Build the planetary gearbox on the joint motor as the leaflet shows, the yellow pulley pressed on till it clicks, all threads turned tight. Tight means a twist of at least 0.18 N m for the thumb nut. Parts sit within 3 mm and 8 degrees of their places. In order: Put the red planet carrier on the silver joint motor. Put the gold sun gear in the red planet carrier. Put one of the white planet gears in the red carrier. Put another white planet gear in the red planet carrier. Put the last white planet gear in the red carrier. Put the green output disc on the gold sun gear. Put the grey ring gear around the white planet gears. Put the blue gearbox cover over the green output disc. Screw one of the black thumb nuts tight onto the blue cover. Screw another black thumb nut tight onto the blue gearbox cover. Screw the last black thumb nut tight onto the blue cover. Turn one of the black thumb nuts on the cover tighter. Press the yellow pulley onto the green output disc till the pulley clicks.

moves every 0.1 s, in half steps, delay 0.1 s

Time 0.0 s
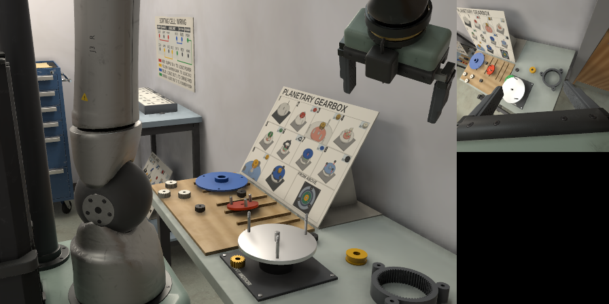C517 R554535404523576561578523442110e461477407

hold
B500503500
B500512500
B500523500
B501534500
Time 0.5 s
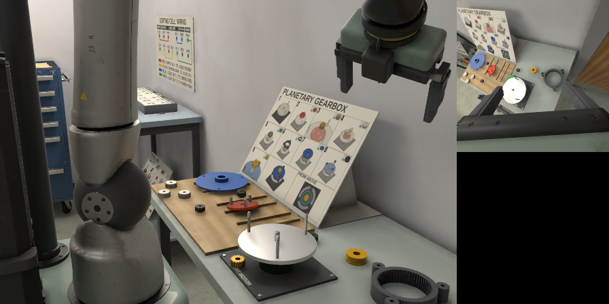C517 R552535408523576561578523442110e458477412

B501544500
B500552500
B501558500
B501562500
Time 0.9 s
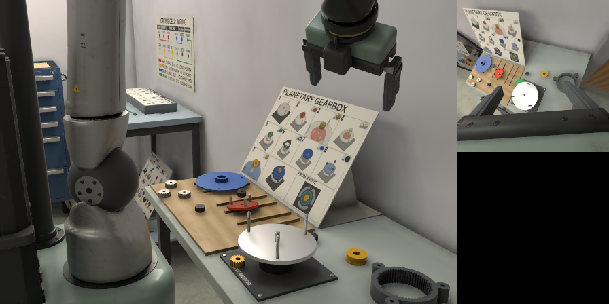C517 R544534425523576561578523442110e452477426

B500564500
B501563501
B501561501
B501557500
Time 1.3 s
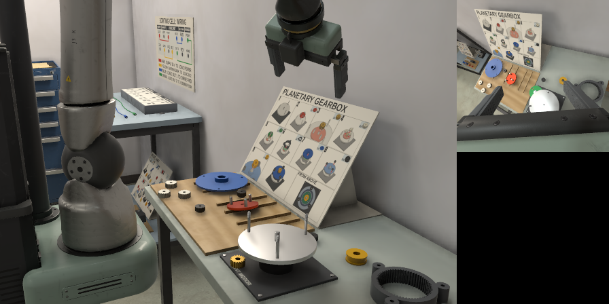C517 R533535452523576561579523442110e440477452

B501551500
B500543500
B500534500
B501523500
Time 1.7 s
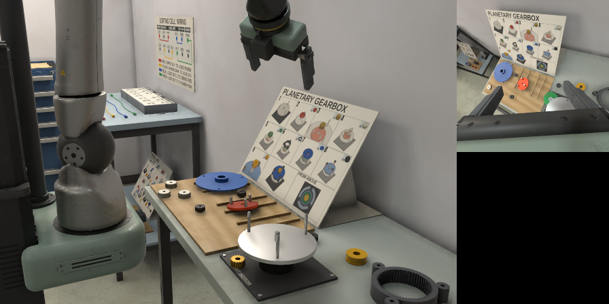C517 R523534473523576561579523442110e429477476

B501512500
hold
hold
hold
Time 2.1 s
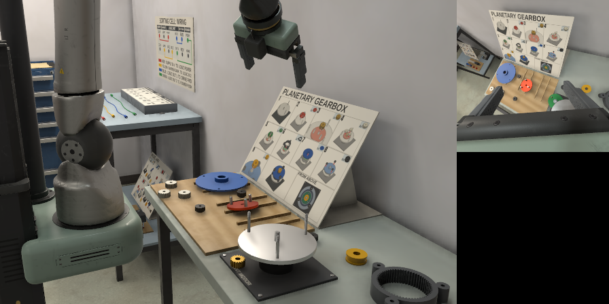C517 R522534476523576561579523442110e428477479

hold
hold
R491508517493502500500
R484518535486504497487
R476524552481504495500
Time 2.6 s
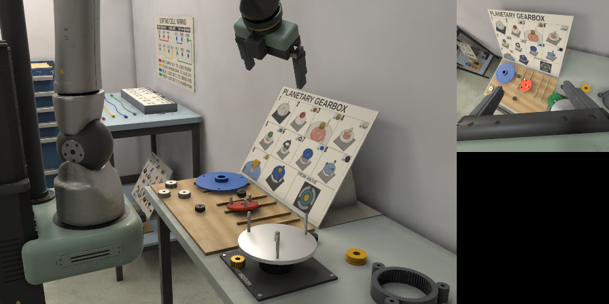C517 R521536478523578558578520441110e423477480

R474530560476506496485
R470532567474506495500
R468534571472506496490
R468538571471508494500
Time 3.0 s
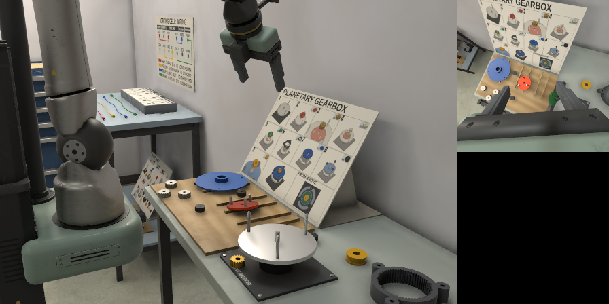C517 R515542490528585544576508436084e411477483

R468538571471508494500
R470536563474506495500
R477536554478506495500
R482534539484504496500
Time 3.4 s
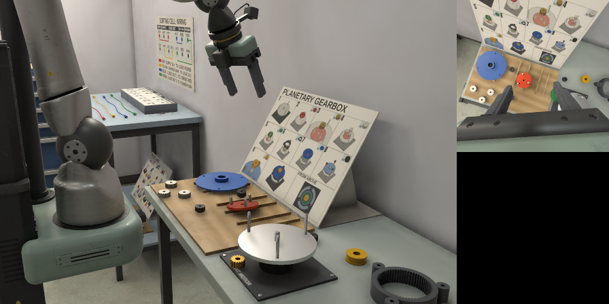C517 R508551507534592521572489432074e399480486

R487530524487504498500
R495516510493502500500
R498504504
hold
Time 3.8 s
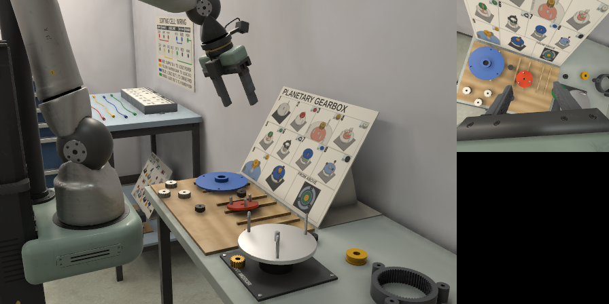C517 R506556512536593512570482431074e398480488

hold
R500502500
R500510500e499510503
R500520500e499522503
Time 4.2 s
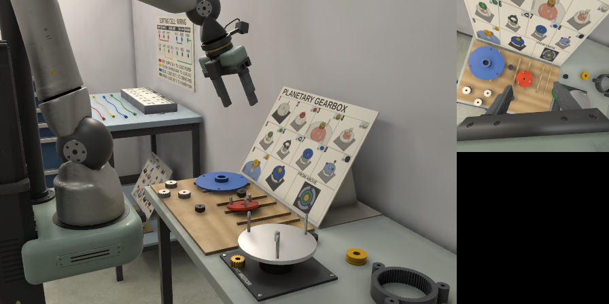C517 R505557512536593513570482431074e398480488

R500530500e498534501
R502540499e500540500
R500548500e500542500
R500552500e502540499
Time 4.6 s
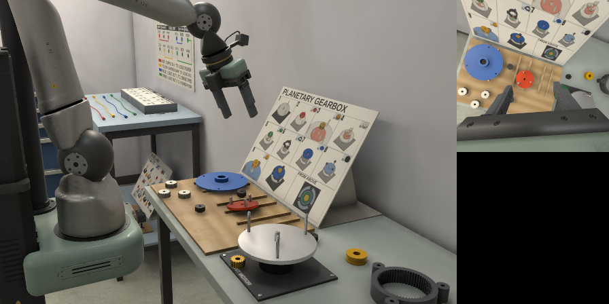C517 R506566512536593513570482431074e398489488

R500546500e500540500
R500544500e500540500
R500538500e497540499
R500538500e499540498
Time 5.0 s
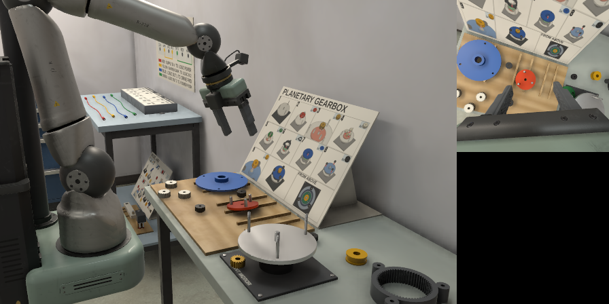C517 R506576512536593513570482431074e399498488

R500540500e499540498
R500540500e498540501
R500540500e498540501
R500540500e500540500
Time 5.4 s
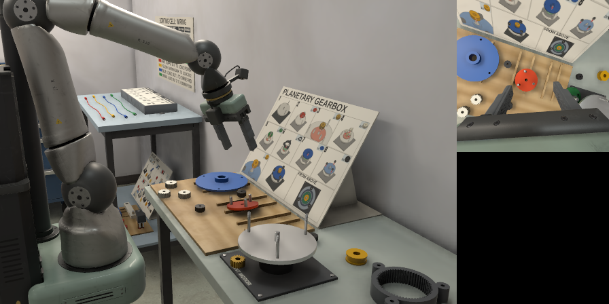C517 R506585512536593513570482431074e399507488

R500542500e500540500
R500540500e500540500
R500538500e497540499
R500538500e497540499
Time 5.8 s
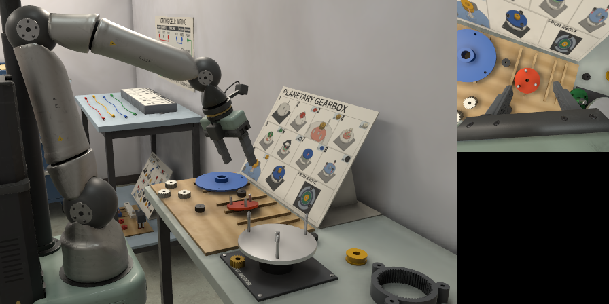C517 R506593512536593513570482431074e399514488

R500540500e498540501
R500540500e498540501
R500538500e499540498
R500536500e497540499
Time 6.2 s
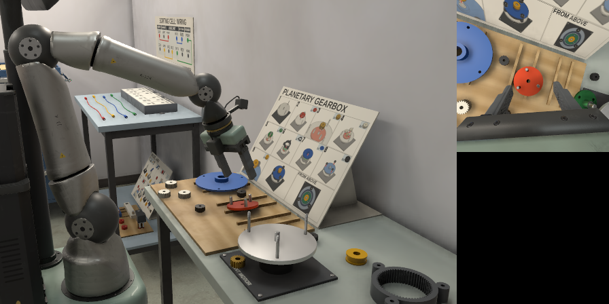C517 R505602512536593513570482431074e399523488

R500528500e496542500
R500518500e496530500
hold
hold
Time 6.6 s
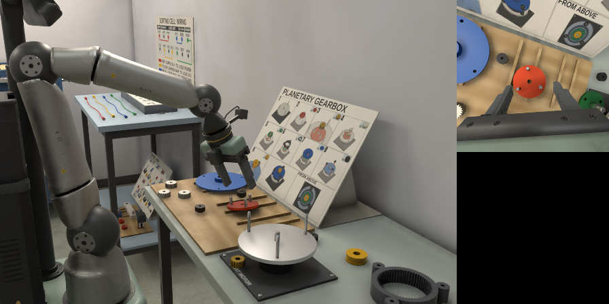C517 R505607512536593513570482431074e398531488

R500502500
hold
hold
R497522499
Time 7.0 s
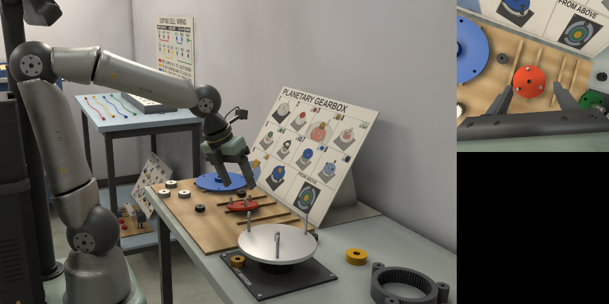C517 R505607512536593513570482431074e398531488

R496542500499500498500
R497548499
R500542500
R500526500
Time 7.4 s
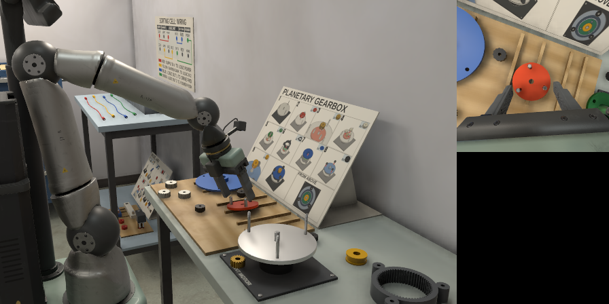C517 R505617512536592512570481431074e401531488

R500512500
hold
hold
R500500500502500499460
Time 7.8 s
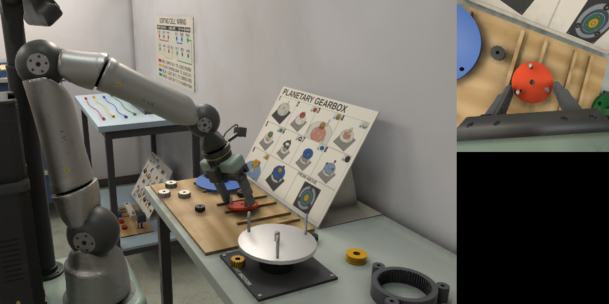C517 R505618512536592512570481431074e401530488

R500500500502500499460
R498500501500500500460
R498500501500500500490
R500500500500500500490
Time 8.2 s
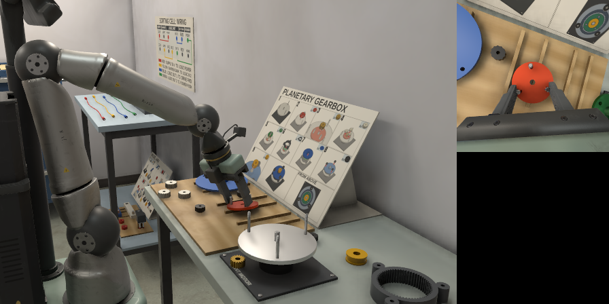C517 R505618512537592513570481431058e401530488

R500500500500500500490
hold
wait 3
R501476497501502502500
R501452490501504502500
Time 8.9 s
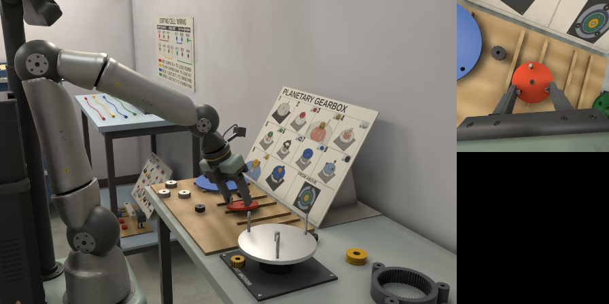C517 R505616512536592513570482431058e400531488

R506440468503508501500
R515440444505512501500e492502491
R518448426507514503500
R520456413507514503500
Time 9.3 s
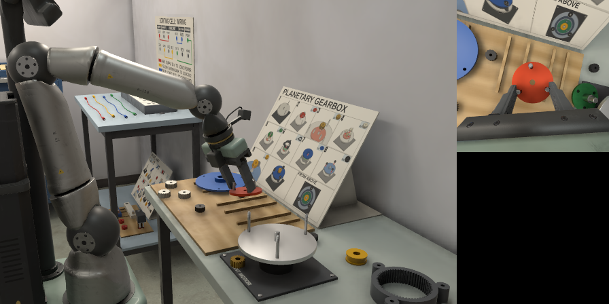C517 R507605503536592513565485426058e398531487

R521462408507514503500
R522468405508514502500
R522472405508514502500
R523476402507514503500
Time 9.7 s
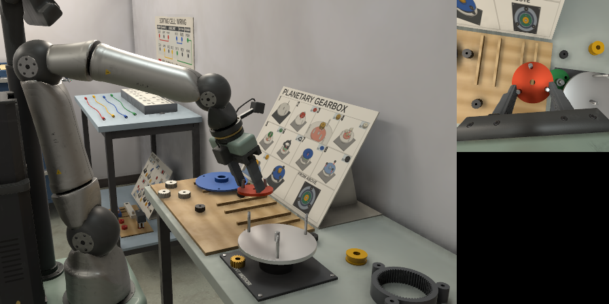C517 R512597482536592515557491418058e401530486

R523480402505514501500
R523484402507516500500
R524490404507516500500
R522500409507512500500
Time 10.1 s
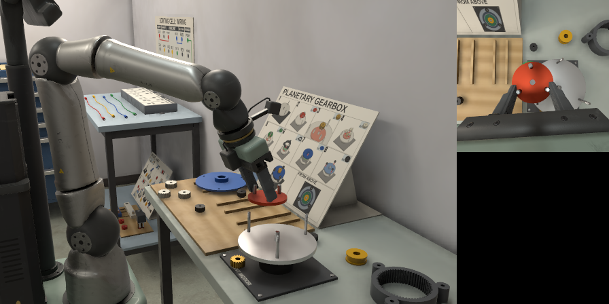C517 R517592457537592516546497411058e413528483

R516516430505510501500
R511532456503508501500
R505540481
R501538495
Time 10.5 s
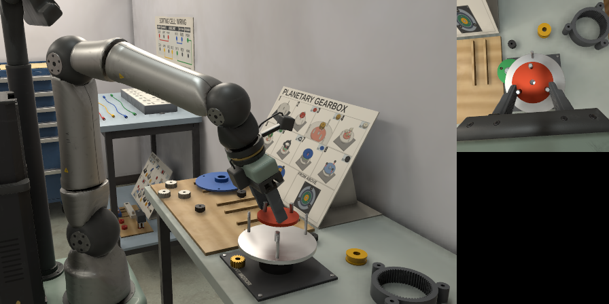C517 R520598446537591517541500409058e421528481

R500524500
R500512500
hold
hold
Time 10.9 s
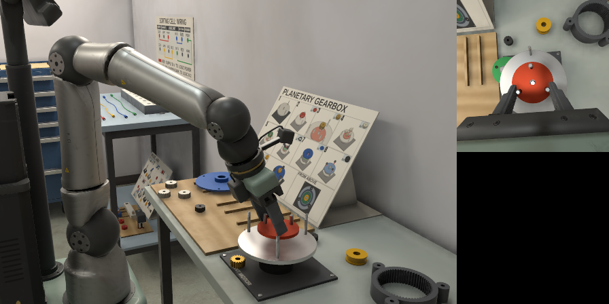C517 R520602446537591517541500409058e422528480

hold
R498498501502502499500
R497498499
R497500499
R500504500
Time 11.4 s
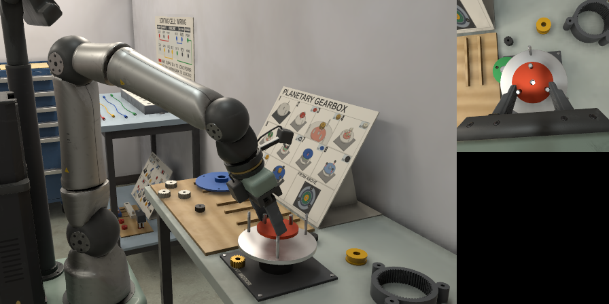C517 R519602446537591517541501409058e421528480

R500506500
R500508500
R500512500
R500518500
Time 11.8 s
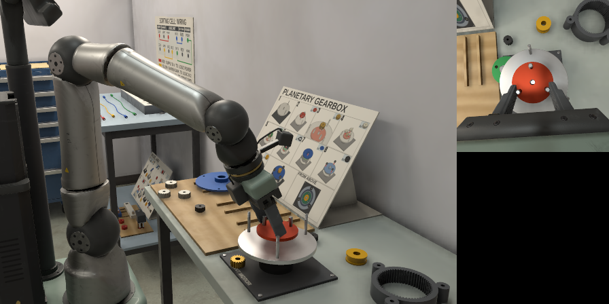C517 R519603446538591517540500409058e422528480

R500520500
R500518500
R500512500
hold
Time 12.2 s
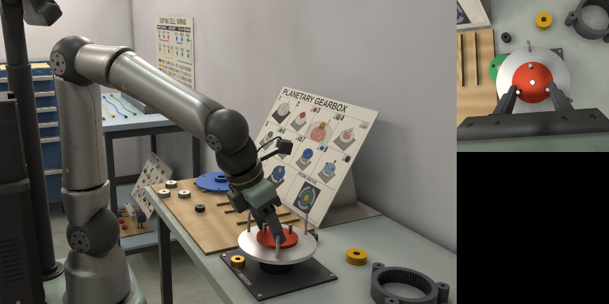C517 R519607446537591517540501409058e423528480

hold
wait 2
R500500500500500500510
R500500500500500500506
hold
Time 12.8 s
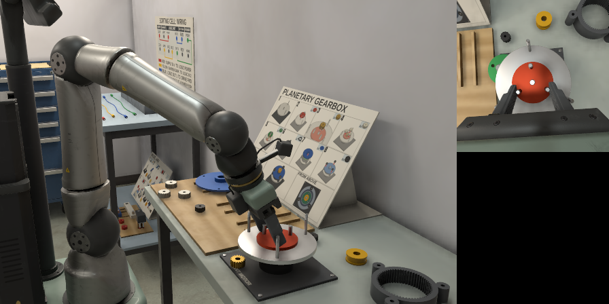C517 R519607446538591517541500409066e422528480

hold
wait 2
R500478500
R498454501
R496444500500502500500
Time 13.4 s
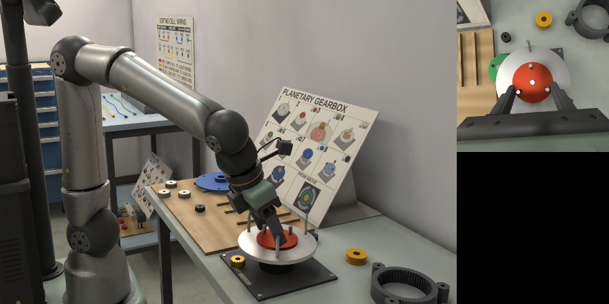C517 R519604446538591517541500409064e421528480

R488446500501506497493
R461462501500514493500
R437480501501520490500
R454492502501514495500e448508529
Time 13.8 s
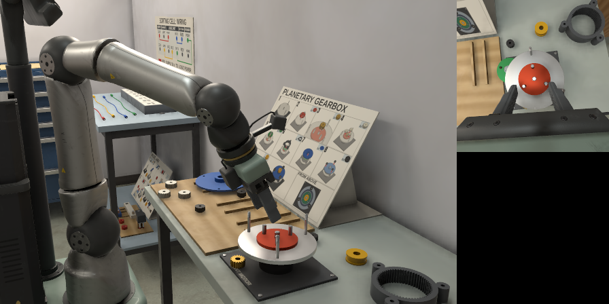C517 R513594446542590514533499406057e409529484

R486498499502506499500e494502525
R500502500e511498519
Re513498518
Re514500519
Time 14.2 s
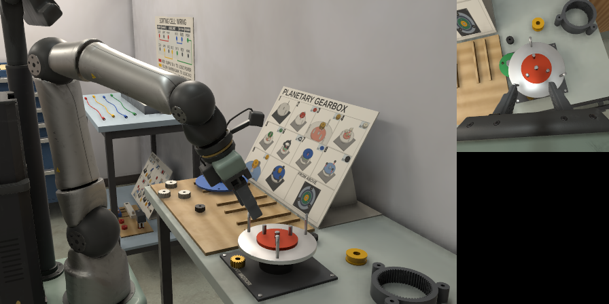C517 R509594446544589513529500404057e409529489

Re513500518
Re513500518
Re513500518
Re513502518
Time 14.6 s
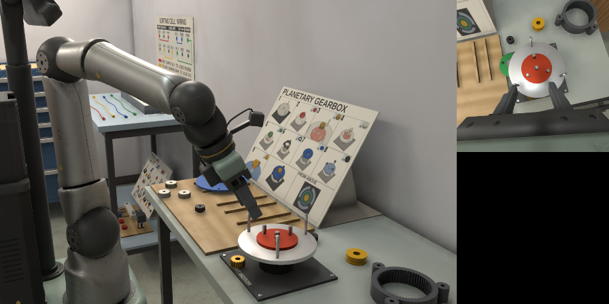C517 R509594446544589513529500404057e412529493

Re514502519
Re514500519
R486502499501504497490
R447510502502516492500e471514557
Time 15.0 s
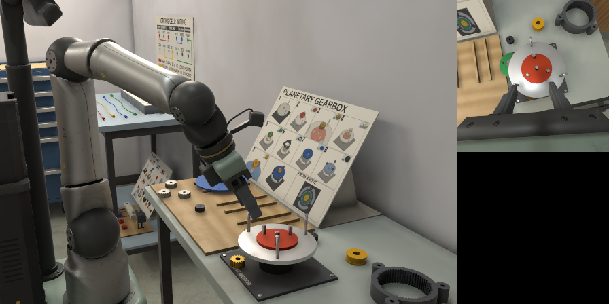C517 R509594446545589513528499404057e414529498

R420520504502524487500e454524582
R422530503503526486500
R442540500504522488500
R468546501503514493500
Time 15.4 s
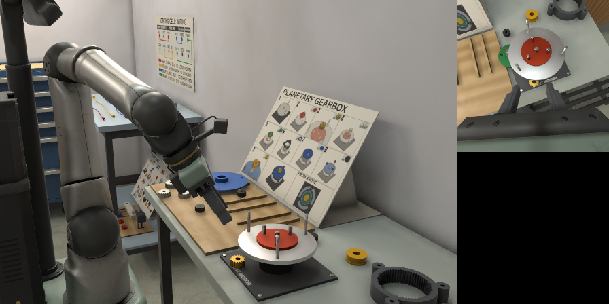C517 R495598447553584507514500401047e406534511

R488540500501508497500
hold
R500504500500500500500
hold
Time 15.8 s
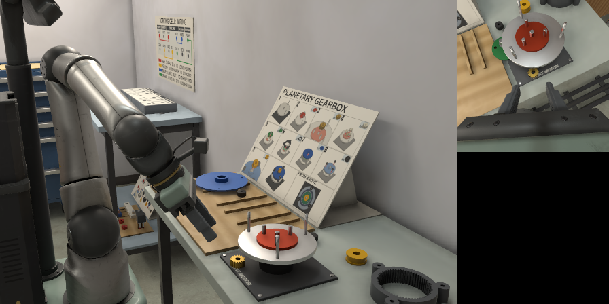C517 R491606447557582504506500400047e403535514

hold
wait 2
R502500499
hold
hold
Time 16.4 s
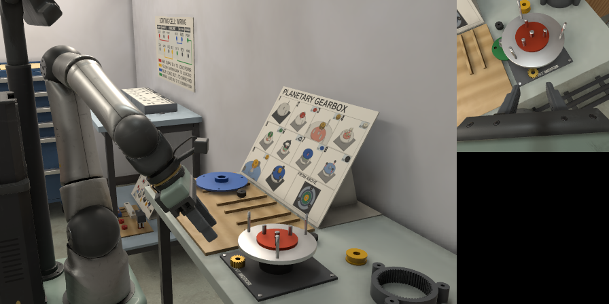C517 R491606447557582504506500400047e404535513

hold
R510514501501504509500
R523530503500508519500
R527538502499508522500
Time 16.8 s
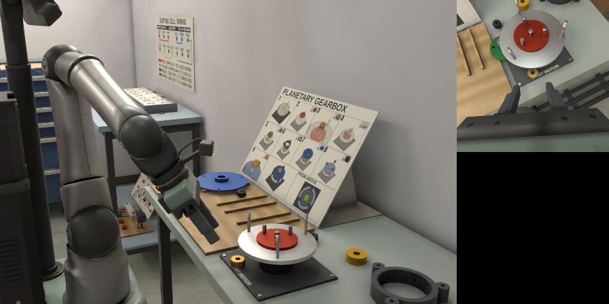C517 R493608447553585503504501400047e405534513

R527538502499508522500
R529538501499506514500
R531536500
R528534500
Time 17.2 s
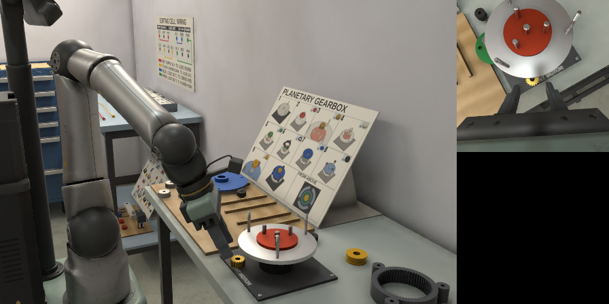C517 R500617447542591500499501400047e414531504

R524530502
R514518501
R507506500
R503502501
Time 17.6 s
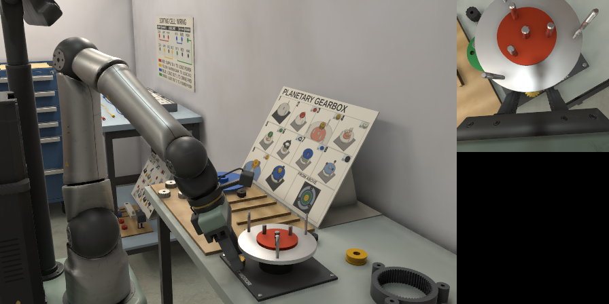C517 R504622447542591500499501400047e416530500

hold
hold
R500500500500500500460
R500500500500500500460
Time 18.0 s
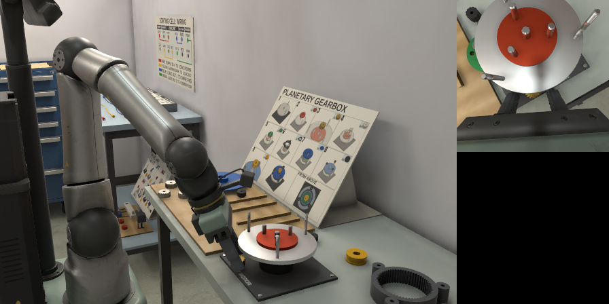C517 R504622447542591500499501400047e416530499

R500500500500500500463
hold
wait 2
R478496499
R455488499
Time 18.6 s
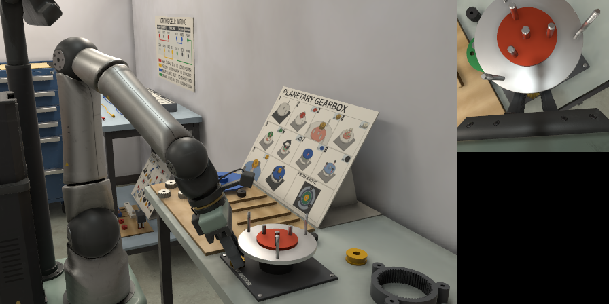C517 R502622447542591500499501400025e415530501

R444466501500502500500
R446444500500504500500e469522565
R460420499500506500500e476522561
R481408500501506502500e486518543
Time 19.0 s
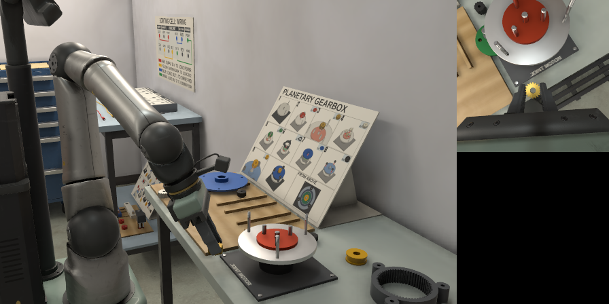C517 R491610447543590499496501400025e408534514

R518410499501506502500
R556420499501506502500
R583440499500506500500
R595460499500506500500
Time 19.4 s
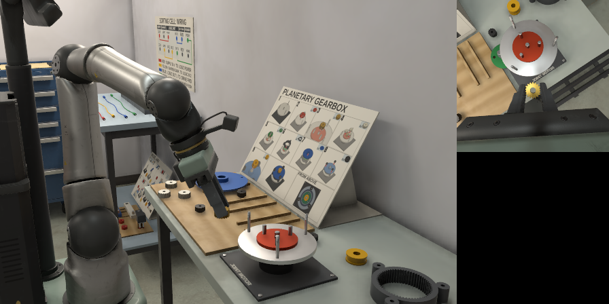C517 R501593447541591497492501400025e412533511

R599482498500506500500
R595502499499504498500
R570526500499504498500
R539544499
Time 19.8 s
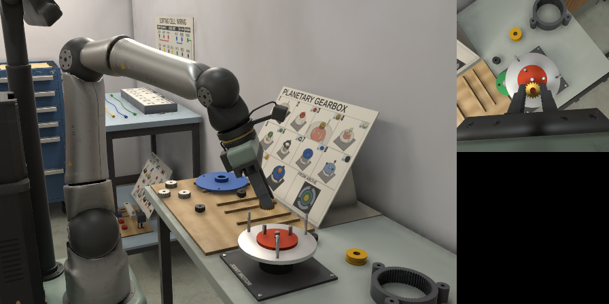C517 R519592447541591496489501401025e419530500

R516548500
R503542501
R500526500
R500512500
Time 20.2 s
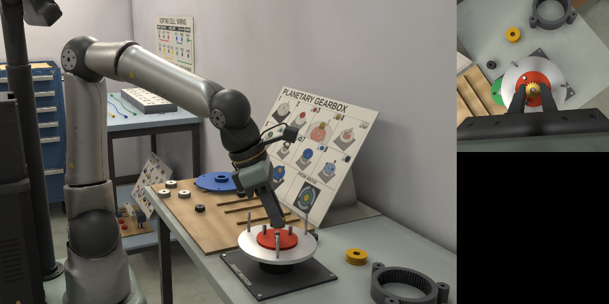C517 R523601447541591495488501401025e423529494

hold
hold
hold
R498502501
R499504503502502499500
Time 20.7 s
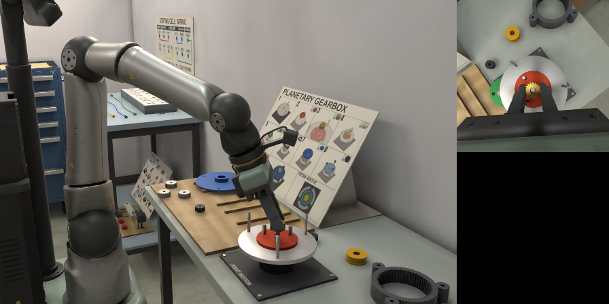C517 R523602447541591495488501401025e423529494

R501506502
R500506500
R500506500
R500508500
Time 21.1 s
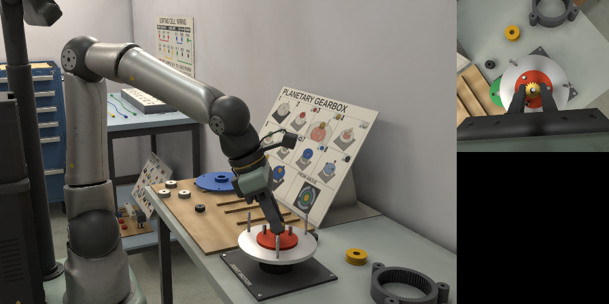C517 R523603447541591496487501401025e423529494

R500516500
R500522500
R500514500
R498504501
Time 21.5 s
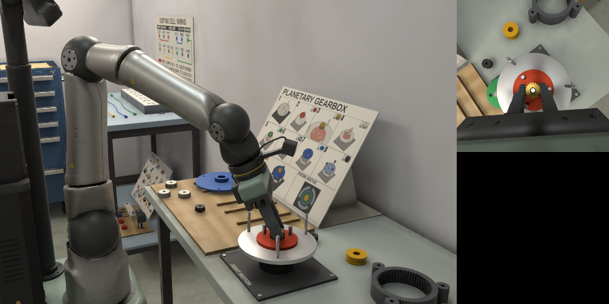C517 R523607447541591496487501401025e423529493

hold
hold
R500502500500500500510
R500502500500500500504
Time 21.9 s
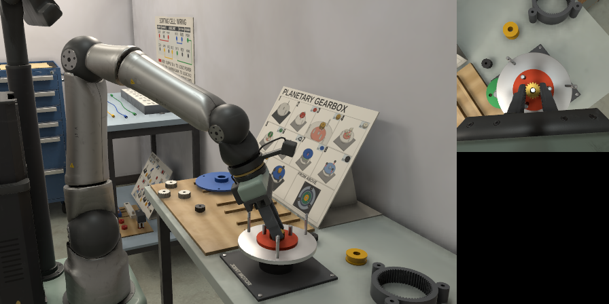C517 R523607447542591496487501401034e423529493

hold
hold
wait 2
R500476500
R500454500500498500500
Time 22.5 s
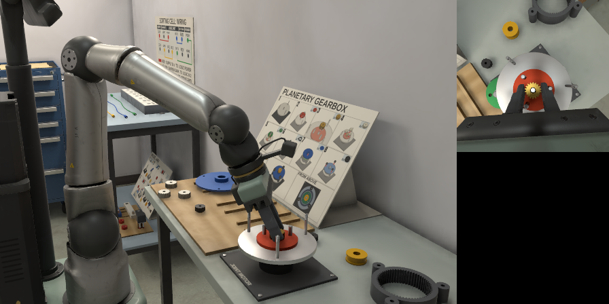C517 R523607447542591496487501401029e423529494

R499444503498496501500
R495444508498492504500e496502521
R480452533497482507500
R464464559497470507503
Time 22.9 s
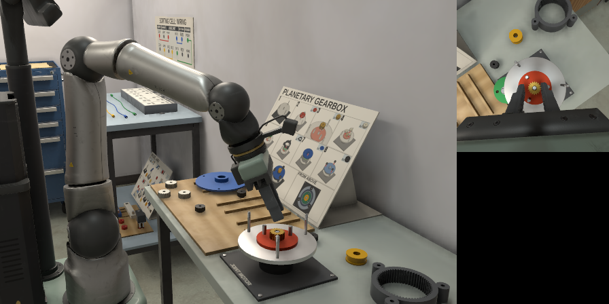C517 R522594449540592496492500400029e421529499

R452476578496464509500
R448488583497462511504
R446496589496460509500
R444502590498460508504
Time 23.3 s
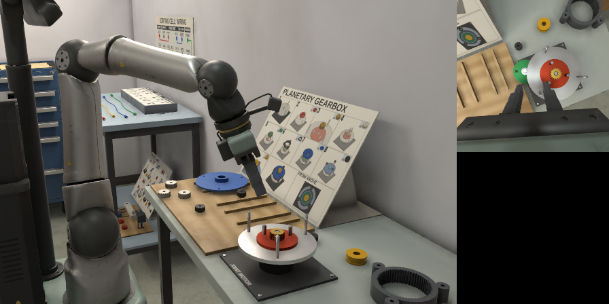C517 R512590464535594503516497401036e414532507

R444504590498460508500e453520538
R446508589500458507503e460526550
R446510589501458506500e461528547
R446510589501460506503e459528541
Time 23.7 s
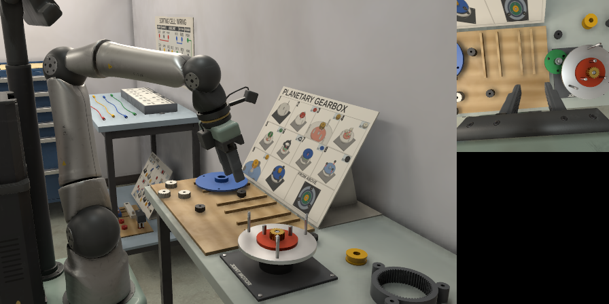C517 R499591486527596512549497413043e401538520

R444512590501460506500e456528536
R444514590503458505504e456530531
R446514589505458504500e460534534
R446516589504460502500e464542545
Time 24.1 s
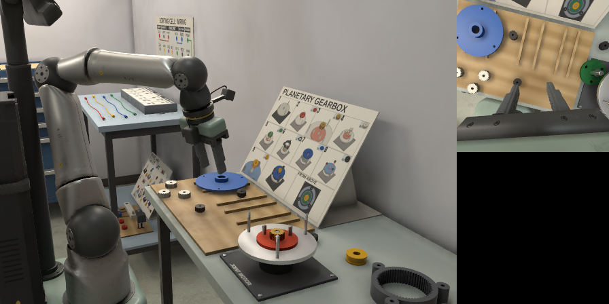C517 R487593506519596520574500433050e391546528

R446518589505460501500e466546549
R446518589507458500500e471554553
R445520587507458500500e470554546
R446524589507460500500e470558546
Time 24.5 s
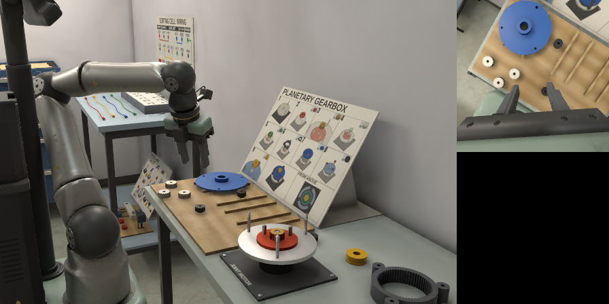C517 R476596523512596527590502456050e385554537

R447526586509460499500e476568552
R450528584511460498500e473566544
R453530577510464497500e475564536
R460534566510468497500e480564536
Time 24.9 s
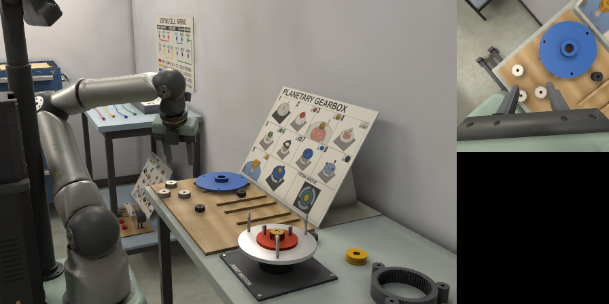C517 R463603545503593535599501489050e377573550

R475538543508478498500e488548526
R487538522504486500500e498534520
R495524508e502522515
hold
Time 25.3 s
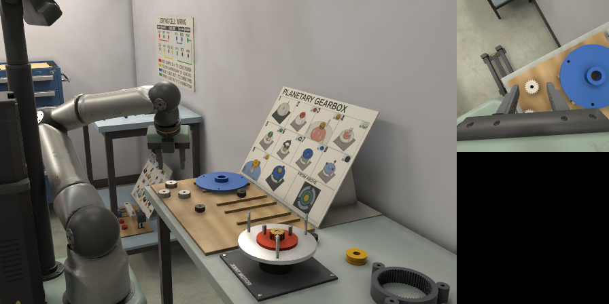C517 R458611553499592539600500504050e375581555

hold
R500500500
R500504500
R498522501
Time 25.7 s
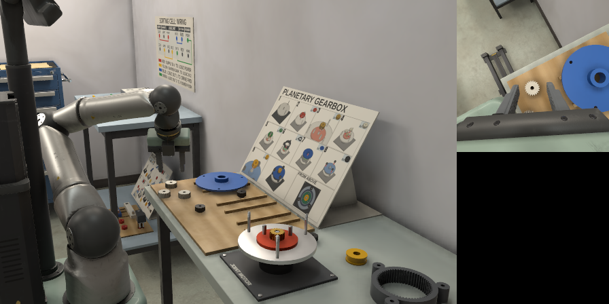C517 R458611553498592539600500504050e375581555

R496540500501500502500
R496546500e495522508
R498542501
R500526500
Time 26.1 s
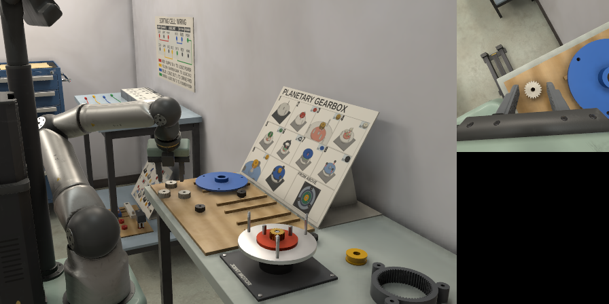C517 R457621553498592540600501504050e374585556

R501510497
R500504500
hold
R500500500
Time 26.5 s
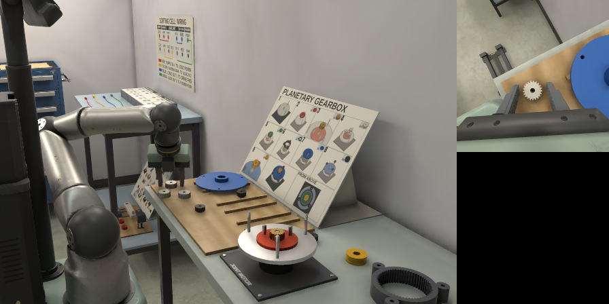C517 R457622553498592540600501504050e374586556

R500500500500500500460
R500500500500500500460
R500500500500500500466
hold
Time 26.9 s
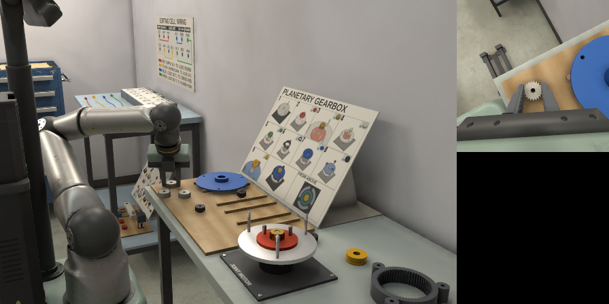C517 R457622553498592540600501504029e374586556

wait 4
R502476496500504500500
R508452490500508500500e504470488
R524444469500516500500e509442473
R540446446500524500500e520424464
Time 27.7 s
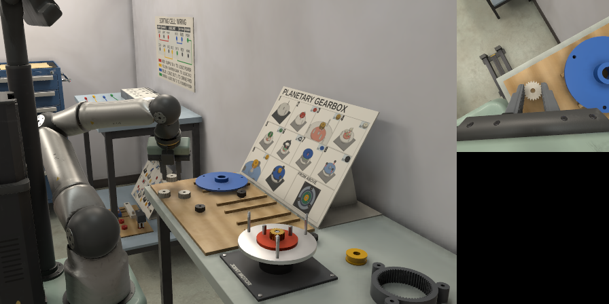C517 R460614550501592540600501497029e375579553

R551452429500530500500e526414454
R557460421497532499500e535422458
R560466417497532499500e553442480
R561472416500532500500e565456496
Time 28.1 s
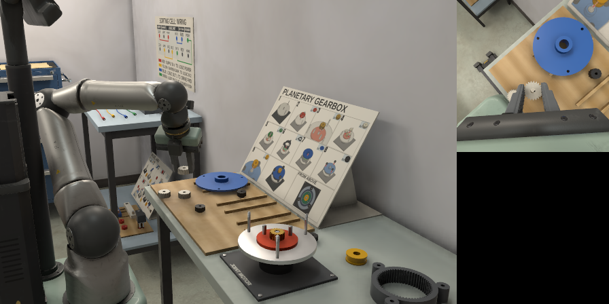C517 R470605535508592539597501477029e380565545

R562474413500530500500e571460497
R562476413499530498500e573462493
R563478415499532498500e573462489
R564480412497532499500e573462482
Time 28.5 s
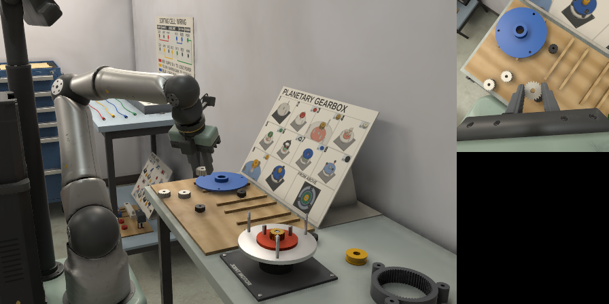C517 R484599516517592536589501454029e396555544

R564482412498532501500e573464474
R562484413500532500500e570466469
R563486411499532498500e567466464
R563486411499532498500e563466457
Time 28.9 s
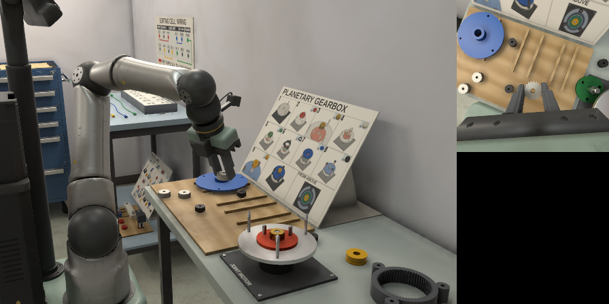C517 R500595494526592530573501432029e416544535

R564488412499532498500e560470452
R564490412499532498500e558472449
R563492411499532498500e554474442
R563494411499530498500e549474435
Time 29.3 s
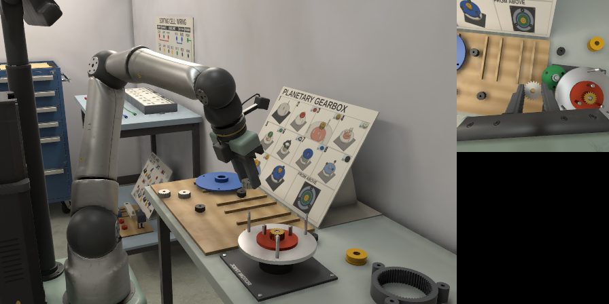C517 R514593473533592522554501416029e429537523

R561498412499530498500e545476431
R560504414500532500500e541480428
R553514426499528498500
R542524442497522499500
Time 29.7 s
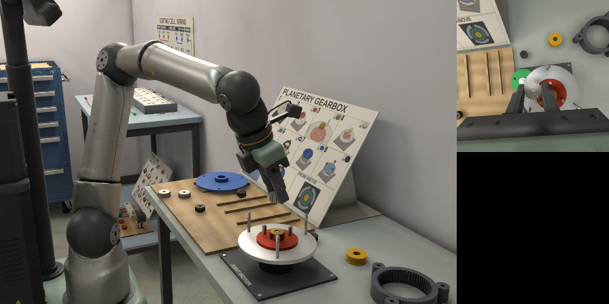C517 R526594455537592515534501406029e438532506

R524532469497514499500
R509538492
R501528502
R501512502
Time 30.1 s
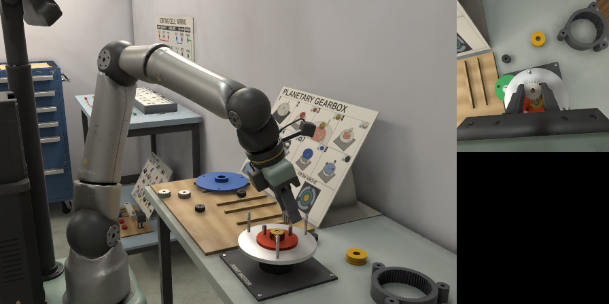C517 R529600450538592511528500404029e439532502

R499504503
hold
R500500500
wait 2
R500502500
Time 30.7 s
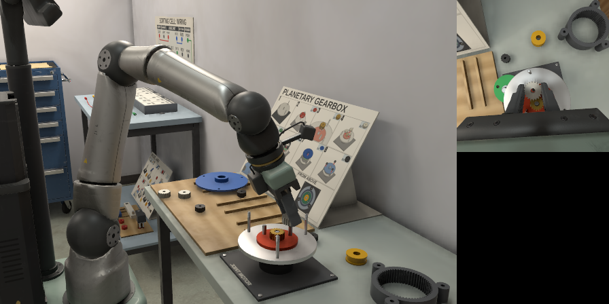C517 R529601451538592511528500404029e439532502

R501506497502500499500
R501506497
R500506500
R501506502
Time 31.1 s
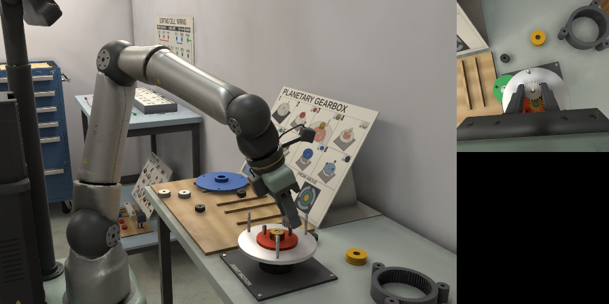C517 R530602450538592512528501404029e439531501

R500508500
R500514500
R500520500e505502501
R500520500
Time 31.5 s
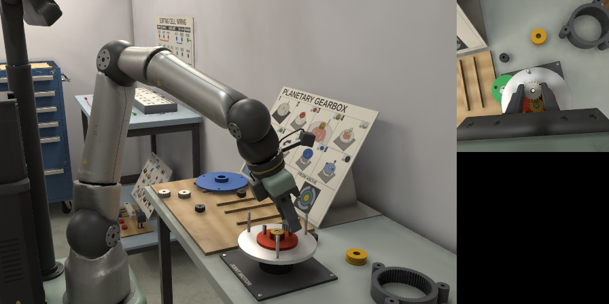C517 R530605450538592512528501404029e440532500

R500518500
R500510500
hold
hold
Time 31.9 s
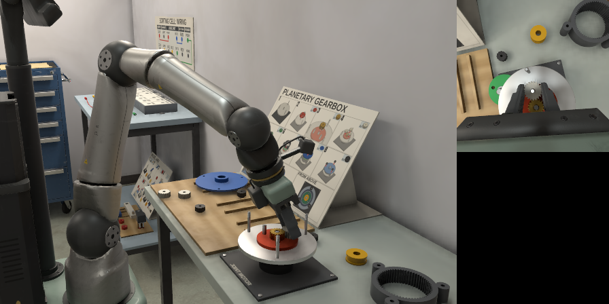C517 R530607450538592512528501404029e440532500

R500502500500500500510
R500502500500500500505
hold
hold
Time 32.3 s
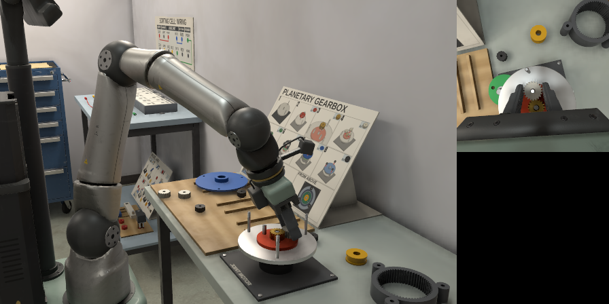C517 R530608450538592512528501404034e440532500

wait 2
R500476500
R500452500
R498444501498496501500
R492444507497490502500
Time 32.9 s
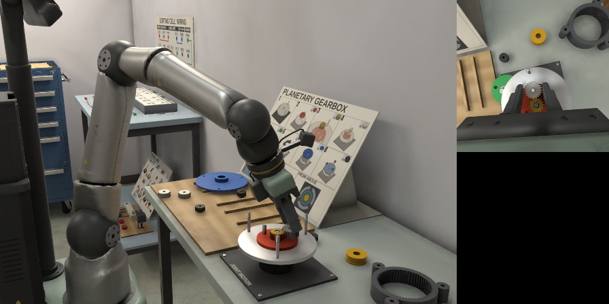C517 R529601451538592512529501404034e439532502

R474452527494476506500
R456462550491462508503e481508549
R443476567489454509500e474514565
R434488577487448510506e464516564
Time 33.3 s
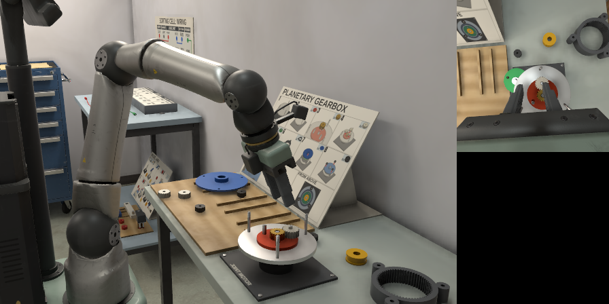C517 R522591458532594514549496413037e435533511

R428498579490446511500e457516561
R428502581492446510503e453518554
R429506580495446510500e449518547
R429510580496446509500e447518539
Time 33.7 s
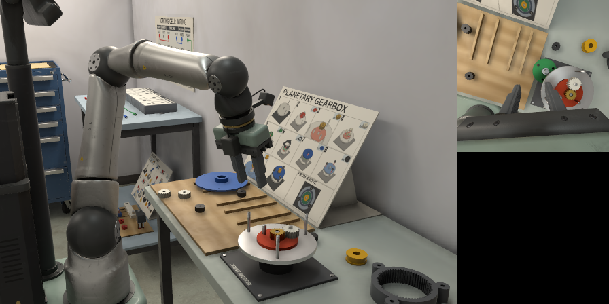C517 R507590476519597516580495440043e424538524

R429512580498446508500e442520535
R428514579499446510505e439520527
R428516579501444509500e438518521
R429516580504444507500e435518516
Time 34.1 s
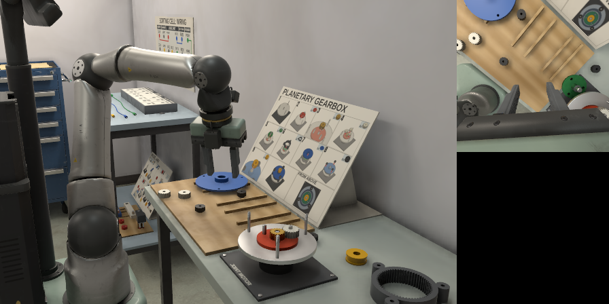C517 R493592491507598519596498472048e414541530

R431518579504446507500e434516507
R431520579507446508500e434516500
R431522579509446506500e436516494
R430524577510446505503e439514488
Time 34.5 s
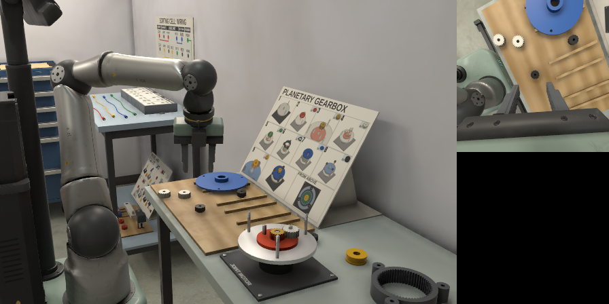C517 R478596509494597522599503514048e399545533

R432528576513446506500e446522500
R433530575513448506500e459538529
R439532570512452504500e467544539
R449536559514458503500e473542537
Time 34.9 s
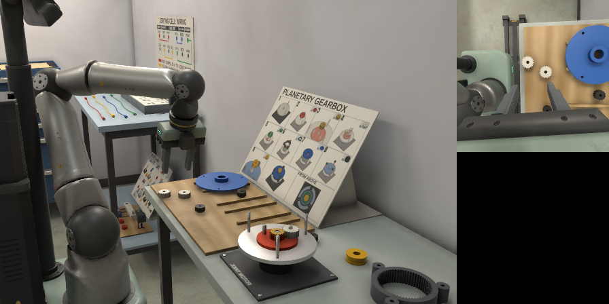C517 R463602526481595525585503552051e387551534

R466540540512468504500e486530527
R484540519507482503500e497520523
R494526506e502512515
R498508501502498499500e501506506
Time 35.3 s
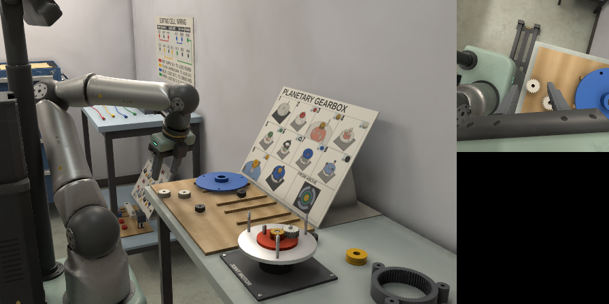C517 R455610535473593526570500571051e383559541

hold
hold
R498522501498500501500e498492489
R498544501
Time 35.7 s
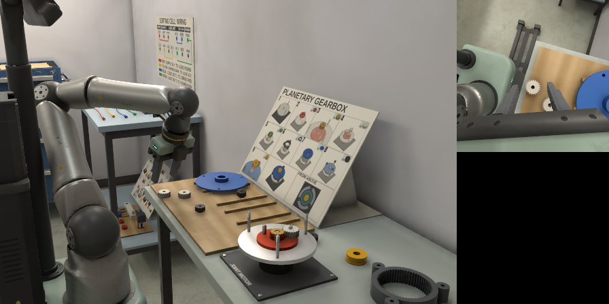C517 R455612535473593527569500572051e383559541

R497548499
R498542501500502500500
R500526500
R500512500
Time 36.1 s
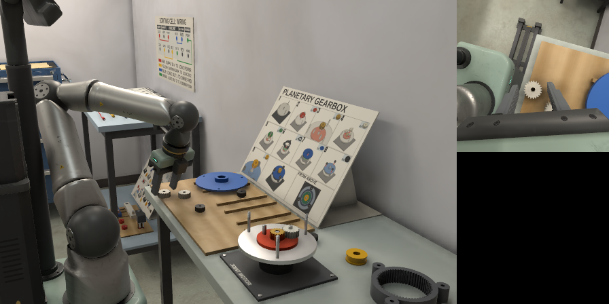C517 R454621536472592526570501572051e383559541

hold
R500500500
R502500499500500500460
R500500500500500500460
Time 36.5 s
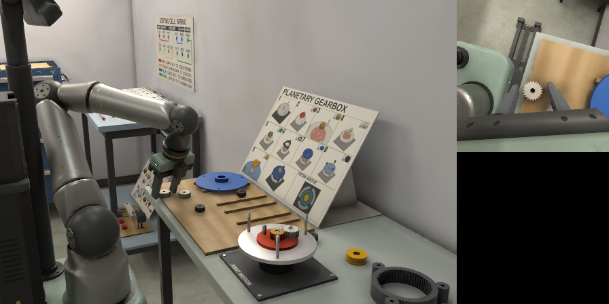C517 R454622536472592526570500572051e383559541

R500500500500500500460
R500500500500500500490
R500500500500500500490
R500500500500500500490
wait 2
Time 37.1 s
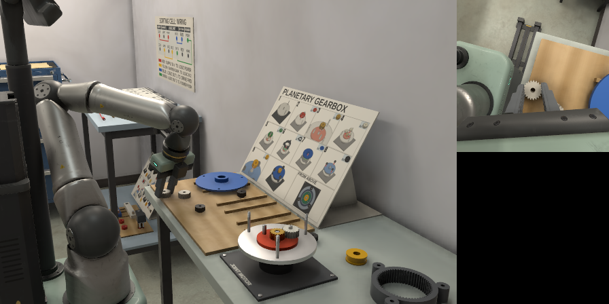C517 R454622535472592526570500572029e383559541

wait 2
R501476497500494500500e501498497
R504452491500486500500
R516444472500472500500e523450453
R533446450500456500500e544428434
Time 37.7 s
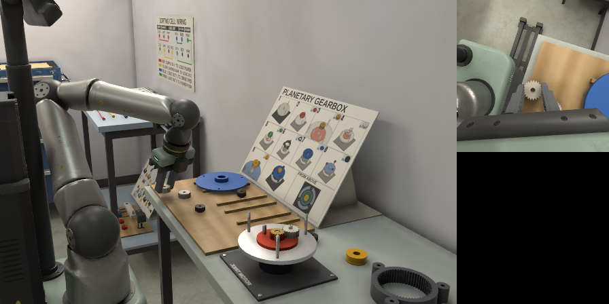C517 R455615534471593524564500577029e385553536

R545452431500446500500e561430435
R549460423500444500500e565442445
R552466420500442500500e565454453
R552470417500442500500e560460449
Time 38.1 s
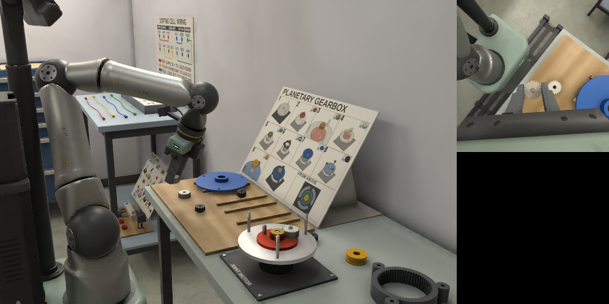C517 R464606521464592513533500594029e396542526

R554474416500442500500e557460435
R556476415499442498500e551464429
R556478415499442498500e547472432
R556480415500442500500e544478438
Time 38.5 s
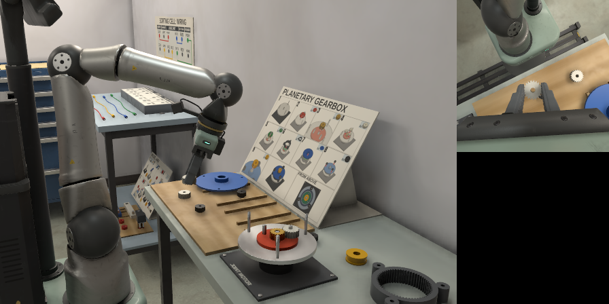C517 R477599499463593494484499599029e411532508

R559482415500442500500e543482444
R559484415499442498500e539486448
R559486415499442498500e533492454
R559486415498442501500e532494460
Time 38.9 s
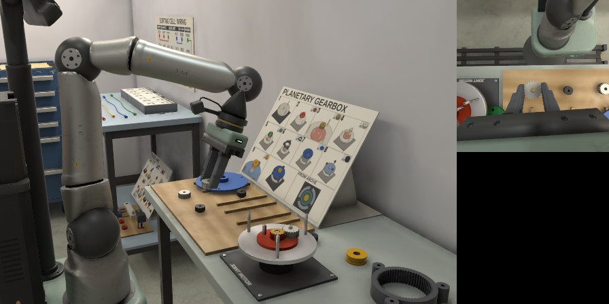C517 R490595480469593479443499582029e420529496

R561488416498442501500
R561490416499442498500
R561492416499442498500
R562494418499442498500
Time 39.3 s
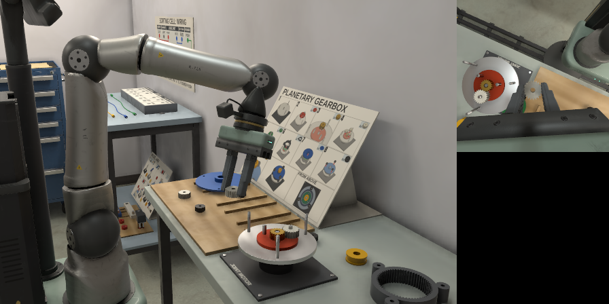C517 R504593461480593468413499549029e427528487

R562498418500442500500
R559502420500444500500
R551514434499452498500
R538526451499460498500
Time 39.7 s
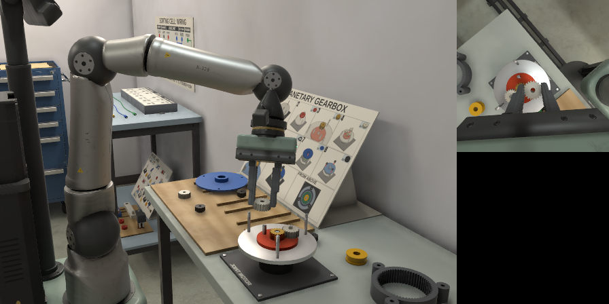C517 R517593443495593463400498509029e432529480

R521534473499476498500
R506536491
R499524503
R498510501
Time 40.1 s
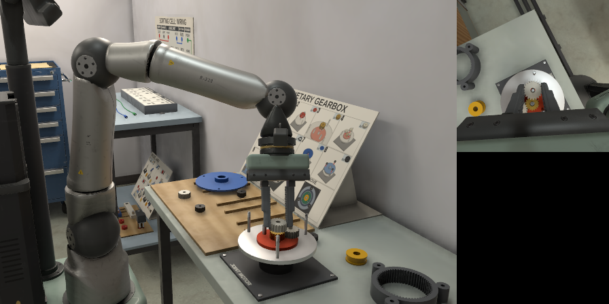C517 R521600438501592462400499494029e433529478

R500502500
hold
hold
hold
R499504503
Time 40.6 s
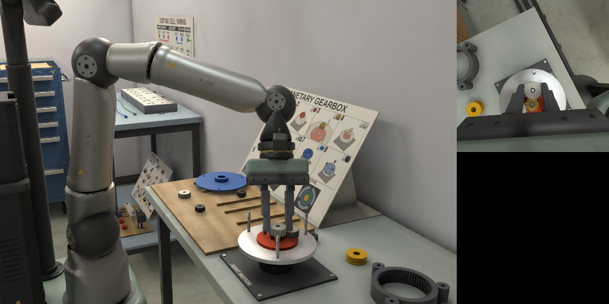C517 R521601439501592462400499494029e433529478

R500506504501500497500
R500506504
R499506503
R500506500
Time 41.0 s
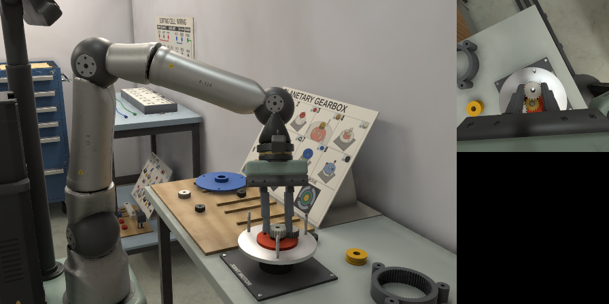C517 R521602439502592462400500494029e433529478

R500508500
R500514500
R500518500
R500520500
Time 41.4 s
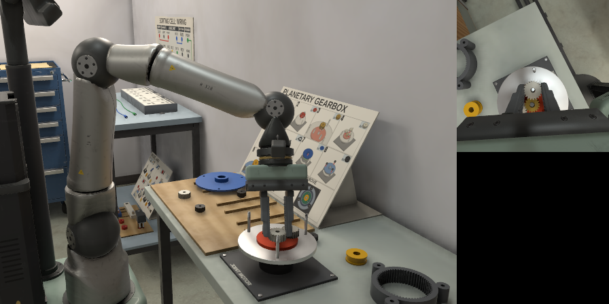C517 R521605439502592462400500494029e434529478

R500520500
hold
R500502500
hold
hold
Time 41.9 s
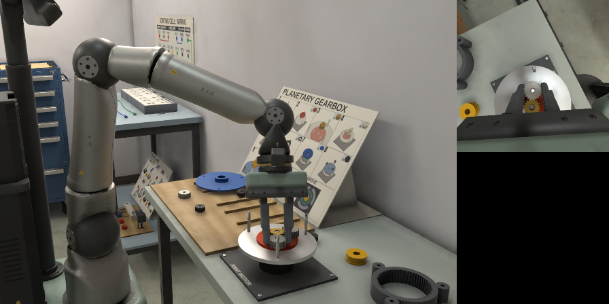C517 R521608439502592462400500494029e434529477

R500500500500500500510
R500500500500500500506
hold
hold
hold
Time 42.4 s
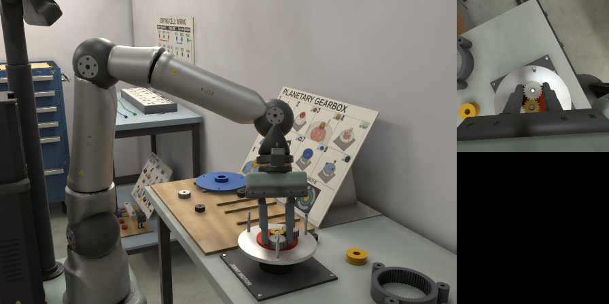C517 R521608439502592462400500494035e434529477

hold
R500478500
R500454500
R507444503500498500500
R514444508501494502500
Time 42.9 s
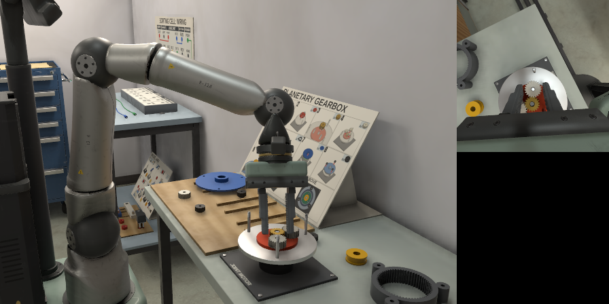C517 R521601439503592462400500494035e433529478

R522450533503486501500
R524460563503478501503
R508474586504474502500
R486488597504474502500
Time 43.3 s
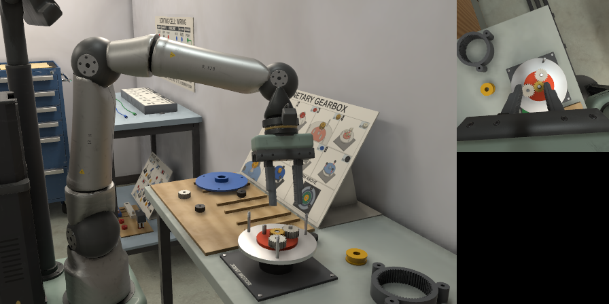C517 R526591449506593464402499481038e433529480

R471496599503472501500e451498558
R464502599504470500505e443502565
R456508594504472500500e440506562
R452510595503472501500e435510558
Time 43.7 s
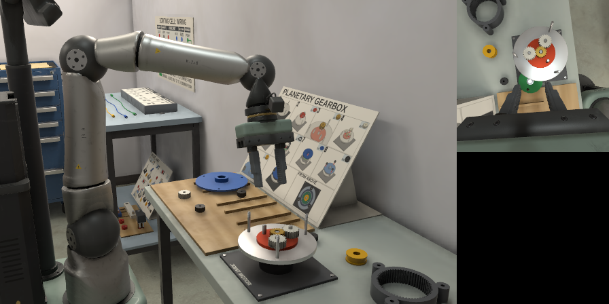C517 R518591474514594469409500458043e419529495

R448510592503472501500e432514553
R449512582503474501500
R469508549500484500500e462506507
R490502515500494500503e489498478
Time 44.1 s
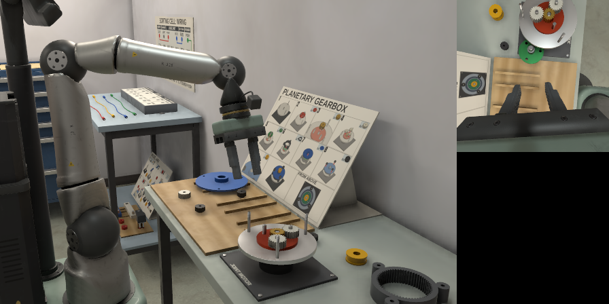C517 R508593491520594473418500442043e406531503

Re504494467
R500500500e506494468
Re506494471
Re505496474
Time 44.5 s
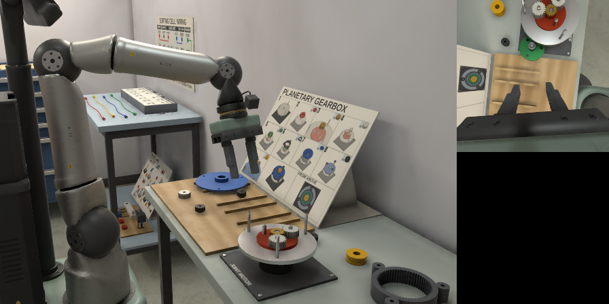C517 R508593491520594473419500442046e407530496

Re505496474
R493502511500496500503
R470510544500486500500e470504490
R456512562500480500500e460506480
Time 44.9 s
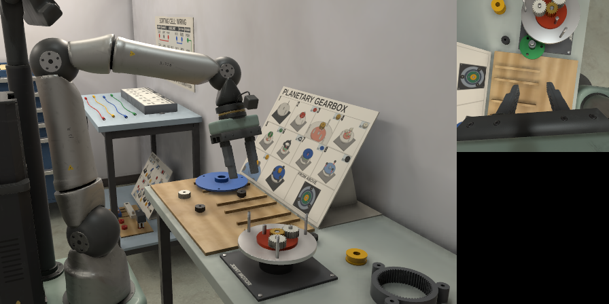C517 R505594495521594474422500438049e405530492

R470506539500486500500e478502471
Re500498469
Re508496471
R500500500e509496473
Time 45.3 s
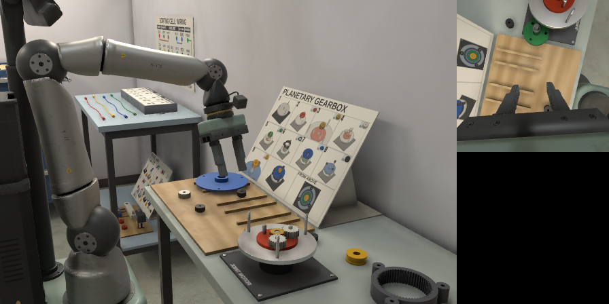C517 R501595500523594475426500433049e402530487

Re509498473
Re509498473
Re509498476
Re509498476
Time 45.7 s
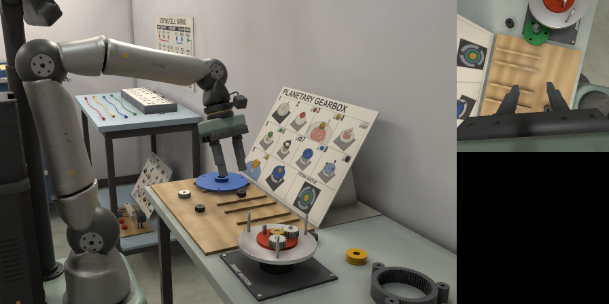C517 R501595500522594476426500433049e405530480

Re509500476
Re510500478
Re510500478
Re512500477
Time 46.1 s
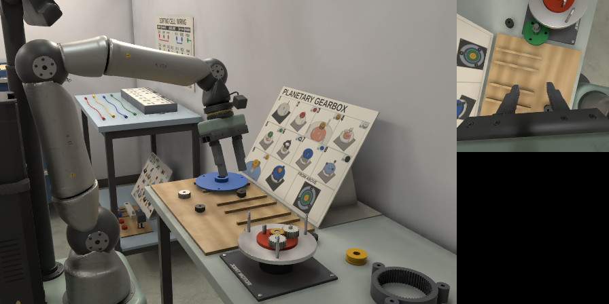C517 R501595500522594476426500433049e407530475

Re512500477
R489504516499494498500
R462512549501482497500
R441518573501474497500e489506470
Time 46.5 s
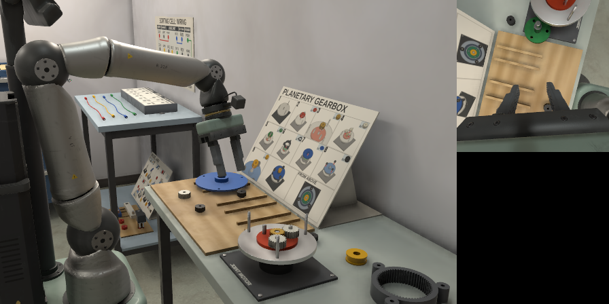C517 R497596505525594477430501429049e407530470

R434520577499472498500e506506459
R432524576498472497500e513504464
R431526575498472497500e511502479
R432528569496472498500e508500493
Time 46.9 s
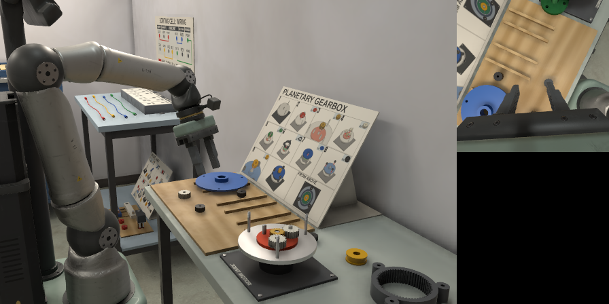C517 R482601523532593482447501415049e409531463

R436530560496474498500e512500497
R446534547499480498500
R467538527500486500500
R484532512500492500500
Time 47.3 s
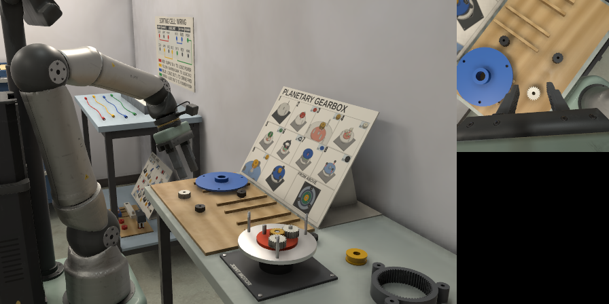C517 R471608532536592485460500408049e410531463

R493518504
R498504501
hold
hold
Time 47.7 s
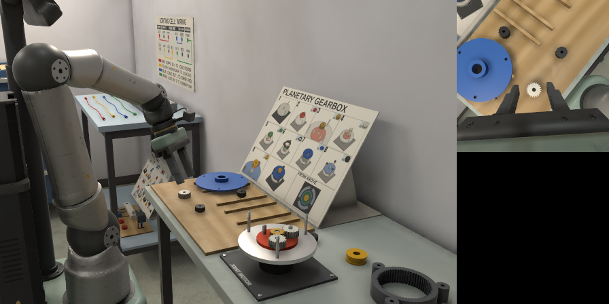C517 R470611533537592485462500407049e411531464

R498522501500496500500
R494542501500494500500
R494546501
R498542501
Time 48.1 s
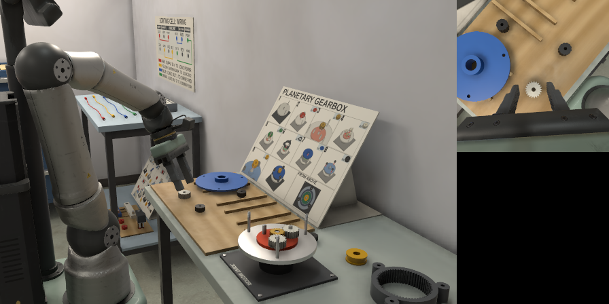C517 R469617533537592486465500406049e412530465

R500528500
R500512500
hold
hold
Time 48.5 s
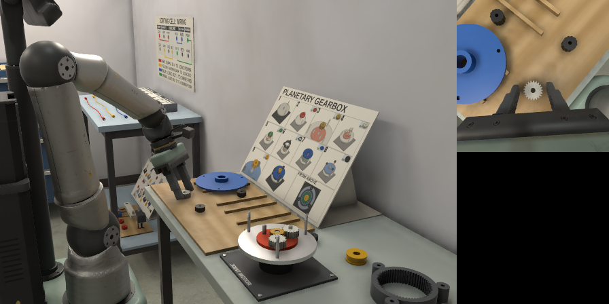C517 R469622534537592486465500406049e413530467

R500500500501498502460
R500500500501498502460
R500500500500500500460
hold
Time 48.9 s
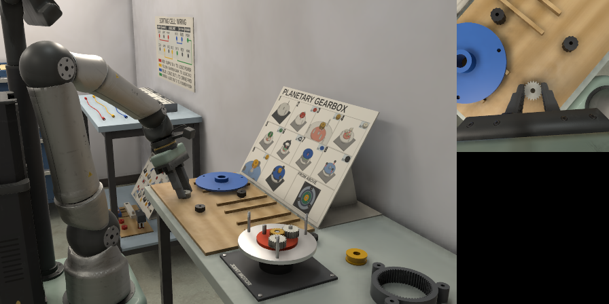C517 R469622534536592487466500406029e413530467

hold
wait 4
Re510500494
hold
R500498500e514500492
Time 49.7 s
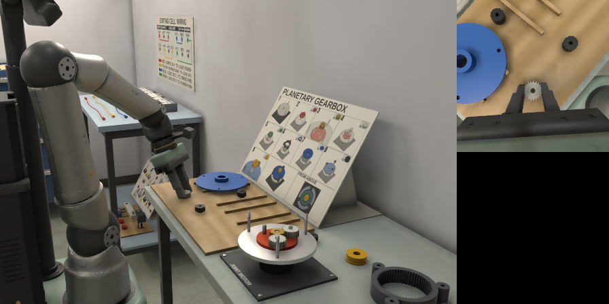C517 R469622534536592487465500406029e414530467

R499484498e512502486
R502462496500502500500
R511446479500504500500
R525440457500506500500e493512450
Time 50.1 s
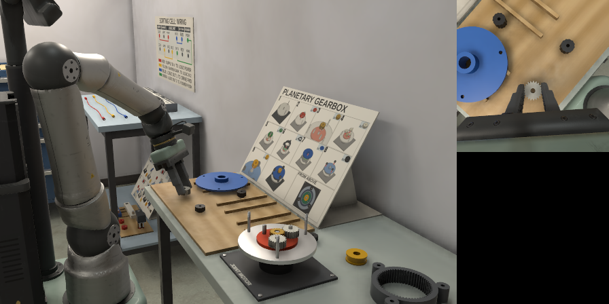C517 R469618533537592487465500406029e415530464

R536444436500508500500e504518437
R543454425500508500500e498520438
R548460417499508498500e485520448
R550464413497510499500e480518459
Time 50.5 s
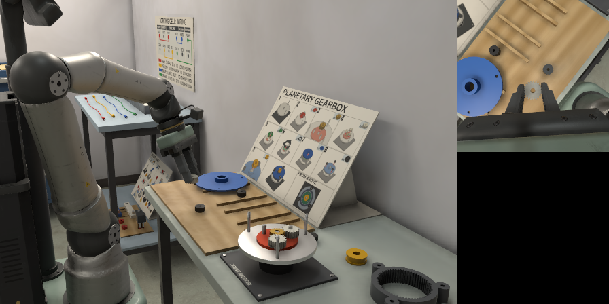C517 R477606520535592486460501408029e414534451

R550468413497510499500e484518463
R552472412499508498500e491520461
R552476412499508498500e490516468
R552478412500510500500e499516471
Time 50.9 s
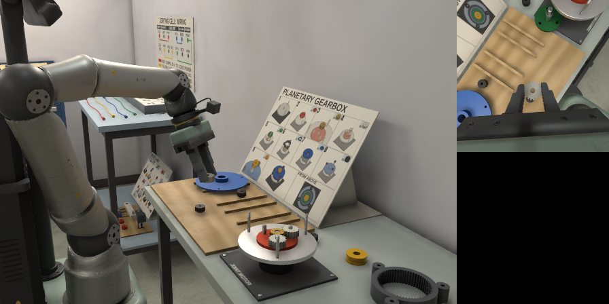C517 R490598498534592483453501412029e410539439

R552480412500510500500e509520464
R553482410499508498500e516522460
R553484410497508499500e510516470
R554488411497508499500e505508485
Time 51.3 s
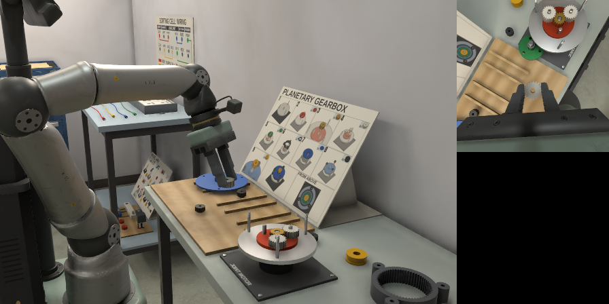C517 R501594478533592481448501415029e412543431

R554492411499510498500e505504492
R553496410499510498500e507502496
R546506421499508498500e510502497
R539520437499506498500e511502495
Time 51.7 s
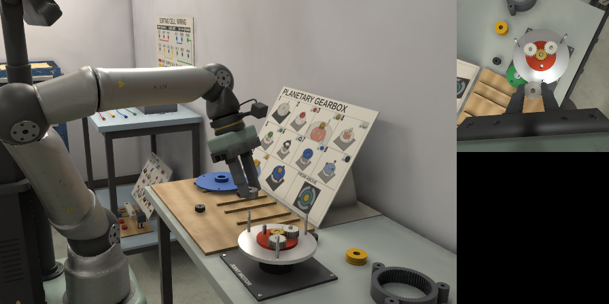C517 R513593458531593478442500419029e414544430

R525530459499504498500
R511536484
R502530499
R501516502
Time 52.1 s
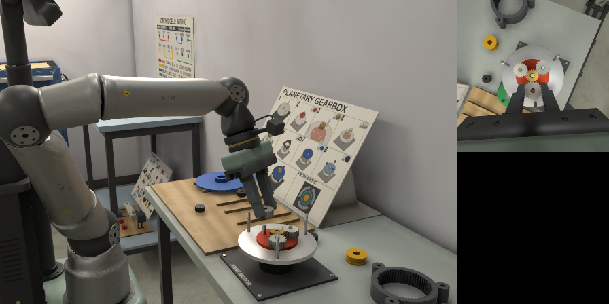C517 R517600451531592477440500420029e415545429

R500506500
hold
hold
hold
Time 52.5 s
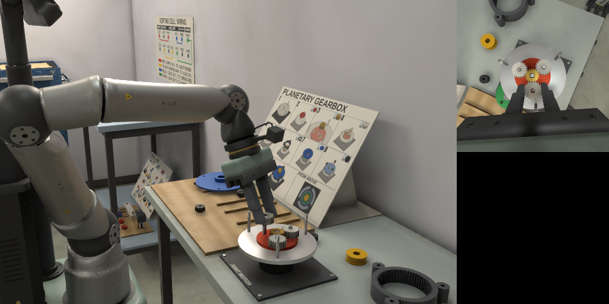C517 R517601451531592477440501420029e415545429

R498502501
R498504501500502500500
R498506501
R500506500
R500506500
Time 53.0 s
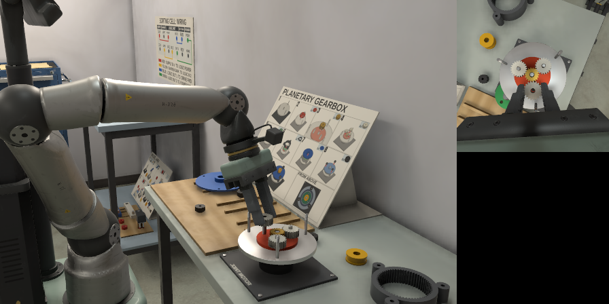C517 R517602451531592477439500421029e415545429

R500508500
R500514500
R500518500
R500520500
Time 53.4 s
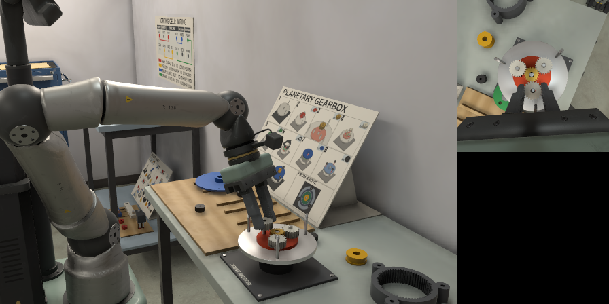C517 R517605451531592477439501421029e415545429

R500518500
R500510500
hold
hold
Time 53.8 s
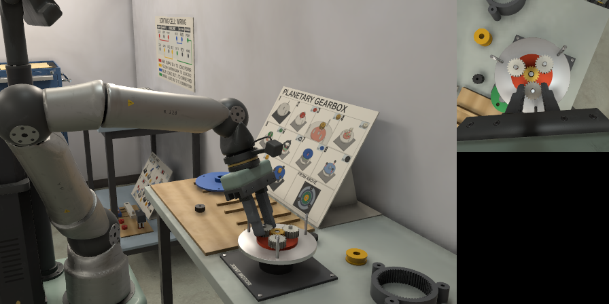C517 R517608451531592477439501421029e416544429

R500500500500500500510
R500500500500500500505
hold
hold
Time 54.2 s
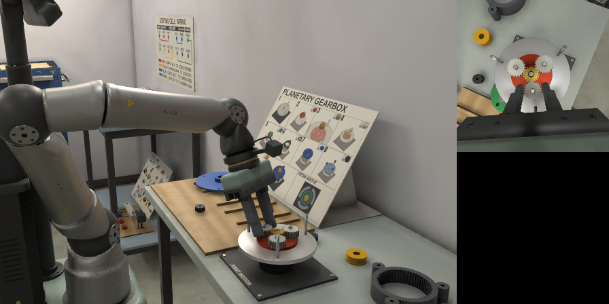C517 R517608451531592477439501421034e416544429

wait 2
R500478500
R500454500e500500500
R501444502501504502500e502496503
R502448508501510502500e508490516
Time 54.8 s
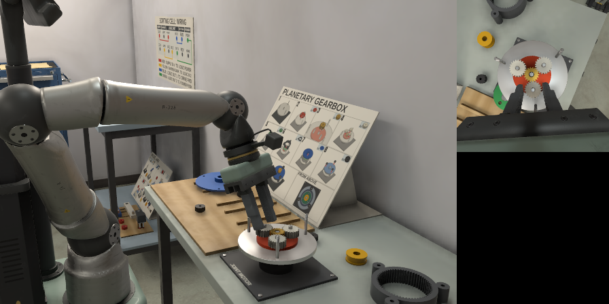C517 R517601451531592477439501421034e415544430

R505464523501520502500
R508478537504528502503
R511488545504532502500
R511496545502534503505
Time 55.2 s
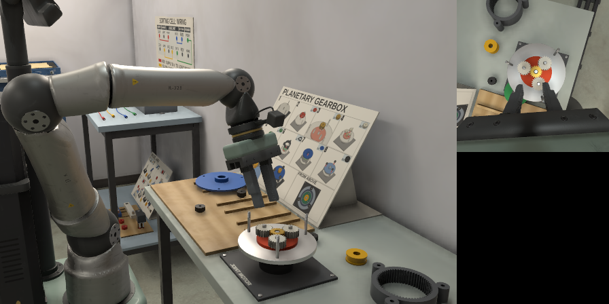C517 R518594456526593474428501430034e419540437

R511502545501534502500
R512506547501534502507
R511510545501534502500
R511516545501534502500
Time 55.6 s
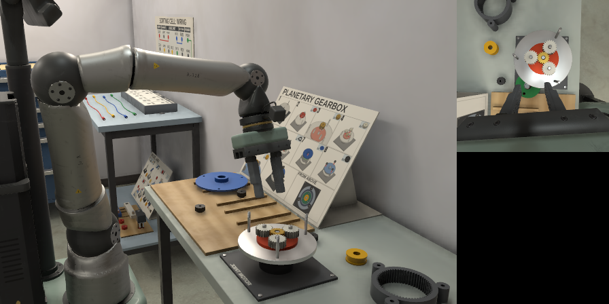C517 R521594467516594469411500455041e427531459

R510522543500534500500
R509526539497534499500
R508532528497534499500
R507538519497532499500e520508649
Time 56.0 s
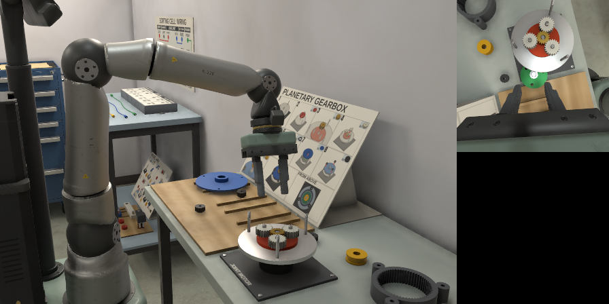C517 R523600476507594465402500480041e431529486

R503542510497524499500e519514608
R500538500499514498500e515512556
R500522496500506500500e508506521
Re503500505
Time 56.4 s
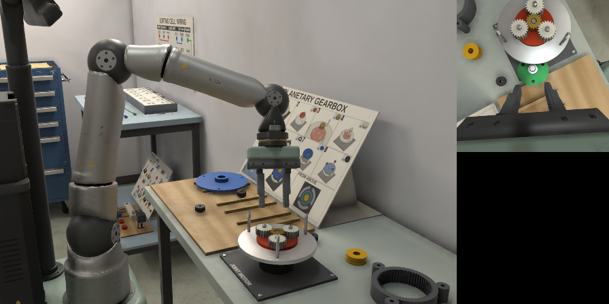C517 R523608478501593463400500496041e435531503

R500500500
hold
hold
hold
R499516487
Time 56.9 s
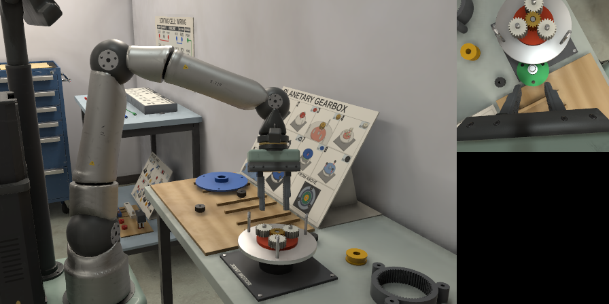C517 R523608478501593463400500496041e435531503

R498532473499500498500
R499536468
R500534469
R501534471
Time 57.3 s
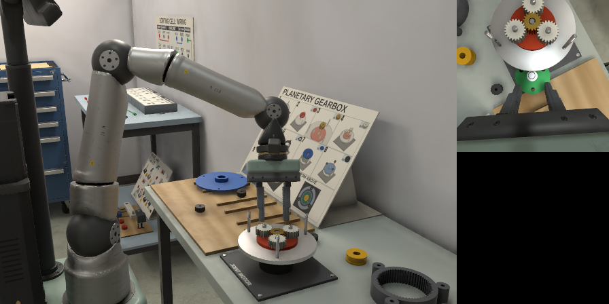C517 R523614473502593463400500496041e436531503

R502530476
R502518485
R500508493
hold
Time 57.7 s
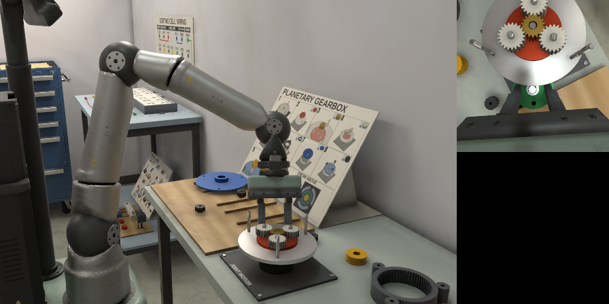C517 R523620468502593463400500496041e440532505

hold
R500500500500500500460
hold
hold
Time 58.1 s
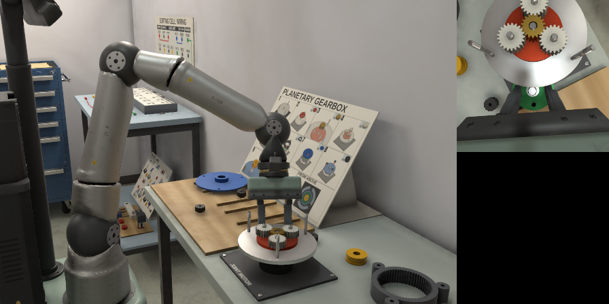C517 R523620467502593463400500496029e440532505

hold
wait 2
R499490522
R498480543
R500476554500496500500e480498502
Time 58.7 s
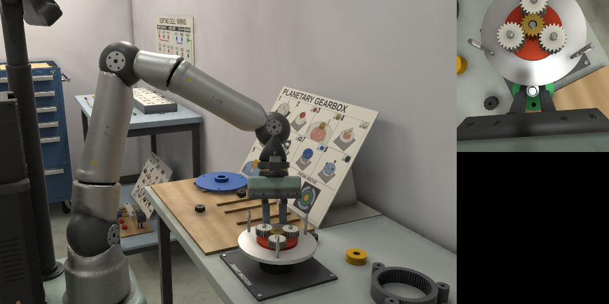C517 R523619471502593463400500496021e438532504

R500472554500490500500e478496495
R500454549500480500500e470488467
R500438542500472500500
R499434526498470501500
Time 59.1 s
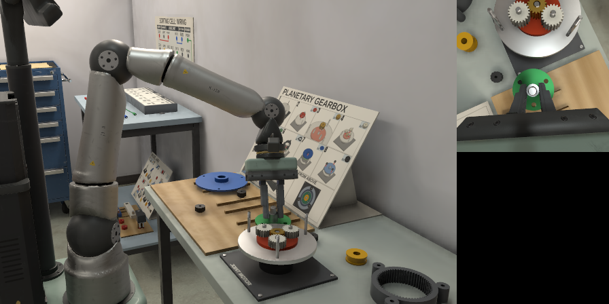C517 R523610482506593463401501485021e432530497

R499436510498470501500e495492360
R500438484500468500500e502504342
R500442458499468498500e497516357
R499452440497468499500
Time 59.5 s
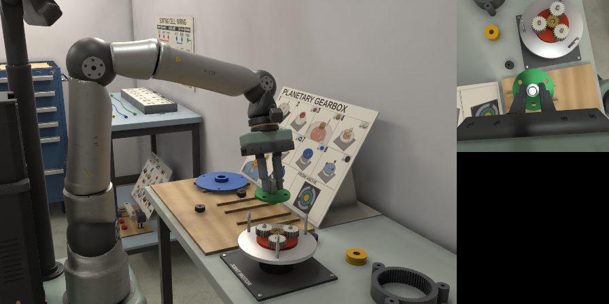C517 R523596482515592465408501461021e431530465

R498468431497466499500
R499480426499466498500
R499488426499466498500
R499496426497466499500
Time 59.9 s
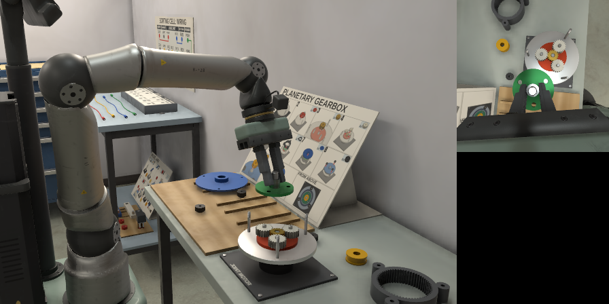C517 R523590468524592469419501441021e427535448

R500502423497468499500e477542420
R501516432500468500500
R500530442500470500500
R499538463497480499500
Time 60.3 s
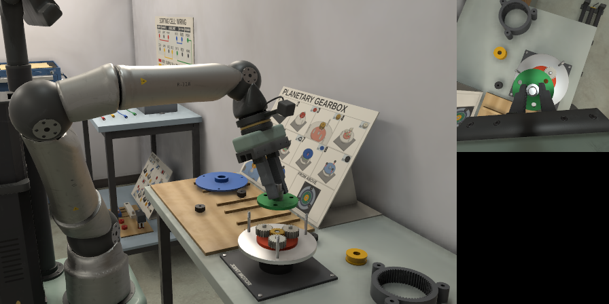C517 R523592450532592476440501420021e421547426

R499540487
R500528500500498500500
R500514500
hold
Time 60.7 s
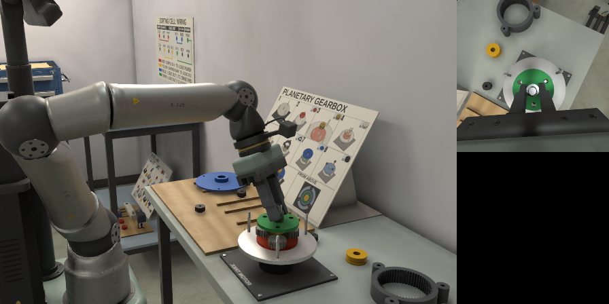C517 R523599447534591477445500417021e420548424

hold
R500500500
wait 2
R500502500
R498506501
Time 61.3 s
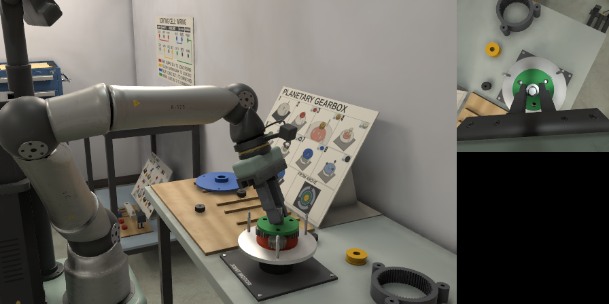C517 R523600447534591477445500417021e420548424

R498508501
R500508500
R500508500
R500508500
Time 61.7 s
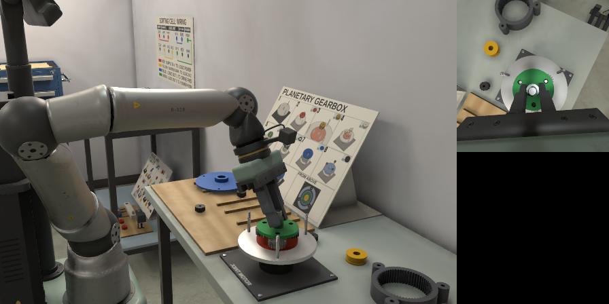C517 R523602447534591477445500417021e420549424

hold
hold
hold
R500500500500500500510
R500500500500500500507
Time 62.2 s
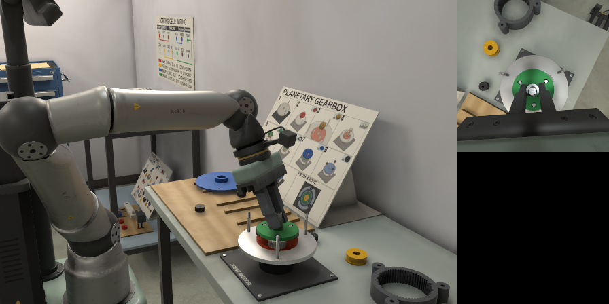C517 R523602447534591477445500417024e420549424

hold
hold
hold
hold
R500478500e501502497
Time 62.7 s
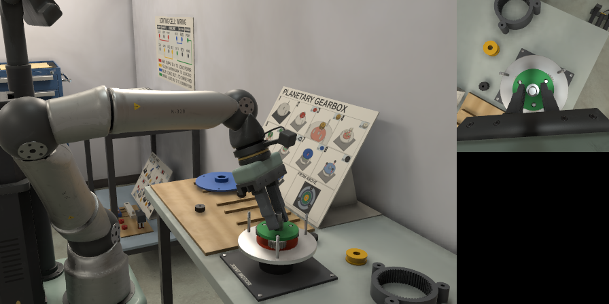C517 R523602447534591477445500417028e420549424

R500454500e501498502
R503444498500506500500e504490514
R512444497500514500500e515480524
R537454496501522502500e540472539
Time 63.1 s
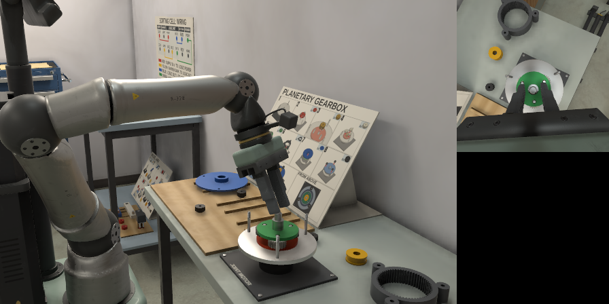C517 R524591447533591476441500420028e421547426

R562472490501528502504
R576490487501530502500
R578502486500532500500
R579516487497532499500
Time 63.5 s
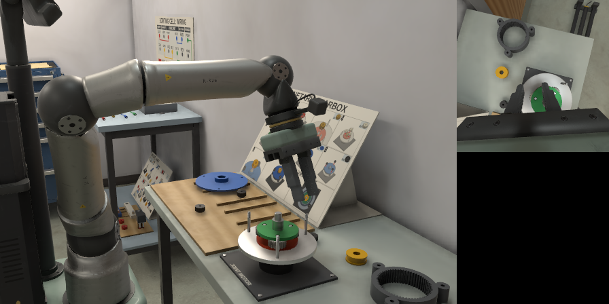C517 R539588444525592470424500435032e437541437

R579522487497532499504
R576530487499532498500
R573538486496532498500
R570544488496532498500
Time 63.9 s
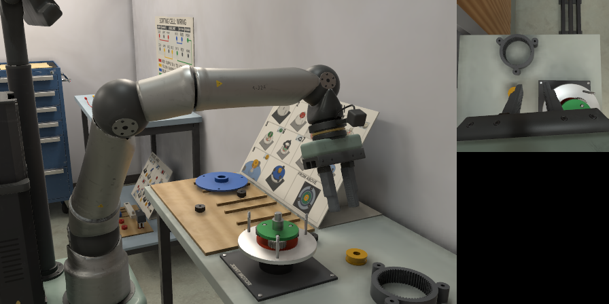C517 R556594441517591463410499456036e458546441

R565550488496532498500
R555558490493530497500
R544562492493528497500
R526556493495520496500
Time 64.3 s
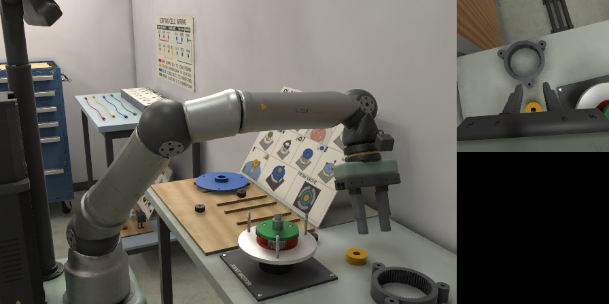C517 R568606439509590457402499478036e475555442

R510546497498512497500
R501526502499506498500
R501510502
hold
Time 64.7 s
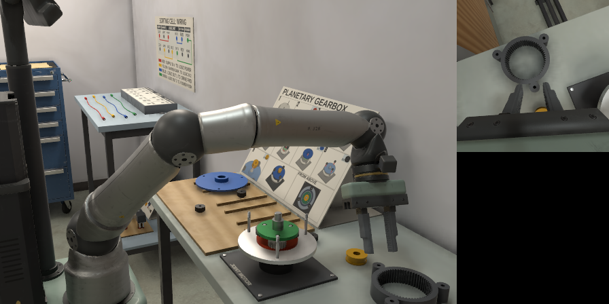C517 R569612439508589456401501484036e477557442

hold
R497522502
R495544503500498500500
R497550502
R498542501
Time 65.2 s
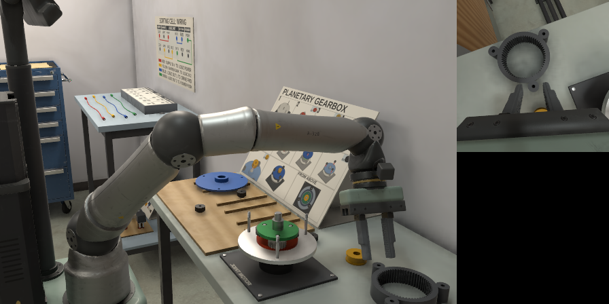C517 R569619439508589456401501483036e478559440

R500528500
R500512500
hold
hold
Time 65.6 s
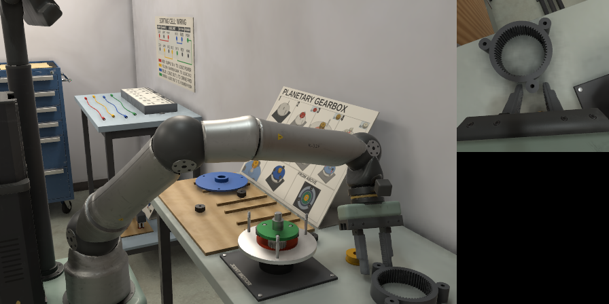C517 R569624439508589456401501483036e478560439

R500500500500500500464
hold
hold
hold
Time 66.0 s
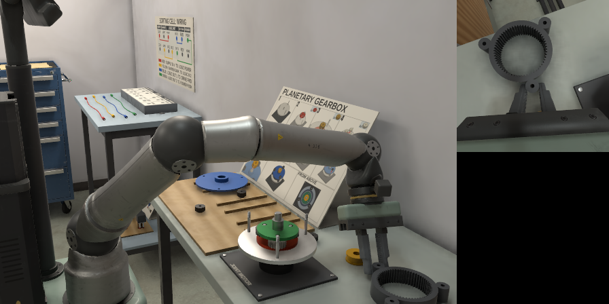C517 R569624439508589456401501484021e478560439

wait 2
R500478500500498500500
R498452501500496500500
R492432502500492500500
R486424504500488500500
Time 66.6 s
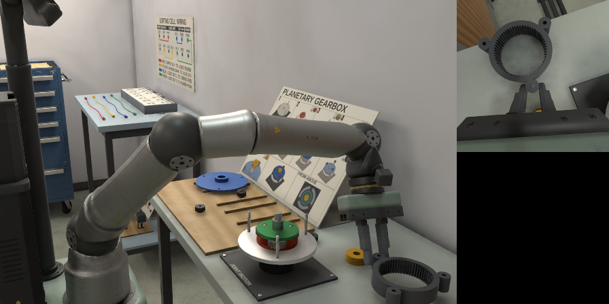C517 R568615439509589456402501480021e476557440

R470418509497484499500
R456420513497482499500
R441428519500482500500
R431438521500482500500e416448516
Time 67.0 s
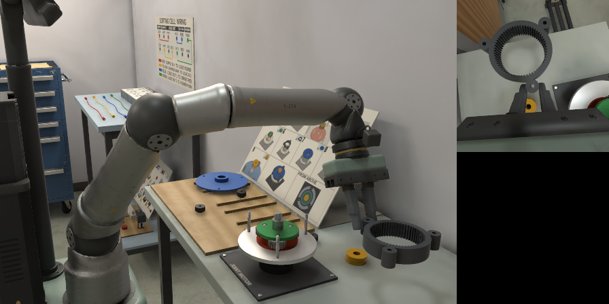C517 R559597442516589458406501467021e463547442

R422450522500482500500e406448522
R417460525500482500500
R412470525498482501500
R411478526499484503500e405478501
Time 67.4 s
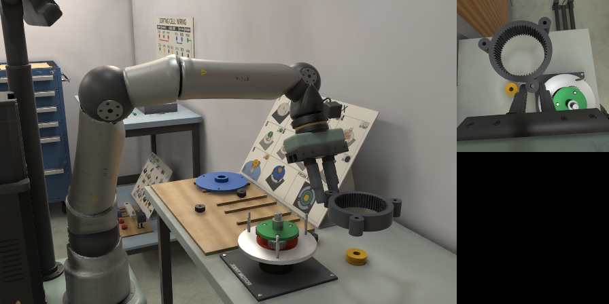C517 R540588448522589460411501454021e440537448

R411486526501484502500e413498473
R410494524501482502500e417512456
R409500527500482500500e425522445
R412508525500484500500e434530442
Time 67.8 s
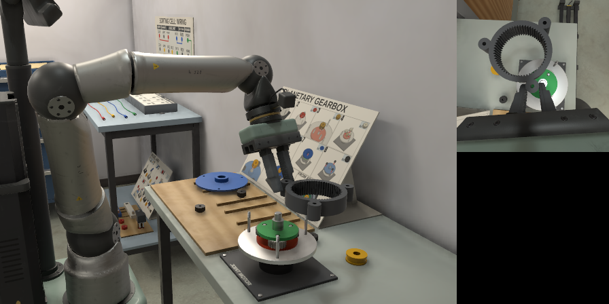C517 R520587454527589463419500442021e422539439

R425520520500486500500
R444530515500488500500
R470536509
R492534502501498502500
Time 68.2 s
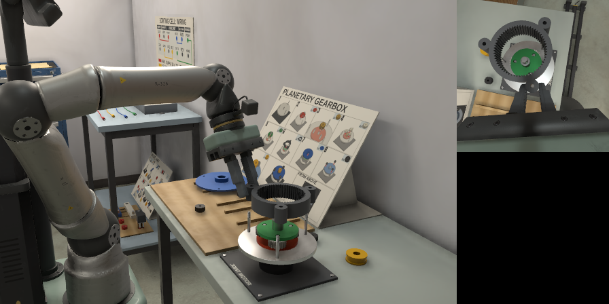C517 R508592457530589465424500435021e414543432

R500522500
R500510500
R500502500501500497500
hold
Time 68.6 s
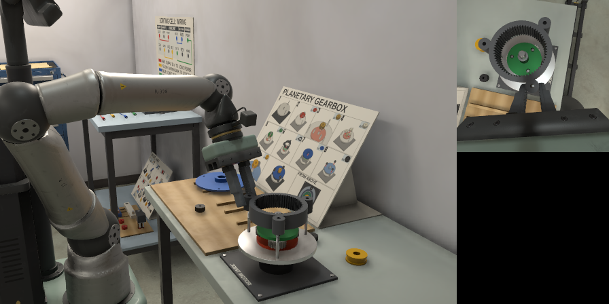C517 R508596458529589466424500435021e413544431

hold
R500500500
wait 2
R500504500
R501508502
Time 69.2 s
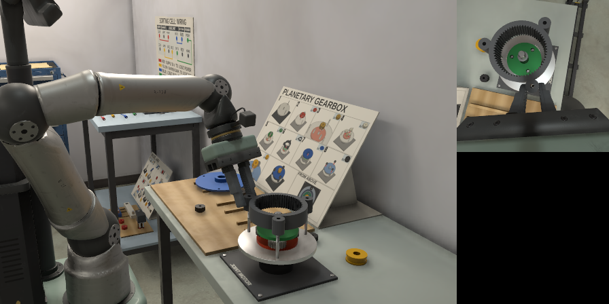C517 R508596457530589466424501435021e413544430

R501508502
R500508500
R500514500
R500520500
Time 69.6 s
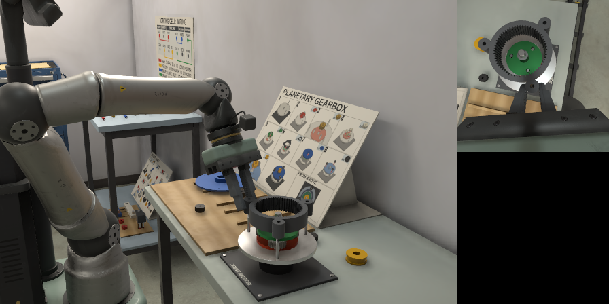C517 R508599458530589466424501435021e413544431

R500522500
R500522500e506502494
R500522500
R500522500
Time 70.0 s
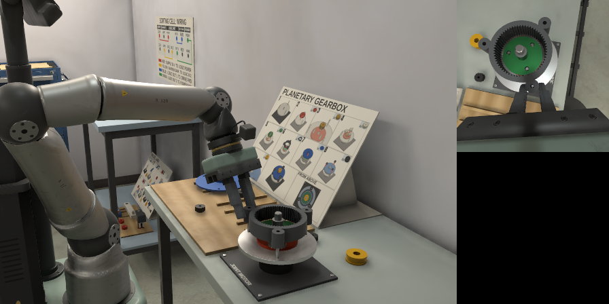C517 R508603458530589466424501435021e414544430

R500522500
R500520500
R500512500
hold
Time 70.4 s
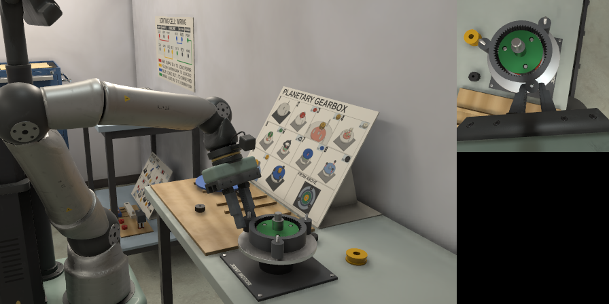C517 R508608458530589466424501435021e414544430

hold
R500500500500500500510
R500500500500500500505
hold
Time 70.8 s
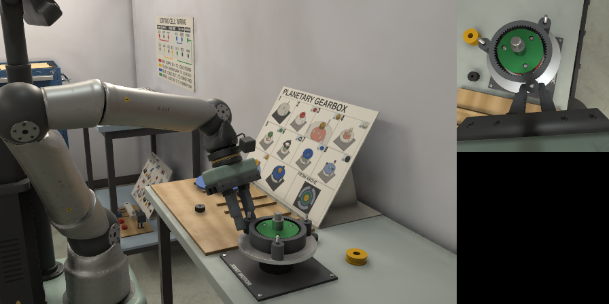C517 R508609458530589466424501435031e414544430

hold
hold
hold
R500478500
R500456500
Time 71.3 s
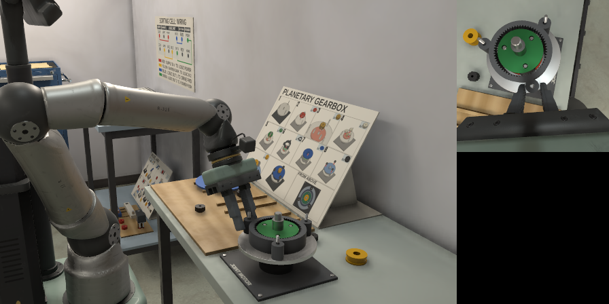C517 R508608458530589466424501435026e414544430

R500444500e499502498
R501442502e500502500
R500442507e501498506
R497444518500498500503e503494510
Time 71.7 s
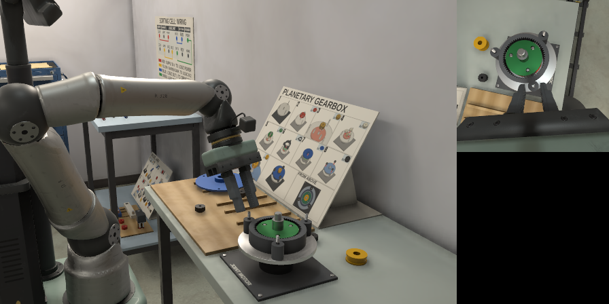C517 R508597458530589466424501435026e413544430

R493454546501496502500e511486519
R490468576501494502506e519480528
R488484592499494503500e522478536
R486494597501494502506e523476542
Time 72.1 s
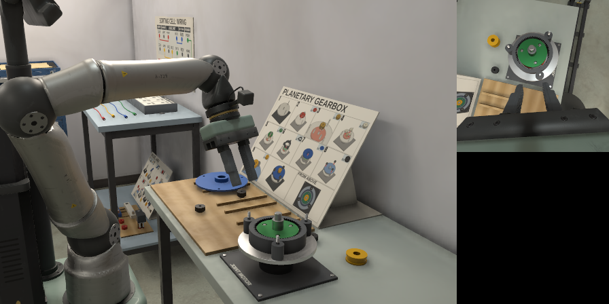C517 R507587468530590468426501433035e416541434

R486500600501492502500e524476544
R486504600501492502507e524476547
R486510600501492502500e522478552
R484512601503492501506e520478556
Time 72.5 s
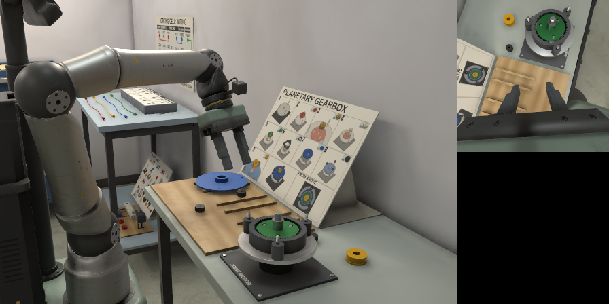C517 R503587493531590470430500428048e422535447

R486514600503494501500e517480560
R486516600501494502506e517480567
R485518598501492502500
R485518598503492501500
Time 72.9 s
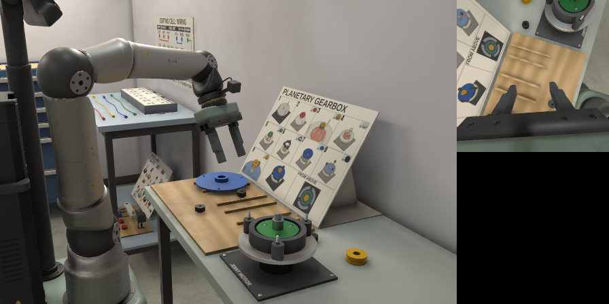C517 R500590512532590471434500425060e425531458

R486522597503492501500
R486526597501492502500
R487526594500492500500
R487530594502492499500
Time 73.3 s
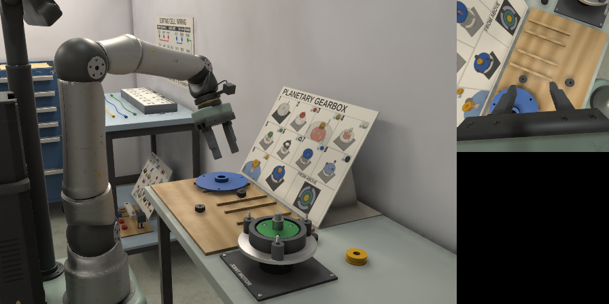C517 R497594534533591474438500421060e427528476

R486534585503494501500
R489538570501494502500
R493540546
R497538523502498499500
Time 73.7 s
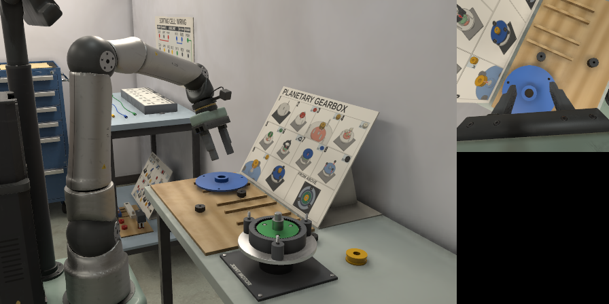C517 R494603554534591476443500418060e427529495

R500524504
R500508500
hold
hold
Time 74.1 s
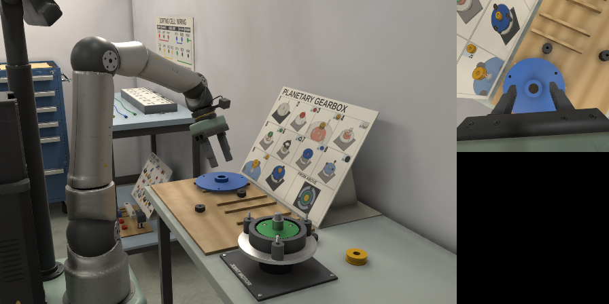C517 R494608556534591477443500418060e427529496

R500522500501500502500
R500544500
R500548500
R500542500
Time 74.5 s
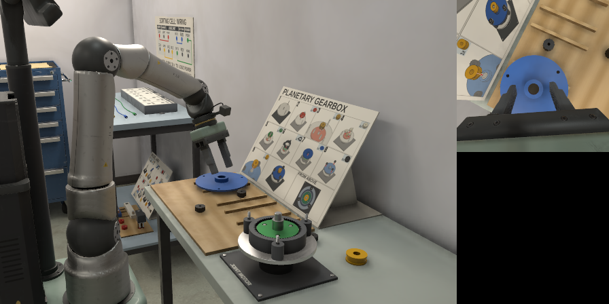C517 R494615556533591477443500418060e427530499

R500528500
R500512500
hold
hold
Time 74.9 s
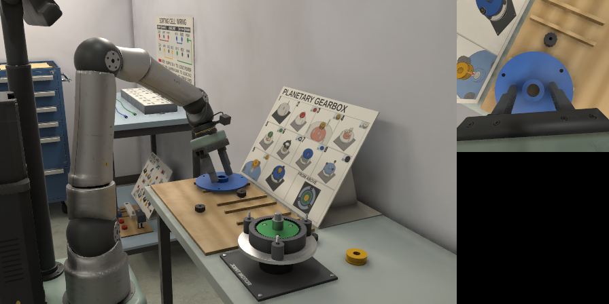C517 R494619556533591477443500418060e427530500

R500500500500500500460
R500500500500500500460
R500500500500500500460
R500500500500500500490
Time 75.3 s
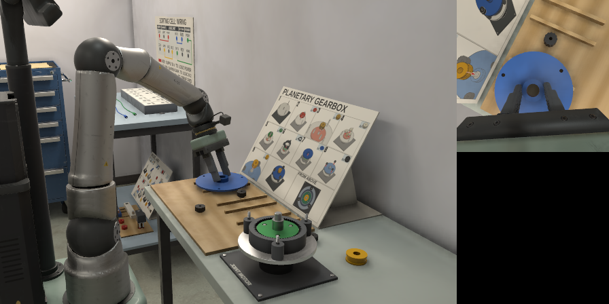C517 R494619556533591477443500418039e427530501

R500500500500500500490
R500500500500500500490
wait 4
R501476497
R501450490
R510440466
R518444440
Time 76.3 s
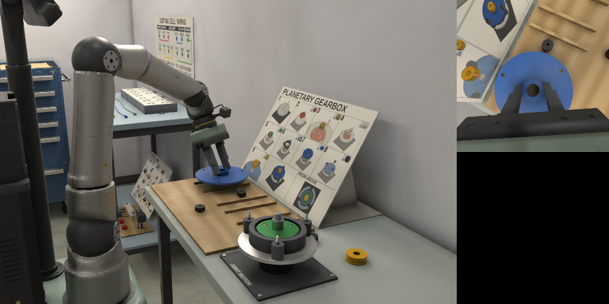C517 R495610553533591477443500418039e427529494

R521450419500500500500
R522458409
R525462406e503502412
R525466403
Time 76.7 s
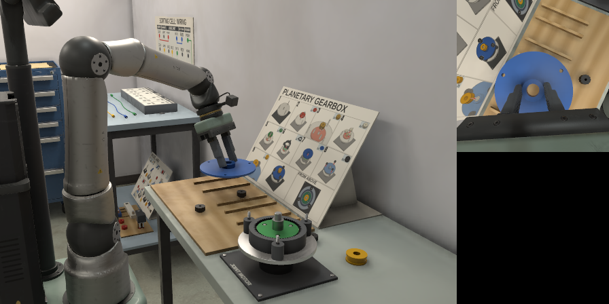C517 R500600533533592478443501418039e427528475

R528472403
R527474402
R527476402
R526478400
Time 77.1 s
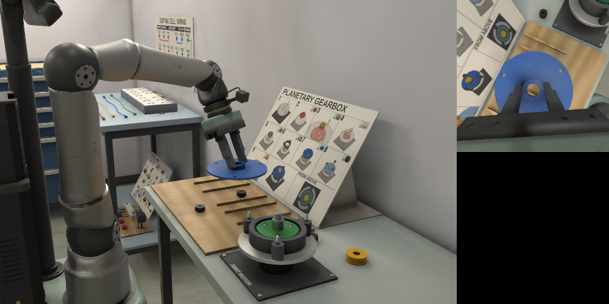C517 R505595514533592478443501418039e426530462

R526480400e488520435
R525480403e489522439
R527482402e485522448
R527484402e484520454
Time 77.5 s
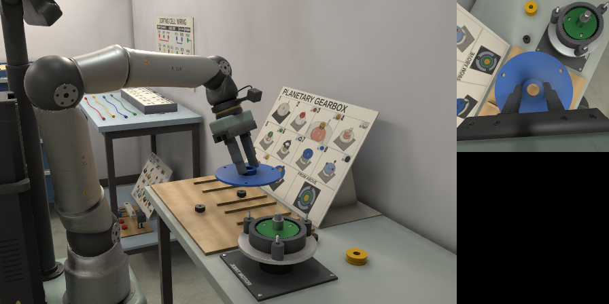C517 R511591492533592478443501418039e423535448

R528486399e486520457
R526488400e486520462
R526492400e488518465
R526496400e492518467
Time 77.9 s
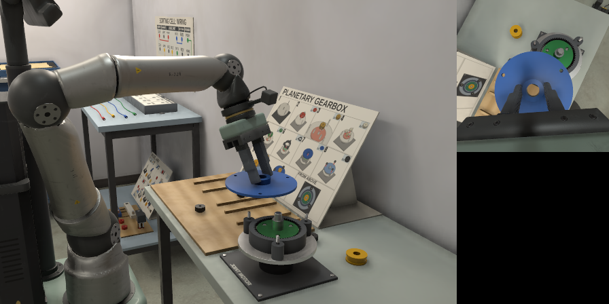C517 R517588469533592478443501418039e420539438

R525502406e496518470
R523506418
R516518446
R508526471
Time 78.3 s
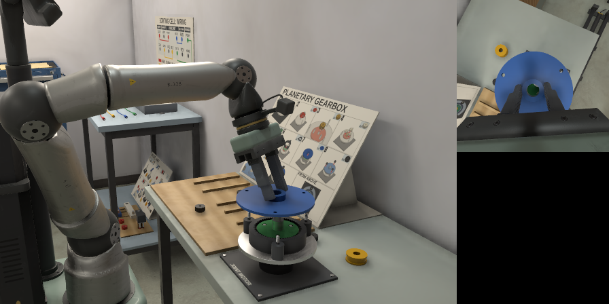C517 R522589449533592478443501418039e418543431

R503518489
R500508496
R500502500
hold
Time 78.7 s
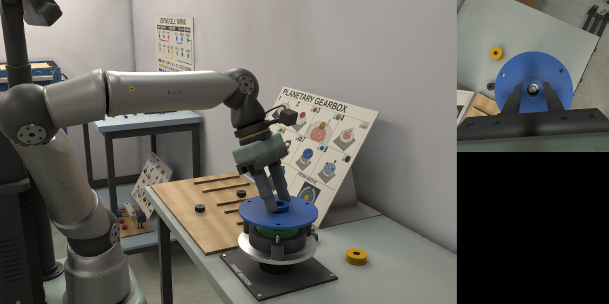C517 R523593447534591477443501418039e418544429

hold
hold
R500514500
R500526500
R500522500
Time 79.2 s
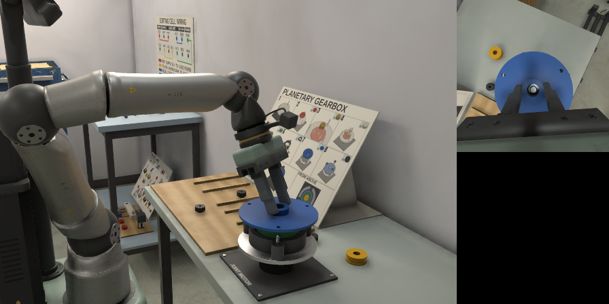C517 R523596447533591477443500418039e418544429

R500512500
R500512500
R500514500
R500516500
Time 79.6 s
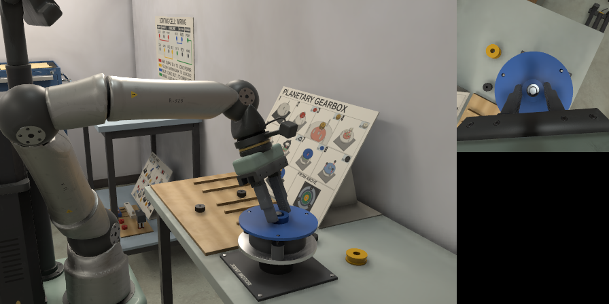C517 R523599447533591477443500418039e418545429

R500514500
R500508500
hold
R500506500
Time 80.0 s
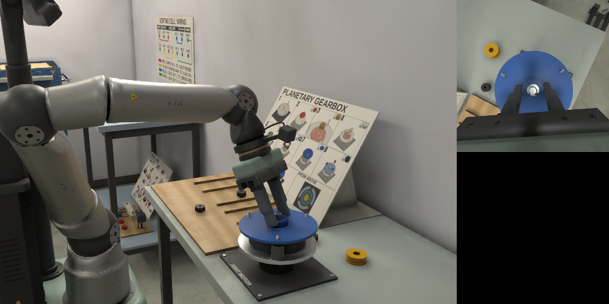C517 R523600447534591477443500418039e418544429

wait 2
R499502498
R497500499
R497502499
R500504500
R500504500
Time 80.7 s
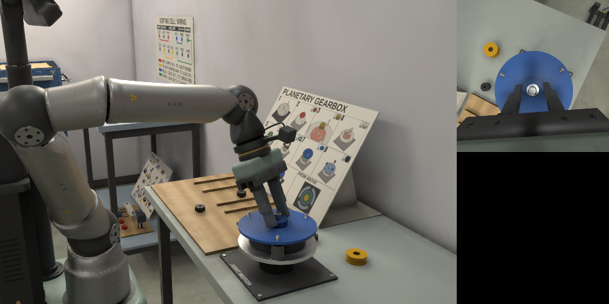C517 R522600447533592478443501418039e418545429

R500504500499500498500
R500502500
hold
hold
R500502500500500500510
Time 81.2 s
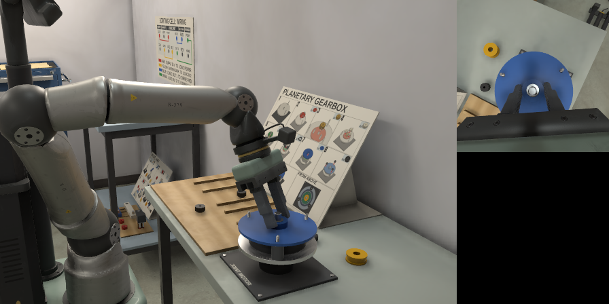C517 R522601447534591477443501418039e418545429

R500502500500500500507
hold
hold
hold
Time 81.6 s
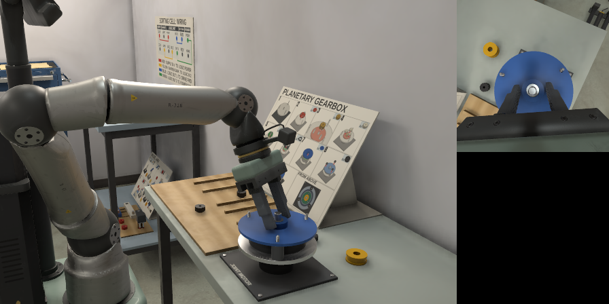C517 R522601447534591477443500418046e418545429

hold
R500476500e501502497
R501452502e503500501
R505442509503502505500e515494510
R515444521508502509500
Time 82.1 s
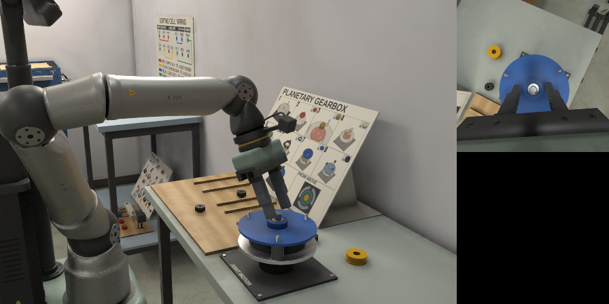C517 R523592448532592478442501418046e419544430

R538464547511502514500
R556488569512504516500
R566506582513506518500e602486546
R564520578516506518500e609504530
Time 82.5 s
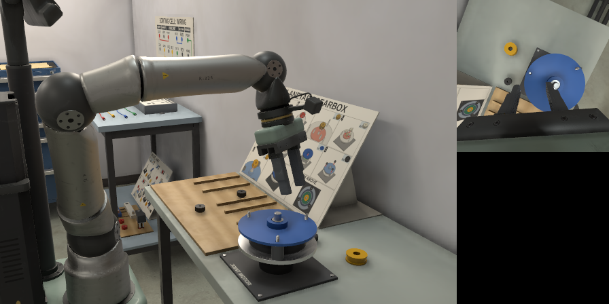C517 R534588461520597486440501420046e437540439

R558544572516504518500e605520516
R547562563513504518500
R529578541512504516500
R511584519511504514500
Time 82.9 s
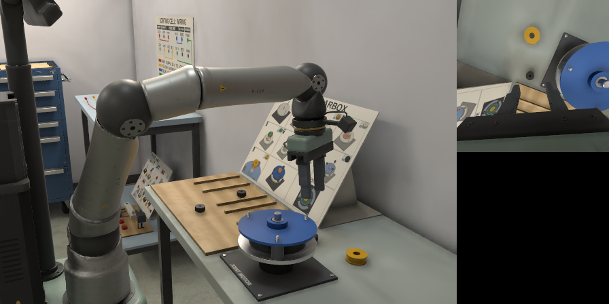C517 R544599474507600495437501422046e455544441

R501572506509502511500
R499554503506502506500
R497528499
R500508500
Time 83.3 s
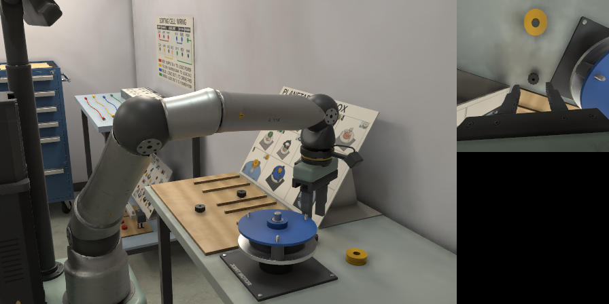C517 R544613475500600501435501424046e462551436

hold
R500500500
R500504500
R499522498
R499540498
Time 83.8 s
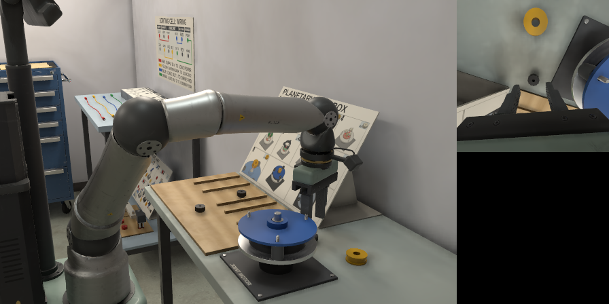C517 R544615475500600501436501424046e463551436

R500546500
R500542500
R500528500
R498512501
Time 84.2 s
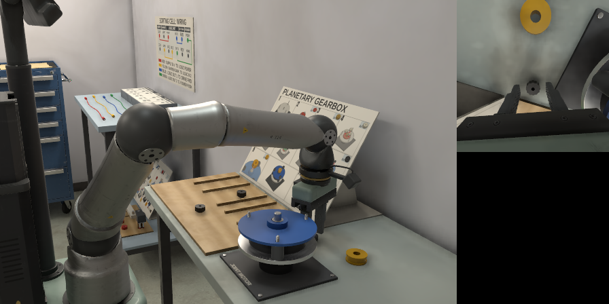C517 R544624475500600501435501424046e464553434

R500502500
hold
R500500500500500500460
R500500500500500500460
R500500500500500500460
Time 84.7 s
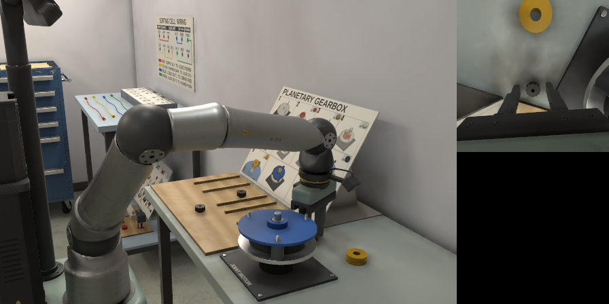C517 R544625475500600501436501424027e464553434

hold
hold
hold
R500476500
R500450500
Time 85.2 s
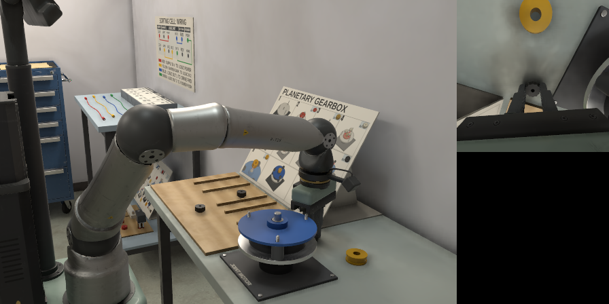C517 R544623475500600501435501424025e464553434

R500428500
R500414500500498500500e487478522
R498404501e488478526
R499400498e492482526
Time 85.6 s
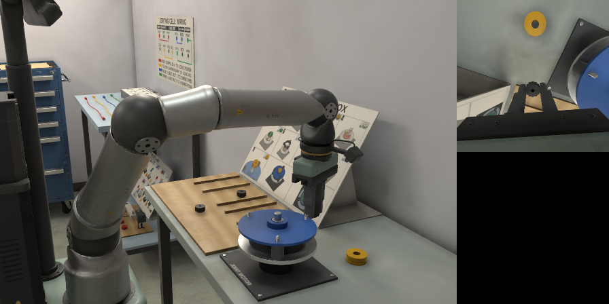C517 R544604475501600501436501423025e461549438

R498400497e498484524
R495398499500498500500e501486525
R491400496e502486527
R486402492
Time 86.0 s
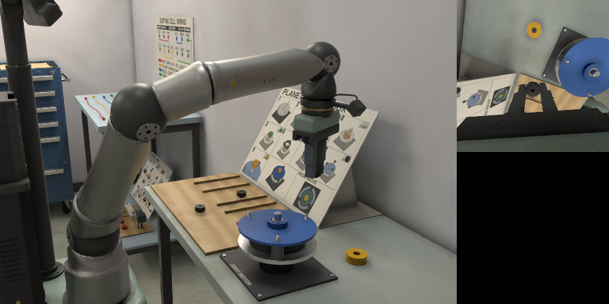C517 R543581474501600501437501423025e460545444

R470410485
R452428475499498503500
R434472465
R425518461500498500500
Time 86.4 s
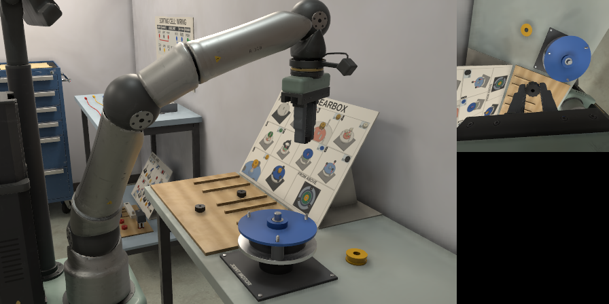C517 R535566471500600501438501422025e456543446

R422548461
R427562465
R432568464
R438570467501498502500
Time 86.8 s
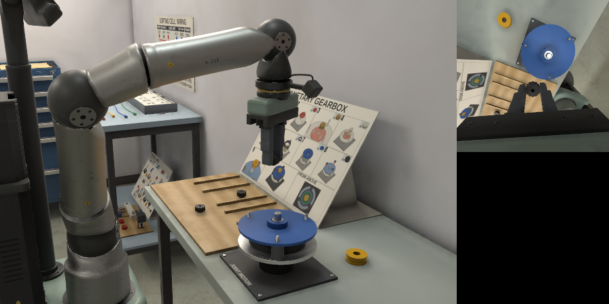C517 R518578462501600501438501421025e435540439

R452570475
R468564482
R483554491
R493542497
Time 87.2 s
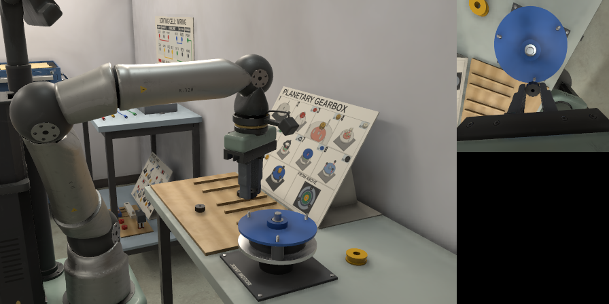C517 R509593457500600501439501421025e423544430

R500524500
R502510499
hold
hold
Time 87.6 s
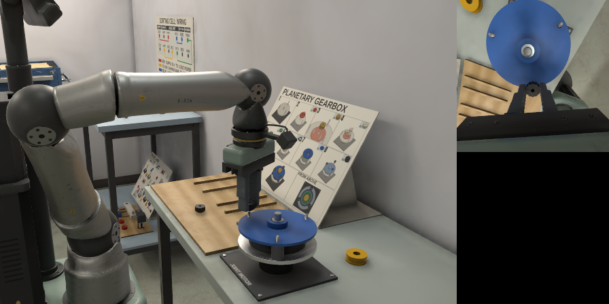C517 R508597457500600501439501421025e422545429

hold
R500504500
R498508501497500499500
R498510501
R500510500
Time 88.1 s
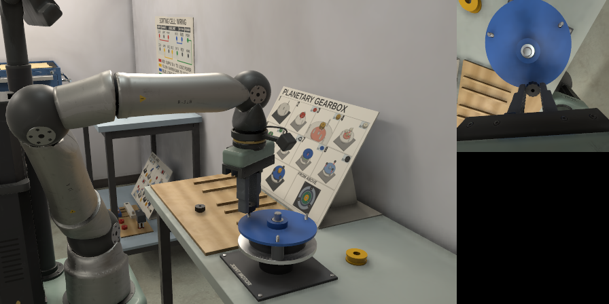C517 R508599457500600500439500421025e422544429

R499512498
R500512500
R500506500
hold
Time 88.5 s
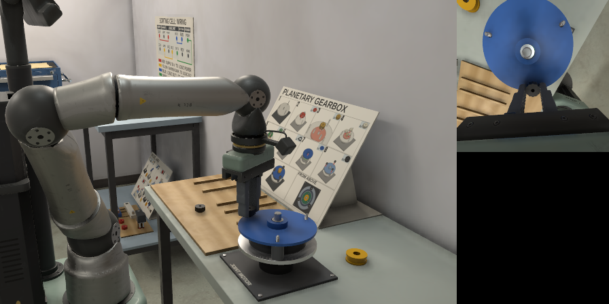C517 R508600457501600500439500421025e422545429

hold
R498504501500542500500
R498504501500586500500
R498504501501600502500
R498504501501600502500
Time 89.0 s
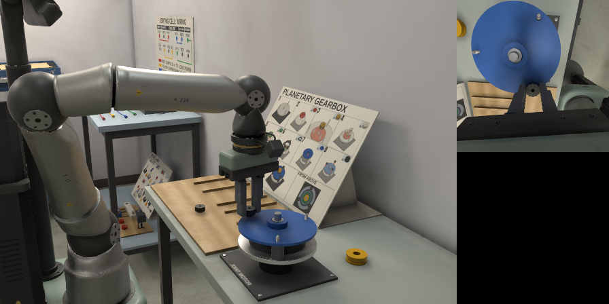C517 R509600457500600500408501461025e419538440

R498504501500600500500
R497504499500600500500
R497504499500600500500
R497504499500602500500e502484557
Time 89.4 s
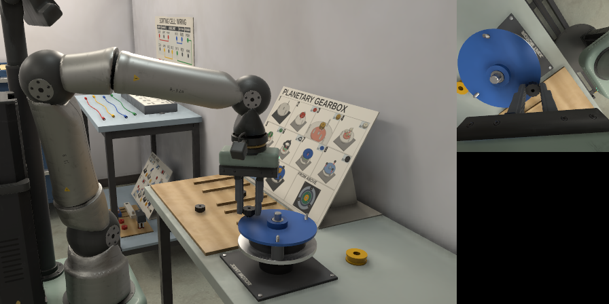C517 R509600457501600500407501536025e418532457

R496504500501602502500
R496504500501600502500
R496504500501600502500
R496504500501602502500
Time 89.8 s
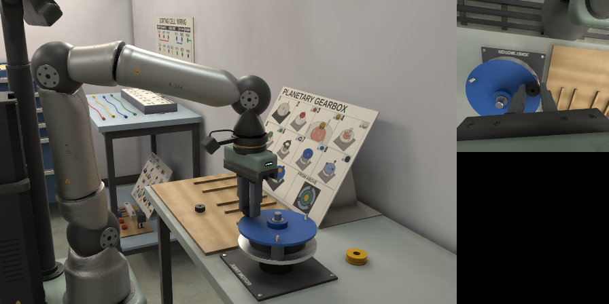C517 R509600457501600500458500591025e419529467

R496504500501602502500
R497504502501600502500
R495504503501600502500
R495504503501600502500
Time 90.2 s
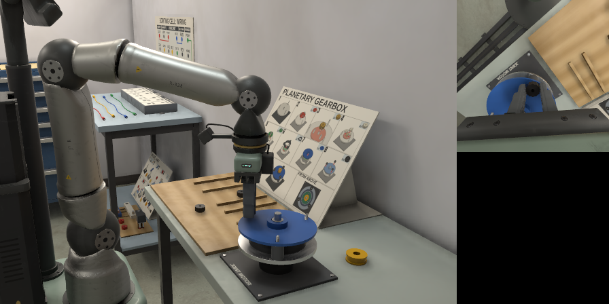C517 R509600457501600499533500594025e420529471

R495504503503602501500
R495504503503602501500
R495504503503600501500
R496504505503600501500
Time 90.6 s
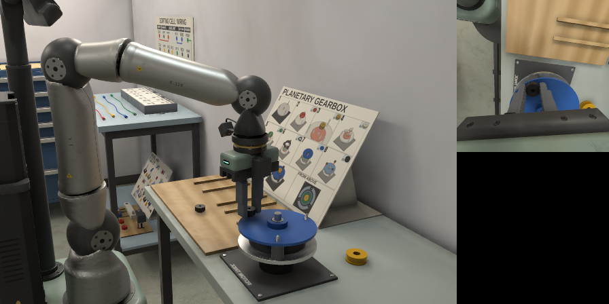C517 R509600456501600499589500545025e420529474

R496504505503602501500e499500498
R498504504502600499500
R498502504502600499500
R498502504502602499500
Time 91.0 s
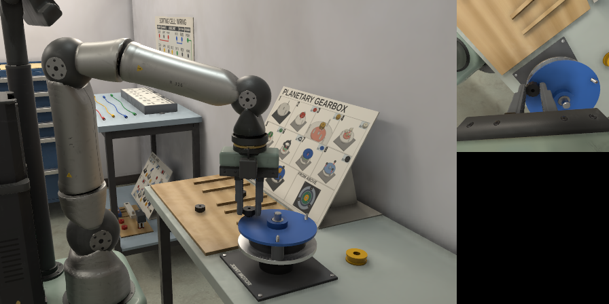C517 R509600456500600500595500470025e421528474

R498502504502602499500
R498502504500594500510
R498502504500558500508
hold
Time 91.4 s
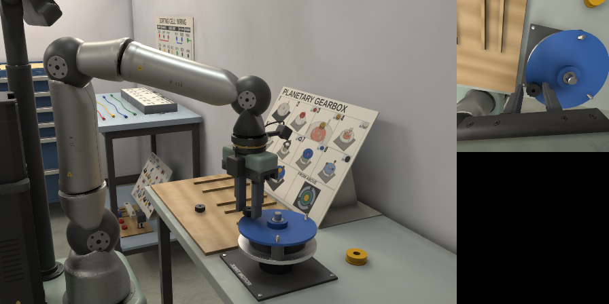C517 R508601457500600500561500420035e421528475

R500500500
R500500500500492500500
R500500500500454500500
R500500500500414500500
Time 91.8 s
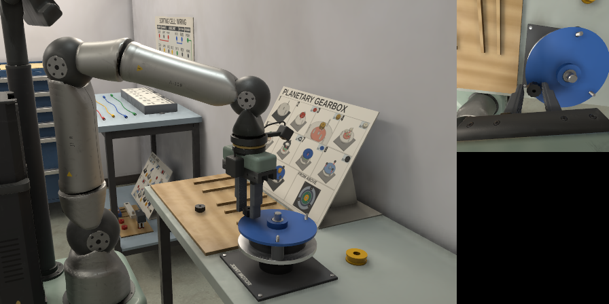C517 R508601457500600500570500428033e420528475

R500500500500396500500
R500500500500394500500
R500500500501394502500
R500500500501394502500e500500488
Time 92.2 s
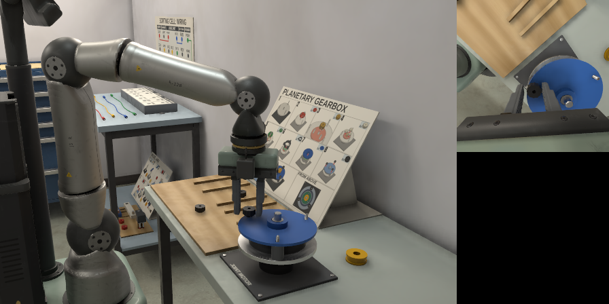C517 R508601457500600500600500501033e420528474

R502500499500392500500
R500500500500392500500
R500502500500394500500
R500500500500394500500
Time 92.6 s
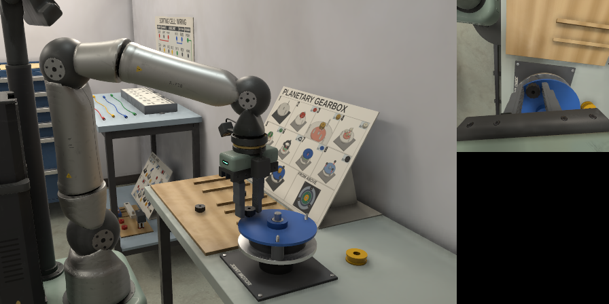C517 R508601457500600500567500575033e420529472

R500500500500392500500
R500500500500392500500e497504483
R500500500500394500500
R500500500500392500500
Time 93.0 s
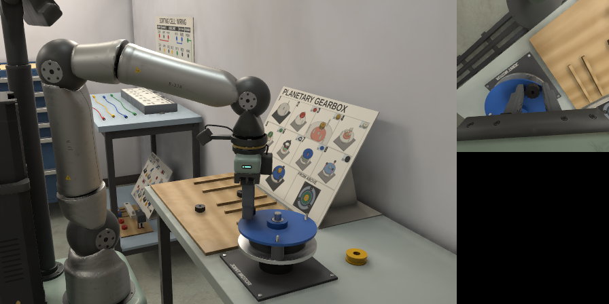C517 R508601457500600500490500600033e419529469

R500500500500392500500e498504473
R500500500500394500500
R500500500500394500500
R500500500500394500500e496510451
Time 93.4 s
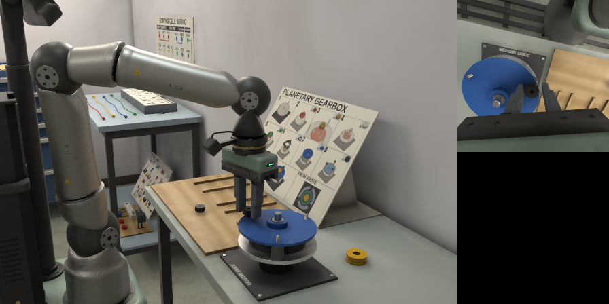C517 R508601457500600500420500560033e419530462

R500500500500392500500
R500500500500394500500
R500500500499394498500e502528422
R502500499499394498500
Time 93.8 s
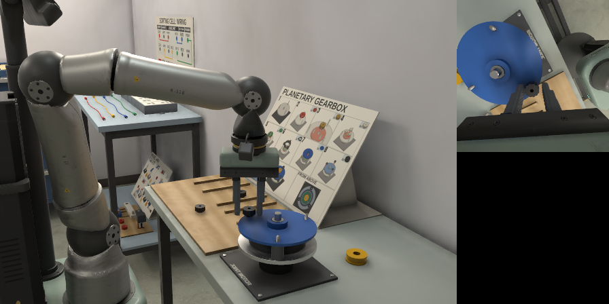C517 R508601457500600500402500481033e418535447

R500500500500394500500
R500500500500394500500
R500500500500394500500
R500500500500394500500
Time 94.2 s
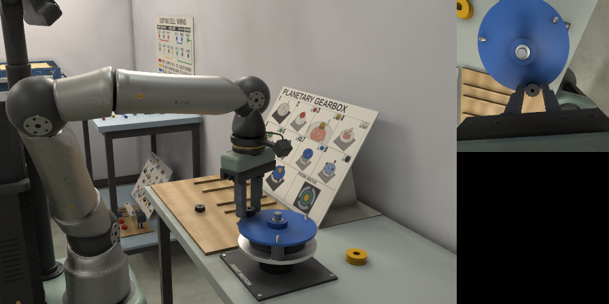C517 R508601457500600500439500421033e421542433

R500500500500392500500
R500500500500400500500
R500500500500440500500
R500500500500480500500
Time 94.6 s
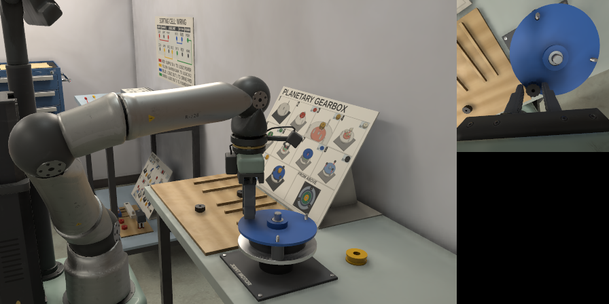C517 R508601457501600500512500401033e428555416

hold
R500500500500502500468
R500500500
hold
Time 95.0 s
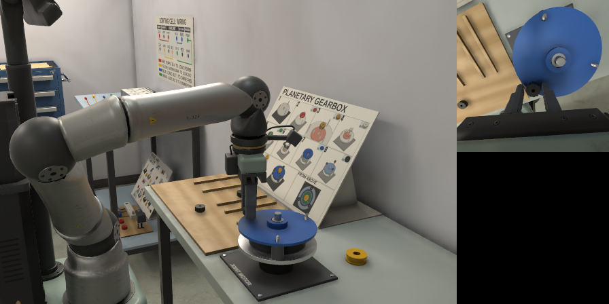C517 R508601457501600500513500401025e428555416

hold
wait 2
R499500503500546500500e488480523
R499500503501592502500
R499500503501606502500
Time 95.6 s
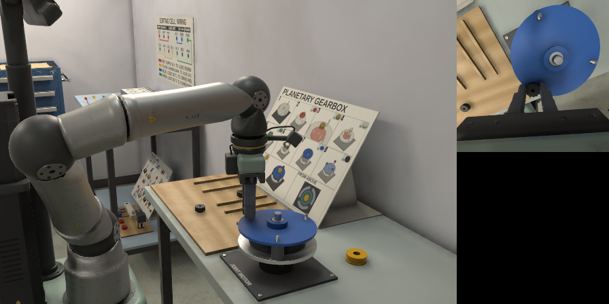C517 R508601457501600500488500401025e425550422

R498500501500606500500
R498500501500606500500
R498500501500608500500
R498500501500608500500
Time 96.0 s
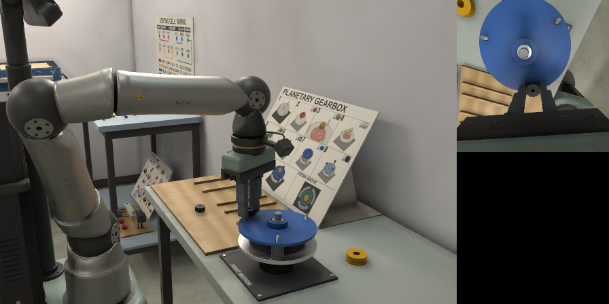C517 R508601457500600500419500441025e419538440

R498500501500608500500
R498500501500606500500
R497500499500606500500e498478567
R497500499500608500500
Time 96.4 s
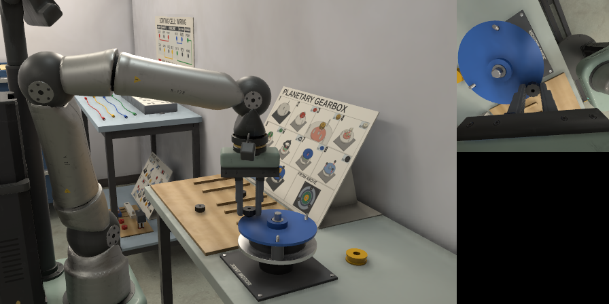C517 R509601457500600500402500519025e419532457

R497500499500608500500
R496500500500608500500
R496500500500608500500
R496500500500606500500
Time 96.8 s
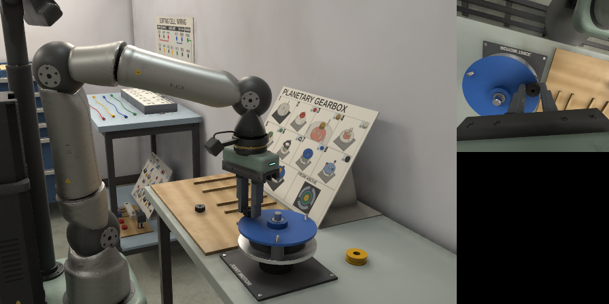C517 R509601457500600500440500580025e419530466

R496500500500606500500
R497500502500606500500
R495500503500606500500
R495500503500608500500
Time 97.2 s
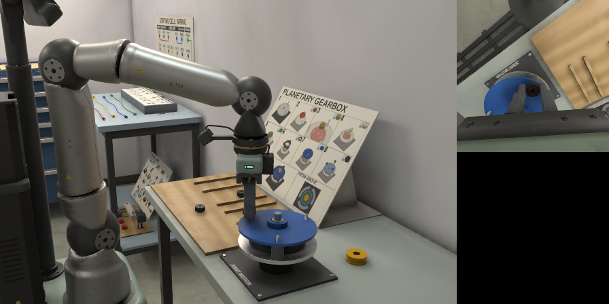C517 R509601457501600500518500598025e420529471

R495500503501608502500
R495500503501606502500
R496500505501606502500
R496500505503606501500
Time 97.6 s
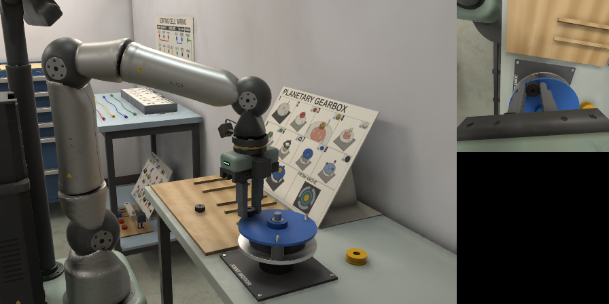C517 R509601456500600500590500544025e421528474

R496500505502606499500
R498500504500608500500
R498500504502608499500e499500498
R498500504502606499500
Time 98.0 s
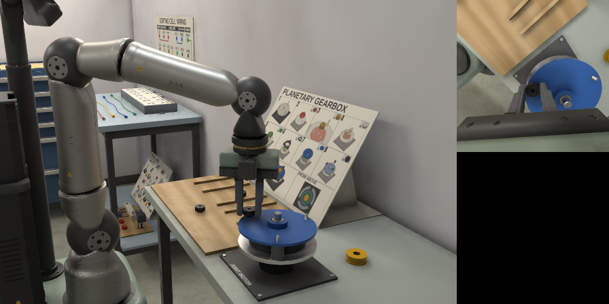C517 R509601456500600500593500463025e421528475

R498500504500598500510
R498500504500562500508
hold
R500498500
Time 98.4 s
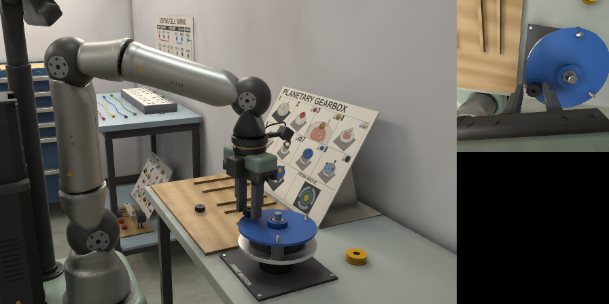C517 R508601457500600500559500419033e421528476

R500498500500492500500
R500500500500454500500
R500500500500414500500
R500500500500396500500
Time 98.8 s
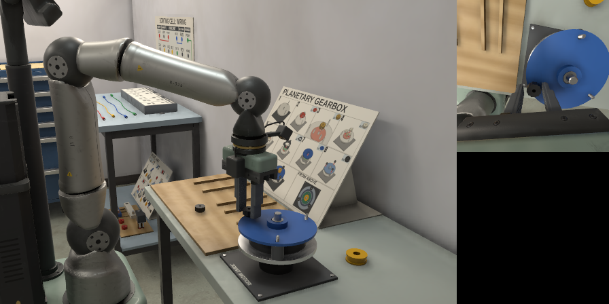C517 R508601457500600500576500435033e421528475

R500500500500392500500
R500500500500392500500
R500500500500394500500e497502488
R500500500500394500500
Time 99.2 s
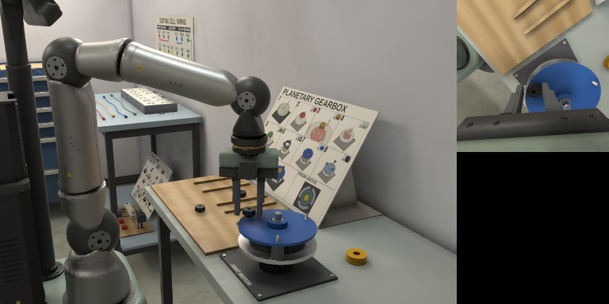C517 R508601457500600500600500502033e420528475

R500500500501392502500
R500500500501392502500
R500500500500394500500
R500500500500392500500e497502483
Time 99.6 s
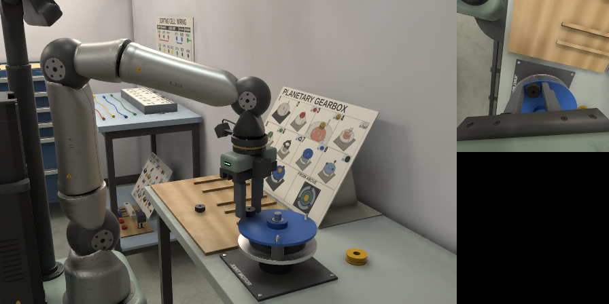C517 R508601457500600500567500575033e420529473

R500500500500392500500
R500500500500394500500
R500500500500394500500
R500500500500392500500
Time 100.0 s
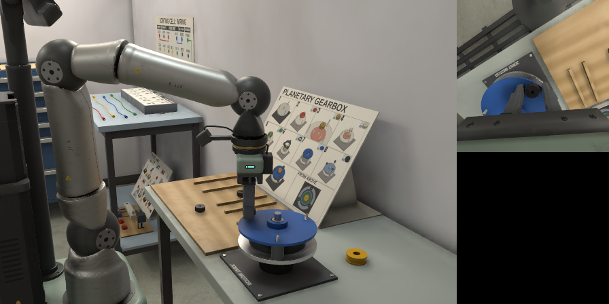C517 R508601457500600500480500598033e419529468

R500500500500394500500e495504468
R500500500500394500500
R502500499500392500500
R500500500500392500500e495514445
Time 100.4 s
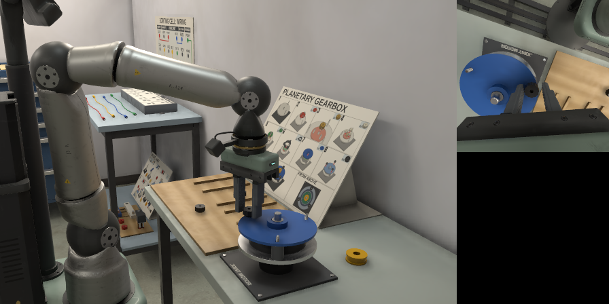C517 R508601457500600500414500551033e419531461

R500500500500394500500
R500500500500394500500
R500500500500394500500
R499500498500394500500
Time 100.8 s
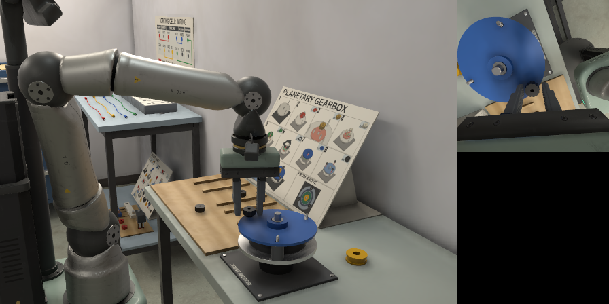C517 R508601457500600500404500471033e419536445

R500500500500394500500e514546412
R500500500502394499500
R502500499502394499500
R500500500500394500500
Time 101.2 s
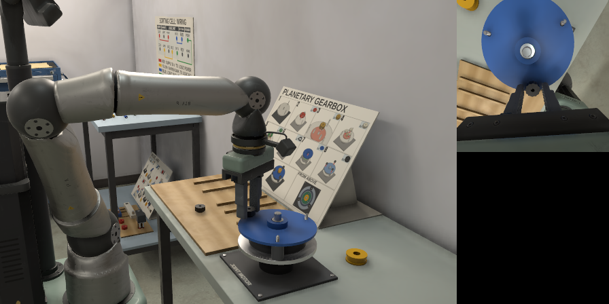C517 R508601457500600501457501410033e423547426

R500500500500402500500
R500500500500440500500
R500500500500480500500
hold
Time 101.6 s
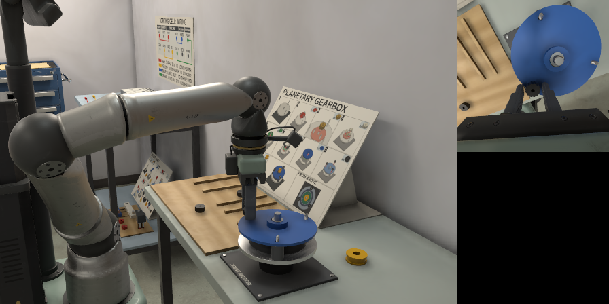C517 R508601457500600500513500401033e428554417

R500500500500500500467
hold
hold
hold
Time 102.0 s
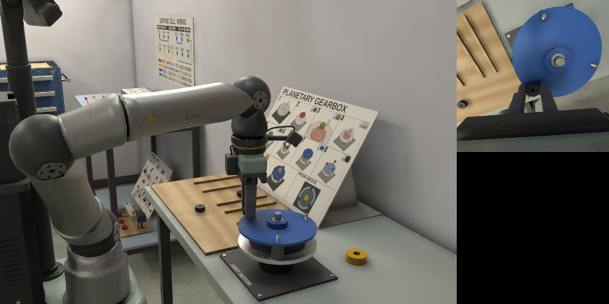C517 R508601457500600500514500401025e428554417

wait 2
R499500503500546500500
R499500503500592500500
R499500503500606500500
R500500500500608500500
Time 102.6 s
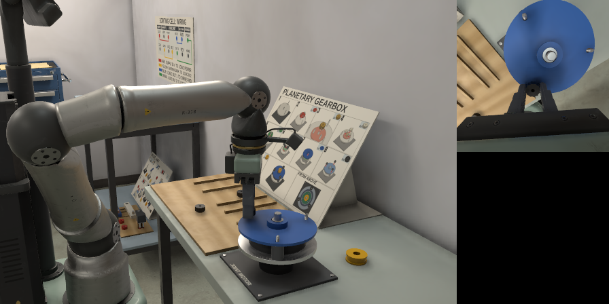C517 R508601457500600500479500402025e424549424

R500500500500608500500
R498500501500608500500
R498500501500608500500
R498500501500606500500
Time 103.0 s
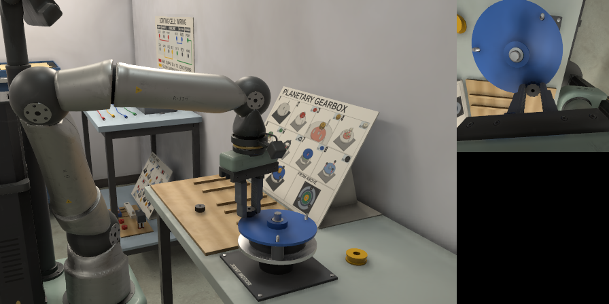C517 R508601457500600500414500450025e419537442

R498500501500606500500e497474572
R497500499500608500500
R497500499500608500500
R497500499500606500500
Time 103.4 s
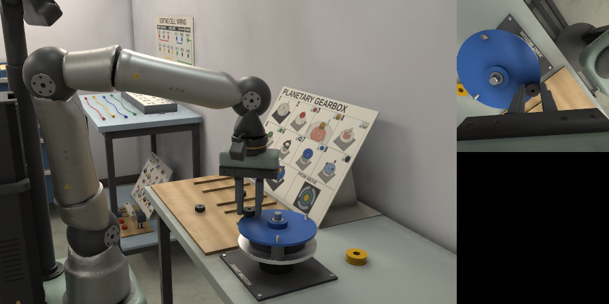C517 R509601457501600500408500539025e419530462

R496500500500606500500
R496500500500608500500
R496500500501608502500e501498518
R496500500501606502500
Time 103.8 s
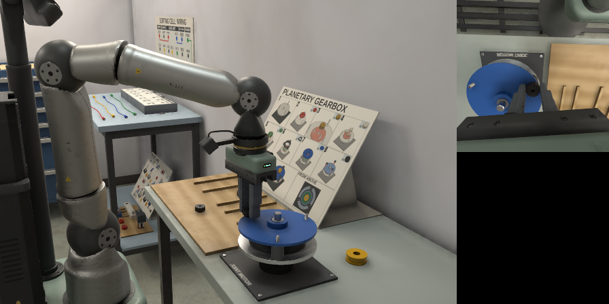C517 R509601457501600500467500594025e420529469

R496500500501606502500
R495500503501606502500
R495500503501608502500
R495500503501608502500
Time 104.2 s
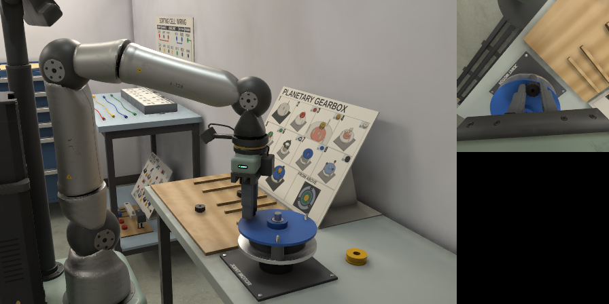C517 R509601457501600500547500588025e420529472

R495500503500606500500
R496498505502606499500
R496498505502608499500
R496498505502606499500
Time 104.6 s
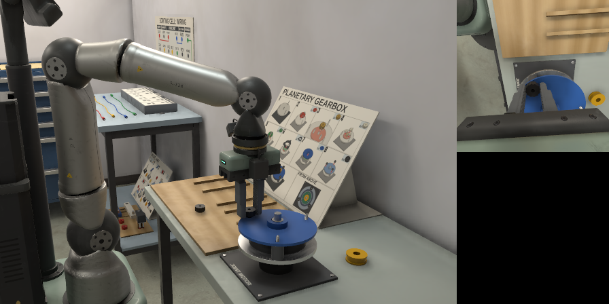C517 R509601456500600499597500525025e421529474

R498498504502606499500
R498498504502608499500
R498498504502608499500
R498498504502598499510
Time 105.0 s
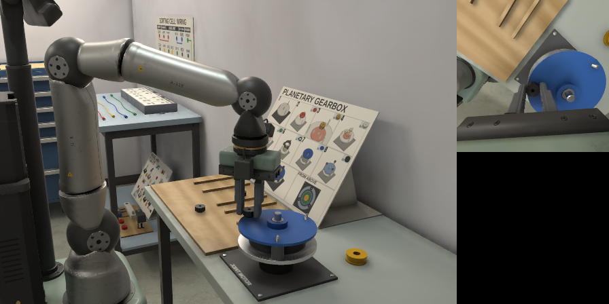C517 R509601456500600500589500454025e421528476

R498498504502560499508
R499498503
R501500502499502498500
R500500500500492500500
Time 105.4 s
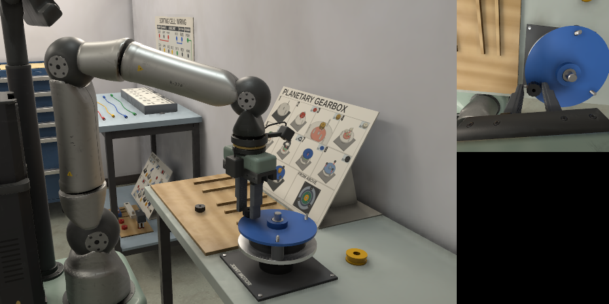C517 R508601457500600500558500418033e421528476

R500500500500454500500
R500500500500412500500e498500489
R498500501500396500500
R500500500500394500500
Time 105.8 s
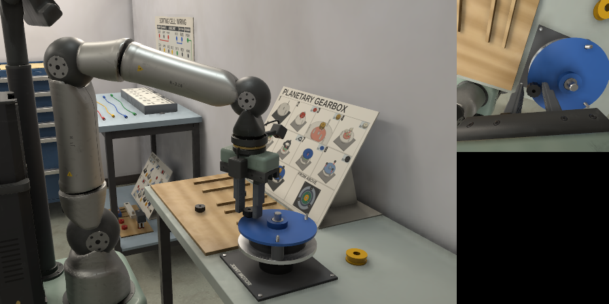C517 R508601457500600500582500443033e421528475

R500500500500394500500
R500498500500392500500
R500500500500392500500
R500500500500392500500
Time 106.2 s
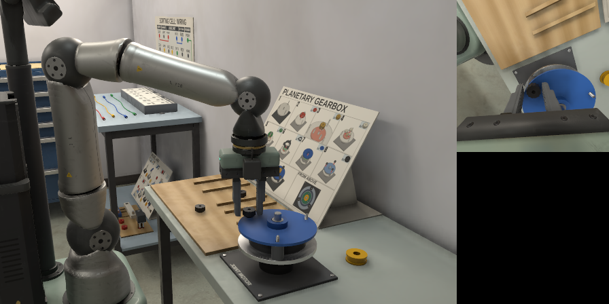C517 R508601457500600500595500532033e420528474

R500500500500394500500
R500500500500394500500e498502485
R500500500500394500500
R500500500500392500500
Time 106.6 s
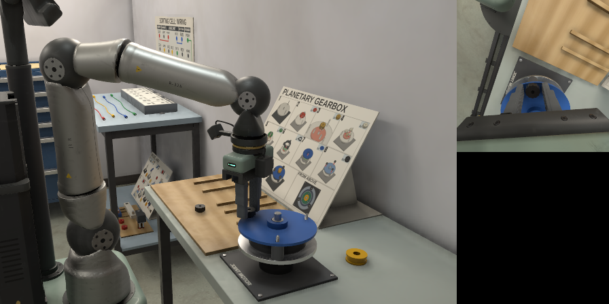C517 R508601457500600500541500591033e420529471

R500500500500392500500
R499500498500394500500
R500500500500394500500e497504476
R502500499500392500500
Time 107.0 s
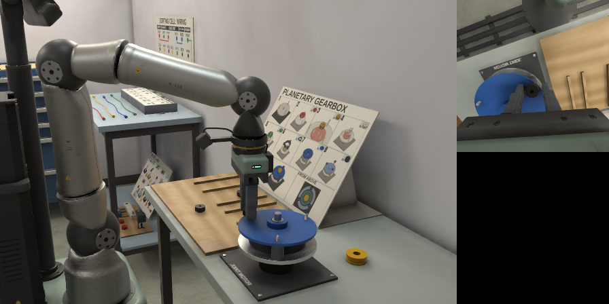C517 R508601457500600500460500592033e419529467

R502500499499392498500
R500500500499394498500e494508459
R500500500500394500500
R500500500500394500500e499516440
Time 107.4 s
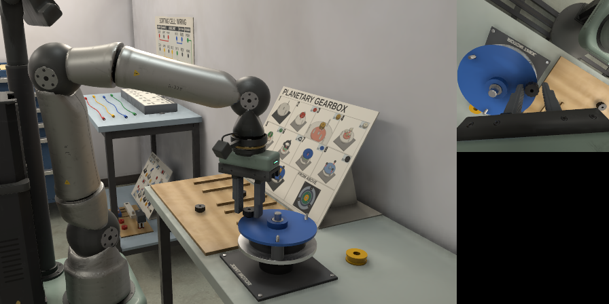C517 R508601457500600500405500532033e418531459

R500500500500394500500
R500500500500392500500
R500500500500392500500
R500500500500394500500e513542413
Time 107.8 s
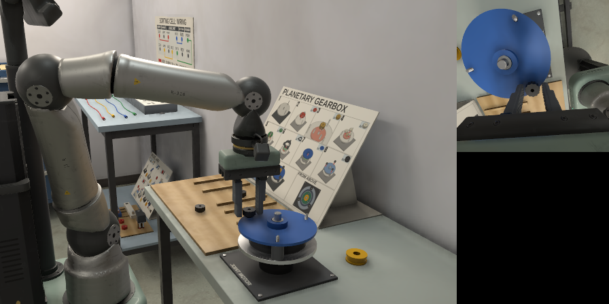C517 R508601457500600500412500452033e419537442

R500500500499394498500
R500500500499394498500
R500500500500394500500
R500500500500402500500
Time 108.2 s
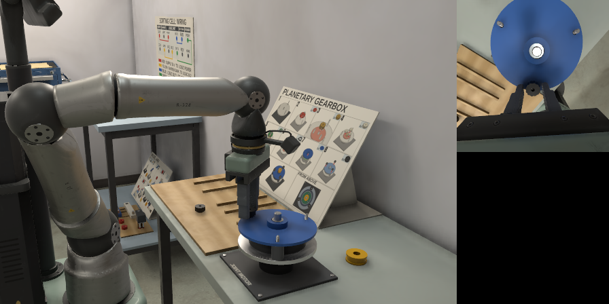C517 R508601457501600500467500406033e422545428

R500500500500440500500
R500500500
R500500500500498500500
R500500500500500500467
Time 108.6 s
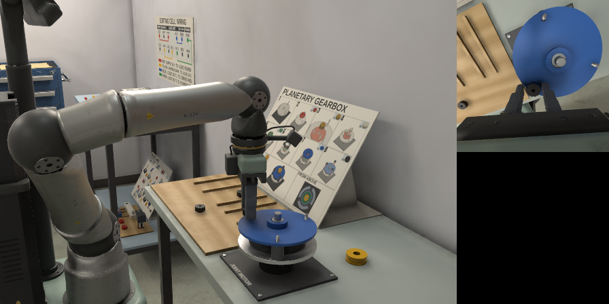C517 R508601457501600500513500401033e426552419

hold
hold
hold
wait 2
R499500503500546500500
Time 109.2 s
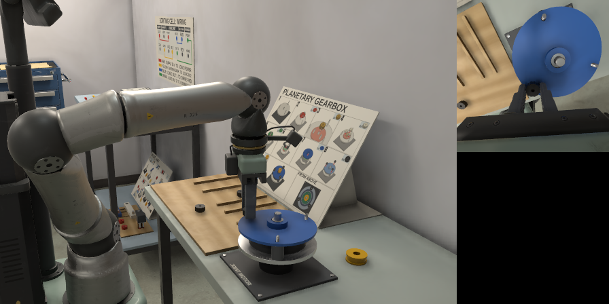C517 R508601457501600500513500401025e426552419

R499500503500592500500
R499500503501606502500
R498498501501608502500
R498498501500608500500
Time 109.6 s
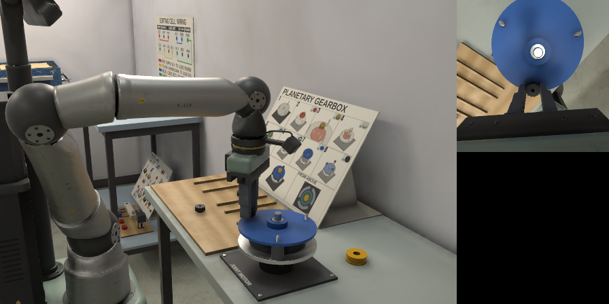C517 R508601457500600500442500419025e421541434

R498498501500608500500
R498498501500608500500
R498498501500608500500
R498498501500608500500e498476569
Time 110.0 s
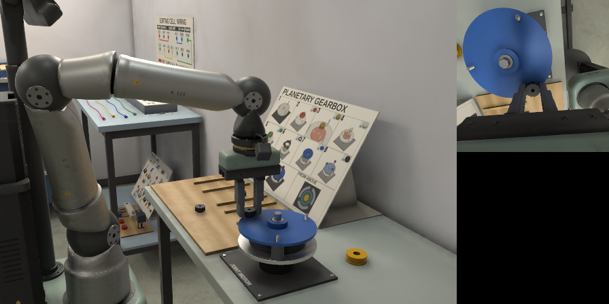C517 R509601457500600500401500488025e418533453

R497498499500608500500
R497498499500608500500
R497498499500608500500
R496498500500608500500
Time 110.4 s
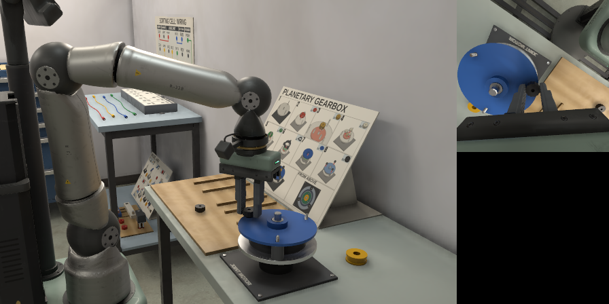C517 R509601457500600500418500557025e419530463

R496498500500608500500
R496498500500608500500
R496498500500608500500
R497498502500608500500
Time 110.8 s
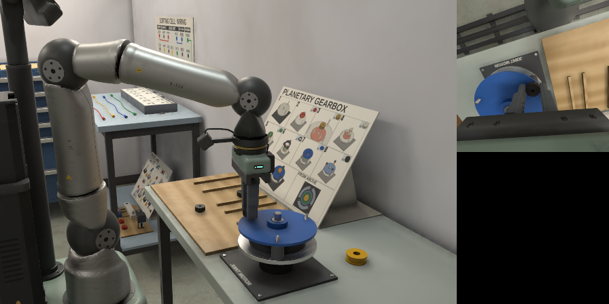C517 R509601457501600500487500599025e420529470

R497498502500608500500
R495498503500608500500
R495498503500608500500
R495498503501608502500e498500501
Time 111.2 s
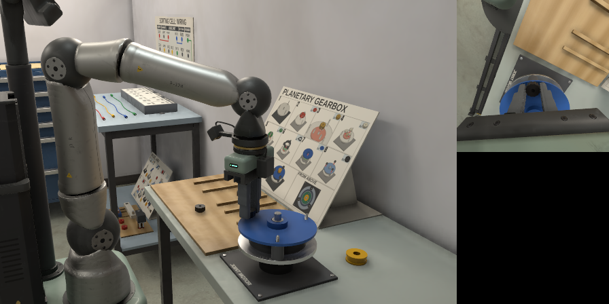C517 R509601457501600499572500570025e420528474

R495498503503608501500
R496498505503606501500
R498498504502608499500
R498498504502608499500
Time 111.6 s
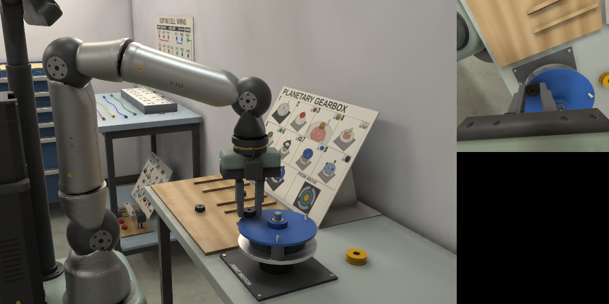C517 R509601456500600499600500494025e421528475

R498498504502608499500
R498498504502608499500
R498498504502600499510
R498498504502562499508
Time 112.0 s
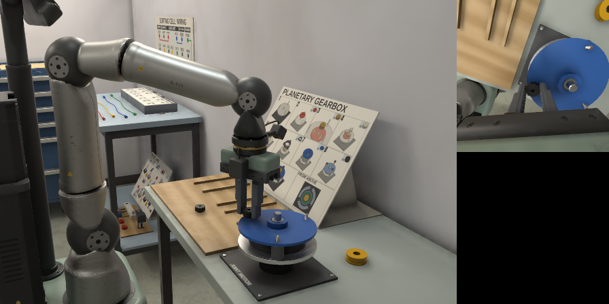C517 R508601457500600500565500424027e421528476

hold
hold
R500500500500492500500
R500500500500454500500
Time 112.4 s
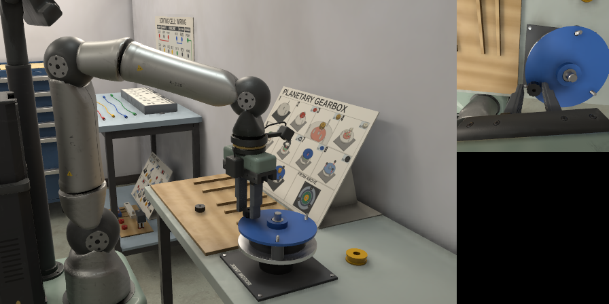C517 R508601457500600500560500420033e421528476

R500500500500414500500
R500498500500396500500
R500500500500394500500
R500500500500394500500e497502488
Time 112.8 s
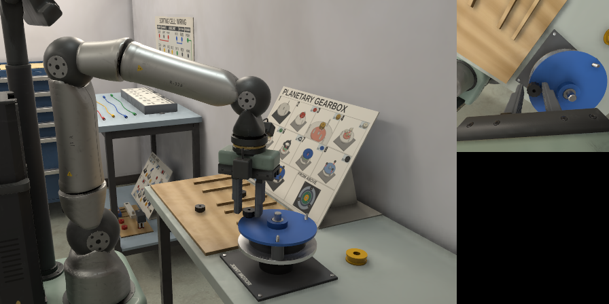C517 R508601457500600500598500480033e421528475

R500500500500392500500
R500500500500392500500
R500500500500394500500
R500500500500392500500
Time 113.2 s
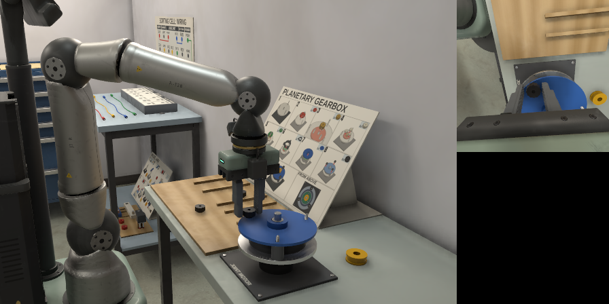C517 R508601457500600500586500551033e420529473

R500500500500392500500
R500500500500394500500
R500500500500394500500e498502485
R500500500500394500500
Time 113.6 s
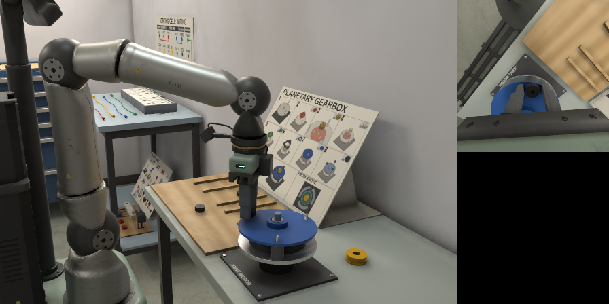C517 R508601457500600500521500598033e420529472

R500500500500392500500
R500500500500392500500
R502500499500392500500e497504476
R502500499500394500500
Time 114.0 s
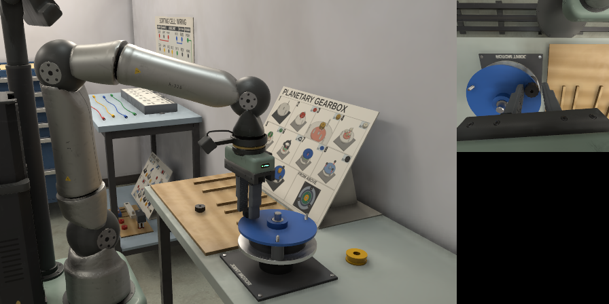C517 R508601457500600500433500575033e419530467

R500500500500394500500
R500498500500394500500e494510452
R499500498499394498500
R500500500500394500500
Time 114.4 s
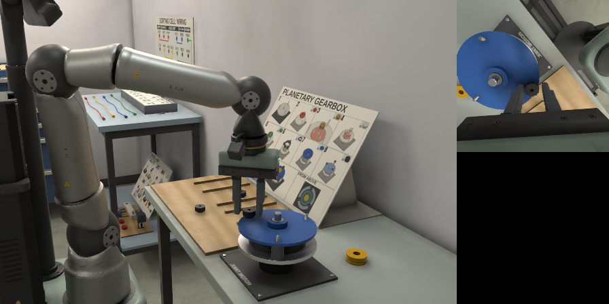C517 R508601457500600500400500502033e418532456

R500500500500394500500
R500500500500394500500
R500500500500394500500
R501500502500394500500e517546412
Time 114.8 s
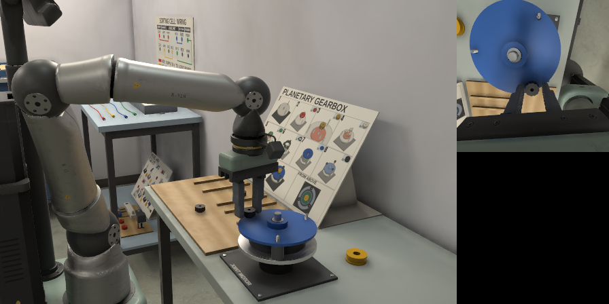C517 R508601457500600500431500428033e420538440

R500500500500394500500
R500500500500392500500
R500500500500400500500
R500500500500440500500
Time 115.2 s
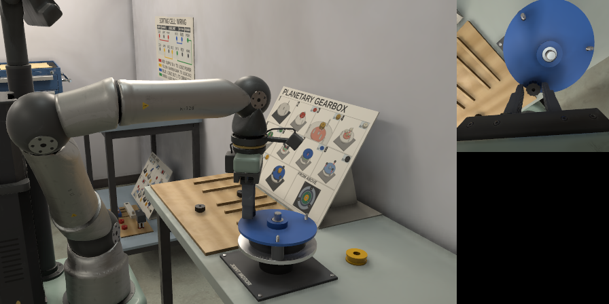C517 R508601457500600500496500400033e424547426

R500500500500482500500
R500500500500498500500
R500500500500500500467
R500500500
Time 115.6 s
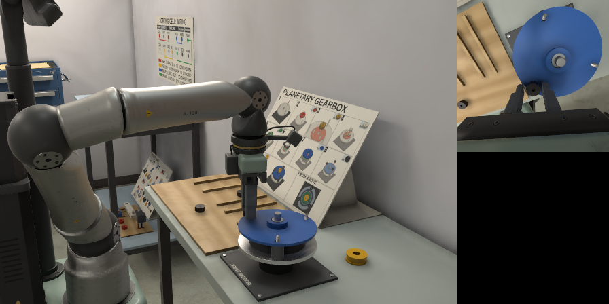C517 R508601457500600500514500401025e426551421

hold
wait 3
R498500501500546500500
R499500503500592500500
R498500501500606500500
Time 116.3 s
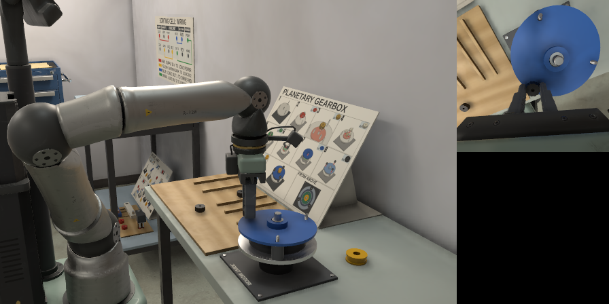C517 R508601457500600500499500400024e424549423

R498500501500606500500
R498500501500608500500
R498500501500608500500
R498500501500608500500
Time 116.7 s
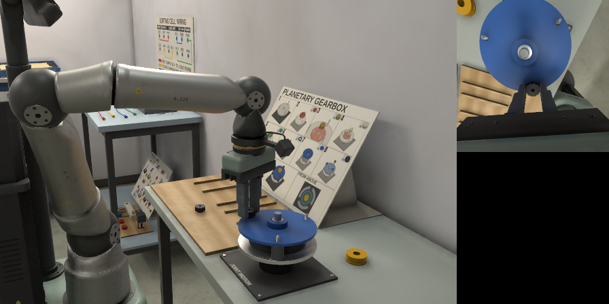C517 R509601457500600500420500440024e419536445

R498500501500608500500
R498500501500606500500
R498500501500606500500
R498500501500608500500
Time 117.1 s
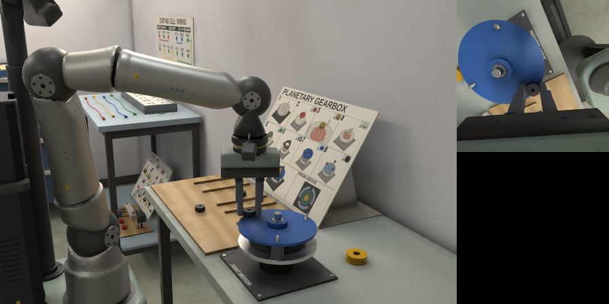C517 R509601457500600500401500517024e419531462

R498500501500608500500
R497500502500608500500
R497500502500608500500
R497500502500608500500
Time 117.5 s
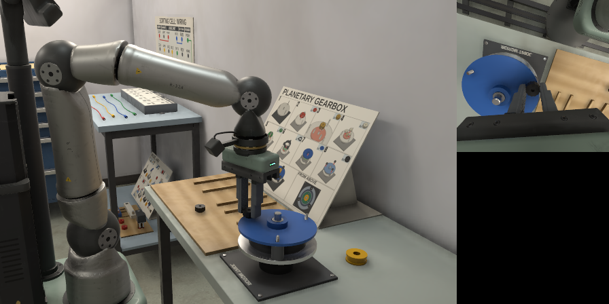C517 R509601457500600500446500584024e420529469

R497500502500606500500
R497500502500606500500
R497500502500608500500
R497500502500608500500
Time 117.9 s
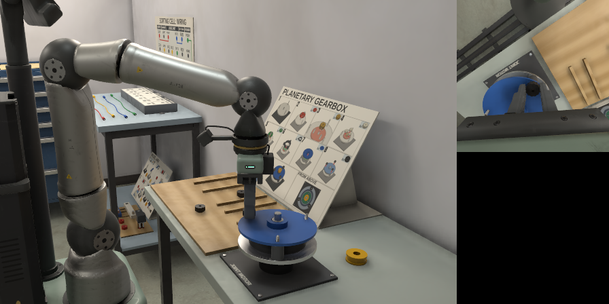C517 R509601457501600500525500597024e420529473

R497500502501606502500
R497500502501608502500
R497500502500610500500
R498500504500610500500
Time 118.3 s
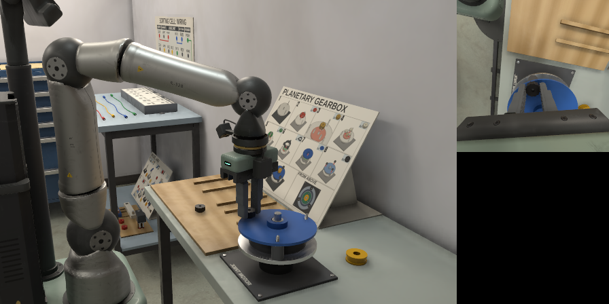C517 R509601457500600500587500549024e421529475

R497500502502610499500
R497500502502610499500
R498498501501602502500
R498498501501566502500
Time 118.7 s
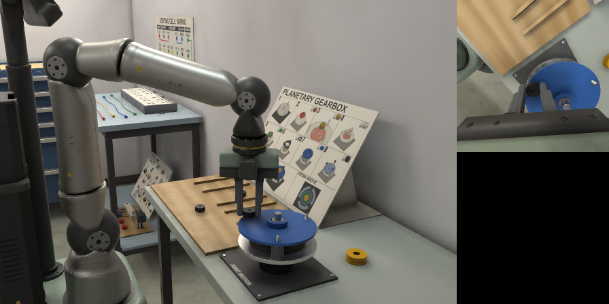C517 R509601457501600500596499471025e421528476

hold
hold
hold
R496500500500536500500
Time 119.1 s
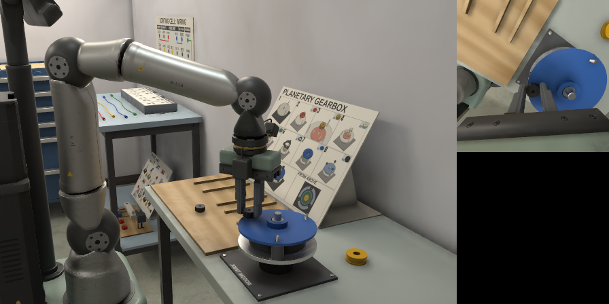C517 R509601457501600500589500454025e421528476

R496500500500564500500e497500495
R495500499501546502500
R496500500501518502500
hold
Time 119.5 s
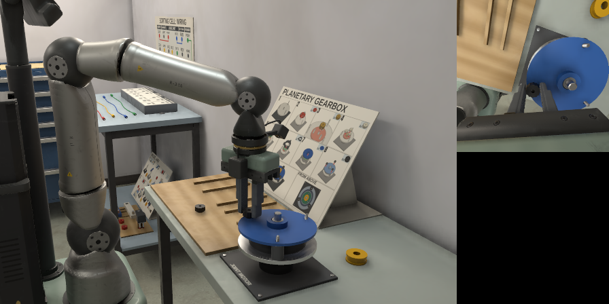C517 R509601457501600500572499431025e421528476

hold
R496500500499506503510
R496500500499506503507
R498498501500502500500
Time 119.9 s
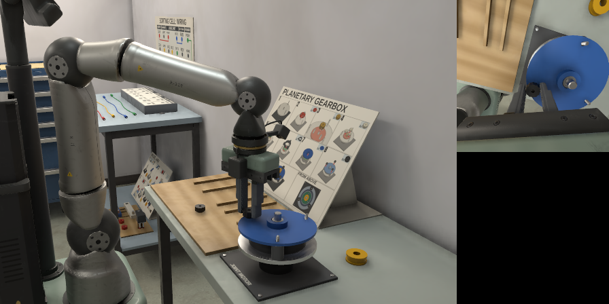C517 R508601457500600500571500429034e421528476

hold
R500500500
hold
hold
R499476498
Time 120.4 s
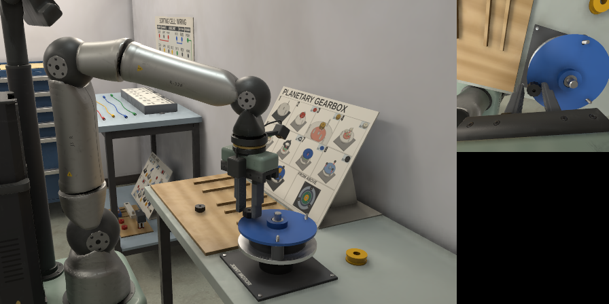C517 R508601457500600500570500429031e421528476

R503454501500496500500
R523452512500470500500
R543462528500442500503
R536478551500426500500
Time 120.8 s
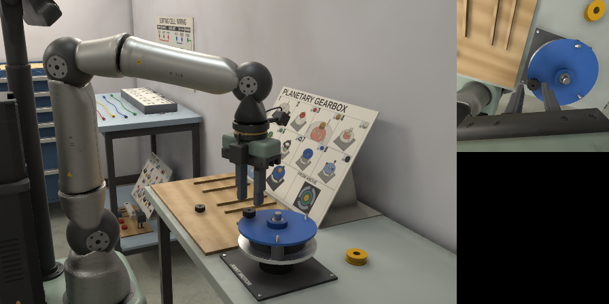C517 R510593458500600500577500436031e422528476

R515494571500420500504
R496506578500418500500
R479512578500418500504
R466516575500418500500
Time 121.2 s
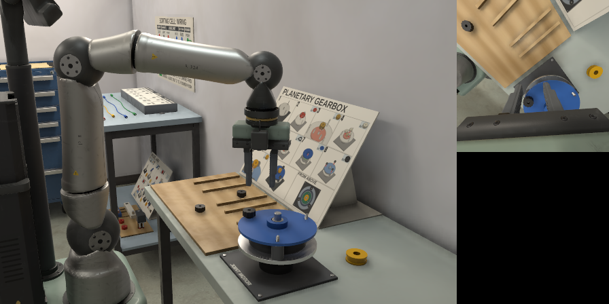C517 R514591474500600500600500499041e422528477

R458520570501418502500
R453522566501418502500e468504466
R455522557502424499500
R471512534502454499500
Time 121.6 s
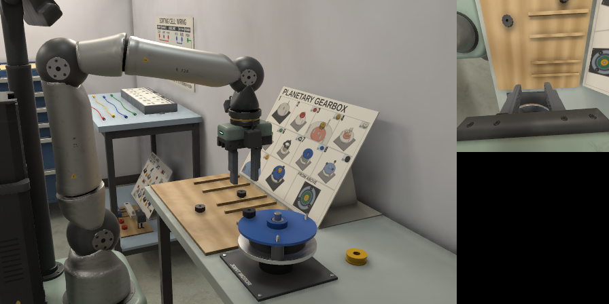C517 R504596490500600500581500559041e415529470

R490504511501486502503e500502484
Re507502481
R496502505500496500500
R475510524500466500500
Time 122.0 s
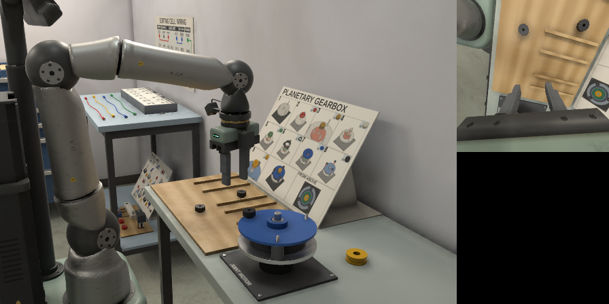C517 R502597493500600500572500569044e415530467

R454520544500434500500
R443526553500420500500
R441528552500418500500
R439532546501418502500
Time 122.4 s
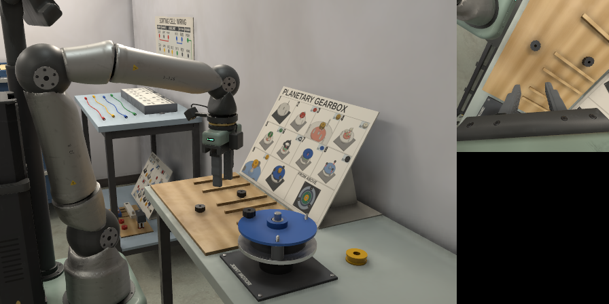C517 R492602502500600500530500595044e412532459

R442534540501424502500e503512458
R460536527500444500500
R476536515500466500500
R489522505501484502500
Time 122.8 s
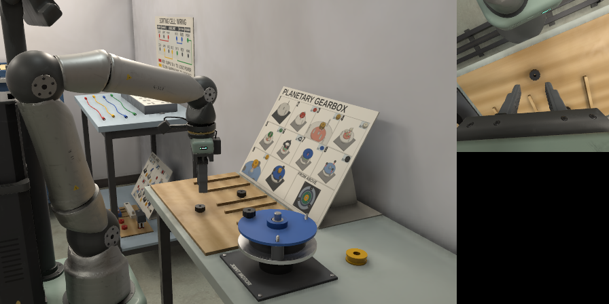C517 R481610510500600500480500598044e413533453

hold
hold
hold
R503522501500502500500
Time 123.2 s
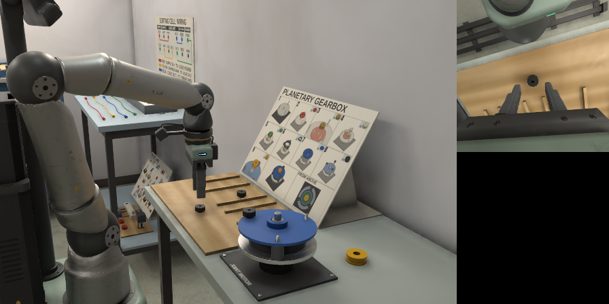C517 R480611510500600500476500597044e413533453

R504544502499502498500
R504548502499502498500
R500542500
R500526500
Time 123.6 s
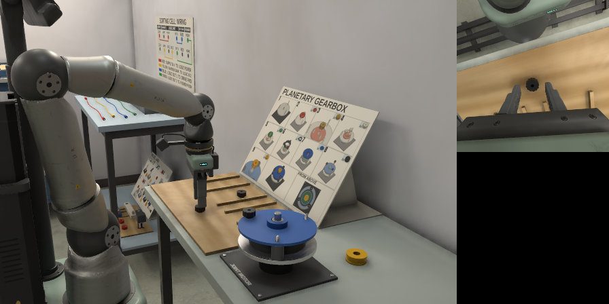C517 R481620510500600500477500597044e414532457

R500510500
hold
hold
R500500500500500500460
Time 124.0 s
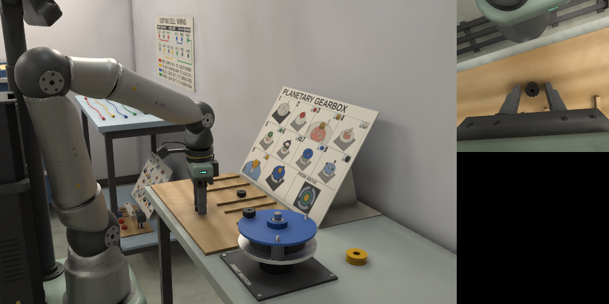C517 R481623510500600500477500597044e415532457

R500500500500500500460
R500500500500500500468
hold
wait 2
R501478497500494500500
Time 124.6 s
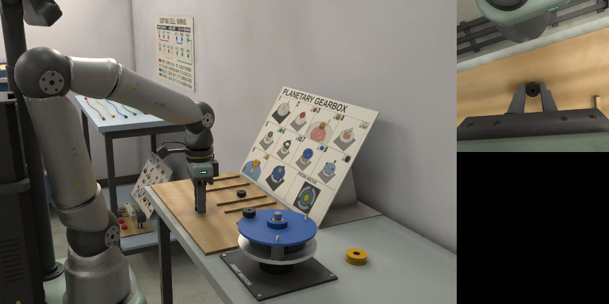C517 R481623510500600500477500597025e415532457

R503452493500486500500
R511438479500470500500e497510464
R519434463500454500500e504516453
R529438440500446500500e510522443
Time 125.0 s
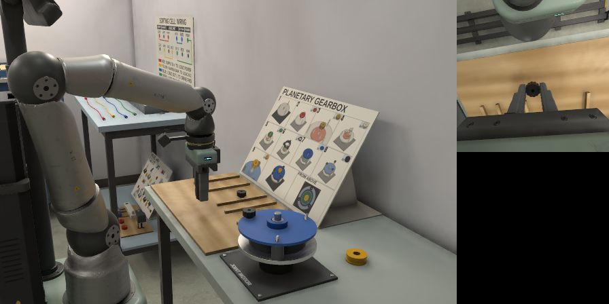C517 R482612507500600500460500592025e414533452

R535446427498442501500e512524443
R540454420498440501500e514522450
R542460419500438500500e517524450
R543466416500438500500e522528447
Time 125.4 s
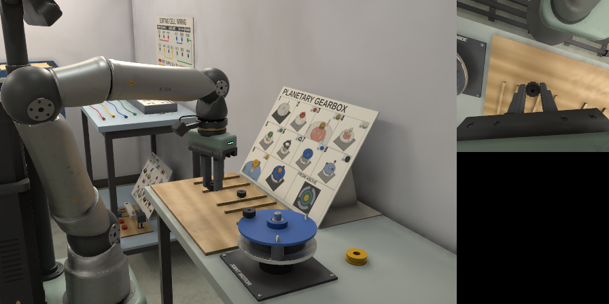C517 R490600491500600501424500565025e416538440

R544470415497440499500e526532447
R543474413497440499500e531536446
R543476413500440500500e534540444
R545480412500440500500e537544445
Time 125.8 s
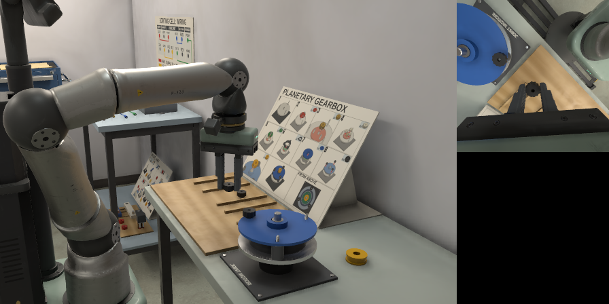C517 R501593469500600501401499517025e424548424

R545484412499440498500e539546448
R545486412499440498500e530534465
R546488409497438499500e517512490
R545492412497440499500e513500502
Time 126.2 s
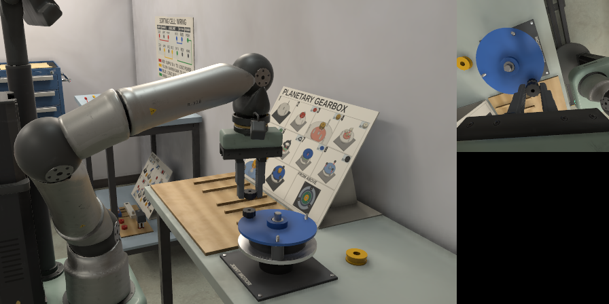C517 R511590449499600501404499470025e431555416

R543500413499440498500e516502500
R538512423499446498500e516510492
R530522442499456498500e512510493
R518530468499474498500e500500500
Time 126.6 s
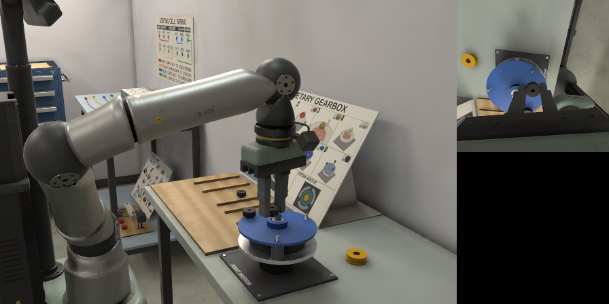C517 R519592432499600500424500435025e434557415

R504534491e493498500
R500524500e495500499
R500512500500500500500
hold
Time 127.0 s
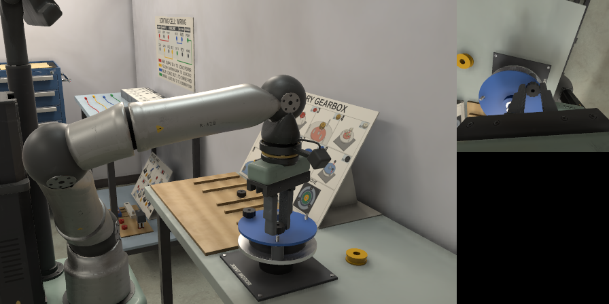C517 R520597431500600500427500432025e433557415

hold
hold
R501504502
R501508502
R501508502
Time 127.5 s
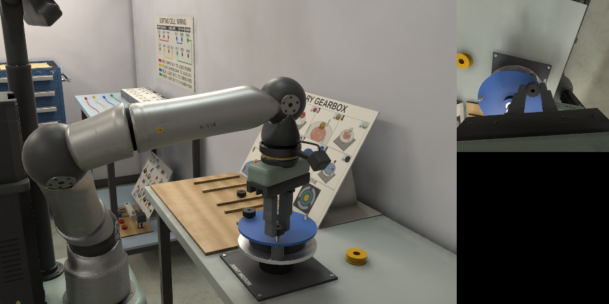C517 R520598431500600500427500432025e433557415

R500508500
R500510500
R500512500
hold
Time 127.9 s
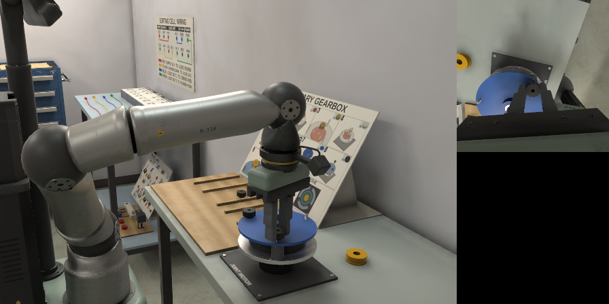C517 R520600431500600500426500432025e433558414

hold
R500502500500546500500
R500502500500590500500
R500502500500606500500
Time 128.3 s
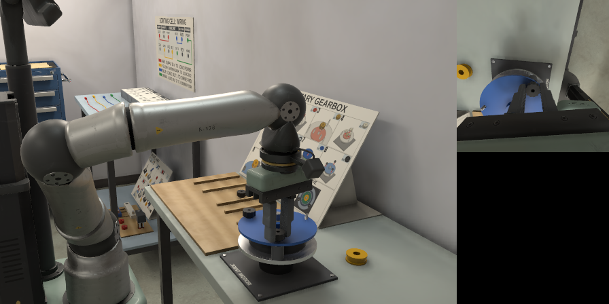C517 R520600431500600500408500461025e432553419

R498502501500608500500
R498502501500608500500
R498502501500606500500
R498502501500606500500
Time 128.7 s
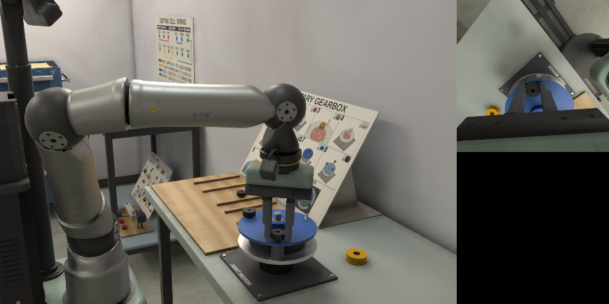C517 R520600431500600500409500541025e430543431

R498502501500606500500
R498502501500608500500
R498502501500606500500
R497502502500606500500
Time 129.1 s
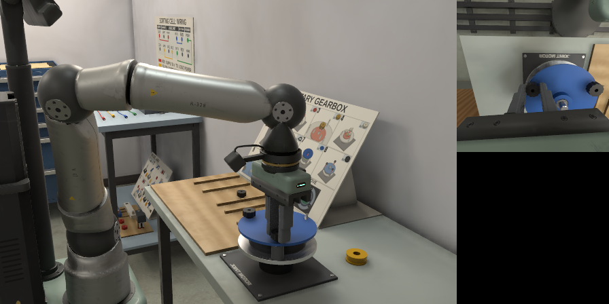C517 R521600431501600500468500595025e431536445

R497502502500608500500
R497502502501608502500
R497502502501606502500
R497502502501606502500
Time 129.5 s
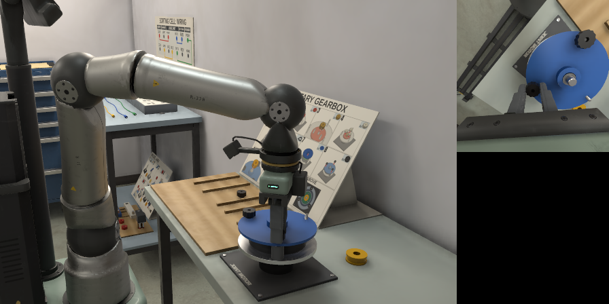C517 R521600431501600500548500588025e433533454

R497502502501608502500e510492532
R497502502501608502500
R498502504501606502500
R498502504501606502500
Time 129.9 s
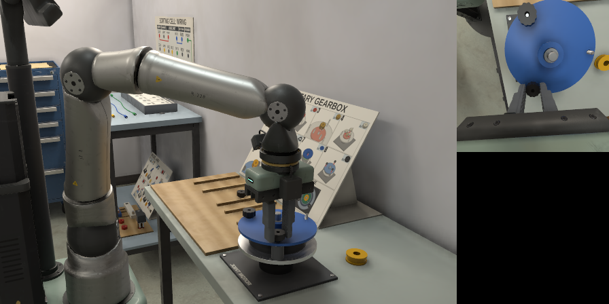C517 R520601431501600500597500524025e435532459

R498502504503606501500
R498502504502608499500
R498502504500608500500
R499502503500606500500e499500498
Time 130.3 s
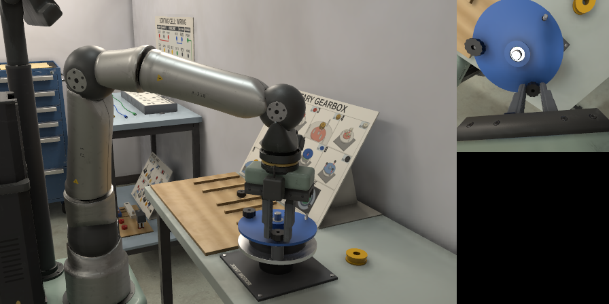C517 R520601431500600500584499445025e435531461

R499502503502598499510
R499502503502562499508
hold
hold
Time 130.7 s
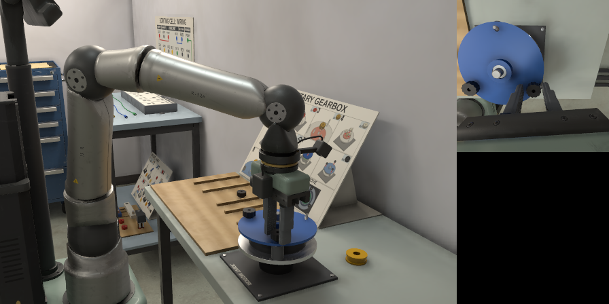C517 R520601431501600500549500413033e435531461

R500500500500492500500
R500500500500454500500
R500500500500414500500
R500500500500396500500e496502486
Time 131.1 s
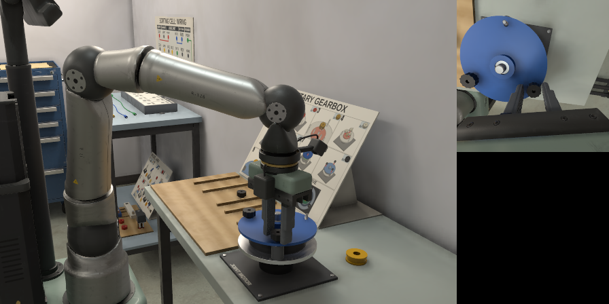C517 R520601431500600500576500435033e435532460

R500500500500392500500
R500500500500392500500
R499500498500394500500
R500500500500394500500e493508474
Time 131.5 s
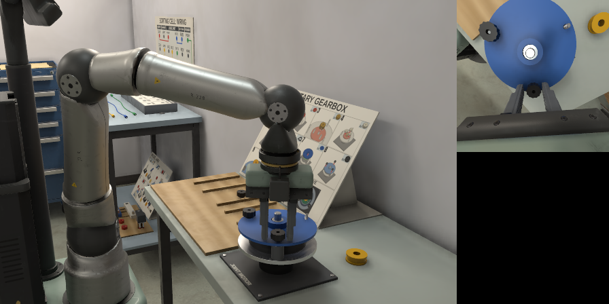C517 R520601431500600500600500502033e434532456

R500500500500394500500
R501500502500392500500
R500500500500394500500
R500500500500394500500
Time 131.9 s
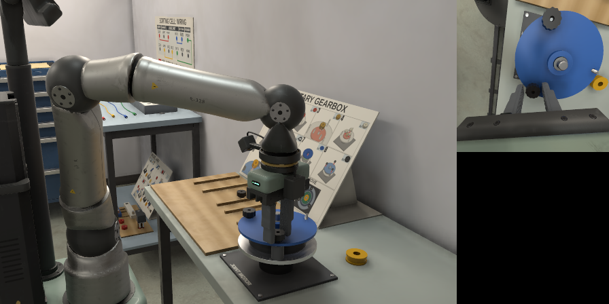C517 R520601431500600500566500575033e431535449

R500500500500394500500
R500500500500394500500
R500502500500394500500
R500502500500392500500
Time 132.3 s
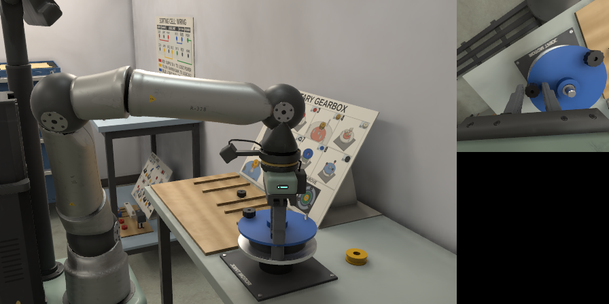C517 R520601431500600500480500598033e429543432

R500500500500392500500
R500500500500394500500
R502500499500394500500
R500500500500394500500
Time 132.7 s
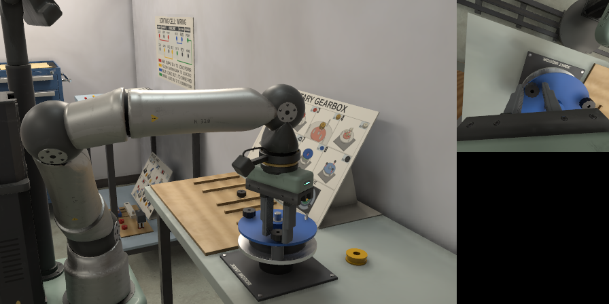C517 R520601431500600500414500551033e431552419

R500502500500394500500
R500502500500392500500
R500500500500394500500
R500500500499394498500e513530476
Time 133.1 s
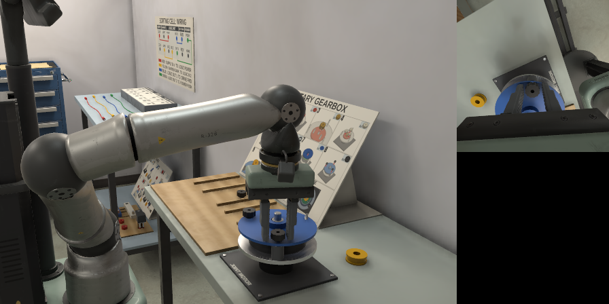C517 R520601431500600501404500471033e435563410

R500500500499394498500e505512492
R498500501498394501500e500496504
R500500500498392501500e503502498
R500500500500392500500
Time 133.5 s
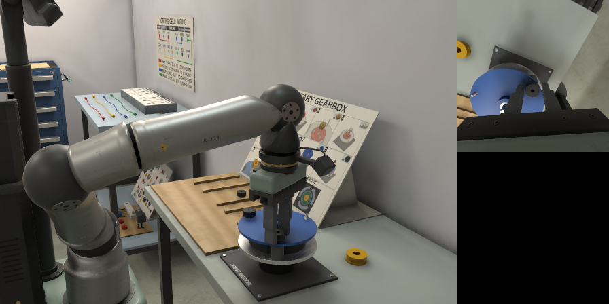C517 R520601431500600500457500410033e435564409

R500500500500402500500
R500500500500440500500
R500500500500480500500
hold
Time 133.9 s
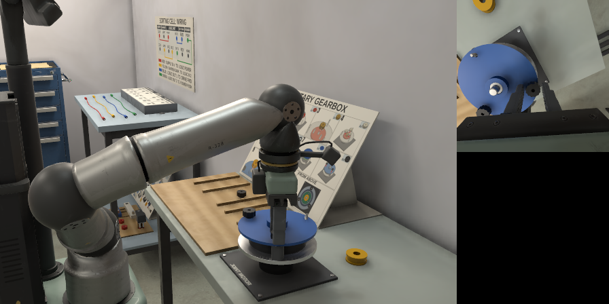C517 R520601431500600500503500400033e438570405

R500500500500500500467
hold
hold
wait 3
R501500502500546500500
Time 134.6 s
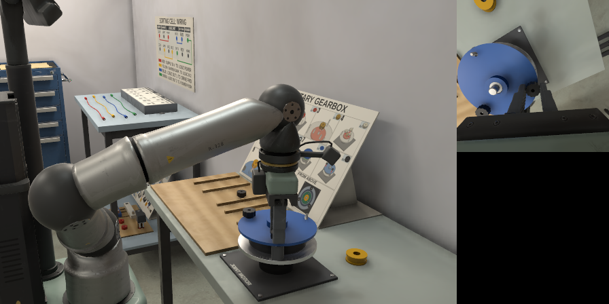C517 R520601431500600500503500400025e438570405

R501500502500592500500
R500500500500606500500
R500500500500608500500e480454536
R500500500500608500500
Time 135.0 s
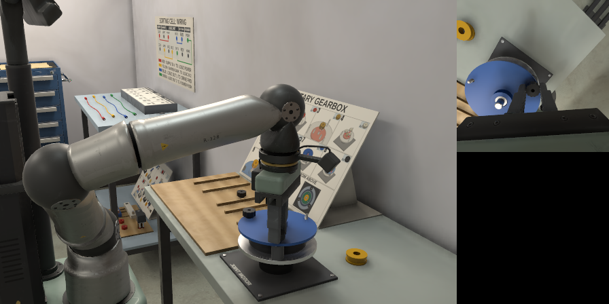C517 R520601431500600500441500419025e433560412

R500500500500606500500
R500500500500606500500
R500500500500606500500
R499500498500606500500
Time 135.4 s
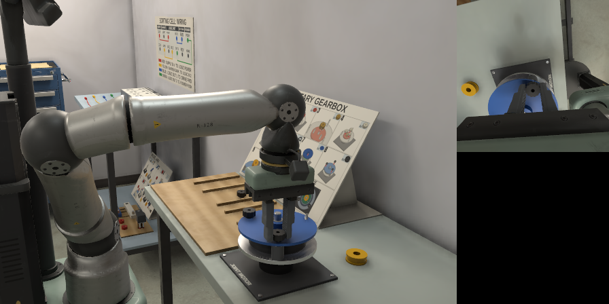C517 R520601431500600500401500489025e430549423

R497500499500608500500
R497500499500608500500
R497500499500606500500
R497500499500606500500
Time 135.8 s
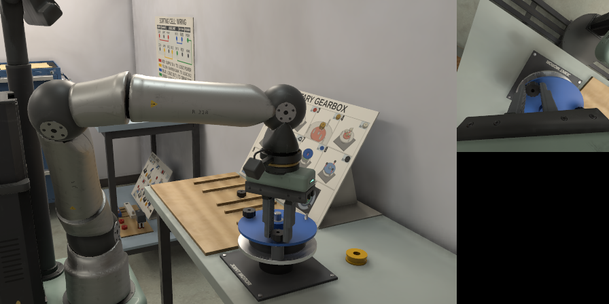C517 R521601431500600500425500566025e430540437

R497500499500606500500
R496500500499606503500
R496500500499608503500
R497500502501606502500
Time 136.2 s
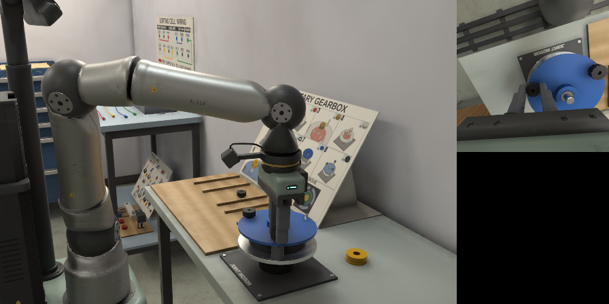C517 R521601431501600500497500600025e432535449

R497500502501606502500
R497500502501606502500
R497500502501608502500
R497500502501606502500e509494530
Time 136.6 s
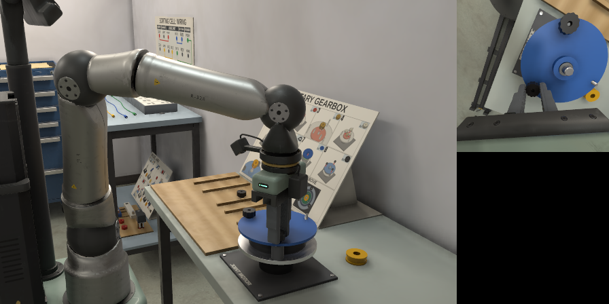C517 R521601431501600500564500576025e433533455

R498500504501606502500
R498500504501606502500
R498500504503606501500
R498500504502606499500
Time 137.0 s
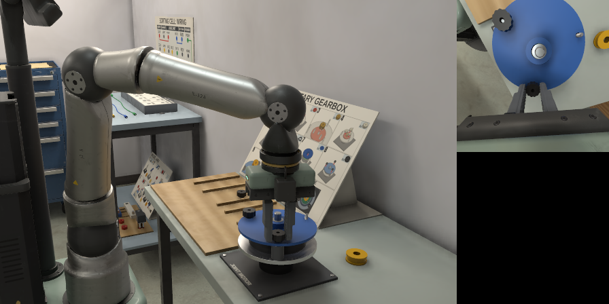C517 R520601431500600500600500494025e435532460

R498500504500606500500
R500500504500606500500e499500498
R500500504500600500510
R499500503500560500508
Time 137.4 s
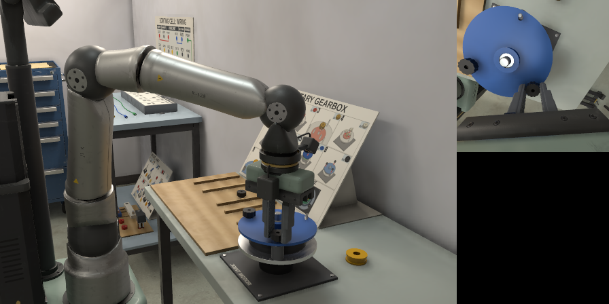C517 R520601431500600500564500423025e435532461

R499500503500520500500
hold
R500500500500492500500
R500500500500454500500
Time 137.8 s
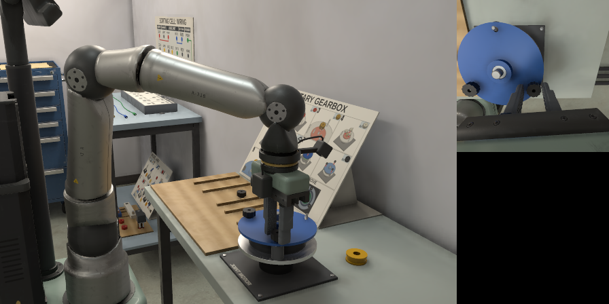C517 R520601431500600500549500413033e435531461

R500500500500412500500
R500500500500394500500
R500500500500394500500e495504480
R500500500500394500500
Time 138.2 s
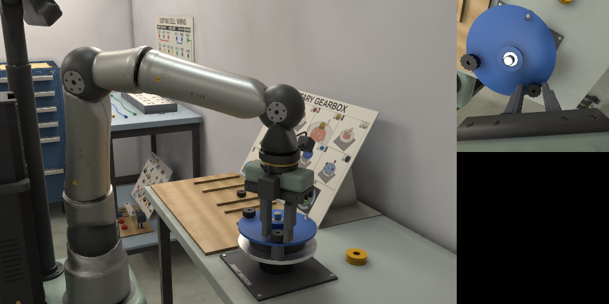C517 R520601431500600500592499462033e434532458

R500500500501394502500e493508474
R499500498501392502500
R500500500500392500500
R500500500500394500500
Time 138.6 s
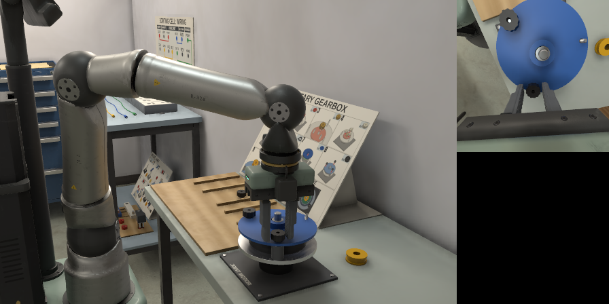C517 R520601431500600500591500542033e432534450

R501502502500394500500e493518453
R502500499500392500500
R500500500500392500500
R499500498500394500500
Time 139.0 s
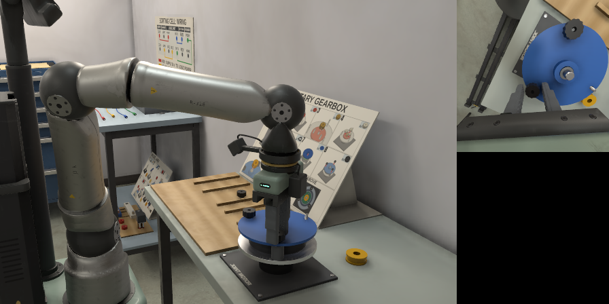C517 R520601431500600500530500595033e430539438

R500500500500394500500
R500500500500394500500
R500502500500394500500
R500502500500394500500
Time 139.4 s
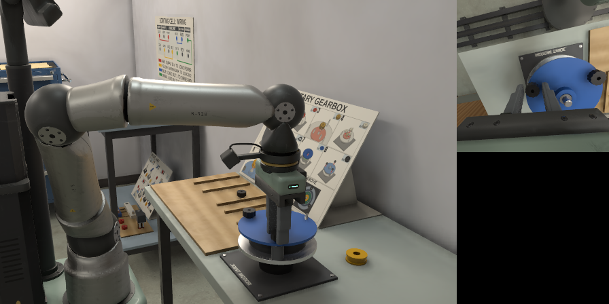C517 R520601431501600500451500587033e430548425

R500500500498394501500
R500500500498394501500
R501500502500392500500e518552449
R500500500500394500500
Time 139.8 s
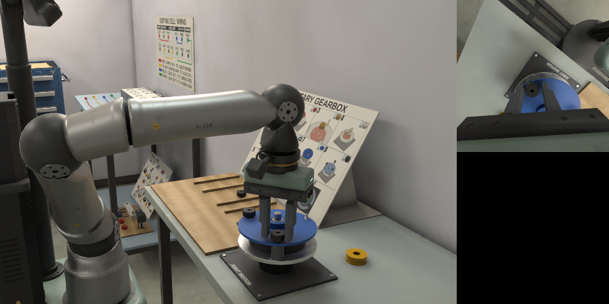C517 R520601431500600500403500522033e433559414

R500502500500394500500
R500502500500392500500e514526480
R500500500500394500500e503504498
R500498500498394501500e502496503
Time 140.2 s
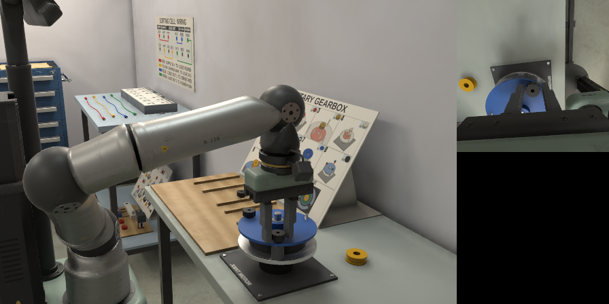C517 R520601431500600500412501452033e435565409

R500500500500394500500e506508494
R500500500500392500500
R500500500500400500500
R500502500500440500500
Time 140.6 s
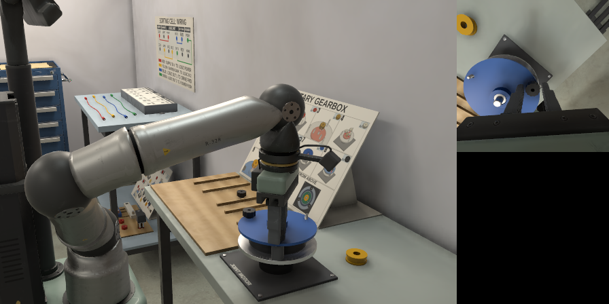C517 R520601431500600500476500403033e437568407

R500502500500480500500
hold
R500498500500500500468
hold
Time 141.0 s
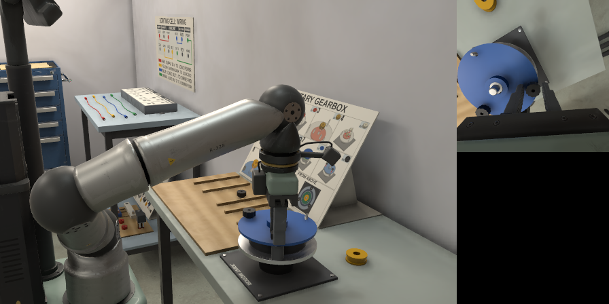C517 R520601431500600500504500400030e438571405

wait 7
R499498503
hold
hold
R498498501500546500500
R499498503500592500500
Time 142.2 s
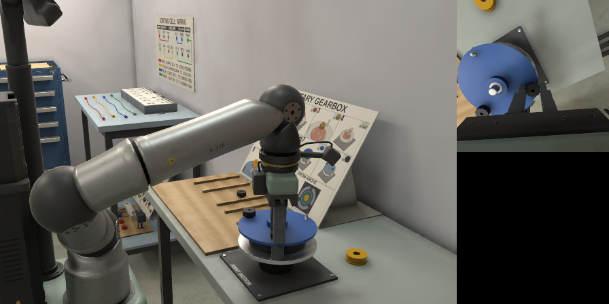C517 R520601431500600500499500400024e437569406

R498498501500608500500
R498498501500608500500e480452536
R498498501500608500500
R498498501500608500500
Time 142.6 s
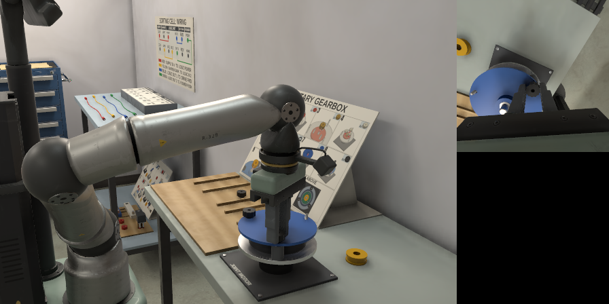C517 R520601431500600500426500433024e433558414

R498498501500608500500
R498498501500608500500
R498498501500608500500
R497498502500608500500
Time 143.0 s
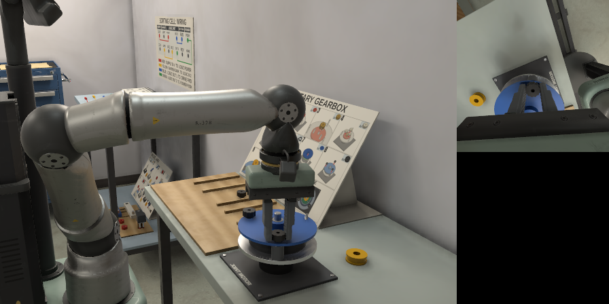C517 R520601431500600500400500509024e430547426

R497498502500608500500
R497498502500608500500
R497498502500608500500
R497498502500608500500
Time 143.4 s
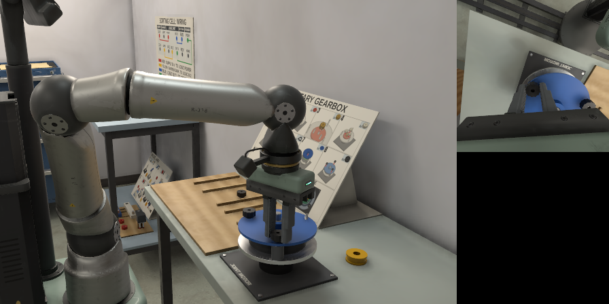C517 R521601431500600500440500580024e430539440

R497498502500608500500
R495498503500608500500
R495498503501606502500
R495498503501608502500
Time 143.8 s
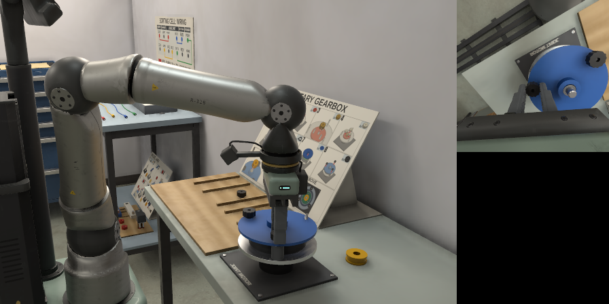C517 R521601431501600500518500598024e432534451

R495498503501608502500
R495498503501608502500
R496498505501608502500
R496498505503606501500e508494528
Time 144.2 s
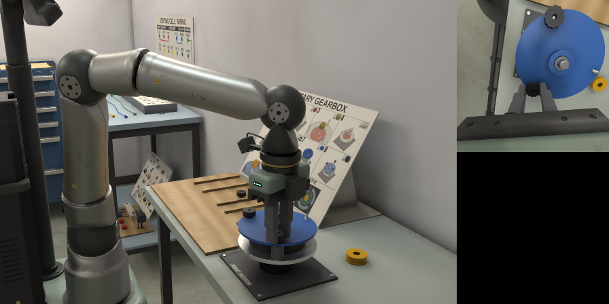C517 R520601431501600499585500553024e434532457

R496498505503608501500
R496498505503608501500
R496498505502608499500
R498498504502608499500
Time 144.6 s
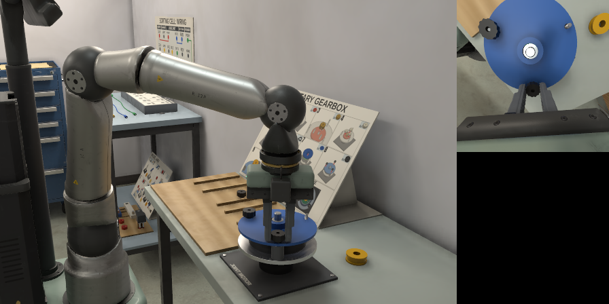C517 R520601431500600500597500474024e435531461

R498498504502608499500e498500501
R498498504500600500510
R498498504500562500508
hold
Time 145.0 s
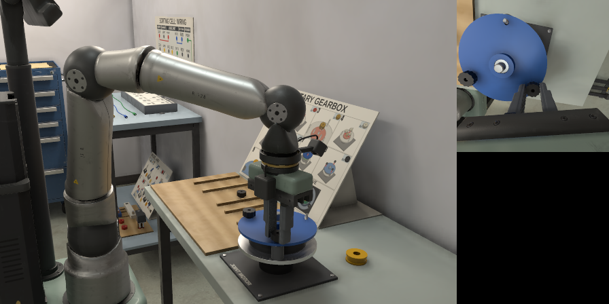C517 R520601431500600500553500415034e435531461

hold
R500500500502492499500
R500500500502454499500
R500500500500414500500
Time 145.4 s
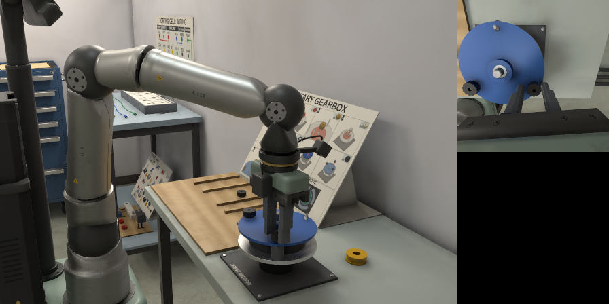C517 R520601432501600500556500417032e435532461

R500500500500396500500
R500500500500394500500
R501500497500394500500
R500500500500392500500e493506474
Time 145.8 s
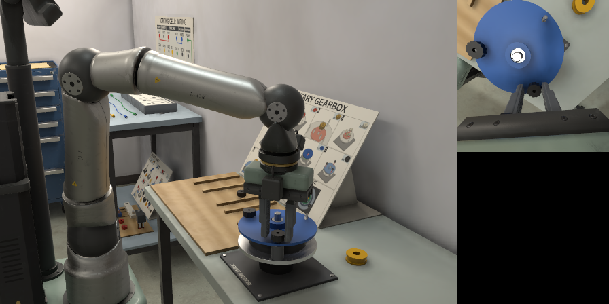C517 R520601431500600500598500481032e433533455

R500500500500392500500
R500500500500394500500
R499500498500394500500
R500500500500392500500
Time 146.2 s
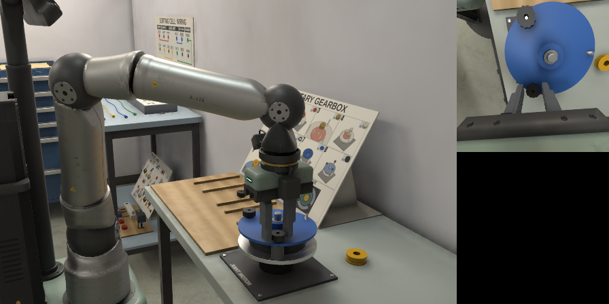C517 R520601431500600500580500559032e431535447

R500500500500394500500
R500500500500394500500
R501500502500394500500
R500502500500394500500
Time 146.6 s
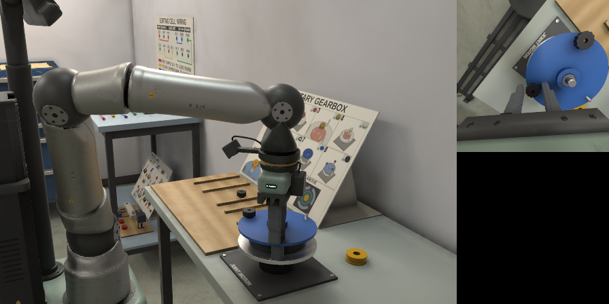C517 R520601431500600500510500599032e429542433

R500500500500394500500
R500500500500394500500
R500500500500394500500
R500500500498394501500
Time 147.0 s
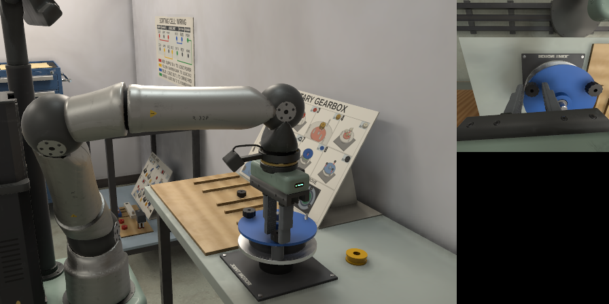C517 R520601431500600501434500575032e430551421

R500500500498392501500
R500502500500394500500
R500502500500394500500e520554455
R500500500500392500500e516540469
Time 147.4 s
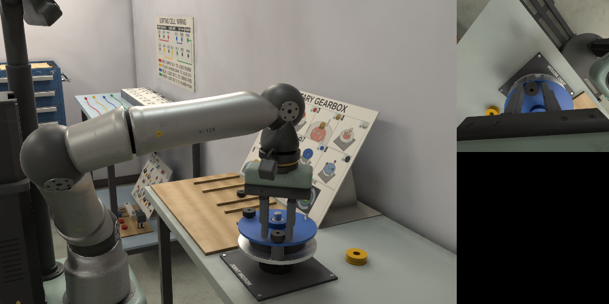C517 R520601431500600500400500502032e434562411

R500500500500392500500e508518486
R500500500500394500500e500500500
R500500500500394500500e499496503
R500500500500394500500
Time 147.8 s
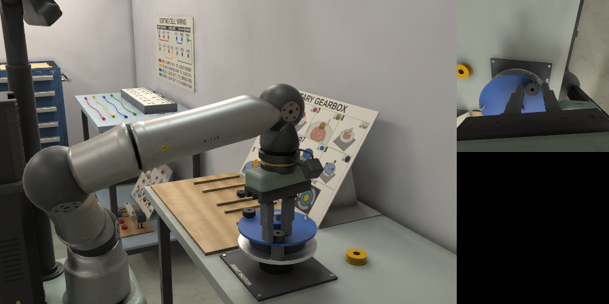C517 R520601431500600500431500427032e435564409

R500500500500394500500
R500502500500400500500
R500500500500438500500
R501500502500480500500
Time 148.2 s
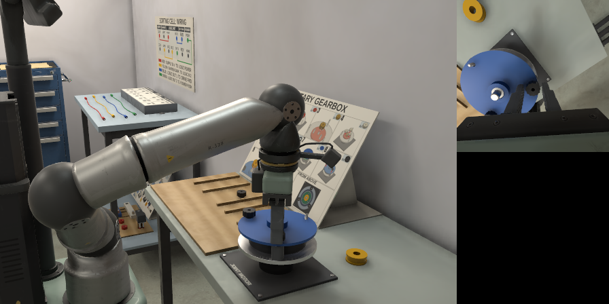C517 R520601431500600500500500400032e439572404

R500500500
R499500498500500500468
hold
R500500500
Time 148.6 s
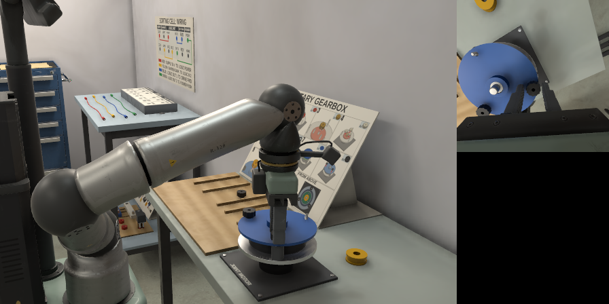C517 R520601431500600500504500400032e439572404

hold
hold
hold
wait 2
R501500502500546500500
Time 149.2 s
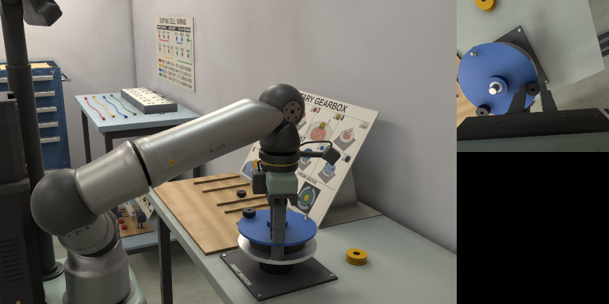C517 R520601431500600500503500400024e439572404

R499500503500592500500e471442536
R501500502500606500500e465424554
R501500502500608500500
R500500500500608500500
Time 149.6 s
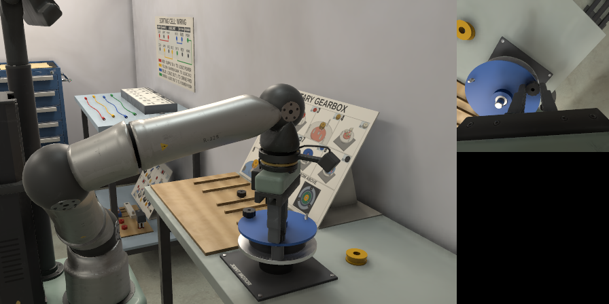C517 R520601431500600500442500419024e433558414

R500500500500608500500
R500500500500608500500
R498500501500606500500
R497500499500606500500
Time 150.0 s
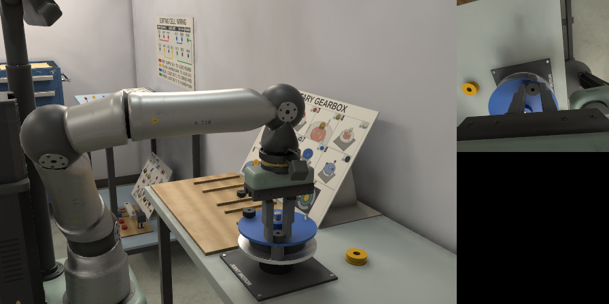C517 R520601432501600500401501489024e430547426

R497500499501608502500e497468546
R497500499501608502500
R496500500499606503500
R496500500499606503500
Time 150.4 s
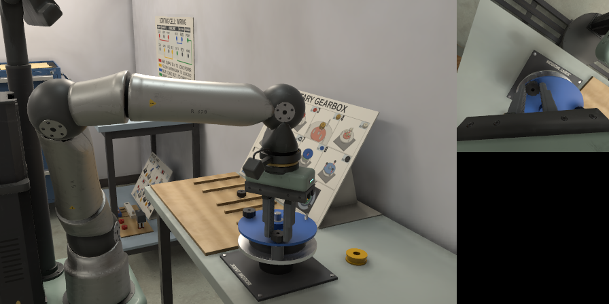C517 R521601431501600500425501566024e430540438

R496500500501606502500
R494500501501606502500
R494500501501608502500
R494500501502608503500
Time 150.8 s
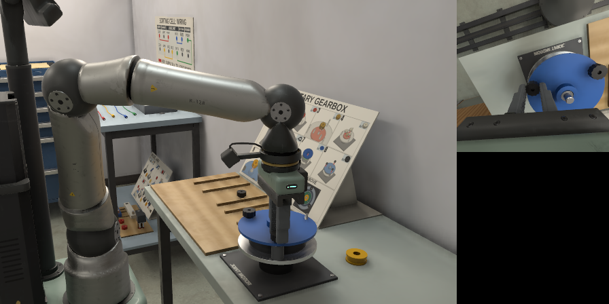C517 R521601431501600500487500599024e431535447

R495500503502606503500
R493500504502606503500
R493500504501606502500
R494500506503606501500e509494527
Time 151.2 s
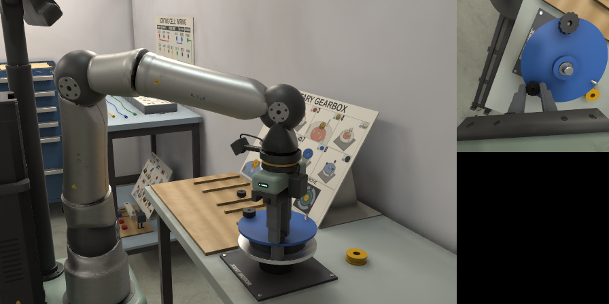C517 R521601431501600499572500569024e434532457

R494500506503606501500e508494525
R496500505503606501500e507496519
R497500507503606501500
R497500507503606501500
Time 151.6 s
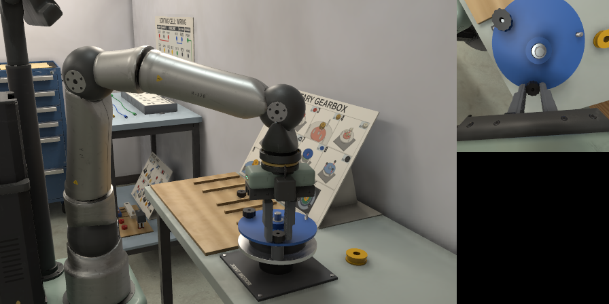C517 R520601431500600499600499493024e435532461

R497500507503606501500e499500498
R499500505502606499500
R499500505502598499510e498500497
R499500505502560499508
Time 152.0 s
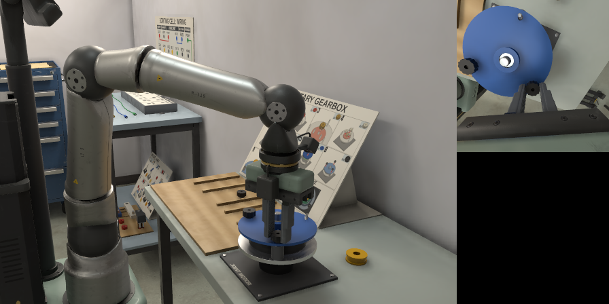C517 R520601431500600499563499423024e435532461

hold
R501500502500502500500
R500500500501492502500
R500500500500454500500
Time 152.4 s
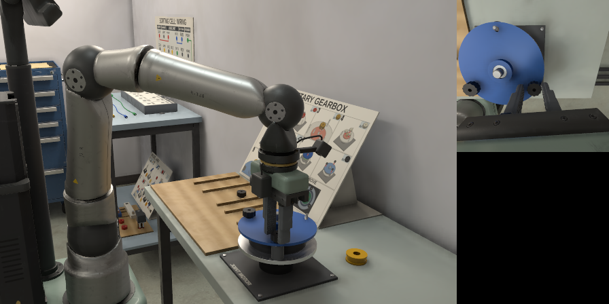C517 R520601432500600500549500413032e435532461

R500500500500412500500
R500500500500396500500
R502500499500394500500
R500500500500392500500e493506476
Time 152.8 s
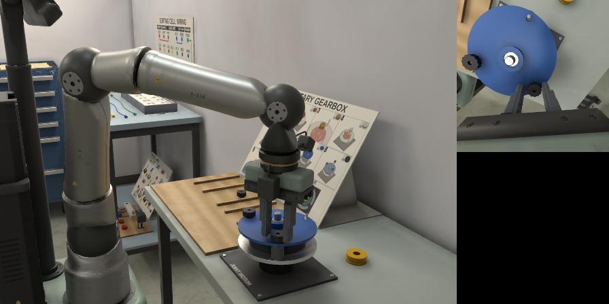C517 R520601431500600500592500461032e433533456

R500500500500392500500
R500500500500394500500
R499500498500394500500
R500500500500392500500
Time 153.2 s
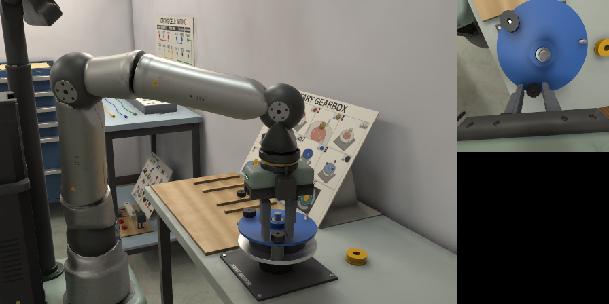C517 R520601431500600500591500542032e431535448

R500500500500392500500
R500502500500394500500
R500500500500394500500
R500500500500394500500
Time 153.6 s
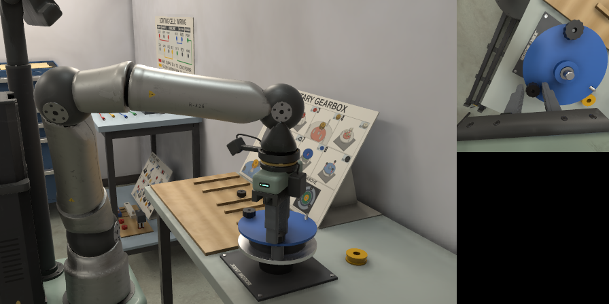C517 R520601431501600500540500592032e429539438

R500500500500394500500
R500502500498394501500
R500500500498394501500
R501500502500394500500
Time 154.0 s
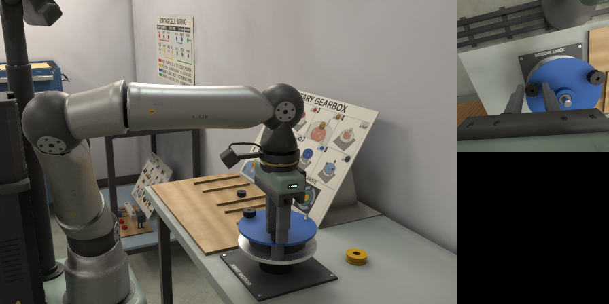C517 R520601431500600500450500587032e430550422

R500500500500394500500
R500502500500394500500e518552449
R500502500500394500500
R502500499500392500500e517536471
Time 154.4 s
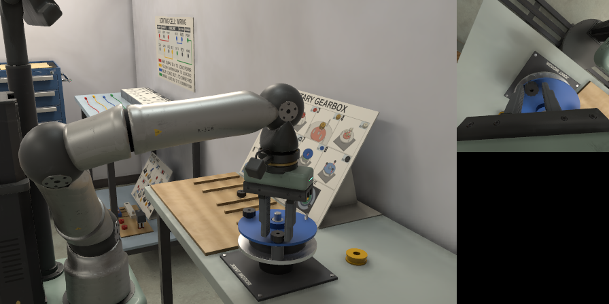C517 R520601432501600500405500533032e433559413

R501500502498392501500e511518487
R500500500498394501500e504508495
R500500500500394500500e500502500
R500500500500392500500e498498501
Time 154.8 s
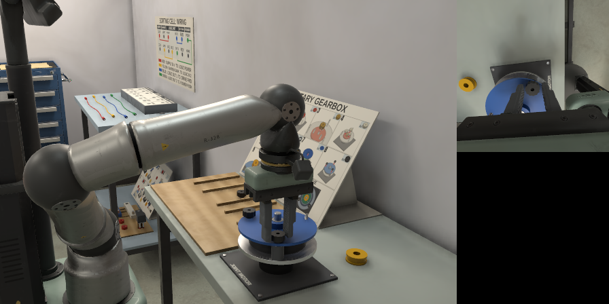C517 R520601431500600500412500452032e435564409

R500500500500392500500e503508493
R500500500500394500500
R500500500500402500500
R500500500500438500500
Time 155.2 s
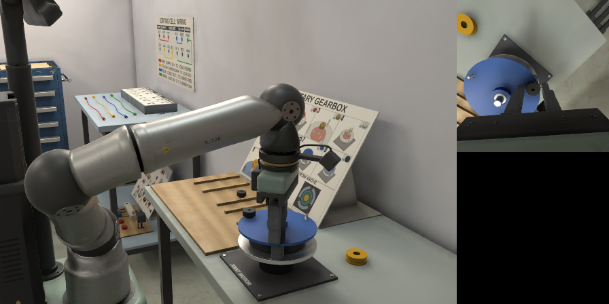C517 R520601432500600500485500401032e438569406

hold
R500500500
R500500500500500500468
hold
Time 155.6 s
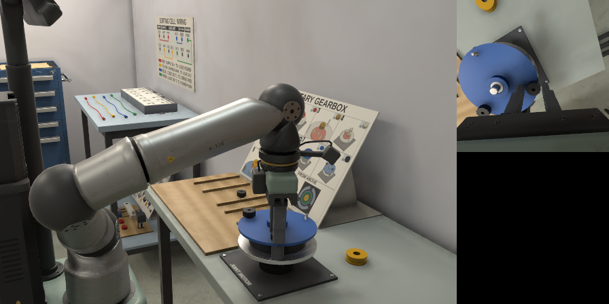C517 R520601431500600500503500400029e438570405

hold
hold
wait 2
R499500503500546500500
R499500503500592500500
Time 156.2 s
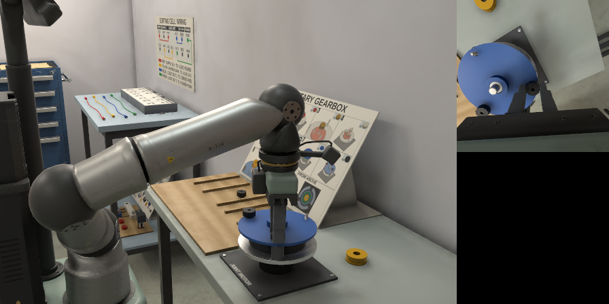C517 R520601431500600500489500401024e437568406

R499500503500608500500e477454532
R500500500500608500500
R500500500500608500500
R500500500500608500500
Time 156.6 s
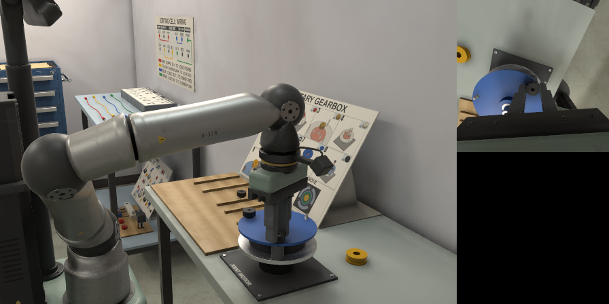C517 R520601431500600500420500441024e433558414

R498500501500608500500
R498500501500606500500
R497500499500606500500
R497500499500608500500
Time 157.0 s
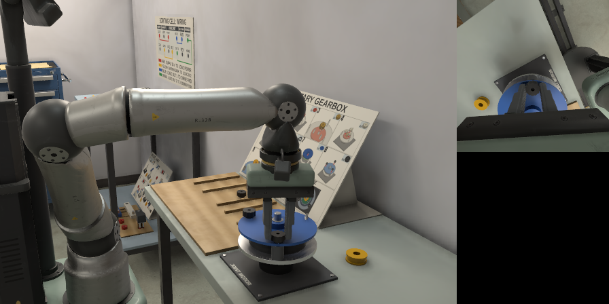C517 R520601432500600500400500509024e430549423

R497500499500608500500
R496500500500608500500
R496500500500608500500
R496500500499608503500
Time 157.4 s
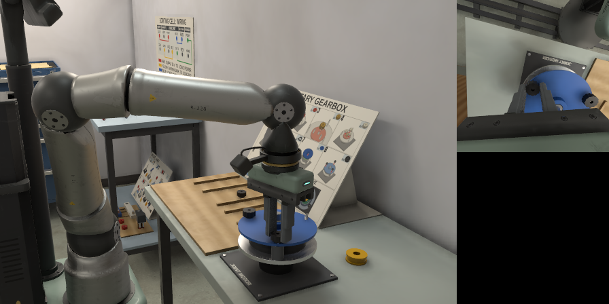C517 R521601431501600500448500585024e430539440

R494500501499608503500
R494500501501608502500
R495500503501608502500
R495500503501610502500
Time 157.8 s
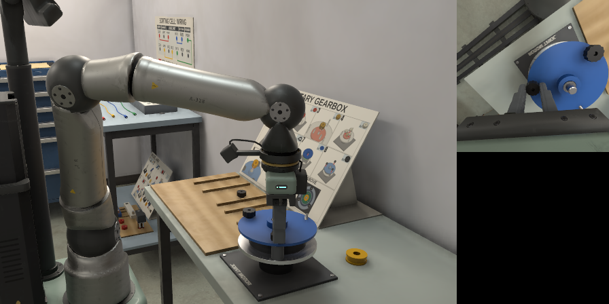C517 R521601431501600500526500597024e432534451

R495500503501610502500
R498500504501610502500
R498500501503610501500e511494526
R500500500502612499500
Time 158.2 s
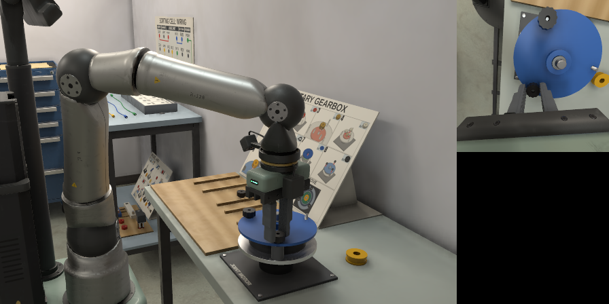C517 R520601432500600500589500546026e434532458

R499500498500612500500
R499500498500602500500
R498500497498564501500
R496500498499524503500
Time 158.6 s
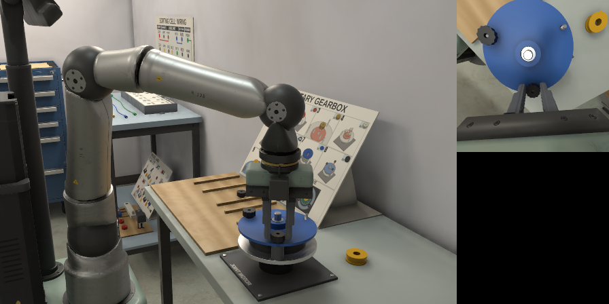C517 R521601432501600500598499480025e435532461

R496500498501506502500
hold
R496500498498506501500
R496500498498534501500
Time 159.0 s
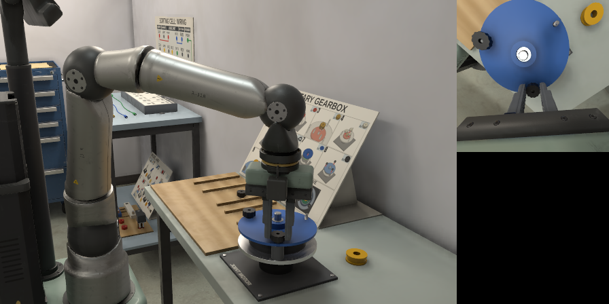C517 R521601432501600500597499477025e435532461

R496500498501558502500
R495500499501542502500
R495500499498518501500
hold
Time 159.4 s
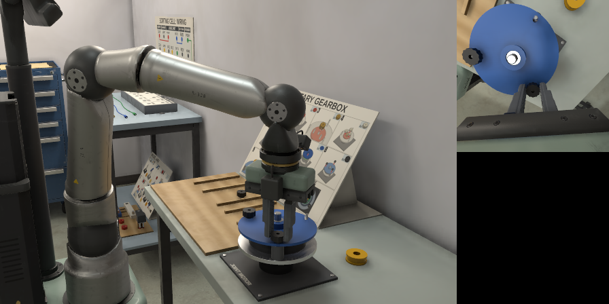C517 R521601432501600500587499451025e435531461

hold
R496500500501536502500
R496500500501564502500
R495500499501546502500
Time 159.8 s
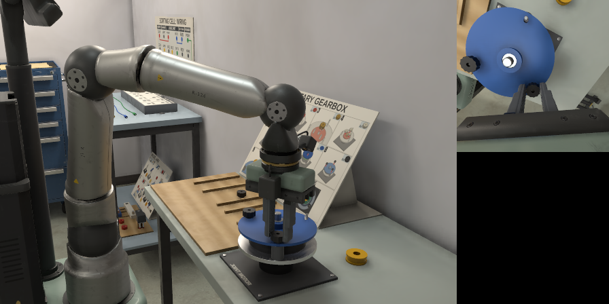C517 R521601431501600500573499432025e435531462

hold
R496500500501504502500
hold
hold
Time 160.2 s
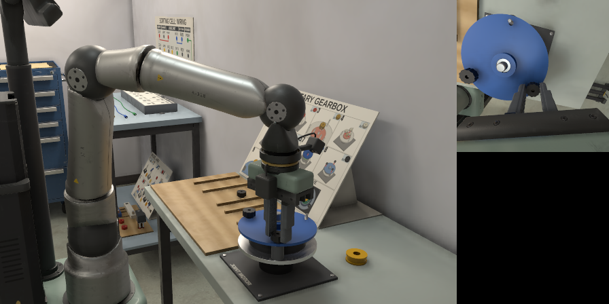C517 R521601431501600500568500427024e435531462

R496500500499534503500
R496500500499562503500e496500493
R497500502501546502500
hold
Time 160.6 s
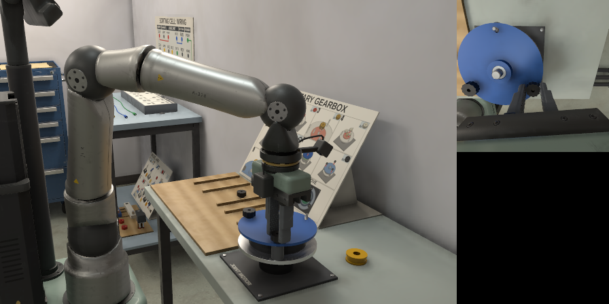C517 R520601431501600500545500411025e435531461

hold
R497500502500502500510
R497500502500502500507
hold
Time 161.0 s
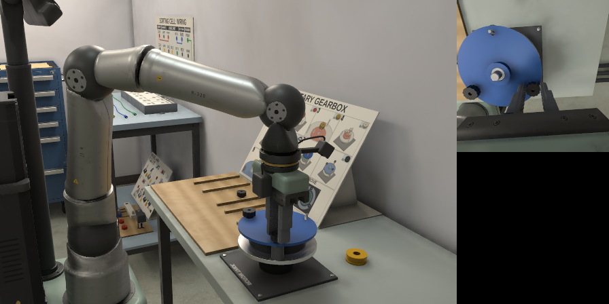C517 R520600431501600500543500410033e435531461

hold
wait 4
R500502500
hold
hold
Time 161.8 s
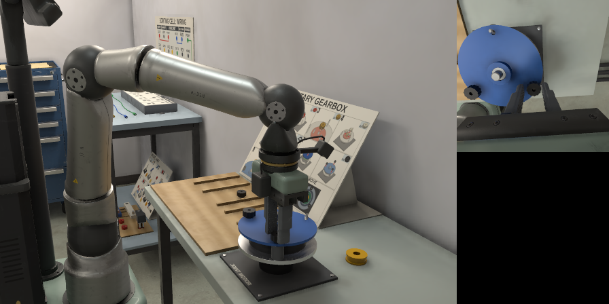C517 R520601431501600500543500410032e435531461

hold
R500478500
R499454503500498500500
R497448518500484500500
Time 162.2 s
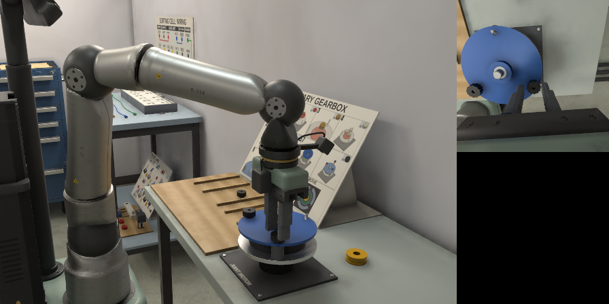C517 R520597431501600500543500410032e435531461

R496452540501468502500
R492464568500456500500
R487480587500450500504
R486494600500446500500
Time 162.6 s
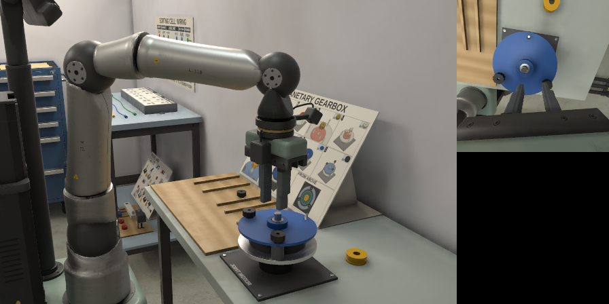C517 R518588446501600500569500428036e432529473

R486502600501444502500
R487506602501446502500e485500587
R487510599500446500505e481504577
R486512600500444500500e477506566
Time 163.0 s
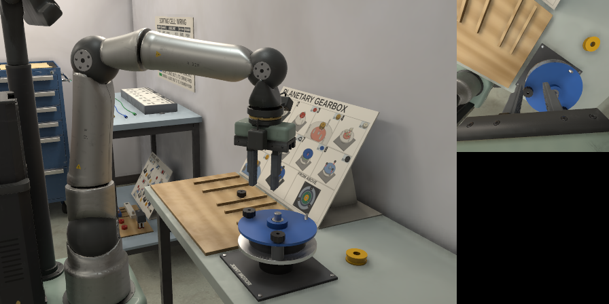C517 R515589468500600500593500463041e428529493

R486514600501444502500e476508552
R487516599501446502500e477506540
R487518599500446500504e477504528
R487520599502446499500e477504516
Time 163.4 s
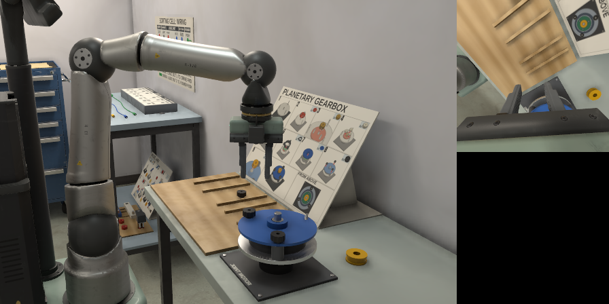C517 R512593490500600500600500506045e423530503

R486522597503446501500e482502509
R486522597501446502500e488500500
R486526597500446500500e494498490
R488530596502444499500
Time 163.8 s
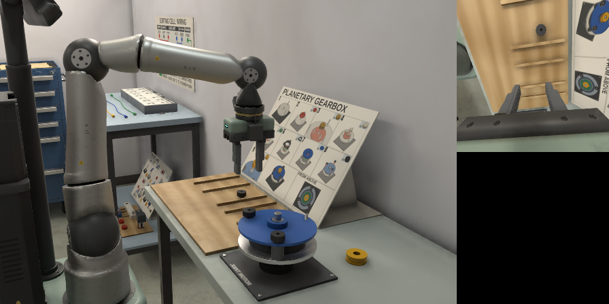C517 R510597510500600500591500542045e420530504

R489532593503446501500
R490534583501452502500e532492460
R492534568500458500500e532496471
R495536545502468499500e517500501
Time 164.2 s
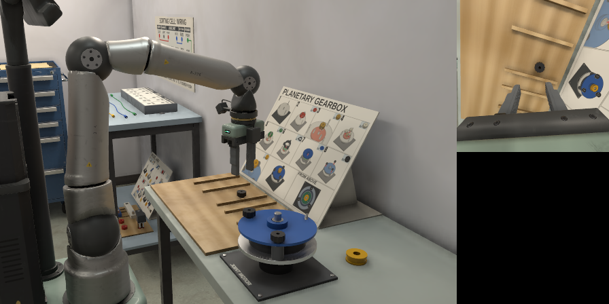C517 R507606531499600500565501576045e425529497

R497540525502480499500e506504522
R499528510e501504518
R500510504500498500500e501502506
Re502500499
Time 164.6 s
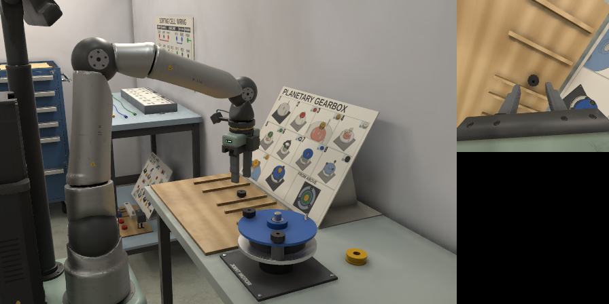C517 R506611534500600500557500582045e426530501

hold
R500502500
R502518499
R504538500
R504546500
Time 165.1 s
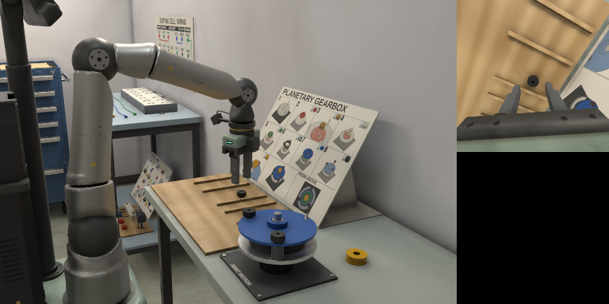C517 R507613534499600500557500582045e426530502

R502544499
R500530500
R500514500
hold
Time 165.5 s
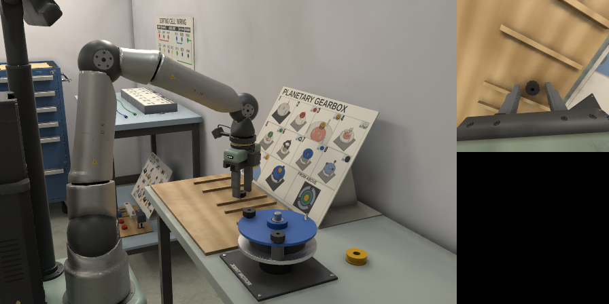C517 R507622534499600500557500582045e427532508

hold
hold
R501500502500500500460
R501500502500500500460
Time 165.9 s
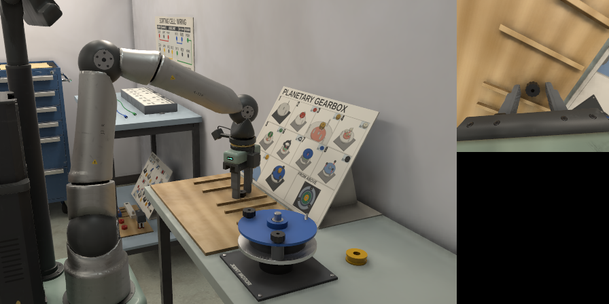C517 R507622534499600500557500582027e427532508

R500500500500500500473
hold
hold
hold
R501476497500492500500
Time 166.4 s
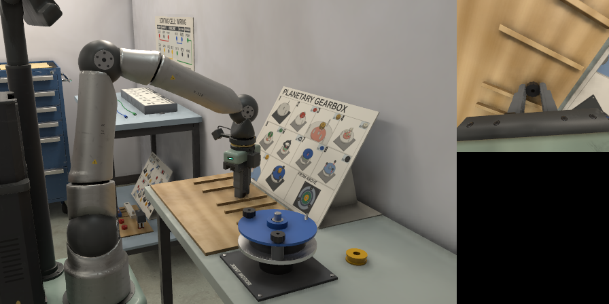C517 R507622534499600500557500582024e427532508

R503454493500480500500
R509442473500454500500
R516440453500428500500
R523444434500416500500
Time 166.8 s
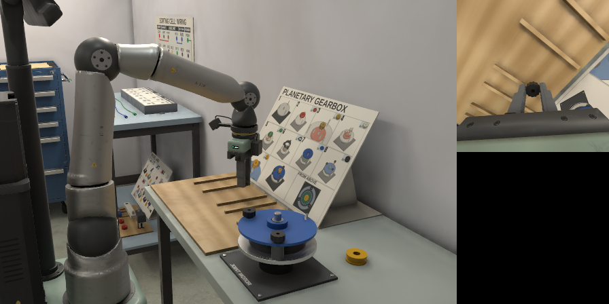C517 R509611529500600500526500597024e429529493

R527452425500412500500
R528458420500410500500e513500441
R530462419500408500500e515502440
R532466418498408501500e523506425
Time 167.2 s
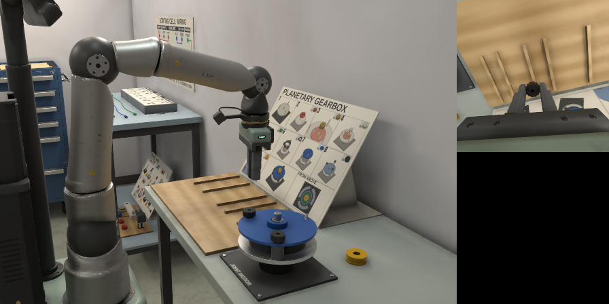C517 R515601511500600501458499591024e432529478

R532470413497408499500e530514407
R532474413500408500500
R532474413500410500500
R532478413500410500500
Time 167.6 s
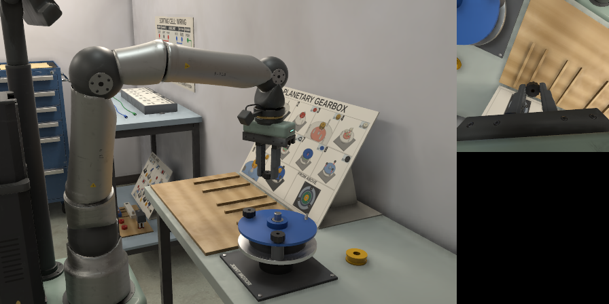C517 R522595494500600501413500549024e438532461

R532480413500408500500
R533482412500408500500
R532484413499410498500
R533490412499408498500
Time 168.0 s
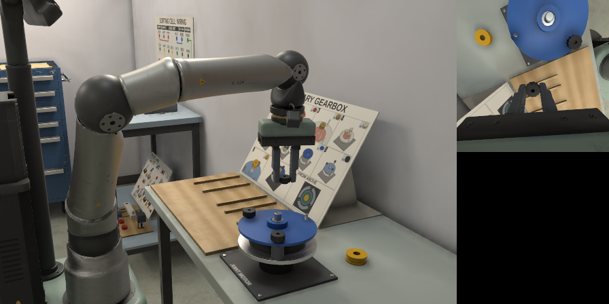C517 R530590472500600501404500472024e448545435

R532496413498410501500
R529510424498418501500
R522522440500432500500
R511532468500460500500
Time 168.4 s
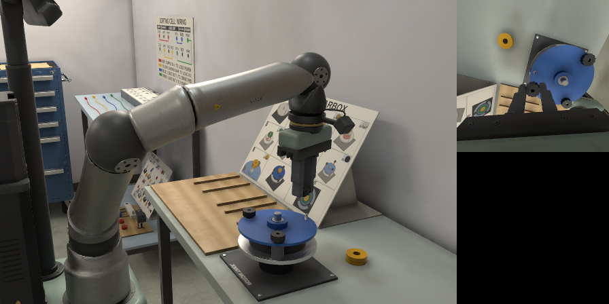C517 R536592455499600500438500421024e455557423

R504534491
R501522502
R500510500
R500504500
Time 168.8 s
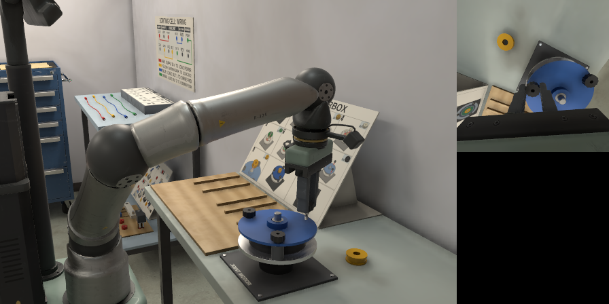C517 R536597454499600500443500418024e455559421

R500502500
hold
hold
R500504500
R499508503499500498500
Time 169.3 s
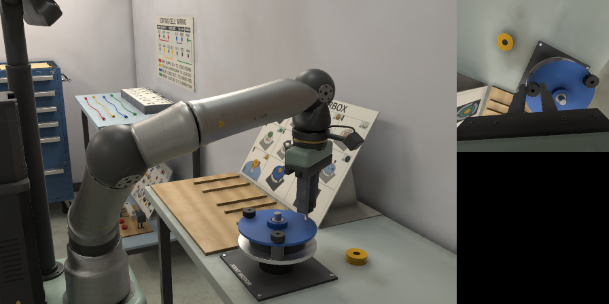C517 R536597454500600500442500418024e455559420

R499510503
R500510500
R502510499
R500510500
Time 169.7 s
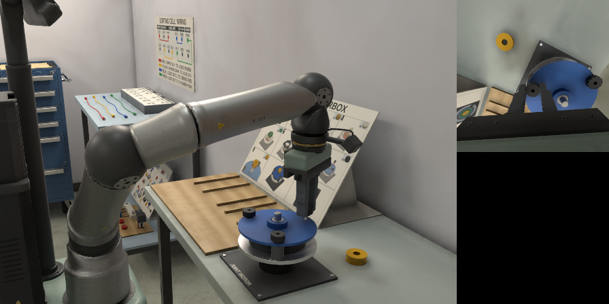C517 R536600454500600500442500418024e455560420

hold
hold
R500502500500544500500
R500502500500590500500
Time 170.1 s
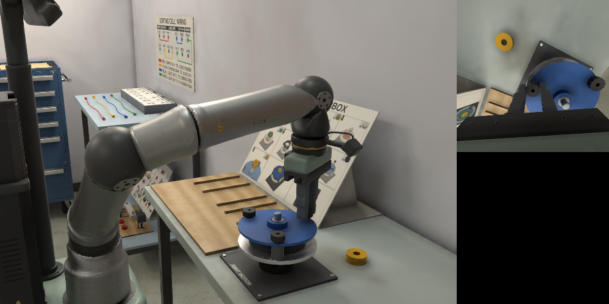C517 R536600454500600500442500418024e455560420

R500502500500606500500
R499502498500608500500
R499502498500608500500
R497502499500606500500
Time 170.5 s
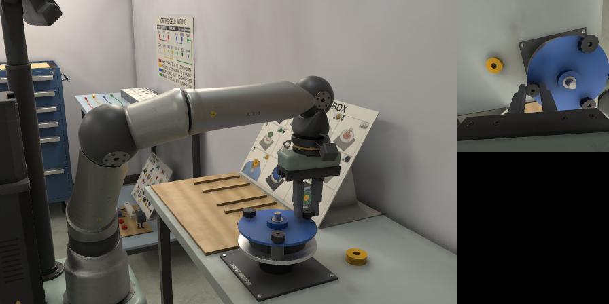C517 R537600454500600500401500490024e450549430

R497502499500606500500
R497502499500608500500
R497502499500608500500
R497502499500606500500
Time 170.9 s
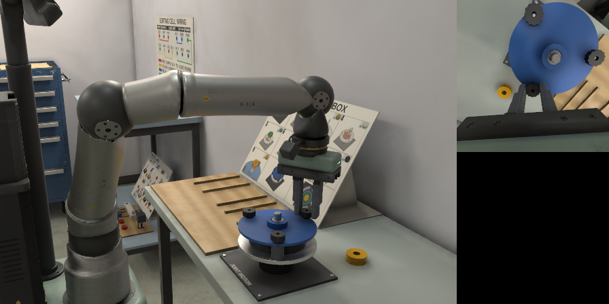C517 R537600454500600500425500566024e447542440

R497502499500606500500
R497502499500608500500
R496502500500608500500
R496502500500606500500
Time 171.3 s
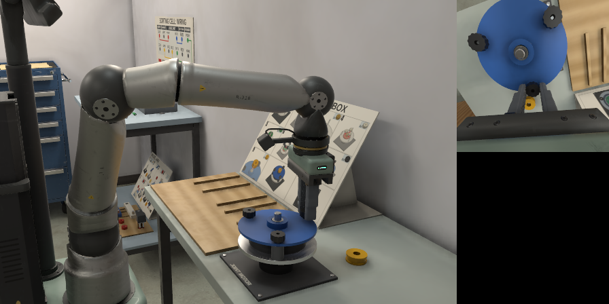C517 R537601454500600500498500600024e446537450

R497502502500606500500
R497502502501608502500e500488535
R497502502501608502500
R497502502500606500500
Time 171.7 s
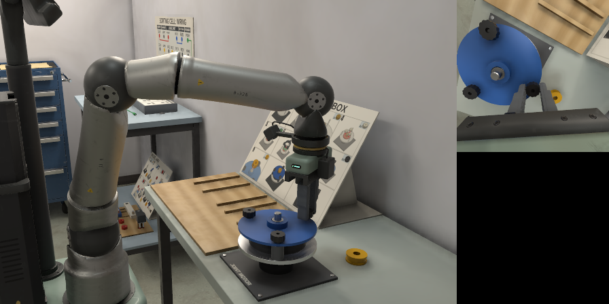C517 R537601454500600500572500569024e446535456

R497502502500606500500
R497502502500606500500e500500500
R497502502500606500500
R497502502500608500500e498502497
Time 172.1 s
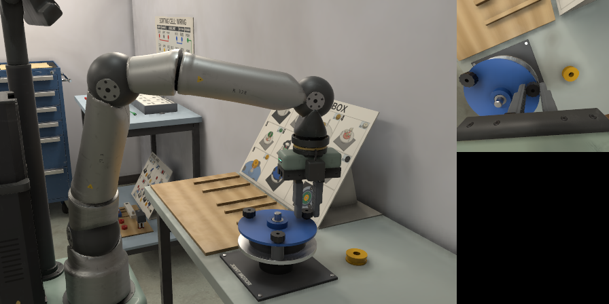C517 R537601454500600500600500505024e446535458

R499502503500608500500
R499502503502598499510e499500498
R499502503502560499508
R498502501500520500500
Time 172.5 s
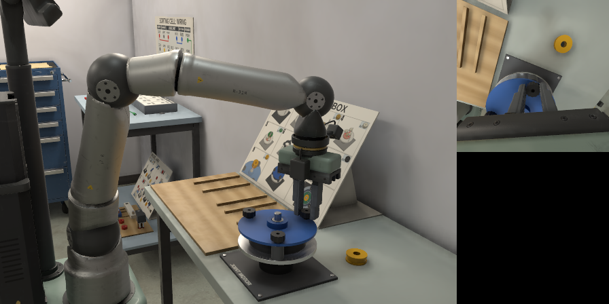C517 R537601454500600500573500431030e446535458

hold
R500498500500492500500
R500500500500454500500
R500500500500414500500
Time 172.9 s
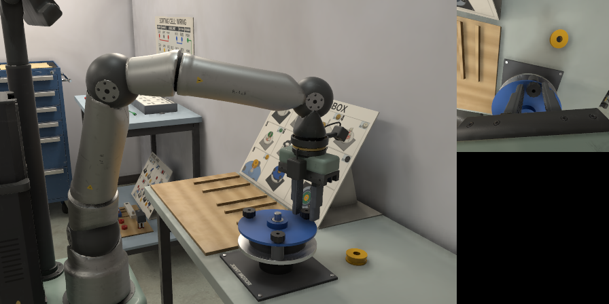C517 R536601454500600500572500430032e446535457

R500500500500396500500
R502500499500392500500
R500500500500394500500e501512467
R500500500500394500500
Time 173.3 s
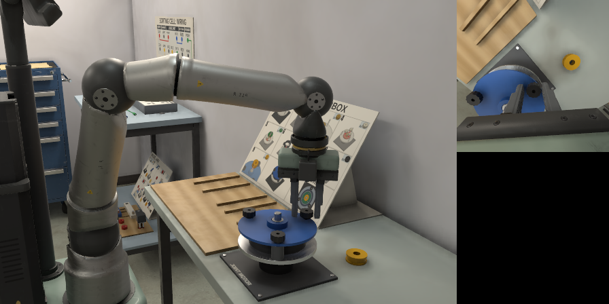C517 R536601454500600500600500502032e446537449

R500500500500392500500
R502502499501392502500
R500500500500394500500
R500500500500394500500
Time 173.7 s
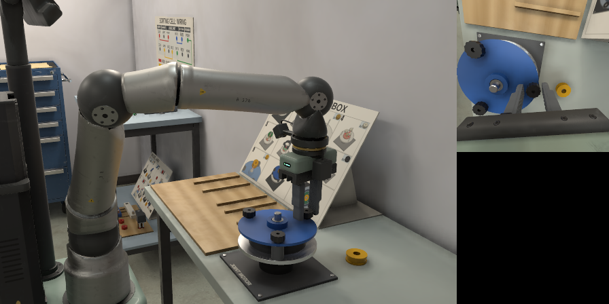C517 R537601454500600500566500575032e447543439

R498500501500394500500
R500500500500394500500
R500500500500392500500
R500502500498392501500
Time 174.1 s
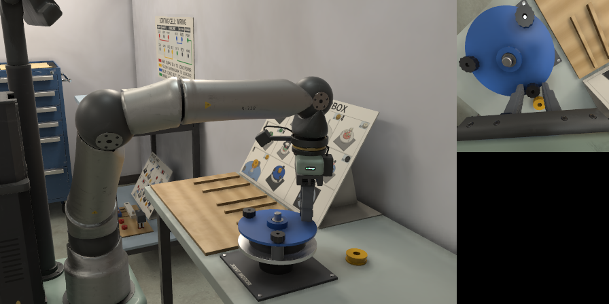C517 R536601454500600500500500600032e449548431

R500502500498394501500
R500500500500394500500
R500500500500394500500
R500500500500394500500e526546466
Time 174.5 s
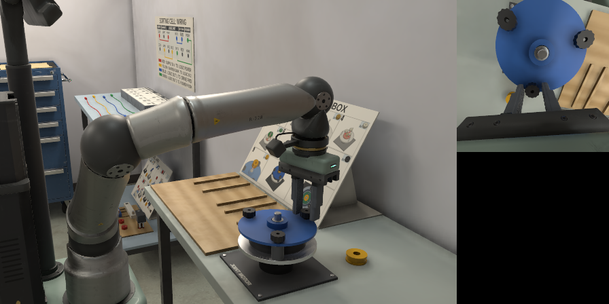C517 R536601454500600500426500567032e453557422

R501500502500394500500
R500502500500394500500e513522487
R500500500498394501500e499498503
R500500500500392500500e502502499
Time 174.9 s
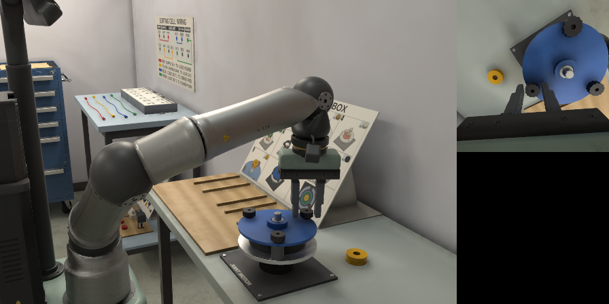C517 R536601454500600500402500481032e457564417

R500500500500392500500e502506496
R500500500500392500500e498498501
R501500502500394500500e495494503
R500500500500394500500e502506496
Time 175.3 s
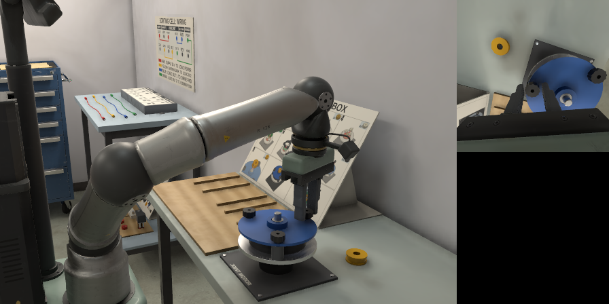C517 R536601454500600500448500415032e457564417

R499500498500392500500
R500500500500400500500
R500502500500440500500
R500500500500480500500
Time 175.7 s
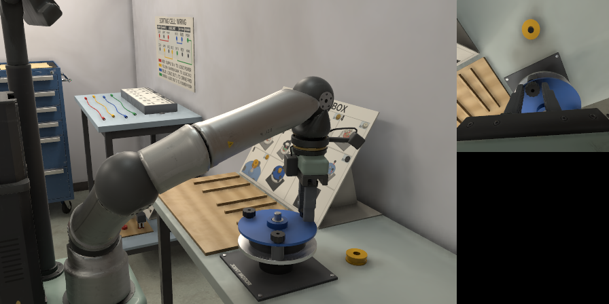C517 R536601454500600500516500401032e460569414

hold
R500500500500500500468
hold
hold
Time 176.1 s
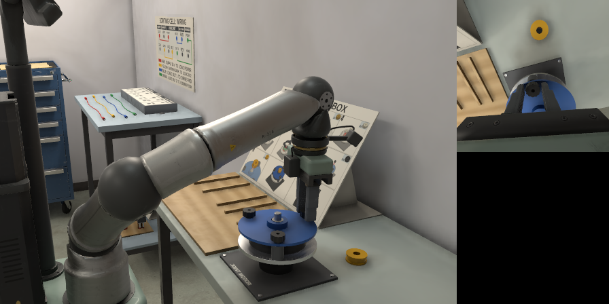C517 R536601454500600500525500403025e461570413

hold
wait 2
R500500500500548500500
R500500500500594500500
R500500500500606500500
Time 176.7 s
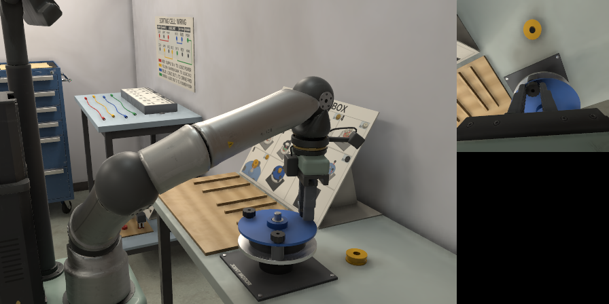C517 R536601454500600500489500401024e458566416

R500500500500606500500
R500500500500606500500e477460528
R500500500500606500500
R500500500500606500500
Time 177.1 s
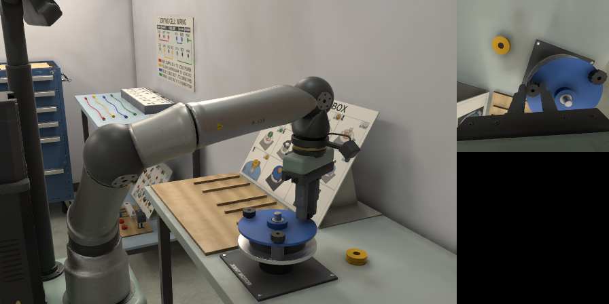C517 R536601454500600500427500432024e454559420

R499500498500608500500
R499500498500608500500
R499500498498608501500
R497500499498608501500
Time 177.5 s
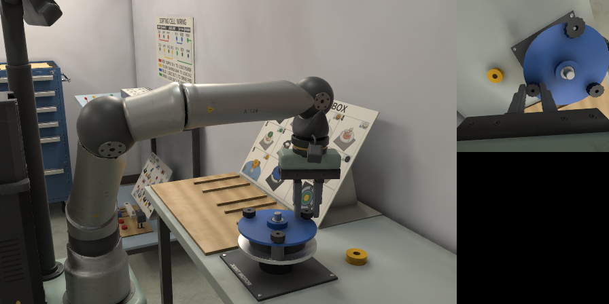C517 R537601454500600501402500519024e449547432

R497500499500606500500
R497500499499606503500
R497500499499606503500
R497500499500606500500
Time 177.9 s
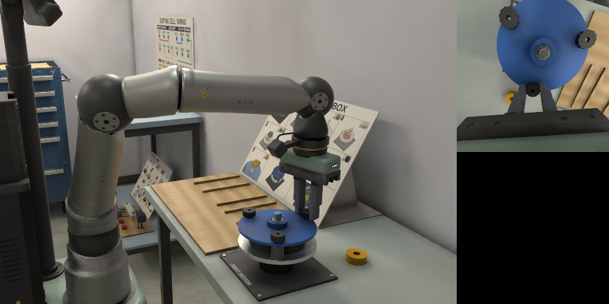C517 R537601454501600500448500585024e447540443

R496500500501606502500
R496500500501606502500
R496500500501608502500
R496500500501608502500e502486538
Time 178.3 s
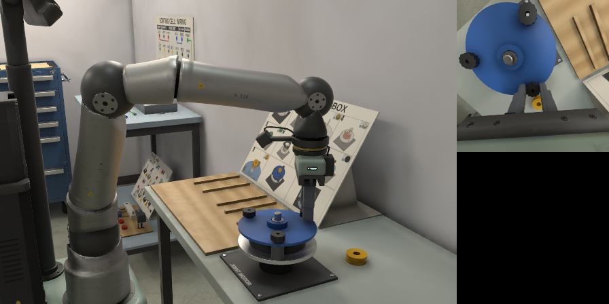C517 R537601454501600500528500596024e446537451

R497500502501606502500
R497500502501606502500
R497500502501606502500
R497500502501606502500
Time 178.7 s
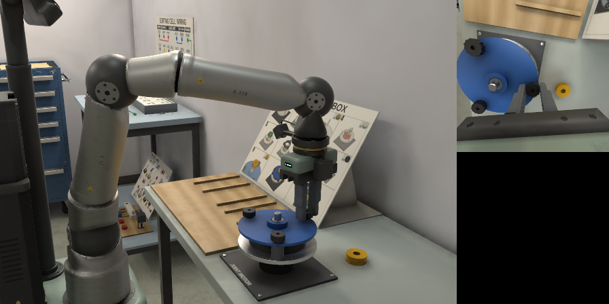C517 R537601454501600500590500544024e446535457

R497500502501606502500e499500503
R498500504500606500500
R498500504500606500500e500502496
R499500503502606499500
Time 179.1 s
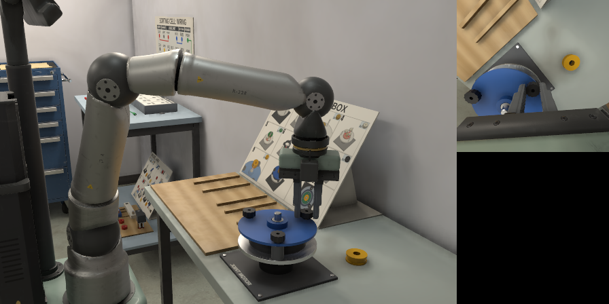C517 R537601454500600500593500464024e446535458

R499500503502600499510e498500497
R499500503500560500508
R499500503500520500500
hold
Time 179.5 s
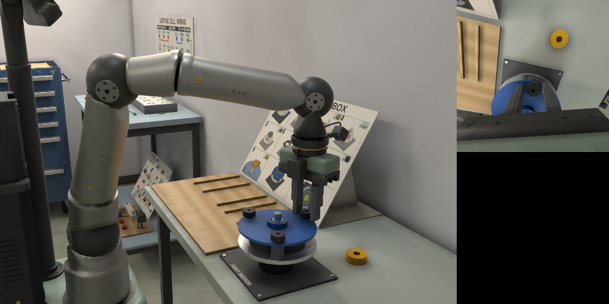C517 R536601454500600500567500425032e446535458

R500500500500492500500
R500500500500452500500
R500500500500412500500
R500500500500396500500
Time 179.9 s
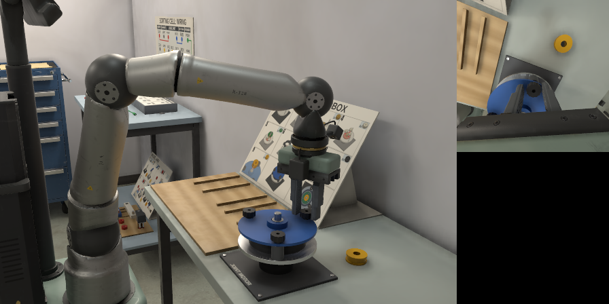C517 R536601454500600500588500452032e446535455

R500500500500394500500
R500500500501394502500e502512468
R500500500500392500500
R500500500500392500500
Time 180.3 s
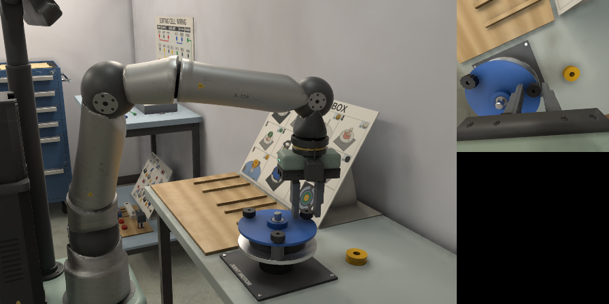C517 R536601454500600500597500522032e446537449

R499500498500394500500
R500500500500394500500
R500500500500392500500
R502502499500394500500
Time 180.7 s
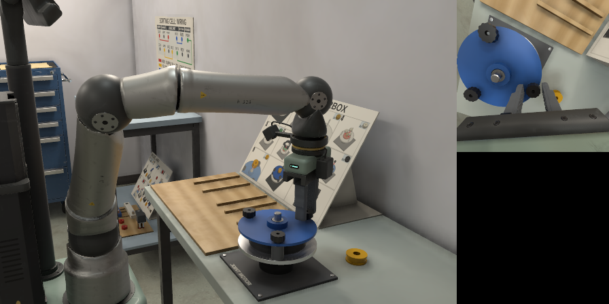C517 R536601454501600500549500587032e447542440

R500500500500394500500
R500500500498394501500
R500500500498394501500
R500500500500392500500
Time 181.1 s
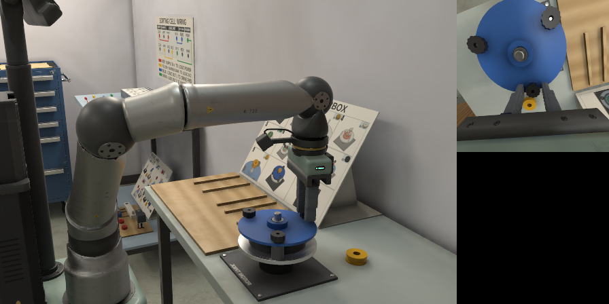C517 R536601454500600500469500595032e449550429

R500500500500394500500e523546458
R500502500498394501500
R500502500498394501500
R500500500500392500500
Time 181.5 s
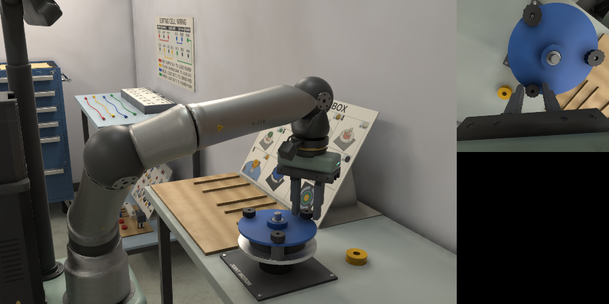C517 R536601454500600500405500532032e455561418

R500500500500392500500e512524486
R500500500500394500500e502502499
R499500503500394500500e502502499
R500500500500394500500e503504498
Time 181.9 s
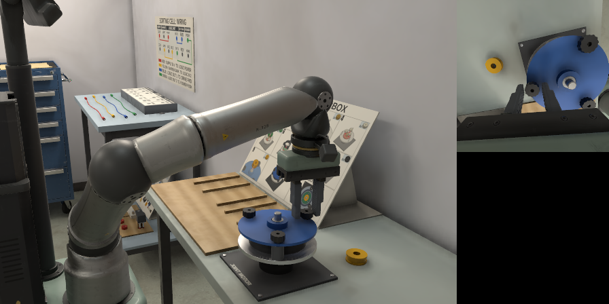C517 R536601454500600500413500451032e457565416

R500500500500394500500e500498500
R500500500500394500500e498494504
R500502500500392500500e503506498
R500500500500392500500
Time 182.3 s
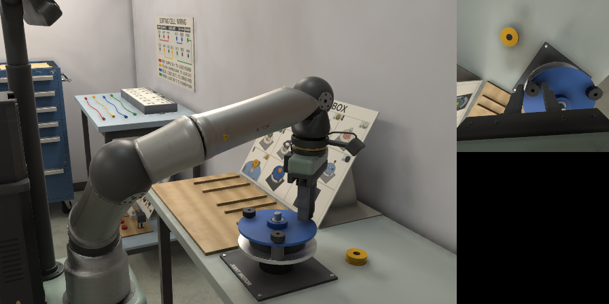C517 R536601454500600500477500403032e457565416

R500500500500400500500
R500500500500440500500
R500500500499480498500
hold
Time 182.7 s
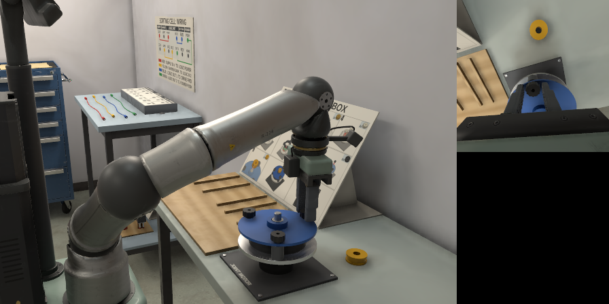C517 R536601454500600500525500403032e460570414

R500500500500502500468
hold
hold
R500500500
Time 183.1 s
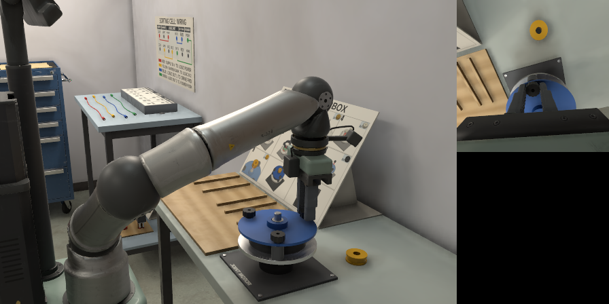C517 R536601454500600500524500403024e460570414

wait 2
R500500500500546500500
R500500500500592500500
R500500500500606500500
R500500500500606500500e478460525
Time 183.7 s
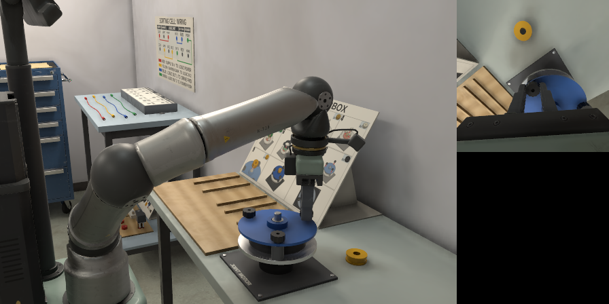C517 R536601454500600500479500402024e458566416

R500500500500606500500
R500500500500606500500
R500500500500606500500
R499500498500608500500
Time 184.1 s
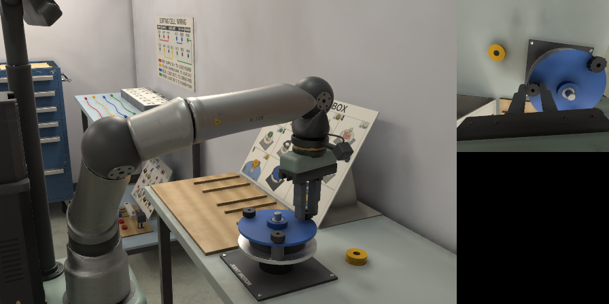C517 R537601454500600500409500458024e452554425

R499500498500608500500
R499500498500606500500
R497500499500606500500
R497500499500606500500
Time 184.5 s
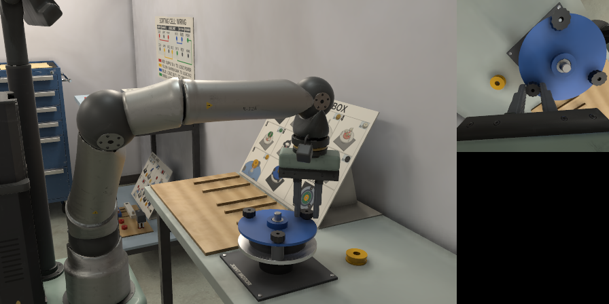C517 R537601454500600501408500539024e448545435

R497500499498608501500
R497500499498608501500
R497500499498606501500
R496500500499606503500
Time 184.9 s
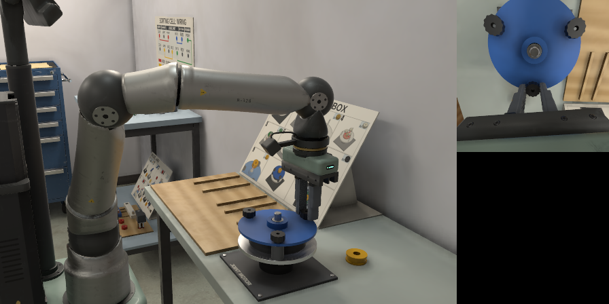C517 R537601454501600500466500594024e446539445

R496500500501606502500
R496500500501608502500e500484542
R496500500501608502500
R497500502501606502500
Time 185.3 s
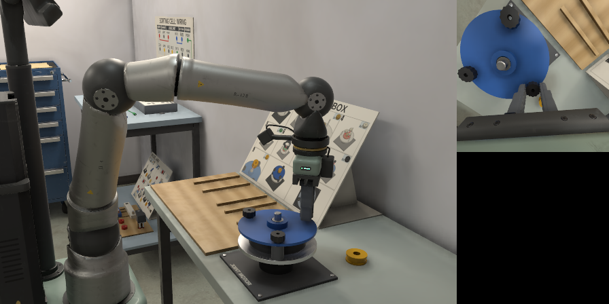C517 R537601454501600500547500588024e446536454

R497500502501606502500
R497500502501606502500
R497500502501606502500
R497500502501606502500e499498503
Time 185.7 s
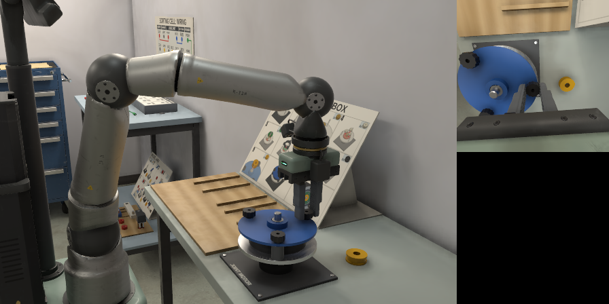C517 R537601454501600500597500525024e446535458

R498500504501606502500
R498500504500608500500e500500496
R498500504500608500500
R499500503502598499510e499502498
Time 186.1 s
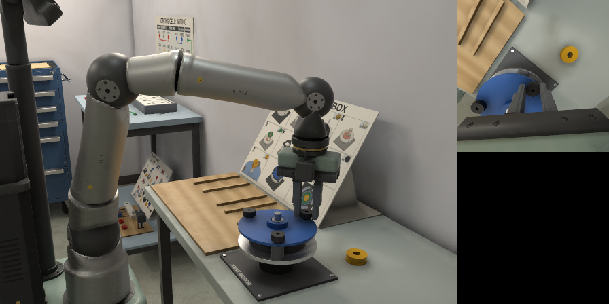C517 R537601454500600500584500446024e446534458

R499498503502560499508
R498500501500520500500
hold
R500500500500492500500
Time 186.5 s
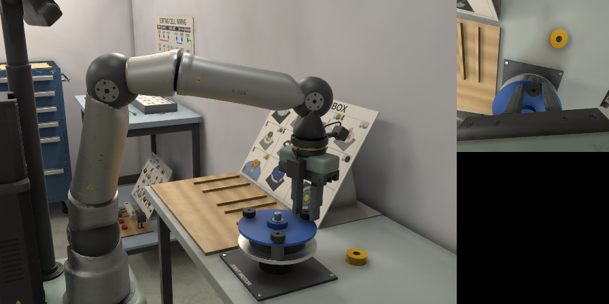C517 R536601454500600500566500425032e446535458

R500500500500452500500
R500500500500412500500
R502500499500396500500
R502500499500394500500
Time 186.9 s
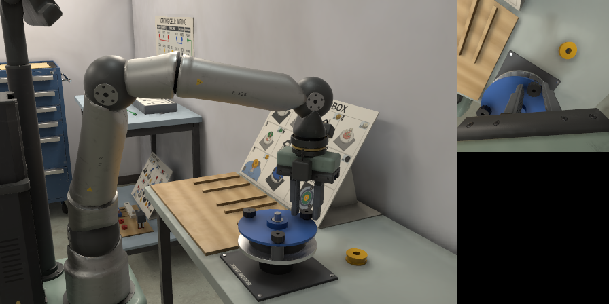C517 R536601454500600500592500462032e446535455

R500500500500394500500e502512468
R498500501500392500500
R500500500500392500500
R501502497500394500500
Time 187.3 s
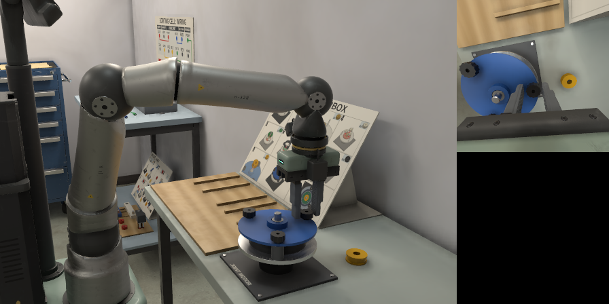C517 R536601454501600500586499552032e446539445

R500500500500394500500
R500500500498394501500
R500500500498394501500
R500500500500394500500
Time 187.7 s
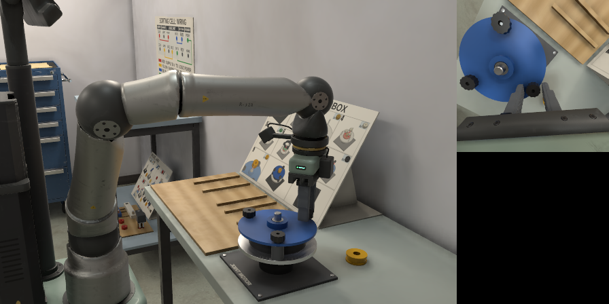C517 R536601454500600500530500595032e447544437

R500500500500392500500
R500502500500392500500
R501502502500394500500
R500500500498394501500
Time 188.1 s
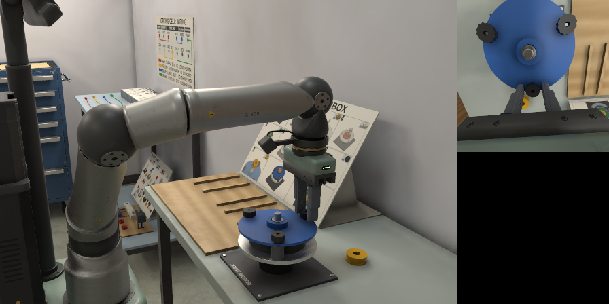C517 R536601454501600500441500581032e451554424

R500500500498392501500e525544464
R500500500500392500500
R500500500500394500500
R498500501500394500500e513522487
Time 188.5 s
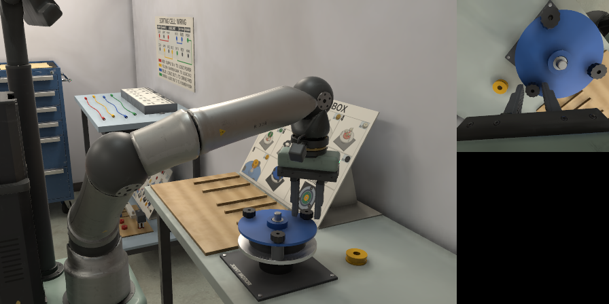C517 R536601454500600500401500511032e456564417

R500502500500394500500e505506497
R500500500498394501500e503502498
R500500500498394501500e502502499
R500500500500392500500e497496502
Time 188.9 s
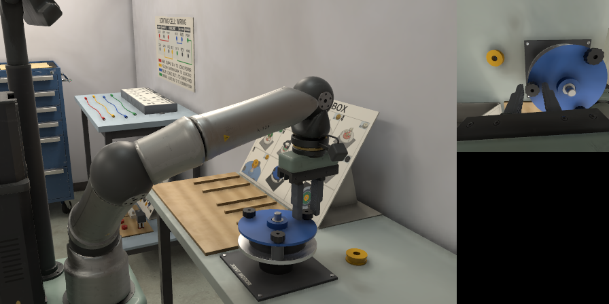C517 R536601454500600500418500443032e457565416

R500500500500392500500e495494503
R500500500500394500500e502506496
R500500500500394500500
R500500500500400500500
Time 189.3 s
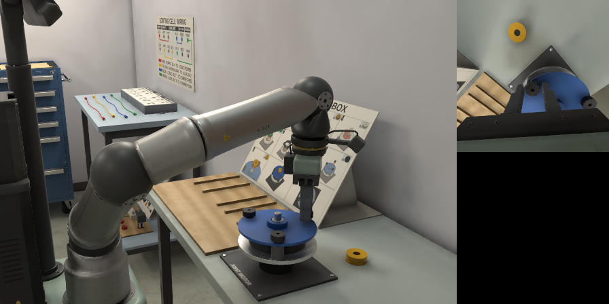C517 R536601454500600500497500400032e459567415

R500500500500438500500
hold
hold
R500500500500500500468
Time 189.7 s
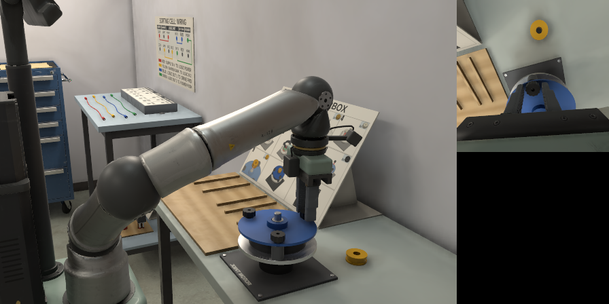C517 R536601454500600500524500403032e460570414

hold
hold
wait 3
R501500502500546500500
R501500502500594500500
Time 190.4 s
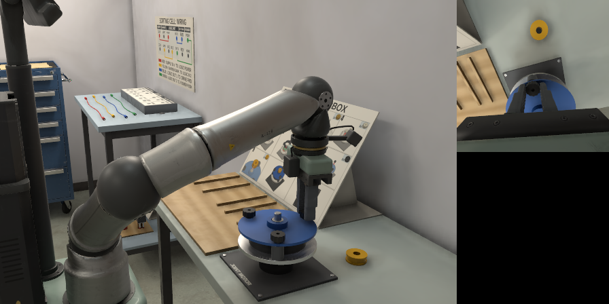C517 R536601454500600500520500402025e459568414

R500500500500608500500
R500500500500606500500
R500500500500606500500
R500500500500608500500e478462530
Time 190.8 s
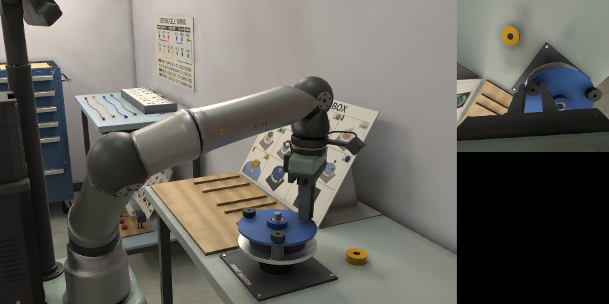C517 R536601454500600500442500419025e454558421

R500500500500606500500
R499500498500606500500
R499500498500608500500
R499500498500608500500
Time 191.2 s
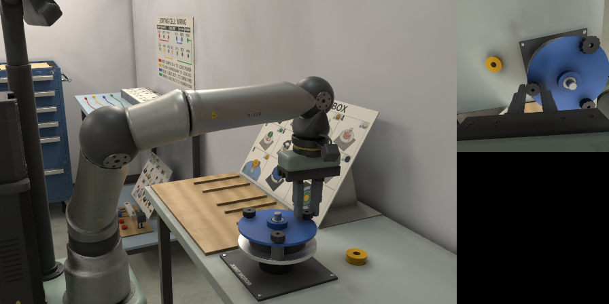C517 R537601454500600500401500488025e450549430

R499500498500606500500
R497500499498606501500
R497500499498608501500
R497500499498606501500
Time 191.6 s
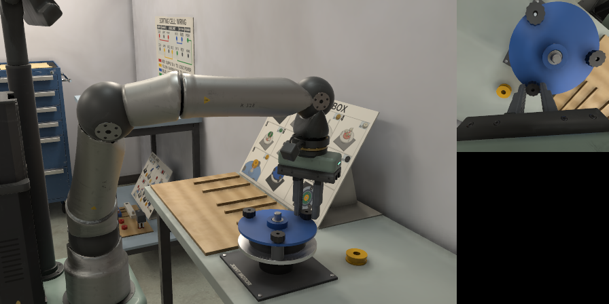C517 R537601454500600501424500565025e447542440

R497500499498606501500
R496500500498606501500
R496500500499606503500e496480547
R496500500501608502500
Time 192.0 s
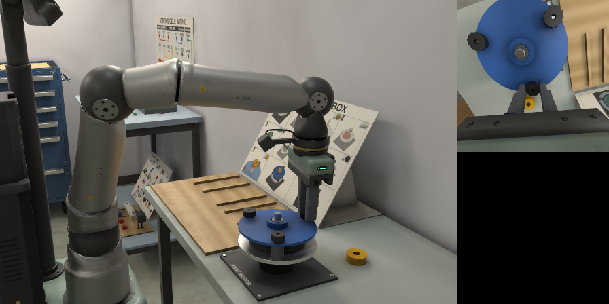C517 R537601454501600500497500600025e446537450

R496500500501606502500
R497500502501606502500
R497500502501608502500
R497500502501606502500
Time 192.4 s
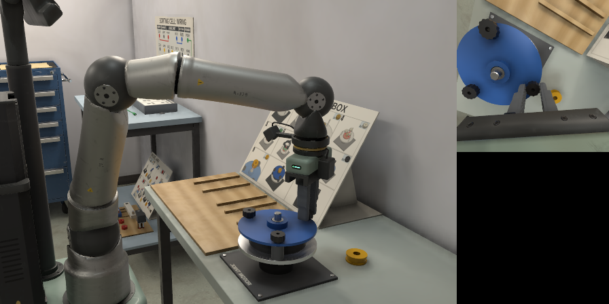C517 R537601454501600500564500577025e446535455

R497500502501606502500
R498500504501606502500e498500501
R498500504500606500500
R498500504502608499500e499500498
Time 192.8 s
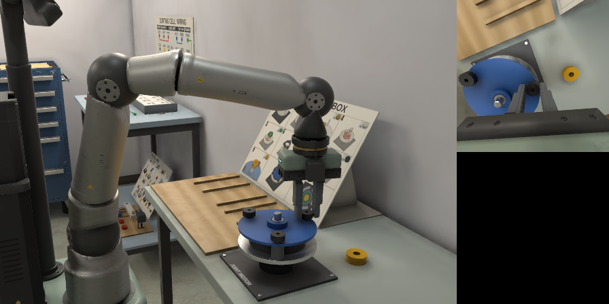C517 R537601454500600500600500495025e446535458

R498500504502606499500
R499500503500598500510e499500498
R499500503500560500508
R500500500500512500500
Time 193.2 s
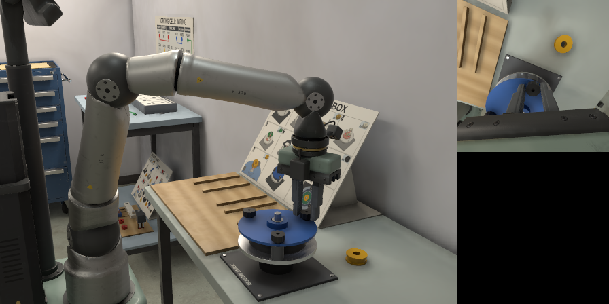C517 R536601454500600500569500428035e446535458

R501500502500456500500
R500500500500414500500
R500500500500396500500
R500500500500392500500
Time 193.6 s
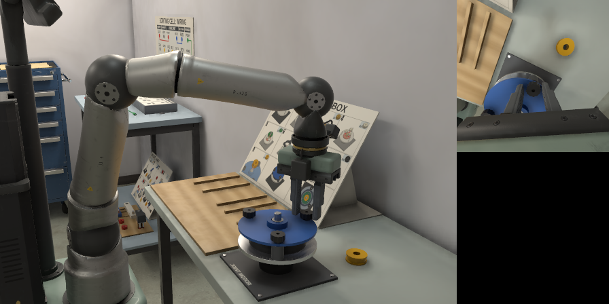C517 R536601454500600500588500452033e446535455

R500502500500392500500e500512469
R500500500500392500500
R500500500500394500500
R499500498500394500500
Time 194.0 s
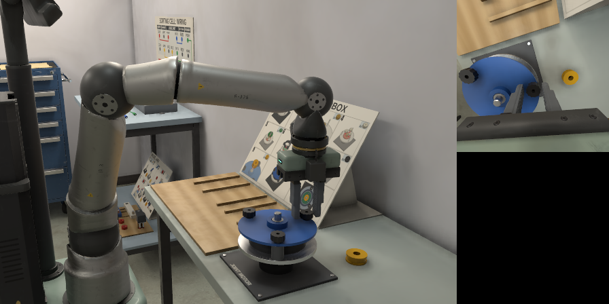C517 R536601454501600500594500533033e446538448

R498500501501394502500
R500500500500394500500
R502502499500392500500
R500500500498392501500
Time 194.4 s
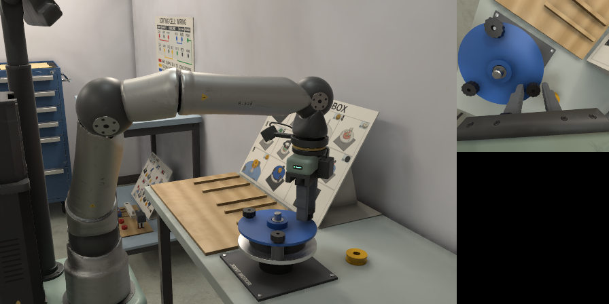C517 R536601454501600500530499595033e448546434

R501500502498394501500
R499500503500394500500
R500502500500394500500
R499500498500394500500
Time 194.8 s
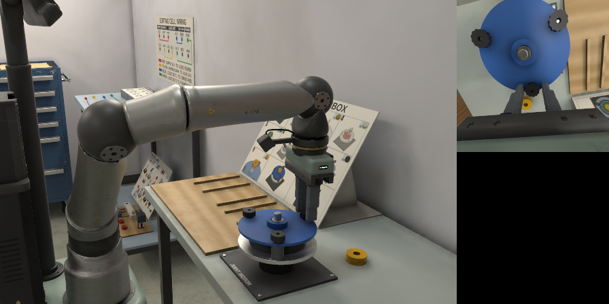C517 R536601454500600500450500587033e451554425

R500500500500394500500e526546461
R502500499500392500500
R500502500500392500500
R500500500498394501500e515524486
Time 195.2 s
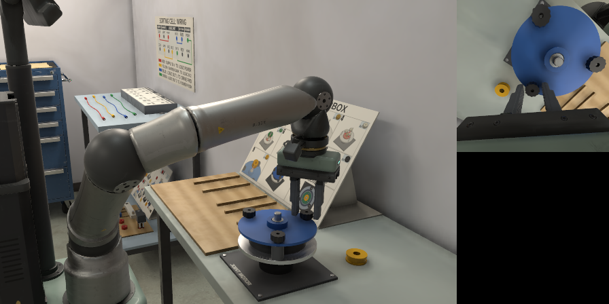C517 R536601454501600501402500521033e457564417

R500500500498394501500e504504500
R499500503500394500500e500500500
R500500500500392500500e499500498
R500500500500392500500e497496502
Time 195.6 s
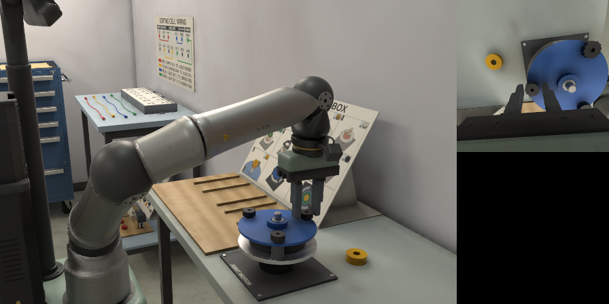C517 R536601454500600500418500443033e457565416

R500500500500392500500e495494503
R500500500500394500500e502506496
R500500500500394500500
R500500500500400500500
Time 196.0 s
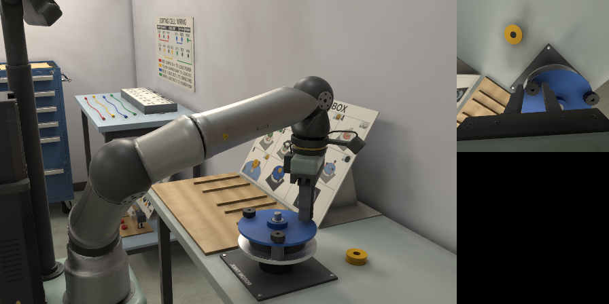C517 R536601454500600500487500401033e458567415

R500500500500438500500
R500500500500480500500
hold
R500502500500502500467
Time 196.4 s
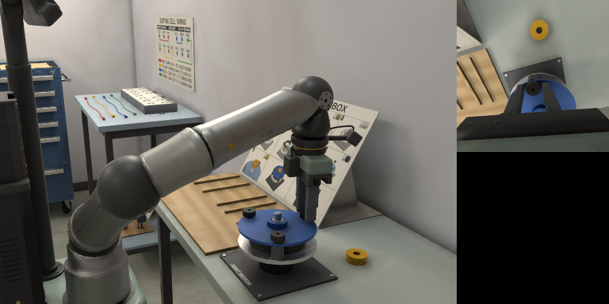C517 R536601454500600500525500403033e460570414

hold
R500500500500500500500
hold
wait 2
R500500500500546500500
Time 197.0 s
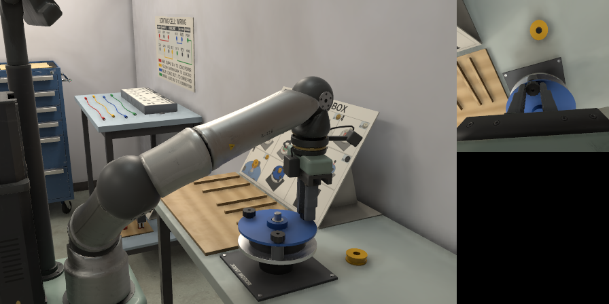C517 R536601454500600500524500403025e460570414

R500500500500592500500
R500500500500606500500
R500500500500606500500
R500500500500606500500
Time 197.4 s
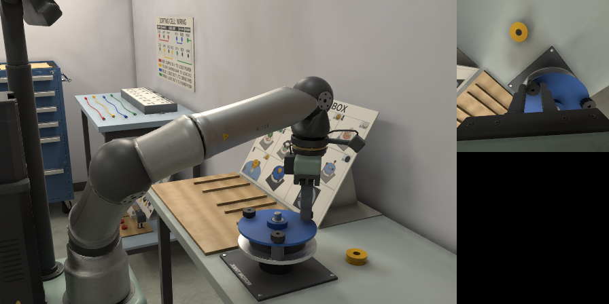C517 R536601454500600500460500408025e455560419

R500500500500608500500e479462531
R500500500500608500500
R499500498500606500500
R499500498500606500500
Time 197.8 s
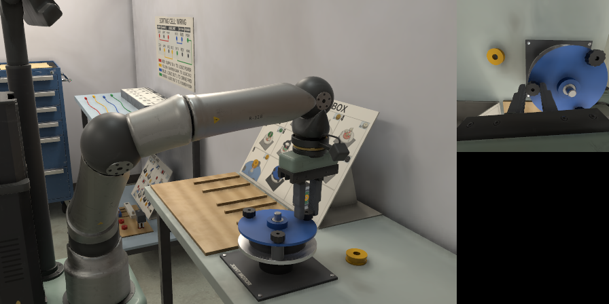C517 R537601454500600500405500468025e451551427

R499500498500606500500
R499500498500606500500
R497500499498608501500
R497500499498608501500
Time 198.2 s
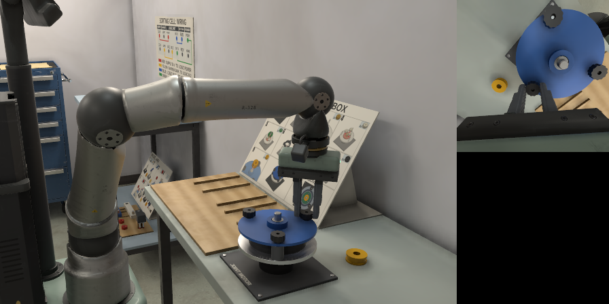C517 R537601454500600501412500548025e447544438

R497500499498606501500
R497500499498606501500
R496500500498608501500
R496500500501608502500e497480546
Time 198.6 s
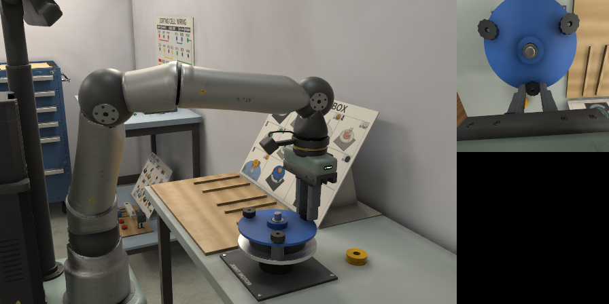C517 R537601454501600500466500594025e446539445

R496500500501606502500
R496500500499606503500
R498500501501608502500
R500500500500610500500e500490531
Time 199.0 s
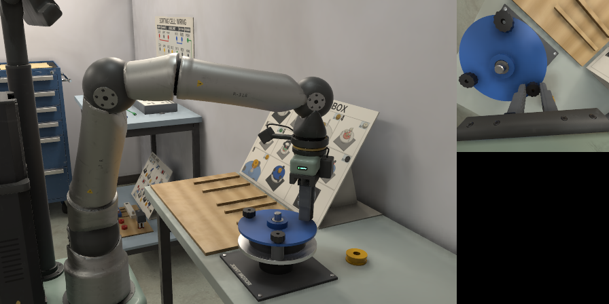C517 R536601454500600500554500584024e446536455

R500500500500610500500
R500500500500610500500e501498509
R499500498500604500500e499502494
R499500498500566500500
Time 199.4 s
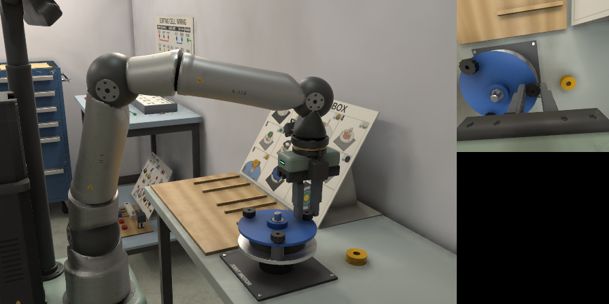C517 R537601454500600500598500518026e446535457

hold
hold
hold
R497500499498536501500
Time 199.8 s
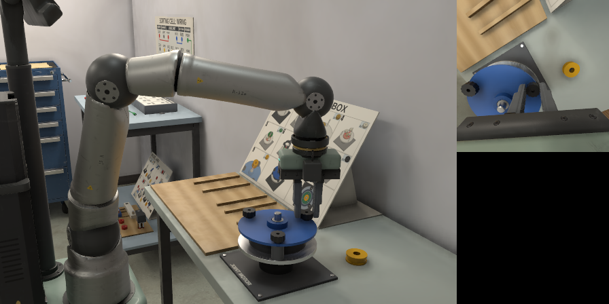C517 R537601454501600500600499500024e446535457

R497500499498564501500
R497500499500548500500
hold
R497500499
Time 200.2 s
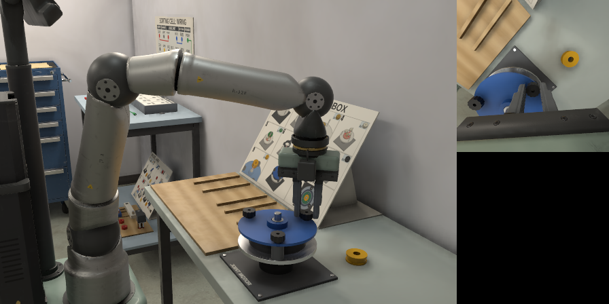C517 R537601454501600500596499471025e446534459

hold
R497500499501500502510
R497500499501500502507
hold
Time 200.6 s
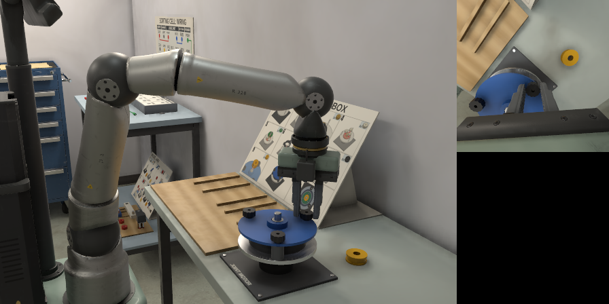C517 R536601454500600501595500469032e446534458

hold
hold
hold
R501478502
R500458500500498500500
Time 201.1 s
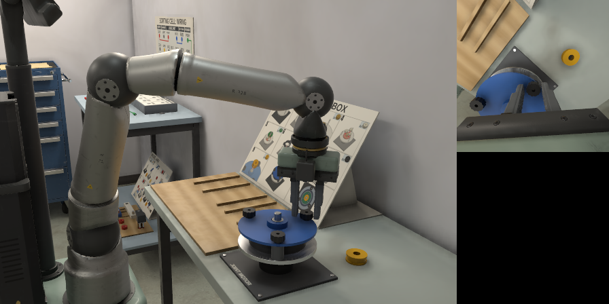C517 R536600454500600501595500469032e446534458

R495458496500488500500
R493470488500476500503
R489482481500470500500
R484490477498466501500
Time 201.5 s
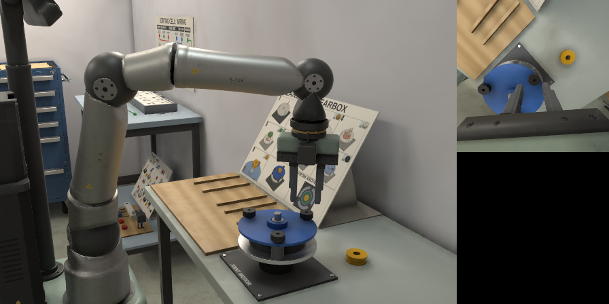C517 R535592452500600501599500485035e444534458

R483494475498464501500
R483498475500464500504
R482500474500464500500
R480500475500464500500
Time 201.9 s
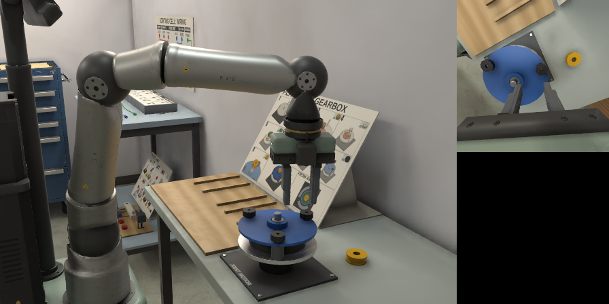C517 R531591446500600500599500513039e441533458

R482502474501464502500
R482504474501464502504
R483504475500464500500
R483504475500464500500
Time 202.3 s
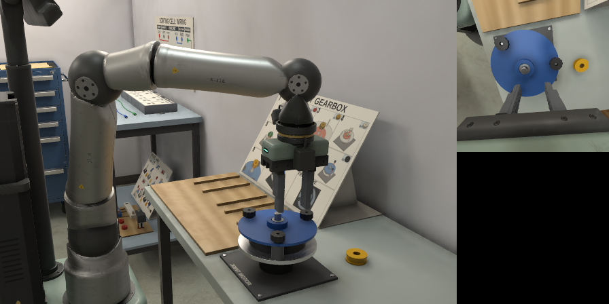C517 R527592441500600500592500540043e438533456

R482506474500464500500
R482508474500466500500
R481508476500466500500
R484510477500464500500e489500497
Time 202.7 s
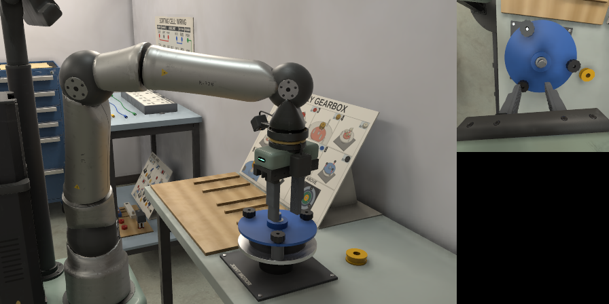C517 R523593435500600500577500564043e434533455

R485512479498466501500e492500495
R488518484498470501500e493500492
R494530490500482500500e497502490
R498536497e499504491
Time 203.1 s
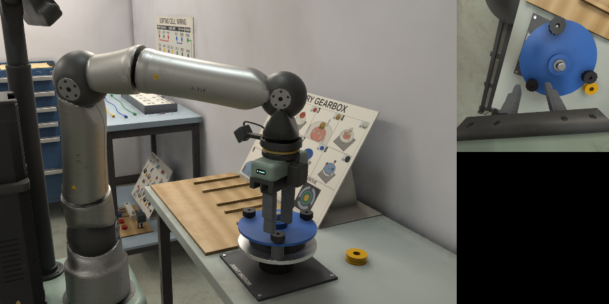C517 R520598431500600500562500579043e433533453

R500526500e501502495
R500512500500500500500e502500499
hold
hold
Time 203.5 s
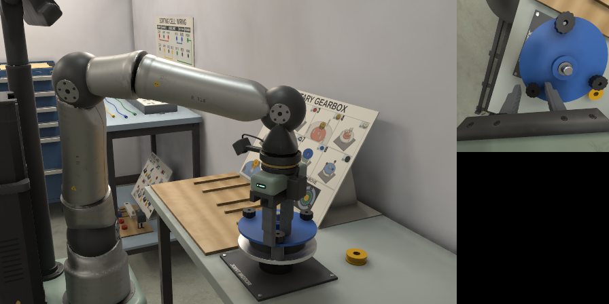C517 R520601431500600500561500579043e433534452

R500498500500500500460
R500500500500500500460
R500500500500500500466
hold
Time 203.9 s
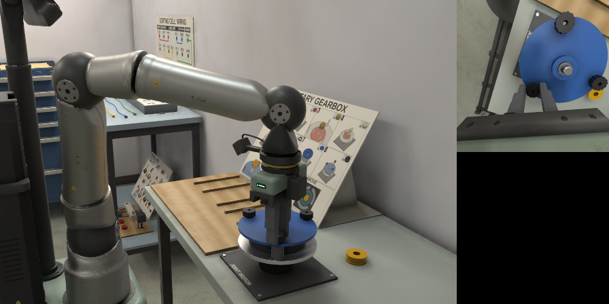C517 R520601431500600500561500579025e433534452

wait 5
R500500500500546500500
R500500500500592500500
R500500500498610501500
R499500498498610501500
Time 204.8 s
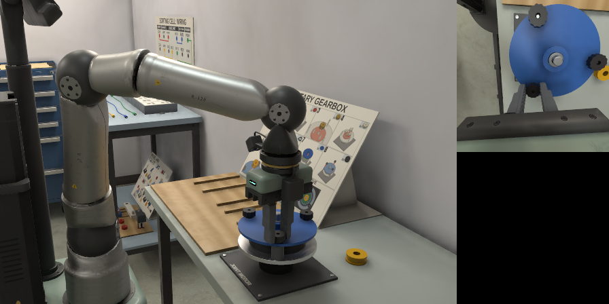C517 R520601431500600500589500545025e434533455

R499500498498610501500
R499500498500612500500e507494524
R497500499499612498500
R498500501498602501500e500498504
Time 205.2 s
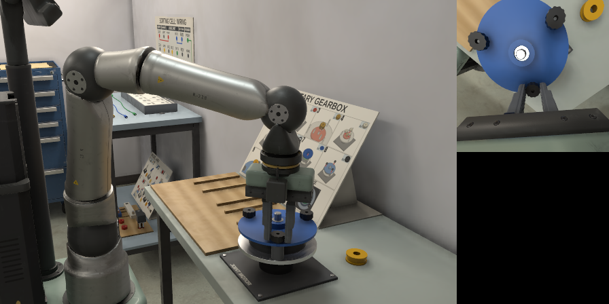C517 R520601431500600501593500464025e435532459

R497500499499566503500
hold
hold
R498500501500502500500
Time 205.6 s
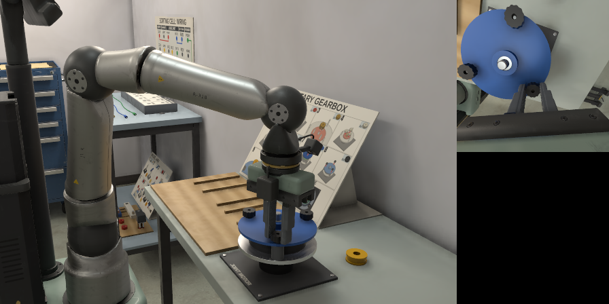C517 R520601431500600500573500432025e435532460

hold
R498500501500506500500
R498500501500534500500
R498500501500558500500e498502497
R498500501500542500500
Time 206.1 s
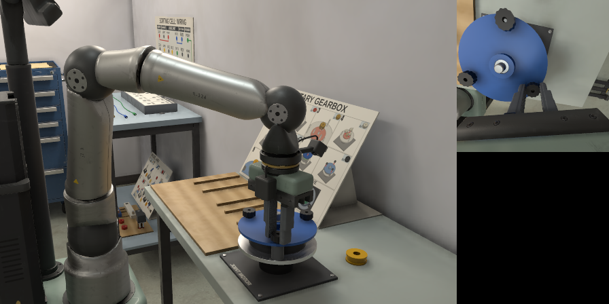C517 R520601431500600500556500417025e435532460

R497500499501518502500
hold
hold
R498500501500504500510
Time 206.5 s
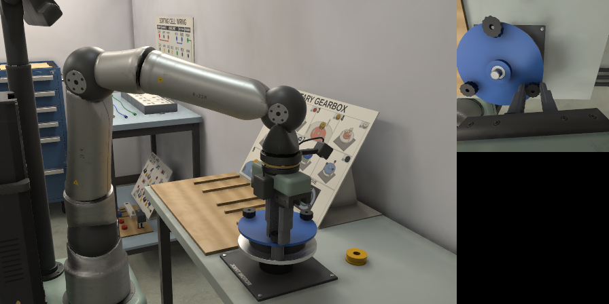C517 R520601431500600500550500414025e435532460

R498500501500504500507
hold
hold
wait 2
R500478500
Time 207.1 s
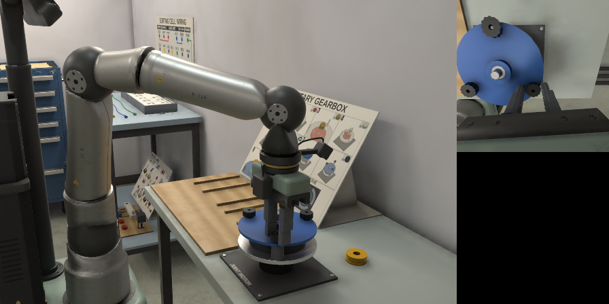C517 R520601431500600500549500413032e435532460

R501456502
R512448509501502497500
R530452515500508493508
R556468527503512489500
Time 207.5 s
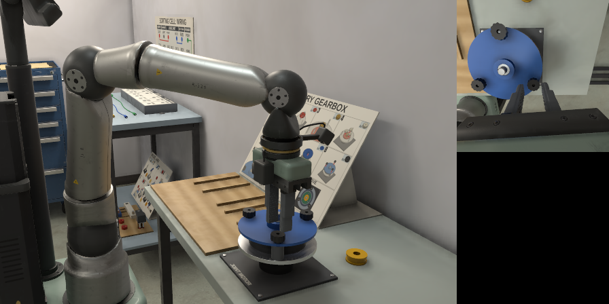C517 R522592433502600500548499412032e436532460

R576484540503514486516
R586500546505516485500
R587510548504516484509
R589522547504516484500e546516486
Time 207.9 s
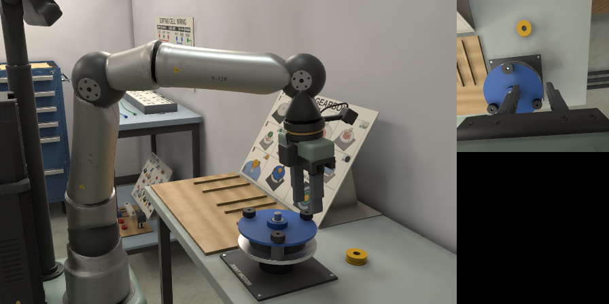C517 R539589441512599502537498407056e444535454

R586530546506516482500e546516491
R579544541506516482500
R570556535507516484500
R554564528507514484500
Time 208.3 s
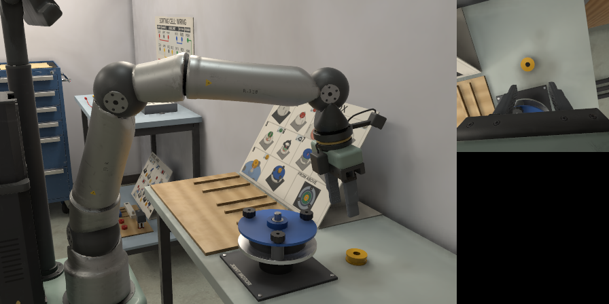C517 R557597451524597504525498403057e454539451

R536568518505512485500
R518560510504508491500
R505548501501506495500e502500503
R501526497e499496505
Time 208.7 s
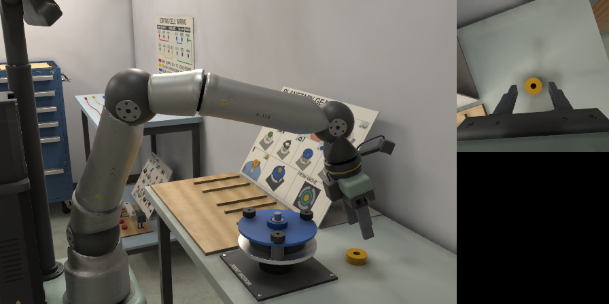C517 R565611455532595505517500401057e456541450

Re499498503
hold
hold
R496520500502500499500
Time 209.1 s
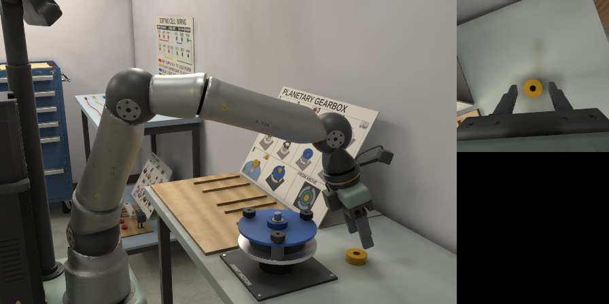C517 R565613455533594505516500401057e456541450

R494542501
R496548500e506504499
R498542501e509502504
R501526502e508502502
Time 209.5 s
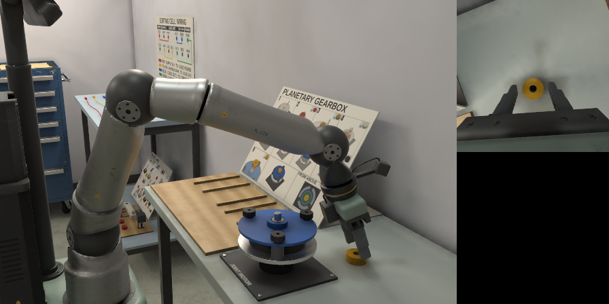C517 R564622455534594506516500401057e457541450

R500512500
hold
hold
R500500500500500500460
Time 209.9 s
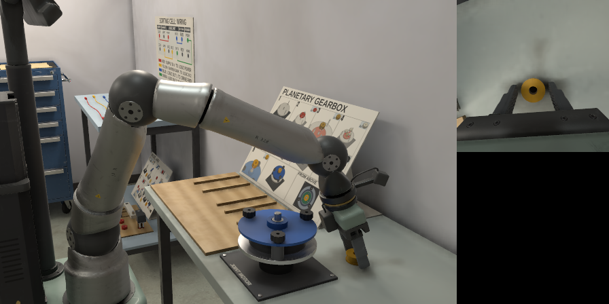C517 R564624455534594506516500401057e458541450

R500500500500500500460
R500500500500500500460
R500500500500500500490
R500500500500500500490
R500500500500500500490
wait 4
R500478500
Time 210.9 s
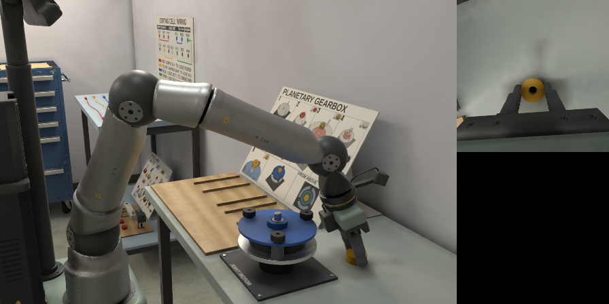C517 R564624455534594506516500401041e458541450

R500454500
R495434499500502500500
R492424498500504500500
R482416497
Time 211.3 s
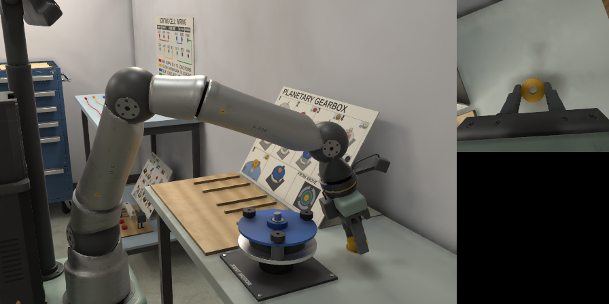C517 R563613455534594505515500401041e454539453

R472414496501502502500
R455420492500504500500
R443430490500504500500
R429444487500504500500e437472562
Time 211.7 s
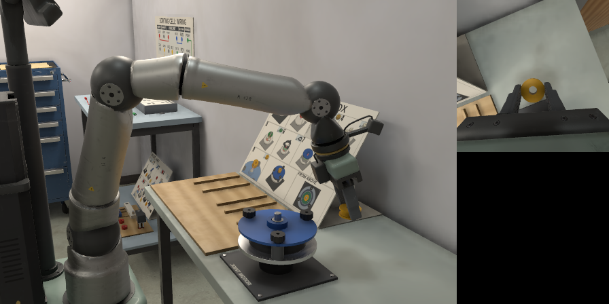C517 R555595453534594504512500401041e443533460

R419460486e436472579
R410474487501504502500
R409492485
R416508485500502500500e471498614
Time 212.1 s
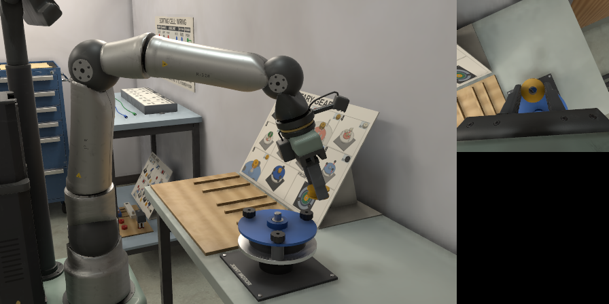C517 R539587451534594504510500400041e432529475

R429518487500502500500e485504598
R453526491499502503500e495506561
R474528495499502503500e501504529
R489520497e503502517
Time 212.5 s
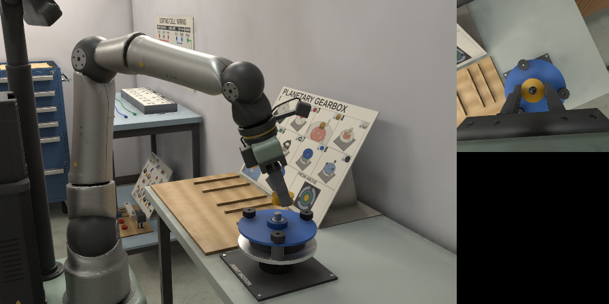C517 R524590448535594503508500400041e428529495

R495508499e505502511
Re504502507
hold
hold
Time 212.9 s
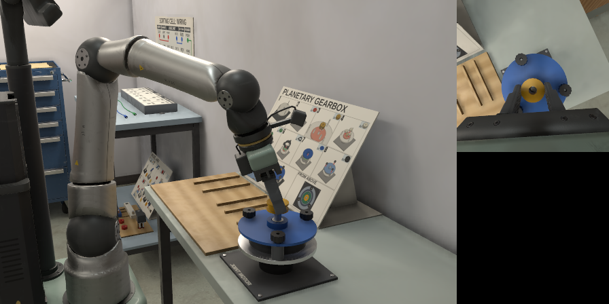C517 R522593448534594503508500400041e429530498

hold
R502504499
R501506497
R501506497
R502504499
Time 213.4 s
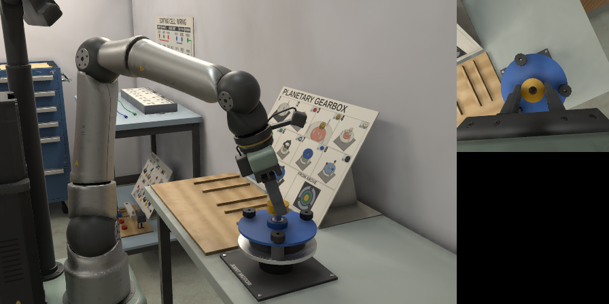C517 R522594447534594503508500400041e429530498

R500506500
R500510500
R500516500
R500522500
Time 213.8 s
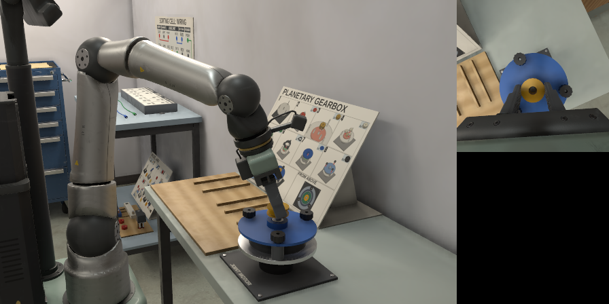C517 R523596447534594503508500400041e429530497

R500514500
hold
hold
R500510500
R500512500
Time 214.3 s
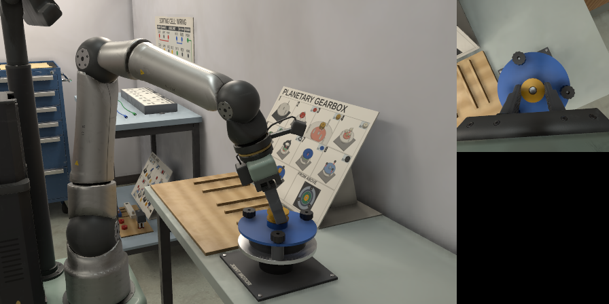C517 R523598447534594503508500400041e429529497

R500516500
R500520500
hold
hold
R500512500
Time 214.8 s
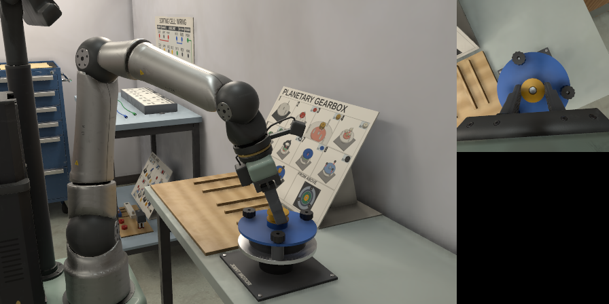C517 R523598447535594502508500400041e429529497

R500504500
R500498500
R500494500
hold
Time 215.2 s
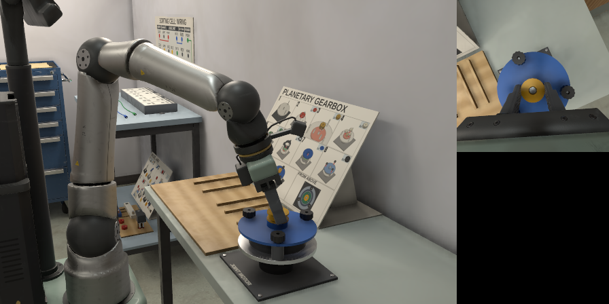C517 R523598447534594503507500400041e429530498

R500496500
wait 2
R500500500
R500504500500502500510
R500506500500502500507
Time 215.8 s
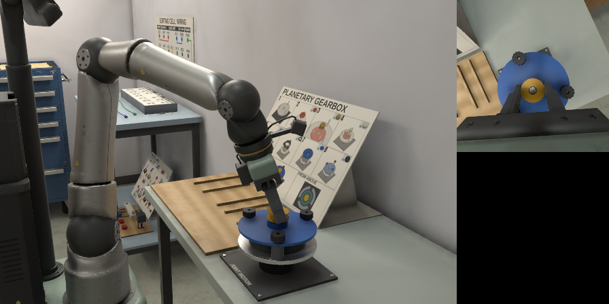C517 R523597447534594503508500400041e430530498

hold
hold
hold
hold
R500476500
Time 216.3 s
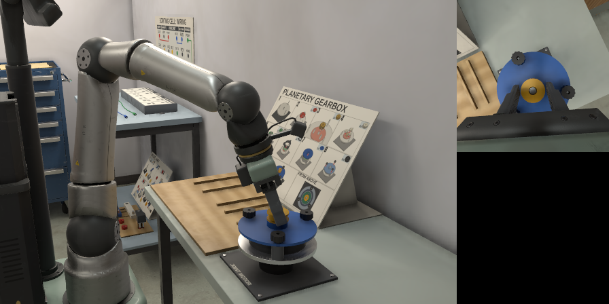C517 R523598447534594502507500400048e430530498

R498452501500500500518e495500503
R489442505
R480438505500500500540
R476436510500500500540
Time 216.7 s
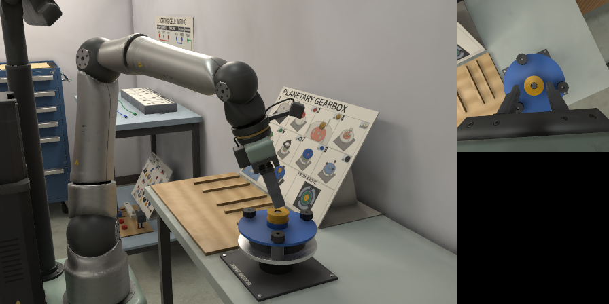C517 R521588448534594502507500400048e429530500

R473436509501500502540
R471436510501498502526
R470438509e503508531
R473446509500500500500
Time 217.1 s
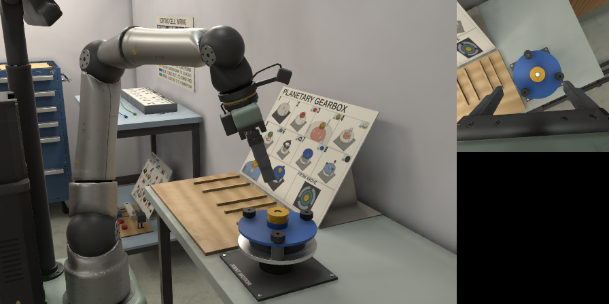C517 R515573450534594503507500400110e428531507

R479458508
R487478506
hold
hold
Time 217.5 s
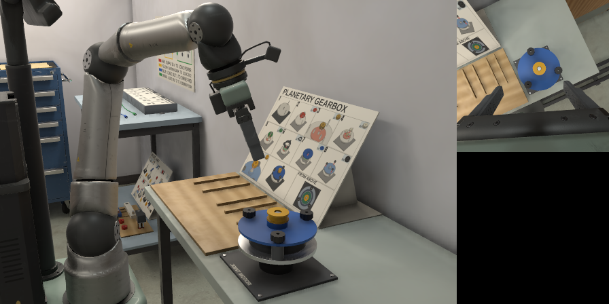C517 R511565452534594502507500400110e428533512

hold
hold
hold
hold
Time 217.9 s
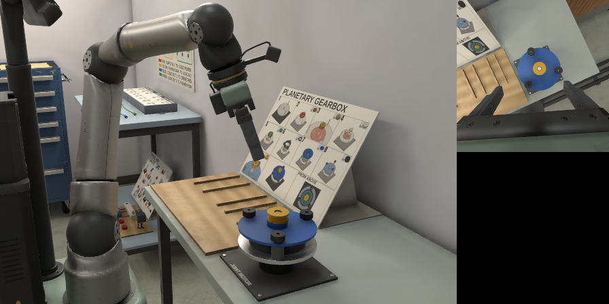C517 R511566452534594502507500400110e428533512

hold
hold
hold
hold
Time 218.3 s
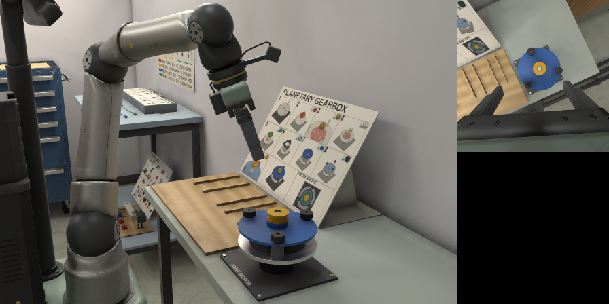C517 R511566452534594502507500400110e428533512

done
